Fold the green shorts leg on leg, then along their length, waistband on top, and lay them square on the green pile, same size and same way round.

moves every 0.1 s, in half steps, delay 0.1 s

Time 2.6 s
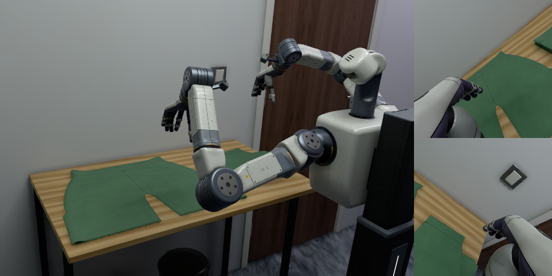C519 R564591644500600499448500585096t515488623i521606624m504606625r487607622l472604602e648562662 L489603555500600500552500415096t515512623i521394624m504394625r487393622l472396602e517614481

hold
R500496500 L500496500
R500484500e500484500 L500484500e500484500
R500468500e500468500 L500468500e500468500
R500452500e500454500 L500452500e500454502
R500444500e500448498 L502444500e496448504
R500442500e500448498 L500444500e496448504
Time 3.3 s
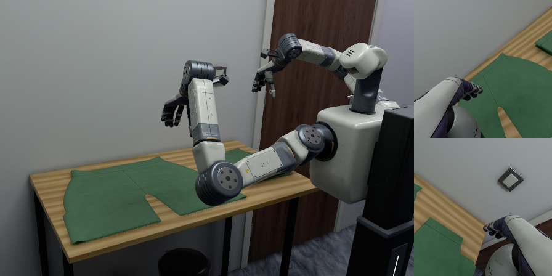C519 R564585644500600499448500585096t515488623i521606624m504606625r487607622l472604602e648557662 L489598555500600500552500415096t515512623i521394624m504394625r487393622l472396602e516609481

R500450500e500452498 L500450500e500452500
R500458500e500456500 L500456500e500456500
R500458500e500456500 L500456500e500456500
R500456500e500456500 L500456500e500456500
R500456500e500456500 L500456500e500456500
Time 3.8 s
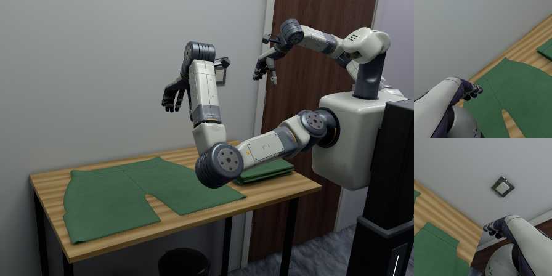C519 R564573644500600500448500585096t515488623i521606624m504606625r487607622l472604602e648545662 L489585555500600500552500415096t515512623i521394624m504394625r487393622l472396602e516597481

R500458500e500456500 L500458500e500458500
R500464500e500460502 L500464500e504460496
R500478500e500470504 L500478500e507470493
hold
hold
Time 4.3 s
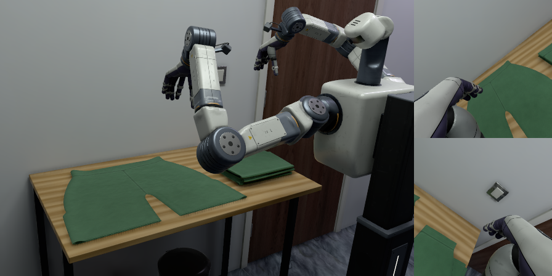C519 R564563644500600499448500585096t515488623i521606624m504606625r487607622l472604602e648535662 L489576555500600500552500415096t515512623i521394624m504394625r487393622l472396602e516587481

hold
hold
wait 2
L500500500
L498502502
L496504502502500498500
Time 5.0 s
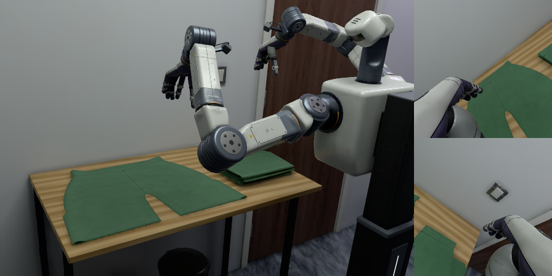C519 R564563644500600500448500585096t515488623i521606624m504606625r487607622l472604602e648535662 L489576555500600500552500415096t515512623i521394624m504394625r487393622l472396602e517587481

L494508503502498496500
L494510503502498496500e500508502
L491512507502498496500e498516504
L489514509505498494500e497516506
L487520511505498494500e497516508
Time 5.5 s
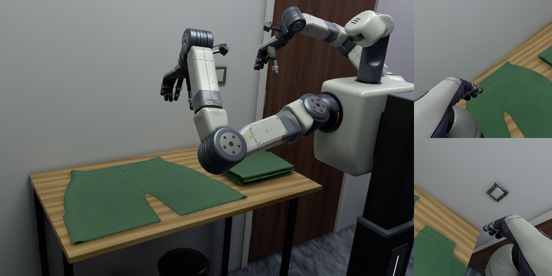C519 R564563644500600500448500585096t515488623i521606624m504606625r487607622l472604602e648535662 L488578556502600502553500415096t515512623i521394624m504394625r487393622l472396602e517588481

L487522513505498492500e497518508
L486524515507498493500e497520510
L486526517507498491500e497520510
L484532521507500491500e497526512
L484534525507500491500e497524512
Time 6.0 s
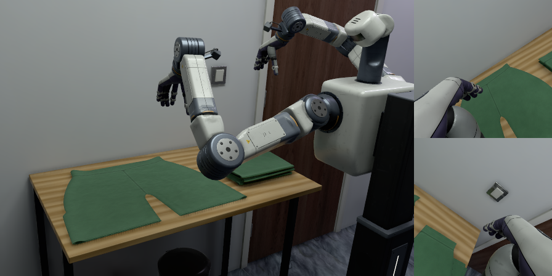C519 R564563644500600500448500585096t515488623i521606624m504606625r487607622l472604602e648535663 L485583560509599507555501416096t515512623i521394624m504394625r487393622l472396602e516593483

L485536531507500491500e497524512
L487536533507500491500e494526518
L488538539507500491500e492530523
L490540543507500489500e491530525
L491542549507502489500e491528525
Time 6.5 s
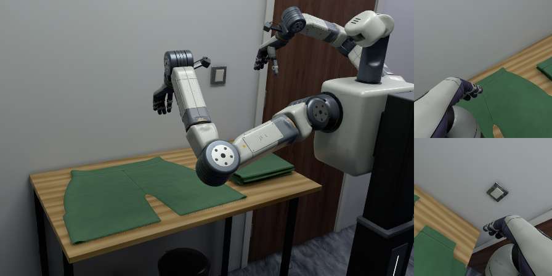C519 R564563644500600500448500585096t515488623i521606624m504606625r487607622l472604602e648535662 L482592568517598512554501416096t515512623i521394624m504394625r487393622l472396602e515599487

L493542556507504489500e489528531
L496542562507504491500e486530537
L499540566507504491500e486528539
L503540569507506493500e486524541
L507538575505508492500e486522543
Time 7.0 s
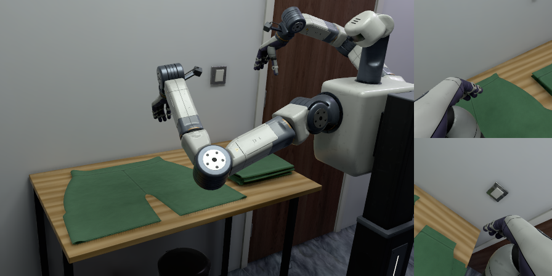C519 R564563644500600500448500585096t515488623i521606624m504606625r487607622l472604602e648535662 L481602582527595517552500415096t515512623i521394624m504394625r487393622l472396602e511606495

L512536580505508494500e483518549
R500500500 L516532582505508494500e483514551
L520532584502510496500e483512553
L522528585502512498500e483506555
L524524583502512500500e481498554
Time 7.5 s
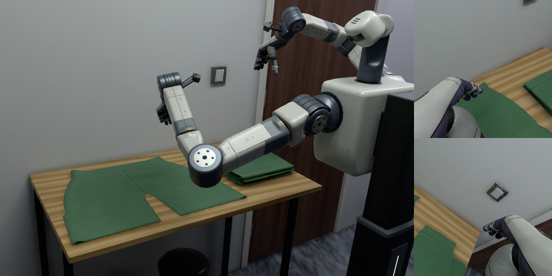C519 R564563644500600500448500585096t515488623i521606624m504606625r487607622l472604602e648535662 L484611601533593518546501411096t515512623i521394624m504394625r487393622l472396602e507609507

L526522583500510502500e483496553
L528520579500510504500e481488552
L531516577499510506500e483486553
L529514573497512508500e483482551
L527512569497510510500e485480551
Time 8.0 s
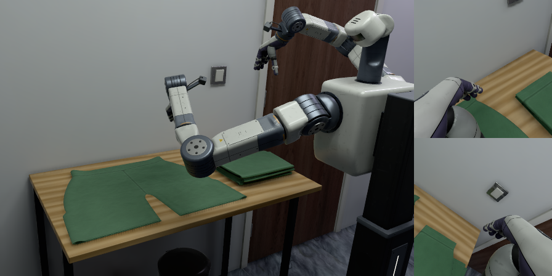C519 R564563644500600500448500585096t515488623i521606624m504606625r487607622l472604602e648535662 L491616621533593514537501407096t515512623i521394624m504394625r487393622l472396602e503608520

L526510565497510510500e485474547
L524510559497510510500e488474543
L519506552497508512500e488470541
L519506548497508514500e488466537
L514504544497508514500e489462531
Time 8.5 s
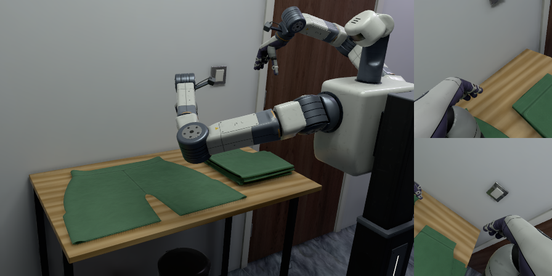C519 R564563644500600500448500585096t515488623i521606624m504606625r487607622l472604602e648535662 L496618636526596508528501404096t515512623i521394624m504394625r487393622l472396602e499601532

L510504537497506514500e491464529
L507502533497506514500e493466527
L505502529497504514500e495470526
L501502526497504514500e496468522
L500502522497502514500e496468518
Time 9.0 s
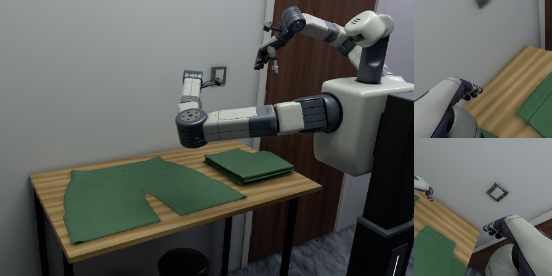C519 R564563644500600500448500585096t515488623i521606624m504606625r487607622l472604602e648535662 L499619646514599504523500403096t515512623i521394624m504394625r487393622l472396602e497593540

L496500518497502512500e497470514
L497498514497502510500e498478516
L495498512497502510500e499478512
L495498510499502510500e499480510
L495498508499502508500e499482508
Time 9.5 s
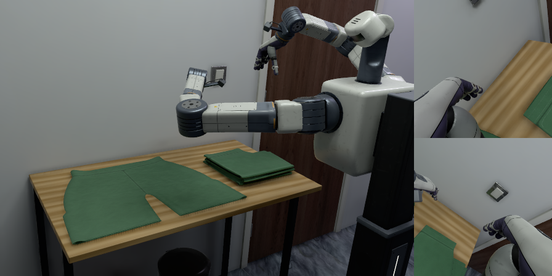C519 R564563644500600500448500585096t515488623i521606624m504606625r487607622l472604602e648535662 L498620650504600501521500402096t515512623i521394624m504394625r487393622l472396602e497586544

Le500490504
L498500504500500504500
hold
L498500500
hold
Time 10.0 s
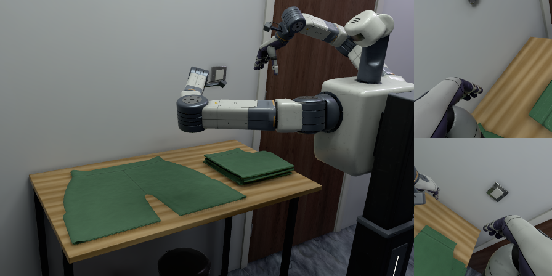C519 R564563644500600500448500585096t515488623i521606624m504606625r487607622l472604602e648535662 L497619651500600500520500402096t515512623i521394624m504394625r487393622l472396602e497584546

hold
hold
B500501500
B500505500
B500511500
B500519500
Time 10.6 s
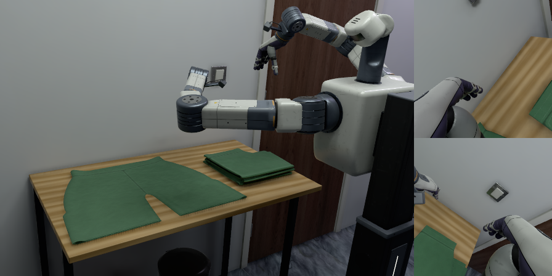C519 R563563644500600499448500585096t515488623i521606624m504606625r487607622l472604602e647535662 L496619651500600500520500402096t515512623i521394624m504394625r487393622l472396602e496584545

B499527500
L496502498 B499534500
B500541501
B500547501
B499553500
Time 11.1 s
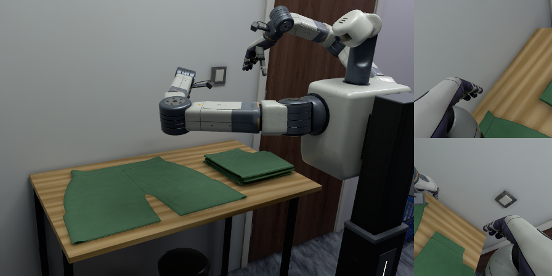C519 R550563635500600499447500585096t515488623i521606624m504606625r487607622l472604602e635535655 L482619642500600500520500402096t515512623i521394624m504394625r487393622l472396602e484584537

B499558500
B499563500
B499567501
B499570501
B499574501
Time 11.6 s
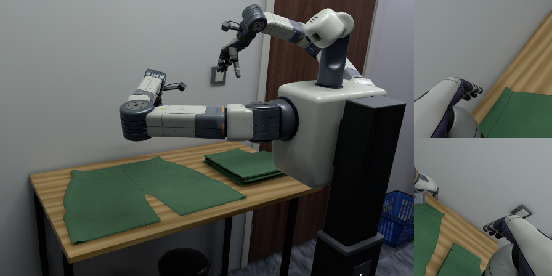C519 R523563618500600499447500585096t515488623i521606624m504606625r487607622l472604602e610535638 L456619625500600500521500402096t515512623i521394624m504394625r487393622l472396602e459584521

B500576500
B500577500
B499577501
B499577501
B499576501
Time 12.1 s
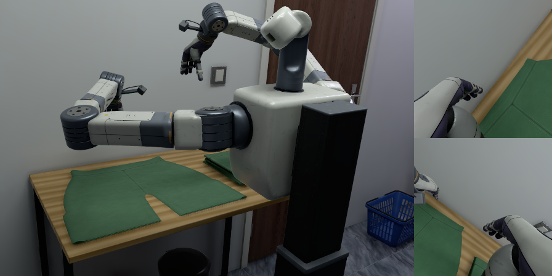C519 R490563597500600499447500585096t515488623i521606624m504606625r487607622l472604602e577535618 L422619603500600500521500402096t515512623i521394624m504394625r487393622l472396602e426584500

B499574500
B500571500
B500569500
B499565501
B499560501
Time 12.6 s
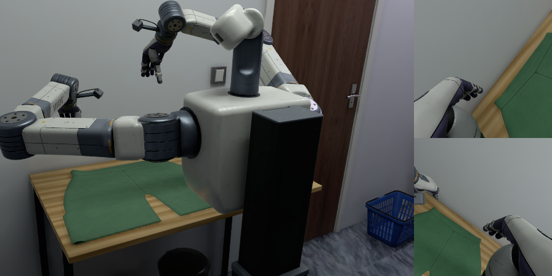C519 R458563577500600499447500585096t515488623i521606624m504606625r487607622l472604602e545535598 L391619583500600500521500402096t515512623i521394624m504394625r487393622l472396602e394584480

B500555501
B500549500
B500544500
B500537500
B499531500
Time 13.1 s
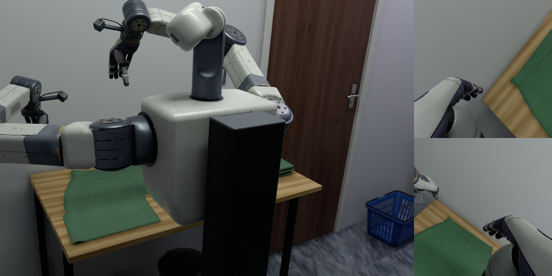C519 R436563563500600500447500585096t515488623i521606624m504606625r487607622l472604602e522535583 L368619569500600500521500402096t515512623i521394624m504394625r487393622l472396602e371584465

B499523500
B500516500
B501508501
hold
hold
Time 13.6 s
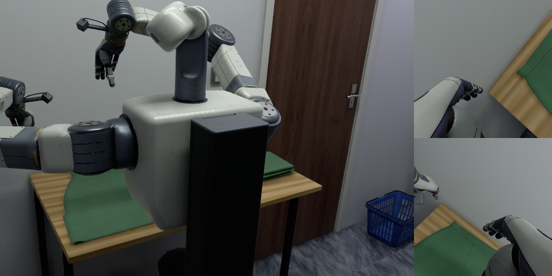C519 R428563557500600500447500585096t515488623i521606624m504606625r487607622l472604602e512535577 L360619564500600500521500402096t515512623i521394624m504394625r487393622l472396602e362584459

hold
hold
hold
hold
hold
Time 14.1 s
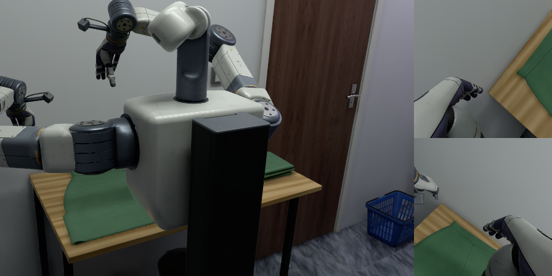C519 R428563558500600500447500585096t515488623i521606624m504606625r487607622l472604602e512535577 L361619564500600500521500402096t515512623i521394624m504394625r487393622l472396602e362584459

hold
hold
hold
R500502500t500501500i500499500m500499500r500499500l500499500 Lt500499500i500501500m500501500r500501500l500501500
R500516496t500512501i500488501m500488500r500488500l500491505e506494499 L503504508t500489501i500512501m500512500r500512500l500509505
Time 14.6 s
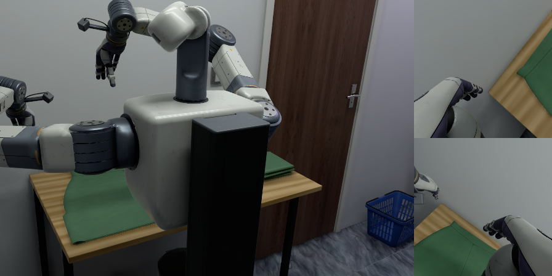C519 R428563558500600500447500585096t515488623i521606624m504606625r487607622l472604602e512535577 L361619564500600500521500402096t515512623i521394624m504394625r487393622l472396602e362584459

R503534492t500512501i500486501l500492504e512490499 L507506515500502500500t500488501i500514501r500512500l500508504
R505546488500498500500t500507501i500489500m500488500r500489500e510496501 L510508521t500493501i500511500m500512500r500512500
R505552486t500506500m500495500l501495502 L510510523500502500500t500494500m500505500r500505500l501505502
R504558484500498500500t500502500i500499500m500501500r500496500l500498501 L511514527500502500500t500495500m500501500r500504500l500502501
R502562482500498500500t500513501i500494501m500498500 L511516529500504500500t500480500i500509501m500503500
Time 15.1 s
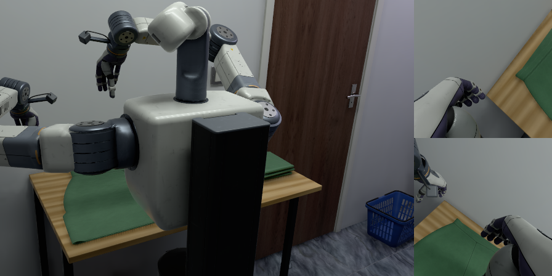C519 R429573555500600500446500584075t515501625i521590625m504592625r488592622l473592608e514534577 L363621568500600500520500402074t515499625i521410625m504408625r488408622l473408608e362584462

R500566480t500501500i500499500m500499500 L513516531t500494501i500504501r500501500
R498570476500498500500t500510500i500495500m500496500 L515518532500502500500t500504500i500498500m500501500
R499576472500498500500t500496499i500503500m500499500 L517520534500502500500
R497580468500496500500i500503500 L517524534
R495582465 L519524536500502500500
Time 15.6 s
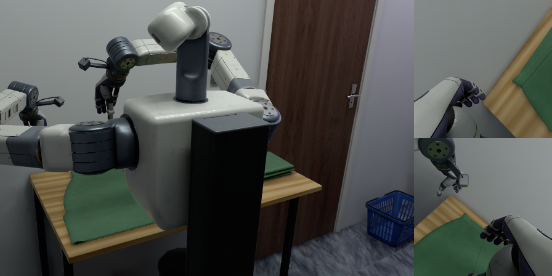C519 R429590549500600500445500583067t515507625i521588626m504590625r488591622l472592608e510540579 L366626576500600500518500402070t515496625i521411626m504410625r488409622l472408608e364586469

R496584463500496500500 L521528536
R492590455 L524532541
R487594450500496500500 L524536541
R480596442500496500500 L526540543
R474596437500494500500e430582481 L526542543
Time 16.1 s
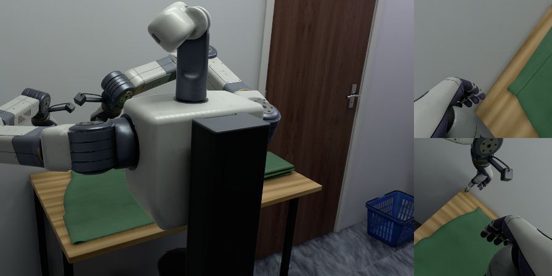C519 R427612539500600500442500581071t515504624i521590626m504590625r488591622l472592608e500549578 L372633586500600499517499401071t515497625i521410626m504410625r488409622l472408608e367590479

R470596433e428620481 L530546543
R470594435500496500500e432642473 L528546541
R472586441 L527546537
R475578447500498500500 L521542530
R478570458500498502500e473604469 L520538524e518512524
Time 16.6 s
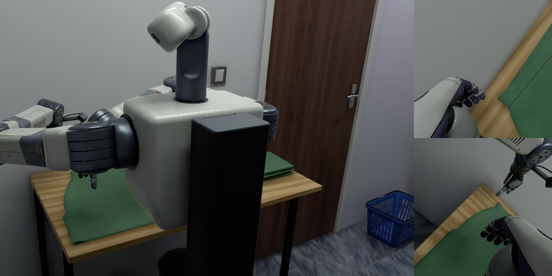C519 R420634524501600500440500580071t515504624i521590626m504590625r488591622l472592608e484574572 L378644596500600499517499401071t515497625i521410626m504410625r488409622l472408608e373595489

R481564464e487626473 L516534520e514508517
R485558470e493610471 L514532519
R486552475e491560473 L514532517
R488548477e494552475 L513528513
R488542479e498554476 L511526511
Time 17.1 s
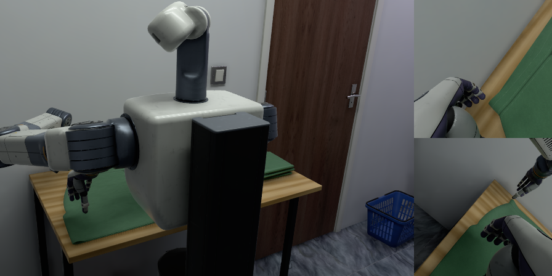C519 R416649516500600500439500579071t515504624i521590626m504590625r488590622l472592608e479596564 L382653600500600500517500401071t515497625i521410626m504410625r488409622l472408608e377598494

R490536483e503560474 L509524509
R491532487e504554476 L507522509
R493528489e502538480 L505520507
R493524489 L505518507
R495520491 L504516502
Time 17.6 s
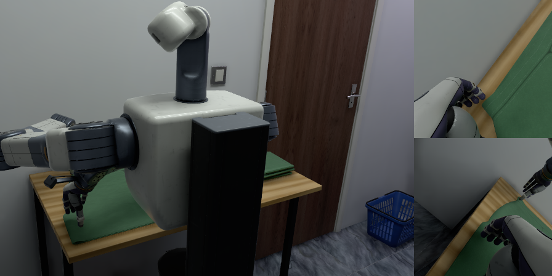C519 R413658512500600500439500579071t515504624i521590626m504590625r488590622l472592608e479609558 L384658603500600500517500401071t515497625i521410626m504410625r488409622l472408608e379600497

R496516496 L502514502
R498510500
R498504500
L500500500
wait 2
R502504500e504510498 L500504500
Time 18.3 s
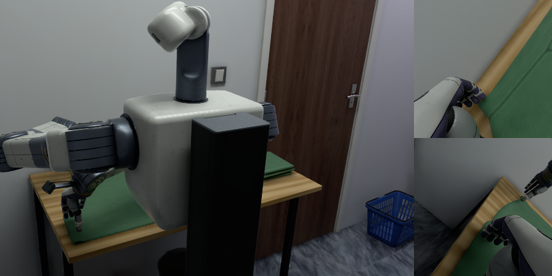C519 R412661511500600500439500579071t515504624i521590626m504590625r488590622l472592608e479610557 L385661603500600500517500401071t515497625i521410626m504410625r488409622l472408608e380602497

R502510500e508520497 L500510500
R504516502e512526497 L500516500
R504518504e512526497 L500518500
R506520505e512520499 L500518500
R506518503 L500518500
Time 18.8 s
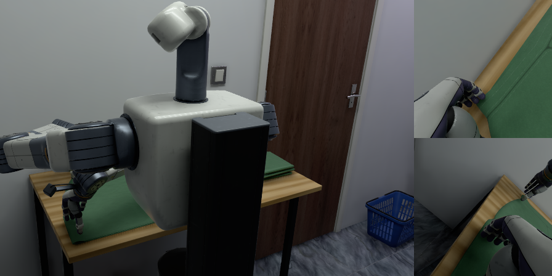C519 R413663511500600500439500579071t515504624i521590626m504590625r488590622l472592608e481614556 L385663603500600500517500401071t515497625i521410626m504410625r488409622l472408608e381603497

R504516502 L500516500
R502514502 L502514500
L500508500
L500504500
R500500500
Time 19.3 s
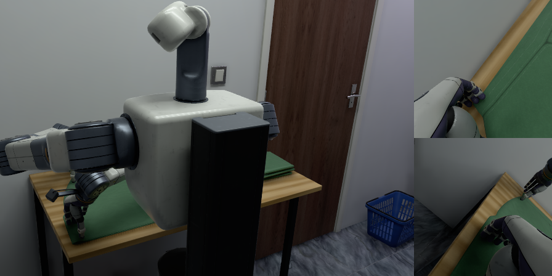C519 R414667512500600500439500579071t515504624i521590626m504590625r488590622l472592608e482616556 L385667603500600500517500401071t515497625i521410626m504410625r488409622l472408608e382605498

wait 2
R500502500
R500504500 L500504500
R500506500 L500506500
R500506500 L500508500
R500508500 L500508500
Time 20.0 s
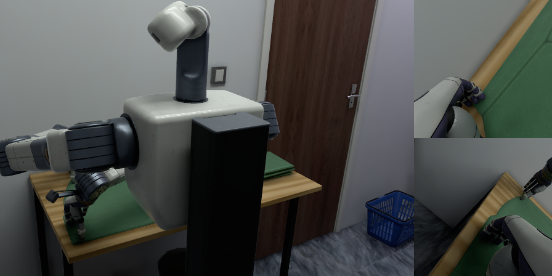C519 R414668512500600500439500579071t515504624i521590626m504590625r488590622l472592608e482616556 L385668603500600500517500401071t515497625i521410626m504410625r488409622l472408608e382605498

R502508500 L500508500
R500508500 L500508500
R500506500 L500510500
R500508500
hold
Rm500499500 Li500499500
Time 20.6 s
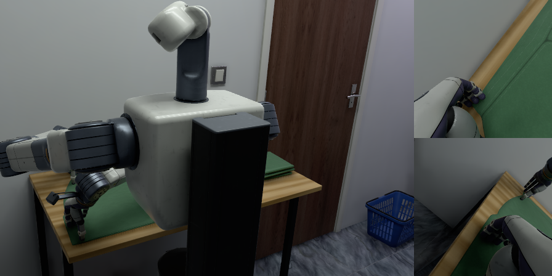C519 R414669512500600500439500579071t515504624i521590626m504591625r488590622l472592608e482617556 L385668603500600501517501401071t515497625i521411625m504410625r488409622l472408608e382605498

Lt500499500
L500510500
hold
Rt500499501
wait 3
Rt501504500i500497500m500498500r500495500l500495501 Lt501499499i501498500
Rt501513500i500493500m500496500
R500506502498500498500t501522499i500489500m500493500 L500510500500500500500
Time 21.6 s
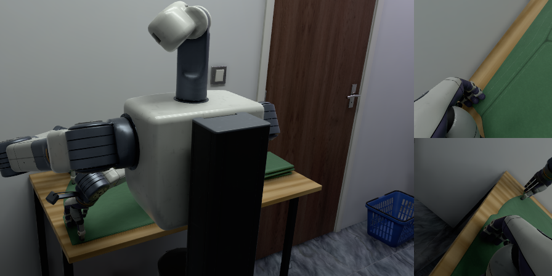C519 R414669512500600500439500579071t515504625i521589625m504590625r488589622l472590609e482617556 L385668603500600501517501401071t515497624i521410625m504410625r488409622l472408608e382606498

Rt501520499m500493500r500497500l500498500 Lt500499500m500500501
Rt501511499i500494500m500493500r500493500l500494500
R500508502t500504499i500493500m500491500r500489500l500489500 L500510500t500500501
Rt500500499m500491500r500489500l500490500 Lm500499501
Rt500499500r500492500l500493500
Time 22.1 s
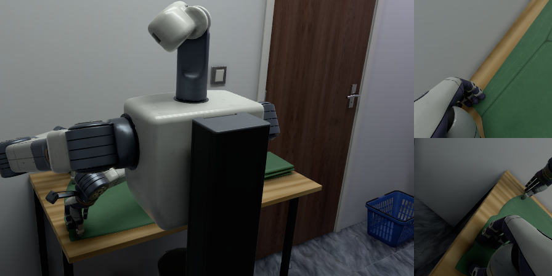C519 R414669512501600499439501579043t515522624i521578626m504583625r488579622l472580609e482617556 L385668603499600502517502401071t515497624i521410626m504411625r488409622l472408608e382606497

Rm500494500r500495500l500496500 Lt500499500i500499499
Rl500497500
Rt500499500m500495500r500498500
Ri500499500l500498500 Li500499500m501498500
Rr500499500
Rt500498501r500499500
hold
Rm500495500 Li500500501
Rt500501500i500498500r500499500l500499500 Lt500495501i500506501m500503501r500504500l500503501
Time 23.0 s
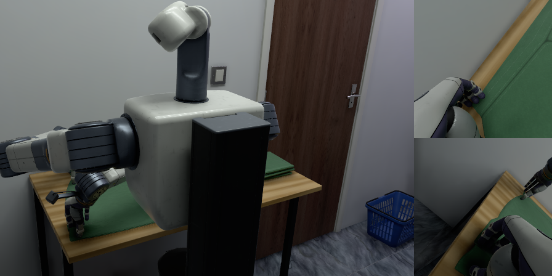C519 R414669512500600500439500579039t515522624i521573626m504578626r488569622l472571609e482617556 L385668603499600501517502402072t515497624i521409625m504410625r488409622l472408608e382606498

R500508500t501514497i500491498m501491498 L500510496t500494500m500505500r500505500l500505501
R498508502t502529491i500483496m501487497r500499500l500499500 L501510494t500495500i500504500r500505500l500506501
R496506504t505541481i499477492m501483495r500498500l500498500 L499510492i500504500m500505500r500505500l500505500
R496504502t504531484i499482494m500484496r500496500l500496500 L499510492t500495500i500504500m500505500r500505500l500504500
R496504504t503521489i500484494m500488497r500494500l500494500 L499510492t500495500i500504500m500505500r500505500l500504500
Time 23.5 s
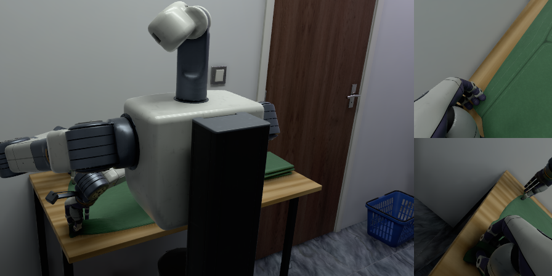C519 R413669513501600500439501579001t517546617i520561623m504564622r488567622l472569609e482617556 L385668602499600502517502401065t515494624i521414626m504415625r488417622l473416609e381606497

R495506506t503521489i500482494m500491498r500495500 L501510490t500495500i500505500m500505500r500505500l500504500
R495506506t503522488i500481493m501490498r500495500l500496500 L501510490t500495500m500505500r500505500l500504500
R495506506t503523486i499479492m501490497r500496500l500496500 L499510490t500495500i500505500m500505500r500505500l500504500
R493506507t503524486m501489497r500496500l500496500 L497512492t500495500i500505500m500505500r500505500l500504500
R493508507t503525485i498478491m500489496r500496500 L499512492t500495500i500505500m500505500r500505500l500504500
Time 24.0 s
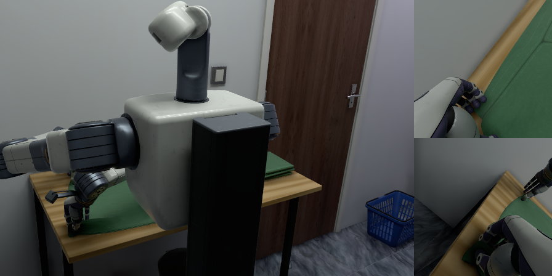C519 R413669513500600499439501579000t518546619i522561624m504560624r488560622l472561609e482616557 L386668601499600502517502401054t515489624i521418626m504421625r488424622l473422609e380606495

R493508507t503526485l501497500 L499512492t500495500i500505500m500505500r500505500l500504500
R493508507t502527484i495478491m500489496r500497499 L499512492t500495500i500505500m500505500r500505500l500504500
R495506508i492481492 L497512492t500495500i500505500m500504500r500505500l500504500
R495506508t504527484i492482492m501488496r500497500l500498500 L497512490t500495500i500506500m500505500r500505500l500505500
R495506508i493481492l500498500 L499512490t500495500r500505500l500505500
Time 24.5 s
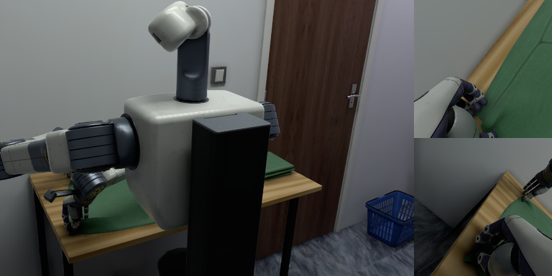C519 R412669515500600499439501579000t516547619i528556624m504558624r488556621l473557609e482616557 L386668599500600502517502401043t515483624i521424626m504427625r488433622l472429609e380606494

R495508508t505528483m501488495l500498500 L499512490t500495500i500506500m500505500r500505500l500505500
Rt506528483i496477490m501487495r500498500l500498500 L499512492t500495500i500506500m500504500r500505500l500505500
R499508506i500476489 L497512492t500495500i500506500m500505500r500505500l500506500
R499506506t508529482m501486494r500498500 L499512492t500495500i500507499m500505500r500505500l500506500
Rt507530482i498476489m501486494l500499500 L499512490t500495500i500507499m500505500r500505500l500506500
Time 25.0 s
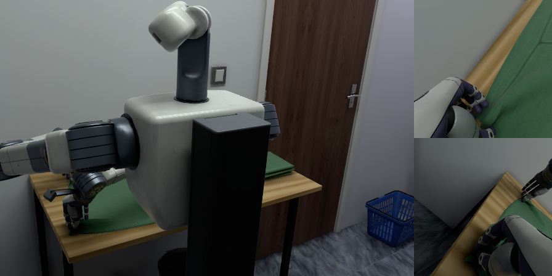C519 R411669515500600499439501579000t514547620i522557625m504558625r487553622l473554609e482615557 L386668598499600502517502401030t515477624i521430626m504434625r488441622l472438609e379606492

R498508504 L499512490t500494500i500506500m500505500r500505500l500506500
Rm502486494l500499500 L497512490t500494500i500505500m500504500r500505500l500506500
Ri498475488r500499499 L497512492t500494500i500505500m500504500r500505500l500506500
Rt508530481 L497512492t500494500i500506500m500504500r500506500l501506500
R498506504l500499500 L497512492t500494500i500506500m499504501r500505500l501505500
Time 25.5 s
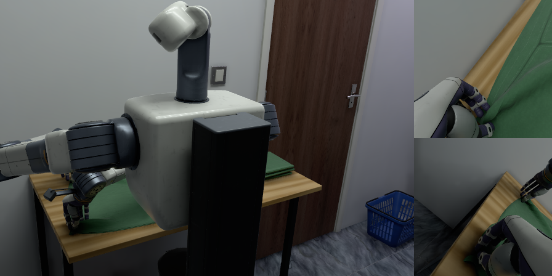C519 R411669515501600499439501579000t513547620i522557625m504558625r487551622l472553609e482615557 L386668596499600502517502401016t515470625i521437626m505441625r488449622l472447610e378606491

Rt507531481r500499500 L497512492t500493499i500507499m499505500
Rm501485493 Lt500493499i500508499m500505499
Lt500493500m500506500
Lt500494500i499506500
Lt500496499i499501499m500506499
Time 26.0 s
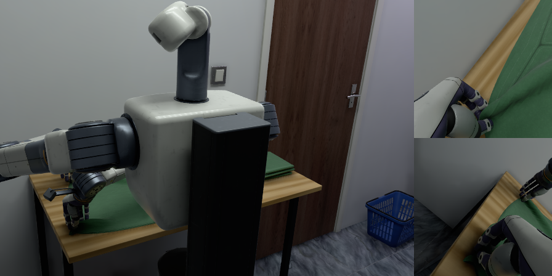C519 R411669515501600499439501579000t514547620i522557626m504558626r487551622l472552609e482615557 L386668595499600502517502401004t515464626i522444626m504446626r488453622l473451610e377606490

R498508502 Lt501481493i499510496m501506497
Lt504465484i499519492m501510495
Lt507453472i498527487m501514492
hold
R498506502 Lt505455472i492524488
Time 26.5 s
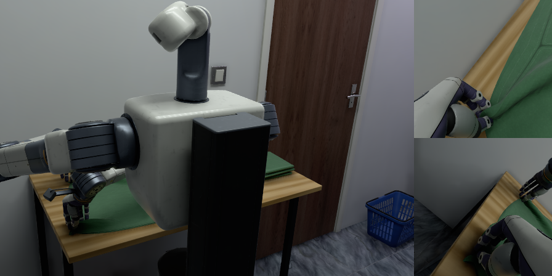C519 R411669515501600499439501579000t514547620i522557626m504558626r487551622l472552609e482615557 L386668595499600502517502401000t517460625i525446626m507447626r488453622l473451610e377606490

L498512498i495527486
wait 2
R502500504498500502500e508508503 L498508500
R503492506e513512507 L498506500496500502500
R505484509498500504500e513508509 L498502500
R505478507498500504500t507531480m501484493r500499500 L498498500496500504500
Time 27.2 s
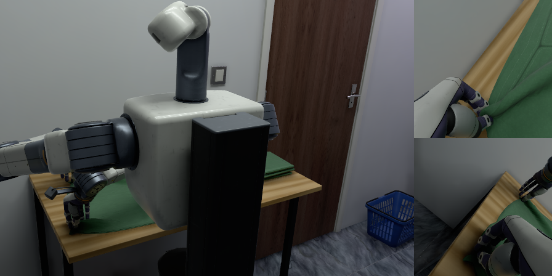C519 R412668516500600499439501579000t514547620i522558626m504559626r487551622l472552609e483616558 L386668595499600501517501401000t518460624i523444627m508448625r488453622l473451610e377606490

R507476507498500504500i497474488 L498494500498500504500
R509474507498500504500 L500490500498500504500
R509472507498500504500l500499500 L500486502498500504500
R511468509495500506500t508532480i497474487m502484492r500499500 L502484502497500506500
R513466511495500506500 L502484502497500506500
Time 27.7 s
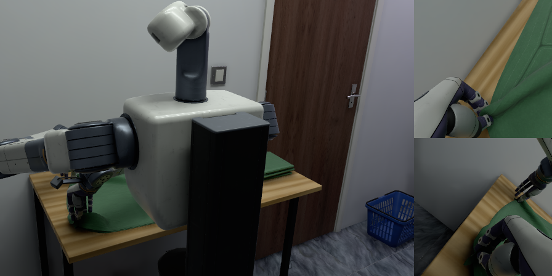C519 R413661517496600497439500579000t513547621i522557626m503558626r487551622l472552610e486615561 L386665595496600498517499401000t518459624i523444627m508448625r488453622l473451610e377605491

R515466512495500506500 L504484502495500506500
R517464512497500506500r500498499 L502484504495500506500
R517462514497500506500i496474487 L502484504495500508500
R519462514495500506500 L500484502495500508500
R519460516495500506500e515464534 L504482504495500508500
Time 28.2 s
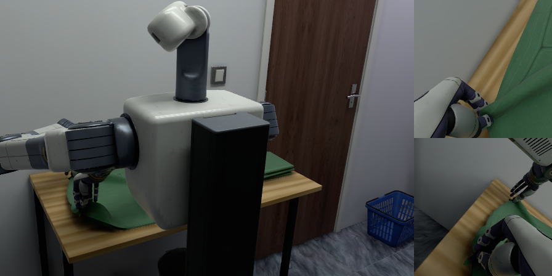C519 R417652521491599493439500579000t514547621i523557626m504558626r487550622l472551609e489612567 L386662596490599495517497401000t518459624i523444627m508448625r488453622l473451610e378602493

R521460516495500508500e514450538 L504482504495500508500
R521458516495500508500e514440540 L504480504495500508500
R523460516495500508500e519442536 L502482504495500510500
R522458518495500508500e521440534 L504482504495500510500
R524458520495500508500e527442535 L505480507495500510500
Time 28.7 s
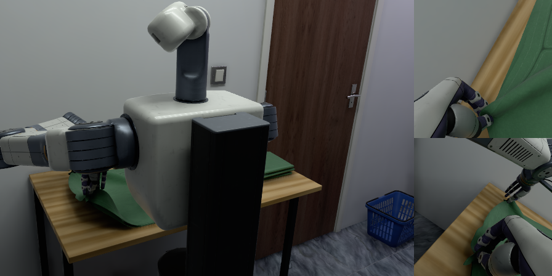C519 R422642524484598489439499579000t514547621i523557626m504558626r487550622l472551609e493601576 L387657596484598491517494402000t518459624i523444627m508448625r488453622l473451610e379599496

R524460520495500506500e529456531 L505482507493500509500
R524460520495500506500 L505482507493500509500
R526460521495500508500 L505482507493498509500
R526462521495500508500 L507484507495500510500
R526462523495500508500 L507484507495500510500
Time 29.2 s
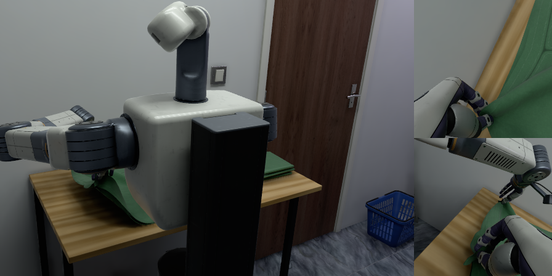C519 R428632529478597485439498579000t514547621i523557626m504558626r487550622l472551609e501591583 L388652598476596486518490402000t518459624i522444627m508448625r488453622l473451610e381596501

R526464521495500506500 L507484507495500510500
R524466520495500506500 L507484509495500508500
R522468518495500506500 L507488507495500508500
R522470518495500506500 L507488507495500508500
R522472518495500506500 L505490507495500508500
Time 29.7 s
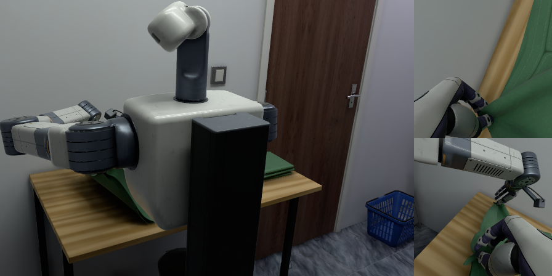C519 R434623534473595482439498579000t514547621i523557626m504558626r487550622l472551609e511588588 L390649599469593482519487403000t519459624i522444627m508448625r488453622l473451610e384593505

R520474518497500506500 L503490506495500508500
R517478516498500504500 L505492507495500508500
R515482512498500504500 L506492505
R509488507 L502494502498500504500
hold
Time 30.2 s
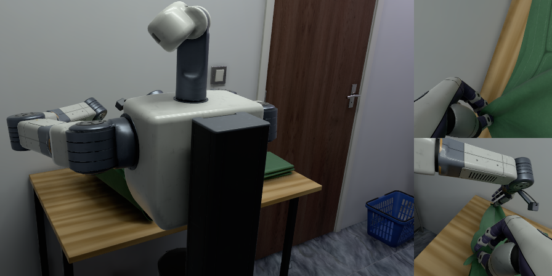C519 R438618538469593479439497579000t514547621i523557626m504558626r487550622l472551609e520586591 L391647601464591479519485403000t519459624i522444627m508448625r488453622l473451610e387591509

hold
hold
R500500500
hold
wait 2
L500500500 B500495500
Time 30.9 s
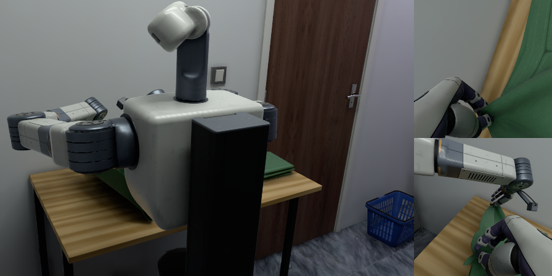C519 R438617538469593479439497579000t514547621i523557626m504558626r487551622l472551609e521586592 L391646601464591478519485403000t519459624i522444627m508448625r488453622l473451610e387591509

B500484500
B500471499
B500459499
B500449498
B500441499
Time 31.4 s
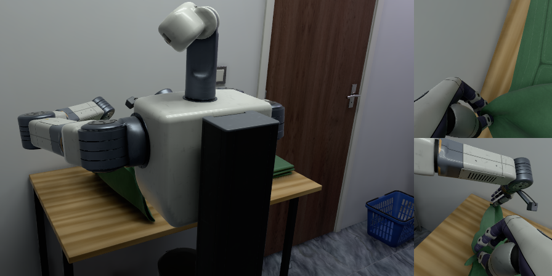C519 R446617543469593480439497580000t514547621i523557626m504558626r487551622l472551609e530586597 L399646606464591479519485403000t519459624i522444627m508448625r488453622l473451610e395591514

B500435499
B501432499
B501430498
B500433498
B500437498
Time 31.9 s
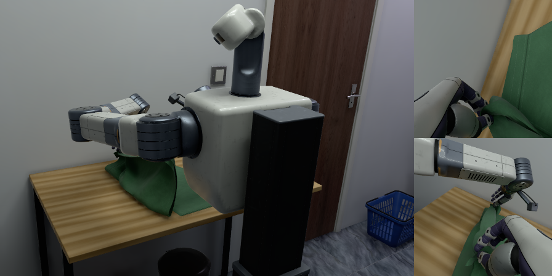C519 R475617561469593480440497580000t514547621i523557626m504558626r487551622l472551609e558586615 L428646624463591479519485403000t519459624i522444627m508448625r488453622l473451610e423591533

B501443498
B501451499
B501462499
B500474500
B500486500
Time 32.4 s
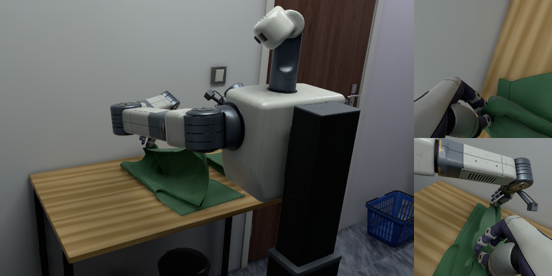C519 R499617577468593480440497580000t514547621i523557626m504558626r487551622l472551609e582586629 L453646640463590479518484403000t519459624i522444627m508448625r488453622l473451610e447591548

hold
hold
hold
hold
hold
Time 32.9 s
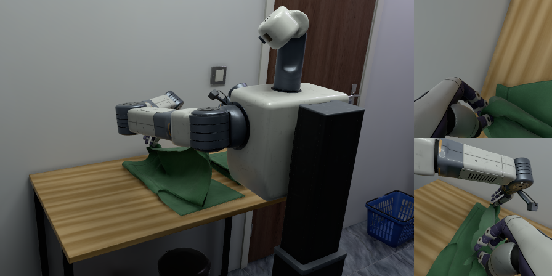C519 R501617578469593480440497580000t514547621i523557626m504558626r487551622l472551609e585586631 L454646641463591479518485403000t519459624i522444627m508448625r488453622l473451610e450591550

hold
hold
hold
hold
hold
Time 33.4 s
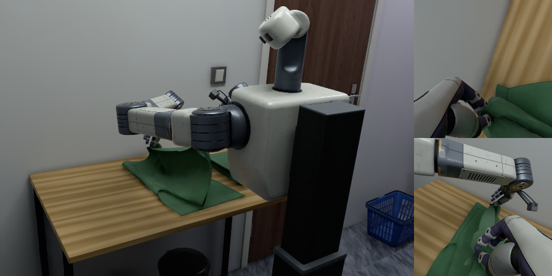C519 R502617578469593480440497580000t514547621i523557626m504558626r487551622l472551609e585586631 L455646642463591479518485403000t519459624i522444627m508448625r488453622l473451610e450591550

hold
R494492497500500502500 L492492495500500502500
R487484493498500504500 L485482490498500504500
R481476490498500504500 L479474486497500506500
R479474488495500506500 L477472486497500506500
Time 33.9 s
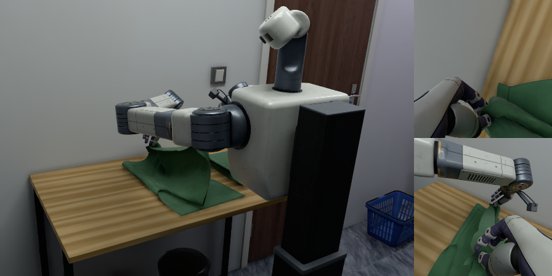C519 R501616578467592479440497580000t514547621i523557626m504558626r487550622l472551609e584585631 L454645641462590478518484403000t519459624i522444627m508448625r488453622l473451610e449590549

R477470488495500506500 L474472483495500506500
R477470488495500508500 L472470483495500506500
R475468487495500508500 L472468481495500508500
R473468485495500510500 L470466479495500508500
R472468483495500510500 L470468479493500507500
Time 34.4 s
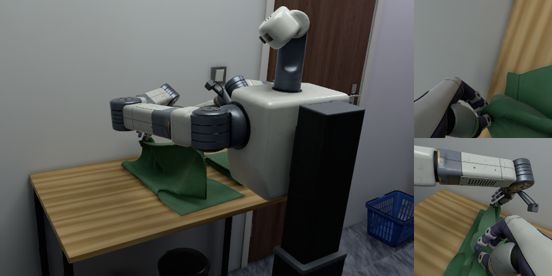C519 R495609575463590476440497580000t514547621i523557626m504558626r487550622l472551609e579583630 L447638637457587476519482403000t519459624i522444627m508448625r488453622l473451610e446586546

R470472483495500510500 L468468479493500509500
R470474483495500508500 L468472479495498510500
R472476483495500510500 L468474479495500510500
R472478481493500509500 L470476479493500509500
R472482481493500509500 L470478481493500509500e491480489
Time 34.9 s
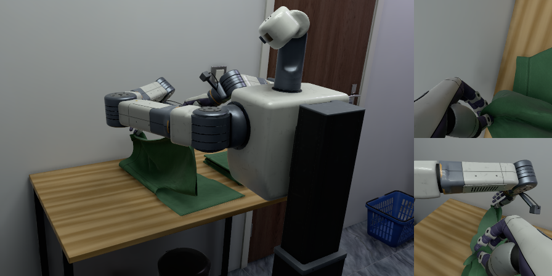C519 R487602571456586472441496580000t514547621i523557626m504558626r487550622l472551609e573581628 L439630631451583471521479404000t519459624i522444627m508448625r488453622l473451610e442582543

R472484481495500510500 L472482481493500509500e491480489
R474484483495500510500 L472482481495500510500
R475486484495500510500 L474486481495500508500
R475486486495500510500 L475486484495500508500
R477490486495500508500 L477488484495500508500
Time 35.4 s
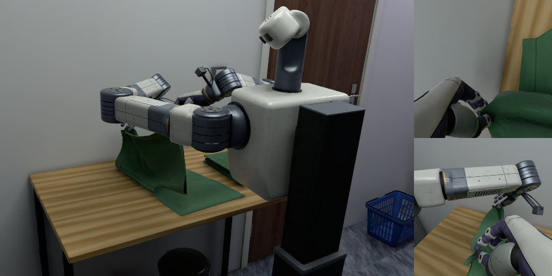C519 R480597566450580468441495581000t514547621i523557626m504558626r487550622l472551609e568582625 L432625626445577468522476405000t519459624i522444627m508448625r488453622l473451610e440579540

R479492486495500508500m501483492 L479488486495500508500
R483492488495500506500 L481492486495500508500
R485496490495500506500t507533479l500499500 L483494488495500508500
R487496493495500506500i496473487 L485496490
R489500493497500506500 L489496493498500504500
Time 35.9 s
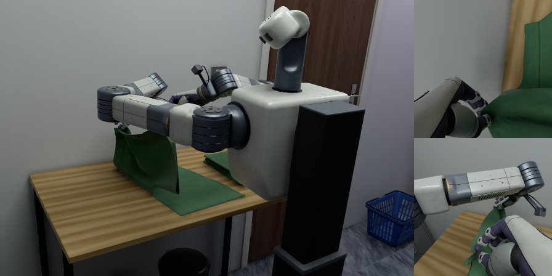C519 R475595563445576465441495581000t514547621i523557626m503558627r487550622l472551609e564583623 L426623623440572465524474406000t519459624i522444627m508448625r488453622l473451610e438577538

R492500495
L498500498
hold
hold
hold
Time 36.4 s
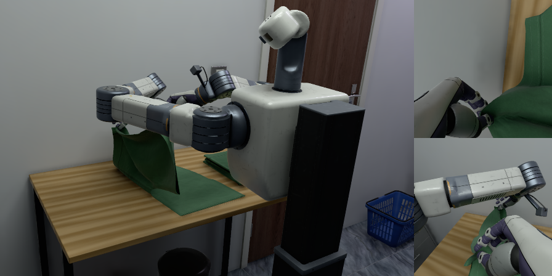C519 R473595562443574464441494581000t513547621i523557626m503558627r487550622l472550609e563584623 L425622622439571464524473407000t519459624i522444627m508448625r488453622l473451610e438577537

hold
hold
hold
hold
hold
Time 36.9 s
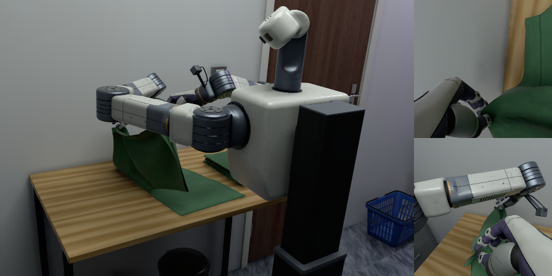C519 R473595562443574464441494581000t513547621i523557626m503558627r487550622l472550609e563584623 L425622622439571464524473407000t519459624i522444627m508448625r488453622l473451610e438577537

hold
hold
hold
hold
hold
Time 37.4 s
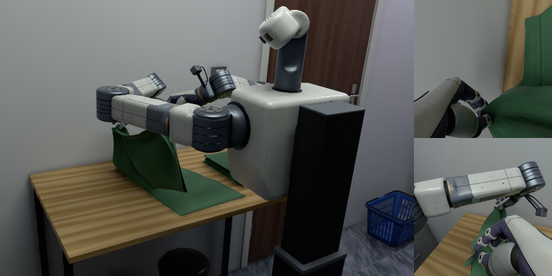C519 R473595562443574464441494581000t513547621i523557626m503558627r487550622l472550609e563584623 L425622622439571464524473407000t519459624i522444627m508448625r488453622l473451610e438577537

hold
hold
hold
hold
hold
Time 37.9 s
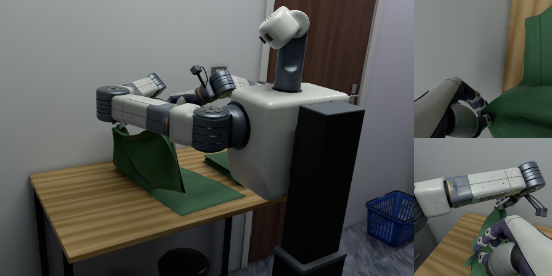C519 R473595562443574464441494581000t513547621i523557626m503558627r487550622l472550609e563584623 L425622622439571464524473407000t519459624i522444627m508448625r488453622l473451610e438577537

hold
hold
hold
hold
hold
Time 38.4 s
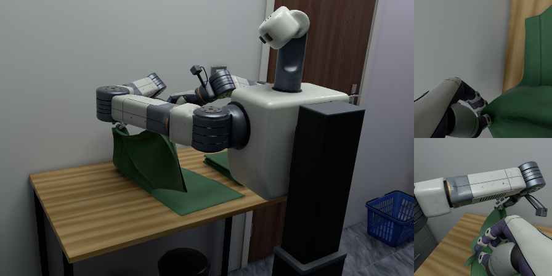C519 R473595562443574464441494581000t513547621i523557626m503558627r487550622l472550609e563584623 L425622622439571464524473407000t519459624i522444627m508448625r488453622l473451610e438577537

hold
hold
hold
R494502495 L494502495
R487504491 L491506493500500502500
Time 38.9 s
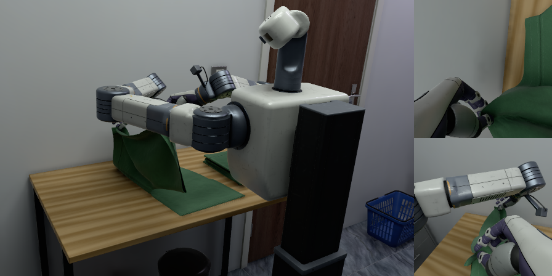C519 R473595562443574464441494581000t513547621i523557626m503558627r487550622l472550609e563584623 L425622622439571464524473407000t519459624i522444627m508448625r488453622l473451610e438577537

R479508486 L485510490
R477512486 L485512490498500504500
R479516486 L485512490498500504500
R481516488 L489514493497500506500
R485518490 L490516495497500506500
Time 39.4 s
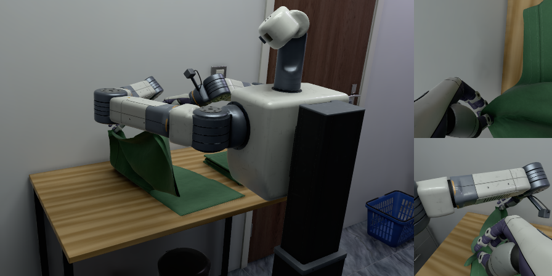C519 R468598559444574464441494581000t513547621i523557626m503558627r487550622l472550609e559585620 L421625619437569463525473407000t519459624i522444627m508448625r488453622l473451610e437578535

R489522491 L494520495497500506500
R492524495 L496522498497500506500
R496526500 L500524500497500506500
R502530504498498500500 L504524504497500506500
R507532507496496500500e518530506 L509524507497500508500
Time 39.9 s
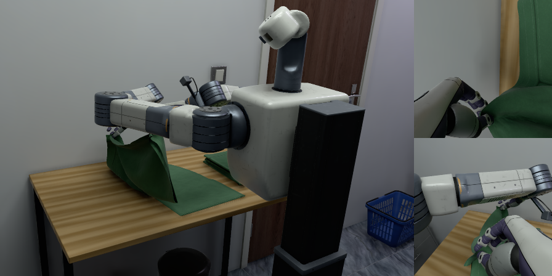C519 R466604557444574464441494581000t513547621i523557626m503558627r487550622l472550609e557587619 L420630619434565461526472408000t519459624i522444627m508448625r488453622l473451610e437580536

R511532509494496499500 L515522510499500508500e512504519
R513534509494496499500 L517524510499500508500
R515532512494494499500 L517522512499500508500
R515530512494494499500 L517522512499500508500
R517526514494494499500 L517518512501500508500
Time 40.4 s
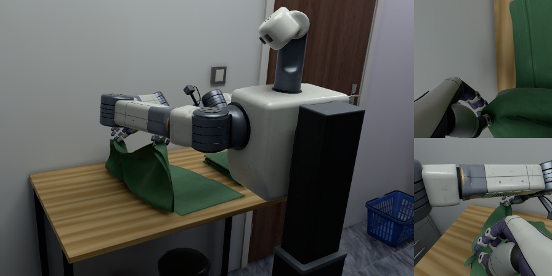C519 R469612560446573458438498578000t513547621i523557626m503558627r487550622l472550609e563595621 L423636621430560461528472408000t519459624i522444627m508449625r488453622l473451610e440583540

R515522512494496499500 L515516510501502506500
R509514507 L510508505500500504500
L504504502
hold
hold
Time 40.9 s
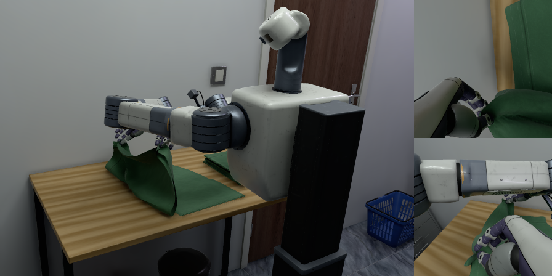C519 R471616561447572455436501577000t513547621i523557626m503558627r487550622l472550609e569598623 L426638623428557461529474408000t519459624i522444627m508449625r488453622l473451610e442585543

hold
hold
hold
L498498500
hold
hold
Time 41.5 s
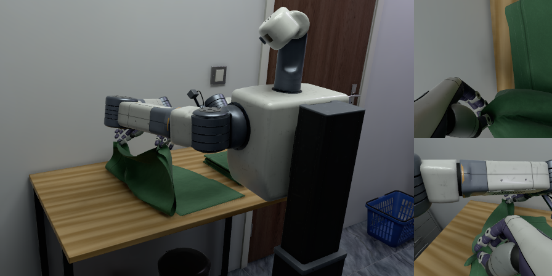C519 R471616561447572455436501577000t513547621i523557626m503558627r487550622l472550609e569598623 L426638623428557461529474408000t519459624i522444627m508449625r488453622l473451610e442585543

hold
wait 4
R508506505498498500500 L504504502
R515514510 L510508505500500502500
R521522514496498500500 L515512510500500504500
R523522516496498500500 L517514512
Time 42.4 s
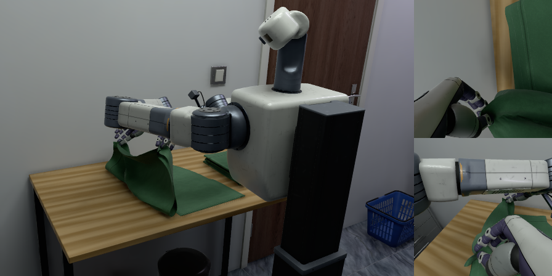C519 R473617562447571454436502576000t513547621i523557626m503558627r487550622l472550609e571599624 L426639623428557461529474408000t519459624i522444627m508449625r488453622l473451610e443585543

R525526516496496500500 L517516512498500504500
R526526517496496500500 L517516512498502504500
R528530519494496501500 L517516514499502506500
R532530521494496501500 L521516514
R532532521494498501500 L521518514500500504500
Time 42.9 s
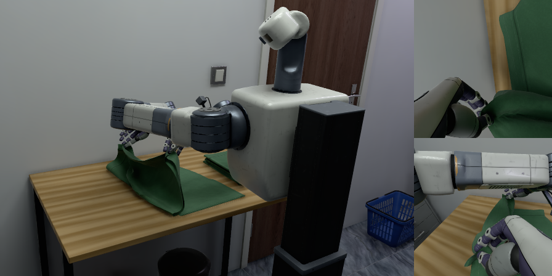C519 R479623566448569450434504575000t513547621i523557626m503558627r487550622l472550609e581603626 L430642626425554461529474408000t519459624i522444627m508449625r488453622l473451610e447587548

R532532521494498501500 L521518516497500506500
R532536521494498501500 L521520516497500506500
R534534523494498503500 L521520516499500506500
R534534523494498503500 L521520514499500506500
R534534521496498504500 L521520514499502506500
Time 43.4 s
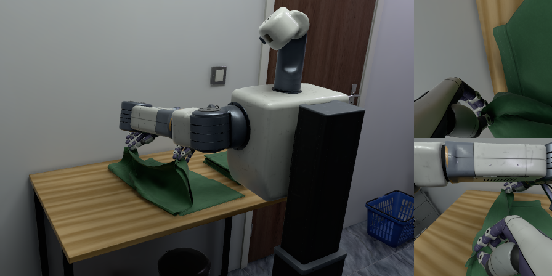C519 R487631571448566445432507573000t513547621i523557626m503558627r487550622l472550609e596609628 L435647630423550460531474408000t519459624i522444627m508449625r488453622l473451610e453591553

R532534521496500504500 L521520514499502506500
R532534521495500506500 L519520514499500506500
R530532521493500505500 L519518514499500506500e530508521
R530532519493500505500 L519518512499500506500
R528532519493500505500 L519516512499502506500
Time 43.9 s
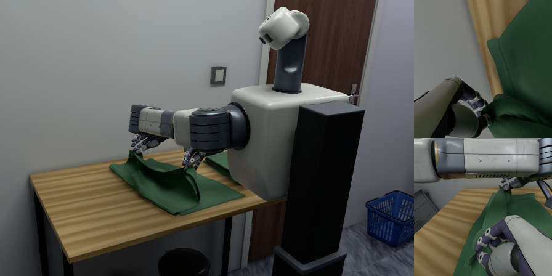C519 R495639576446561442431507572000t513547621i523557626m503558627r487550622l472550609e610613626 L440652633421546460531475408000t519459624i522444627m508449625r488453622l473451610e459594557

R528530517495502508500 L517518512499502506500
R524526518495502508500e551528475 L513514511499502506500
R523526516495502506500e549534471 L513516511
R521524516495502506500e543530472 L513514509500500504500
R521522514495502506500e539522476 L513512509500500504500
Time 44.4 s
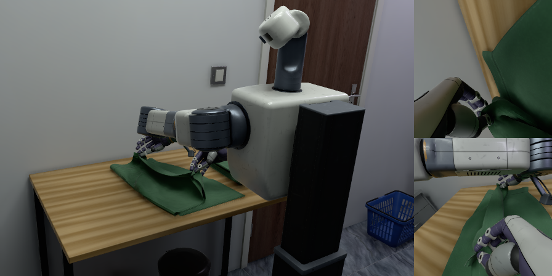C519 R501646581442556440432507573000t513547621i523557626m503558627r487550622l472550609e623618621 L443655636418542461532476408000t519459624i522444627m508449625r488453622l473451610e465597560

R519518512495500506500e534518479 L511510507499500506500
R517518510495500506500e530516479 L509510507
R513516509495502506500e526514480 L508510505500502504500
R511514509e522512484 L506506505
R508508505498502502500 L506506503
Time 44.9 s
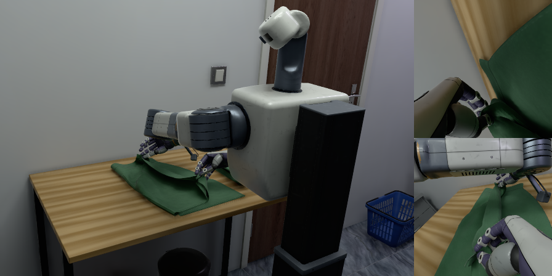C519 R505651583439551439432507573000t513547621i523557626m503558627r487550622l472550609e631623616 L446658638417539461532477408000t519459624i522444627m508449625r488453622l473451610e470600563

L502502502
hold
R500500500
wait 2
R504500504 L502500502
R507500507 L504500502
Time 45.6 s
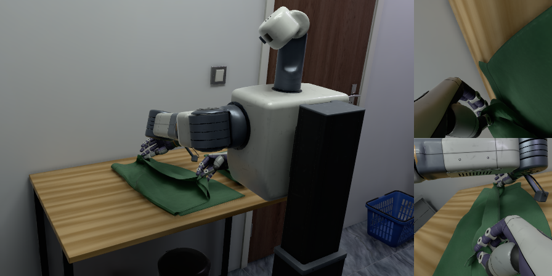C519 R506652584438550439433507573000t513547621i523557626m503558627r487550622l472550609e633624614 L447659638416538461532477408000t519459624i522444627m508449625r488453622l473451610e471600563

R513502511e517498494 L508500505
R517502512e521500490 L507500507
R519502514e523496490 L509502507e514512505
R519500514e523492494 L509502507e514516501
R521502516r501498500e522490496 L509502507e516518502
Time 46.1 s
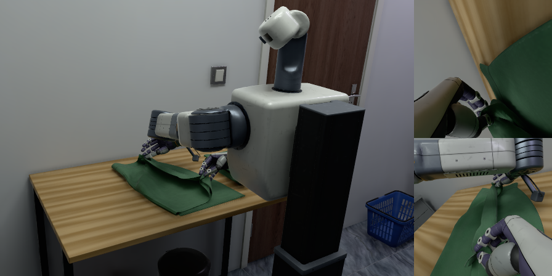C519 R509652586438550439433507574000t513547621i523557626m503558627r487550622l472550609e637623613 L448659640416538461532477408000t519459624i522444627m508449625r488453622l473451610e473601564

R521504516e524488496 L509502509e516514504
R521502514e522488496 L509500509e516512506
R521502514e522488496 L509500509e516510504
R519502514e520490496 L509502507e514512503
R517502514e518490498 L508502505e514512501
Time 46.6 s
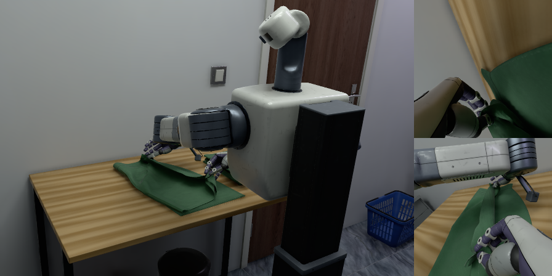C519 R514653590438550439433507573000t513547621i523557626m503558627r487550623l472550609e642620612 L450659642416538461532477408000t519459624i522444627m508449625r488453622l473451610e477604564

R515502512 L505500507e512510503
R513502507 L504500504e510508503
L504502502500500502500
hold
R500500500
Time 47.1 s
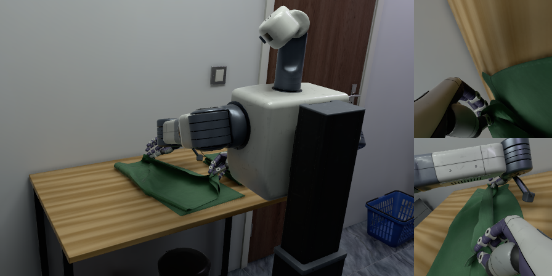C519 R518653593438550439433507574000t513547621i523557626m503558627r487551623l472550609e645618611 L452660643416538461532477408000t519459624i522444627m508449625r488453622l473451610e480607564

hold
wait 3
R502502500t507533479r500498499 Lt503457473i497527486l500499500
Rt505518491i497487494m501495496r499508501l497509502 L500502500t500473486i498513494m497502498r499490502l497491502
R502504502t502484503i498513500m501514499r499522501l498524503 L502504502t496509500i499486500m497482502r498475502l496472503
R502504502t502459504i499525500m501527499r499532500l501532500 L504506502t496536500i499470499m498464501r500461500l500465500
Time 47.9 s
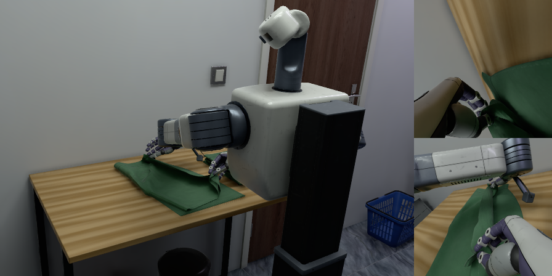C519 R518654593438550439432507573000t513547621i522557626m503558627r487553624l471553610e645618611 L452660643416538461532477408000t519459624i522443627m507448625r487450622l472449610e480607564

R504504504t503454503i500532499m501525499r501529498l502525498 Lt496542500i499472499m498468500r500472498
R504504504t500470500m501519499l501515497 L504504500i500479498m499482499r502485498l502486497
R504504504t500490499i500510499r502508498l502508498 L506502503t499511499i500492499m499492499r501493499l501491497
Ri500502500r501503499l501506498 L506502503t500501500l501494498
R504502502t500501500m500501500 L506500503
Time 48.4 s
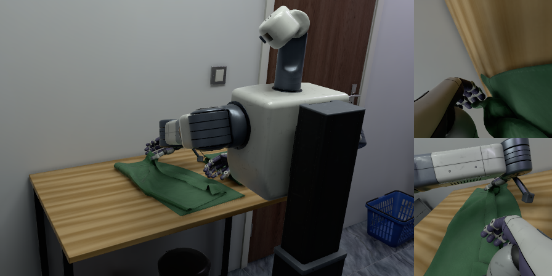C519 R518655593438549439432507573072t515503624i521590625m504589625r487589622l472588609e646617611 L453661643416538461532477408072t515498624i521410625m504412625r488412622l471411609e481607565

R506500503i500499500 L504502502
R508500503 L504500504t500499500
R508500503 L504500504
R508500503 L505498507
R508498501 L505500507
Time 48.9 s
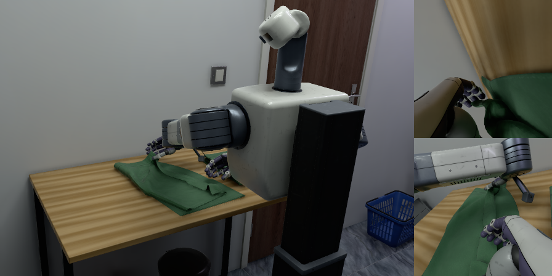C519 R520655594438550439433507574071t515504624i521590625m504590625r488591622l473589609e647616611 L454661644416538461532477408072t515497624i521410625m504410625r488410622l472408608e483607565

R510498501 L507500509
R512498501 L505500509
R514498501 L507498509
R514496501 L505498509
R512496501 L507496509500500498500
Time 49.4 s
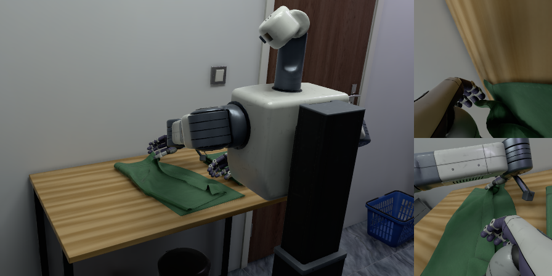C519 R522654594438550439433507574071t515504624i521590625m504590625r488591622l473589609e649614611 L455660646416538461532477408071t515496624i521410625m504410625r488410622l472408608e488607567

R512494503 L507496511
R512490501502500498500 L507492511502500496500
R514486501505500494500 L507486511504500496500
R512480501505500492500 L507480511505500492500
R512476503505500490500 L507478511505500490500
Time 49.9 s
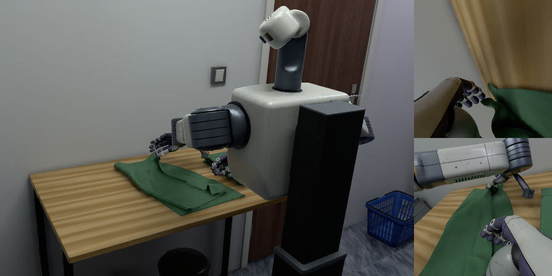C519 R526652595439551440433507574071t515504624i521590625m504590625r488591622l473589609e652611611 L457659648417540462532477408071t515496624i521410625m504410625r488410622l472408608e491606568

R514472501507500489500 L507474511507500489500
R516470502507500489500 L507474511507500489500
R514466501509500489500 L507470513509500489500
R514466501507498487500 L509470513507500487500
R510478501505498490500 L505480509505500490500
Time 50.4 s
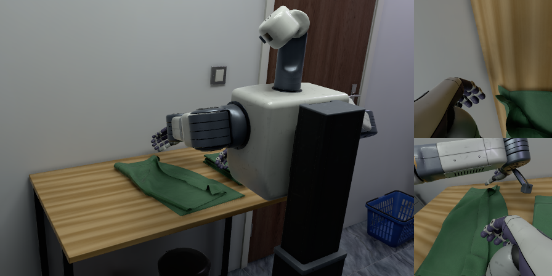C519 R529646595444560443434509574071t515504624i521590625m504590625r488591622l473589609e654605612 L459653651421550464530480407071t515496624i521410625m504410625r488410622l472408608e486602568

hold
hold
hold
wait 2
R498500498
hold
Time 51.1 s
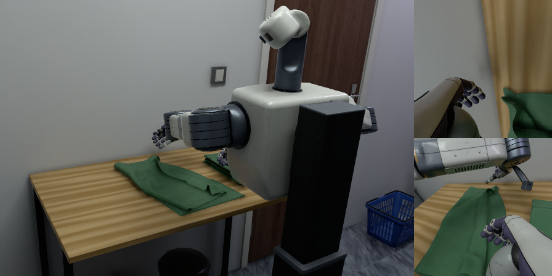C519 R531643596447563444433510574071t515504624i521590625m504590625r488591622l473589609e655602613 L460651652423554465529481406071t515496624i521410625m504410625r488410622l472408608e485601568

R498500500
hold
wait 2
R500496500504500500500t500489500i500511500m500511500r500511500l499512495 L496492496502498496500
R498490500506500501500t500484498i500515499m500516500r500516500l500512495 L493482491505498492500
R498486500508500501500t500487498 L487474487507496489500
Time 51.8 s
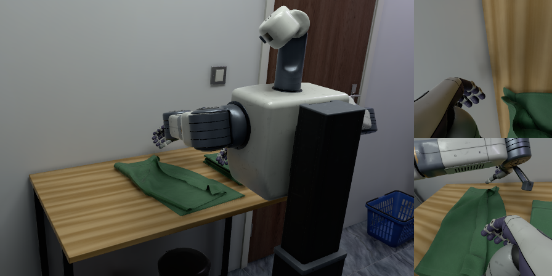C519 R530643596447564445433509574085t515497625i521597626m504597626r488597622l472595607e654602613 L460650652424555465529481406071t515496624i521410625m504410625r488410622l472408608e484600568

R496486502510500499500i500506499l500507496 L486472483505496488500
R496486504512500499500 L484472482505494486500
R493486505512500499500l499503498 L484470482507494487500
R491486507512500499500 L482470478508494485500
R489484509512500499500 L482468476508496485500
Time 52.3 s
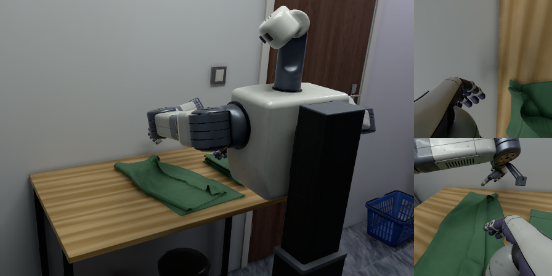C519 R529639597447569451433502574096t515488623i521606624m504606625r488606622l473602603e654602614 L457643648432565466531484406071t515496624i521410625m504410625r488410622l472408608e472598564

R487484511512500499500 L478468474508494485500e448484473
R485484513514500499500 L479468472510494485500
R483486514514500497500 L477470470510494485500
R480488516514500497500 L475472467510494483500
R478490520516500498500 L473474463510494481500
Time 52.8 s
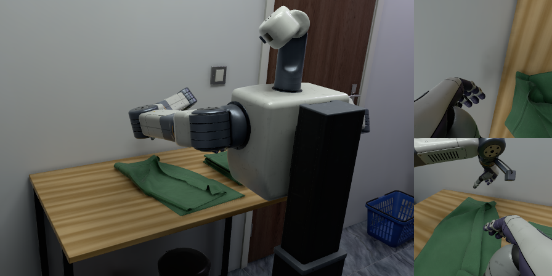C519 R526636600448575459433495574096t515488623i521606624m504606625r488606622l472601604e650603616 L452636641442576469533487406071t515496624i521410625m504410625r488410622l472408608e459595557

R476492522516498498500 L472478461510494483500
R474492522517498496500 L472484459510494483500
R472494523517500496500e462500520 L470488457510494483500
R463498525517500496500 L470494453510494481500
R453498528517500494500 L467496449512492481500
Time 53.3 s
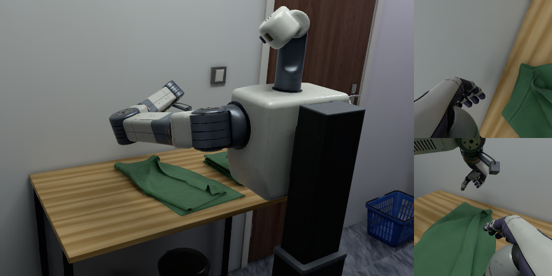C519 R519634606451581469432487572096t515488623i521606624m504606625r488606622l472601604e642604620 L445632631456586474535490407071t515496624i521410625m504410625r488410622l472408608e447596546

R435502530519498492500 L463500442512492481500
R420502534521498490500 L460500438512494483500e453508423
R404504537521496490500 L459500432512494483500e454506415
R394504538521496490500 L459498428514494481500e457508407
R388506537519498490500 L461500428514494481500e463510406
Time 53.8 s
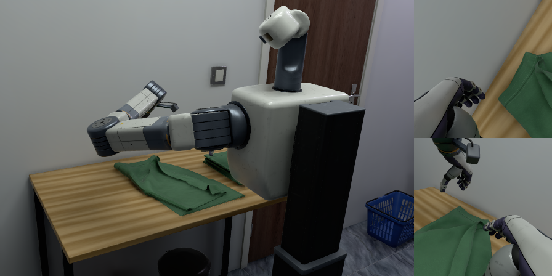C519 R501635615458589482429480568096t515488623i521606624m504606625r488606622l472601604e622606627 L437631617471594481540494408071t515496624i521410625m504410625r488410622l472408608e436599528

R388506537519498490500 L461500430512494483500
R390506537517498490500 L462500432512494485500
R398506536517498492500 L464500434511494487500
R410508531515498493500 L470500441509494489500
R423510529513498495500 L473500449507494489500
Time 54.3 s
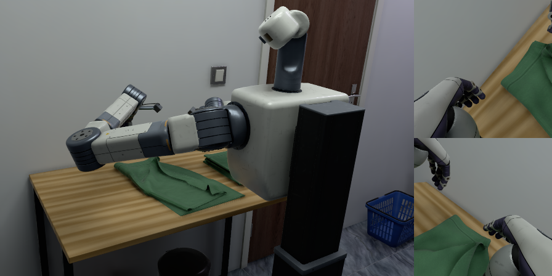C519 R475637624466594494426477563096t515488623i521606624m504606625r488606622l472601604e593604629 L428632600484598491543499410071t515496624i521410625m504410625r488410622l472408608e428601505

R435510526511498495500 L476500455505496490500
R443512525509500495500 L476502459505496492500
R450512521508500497500 L479504464505496492500
R454516520508498497500 L479506466505494492500
R458516518508498499500 L481508468505496492500
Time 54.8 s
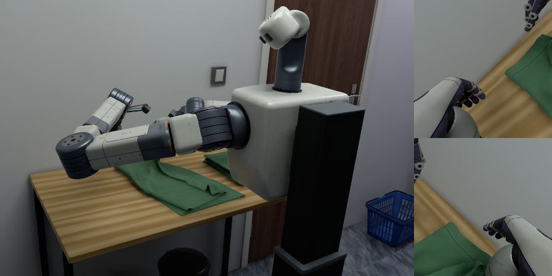C519 R460640630471596501424476560096t515488623i521606624m504606625r488606622l472602604e577601625 L422632590492600495547499412071t515496624i521410625m504410625r488410622l472408608e426599490

R458516518506500499500 L483508470505496494500
R462516516506500499500 L485508472505496494500
R464516515506500497500 L486508475
R471518513 L486510477502496496500
R473518511504500498500 L490512479502498496500
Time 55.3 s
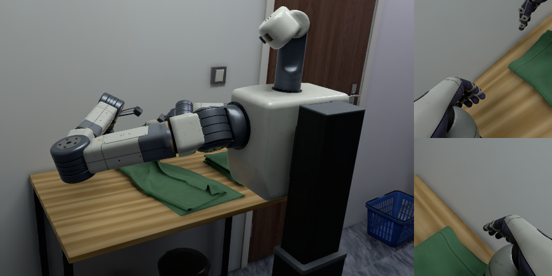C519 R450644635473596506423475558096t515488623i521606624m504606625r488606622l472602604e567601621 L419634583496600498550500413071t515496624i521410625m504410625r488410622l472408608e427598481

R479518512 L492510483502498496500
R479516508 L491510485500498496500
R483516508502500500500 L491508487
R485514507 L493510487500498498500
R489514507 L495508489
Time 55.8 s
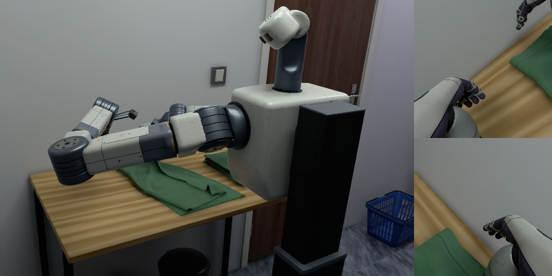C519 R445648637474596508422474558096t515488623i521606624m504606625r488606622l472602603e560601617 L416637579499600499551500414071t515496624i521410625m504410625r488410622l472408608e427597476

R490512503 L497506492502498500500
R494508501
L498502498500498500500
hold
hold
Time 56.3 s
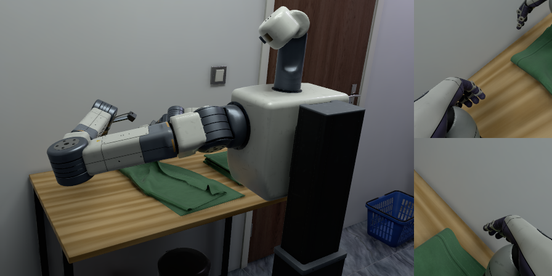C519 R444650638473596508423474558096t515488623i521606624m504606625r488606622l472602603e558602616 L416638577500600500553500415071t515496624i521410625m504410625r488410622l472408608e427596473

hold
R500506500
R500514500
R502520500
R502522500
R504522500
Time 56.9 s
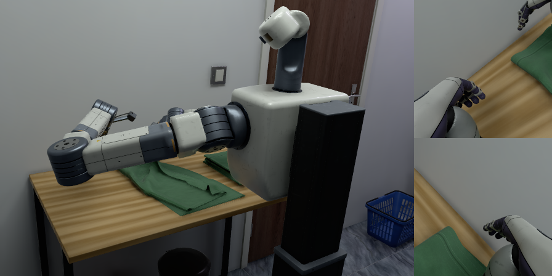C519 R444652638473596508423474557096t515488623i521606624m504606625r488606622l472603603e558603615 L416638578500600500553500415071t515496624i521410625m504410625r488410622l472408608e427596474

R504522500
R506520501
R508518503
R512516503
R518514504
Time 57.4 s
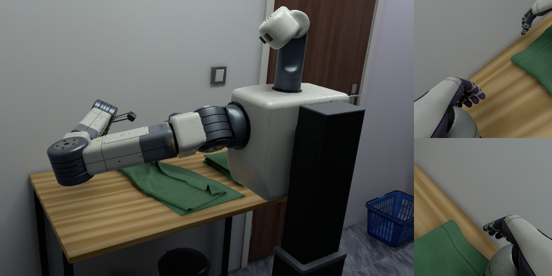C519 R445658638473596508423474558096t515488623i521606624m504606625r488606622l472603603e559606615 L416638578500600500553500415071t515496624i521410625m504410625r488410622l472408608e427596474

R530510505
R539508508
R547508509
R550508507
R552508505
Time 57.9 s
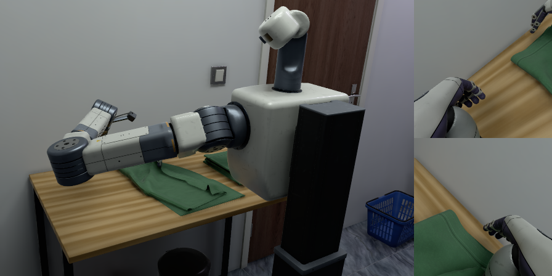C519 R453660640473596508423473558096t515488623i521606624m504606625r488606622l472603603e567608619 L416638578500600500553500415071t515496624i521410625m504410625r488410622l472408608e427596474

R554506503
R556506500
R555504495
R553504493
R547504491
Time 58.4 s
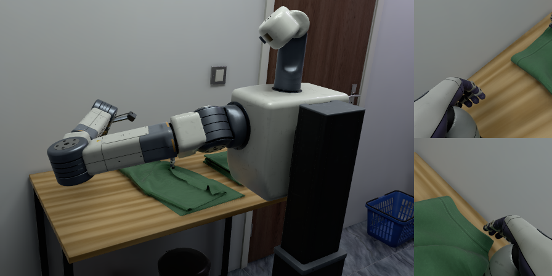C519 R466662640473596508423473558096t515488623i521606624m504606625r488606622l472603603e580610624 L416638578500600500553500415071t515496624i521410625m504410625r488410622l472408608e427596474

R539504488e540510506
R534502485e532510503
R530500485e528508503
R527500487e526504503
R523502486e522504502
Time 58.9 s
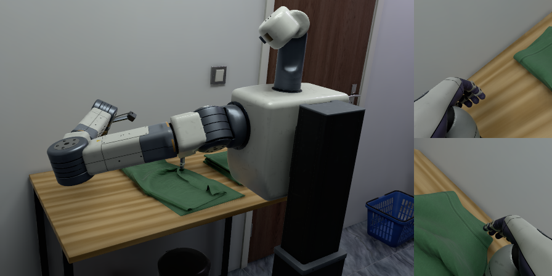C519 R476662637473596508423473558096t515488623i521606624m504606625r488606622l472603603e590612625 L416638578500600500553500415071t515496624i521410625m504410625r488410622l472408608e427596474

R519502486e518504502
R516502483t500499499e514504501
R513500487e510502501
R507500491t500498499e506504499
R502500496t500499499
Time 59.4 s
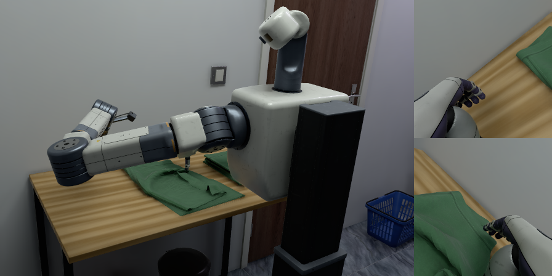C519 R480662633473596508423473557096t515489623i521606624m504606625r488606622l472603603e594613626 L416638578500600500553500415071t515496624i521410625m504410625r488410622l472408608e427596474

hold
R500500500t501501500
Rt501502501
hold
Rt500499501
Rt499498500
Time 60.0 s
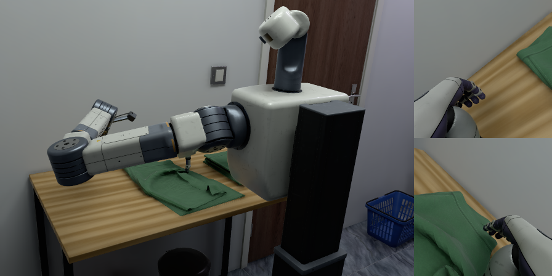C519 R481662633473596508423474557096t516490623i521606624m504606625r488606622l472603603e595613625 L416638578500600500553500415071t515496624i521410625m504410625r488410622l472408608e427596474

Rt499498500
hold
R500498500498500498500
R498496500497500492500
R496492500493500487500
R496488498492502483500
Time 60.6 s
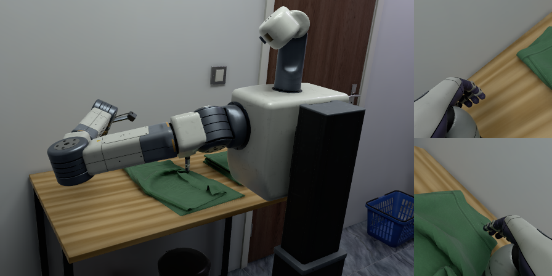C519 R481662633477597507422477558096t515488623i521606624m504606625r488606622l472603603e594612626 L416638578500600500553500415071t515496624i521410625m504410625r488410622l472408608e427596474

R496486500490504483500
R494488499488504481500
R494492499488504479500
R492494499488506477500
R490496497488508479500
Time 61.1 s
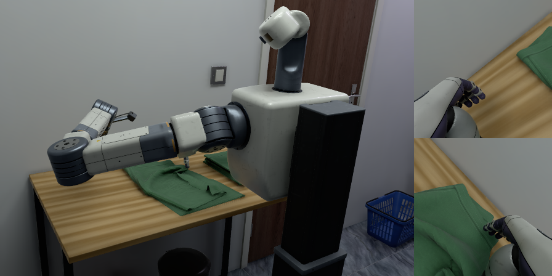C519 R480659632492600498421495562096t515488623i521606624m504606625r488606622l472603603e587605627 L416638578500600500553500415071t515496624i521410625m504410625r488410622l472408608e427596474

R490498497488508479500
R490502497488510481500
R488506497488512481500
R488508497490512483500
R488508499491512485500
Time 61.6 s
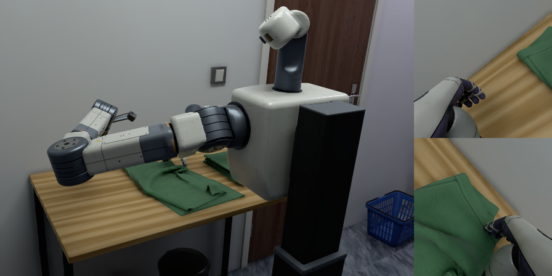C519 R478660631509599487428516567096t515488623i521606624m504606625r488606622l472603603e576602625 L416638578500600500553500415071t515496624i521410625m504410625r488410622l472408608e427596474

R490510499493512487500
R490510499495510489500
R492508497497508492500
hold
hold
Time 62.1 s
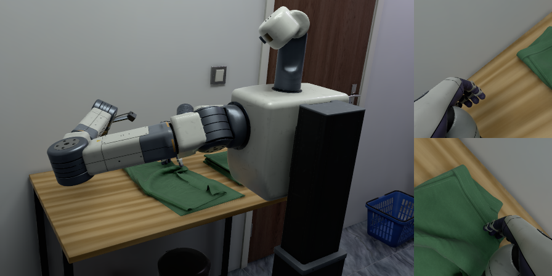C519 R476662630517597480436526572096t515488623i521606624m504606625r488606622l472603603e567601622 L416638578500600500553500415071t515496624i521410625m504410625r488410622l472408608e427596474

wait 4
R500502500
hold
R502504500
R502504500
hold
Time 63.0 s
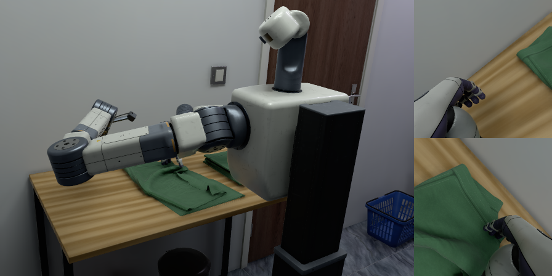C519 R476662630517597481436526572096t515488623i521606624m504606625r488606622l472603603e567601621 L416638578500600500553500415071t515496624i521410625m504410625r488410622l472408608e427596474

R500504498
hold
R500504498
R500502500
hold
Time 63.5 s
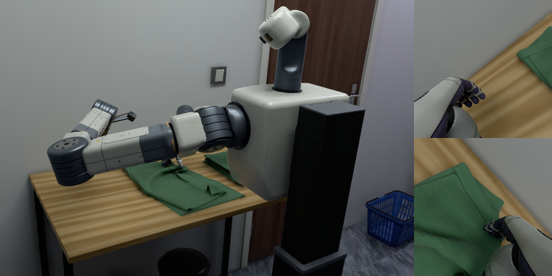C519 R476663630517597481436526572096t515488623i521606624m504606625r488606622l472603603e567601621 L416638578500600500553500415071t515496624i521410625m504410625r488410622l472408608e427596474

hold
hold
R500502500
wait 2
R500502498
R500504498
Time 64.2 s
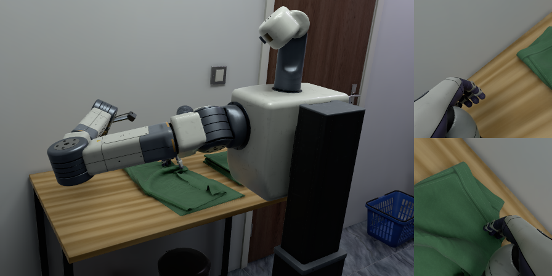C519 R476664630517597481436526572096t515488623i521606624m504606625r488606622l472603603e567602621 L416638578500600500553500415071t515496624i521410625m504410625r488410622l472408608e427596474

hold
R502504500
hold
R498502502500498500500m499500500
R496502504500494498500
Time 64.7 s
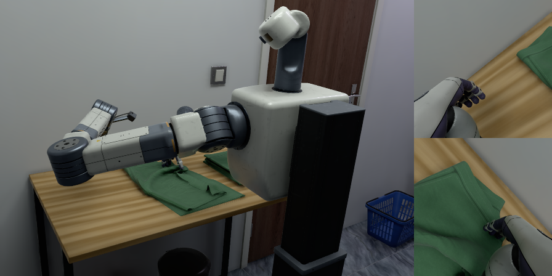C519 R477664630517597481436525572096t515488623i521606624m504607625r488606622l472603603e567602621 L416638578500600500553500415071t515496624i521410625m504410625r488410622l472408608e427596474

R491502505498492498500
R491504505498492500500
R491504505500494500500
R493504507500494500500m501502500
R491504507500492500500m501503500
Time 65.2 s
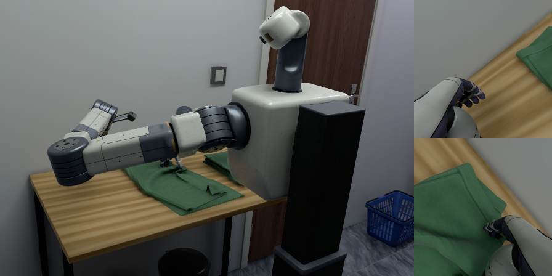C519 R475665631518597482432526569096t515488623i521606624m503604625r488606622l472603603e566602621 L416638577500600500553500415071t515496624i521410625m504410625r488410622l472408608e427596474

R491504507498492500500m501504500
R489504507498492500500m501505500
R491504507498494500500
R493506505500496500500m501506500
hold
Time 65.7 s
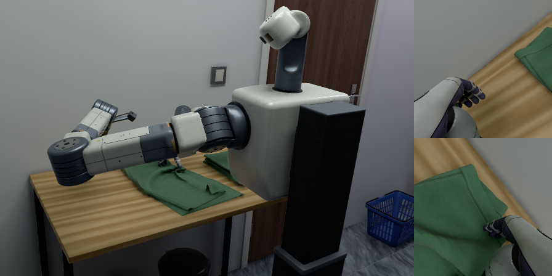C519 R473664632519597483428525565096t515488623i521606624m504604626r488606622l472603603e564601620 L416638577500600500553500415071t515496624i521410625m504410625r488410622l472408608e427596474

Rm501507499
hold
Rm501507499
hold
R500502500m500507499 L502502504
R500498500 L505502511500502500500
R500492502 L508500517498504498500
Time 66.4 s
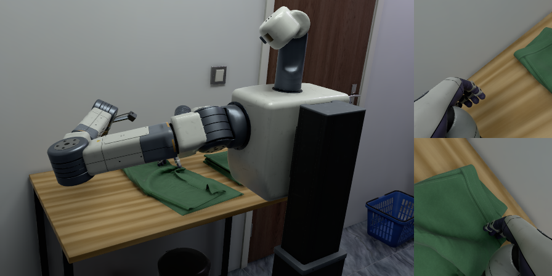C519 R473664632519597484428525564096t515488623i521606624m504607625r488606622l472603603e564601620 L416638578500600500553500415071t515496624i521410625m504410625r488410622l472408608e427596474

R500488502500498500500 L512500519498506498500
R500484500 L516500522
R502482498502500502500m500497500 L518500522498506500500
R502482498m500495501 L520500526498506500500e497504530
R504482500502500504500 L521500530498508500500
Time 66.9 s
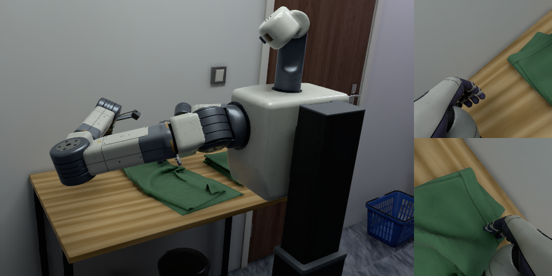C519 R473661632518597484427524564096t515488623i521606624m504610625r488606622l472603603e565600621 L420638583501600498549498413071t515496624i521410625m504410625r488410622l472408608e427599479

R504482500504500504500 L527500535498508498500
R504482498504500504500 L529500537496508498500
R504486496504500504500 L532500539496508498500
R506488499504498504500 L534502544496510500500
R515490495504498504500 L537502550496512500500
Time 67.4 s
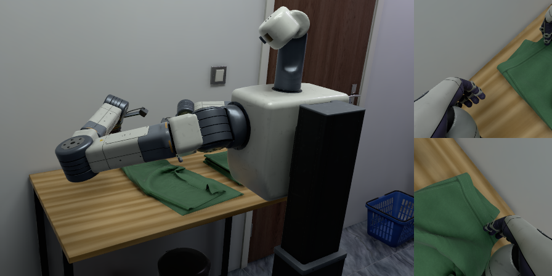C519 R474657632515598487426520565096t515488623i521606624m504607626r488606622l472603603e568598623 L427638591502600496543495410071t515496624i521410625m504410625r488410622l472408608e427601488

R529490489505498507500 L541506556496512498500
R552492481505498507500 L548510563494514497500
R573492473505496509500 L553516570492516497500
R588494466505496509500 L557520574492516497500
R594494463507494509500 L557524574492516497500
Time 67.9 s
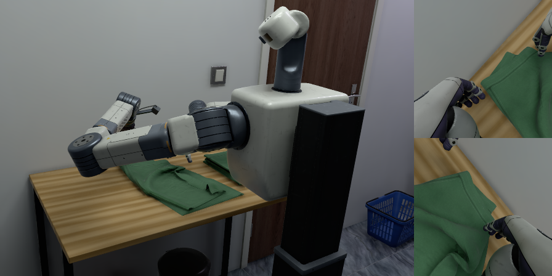C519 R485655628509599492424512564096t515488623i521606624m504607626r488606622l472603603e580598627 L438640606503599490531490406071t515496624i521410625m504410625r488410622l472408608e429605505

R588496462505496507500 L556526568494516499500
R578496465505496507500 L550526561494514499500e527502571
R563500470 L545526553494512499500
R547504476502498502500 L538526544496508498500
R534510481502500502500 L537526536496508498500
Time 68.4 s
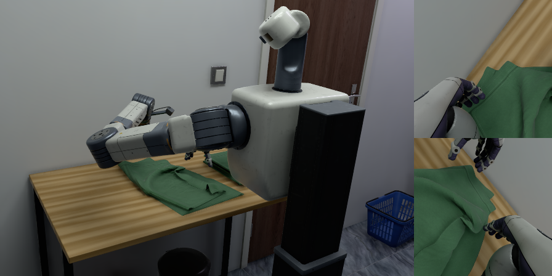C519 R504654620503600497421504562096t515488623i521606624m504607626r488606622l472603603e601599631 L451646621503599484520484403071t515496624i521410625m504410625r488410622l472408608e436607524

R528514485 L531526531498506500500
R526520484 L527526529498506500500
R521524486500500502500 L524526524498506500500
R519526488 L522526522496506500500
R515528489 L520524520
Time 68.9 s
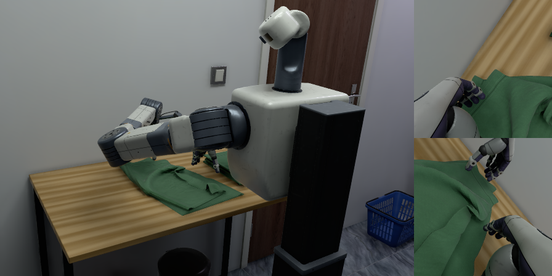C519 R510658616501600498422502562096t515488623i521606624m504607626r488606622l472603603e607602630 L458653628503598481514481403071t515496624i521410625m504410625r488410622l472408608e442609532

R513528493502500500500 L519522516498504500500
R509528493 L515522512
R507524495 L511520509
R504524496 L509518507
R502518498 L508514505500502500500
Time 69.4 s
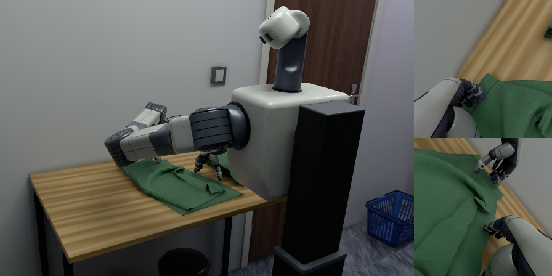C519 R513665615501600499421501562096t515488623i521606624m504607626r488606622l472603603e610605629 L462658632502598480512480403071t515496624i521410625m504410625r488410622l472408608e446611537

L504508502
hold
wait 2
R500500500 L500502500496500500500
R498502500 L500504502494500499500
R498504498 L500506504492500499500
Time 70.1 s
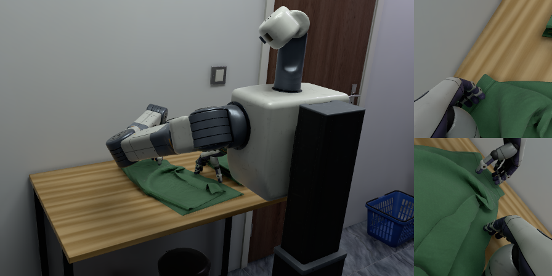C519 R513666614501600499422501562096t515488623i521606624m504607626r488606622l472603603e610606629 L462660632502598479511479403071t515496624i521410625m504410625r488410622l472408608e447611538

R498504498 L500506504492500499500
R498504496 L500506502490500499500
R498504496 L500506502488500499500
R498506496 L500506504488500499500
R498504498 L500508504490500499500
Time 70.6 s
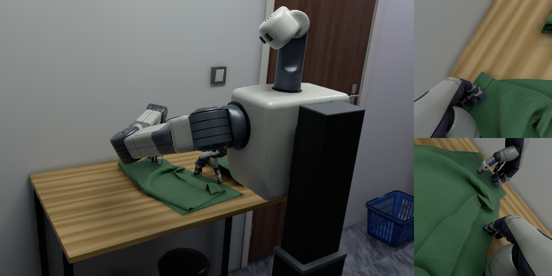C519 R513667614501600499422501562096t515488623i521606624m504607626r488606622l472603603e609607628 L462661633503596471511471405071t515496624i521410625m504410625r488410622l472408608e450610542

R498504498 L500508504492500499500
R498502498 L500506502492500499500
hold
R500500498500500502500
hold
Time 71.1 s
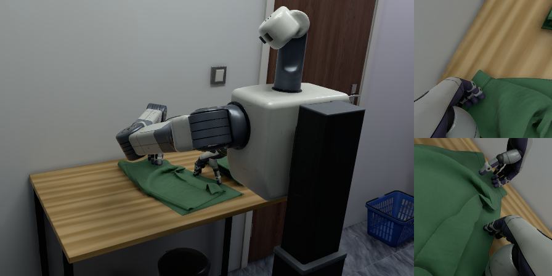C519 R512668613501600499422501562096t515488623i521606624m504607626r488606622l472603603e609608628 L462663633504593464510464407071t515496624i521410625m504410625r488410622l472408608e453609546

R500500500
hold
R500504500
R500506500
R500510500
R500512500
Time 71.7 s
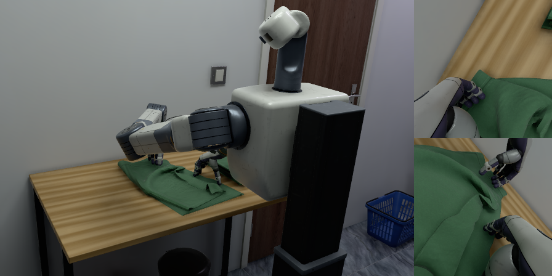C519 R512669613500600499422500562096t515488623i521606624m504607626r488606622l472603603e609608628 L462663633504593464510464407071t515496624i521410625m504410625r488410622l472408608e453609546

R500514500
R500512500
hold
hold
hold
Rt501500500
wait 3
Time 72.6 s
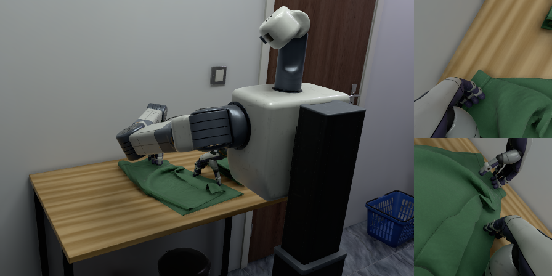C519 R512669613499600501422499562096t515487623i521606624m504606625r488606622l472603603e609609628 L462662633504593464511464407071t515496624i521410625m504410625r488410622l472408608e453609546

hold
Rt501501500 L498504502
hold
L500504500
L500504500
hold
L498504500
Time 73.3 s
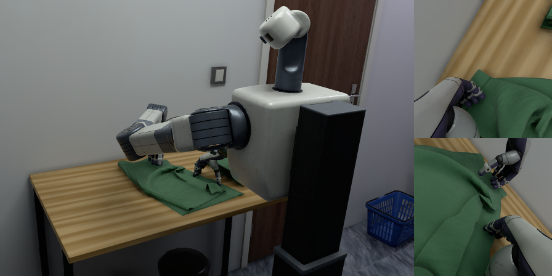C519 R512669613499600501422499562096t515487622i521606624m504606625r488606622l472603603e609609628 L463663633504593464510464407071t515496624i521410625m504410625r488410622l472408608e453609546

Rt500501500
Rt500502500 L498504500
L498504502500498500500
Rt500503501 L498502502500496500500
Rt500503501 L496502504500494500500
Rt501504501 L494502503500492500500
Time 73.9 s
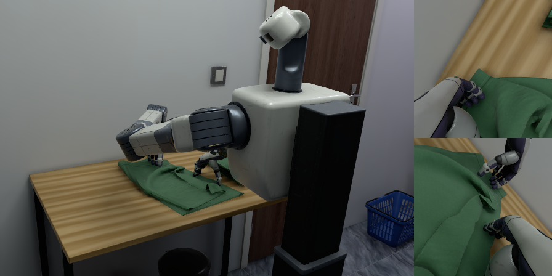C519 R512669613499600501422499562096t515489623i521606624m504606625r488606622l472603603e609609628 L462663632504593465512464407071t515496624i521410625m504410625r488410622l472408608e453609545

L491504505500492500500
Rt500502500 L491502505500492500500
L491504505500492500500
L491502505500492500500
L491504505500494500500
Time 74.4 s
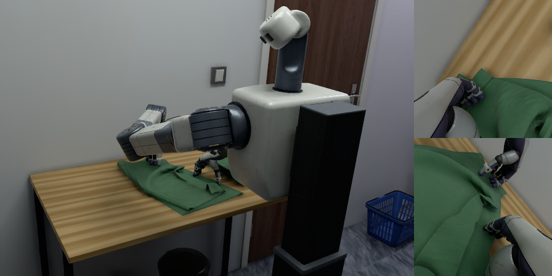C519 R512669613499600501422499562096t516491623i521606624m504606625r488606622l472603603e609609628 L461664633507594465518465408071t515496624i521410625m504410625r488410622l472408608e453609546

L489504505500494500500
L492504503498494500500
hold
L498502502
R502512500 L498502502500500500500
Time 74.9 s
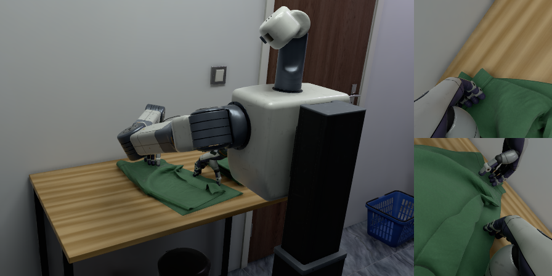C519 R512669613499600501422499562096t516491623i521606624m504607625r488606622l472603603e609609628 L460664634508593465522464409071t515496624i521410625m504410625r488410622l472408608e453609546

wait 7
Lm500500501
hold
hold
Li499499500
hold
Rm501499501
Li500499500m500500499
hold
hold
hold
hold
hold
Lm501499500
hold
Li501500500
hold
Lm499500501
L495504506500498500500
L489504509500496500500
L487504511500494500500
L487504509500492500500i499499500
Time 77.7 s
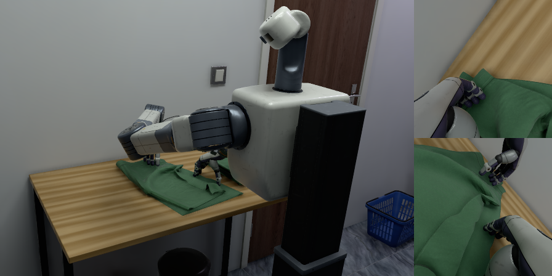C519 R512669613499600501422499562096t516491623i521606624m504607625r488606622l472603603e609609628 L458664635509593466524464410071t515496624i522411625m504411626r488410622l472408608e454609547

Rt499501500m500498501 L491506507500492500500
L489506505500492500500i499498500m500498500
L489506505500492500500
Rm500498502 L487506505500492500500
Rt499501501 L489506505498492500500m499498499
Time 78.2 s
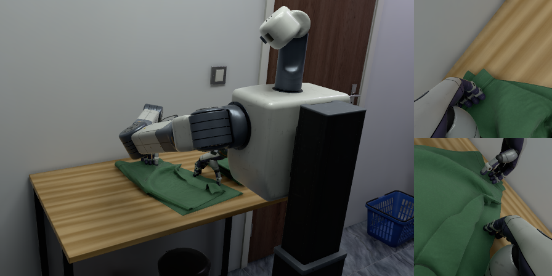C519 R512669613499600501422499562096t515491623i521606624m504607625r488606622l472603603e609609628 L457664636511594467529465411070t515496624i521411626m504411626r488410622l472408608e454608548

L489506505498492500500
Rt500501500 L489506505498492500500i500497499
L487506505500492500500m500498500
L487506505500492500500
Rm501498500 L489506507498492500500m500498501
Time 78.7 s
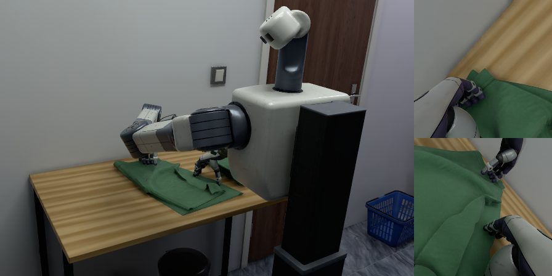C519 R512669613499600501422498562096t515491623i521606624m504607626r488606622l472603603e609609628 L455664637513594468535465413071t515496624i521410625m504410625r488410622l472408608e455608549

L489506507498492500500
Rt500501501 L489508505498494500500
L487508505500494500500i499497500
L487508505500492500500
Rt500501500
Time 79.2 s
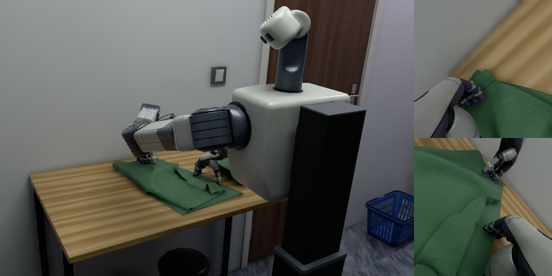C519 R512669613499600501422499562096t516492623i521606624m504607625r488606622l472603603e609609628 L453664638515594469540465415070t515496624i521411625m504411625r488410622l472408608e456607550

Rm500497501 L494506503498496500500i500496500
Lm500496500r500499499
hold
L496508500i500496500
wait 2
Lm500497501
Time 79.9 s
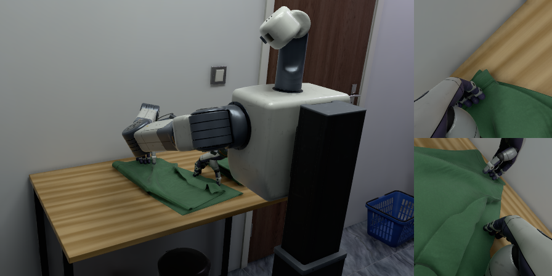C519 R512669613499600501422499562096t516491623i521606624m504607625r488606622l472603603e609609628 L452664638516594469542465416071t515496624i521410626m504410626r488409621l472408608e456607550

hold
hold
Li501496500
hold
Lm499496500
Rm501496501
hold
hold
Li500495499
R500512500
hold
hold
hold
Lm500497500
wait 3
Rm500496502
hold
hold
Rt500501500
hold
hold
Rm501497501
L494508501
L490508503
L485508505
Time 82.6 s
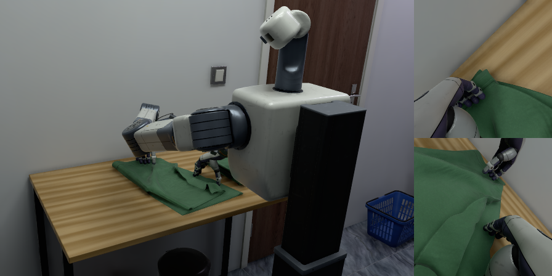C519 R512669613499600501422498562096t515491623i521606624m504606626r488606622l472603603e609609628 L452664638516594469542465416071t515496624i521410625m504410625r488409621l472408608e456607550

Rm501497500 L483508504
L483508504
L485508505r500500501
L486508503i499495499
L486508503i499495500
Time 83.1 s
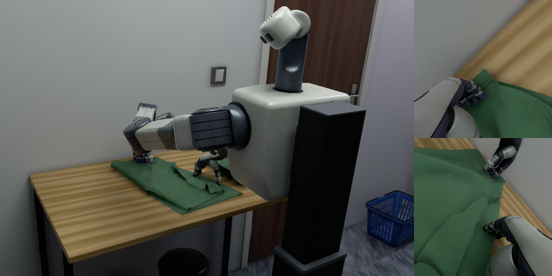C519 R512669613499600501422499562096t515491623i521606624m504607625r488606622l472603603e609609628 L449664639516594469542465416071t515496624i521410625m504410625r488409622l472408608e457606551

R500512500 L488508503
Li499496500m499498501
L494508501
Rm501496502
R500514500
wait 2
R502512500496498496500 Li499496499
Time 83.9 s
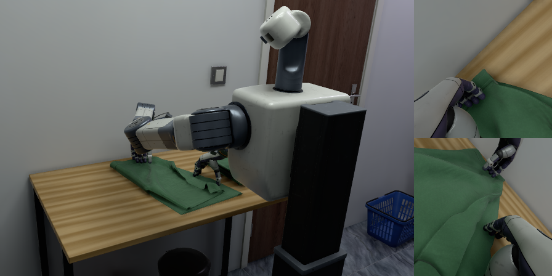C519 R512669613499600501422498562096t515491623i521606624m504606625r488606622l472603603e609609628 L448664639516594469542465416071t515496624i521410626m504410626r488409622l472408608e458605552

L496510500m500497500
R500514500 L496512500
Rm500497501 Li500496499
hold
L496512500
L496514500m499496500
Li500496500r500500499
Rm501497501
L496512498
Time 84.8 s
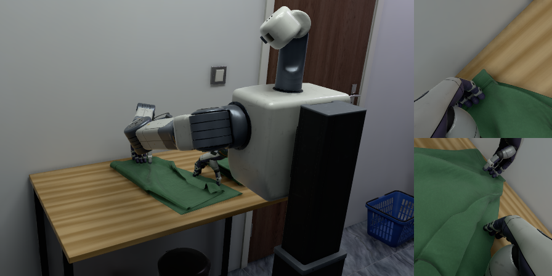C519 R512669613499600501421498562096t515491623i521606624m504606625r488606622l472603603e609609628 L448664640516594469542466416071t515496624i521410625m504411625r488410621l472408608e458606552

Lm500496500
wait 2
L496514500
Rt501501500
hold
Li500496500
Rt501501501m501497501
L496514498
Lm499496501
Rt501500500
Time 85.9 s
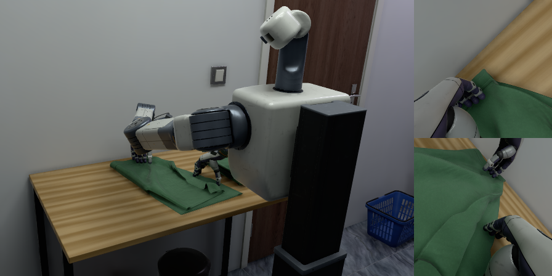C519 R512669613499600501421498562096t516492623i521606624m504606625r488606622l472603603e609609628 L448664639516594470542466416071t515496624i521410625m504410625r488410621l472408608e457606552

hold
hold
Lm500496500
hold
Rm501498501
Lm499495501
hold
hold
Li501497500
hold
hold
Li500497500
hold
hold
hold
hold
Lm500495500
Rt500501500
hold
Li500497499
hold
hold
Lm499495500
hold
hold
Li500497500
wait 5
Li499498501
Lm499495501
Rm502498501
Lm499496501
Li500497499
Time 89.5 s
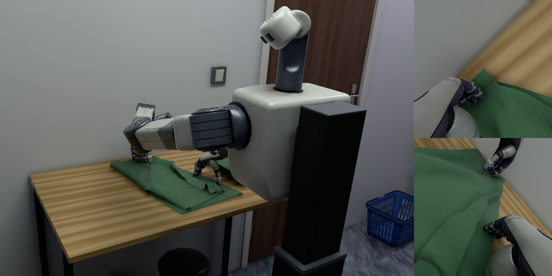C519 R512669613499600501421499562096t516492623i521606624m505607625r488606622l472603603e609609628 L448664639515594470542466416071t515496624i521410626m504410626r488410621l472408608e457606551

Rm501497502
hold
Lm500496500
R500514500
hold
hold
hold
Rm501497500
hold
hold
Rm500497501
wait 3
Li500497500
hold
hold
R500500500498500496500t500507503i500495501m500493501r500496500l500496502
R500488498500500496500t500518502i500488501m500487500r500488500l500490505
R498478496502500496500t499516501i500485501r500489500l500490505
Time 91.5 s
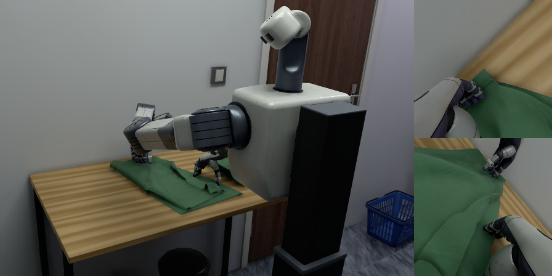C519 R512669613500600501421499562096t516493624i521605625m504606625r488605622l472602604e609608628 L448664639515594470542466416071t515496624i521410626m504410625r488410621l472408608e457606551

R498472496505502494500t500509499i500488500m500489500r500489500l500489503
R498472496505502492500t500507499i500488500m500488500r500489500l500489502 Lm500495501
R497474494505502492500t500504500i500488500m500488500r500489500l500494500 L498514498
R495478491505502492500t500505500i500495500m500489500r500489500l500496500
R495480489507502491500t500503500i500495500m500495500r500495500l500497500 Li500496499
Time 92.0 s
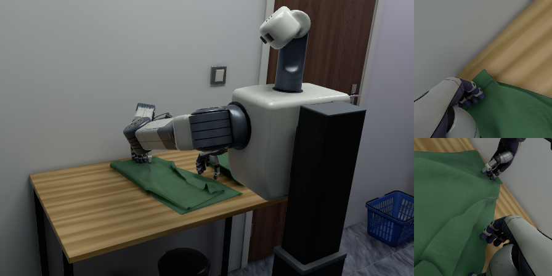C519 R513662612504600505422500562057t515512624i521582625m504584625r488586622l472584609e605605629 L448664640516594470542466416071t515496624i521411626m504410625r488410621l472408608e457606551

R495480485507502489500t500503500m500497500r500496500
R494480479507504487500t500507499i500495499m500498499 Lm500494500
R491480471510504483500t501524495i500487498m500492498
R490482463512506479500t500499500i500501500m500499500
R486486458512506477500m500502501e409478489
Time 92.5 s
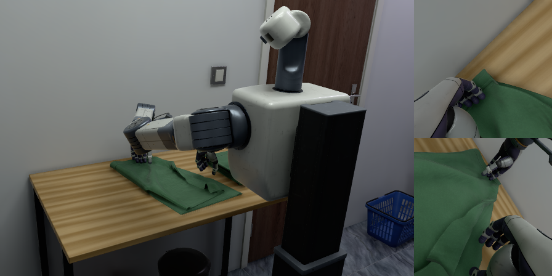C519 R512657607514598511424504565036t515524623i521573624m504576624r488579622l472581609e595603629 L448664640515594470542466416071t515496624i521410625m504410625r488410621l472408608e457606551

R486488456512506477500e403462486
R488492459512506477500e405456483 Li500496500
R490494461514506477500t500499500e408458477
R489500467512506479500e418462474
R489504473512504481500e429474471 Lm499494501
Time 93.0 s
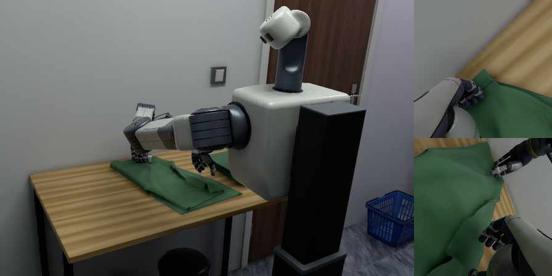C519 R510653596533592520429510569047t515516624i521578625m504578625r488578622l472581609e573595626 L448664640515594470542466416071t515496624i521410625m504410625r488410621l472408608e457606552

R490506475512504481500e441494470
R490508475512504483500
R490512477510504483500 Li500496500
R490516479512502483500e457522466
R490520481512502483500e457518464
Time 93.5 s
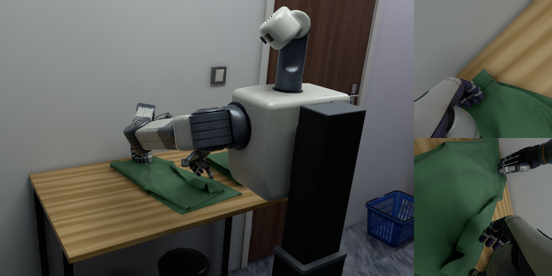C519 R509654590547584528433514573047t515516624i521578625m504578625r488578622l472581609e558593618 L448664640515594470542466416071t515496624i521410625m504410625r488410621l472408608e457606552

R492520483510502485500e457500466
R493514491507502491500
R496506498 L496512498
hold
hold
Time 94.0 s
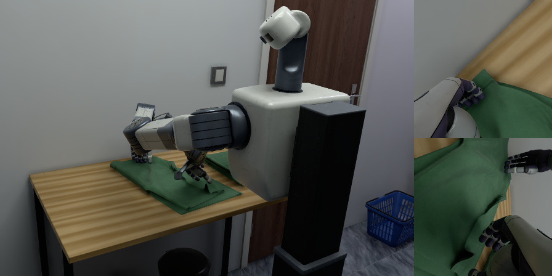C519 R508657586556576533436515575047t515516624i521578625m504578625r488578622l472581609e550594612 L448664640515594470542466416071t515496624i521410625m504410626r488410621l472408608e457606552

L498514498m500494500
hold
L498512498
R496502504
hold
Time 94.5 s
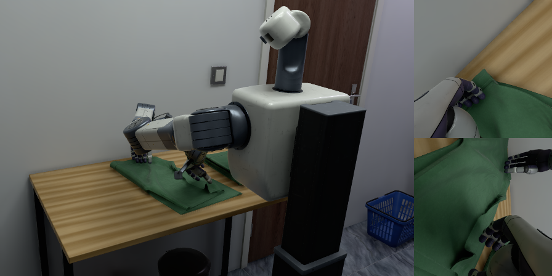C519 R508657586556576533436515575047t515516624i521578625m504578625r488578622l472581609e550594612 L448664639516594470542466416071t515496624i521410625m504410625r488410621l472408608e457606551

L498514498
R498502502
L498512498
Lm499494500
R500504504502500500500
R504508504506502505500
R508512503511504509500e494498495
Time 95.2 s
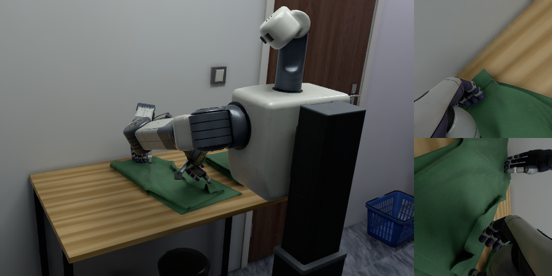C519 R508658587556576533436514575047t515516624i521578625m504578625r488578622l472581609e550594612 L448664639516594470542466416071t515496624i521410625m504410625r488410621l472408608e457606551

R512516505513504511500e491492493
R510516505513502509500e490488495
R509518507511502507500e492494495
R509518507508502505500
R507516507
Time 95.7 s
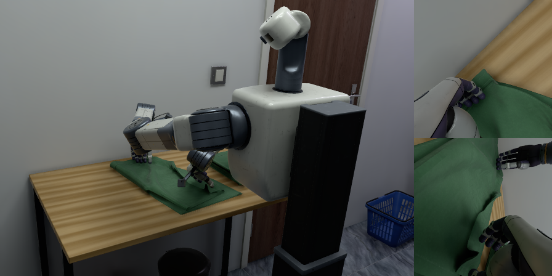C519 R510661588550577540437501578047t515516624i521578625m504578625r488578622l472581609e548593611 L448664639516594470542466416072t515496624i521410625m504409625r488410621l472408608e457606551

R505516507
R503514506 Lm500495501
R503512506e508514503
R502510504e508514503
hold
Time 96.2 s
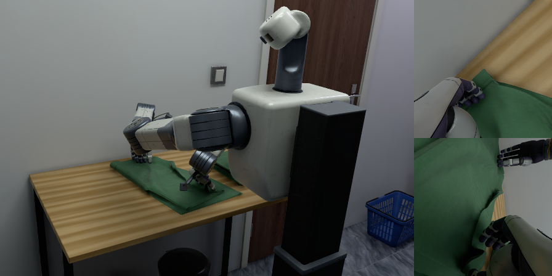C519 R512664589550577540437500578047t515516624i521578625m504578625r488578622l472581609e549594611 L448664639516594470542466416072t515496624i521410625m504410625r488410621l472408608e457606551

R500504502 L498514498
Lm500495500
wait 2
Rt500505500i500495500m500495500r500495500l500496500
hold
Ri500495500m500495500r500495500l500496500 Li499497499
Rt500504500i500496500m500495500r500494500l500495500
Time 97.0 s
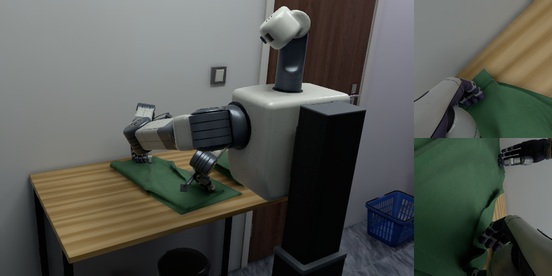C519 R512665589550577540437500578040t515519624i521574625m504574625r488575622l472578609e550596611 L448664639515594470542466416071t515496624i521410625m504410625r488410621l472408608e457606551

Ri500496500m500495500r500494500
Rt500503500i500496500m500495500r500494500l500495500
Rt500504500i500496500m500495500r500494500l500495500 L498512498i500497500
Ri500496500m500495500r500494500l500495500
Rt500504500i500496500m500495500r500494500l501495500 Lm499495501
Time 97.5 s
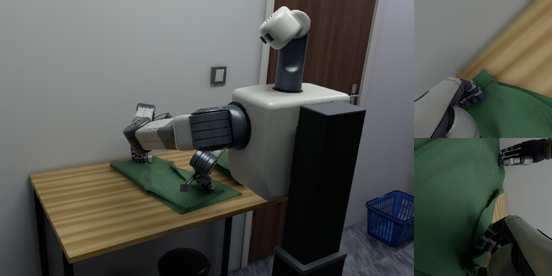C519 R512665589550577540437500578028t515524624i521568625m504566625r488566622l472570609e550596611 L448664639515594470542466416071t515496624i521410625m504410625r488410621l472408608e457606551

Rt500504500i500496500m500495500r500494500l501494500 Li499497501
Rt500504500i500496500m500495500r500494500l500494500
Rt500504500i500496500m500495500r500494500l500495500
Rt500504500i500495500m500495500r500494500l500495500
Rt499505500i500495500m500495500r500494499l500494500 L496514498i500497499
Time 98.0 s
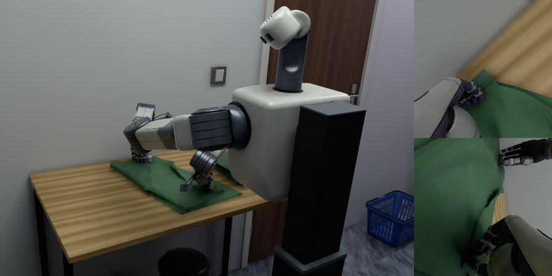C519 R512665589550577540437500578015t516530624i521562625m504558625r488556622l472561609e550596611 L448664640515594470542466416071t515496624i521410626m504410626r488410621l472408608e457606551

Rt499505500i500495500m500495500r500494499l500494500 Lm500495500
Rt500505500i500495500m500494500r500495500l500494500
Rt500506500i500495500m500494500l500494500 Lm500495500
Rt500507500i500494500m500493499l500495500
Rt499508499i500494499
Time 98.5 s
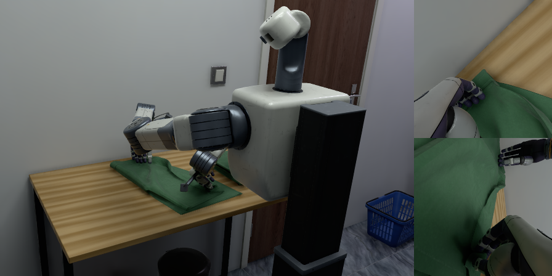C519 R512665589550577540437500578004t516535625i521555626m504552627r488548622l472552610e550596611 L448664640516594470542466416071t515496624i521410625m504410625r488410621l472408608e457606551

Rt499504499i500493498
Rt501523492i499489496m501491496
R498502502t504539481i498481491m501487493
Rt506550470i497475486m502484490
Ri497474486m500483490
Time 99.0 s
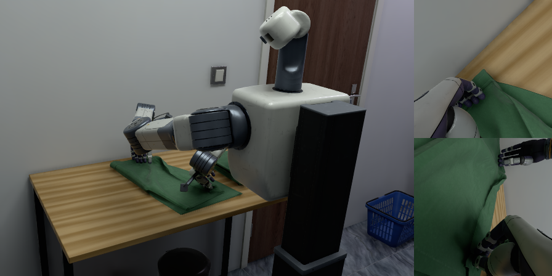C519 R512665589550577540437500578000t516536626i521551626m508551627r488547622l472549610e550596611 L448664640516594470542466416071t515496624i521410625m504410625r488410621l472408608e457606551

hold
Li500496499
hold
Ri497473486 Li500496500m500494500
hold
hold
hold
Lm500495501
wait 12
R500496504496500504500e513506509
R502492504489500507500e524504518
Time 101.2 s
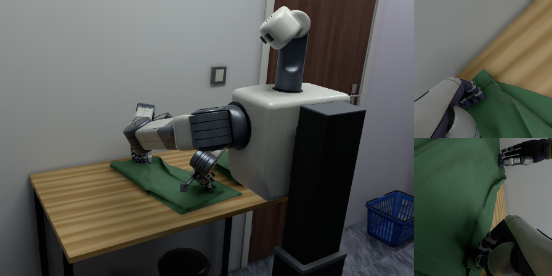C519 R512665589550577540437500578000t515537625i521552626m503550627r488547622l472549610e550596611 L448664640516594470542466416071t515496624i521410625m504410625r488410621l472408608e457606551

R505488507485500509500e530494525
R505488507485500511500e524478524 Lm499494500
R505486507485500511500e522462526
R507484507483500512500e526458527
R509484507481500514500e537464532
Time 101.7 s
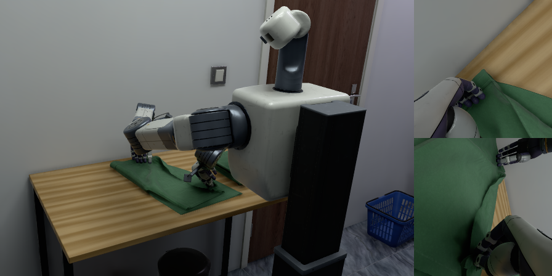C519 R513662589544584532437503578000t515537625i521552626m503550627r488547622l472549610e556592617 L448664640516594470542466416071t515496624i521410625m504410625r488410621l472408608e457606551

R509484507479500514500t507548471e549480535
R511484509476500516500
R511484511474500516500
R513486511474500518500
R515490512474500518500
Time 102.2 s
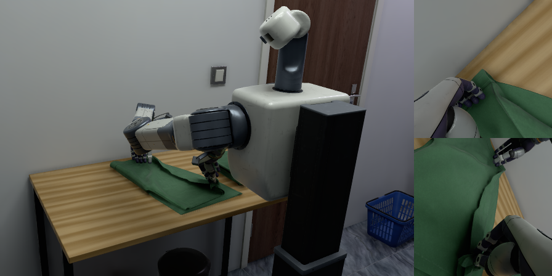C519 R516658590532593516436509577000t515538625i521552626m503550627r488547622l472549610e568587625 L448664640516594470542466416071t515496624i521410625m504410625r488410621l472408608e457606551

R515490514472500519500
R517492514472500519500
R519492514470500521500 Lm500495501
R523496514470500521500
R523494516468500521500
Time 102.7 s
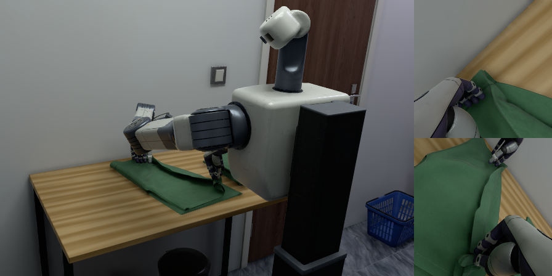C519 R520656592516599493434516574000t515538625i521552626m503550627r488547622l472549610e589587632 L448664640516594470542466416071t515496624i521410625m504410625r488410621l472408608e457606551

R522496518470500521500e612522501
R523496516470500521500e613522495
R523500516470500521500
R521500516470500521500
R517502514472500519500
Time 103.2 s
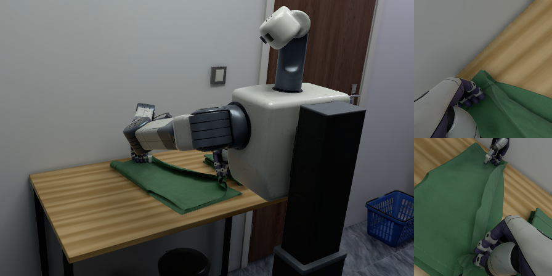C519 R525654595498595468431521569000t515538625i521552626m503550627r488547622l472549610e616591632 L448664640516594470542466416071t515496624i521410626m504410625r488410621l472408608e457606551

R515504514474500518500
R515506510476500518500
R515508512476500516500
R513508509476500516500 Li499495499
R511510509479500514500 L498512498
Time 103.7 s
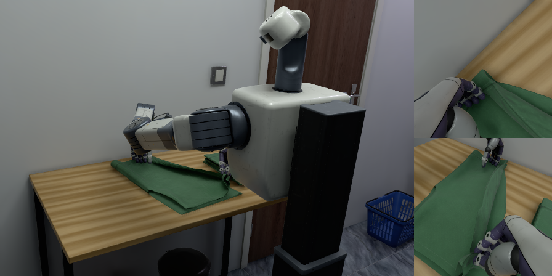C519 R528654596483584449427524564000t515538625i521552626m503550627r488547622l472549610e633592627 L448664640516594470542466416071t515496624i521410626m504410625r488410621l472408608e457606551

R509510507481500512500i497472485
R509512507483500510500 Lm500494500
R508510505483500510500
R508512505485500511500
R506510505485498509500
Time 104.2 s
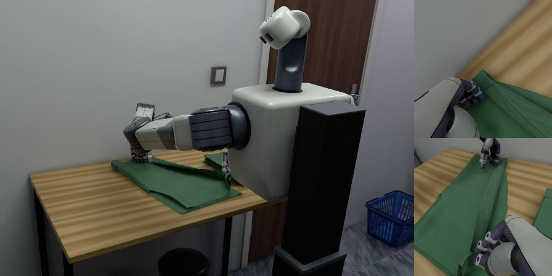C519 R530656598474573437425525561000t515538625i521552626m503551627r488547622l472549610e641593624 L448664640516594470542466416071t515496624i521410625m504410625r488410621l472408608e457606552

R506512505487498507500
R504510504489500505500
R504510500494500503500
hold
hold
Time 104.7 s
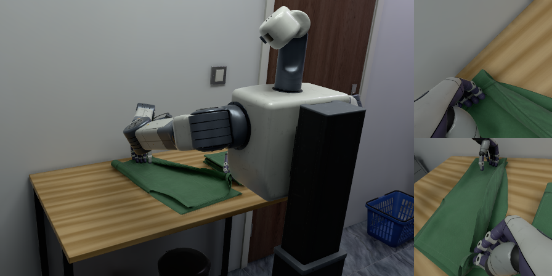C519 R531656599469565431423525559000t515538625i521552626m503551627r488547622l475548609e644593623 L448664639516594470542466416071t515496624i521410625m504410625r488410621l472408608e457606552

hold
R500508498
Li500495500
hold
L496508498
R498506496 L496500498
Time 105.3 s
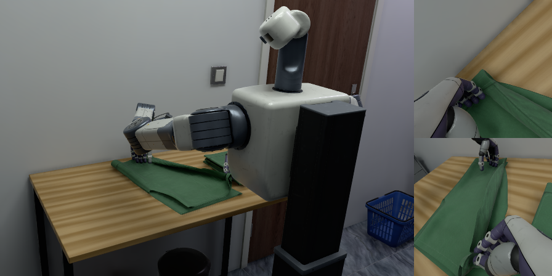C519 R532657599468565431423525559000t515538625i521552626m503551627r488547622l475548609e644593622 L448664639516594470542466416071t515496624i521410625m504410625r488410621l472408608e457606552

R496504496 L496492496498500500500m499496501
R495504493 L496486496500502500500i499496500
R495504493 L498482496502504502500
R497502494 L502478496504504502500i500502500m500501499
R496500496 L505478494506504503500i500504500m501503499
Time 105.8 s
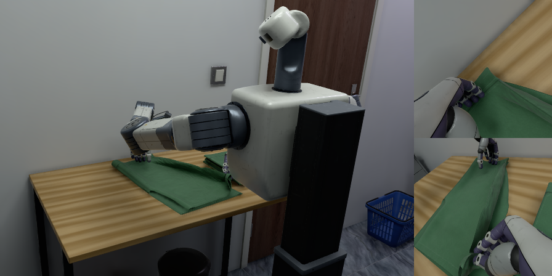C519 R531657599469565431423525558000t515538625i521552626m503550627r488547622l473549609e643594623 L447662639515594469541466415076t515496624i521405625m503406626r488410621l472408608e455605550

Rt506545474i497474487m503484491 L505482494506506503500i500504500m501504499
R496498498t504539481i497478490m502487493 L503484492506506503500
R496498498t503531486i498482492m502489494 L505484494508508503500
R496498498t502526490i498485494m500490495 L503486492508508503500
R496500496 L505486492510508503500
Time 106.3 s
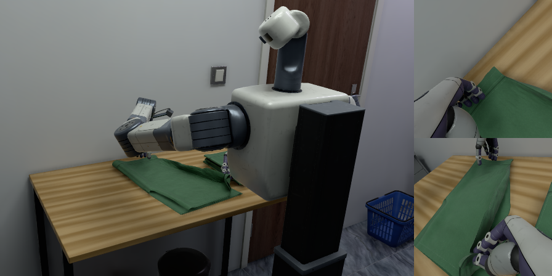C519 R530656598469565430423526558000t516538626i522552626m506551627r488547622l472549609e642594623 L448657637511596474537472412071t515496624i521410625m504410625r488410621l472408608e451606545

R496500498t502527489 L505488492510508505500
R496500498 L507490493510510505500
L511492489512512503500
R498500498 L517492488514516503500
R496500496 L520492484518520504500
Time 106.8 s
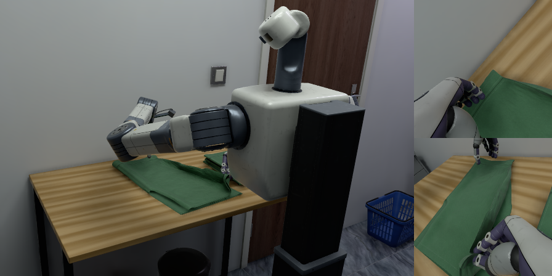C519 R529656597469565430423526558000t516538626i522552626m502550627r488547622l472549609e642594623 L449654636506598482531481407071t515496624i521410625m504410625r488410621l472408608e447608539

R496498496 L526492482520524502500
R496498498 L528494481522526502500
L532494481524528502500
R496500498 L534494479526528501500e477514446
L536494477526528501500
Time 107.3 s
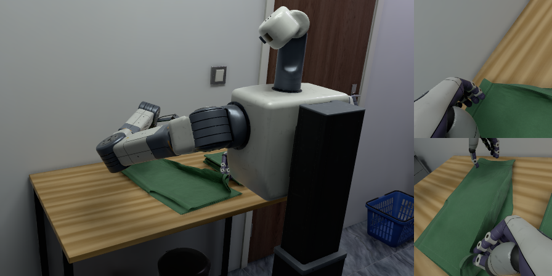C519 R528656597469565430423526558000t516538626i522552626m502550627r488547622l472549609e641594624 L456652632501600499511499401071t515496624i521410625m504410625r488410621l472408608e441613528

L536496477524528500500
R498500500 L534498479524528500500
R498500500 L530498479522526498500
L528500481520522498500
R498500498 L528500483518520498500
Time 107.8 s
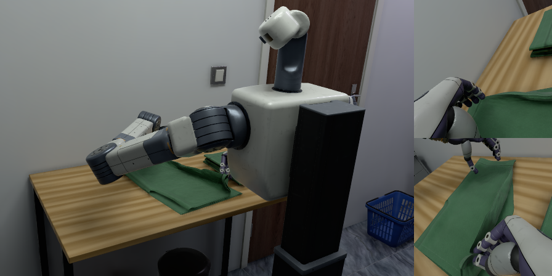C519 R528656596469565430423526558000t516538626i522552626m502550627r488547622l472549609e640595624 L464651628502598519488519403071t515496624i521410625m504410625r488410621l472408608e437616516

L526504484517518496500
L526504484517518496500
L524506484517518496500
L526506484517518496500
R498500500 L523508486517516496500
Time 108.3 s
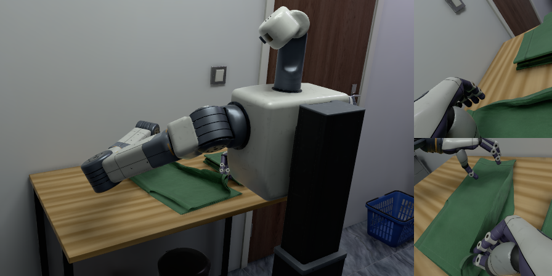C519 R527656596469565430423526558000t516538626i522552626m502550627r488547622l472549609e640595624 L471651624509594533473534410071t515496624i521410625m504410625r488410621l472408608e436619508

L523510486517516494500
L523512486515518493500
L521512486513516493500
L523512486513516493500
L523514486513514491500
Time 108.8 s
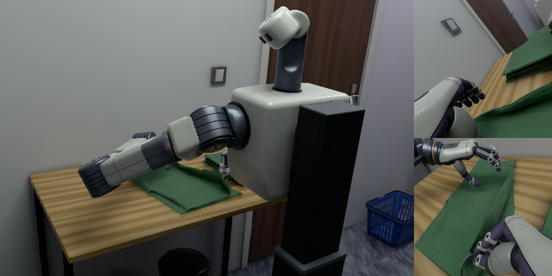C519 R527656596469565430423526558000t516538626i522552626m502550627r488547622l472549609e640595624 L477653621519588543463547420071t515496624i521410625m504410625r488410621l472408608e436620503

L523514486513514491500
L517512490509510493500
L511506495504506496500
hold
hold
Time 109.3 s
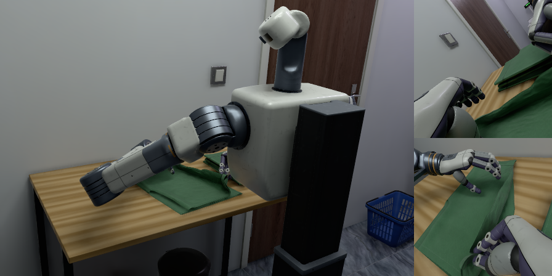C519 R527656596469565430423526558000t516538626i522552626m502550627r488547622l472549609e640595624 L482656618528583548459556428071t515496624i521410625m504410625r488410621l472408608e438624500

hold
hold
hold
R500500498
R502498496
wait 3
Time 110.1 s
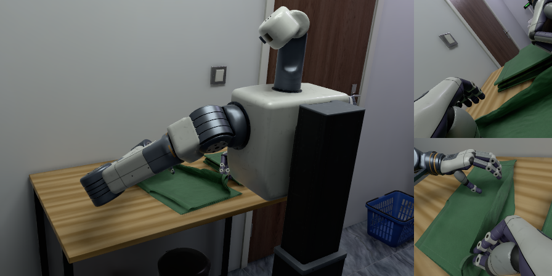C519 R527656596469565430423526558000t516538626i522552626m502550627r488547622l472549609e640595624 L482656619528583548459556428071t515496624i521410625m504410625r488410621l472408608e438624500

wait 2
L506504501502500500500e498496502
L514508499e500500504
L522510500
L526510501
L526508503502502498500
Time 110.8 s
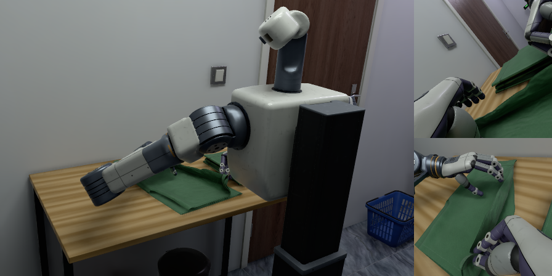C519 R527656596469565430423526558000t516538626i522552626m502550627r488547622l472549609e640595624 L485657619528583549459556429071t515496624i521410625m504410625r488410621l472408608e438624500

L528508505
L527506509
L529504511
L527502515
L526500519
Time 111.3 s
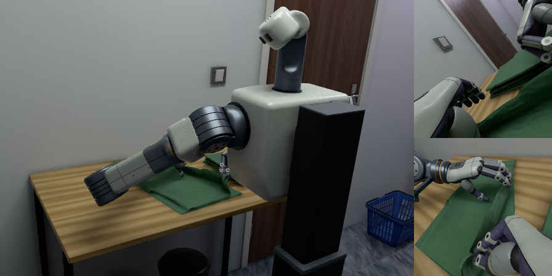C519 R527656596469565430423526558000t516538626i522552626m502550627r488547622l472549609e640595624 L492659620529582549458557429071t515496624i521410625m504410625r488410621l472408608e440626503

L526498521
L528498521
L528498521
L526498521
L522500520
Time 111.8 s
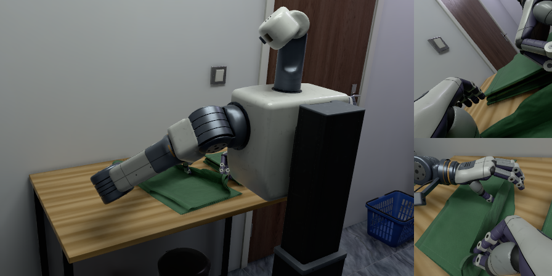C519 R527656596469565430423526558000t516538626i522552626m502550627r488547622l472549609e640595624 L499659625529582549458557429071t515496624i521410625m504410625r488410621l472408608e442627509

L520500520
L520500522
L520498520
L518500520
L516502518
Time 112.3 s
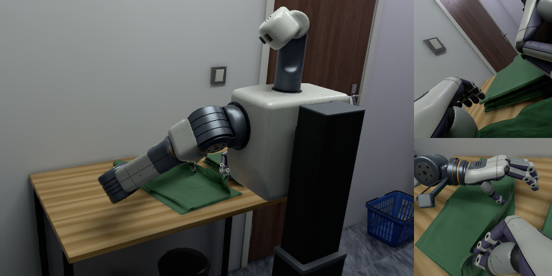C519 R527656596469565430423526558000t516538626i522552626m502550627r488547622l472549609e640595624 L504658631529582549458557429071t515496624i521410625m504410625r488410621l472408608e446630515

L516504518
L515504516
L513504515
L511504513
L511504511
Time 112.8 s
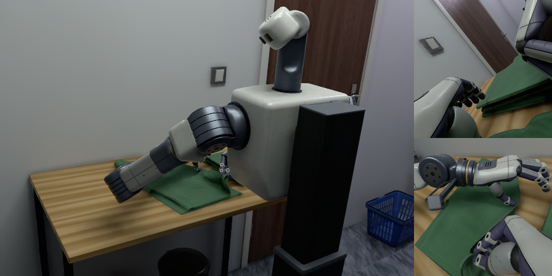C519 R527656596469565430423526558000t516538626i522552626m502550627r488547622l472549609e640595624 L507659635529582549458557429072t515497624i521410625m504410625r488410621l472408608e450631519

L509504509
L505502507
hold
hold
hold
hold
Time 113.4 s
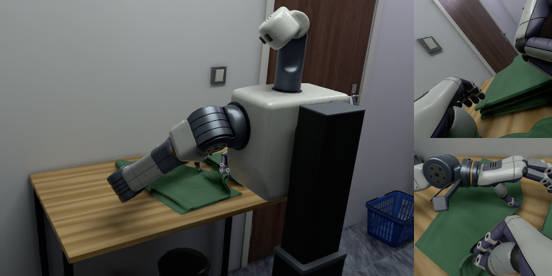C519 R527656596469565430423526558000t516538626i522552626m502550627r488547622l472549609e640595624 L509660636529582549458557429072t515497624i521410625m504410625r488410621l472408608e451632521

L500496500
L500492498
L498488498
L498488496
L496486496
L495486493
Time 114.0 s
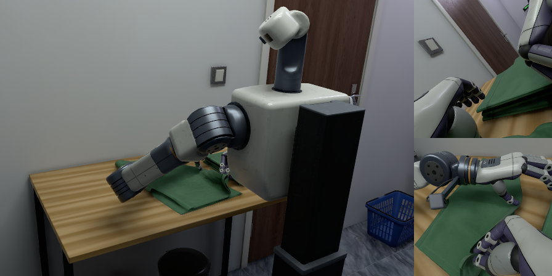C519 R527656596469565430423526558000t516538626i522552626m502550627r488547622l472549609e640595624 L509658636529582549458557429072t515497624i521410625m504410625r488410621l472408608e451632521

L493486493
L491484491
L491484487
L489486485
L486486481
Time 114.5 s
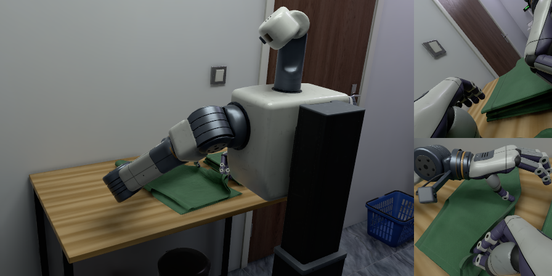C519 R527656596469565430423526558000t516538626i522552626m502550627r488547622l472549609e640595624 L507654633529582549458557429072t515497624i521410625m504410625r488410621l472408608e449631519

L480486474
L470486457502502500500
L460488440502504500500
R500500500 L447488422502506498500
Re496490504 L442488412502508498500
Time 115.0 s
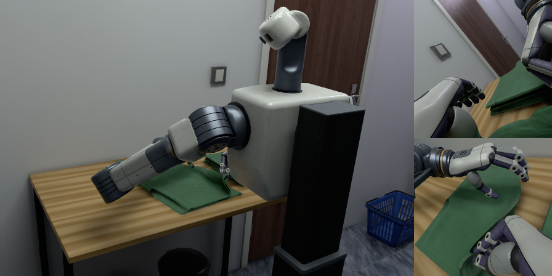C519 R528656596469565430423526558000t516538626i522552626m502550627r488547622l472549609e640595624 L500651623530581550457558431072t515497624i521410625m504410625r488410621l472408608e443627510

L439490406502508498500
L445492408502508498500
L452496417502508498500
L457500425502508498500
L462504434502508496500
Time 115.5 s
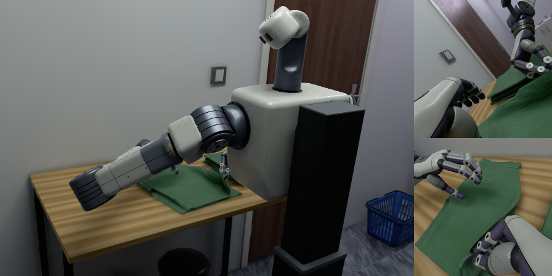C519 R527656596469565430423526558000t516538626i522552626m502550627r488547622l472549609e640594624 L486648602534580550454560435072t515497624i521410625m504410625r488410621l472408608e435620487

L468508441502508496500
L471512445502506498500
L475514447502506498500
L477516451e506492456
L478518458500504498500e506492462
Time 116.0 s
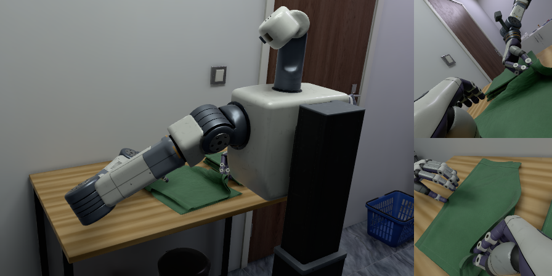C519 R527656596469565430423526558000t516538626i522552626m502550627r488547622l472549609e640594624 L479651587538578550452563439072t515497624i521410625m504410625r488410621l472408608e438621471

L482518462502504498500e507494469
L485518464502506498500
L487516469
L488514475500504498500
L493510485
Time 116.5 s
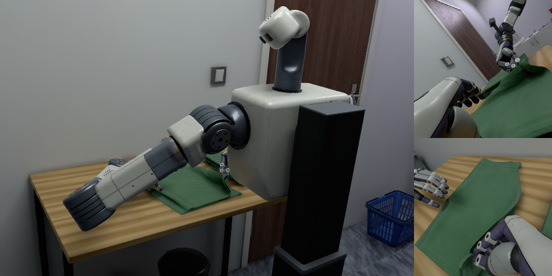C519 R527656596469565430423526558000t516538626i522552626m502550627r488547622l472549609e640594624 L475655578541577549450564441072t515497624i521410625m504410625r488410621l472408608e440620463

hold
hold
hold
L496496504498500504500t500487500i500512500m500512500r500513501l500512501
L487494507495500506500
L481492512493502507500i500510500m500510500r500506500l500505500
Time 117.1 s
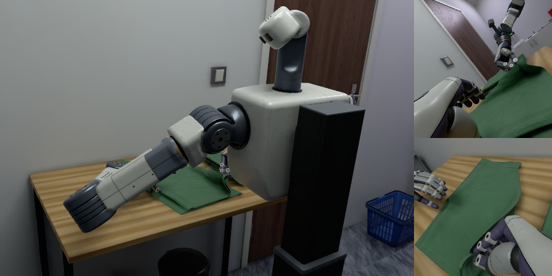C519 R528656596469565430423526558000t516538626i522552626m502550627r488547622l472549609e640594624 L474655577542577549450564442065t515493624i521413626m504413625r488413621l473412609e440619462

L480492516491504507500t501490499m500502500r500503500l500502500
L476490520489504509500t500498500m500502500l500502500
L472492523487504511500t501488499i500508499m500504500
L467494527487504511500t499503501i501500500m500501501
L465496531487504513500
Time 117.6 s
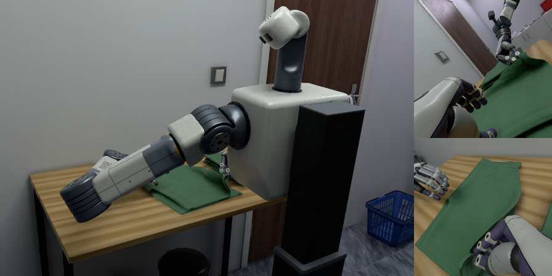C519 R527656596469565430423526558000t516538626i522552626m502550627r488547622l472549609e640594624 L468654581537583541444555438040t516479624i521425625m504424625r488422622l472421609e436616468

L462496536484506515500m500499500
L458498542482506518500i500499500
L451500551480508520500e484488583
L442504563478510524500
L435510572475510526500
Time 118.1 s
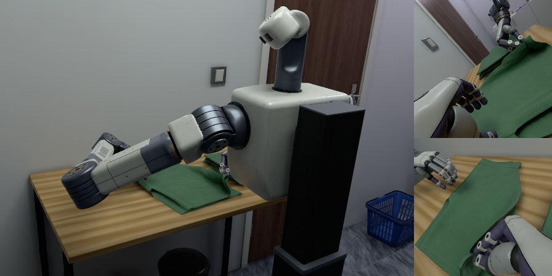C519 R527656596469565430423526558000t516538626i522552626m502550627r488547622l472549609e640594624 L458654590527592527435538435044t515483625i521423625m504423625r488422622l472421609e433615483

L434514574475510528500
L441516569477508526500
L452516558482508522500
L468518541486506517500
L481518526491504511500
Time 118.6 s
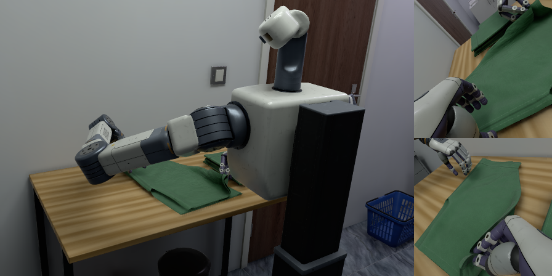C519 R527656596469565430423526558000t516538626i522552626m502550627r488547622l472549609e640594624 L442657606509599507424511436045t515483625i521423625m504423625r488422622l472421609e433611510

L488520515495502508500
L491520513497502506500
L495520512497502506500
L495520510
L497520506498500504500
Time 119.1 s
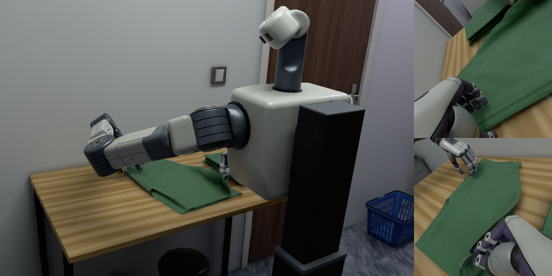C519 R527656596469565430423526558000t516538626i522552626m502550627r488547622l472549609e640594624 L439662611502600502422502438045t515483625i521423625m504423625r488422622l472421609e436611519

L498518504
L498516502
L498514502
L500510500
hold
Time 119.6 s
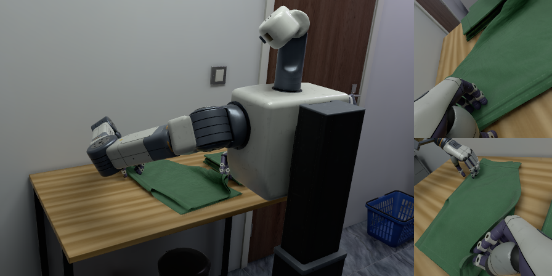C519 R527656596469565430423526558000t516538626i522552626m502550627r488547622l472549609e640594624 L438666611500600500422500438045t515483625i521423625m504423625r488422622l472421609e437612521

hold
hold
R498500498 Lt500494500i500505500m500505500r500505500l500504500
R496502498 L498500500
R494502497 Lt500494500i500505500m500505500r500506500l500504500
R494502497 L498500498t500494500i500505500m500505500r500506500l500505500
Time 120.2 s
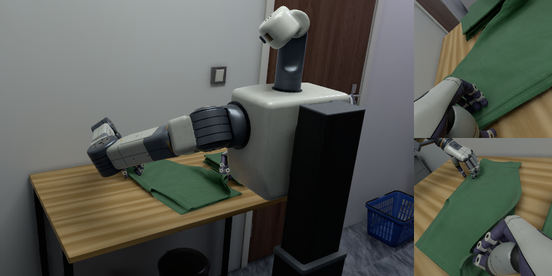C519 R527656596469565430423526558000t516538626i522552626m502550627r488547622l472549609e639594625 L438667611500600501422500438037t515479625i521427625m504427625r488426622l472424609e437612521

R494500495 L498500498t500495500i500505500m500505500r500506500
R496500496 L496500498t500494500i500505500m500505500r500506500l500505500
R496500498 Lt500494500i500506500m500505500r500506500l500505500
R494502497 L498498498t500494500i500505500m500505500r500506500l500505500
R494502497 L498500498t500494500i500506500m500505500r500506500l500505500
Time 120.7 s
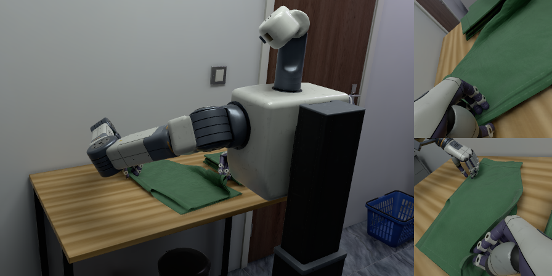C519 R526656595469565430423526558000t516538626i522552626m502550627r488547622l472549609e638594625 L437667611500600501422500438021t515471625i521435626m504434625r488436622l472431609e437612521

R494502497 Lt500494500i500506500m500505500r500506500l500506500
R496500498 L496500498t500494500i500506500m500506500r500506500l500506500
R496500496 Lt500494499i500506499m500506499r500506499l500506500
R494502495 L496500498t500492499i500507499m500506499r500506499l500506500
R494502495 Lt500490499i500507499m500506499r500506500l500506500
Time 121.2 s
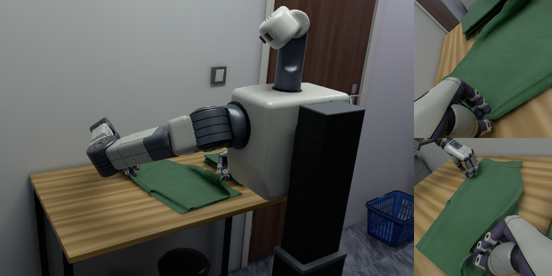C519 R525657594469565430423526558000t516538626i522552626m502550627r488547622l472549609e637595625 L437666611500600501422500438008t515465626i521442626m504442626r488445622l472440609e437612520

R494502497 L496502498t501497499i499506500m500505500l501506500
R496500498 Li499506499m500505500r500504500l501506500
Li500508498m500506499l500505500
Lt500498499i500506498m500507499
Lt501488496i499506498m500503498r500501500
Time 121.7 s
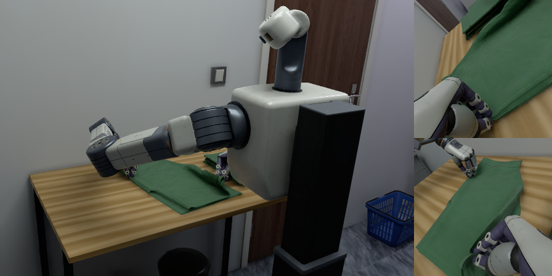C519 R524657594469565430423526558000t516538626i522552626m502550627r488547622l472549609e636596626 L436667610500600501422500438000t515463625i521449626m504448626r488452622l472450610e437612520

Lt503470488i498514494m500507496
Lt506455476i497521489m501510493
Lt508454472i497524487m501512493
Lt508462475
hold
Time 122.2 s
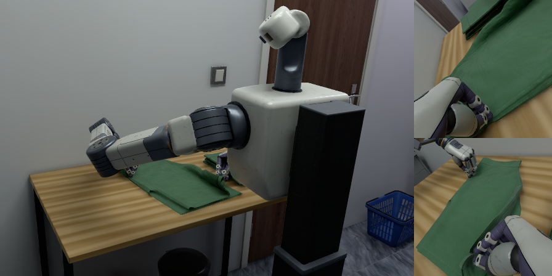C519 R524657593469565430423526558000t516538626i522552626m502550627r488547622l472549609e636596626 L436667610500600501422500438000t513451622i521454624m506449625r488453622l472451610e437612520

hold
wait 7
L500492500498500502500t507468480i497519490m500512494r500498500l500499500
L502484498t505489493i499502498m499499498r499489501l499493501e492486497
L506480499498500504500t502517502i501483501m499488500r499478501l498481501
L510484499495500506500t502530503i500474501m499483500r500477500l500479500
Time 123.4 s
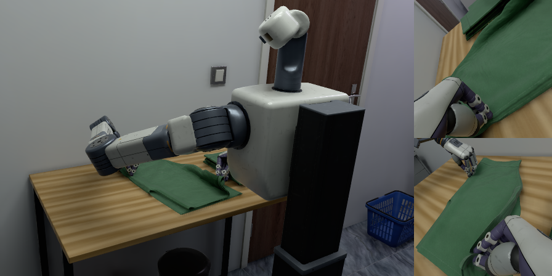C519 R524657594469565430423526558000t516538626i522552626m502550627r488547622l472549609e636596626 L437665610499600500422499438000t513451621i522451625m505446625r487446622l471446610e437611520

L512488499495500508500t502528504i500476502m499487501l501483499
L516490500493500507500i499488500m499488500r501493499
L525494494493500509500t500505500i499497499l501495499
L537496492491500511500
L548498485488500515500
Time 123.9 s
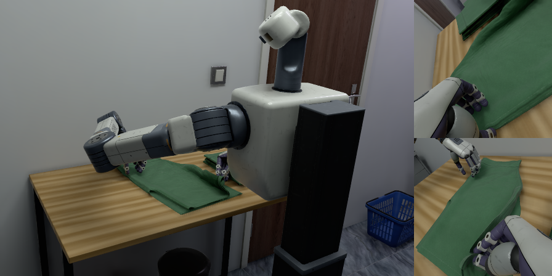C519 R524657594469565430423526558000t516538626i522552626m502550627r488547622l472549609e636596626 L441662609492600495422490438038t515480625i521427625m504427626r488426622l472425609e435608520

L554498481486500515500
L552498483489500513500
L545500488491500509500
L535502493495500506500
L526504497
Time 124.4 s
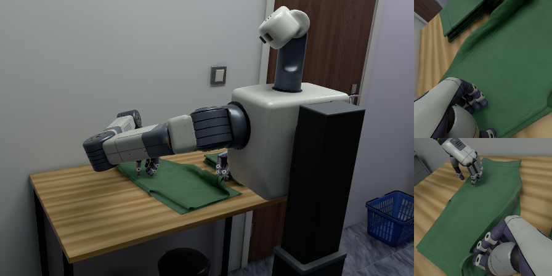C519 R524657593469565430423526558000t516538626i522552626m502550627r488547622l472549609e636596626 L452662605482597486424477439038t515480625i521427625m504426626r488426622l472424609e435607519

L520508500
L516512502
L512516501
L508516501
L504510500
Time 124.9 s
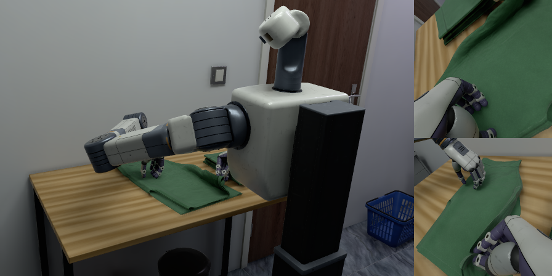C519 R524657593469565430423526558000t516538626i522552626m502550627r488547622l472549609e636596626 L457664605481597485424476439038t515480625i521427625m504426626r488426622l472424609e435609520

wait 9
L500502500
hold
hold
hold
hold
hold
hold
hold
L500502500
hold
hold
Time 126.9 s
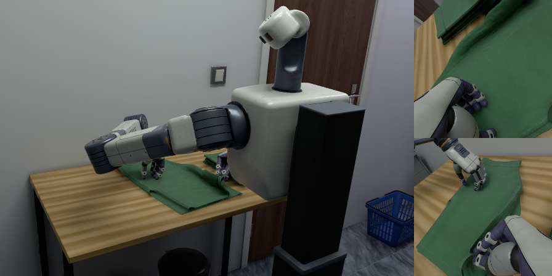C519 R524657593469565430423526558000t516538626i522552626m502550627r488547622l472549609e636596626 L457666605481597485424476439038t515480625i521427625m504426626r488426622l472424609e436610520

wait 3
L496500498
L494500495500498500500
L493500493
L491500493
L491500493500498500500
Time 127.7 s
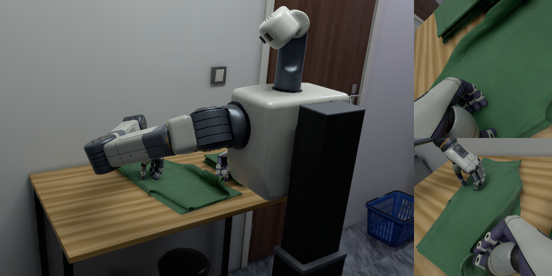C519 R524657593469565430423526558000t516538626i522552626m502550627r488547622l472549609e636596626 L456666604481597485425476439038t515480625i521427625m504426626r488426622l472424609e435610519

L491500493
L493500493500498500500
L492500495500498500500
L492500495
L492500495500498500500
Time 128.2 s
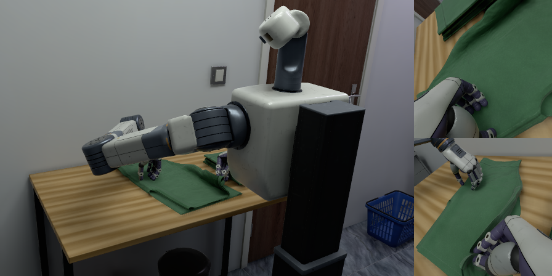C519 R524657593469565430423526558000t516538626i522552626m502550627r488547622l472549609e636596626 L454666603482597485426476438038t515480625i521427625m504426626r488426622l472424609e435609517

L494500495
hold
hold
hold
L498502500
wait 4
Lm500501500
hold
hold
L500502500i500500501
hold
hold
Lm501500499
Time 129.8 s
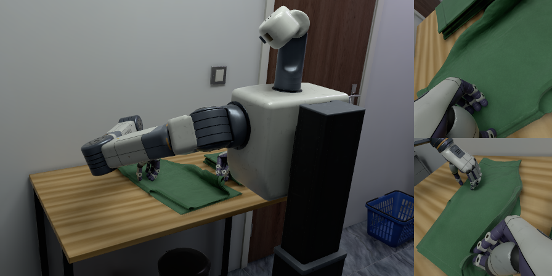C519 R524657593469565430423526558000t516538626i522552626m502550627r488547622l472549609e636596626 L453666602482597485426476437038t515480625i521427626m504427625r488426622l472424609e434609516

hold
Li501499500m500499500
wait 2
L498502498i500499499
L496502496500498500500
L492500495
L492500495e494492495
L492500495500498502500
L492502495m500501500
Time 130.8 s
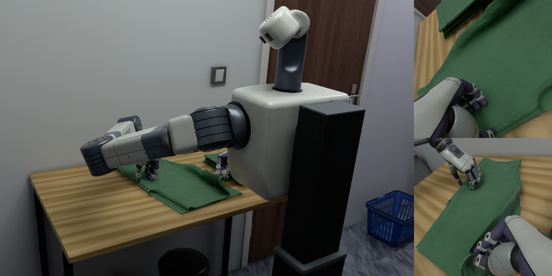C519 R524657593469565430423526558000t516538626i522552626m502550627r488547622l472549609e636596626 L452666601482597485427477436039t515480625i521425625m504426625r488426622l472424609e434609515

L492502495498498500500i499501500
L493502493
L493500493500498500500
R498502500 L492500495i500501501
Li500502501
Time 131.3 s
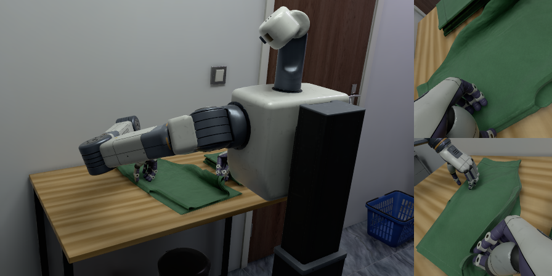C519 R524657594469565430423526558000t516538626i522552626m502550627r488547622l472549609e636596626 L450666600482597484428476435039t515480625i521425625m504426625r488426622l472424609e433608514

hold
hold
hold
Li501501499
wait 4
L500502498m500499500
Li499500500
Li499499500
hold
hold
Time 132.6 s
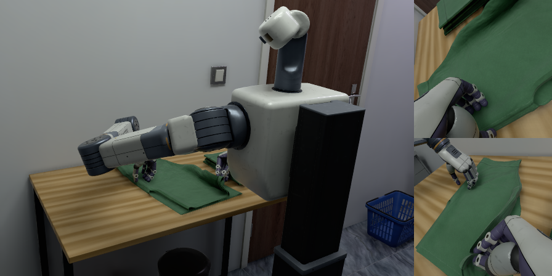C519 R524657593469565430423526558000t516538626i522552626m502550627r488547622l472549609e636596626 L450666600482597484428476435039t515480625i521427625m504426625r488426622l472424609e433608513

hold
hold
L500502500i500499501
hold
Lm500500501
hold
R500500500 Li501499500
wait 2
L498502498
L494502497500498500500i500498500
L492502495m500500499
L492504495
L493504493498498500500
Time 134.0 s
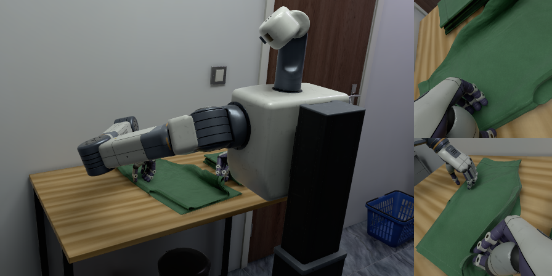C519 R524657593469565430423526558000t516538626i522552626m502550627r488547622l472549609e636596626 L449666599482597484428477434040t515480625i521425626m504426625r488426622l472424609e433608513

L493504493i500501500
L491504493i499502500
L491504493500498502500
L491504493i499503500
L490504495
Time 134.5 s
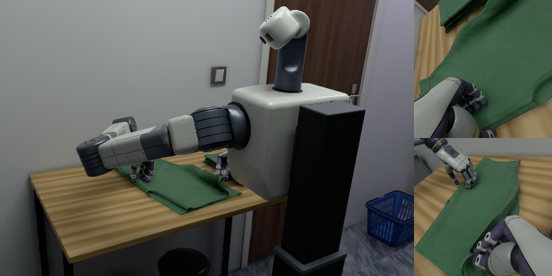C519 R524657593469565430423526558000t516538626i522552626m502550627r488547622l472549609e636596626 L448666598483597484429476433040t515480625i521424626m504426625r488426622l472424609e432608511

L492504495i500503500
Li500503499
hold
L498502500
Li500502500
Lm500500501
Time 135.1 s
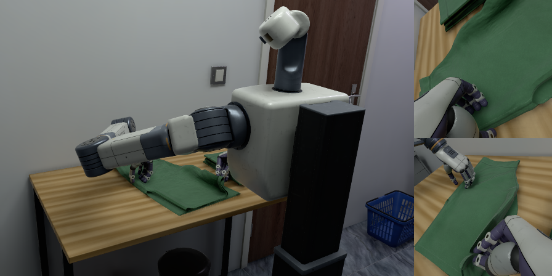C519 R524657593469565430423526558000t516538626i522552626m502550627r488547622l472549609e636596626 L447666597482597484430476433038t515480625i521427625m504426625r488426622l472424609e432608511

hold
Li501500501
Li501499500
R500500500502500502500
R498502500504500504500
R498506500505500507500 Li500499501m500501500
R498508500507500509500 Li500498501
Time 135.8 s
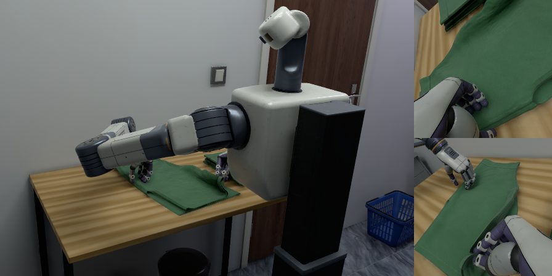C519 R523657593468565431422523558000t516538626i522552626m502550627r488547622l472549609e636597625 L447666598482597484430476433038t515480625i521428625m504426626r488426622l472424609e432608511

R498506500507500509500
R498506500505500509500
R498506500505500509500
R498508500503500506500 Li500497500m499500499
R498508500504500504500
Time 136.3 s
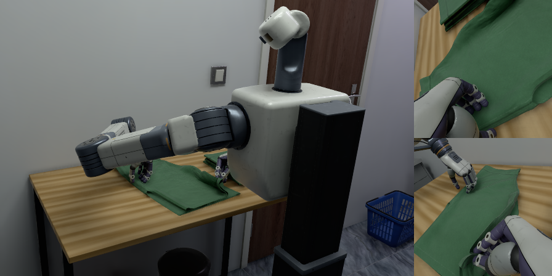C519 R523659593463566435421514559000t516538626i522552626m502550627r488547622l472549609e638600624 L447666598482597484430476433038t515480625i521428626m504427626r488426622l472424609e432608511

R498508500
R498508500502500502500
R498508500 L500502500
R498508500 Li499497500
R498508498 Lm501500501
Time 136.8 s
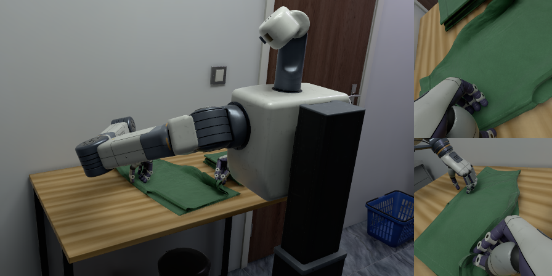C519 R523661593462567436420512559000t516538626i522552626m502550627r488547622l472549609e638602623 L447666597482597484430476433038t515480625i521427625m503426625r488426622l472424609e432608511

R498508500
R498510500
R498510500
R500510500 Li500498501
R500508500 Li501498501
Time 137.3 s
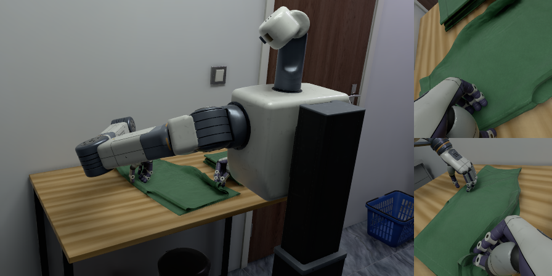C519 R522663593462567436420512559000t516538626i522552626m502550627r488547622l472549609e637603623 L447666597482597484430476433039t515480625i520426625m504427625r488426622l472424609e432608511

R500510500
R498508500 Lm500499500
hold
R500500500t502529488i498484493 L500500500
Rt503531486i497483492m502490494 Li500498500
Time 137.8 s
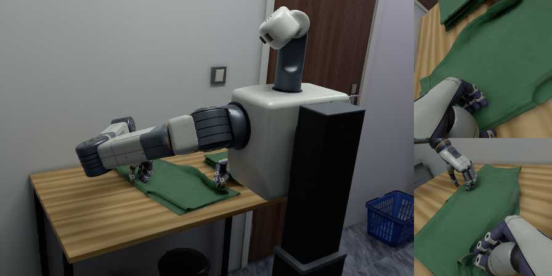C519 R522664593462567436420512559000t516538626i522552626m502549627r488547622l473548609e637604623 L447666597482597484430476433039t515480625i521426626m504426625r488426622l472424609e432608511

Rt502531486i495483493
Ri492487494
Ri493485494m503490495
Ri497483493
Rt503525490i497485494m503492496 Lm500501500
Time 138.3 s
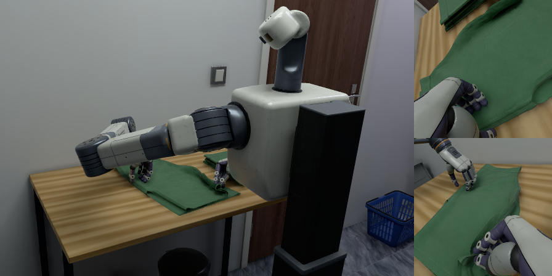C519 R522664593462567436420512559000t515539625i524551626m502549626r488547622l473549609e637604623 L447666597482597484430476433039t515480625i521426626m504426625r488426622l472424609e432608511

hold
hold
Li500499500
hold
R498500500m501491495
R498502500
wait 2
Rt503528488i495485494m502490495 Lm499500500
Rt503533485i495483492m502489494
Rt504537482i495480491m503488494
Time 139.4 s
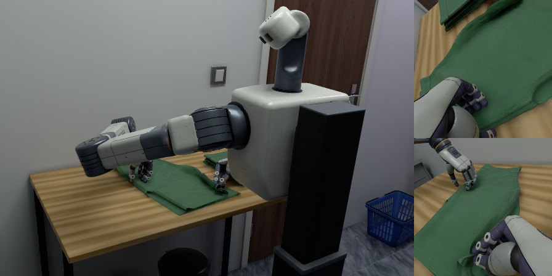C519 R522664593462567436420512559000t515539625i524551626m502549627r488547622l473549609e637604623 L447666597482597484430476433039t515480625i521426625m504427625r488426622l472424609e432608511

Rt506540479i496477489m504487493 Lm501500500
Rt507543475i497474487m504486492 Li500499500
Rt508546471i496472485m504485491
hold
hold
L500502500
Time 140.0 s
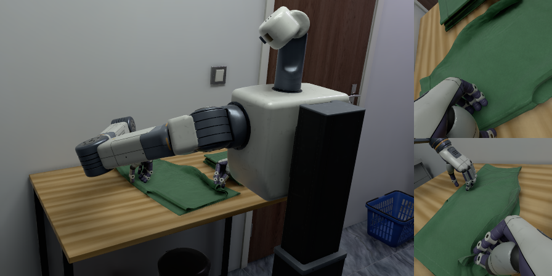C519 R522664593462567436420512559000t514540625i522552626m503550627r488547622l473549609e637604623 L447666597482597484430476433039t515480625i521426625m504427625r488426622l472424609e432608511

Lm499499500
hold
L498502500
hold
L494502497i500499500
L492502495500498500500i500499500
L492502495i500501500m501500500
Rt507543474i496474487m502485492 L492502495500498500500
Rt505537481i497478490m502487493 L492502495
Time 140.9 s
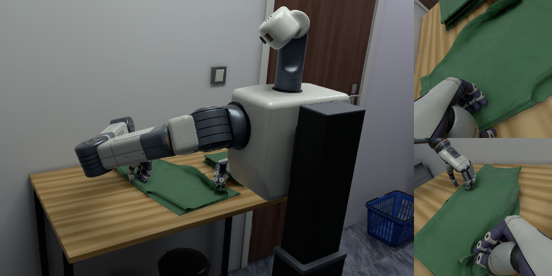C519 R522664593462567436420512559000t514540625i522552626m503550627r488547622l473549609e637604623 L446666597483597484430476433040t515480625i521425625m504426625r488426622l472424609e432608510

Rt504529486i497482492m501489494 L492502495500498500500m500501500
Rt504529487 L492502495
Rt505533484i497480491m503489494 L492502495500498500500i500501500
Rt505537480i496477489m504488493 L492502495
Rt506541477i496475488m503486492 L492502495500498500500
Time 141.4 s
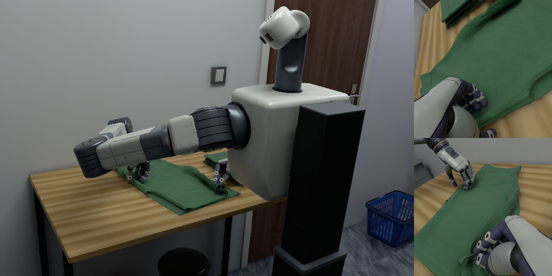C519 R522664593462567436420512559000t514540625i523552626m502550626r488547622l473549609e637604623 L444666596483597484431477432039t515480625i521426625m504425625r488426622l472424609e431608508

Ri496476488 L492502495
Ri496475488 Lm500502499
Rt507544473i496473486m503485492
Rt507544474 L498502500
Rt505537480i496478489m502487493
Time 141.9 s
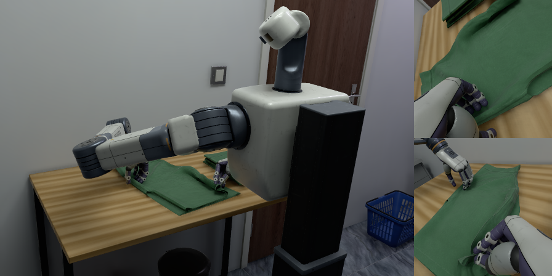C519 R522664593462567436420512559000t514540625i522552626m503550627r488547622l473549609e637604623 L443666595483597484431477431038t515480625i521426625m504427625r488426622l472424609e431608507

Rt506541477i496475488m502486492
Rt507544473i495473486m502484491 Lm499500501
Rt505538479i496477489m500486492
Rt504531485i497481492m501488494
Rt503527488i497483493m501490495
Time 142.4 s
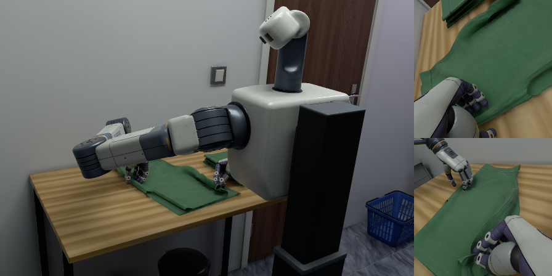C519 R522664593462567436420512559000t515540625i522552626m504550627r488547622l473549609e637604623 L443666595483597484431477431038t515480625i521426625m504427625r488426622l472424609e431608507

Rt503525490i498484494
Rt504529487i498482492m502490495
Rt503528488i498483493
Rt505532485i499481492 Lm501499500
Rt506536482i500478490m503489494
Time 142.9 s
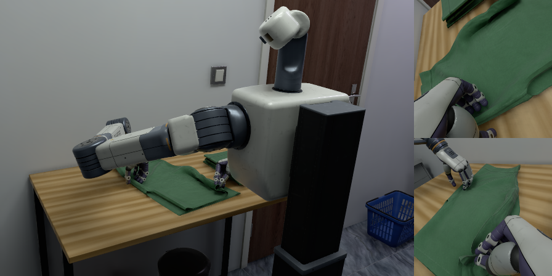C519 R522664593462567436420512559000t513539625i517552626m502549626r488547622l473549609e637604623 L443666595483597484431477431038t515480625i521426625m503427625r488426622l472424609e431608507

Rt507540478i501476489m504487493
Rt505534483i498479491m503489494
Rt503527488i498483493m503491495
Rt504533484i497479491m503490494 L500500500
Rt503529487i495484493m503491495 L500492500
Rt502525490i494487495m503492496 L500486500
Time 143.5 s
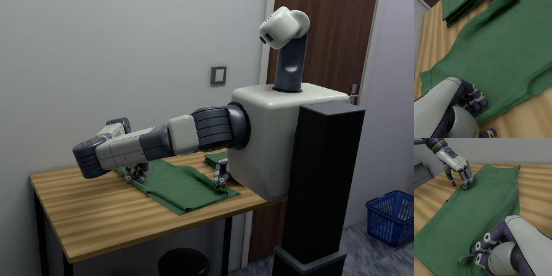C519 R522664593462567436420512559000t516540625i525551626m502549626r488547622l473549609e637604623 L443666595483597484431477431039t515480625i521426625m504426625r488426622l472424609e431608507

Rt503529487i494484493m503491495 L502482500
Rt503534484i494482492m502489494 L506484499
Rt505538480i496478489m502488493 L508484499
Rt504532484i495481491m502489494 L508486497
Rt503524490i497485494m503492496 L508486497
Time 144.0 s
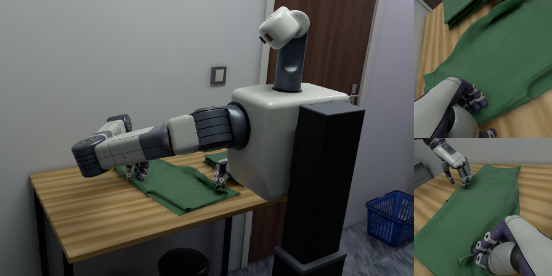C519 R522664593462567436420512559000t515541625i523552626m502549626r488547622l473548609e637604623 L444662595483597484431477431038t515480625i521427625m504426625r488426622l472424609e430606507

Rt503524490 L508488497
L512490497
L515494495
L521496492
L531498487
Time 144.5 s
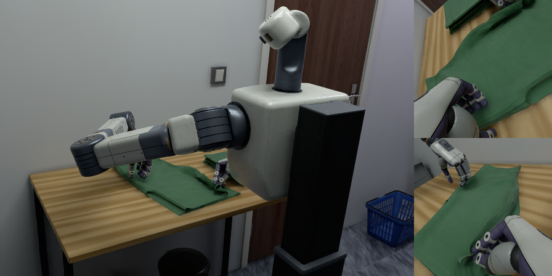C519 R522664593462567436420512559000t516540625i525552626m504550627r488547622l473548609e637604623 L447660594483597484431476431038t515480625i521427625m504426625r488426622l472424609e430606506

L551500477500502500500
L570500467500504500500
L587500458500504500500
Rt502529487i494483493m501490494 L595498453498504500500
Rt501525490i494485494m500491495 L601498450498506500500e499502488
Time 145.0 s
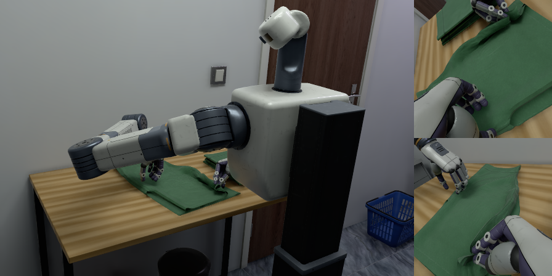C519 R522664593462567436420512559000t516540625i525552626m504550627r488547622l473548609e637604623 L460659587482597484430476432038t515480625i521427625m504426625r488426622l472424609e430607502

L599500450500506500500
L591500453500504500500
L578500459500504498500
L561500470
L545502476
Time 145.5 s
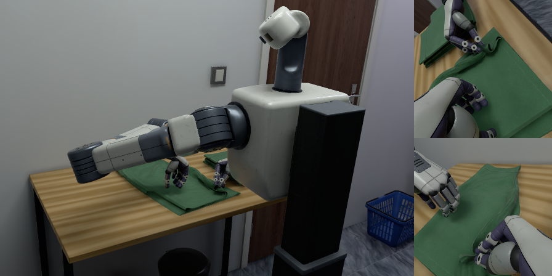C519 R522664593462567436420512559000t514540625i518554626m502549626r488547622l473549609e637604623 L483659575481597485428476435038t515480625i521427625m504426625r488426622l472424609e430608500

L534504481
Rt504526488i501482493m503491495 L528504485
Rt505531485i501479491m503490494 L523506486
Rt505532485m502489494 L523510488
Rt503524489i500483493m501491495 L521512488
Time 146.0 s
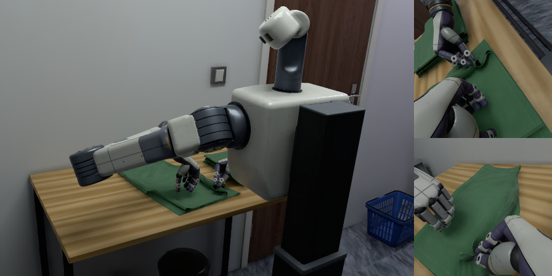C519 R522664593462567436420512559000t515541625i519554627m504550627r488547622l473548609e637604623 L492660571482597485427476436038t515480625i521427625m504426625r488426622l472424609e431611500

Rt503526489i499482493 L519514490
Rt504530485i500479491m503489494 L515514491
Rt504535482i503475490m501488493 L511516493
Rt502530486i501478491m499489494 L507516495
Rt498525489i498482493m496490494 L504516496
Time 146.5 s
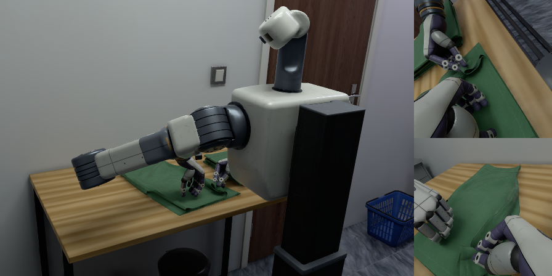C519 R522664593462567436420512559000t520540625i522554627m508551627r488547622l473548609e637604623 L496663568482597485427476436038t515480625i521427625m504426625r488426622l472424609e432613500

hold
Ri495484493m501495497
Rt499524490i491486495
hold
Ri495483493
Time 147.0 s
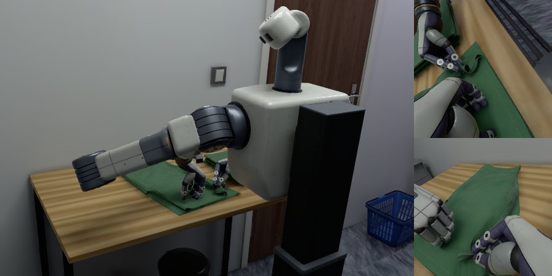C519 R522664593462567436420512559000t516542625i524554627m503546625r488547622l473548609e637604623 L497665568482597485427476436038t515480625i521427625m504426625r488426622l472424609e433614500

hold
hold
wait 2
R500504498
hold
R500504500t501525488i503479492
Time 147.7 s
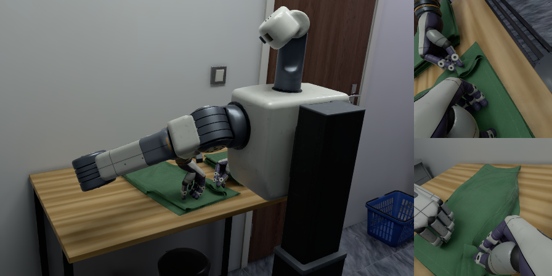C519 R522664593462567436420512559000t517542625i516557627m503546625r488547622l474548609e637604623 L497665568482597485427476436038t515480625i521427625m504426625r488426622l472424609e433614500

Rt502530486i503476491m502493497
Rt502534483i501474489m502492496
Rt502537479i498472487m502491495
Rt503541475i497470485m502491494 L502500502
Rt503544472i496467484m502491494
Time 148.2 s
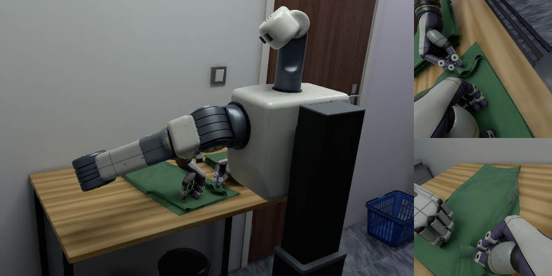C519 R522665593462567436420512559000t519543625i522556627m504543624r488547622l474548609e637604623 L497665568482597485427476436038t515480625i521427625m504426625r488426622l472424609e433614500

hold
Ri495467484
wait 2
L500502500
hold
L498504500
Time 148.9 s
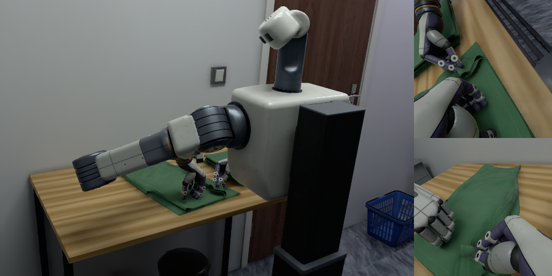C519 R522665593462567436420512559000t519543625i522556627m504542623r488546621l474548609e637604623 L497665568482597485427476436038t515480625i521427625m504426625r488426622l472424609e433614500

Rt503543472
L498504498
hold
L500504498
L500504500i500499500
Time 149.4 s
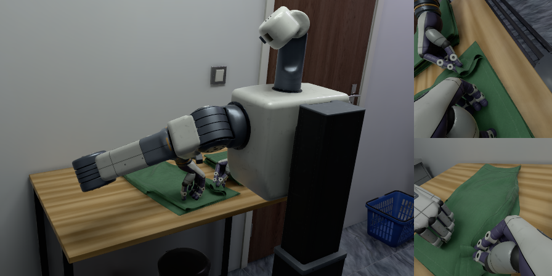C519 R522665593462567436420512559000t519543625i522556627m504542623r488546621l474548609e637604623 L497666568482597485427477436038t515480625i521427625m504426625r488426622l472424609e433614500

hold
L498504500
hold
Lm499500500
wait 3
L494502497
L490502495
L489502493
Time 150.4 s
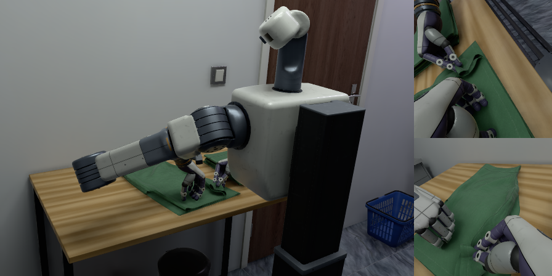C519 R522665593462567436420512559000t519543625i522556627m504542623r488546621l475548609e637604623 L497666568482597485427477436039t515480625i521426625m504426625r488426622l472424609e433614499

L491502493m500501500
L491502493
L491502493m501501500
L491502493
L489500493i500502501
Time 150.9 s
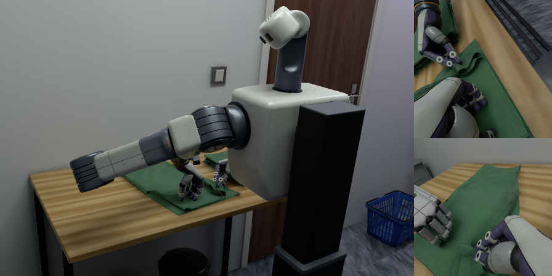C519 R522665593462567436420512559000t519543625i522556627m504542623r488547622l475548609e637604623 L495666566482597485427477436039t515480625i521425625m504427625r488426622l472424609e432613497

L488500495
L490502495i500503500
hold
hold
Li500502499
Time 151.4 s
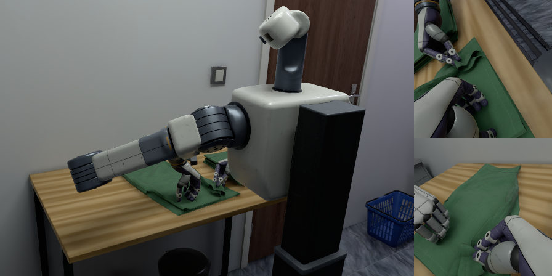C519 R522665593462567436420512559000t519543625i522556627m504542623r488547622l475548609e637604623 L493666565482597485427477436038t515480625i521426626m504427625r488426622l472424609e431612495

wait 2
Lm499499500
Li500499500
hold
L500502500
L500504500
Li500499501
L498504500i500498501
L496504498
L492504497
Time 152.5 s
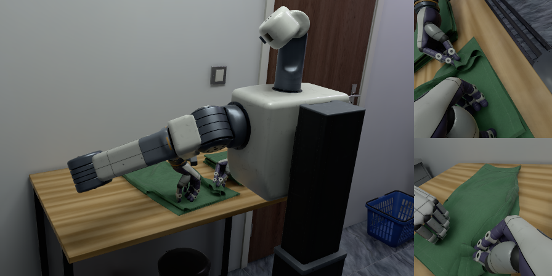C519 R522665593462567436420512559000t519543625i522556627m504542623r488547622l475548609e637604623 L493666565482597485427477436038t515480625i521428625m504426625r488426622l472424609e431612495

L490502495i500497500
L490502495m501500500
L491504493498500502500i500499500m501501500
L490504495
L491502493i500501500
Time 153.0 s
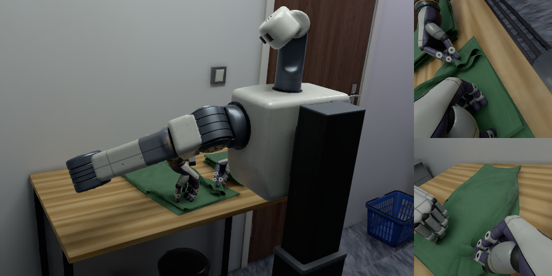C519 R522665593462567436420512559000t519543625i522556627m504542623r488547622l475548609e637604623 L491666564482597485427477436040t515480625i521424625m504425625r488426622l472424609e431612493

L491502493i500502500
L491502493i500503500
L490502495
L492502495i500504500m499501500
Li500504500
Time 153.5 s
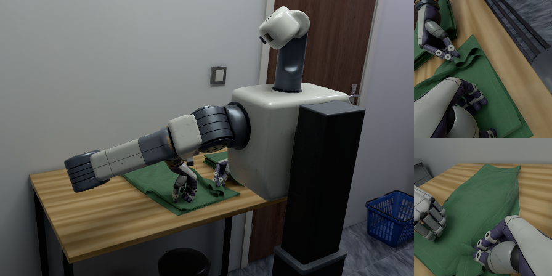C519 R522665593462567436420512559000t519543625i522556627m504542623r488547622l475548609e637604623 L490666563482597485427476436040t515480625i521424626m505426625r488426622l472424609e430611491

Li500504500
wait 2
Lm500499501
Li500500499
L498504500
L498506500
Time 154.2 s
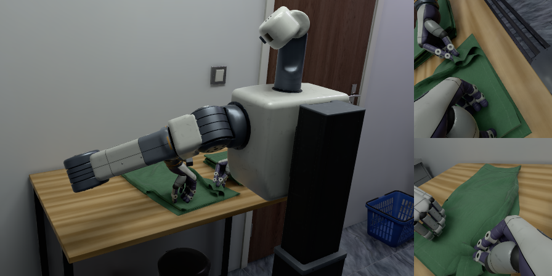C519 R522665593462567436420512559000t519543625i522556627m504542623r488547622l475548609e637604623 L489666562482597484427476436038t515480625i521428625m504426626r488426622l472424609e430610491

Lm501500500
Li500499500
L498506500
Lm500499500
Li500498501
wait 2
R500496500 Li500497501
R500490500 L498506500m500498500
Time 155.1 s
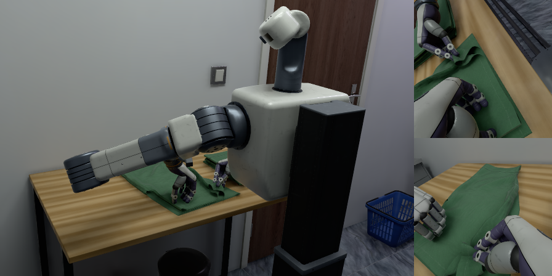C519 R522665593462567436420512559000t519543625i522556627m504542623r488547622l475548609e637604623 L489666563482597485427476436038t515480625i521428625m504427625r488426622l472424609e430611491

R500482500
R500480502t502537478i496471487m501494496 Li500496501
R500480504t500530484i496475489m501496497
R502482504t499523490i497480492m500498499 Lm500499501
R504482504t498522491m500498499 Li500495500
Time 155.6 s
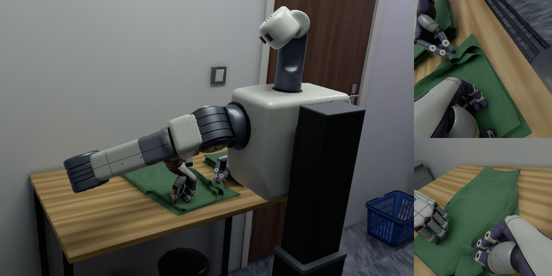C519 R522660593462567436420512559000t519543625i523556627m505543624r488547622l472549609e638602623 L489666562482597485427476436038t515480625i521428626m504426625r488426622l472424609e430611491

R507484507
R509486509t499522490
R511488509 Li500495501
R511492509 Lm499498501
R511496507 Li500495501
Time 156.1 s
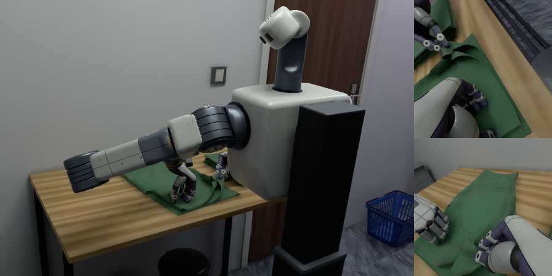C519 R524657595462567436420512559000t518543625i519558627m504543624r488547622l472549609e640599623 L489666563482597485427476436038t515480625i521427625m504426625r488426622l472424609e430611491

R509498507
R507498507t499524489i501477492 Li500495501
R507498507t500528486i500474490m501496498 L498508500m500499501
Rt501532483i501472489m501495497 Li500495500
R504500504t501536479i501470487m500494496 L498506500
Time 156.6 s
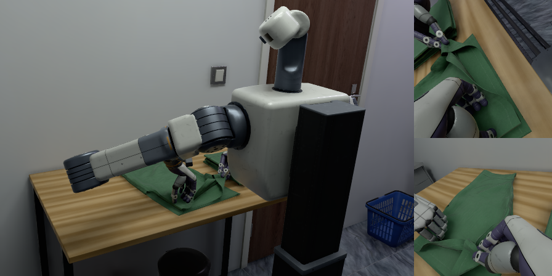C519 R526656596462567436420512559000t521543625i520558627m505543624r488547622l472549609e642597623 L489666563482597485427477436039t515480625i521426626m504426626r488426622l472424609e430610490

Rt500540475i496469485m499492494
Rt500544472i495467484 Li500496501
Li500497501
Rt501542472 Li500498501
Lm501500500
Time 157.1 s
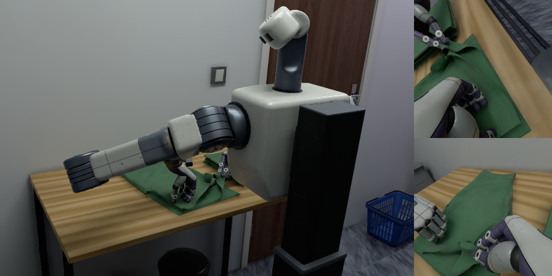C519 R527656596462567436420512559000t521545624i523558628m505539620r488547622l472549609e642596623 L489666563482597485427477436040t515480625i521425626m504426626r488426622l472424609e430610491

hold
Li500498500
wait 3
Li500499500m499500500
hold
hold
R500500500
R498504498
R497508494 Li500500501
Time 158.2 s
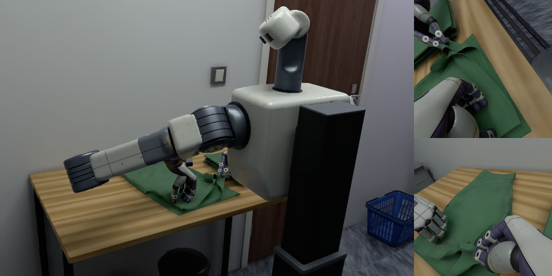C519 R527656596462567436420512559000t521545624i523558628m505538620r488547622l472549609e642596623 L489666563482597485427477436039t515480625i521425625m504426625r488426622l472424609e430611491

R495510491t501539475i495467485m500497499
R495510491t499532482i496471488m500499500 Lm500499500
R497508494t498525487i496476490m500502501
R498508496t497521490i497479492m500503502 Li501499500
hold
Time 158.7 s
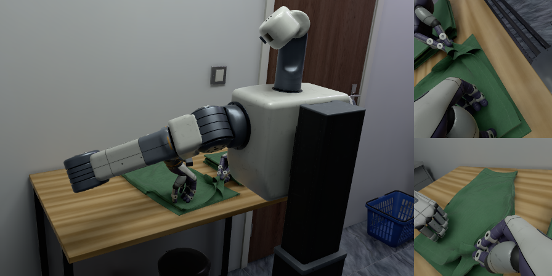C519 R526658594462567436420512559000t521544624i525557628m505539621r488547622l472549609e641599622 L489666563482597485427477436039t515480625i521426626m504426625r488426622l472424609e430611491

hold
L498506498i500499500m501499500
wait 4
R500502502 L498508498m499500500
hold
L498506498m499500501
hold
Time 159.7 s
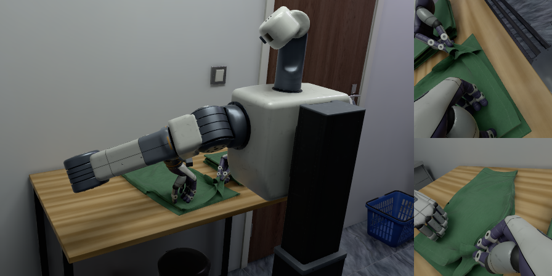C519 R526659594462567436420512559000t520544624i522558628m505539621r488547622l472549609e641599622 L489666563482597485427477436039t515480625i521426625m504426625r488426622l472424609e430611490

hold
Rt498516493i498483494m499506503r499503500l499503500
Rt496497499i499499499m499521506r499512501l497511502 Lm500499500
Rt495475501i498517499m499532506r499528501l499529501 Li500500501
Rt495468501i499521499m499541505r500530500l501530499
Rt497471500i498521497m500530500r501518499
Rt499486499i499516496m501520497r501510499l502509498 Li500499500m501499501
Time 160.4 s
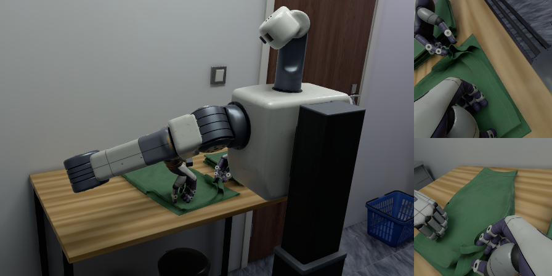C519 R526659594462567436420512559031t516525625i522572627m504569626r487573623l471575611e641599622 L489666563482597485427477436039t515480625i521427626m504426625r488426622l472424609e430611490

Rt500496499i498511496m501511497
hold
Ri499502500m500502500 Lm500499500
Ri500499501m500499501
Ri500497501m500497501
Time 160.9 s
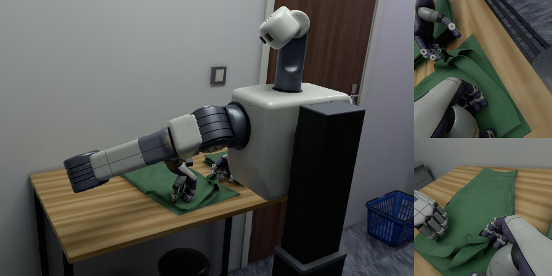C519 R526659594462567436420512559063t515512624i520589623m504590623r488582622l473584609e641599622 L489666563482597485427477436039t515480625i521426626m504426625r488426622l472424609e430611490

R502502500i500496501m501496501
Ri500496501m501496501 Li500500499
R504502498i500497501m501496501
R502500498i500497501m500496501
R504500498m500497501
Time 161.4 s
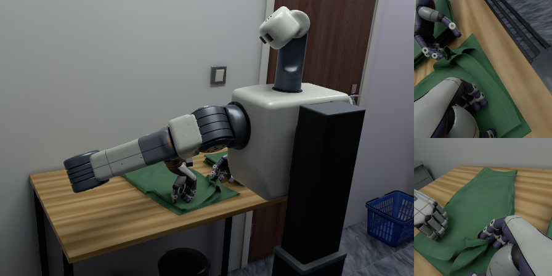C519 R526659594462567436420512559057t515512624i521584625m504584625r488582622l473584609e642599622 L489666563482597485427477436039t515480625i521426625m504426625r488426622l472424609e430611490

R504500498m500498501 L498506498i500500501
R506500499m500498500 Lm499499501
R506498497i500500501m500499500
R510496497
R512496499
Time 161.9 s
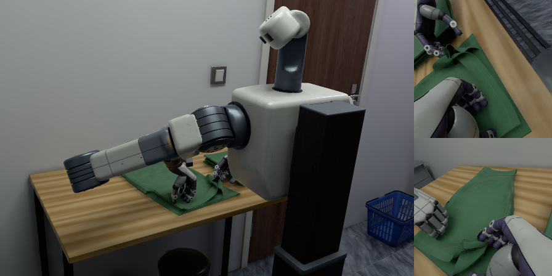C519 R528659594462567436420512559055t515512624i521582626m504581626r488582622l473584609e643599622 L489666563482597485427477436038t515480625i521427625m504427625r488426622l472424609e430611490

R514496499
R514496499i499500499
R514496499m500500499
R514494499 Lm500498500
R514492499502500498500m500501499 Li501499501
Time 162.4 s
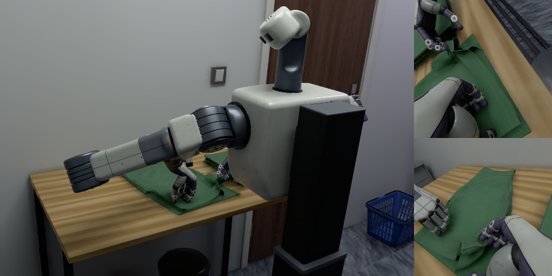C519 R531658593462567436420512559055t515512624i521582625m504581626r488582622l473584609e646597620 L489666563482597485427477436038t515480625i521427625m504427625r488426622l472424609e430611490

R514488499504500496500
R514486499509500493500 Lm501498501
R514482499511500491500i501500500
R514480499513500489500
R516476502515500489500m500500501
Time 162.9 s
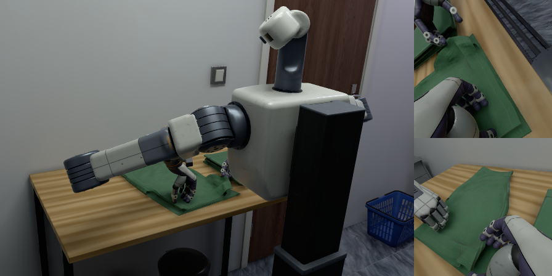C519 R535655593465571439421512560055t515512624i521582625m504582625r488582622l473584609e650595619 L489666563482597485427477436039t515480625i521427626m504426625r488426622l472424609e430611490

R516474502517500488500
R512480499515500489500 L498506498i500499500
R506490499 Li500498500
hold
Lm499499500
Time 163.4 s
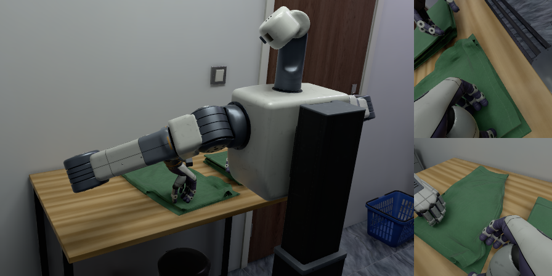C519 R539651594471580448422512562055t515512624i521582625m504582626r488582622l473584609e652592618 L489666563482597485427477436039t515480625i521426626m505426625r488426622l472424609e430610490

Li499499500
R498500502t500494500i500506500m500506500r500506500l500505500
R493498505502500498500t500483500i500518500m500518500r500516500l500511498
R489494509504500496500t500477499i500522499m500523500r500519500l500516495 Li500499500
R483492512504498496500l500513494
R481490514504498496500r500509499l499508496 Lm500500501
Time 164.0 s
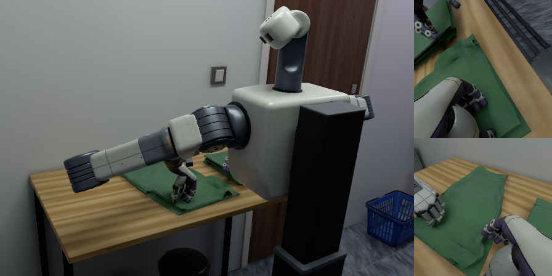C519 R538650595472581449422512562089t515495624i521600626m504599626r487598622l473596607e651592619 L489666562482597485427476436039t515480625i521426625m504426625r488426622l472424609e430611490

R476490518506498497500l499505497
R472490521507500495500e466492521
R466492523507500495500
R463492527509500493500 Li501499501m501499500
R459494530509498493500 L498508500
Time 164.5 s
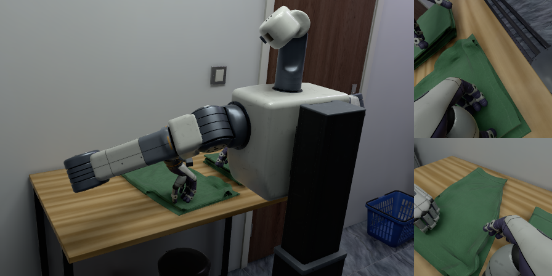C519 R532648599475585453422512561096t515488623i521605624m504606626r487606621l473602604e644591623 L489666563482597485427476436039t515480625i521426625m504426626r488426622l472424609e430610490

R455494532511498491500
R448496535511498491500 L498506498i500499500
R442498540511498489500
R431500545511498487500
R421502550513498487500e403484525
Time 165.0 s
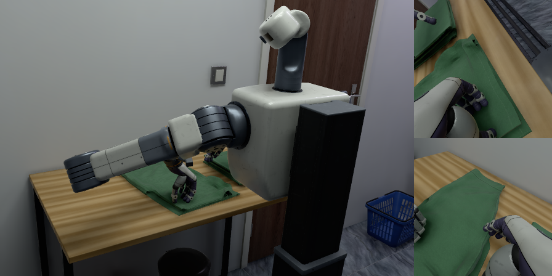C519 R521647608483590460422512561096t515488623i521605624m504606626r487606621l473601604e630590629 L489666563482597485427477436039t515480625i521426625m504426625r488426622l472424609e430610490

R412502554516498485500 Lm499499500
R410504557516498485500
R410504559516498485500
R412506562516498485500 Lm500499501
R415508564516498485500
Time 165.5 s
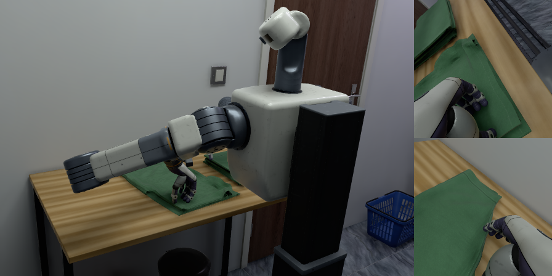C519 R501648621495595470422515561096t515488623i521605624m504606626r487606621l473601604e604587633 L489666563482597485427476436039t515480625i521426625m504426625r488426622l472424609e430611491

R415510566516496485500
R419514568517496486500
R419516568517496486500
R427520563515498487500
R438522554513498491500
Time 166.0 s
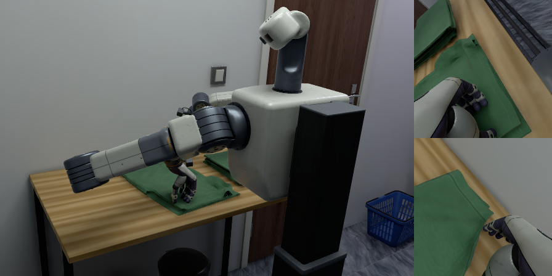C519 R481650638508598482422518561096t515488623i521605624m504606626r487606621l473601604e578585629 L489666563482597485427476436039t515480625i521426625m504426625r488426622l472424609e430611491

R458524538511500495500
R473524526 Li500499501
R484524515
R489524509502500500500
R491522505 Li500498500
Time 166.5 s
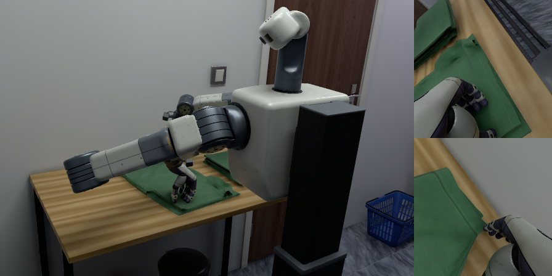C519 R471656647513598489423518561096t515488623i521605624m504606626r487606621l473601604e564588623 L489666563482597485427477436039t515480625i521427626m504426625r488426622l472424609e430611491

R494522503
R494522503500500500500
R496522504
R496520504
R496518502
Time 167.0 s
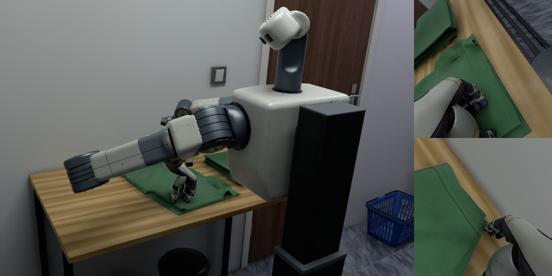C519 R470661648514598489423517561096t515488623i521605624m504606626r487606621l473601604e561592621 L489666563482597485427477436039t515480625i521426625m504426625r488426622l472424609e430611491

R498516500
R498514500
R500510502
Lm501500500
hold
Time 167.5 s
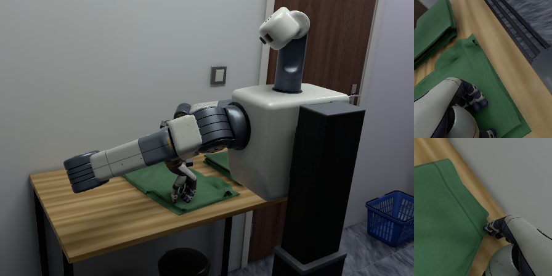C519 R469665648514598489423517561096t515488623i521605624m504606626r487606621l473601604e560594620 L489666563482597485427477436039t515480625i521426625m504426625r488426622l472424609e430611491

hold
Lm500499500
hold
Li501498500
hold
Lm499499500
hold
hold
Li500499501m500500501
hold
L498508498
L498506498
hold
Li500498500
Lm500499500
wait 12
R500504500
R500508500
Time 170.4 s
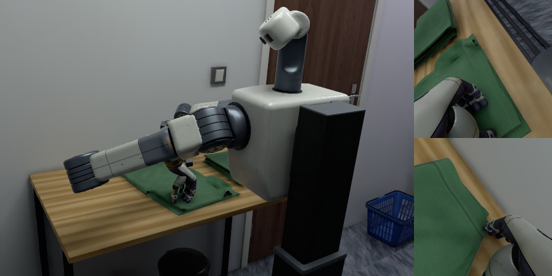C519 R469665648513598489423517561096t515488623i521605624m504606626r487606621l473601604e560594620 L489666563482597485427477436039t515480625i521426625m504426625r488426622l472424609e430611490

R500510500
R498508500 Lm500499501
R500506500 Li500499501
R500504500i500501500
R500504500
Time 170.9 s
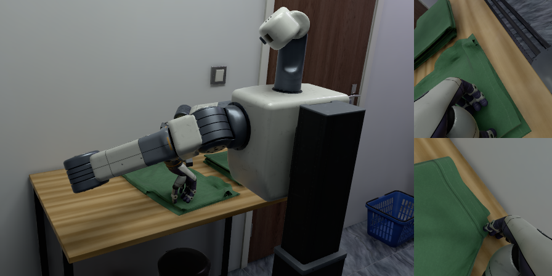C519 R469666648513599489423517561096t515488623i521605624m504606626r487606621l473601604e560594619 L489666563482597485427477436039t515480625i521426625m504426626r488426622l472424609e430611490

R500506500i499500500
R496504502
R494504503
R492504503 L498508500i500499500m500499500
R490506503
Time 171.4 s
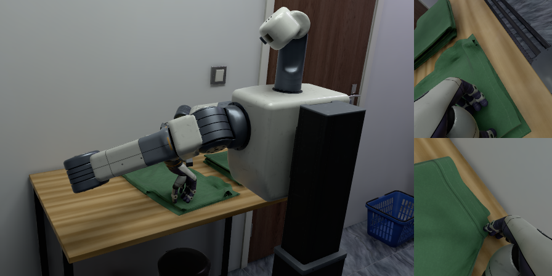C519 R469666648513599489423517561096t515487623i521605624m504606626r487606621l473601604e559595619 L489666562482597485427477436039t515480625i521426626m504426626r488426622l472424609e430611490

R490506503m500501499
R488506503i500501499 Li501498500
R490504503
R490506503i501503499m501502500
R490506503
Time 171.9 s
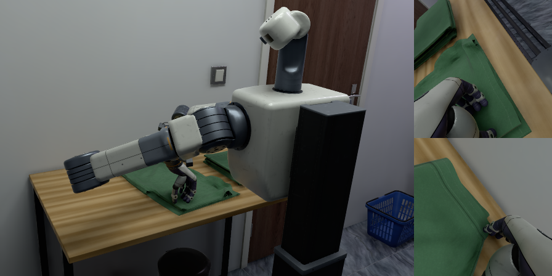C519 R467667649513599490423517561096t515487623i520603625m503606625r487606621l473601604e557595617 L489666563482597485427477436038t515480625i521427625m504426625r488426622l472424609e430611491

R490506503i501505498 Li500498500
R489506505
R488506503i500504498
R490506503
R492506501
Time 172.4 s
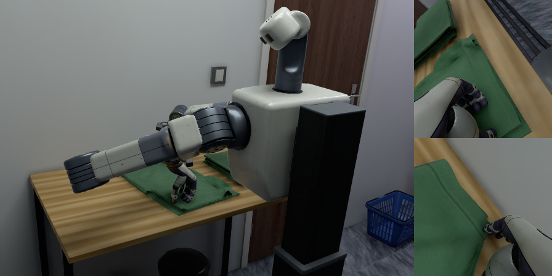C519 R465667650513599490423516561096t515487623i521603625m504607625r487606621l473601604e553596614 L489666563482597485427476436039t515480625i521426625m504426625r488426622l472424609e430611491

R494506501i500506497
Ri500507497 Lm501499500
Rm500500501 Li500498501
Ri501508497
hold
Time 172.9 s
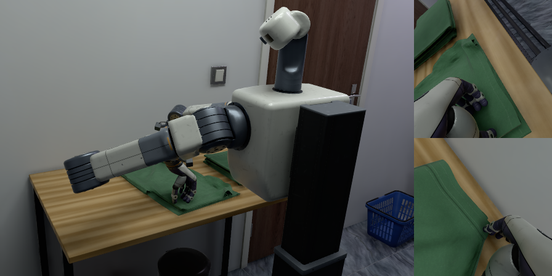C519 R463667650513599490423516561096t515487623i521604625m504607625r487606621l473602604e551596612 L489666563482597485427476436039t515480625i521426625m505426625r488426622l472424609e430611491

Lm500499501
hold
Ri500501500 Lm499499501
R500504500t500509502i499488503m500490500r500490500l500495503 L498504500t500509500i501488500m499488500r500490500l500490500
R500498498t500512502i499484503m500488500r500487500 L496500500t500518500i501476499m499476499r500483500l501485499
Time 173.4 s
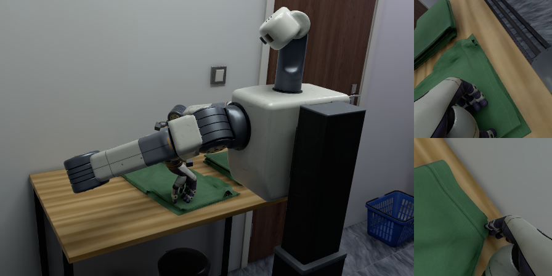C519 R463667651513599490423516561096t515488623i522610623m504606626r487606621l473601604e551596612 L489666563482597485427477436039t515480625i521426625m504426625r488426622l472423609e430611491

R500492498t500507501i500489502m500489500r500489500l500495502 L496494500500498500500i501473499m500474499r500484500
R502488498t500504500i500493501l500497501 L498492500500496500500i500477498m500479499
R502484500t500503499i500495500m500497499 L500490502i500485497m500487498
R504484500 L498488504500494500500i500493498m500494499
R502484498t500504501i500497501m500498500r500496500l499499500 L496486504500494500500i500502500m500499500
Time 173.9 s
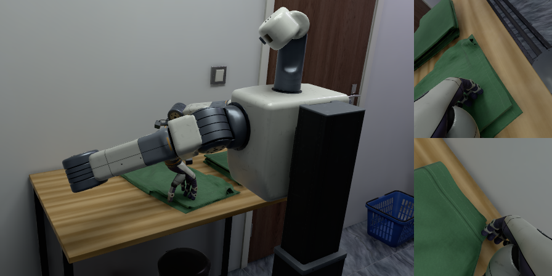C519 R464664650514598489423517561078t515500624i521593625m504593625r488593621l474590609e552595614 L489664563482597485428477434086t515498625i521396623m504397623r488408622l473409608e430610490

R502486496t500501500i500499500r500499500l499502500 L494486503500492498500i500510502m500509502
R502486496r500501500l499505498 L496486504500492498500i500511502m500511502
R504486498l499505498 L494486503500490498500i500508501m500509501
R506486499i500501500m500501500 L494486503500490498500
R506486499 L491486505502490498500
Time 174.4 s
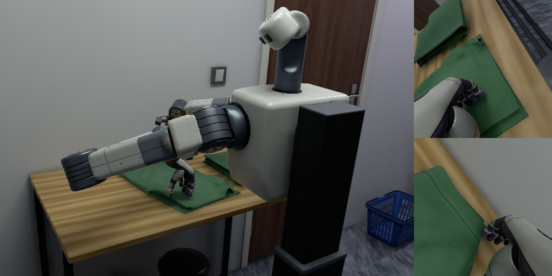C519 R464661650514598489423517561075t515502624i521591625m504592625r487592621l473593607e554592616 L487661563485598484433478429076t515498624i521407625m504407625r488408622l473409608e429609489

R506488497500500502500l500499501 L491486505502488498500
R509488493 L487486507502486498500
R515488489502500502500l500501500 L485486511502482498500
R523488486l500501500 L479484514504478498500
R530486483502500502500 L474484516504474498500
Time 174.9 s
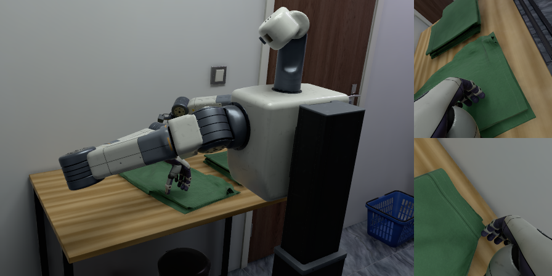C519 R467657648512599490423516561076t515502624i521592625m504592625r487592621l473594607e559590619 L485657565489598484442480421075t515498624i521408625m504408625r488408622l473409608e429607487

R536486477502502502500 L468484517506470497500
R541488472504502504500 L466484519506466497500
R543488470504502504500 L464486521506464497500
R545490470502502504500 L464486523506462499500
R543490472502502502500 L464488523506462499500
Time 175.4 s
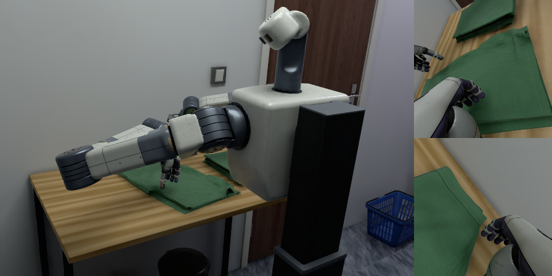C519 R476654642509599493423511563076t515502624i521592625m504592625r487592621l473594607e571586627 L477653570495599487465486407075t515498624i521408625m504408625r488408622l473409608e428605484

R543494472502502502500 L466490523506464499500
R539494472504502504500 L468494523506464499500
R535498473 L472498521506466501500
R533500473502502502500 L476500522506468501500
R531502475502502502500 L478502520504468500500
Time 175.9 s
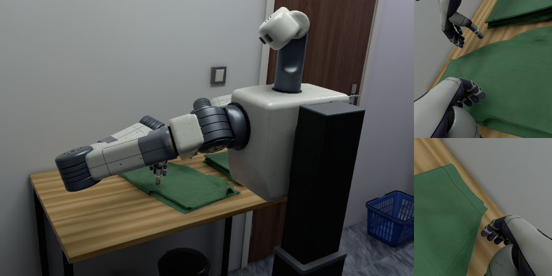C519 R486652635506600495424508564076t515502624i521592625m504592625r487592621l473594607e582584631 L469651576500600491495491401075t515498624i521408625m504408625r488408622l473409608e428605482

R529504475 L478504520504468500500e503506512
R528506477502502502500 L478506518504468500500
R528508477 L480508520504468500500
R528510477502502502500 L482512518504468500500
R526510476502500502500 L482512520504468502500
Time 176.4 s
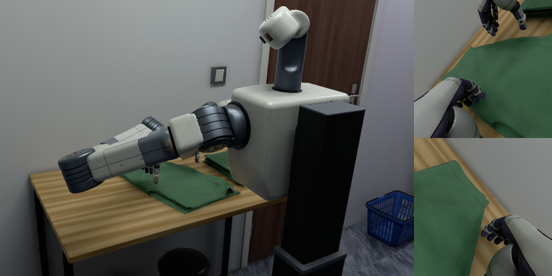C519 R493654629504600497425505566076t515502624i521592625m504592625r488592621l473594607e589584632 L464653581502600495523494403075t515498624i521408625m504408625r488408622l473409608e429607485

R526514476502502502500 L482514520504468502500
R526514476502502502500 L484516521504468502500
R526516476502502502500 L484520519504468502500
R524518476502500502500 L484522519504468502500
R520516478502500502500 L488520517504472502500
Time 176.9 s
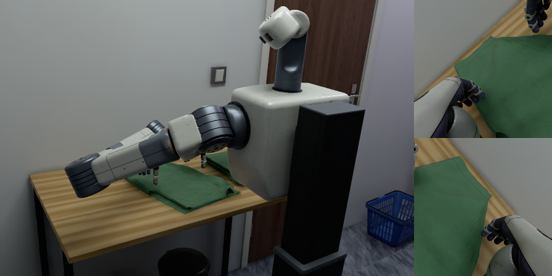C519 R499657623501600499426502567076t515502624i521592625m504592625r487592621l473594607e594586633 L459657586501600498548498413075t515498624i521408625m504408625r488408622l473409608e431613490

R511510487
hold
L500500500
R500500500
hold
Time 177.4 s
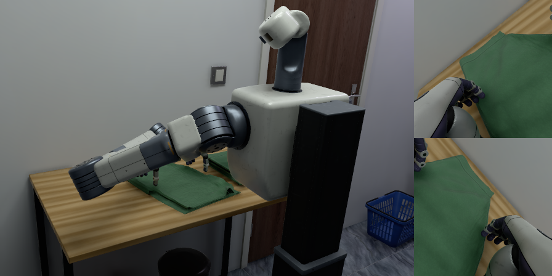C519 R501659621501600499426501567076t515502624i521592625m504592625r487592621l473594607e595588633 L458659587501600500557500418075t515498624i521408625m504408625r488408622l473409608e433616493

R500506500500498500500 L502504500
R498512500500496500500 L504512502
R496518500500494500500 L506518503
R494520499500494500500 L508522503
R494522499500494500500 L506522503
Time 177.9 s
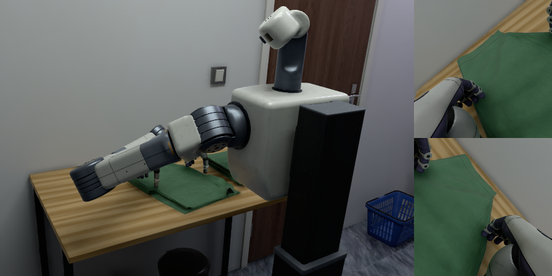C519 R501661621501600499424501565076t515502624i521592625m504592625r487592621l473594607e595589632 L459661588501600500557499418075t515498624i521408625m504408625r488408622l473409608e434617493

R496522500 L506522503
R498520500 L504520502
R498520500 L504520500
R498516502 L502516500
R498512502 L500512500e500498502
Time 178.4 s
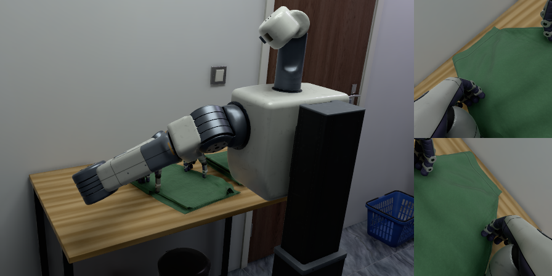C519 R500666621501600499423501563076t515502624i521592625m504592625r487592621l473594607e594592632 L460666588501600500557499418075t515498624i521408625m504408625r488408622l473409608e435620494

R500506500 L500508502
hold
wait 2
R500502500
R500506500 L500504500
R500510500 L500508500
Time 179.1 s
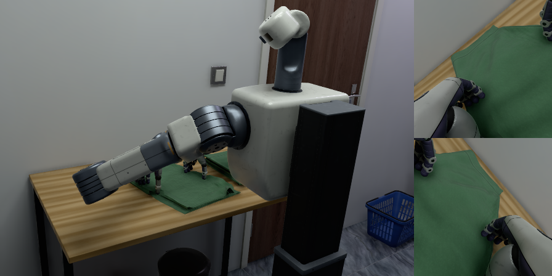C519 R500667621501600499423501563076t515502624i521592625m504592625r487592621l473594607e594593632 L460668589501600500557500418075t515498624i521408625m504408625r488408622l473409608e435620494

R500512500 L500510500
R500512500m500499500 L500512500
hold
R500512500 Lm500499501
Ri500499500 Li499500501
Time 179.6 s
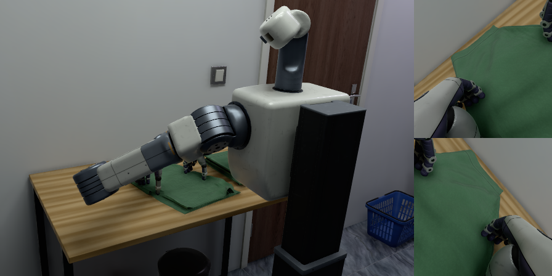C519 R500668621500600500423500563076t515501624i521592625m504592625r487592621l473594607e594594632 L460668589500600501557501418075t515499624i521408625m504408625r488408622l473409608e435620494

L500512500
hold
Lt501500500i500499500
Rt500500501m500499501
hold
Lt501499500m501498501
hold
Lt501496500i500501499m501503501r500503500l499502501
Lt501494500i500502499m500505500r500505500l499508501
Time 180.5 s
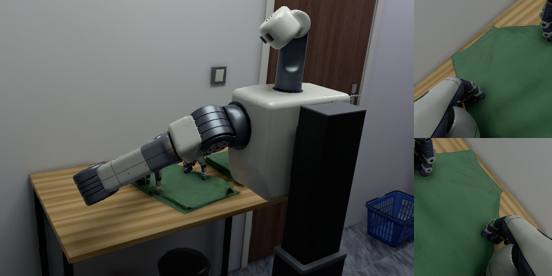C519 R500668621500600500423500563075t515502625i521592625m504592625r487592621l473594607e594594632 L460668589500600501557501418075t515498624i521408626m504408625r488408622l473409608e435620493

Rt500500499m501499501 Li500504500
Ri501500500 Lt500494500i500506500m500505500r500505500l500505500
Lt500494500i500506500m500505500r500505500l500505500
Lt500494500i500506500m500505500r500505500l500505500
Lt500494500i500506500m500500501r500505500l500505500
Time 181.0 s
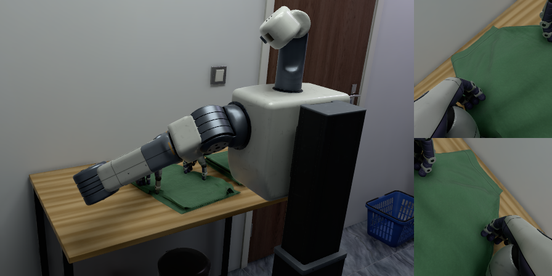C519 R500668621500600500423500563076t515501624i521592625m504592625r487592621l473594607e594594632 L460668589500600501557501418065t515493624i521413625m504412625r488416622l472420609e435620494

Lr500505500l500505500
Lt500494500i500506500r500505500l500505500
Lr500505500l500505500
Lt500495500i500505500r500505500l500505500
Lt500495500i500505500r500505500l500505500
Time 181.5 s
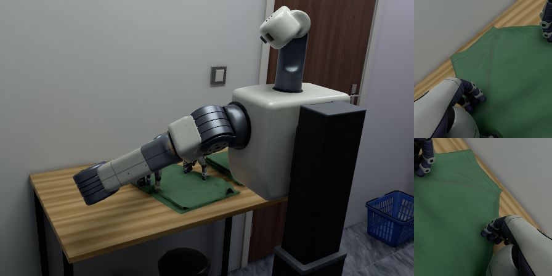C519 R500668621500600501423499563076t515501624i521592625m504592625r487592621l473594607e594594632 L460668589500600501557501418059t514488624i521417625m504412625r488423622l472428609e435620494

Lt501500500i500505500r500505500l500505500
Rt500501501 L498514498i500505500r500505500l500505500
Ri499500500 Lt501496500i500502500m500501500r500498500l500498501
Rt500502501 Lt502477497i500511499m500506500r500492500l500485500
Rm501500500 L500512498t503460490i500520497m500511499
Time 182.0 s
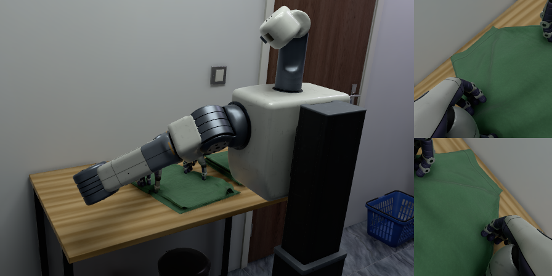C519 R500668621500600500423500563075t515502625i521592625m504592626r487592621l473594607e594594632 L460668589500600501557501418056t515487624i521418625m504413625r488427622l472431610e435620493

R500512500 Lt504455483i500527495m501515498r500497500l501493499
L500512498t504468485i499525494m500515498r500505500l501504500
Lt502482491i499520494m500512498r500509500l500509500
R500510500m500500501 L500512496i499522494m500510499r500509500l500509500
Rt500501499 Lt503483491i500523493m500508499r500507500l500507500
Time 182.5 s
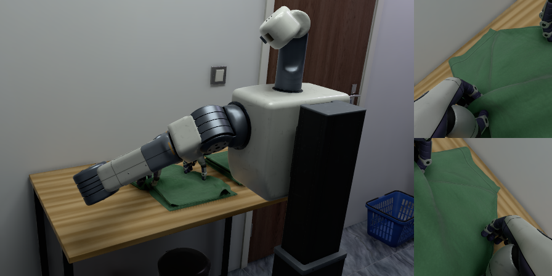C519 R500668621500600500423500563075t515502625i521592625m504592625r487592621l473594607e594593632 L460668589500600501557501418004t517450616i520432624m504431623r488428622l472427609e435620494

Ri501500500 Lt503482490i500524492m500509498r500506500l500505500
R500512500 Lt503480489i499525491r500505500l500504500
L500514498m501509497l500503500
Lt502479488i498526491r500504499
hold
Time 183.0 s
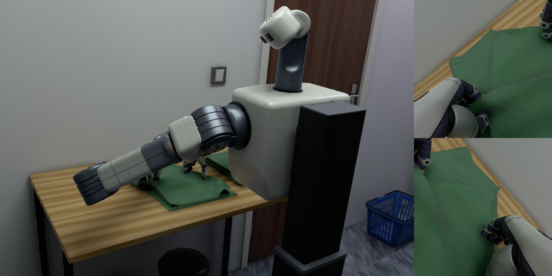C519 R500668621500600500423500563075t515502624i521592625m504592625r487592621l473594607e594594632 L460668589500600502557501418002t517451617i521433625m504433624r488434622l472434609e435620493

R500512500 Ll500501500
Lt503478487i501527490m500509497l500502500
Li501527490r500503500
Rt500500501 L498514498
Ri500500501 Lt502477487m500510497r500503499
L502512498r500503499
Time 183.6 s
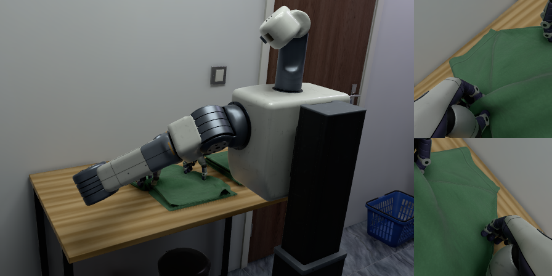C519 R500668621500600501423499563075t515502624i521592625m504592625r487592621l473594607e594594632 L460668589500600502557501418002t518451618i523433626m504434624r487436622l472437609e435620493

R500514500 Li497527489l500501500
L500514498t502476486i497528489r500503499
R502512500i500500499
Rm500500499 Lm501510496
hold
hold
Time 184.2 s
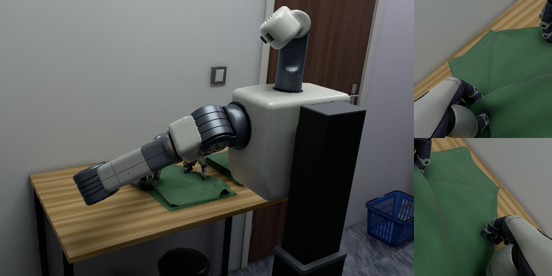C519 R500668621500600500423500563075t515502625i521592625m504592625r487592621l473594607e594594632 L461668589500600502556501417002t517450618i520432626m504434624r487437622l472438609e435620493

Rm500500501 L498514498496498500500
hold
Rt500499499
Rm500499501
hold
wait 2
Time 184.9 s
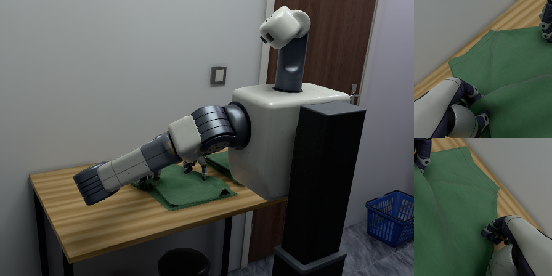C519 R500668621500600500423500563076t515502624i521592625m504592625r487592621l473594607e594594632 L461668589500600501557501418002t517450618i520432626m504434625r487437622l472438609e435620494

R500512500
hold
hold
Ri499499501
Rt500499501
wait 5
Ri501500499
hold
R502510500
hold
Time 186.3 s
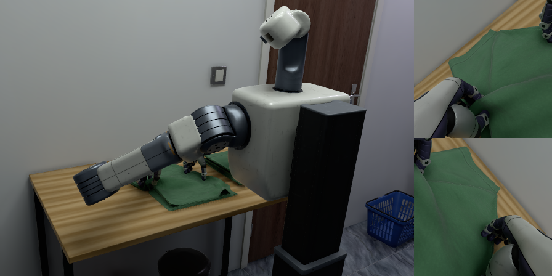C519 R500668621500600500423500563075t515502625i521592625m504592625r487592621l473594607e594594632 L461668589500600501557501418002t517450618i520432626m504434625r487437622l472438609e435620494

R500512500t500499499
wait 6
R502512500
Rt501500500
Ri500500501
R500512500
Rt500500501
hold
hold
hold
hold
hold
Ri500501499
hold
Rt500500499
hold
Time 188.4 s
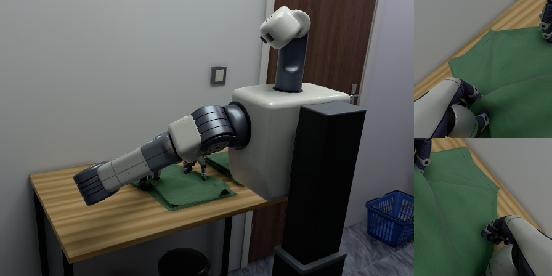C519 R500668621500600500423500563075t515502625i521592625m504592625r487592621l473594607e594594632 L461668589500600501557501418002t517450618i520432626m504434625r487437622l472438609e435620494

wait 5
Rt500500501
hold
hold
hold
Ri500500501
hold
hold
hold
hold
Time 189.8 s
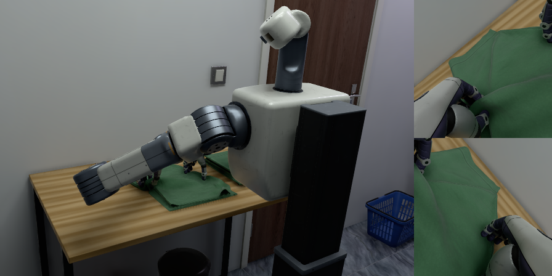C519 R500668621500600500423500563075t515502625i521592626m504592625r487592621l473594607e594594632 L461668589500600501557501418002t517450618i520432626m504434625r487437622l472438609e435620494

hold
Rm501500500
Rt501500499i500500499
hold
hold
hold
hold
Rm500500501
hold
Rt500501501
hold
Ri500500501
hold
Rm500499501
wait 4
Ri500500499
Rm501499501
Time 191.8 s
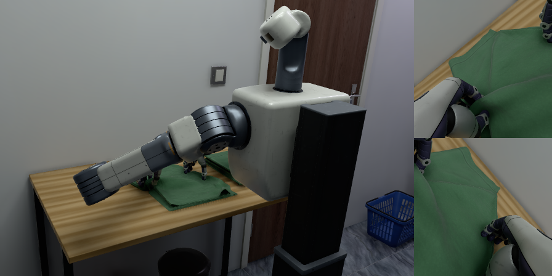C519 R500668621500600500423500563075t515502625i521592626m504592625r487592621l473594607e594594632 L461668589500600501557501418002t517450618i520432626m504434625r487437622l472438609e435620494

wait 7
Ri500500501
Rm501500500
hold
Rm500500499
hold
hold
Rm500499501
Rt500500499
Ri500500499
hold
hold
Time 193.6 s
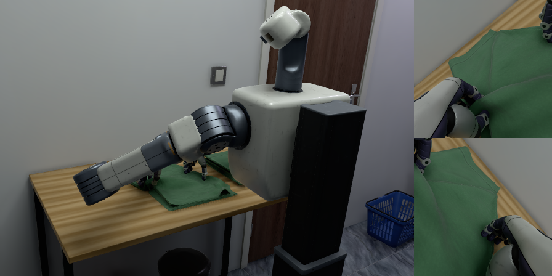C519 R500668621500600500423500563076t515501624i521592625m504592625r487592621l473594607e594594632 L461668589500600501557501418002t517450618i520432626m504434625r487437622l472438609e435620494

hold
Rt500500501
hold
hold
Rm500499501
Ri501500501
R500510500
hold
R500510500
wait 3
Rt501500500
hold
hold
Ri500500499
Rm501500501
hold
Ri499501500
R500510500
hold
hold
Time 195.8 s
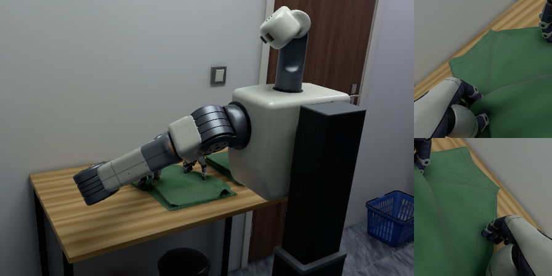C519 R500668621500600500423500563076t515502625i520593625m504592626r487592621l473594607e594594632 L461668589500600501557501418002t517450618i520432626m504434625r487437622l472438609e435620494

R500508500
Ri500499501
R500506500
Rm500499500
Ri501499500
hold
R500506500t499500500
hold
Rm499499500
Rm499499499
hold
hold
Rt500499499
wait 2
Rm501499501
Rt500498500i500501499m501501501r500502500l500501500
Rt500495501i499504500m501504501r500504500l500503499
Rt500494500i499505499
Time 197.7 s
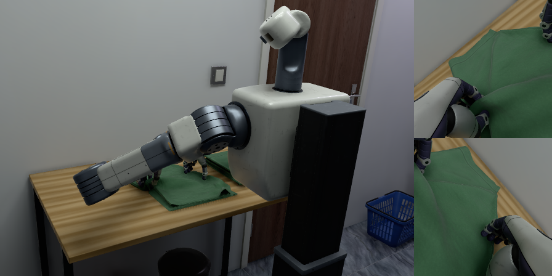C519 R500668621500600500423500563078t515500624i521593625m504593625r487595622l473595607e594593632 L461668589500600501557501418002t517450618i520432626m504434625r487437622l472438609e435620494

Ri500504500m500504500
Rm500504500
Rt500499500
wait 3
Rt500501500m499502500
Rt500501501i500499500
hold
hold
Rt500502500i500498500m500500501r500494500l500495502
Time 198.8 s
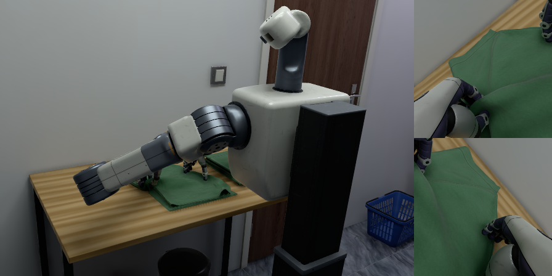C519 R500668621500600500423500563085t515497625i521596625m504596625r487596621l473597606e594593632 L461668589500600501557501418002t517450618i520432626m504434625r487437622l472438609e435620494

Rt501514501i500492501m500496500
R498508502t501531500i500484501m500491500
R498512502t503546493i500475500m500486499r500498500
Rt503543490i500476498m501486499r500496500l500497501
R500510504t504538483i499471493m501477497r500488500l500488501
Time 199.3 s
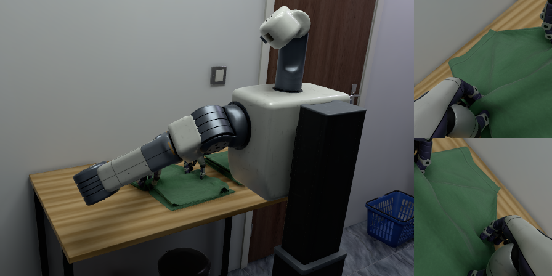C519 R500668621500600500423500563047t515523625i521581626m504588625r488590621l473592608e594593632 L461668589500600501557501418002t517450618i520432626m504434625r487437622l472438609e435620494

Rt503524487i499473492m500477497r500478500l500478501
R502508500t501514492i499477493m500481497r500479500l500480500
R502508500t501514492i500478493m500487497r500485500l500487499
R502510500t502516491i500477492m500487496r500492500l500493500
Rt502518490i500476492m500487496r500495500l500495500
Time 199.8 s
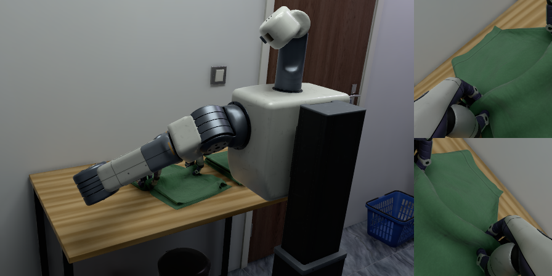C519 R500668621500600500422500563003t518548617i520566624m504567624r487565622l473567609e594594632 L461668589500600501557501418002t517450618i520432626m504434625r487437622l472438609e435620494

Rt502519489m501487496
Rt502520489i499475491m501486496r500496499l500497500
R502512500t501522488i498474490m501486495r500495499l500497500
R502512500t501522487m500485495l500497500
Rt502523486i499473489r500496500l500497500
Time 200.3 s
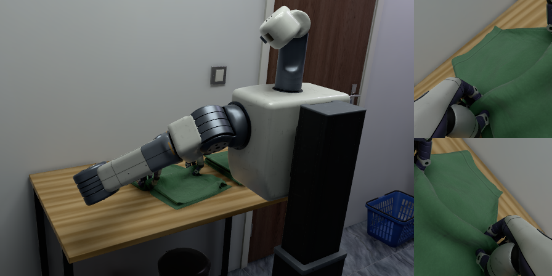C519 R499668621499600500422500563002t518547618i520565625m504564625r487560622l473561609e594594632 L461668589500600501557501418002t517450618i520432626m504434625r487437622l472438609e435620494

Rm501485494
R504510502t503524486 Li499529489
Ri504473490r501498499l500499500
Lr500503500
Rt502525485m500486494 Lt504476485m501510496l500501500
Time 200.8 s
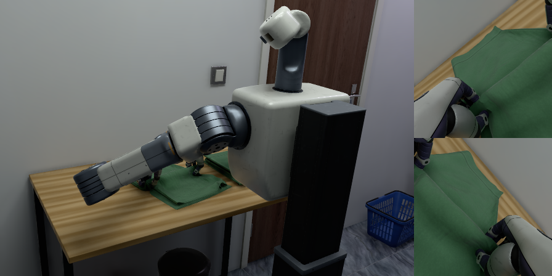C519 R500668621500600500422500563001t520547619i522564626m505562625r487557622l473558609e594594632 L461668589500600501556501417001t516450618i515433625m504435624r487438622l472438609e435620494

Ri496473488m500485494r500498500l500499500
Rt499527484 Li505529489
Rr500498500
Ri495473488r500498500l500499500
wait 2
Ri495472488r500498499
R500510498
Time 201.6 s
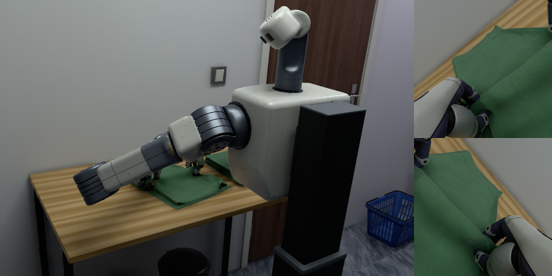C519 R500668621500600500423500563001t522546619i523563626m505561625r487555622l473556609e594593632 L460668589500600501557501418001t517450618i517433626m504435624r487439622l472439609e435620494

hold
R502510500m500485494
Rl499499500
Rt500528484
Rr500498500
Rt500528483i496471487
Rm501484493l500499500
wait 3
L498512498
R500508500
R500506500 L498508498
R500502500 L498504498
R502496500 L498500498494500499500
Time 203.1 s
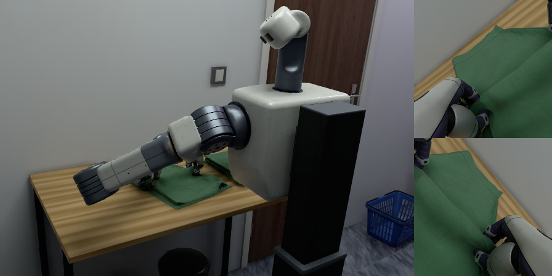C519 R500668621500600500423500563001t522547619i524564626m505561626r487554622l472554609e594593632 L461668589500600501557501418001t517450618i517433626m504435624r487439622l472439609e435620494

R502490500 L498492498
R502482500 L498484500
R500476500 L498478500
R500468500500502500500 L500470500r501502499
R500462500 L500464500m500510496
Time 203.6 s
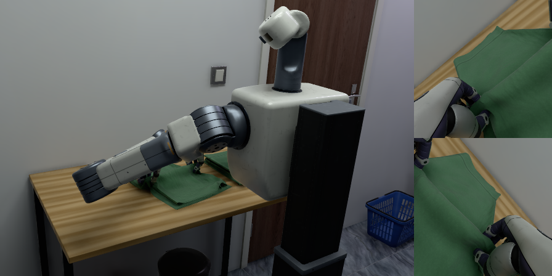C519 R500664621501600499423501563000t522547620i524564626m505560626r487554622l472554609e594591632 L460665588500600499557499418001t517450618i517433626m504435624r487439622l472439609e435619495

R502454500 L500454502500502500500
R502450500500502500500 L500448502t503475484
R502446498t499529482i496470487 L498444502500502500500
R500446498500504500500 L500446500
R500450498r500499499 L498452500500502500500i503530488
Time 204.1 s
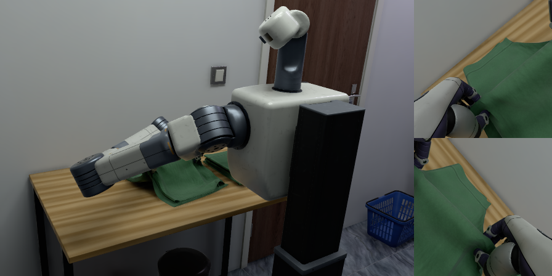C519 R500652621500600499424501565000t521547620i521564626m505560626r487553622l472554609e596585633 L460653589500600499556499417001t518450618i517433626m504436624r488440622l472439609e433616496

R502458498 L500458502
R502474498r500499500 L498474500i504530489
Ll500501500
L500500500498500500500r500502500
Lt500474484i497530488m501510497
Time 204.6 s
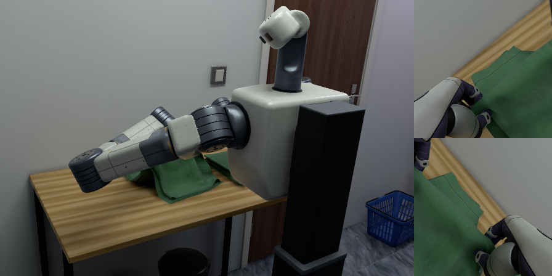C519 R500645621500600499424501565000t521547620i520564626m505559626r487552622l472554609e596580633 L460646589500600499555499416001t522451619i524434627m504437624r488440621l472439609e432613498

Lm501510496l500501500
Lt499473483r500501500
Li499531487r500501500l500501500
hold
Lr500501500
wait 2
R500494500 L500494500e496488500
R500484500e498482500 L500484500e496478498
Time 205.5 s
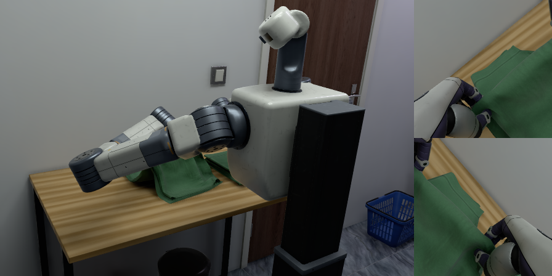C519 R500645621501600499424501565000t521547620i520564626m505559626r487552622l472554609e596580633 L460646589501600498555498416000t522451619i521433627m504438624r488442622l472441609e432613498

R500472500e498470500 L498470500e498468498
R500460500e498458500 L500462498e500460498
R500450500e500452500 L500452498e498452498
R500442500e500446500 L500442498e498448500
R502440500e500446500 L500440500e498448502
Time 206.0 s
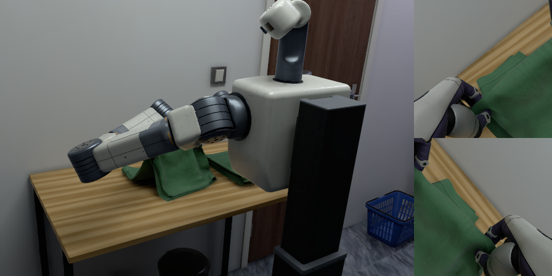C519 R500638621501600499424501565000t521547620i520564626m505559626r487552622l472554609e596573633 L460638589501600498555498416000t522451619i521433627m504438624r488442622l472441609e431605498

R502446500e500448500 L500446500e498450502
R500452500e500454500 L500452500e500454500
R500454500l500499500e498454500 L500452500e500454498
R500452500e498452500 L500452500e500452498
R500450500e500450500 L500450500e500450500
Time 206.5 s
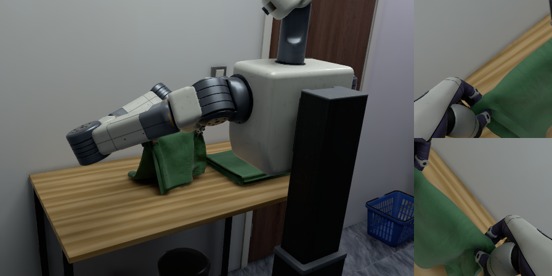C519 R500624621500600499424501565000t521547620i520564626m505559626r487552622l472554609e596560633 L460625589501600498555498416000t522451619i521433627m504438624r488442622l472441609e431593498

R500448500e500450500 L500448500e498450500
R500452500e500452500 L500452500e500452500
R502452500e500452500 L500452500e500452498
R500452500e500452500 L500454500e500452498
R500450500e500450500 L500450500e500450498
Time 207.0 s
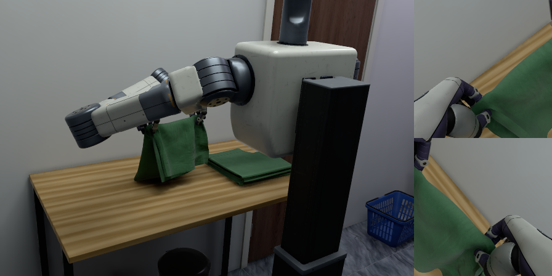C519 R500613621501600499424501565000t521547620i520564626m505559626r487552622l472554609e596548633 L460613589501600498555498416000t522451619i521433627m504438624r488442622l472441609e431581498

R500450500e498450500 L500450500e500450500
R500448500i500469487e500448500 L500448500e500450500
R500448500e500448500 L500448500e498448500
R500452500i500469487e500452500 L500452498e498452498
R502460498t501530482m500486493r500499500e500458500 L500460498e500456498
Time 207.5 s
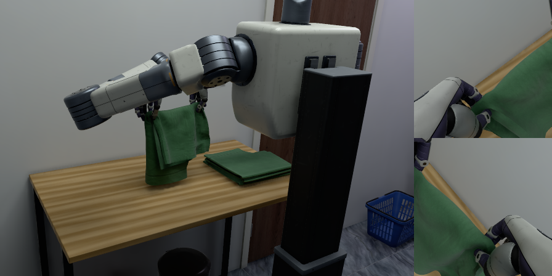C519 R500600621500600499424501565000t521546620i519563627m505559626r487552622l472554609e596536633 L460601589501600498555498416000t522451619i521433627m504438624r488443622l472441609e431568498

R500472498e498466500 L500472500e502464496
R500484500 L500484500e500478498
Rt500530481i499468486m499485493l500499500
L500500500500500500500
R500496500t500531481r500499500
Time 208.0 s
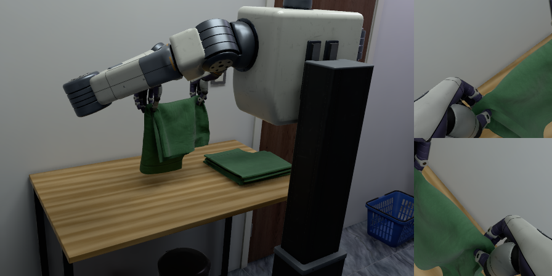C519 R500594621501600499424501565000t521546620i521564627m505559626r487552622l472553609e596529633 L460595589501600498555498416000t522451619i521433627m504438624r488443622l472441609e431561498

hold
Rm502484493
Rm502484492 L502498498
Rt500531480
Ri498467486r500499500l500499500
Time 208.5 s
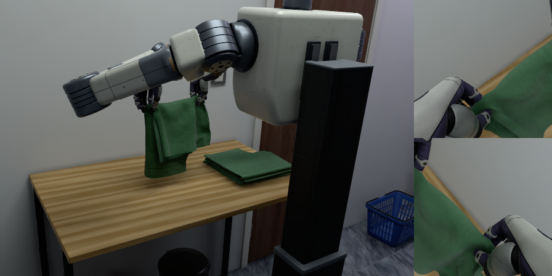C519 R500594621501600499424501565000t521546621i521564627m503558627r487551622l472553609e596529633 L460595589500600498555498416000t522451619i521433627m504438624r488443622l472441609e431561498

hold
Rt500532480
hold
Ri499467485
hold
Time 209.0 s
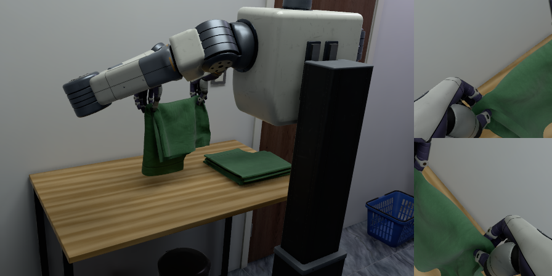C519 R500594621501600499424501565000t521546621i521563627m503558626r487550622l472552609e596529633 L460595589500600498555498416000t522451619i521433627m504438624r488443622l472441609e431561498

hold
hold
hold
hold
hold
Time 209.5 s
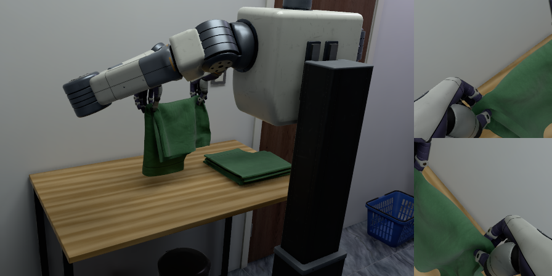C519 R500594621501600499424501565000t521546621i520564627m503558626r487550622l472552609e596529633 L460595589501600498555498416000t522451619i521433627m504438624r488443622l472441609e431561498

hold
hold
hold
hold
hold
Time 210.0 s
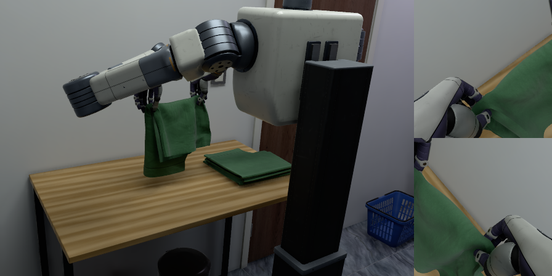C519 R500594621501600499424501565000t521546621i520564627m503558626r487550622l472552609e596529633 L460595589501600498555498416000t522451619i521433627m504438624r488443622l472441609e431561498

hold
hold
hold
hold
hold
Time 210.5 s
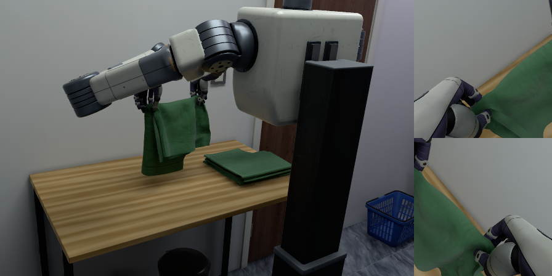C519 R500594621501600499424501565000t521546621i520564627m503558626r487550622l472552609e596529633 L460595589500600498555498416000t522451619i521433627m504438624r488443622l472441609e431561498

hold
hold
hold
hold
hold
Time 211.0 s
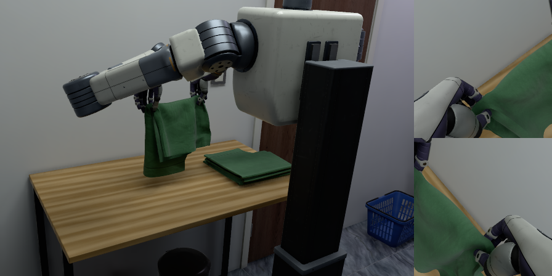C519 R500594621501600499424501565000t521546621i520564627m503558626r487550622l472552609e596529633 L460595589500600498555498416000t522451619i521433627m504438624r488443622l472441609e431561498

hold
hold
hold
hold
hold
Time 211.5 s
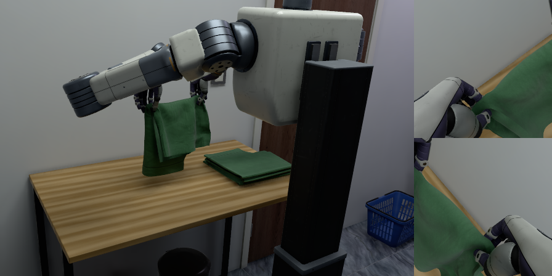C519 R500594621501600499424501565000t521546621i520564627m503558626r487550622l472552609e596529633 L460595589500600498555498416000t522451619i521433627m504438624r488443622l472441609e431561498

hold
hold
B500496500
B500485500
B501469500
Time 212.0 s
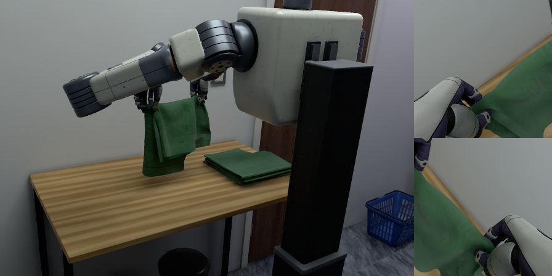C519 R500594621501600499424501565000t521546621i520564627m503558626r487550622l472552609e596529634 L460595589501600498555498416000t522451619i521433627m504438624r488443622l472441609e432561498

B501456500
B500453500
B500461500
B501479500
R487498491500500498500
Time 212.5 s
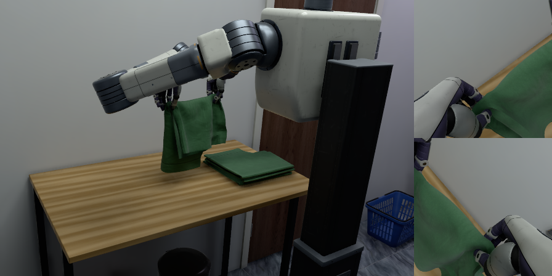C519 R518594632500600499424501565000t521546621i520564627m503558626r487550622l472552609e612529644 L478594600500600498555498416000t522451619i521433627m504438624r488443622l472441609e448561508

hold
hold
L498498498
hold
hold
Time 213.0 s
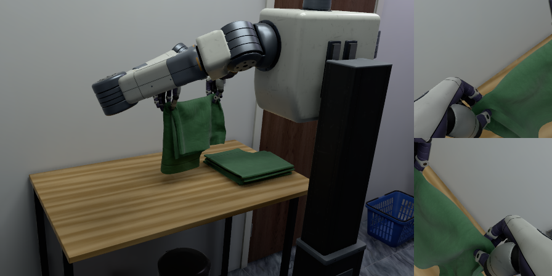C519 R516594630502600499424502565000t521546621i520564627m503558626r487550622l472552609e613529644 L475595599501600499555498416000t522451619i521433627m504438624r488443622l472441609e448561509

hold
hold
hold
hold
hold
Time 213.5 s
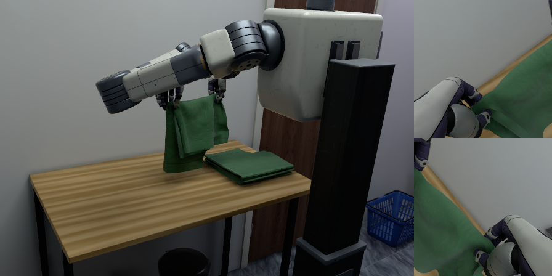C519 R517594632501600499424501565000t521546621i520564627m503558626r487550622l472552609e613529644 L477595600501600498555498416000t522451619i521433627m504438624r488443622l472441609e449561509

hold
R505498511502500502500 L505498511502500502500
R500498516504500502500 L500498518504500502500
R502498522506502503500 L500498524506500503500
R503496526506502505500 L501496528506502505500
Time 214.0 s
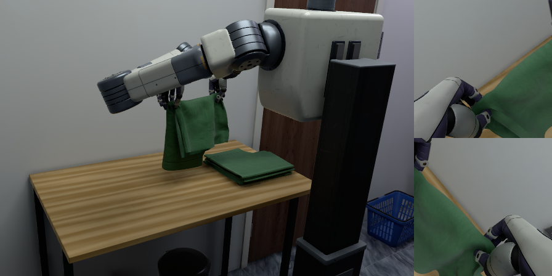C519 R518594633500600500424500565000t521546621i520564627m503558626r487550622l472552609e614529645 L478594602500600499555500416000t522451619i521433627m504438624r488443622l472441609e449561510

R507496533505502507500 L505496533508502505500
R509496535507500507500 L506494537507502507500
R510496537508502505500 L508496539507500507500
R508496537508502505500 L508496541507500507500
R508498541509502507500m502484492 L508498541510500505500
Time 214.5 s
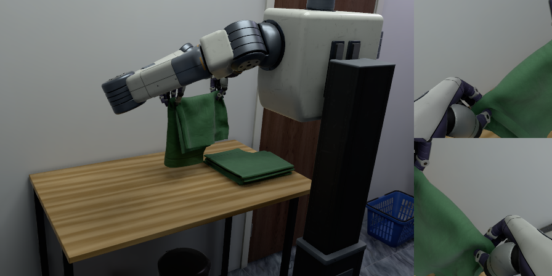C519 R519593641496600505425493566000t521546621i520564627m503558626r487550622l472552609e619529645 L478593610495600505554507416000t522450619i521433627m504438624r488443622l472441609e451563517

R512498543509500507500 L510496545512502505500
R516498546511502507500 L511496547511502507500m500510496
R515496548511502507500 L515496550511502509500
R517500550511502509500 L517498552511502509500
R517498552511502509500 L517500554511500507500t500473483l500501500
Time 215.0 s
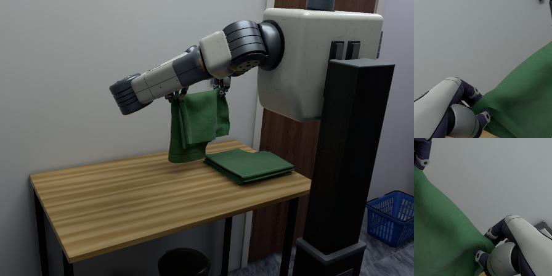C519 R522593652491599514427484566000t521546621i520564627m504558627r487550622l472552609e625530645 L481593622490599513552517416000t522450619i521433627m503438624r488443622l472441609e454566525

R521500556511502509500 L516500558511500507500r500501500e520506542
R522500558513502509500 L520500562513502509500i499532487e522504544
R526502561513502509500 L522502564513502509500
R528502563513502509500 L528502567515502510500
R530500565513502509500 L528502567515502510500
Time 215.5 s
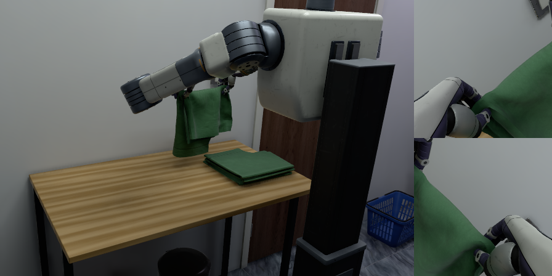C519 R527593667484596524429472565000t521546621i520564627m504558627r487550622l472552609e633533644 L485593637484596523549528418000t521449619i518433627m503438625r488444622l472442609e460568536

R530502561513502509500 L528502565515502510500
R529502557513502509500 L526502559513502509500
R525502549513500509500e536550485 L527504553511500509500
R522502538511500507500e539592474 L524502541509500507500i502533487
R521502530509502507500e534624461 L523502532510500505500
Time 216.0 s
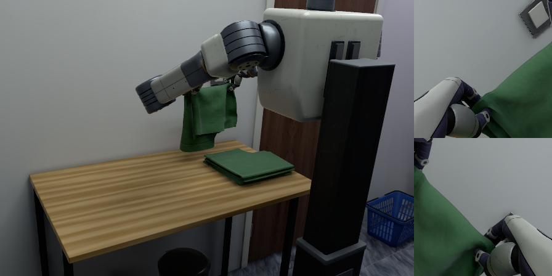C519 R533593682477591534432460562000t521547621i520564627m504558627r487550622l472552609e641538642 L491594653477591534545541421000t521449619i517433627m503438624r488444622l472442609e469570546

R521500530507502507500e525628452 L521502528510500505500
R523502530507502507500e515620447 L523504528510502505500t499473482m501511495r500501500l500501500
R525502533509502507500e507604446 L521504530508500505500
R525502533509502507500e503580452 L521504530508500505500
R523502530510502505500e500558462 L521504528508500505500
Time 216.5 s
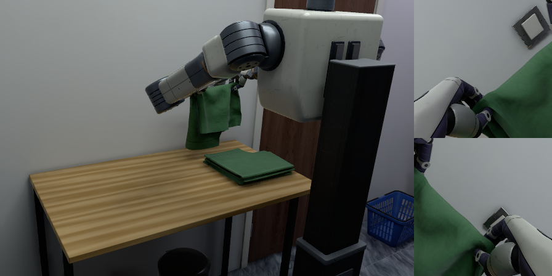C519 R539594690473588540435453559000t521547621i520564627m504558627r487550622l472552609e647566631 L497595661473588540543548424000t523449619i522433627m503438624r488444622l472442609e475572552

R522502524508500505500e501542472 L520504524508502505500
R518502520508500505500e502534476 L520504522506502505500
R516502518506500505500e504524482 L516502518506500505500
R515502516506502505500e503516486 L517502516506500503500
R517502514506502505500e505512488 L515504514506500503500
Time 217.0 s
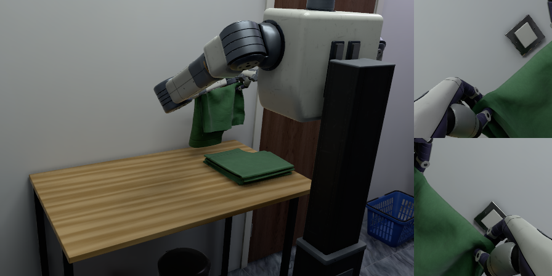C519 R544595696470584545437447557000t521547621i520564627m504558627r487550622l472552609e647576624 L502596667470584545541554426000t523449619i522433627m503438624r488445622l472443609e481572557

R515502512e505510488 L515504512
R513502509504500502500e505510490 L513504507504500502500
R510502505e503506492 L510502505
R506500503e502504496
L502498502502500500500
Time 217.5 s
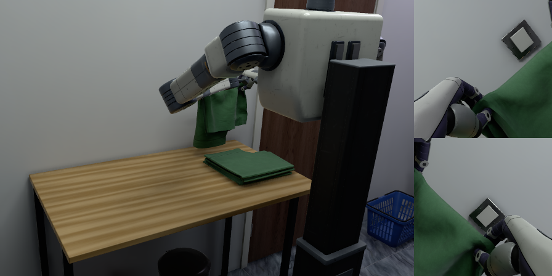C519 R547596699469582548438444555000t521547621i520564627m504558627r487550622l472552609e649579621 L505597670469582548540557428000t523449619i522433627m503438624r488445622l472443609e484573559

hold
hold
hold
hold
L500498498
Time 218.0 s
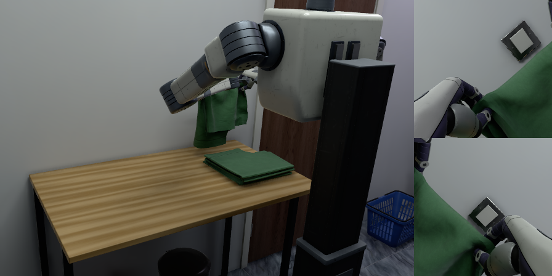C519 R547596699469582548438444555000t521547621i520564627m504558627r487550622l472552609e649579621 L505597671469582548540557428000t523449619i522433627m503438624r488445622l472443609e484573559

hold
R500498498 L500498498
hold
hold
hold
hold
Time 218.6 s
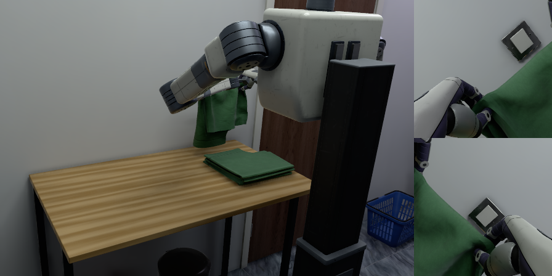C519 R547596699469582548438444555000t521547621i520564627m504558627r487550622l472552609e649579621 L505597670468582548540557428000t523449619i522433627m503438624r488445622l472443609e484573559

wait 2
R500504500502500500500e493514489 L502506498
R502512498504500502500e488530479 L502512498502500502500
R502518498504500502500e483540470 L502518496504500502500
R502518498504500502500e483540468 L500518496504500502500
R500518498504500502500e481536468 L500520496504500502500
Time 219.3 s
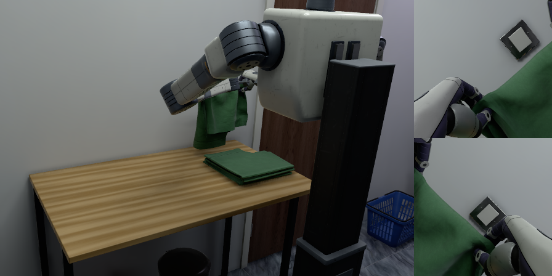C519 R548598699468581549439443554000t521547621i520564627m504558627r487550622l472552609e647583618 L505599670468581549539558429000t523449619i522433627m503438624r488445622l472443609e485574558

R502522496504500502500e483534468 L502522496504500502500
R504524496504500502500e485532468 L505526494504500502500
R504526496504502502500e489528471 L505526494504500502500
R505526494504500504500e495524473 L505526492504500502500
R507530491504500504500e501520474 L507528491504500502500
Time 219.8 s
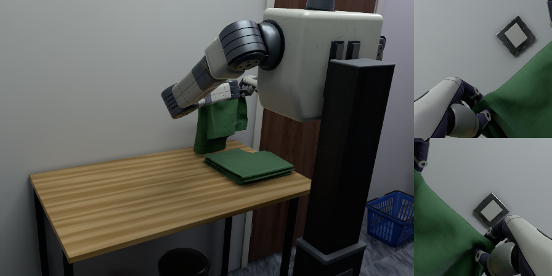C519 R548604698466579551440440553000t521547621i520564627m504558627r487550622l472552609e643591611 L506605669466579551538561431000t523449619i522433627m503438624r488445622l472443609e486577557

R509530487504498504500e506514477 L509530487504500502500
R512530483502498504500e512510479 L512530485504500502500
R514530483500498504500e516508479 L512530481
R516528481500498504500e518508482 L514530479502500502500
R516528479498498504500e520506482 L514526477
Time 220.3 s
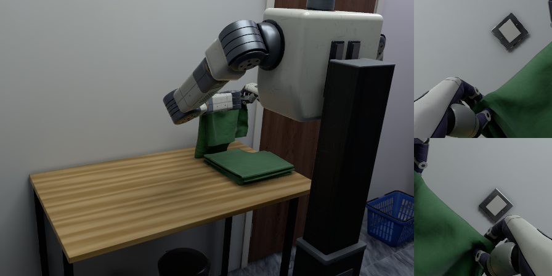C519 R550611695463577552441438551000t521547621i520564627m504558627r487550622l472552609e645594605 L508612666465577553537564432000t523449619i522433627m503438624r488445622l472443609e488581554

R516526477498496504500e522504480 L518528476
R519524474e524502480 L519522474
R521520470498496502500e528502479 L521522470
R525518466496496502500e534500477 L524518464
R530514463496496504500e539496476 L528514461500500498500
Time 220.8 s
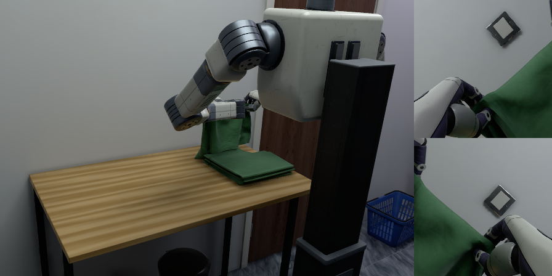C519 R554618689460577550441437551000t521547621i520564627m504558627r487550622l472552609e651595601 L512618660464576554536564433000t524449619i522433627m503438624r488445622l472443609e489585551

R532512457494496503500 L532512457498500498500
R535512455494496501500 L535512455e502512484
R535512455494496501500 L535512455498500500500
R534512457496498502500 L532512457498500500500
R532514457496498502500 L530514457
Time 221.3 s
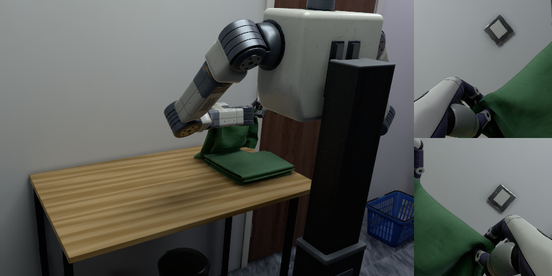C519 R562621679457579544440438551000t521547621i520564627m504558627r487550622l472552609e661593594 L520622650465577553537563432000t523449619i522433627m503438624r488445622l472443609e489588546

R532516459496498502500 L530516459498500498500
R530516461496498502500 L530514461498498498500
R528516465496498502500 L530516463e509514487
R527516469496498502500 L527516467498500500500e507510491
R525520470496498500500 L525520468
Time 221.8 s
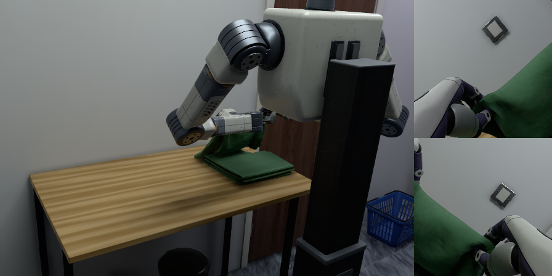C519 R570625669456580541440440553000t521547621i520564627m504558627r487550622l472552609e670592586 L527625640466579552538562431000t523449619i522433627m503438624r488444622l472443609e492593541

R523522470496498500500 L523522470496500498500
R521522472496498500500 L521522472
R520522476496498502500 L519520474
R518520478496498500500 L518520478498500500500
R516520479496498500500 L516520479
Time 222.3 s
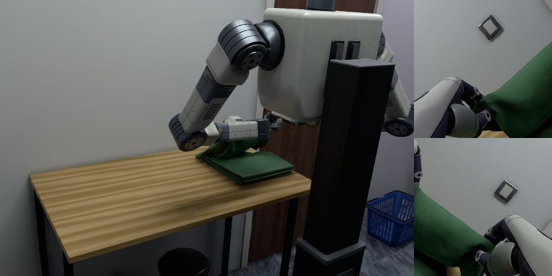C519 R575630662455581537439441553000t521547621i520564627m504558627r487550622l472552609e675589582 L532631633467580550539560430000t523449619i522433627m503438624r488444622l472443609e494596538

R514518483 L514518483498500498500
R509512489 L509512489
hold
hold
R500500500
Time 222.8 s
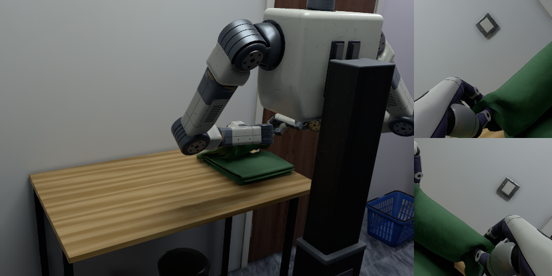C519 R578634659455582536439442554000t521547621i520564627m504558627r487550622l472552609e677588580 L535634629468581549539559429000t523449619i522433627m503438624r488444622l472443609e496598536

hold
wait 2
R505506492498500500500 L505506492
R509516487 L509516487
R514524479498498502500 L514524479498500500500e507506495
R516526477498498502500 L516524477
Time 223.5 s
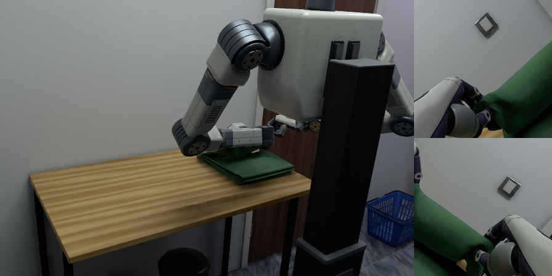C519 R579636657455582535438443554000t521547621i520564627m504558627r487550622l472552609e678588579 L536636628468581549539559429000t523449619i522433627m503438624r488444622l472443609e496598535

R518528476496498502500 L516526475
R518530476496498502500 L519530474498500500500
R519532474 L519532474498500498500
R519530474498498502500 L519530474498500498500
R519530474496498500500 L517530474
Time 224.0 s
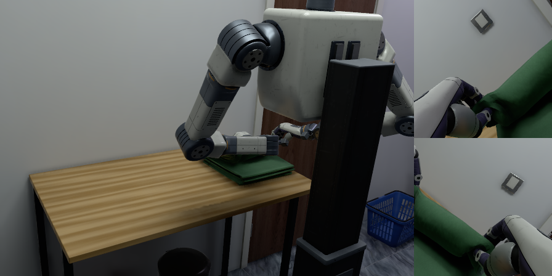C519 R583643651453582532438443555000t521547621i520564627m504558627r487550622l472552609e680587576 L541644622468582548540557428000t523449619i522433627m503438624r488444622l472443609e499601533

R516530475 L517530474498500500500
R514528477496500500500 L516528477
R514526479 L516526477498500498500e511506495
R514522481498498500500 L514522479
R512520483498498500500 L512520481
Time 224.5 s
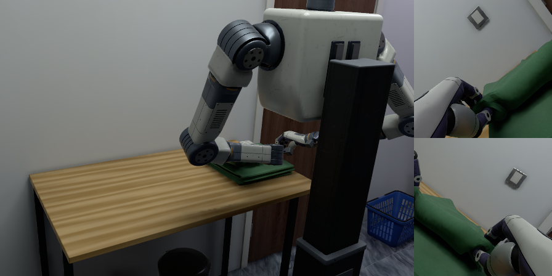C519 R587650645453583530438445556000t521547621i520564627m504558627r487550622l472552609e681586573 L544651616469583547540556428000t523449619i522433627m503438624r488444622l472443609e502603530

R510516485496498500500 L510516485498500500500
R510516485 L507514487
R509512487 L507512489
R507510489498500500500 L507510489498498498500
R505506492 L505506490
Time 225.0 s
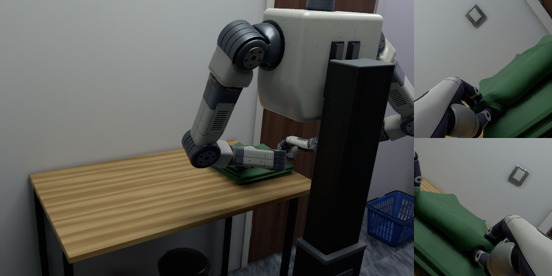C519 R589654642453584527437446556000t521547621i520564627m504558627r487550622l472552609e682585572 L547654613469583546540555427000t523449619i522433627m503438624r488444622l472443609e504604528

R505506494498498502500 L503506492
L502504496
hold
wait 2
R500502496 L500500496500500502500
R503502494502500502500 L503502494502502502500
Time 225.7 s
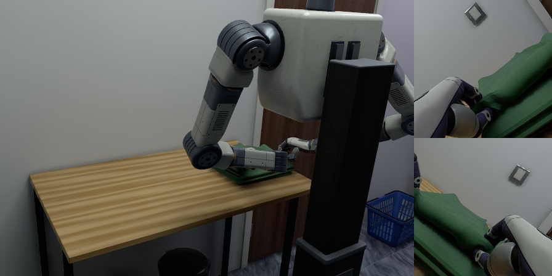C519 R590655641452584526437446556000t521547621i520564627m504558627r487550622l472552609e683585573 L547655611470584546541555427000t523449619i522433627m503438624r488444622l472443609e505605527

R505504490504500504500 L505504490504502502500
R505504488503500506500 L505504490506500505500
R505504488503498506500 L505504488508500505500
R505504488504498504500 L505504490508500505500
R505504490504498504500 L503504490
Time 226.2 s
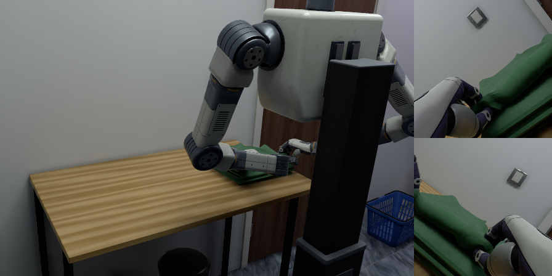C519 R590655639449581528439443555000t521547621i520564627m504558627r487550622l472552609e683585571 L548656610468581549539559429000t524449619i522433627m503438624r488444622l472443609e506605526

R505502490504500504500 L503502492504500502500
L503502494
hold
hold
hold
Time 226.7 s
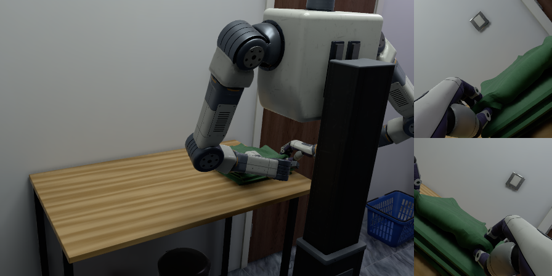C519 R591656638447579530440440553000t521547621i520564627m504558627r487550622l472552609e683585569 L548656608466579552538562431000t524449619i522433627m503438625r488444622l472443609e507606525

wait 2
Rt499523487i500474489m500490494r500504500l499504501 L500498498t496482490i498527490m501506497r500497500l500497500
R502498498t495499499i501492496m500503498r500512500l498514501 L502498498t493506501i498510496m501497500r500490500l500489501
R502496498t494477503i502508498m500513498r499521500l500522500 L502496498t492527505i499496498m500489500r500483500l500484500
R502496498t494472503i503511498m501515499r501517500l499518499 L502496498t492532505i499492498m500488500l500489500
R502496498t495473502i501513499m500514500l501511499 L500496498t495529503i500489500r500491499l501491499
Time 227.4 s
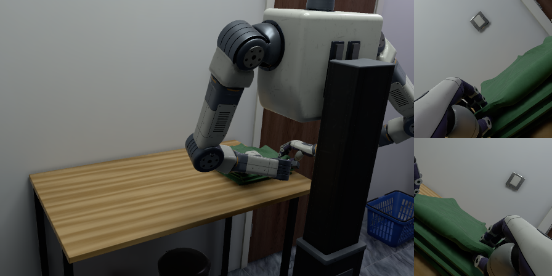C519 R591655637447579530440440553018t517534623i520567625m504566625r486566622l471569610e683585569 L549656608466579552538561431017t518464622i521433625m504431625r488431622l472430610e507606525

R500496498t498488501i500506500m500506501r501506500l501505499 L500498496t497522502i500494500
R500496498i500501500 Lt497517501i500499500
R502498496t500496501 L502496500t500501500
R502498496 L502496498t501494500
R502496496 L502494496t501493500
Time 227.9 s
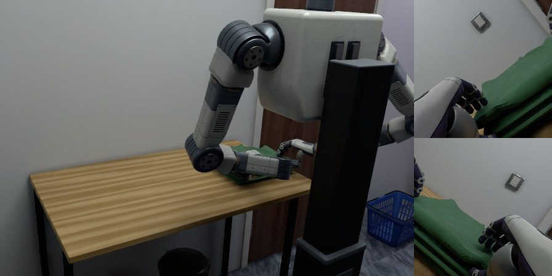C519 R592654637447579530440440553042t515518624i521575625m504575626r488575622l472577609e684585569 L549655607466579551538561431047t514487624i521425625m504425625r488425621l473423609e506606525

R502496496 L502496496
R502494496t500501500 L502496496
R502496496t500502500 L502496496
Rt500503500
hold
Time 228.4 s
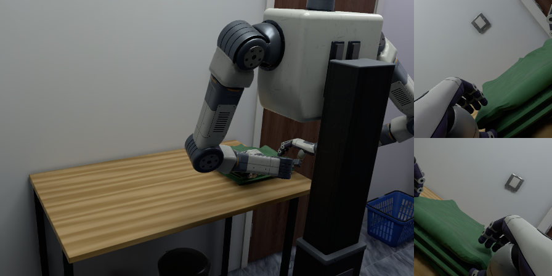C519 R592653636447579530440440553043t515517625i521575625m504575626r488575622l472577609e685584568 L550654607466579552538561431042t515482624i521425625m504425625r488425621l473423609e506606524

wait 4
R500500502
hold
hold
hold
R500500496t500488500i500511501m500512500r500512499l500512500 L500500498t500512500i500488500m500488500r500487500l500487500
R503500492t500476500i500523501m500522500r500519501l500521497 L503500494t500524500i500476500m500476501r500478501l499477496
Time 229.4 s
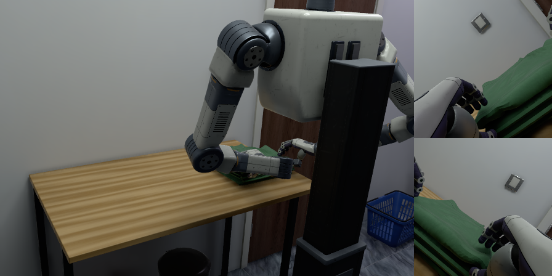C519 R592653636447579530440440553041t515519625i521575625m504575626r488575622l472577609e685584568 L550654606466579552538561431042t515482624i521425625m504425625r488425621l473423609e506606524

R505498490t500471498i500525499m500528499r500526500l500523493 L505498490t500528498i500473499m500473500r500477501l500478493
R507496491m500519499r500520499 L505498490m500481500r500485500l500489495
R507496491i500509498l500507496 L505496490i500493498r500490499l500494497e500498502
R507496491r500505499 L505494490r500494499
R507494493 L505492490l500498499
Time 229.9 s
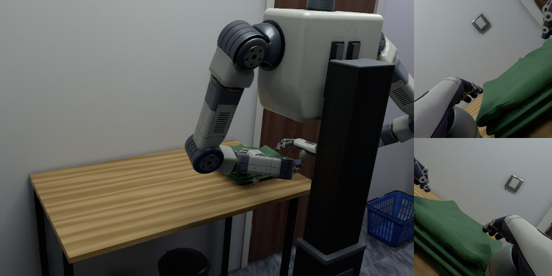C519 R593653634447579530440440553096t515488623i521604624m504605625r488605622l473602604e686583566 L551653605466579551538561431096t515511623i521395625m504394626r487397622l472398603e506606524

R507490495l499502499 L503492490i500497499
R506486499 L503488490
R504482500498498500500 L501482490498502498500
R507472507492496497500 L495472487497504494500
R509462509488496495500 L487462487495506489500
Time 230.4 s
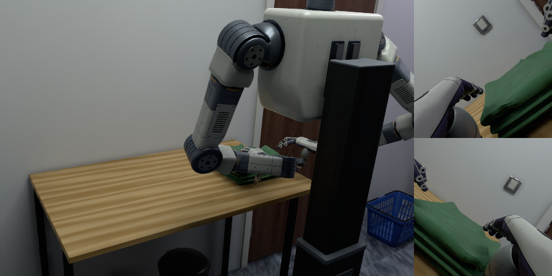C519 R595650633447579529440440553096t515488623i521606624m504606625r488607621l472604602e688580565 L551650602467579551538561430096t515512623i521396625m504394626r487394621l472396602e505606523

R511454513485496492500 L479454484493508487500
R513450513483496492500 L475448484491510485500e439482486
R513446515483496490500 L472446481489510485500e433476487
R511448515483498490500 L470446483489512485500
R508450521485498490500 L464444482489512485500
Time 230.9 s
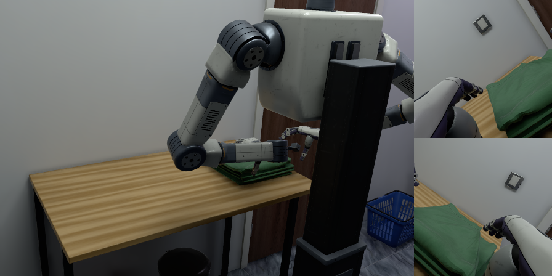C519 R598639635451585517435451558096t515487623i521606624m504606625r488607621l472604602e695567575 L547639598479585548539552424096t515512623i521396625m504394626r487394621l472396602e492602519

R505452527485500490500 L456444482489512485500
R501452534487500491500 L450444479489512485500
R496454536487502491500 L446444479489512487500e420448474
R494456538487502491500 L446446479489512487500e422442472
R496462536487502491500 L448450481491510489500e429440471
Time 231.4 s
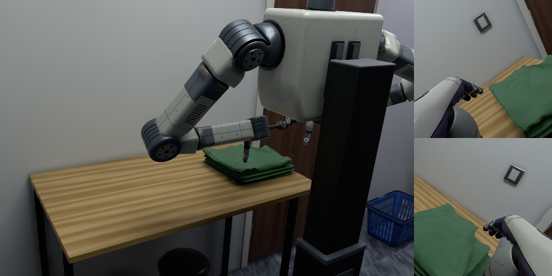C519 R599627642458590506431464563096t515487623i521606624m504606625r488607621l472604602e698552589 L537626593495591541536540416096t515512623i521396625m504394626r487394621l472396602e474593513

R497466534489500491500 L452456481491510489500e437442468
R497472528493500493500 L457462484493510491500
R498482518496500496500 L473476489
L488488497498502498500
L500498500
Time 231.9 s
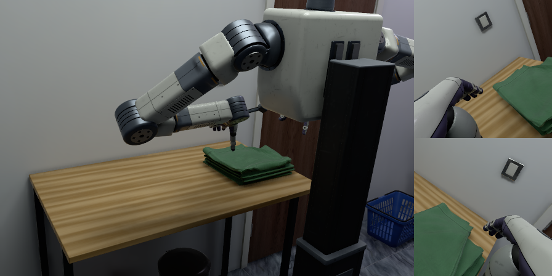C519 R598619649464593499430474566096t515487623i521606624m504606625r488607621l472604602e695539601 L526616588506594535532531411096t515512623i521396625m504393626r487394621l472396602e460580506

R502500500
hold
hold
hold
hold
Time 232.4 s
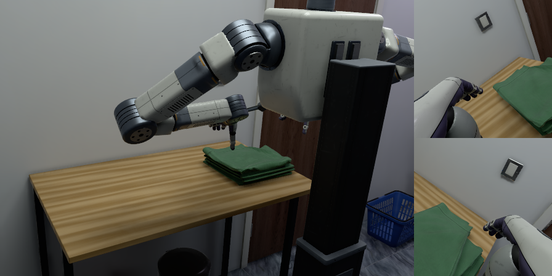C519 R598619649464593499430474566096t515487623i521606624m504606625r488607621l472604602e695539601 L526615588506594535532531410096t515512623i521396625m504393626r487394621l472396602e460580506

hold
hold
hold
hold
hold
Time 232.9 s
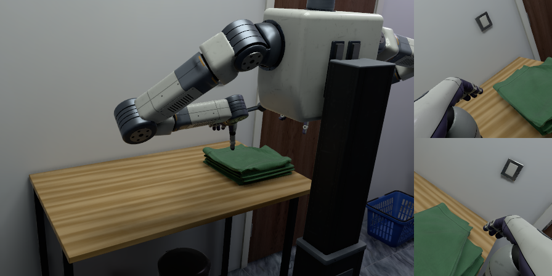C519 R598619649464593499430474566096t515487623i521606624m504606625r488607621l472604602e695539601 L526615588506594535532531410096t515512623i521396625m504393626r487394621l472396602e460580506

hold
hold
hold
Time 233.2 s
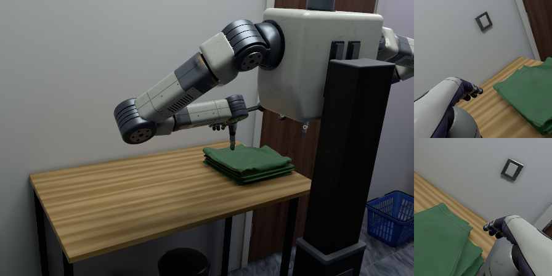C519 R598619649464593499430474566096t515487623i521606624m504606625r488607621l472604602e695539601 L526615588506594535532531410096t515512623i521396625m504393626r487394621l472396602e460580506

hold
hold
hold
hold
hold
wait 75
done
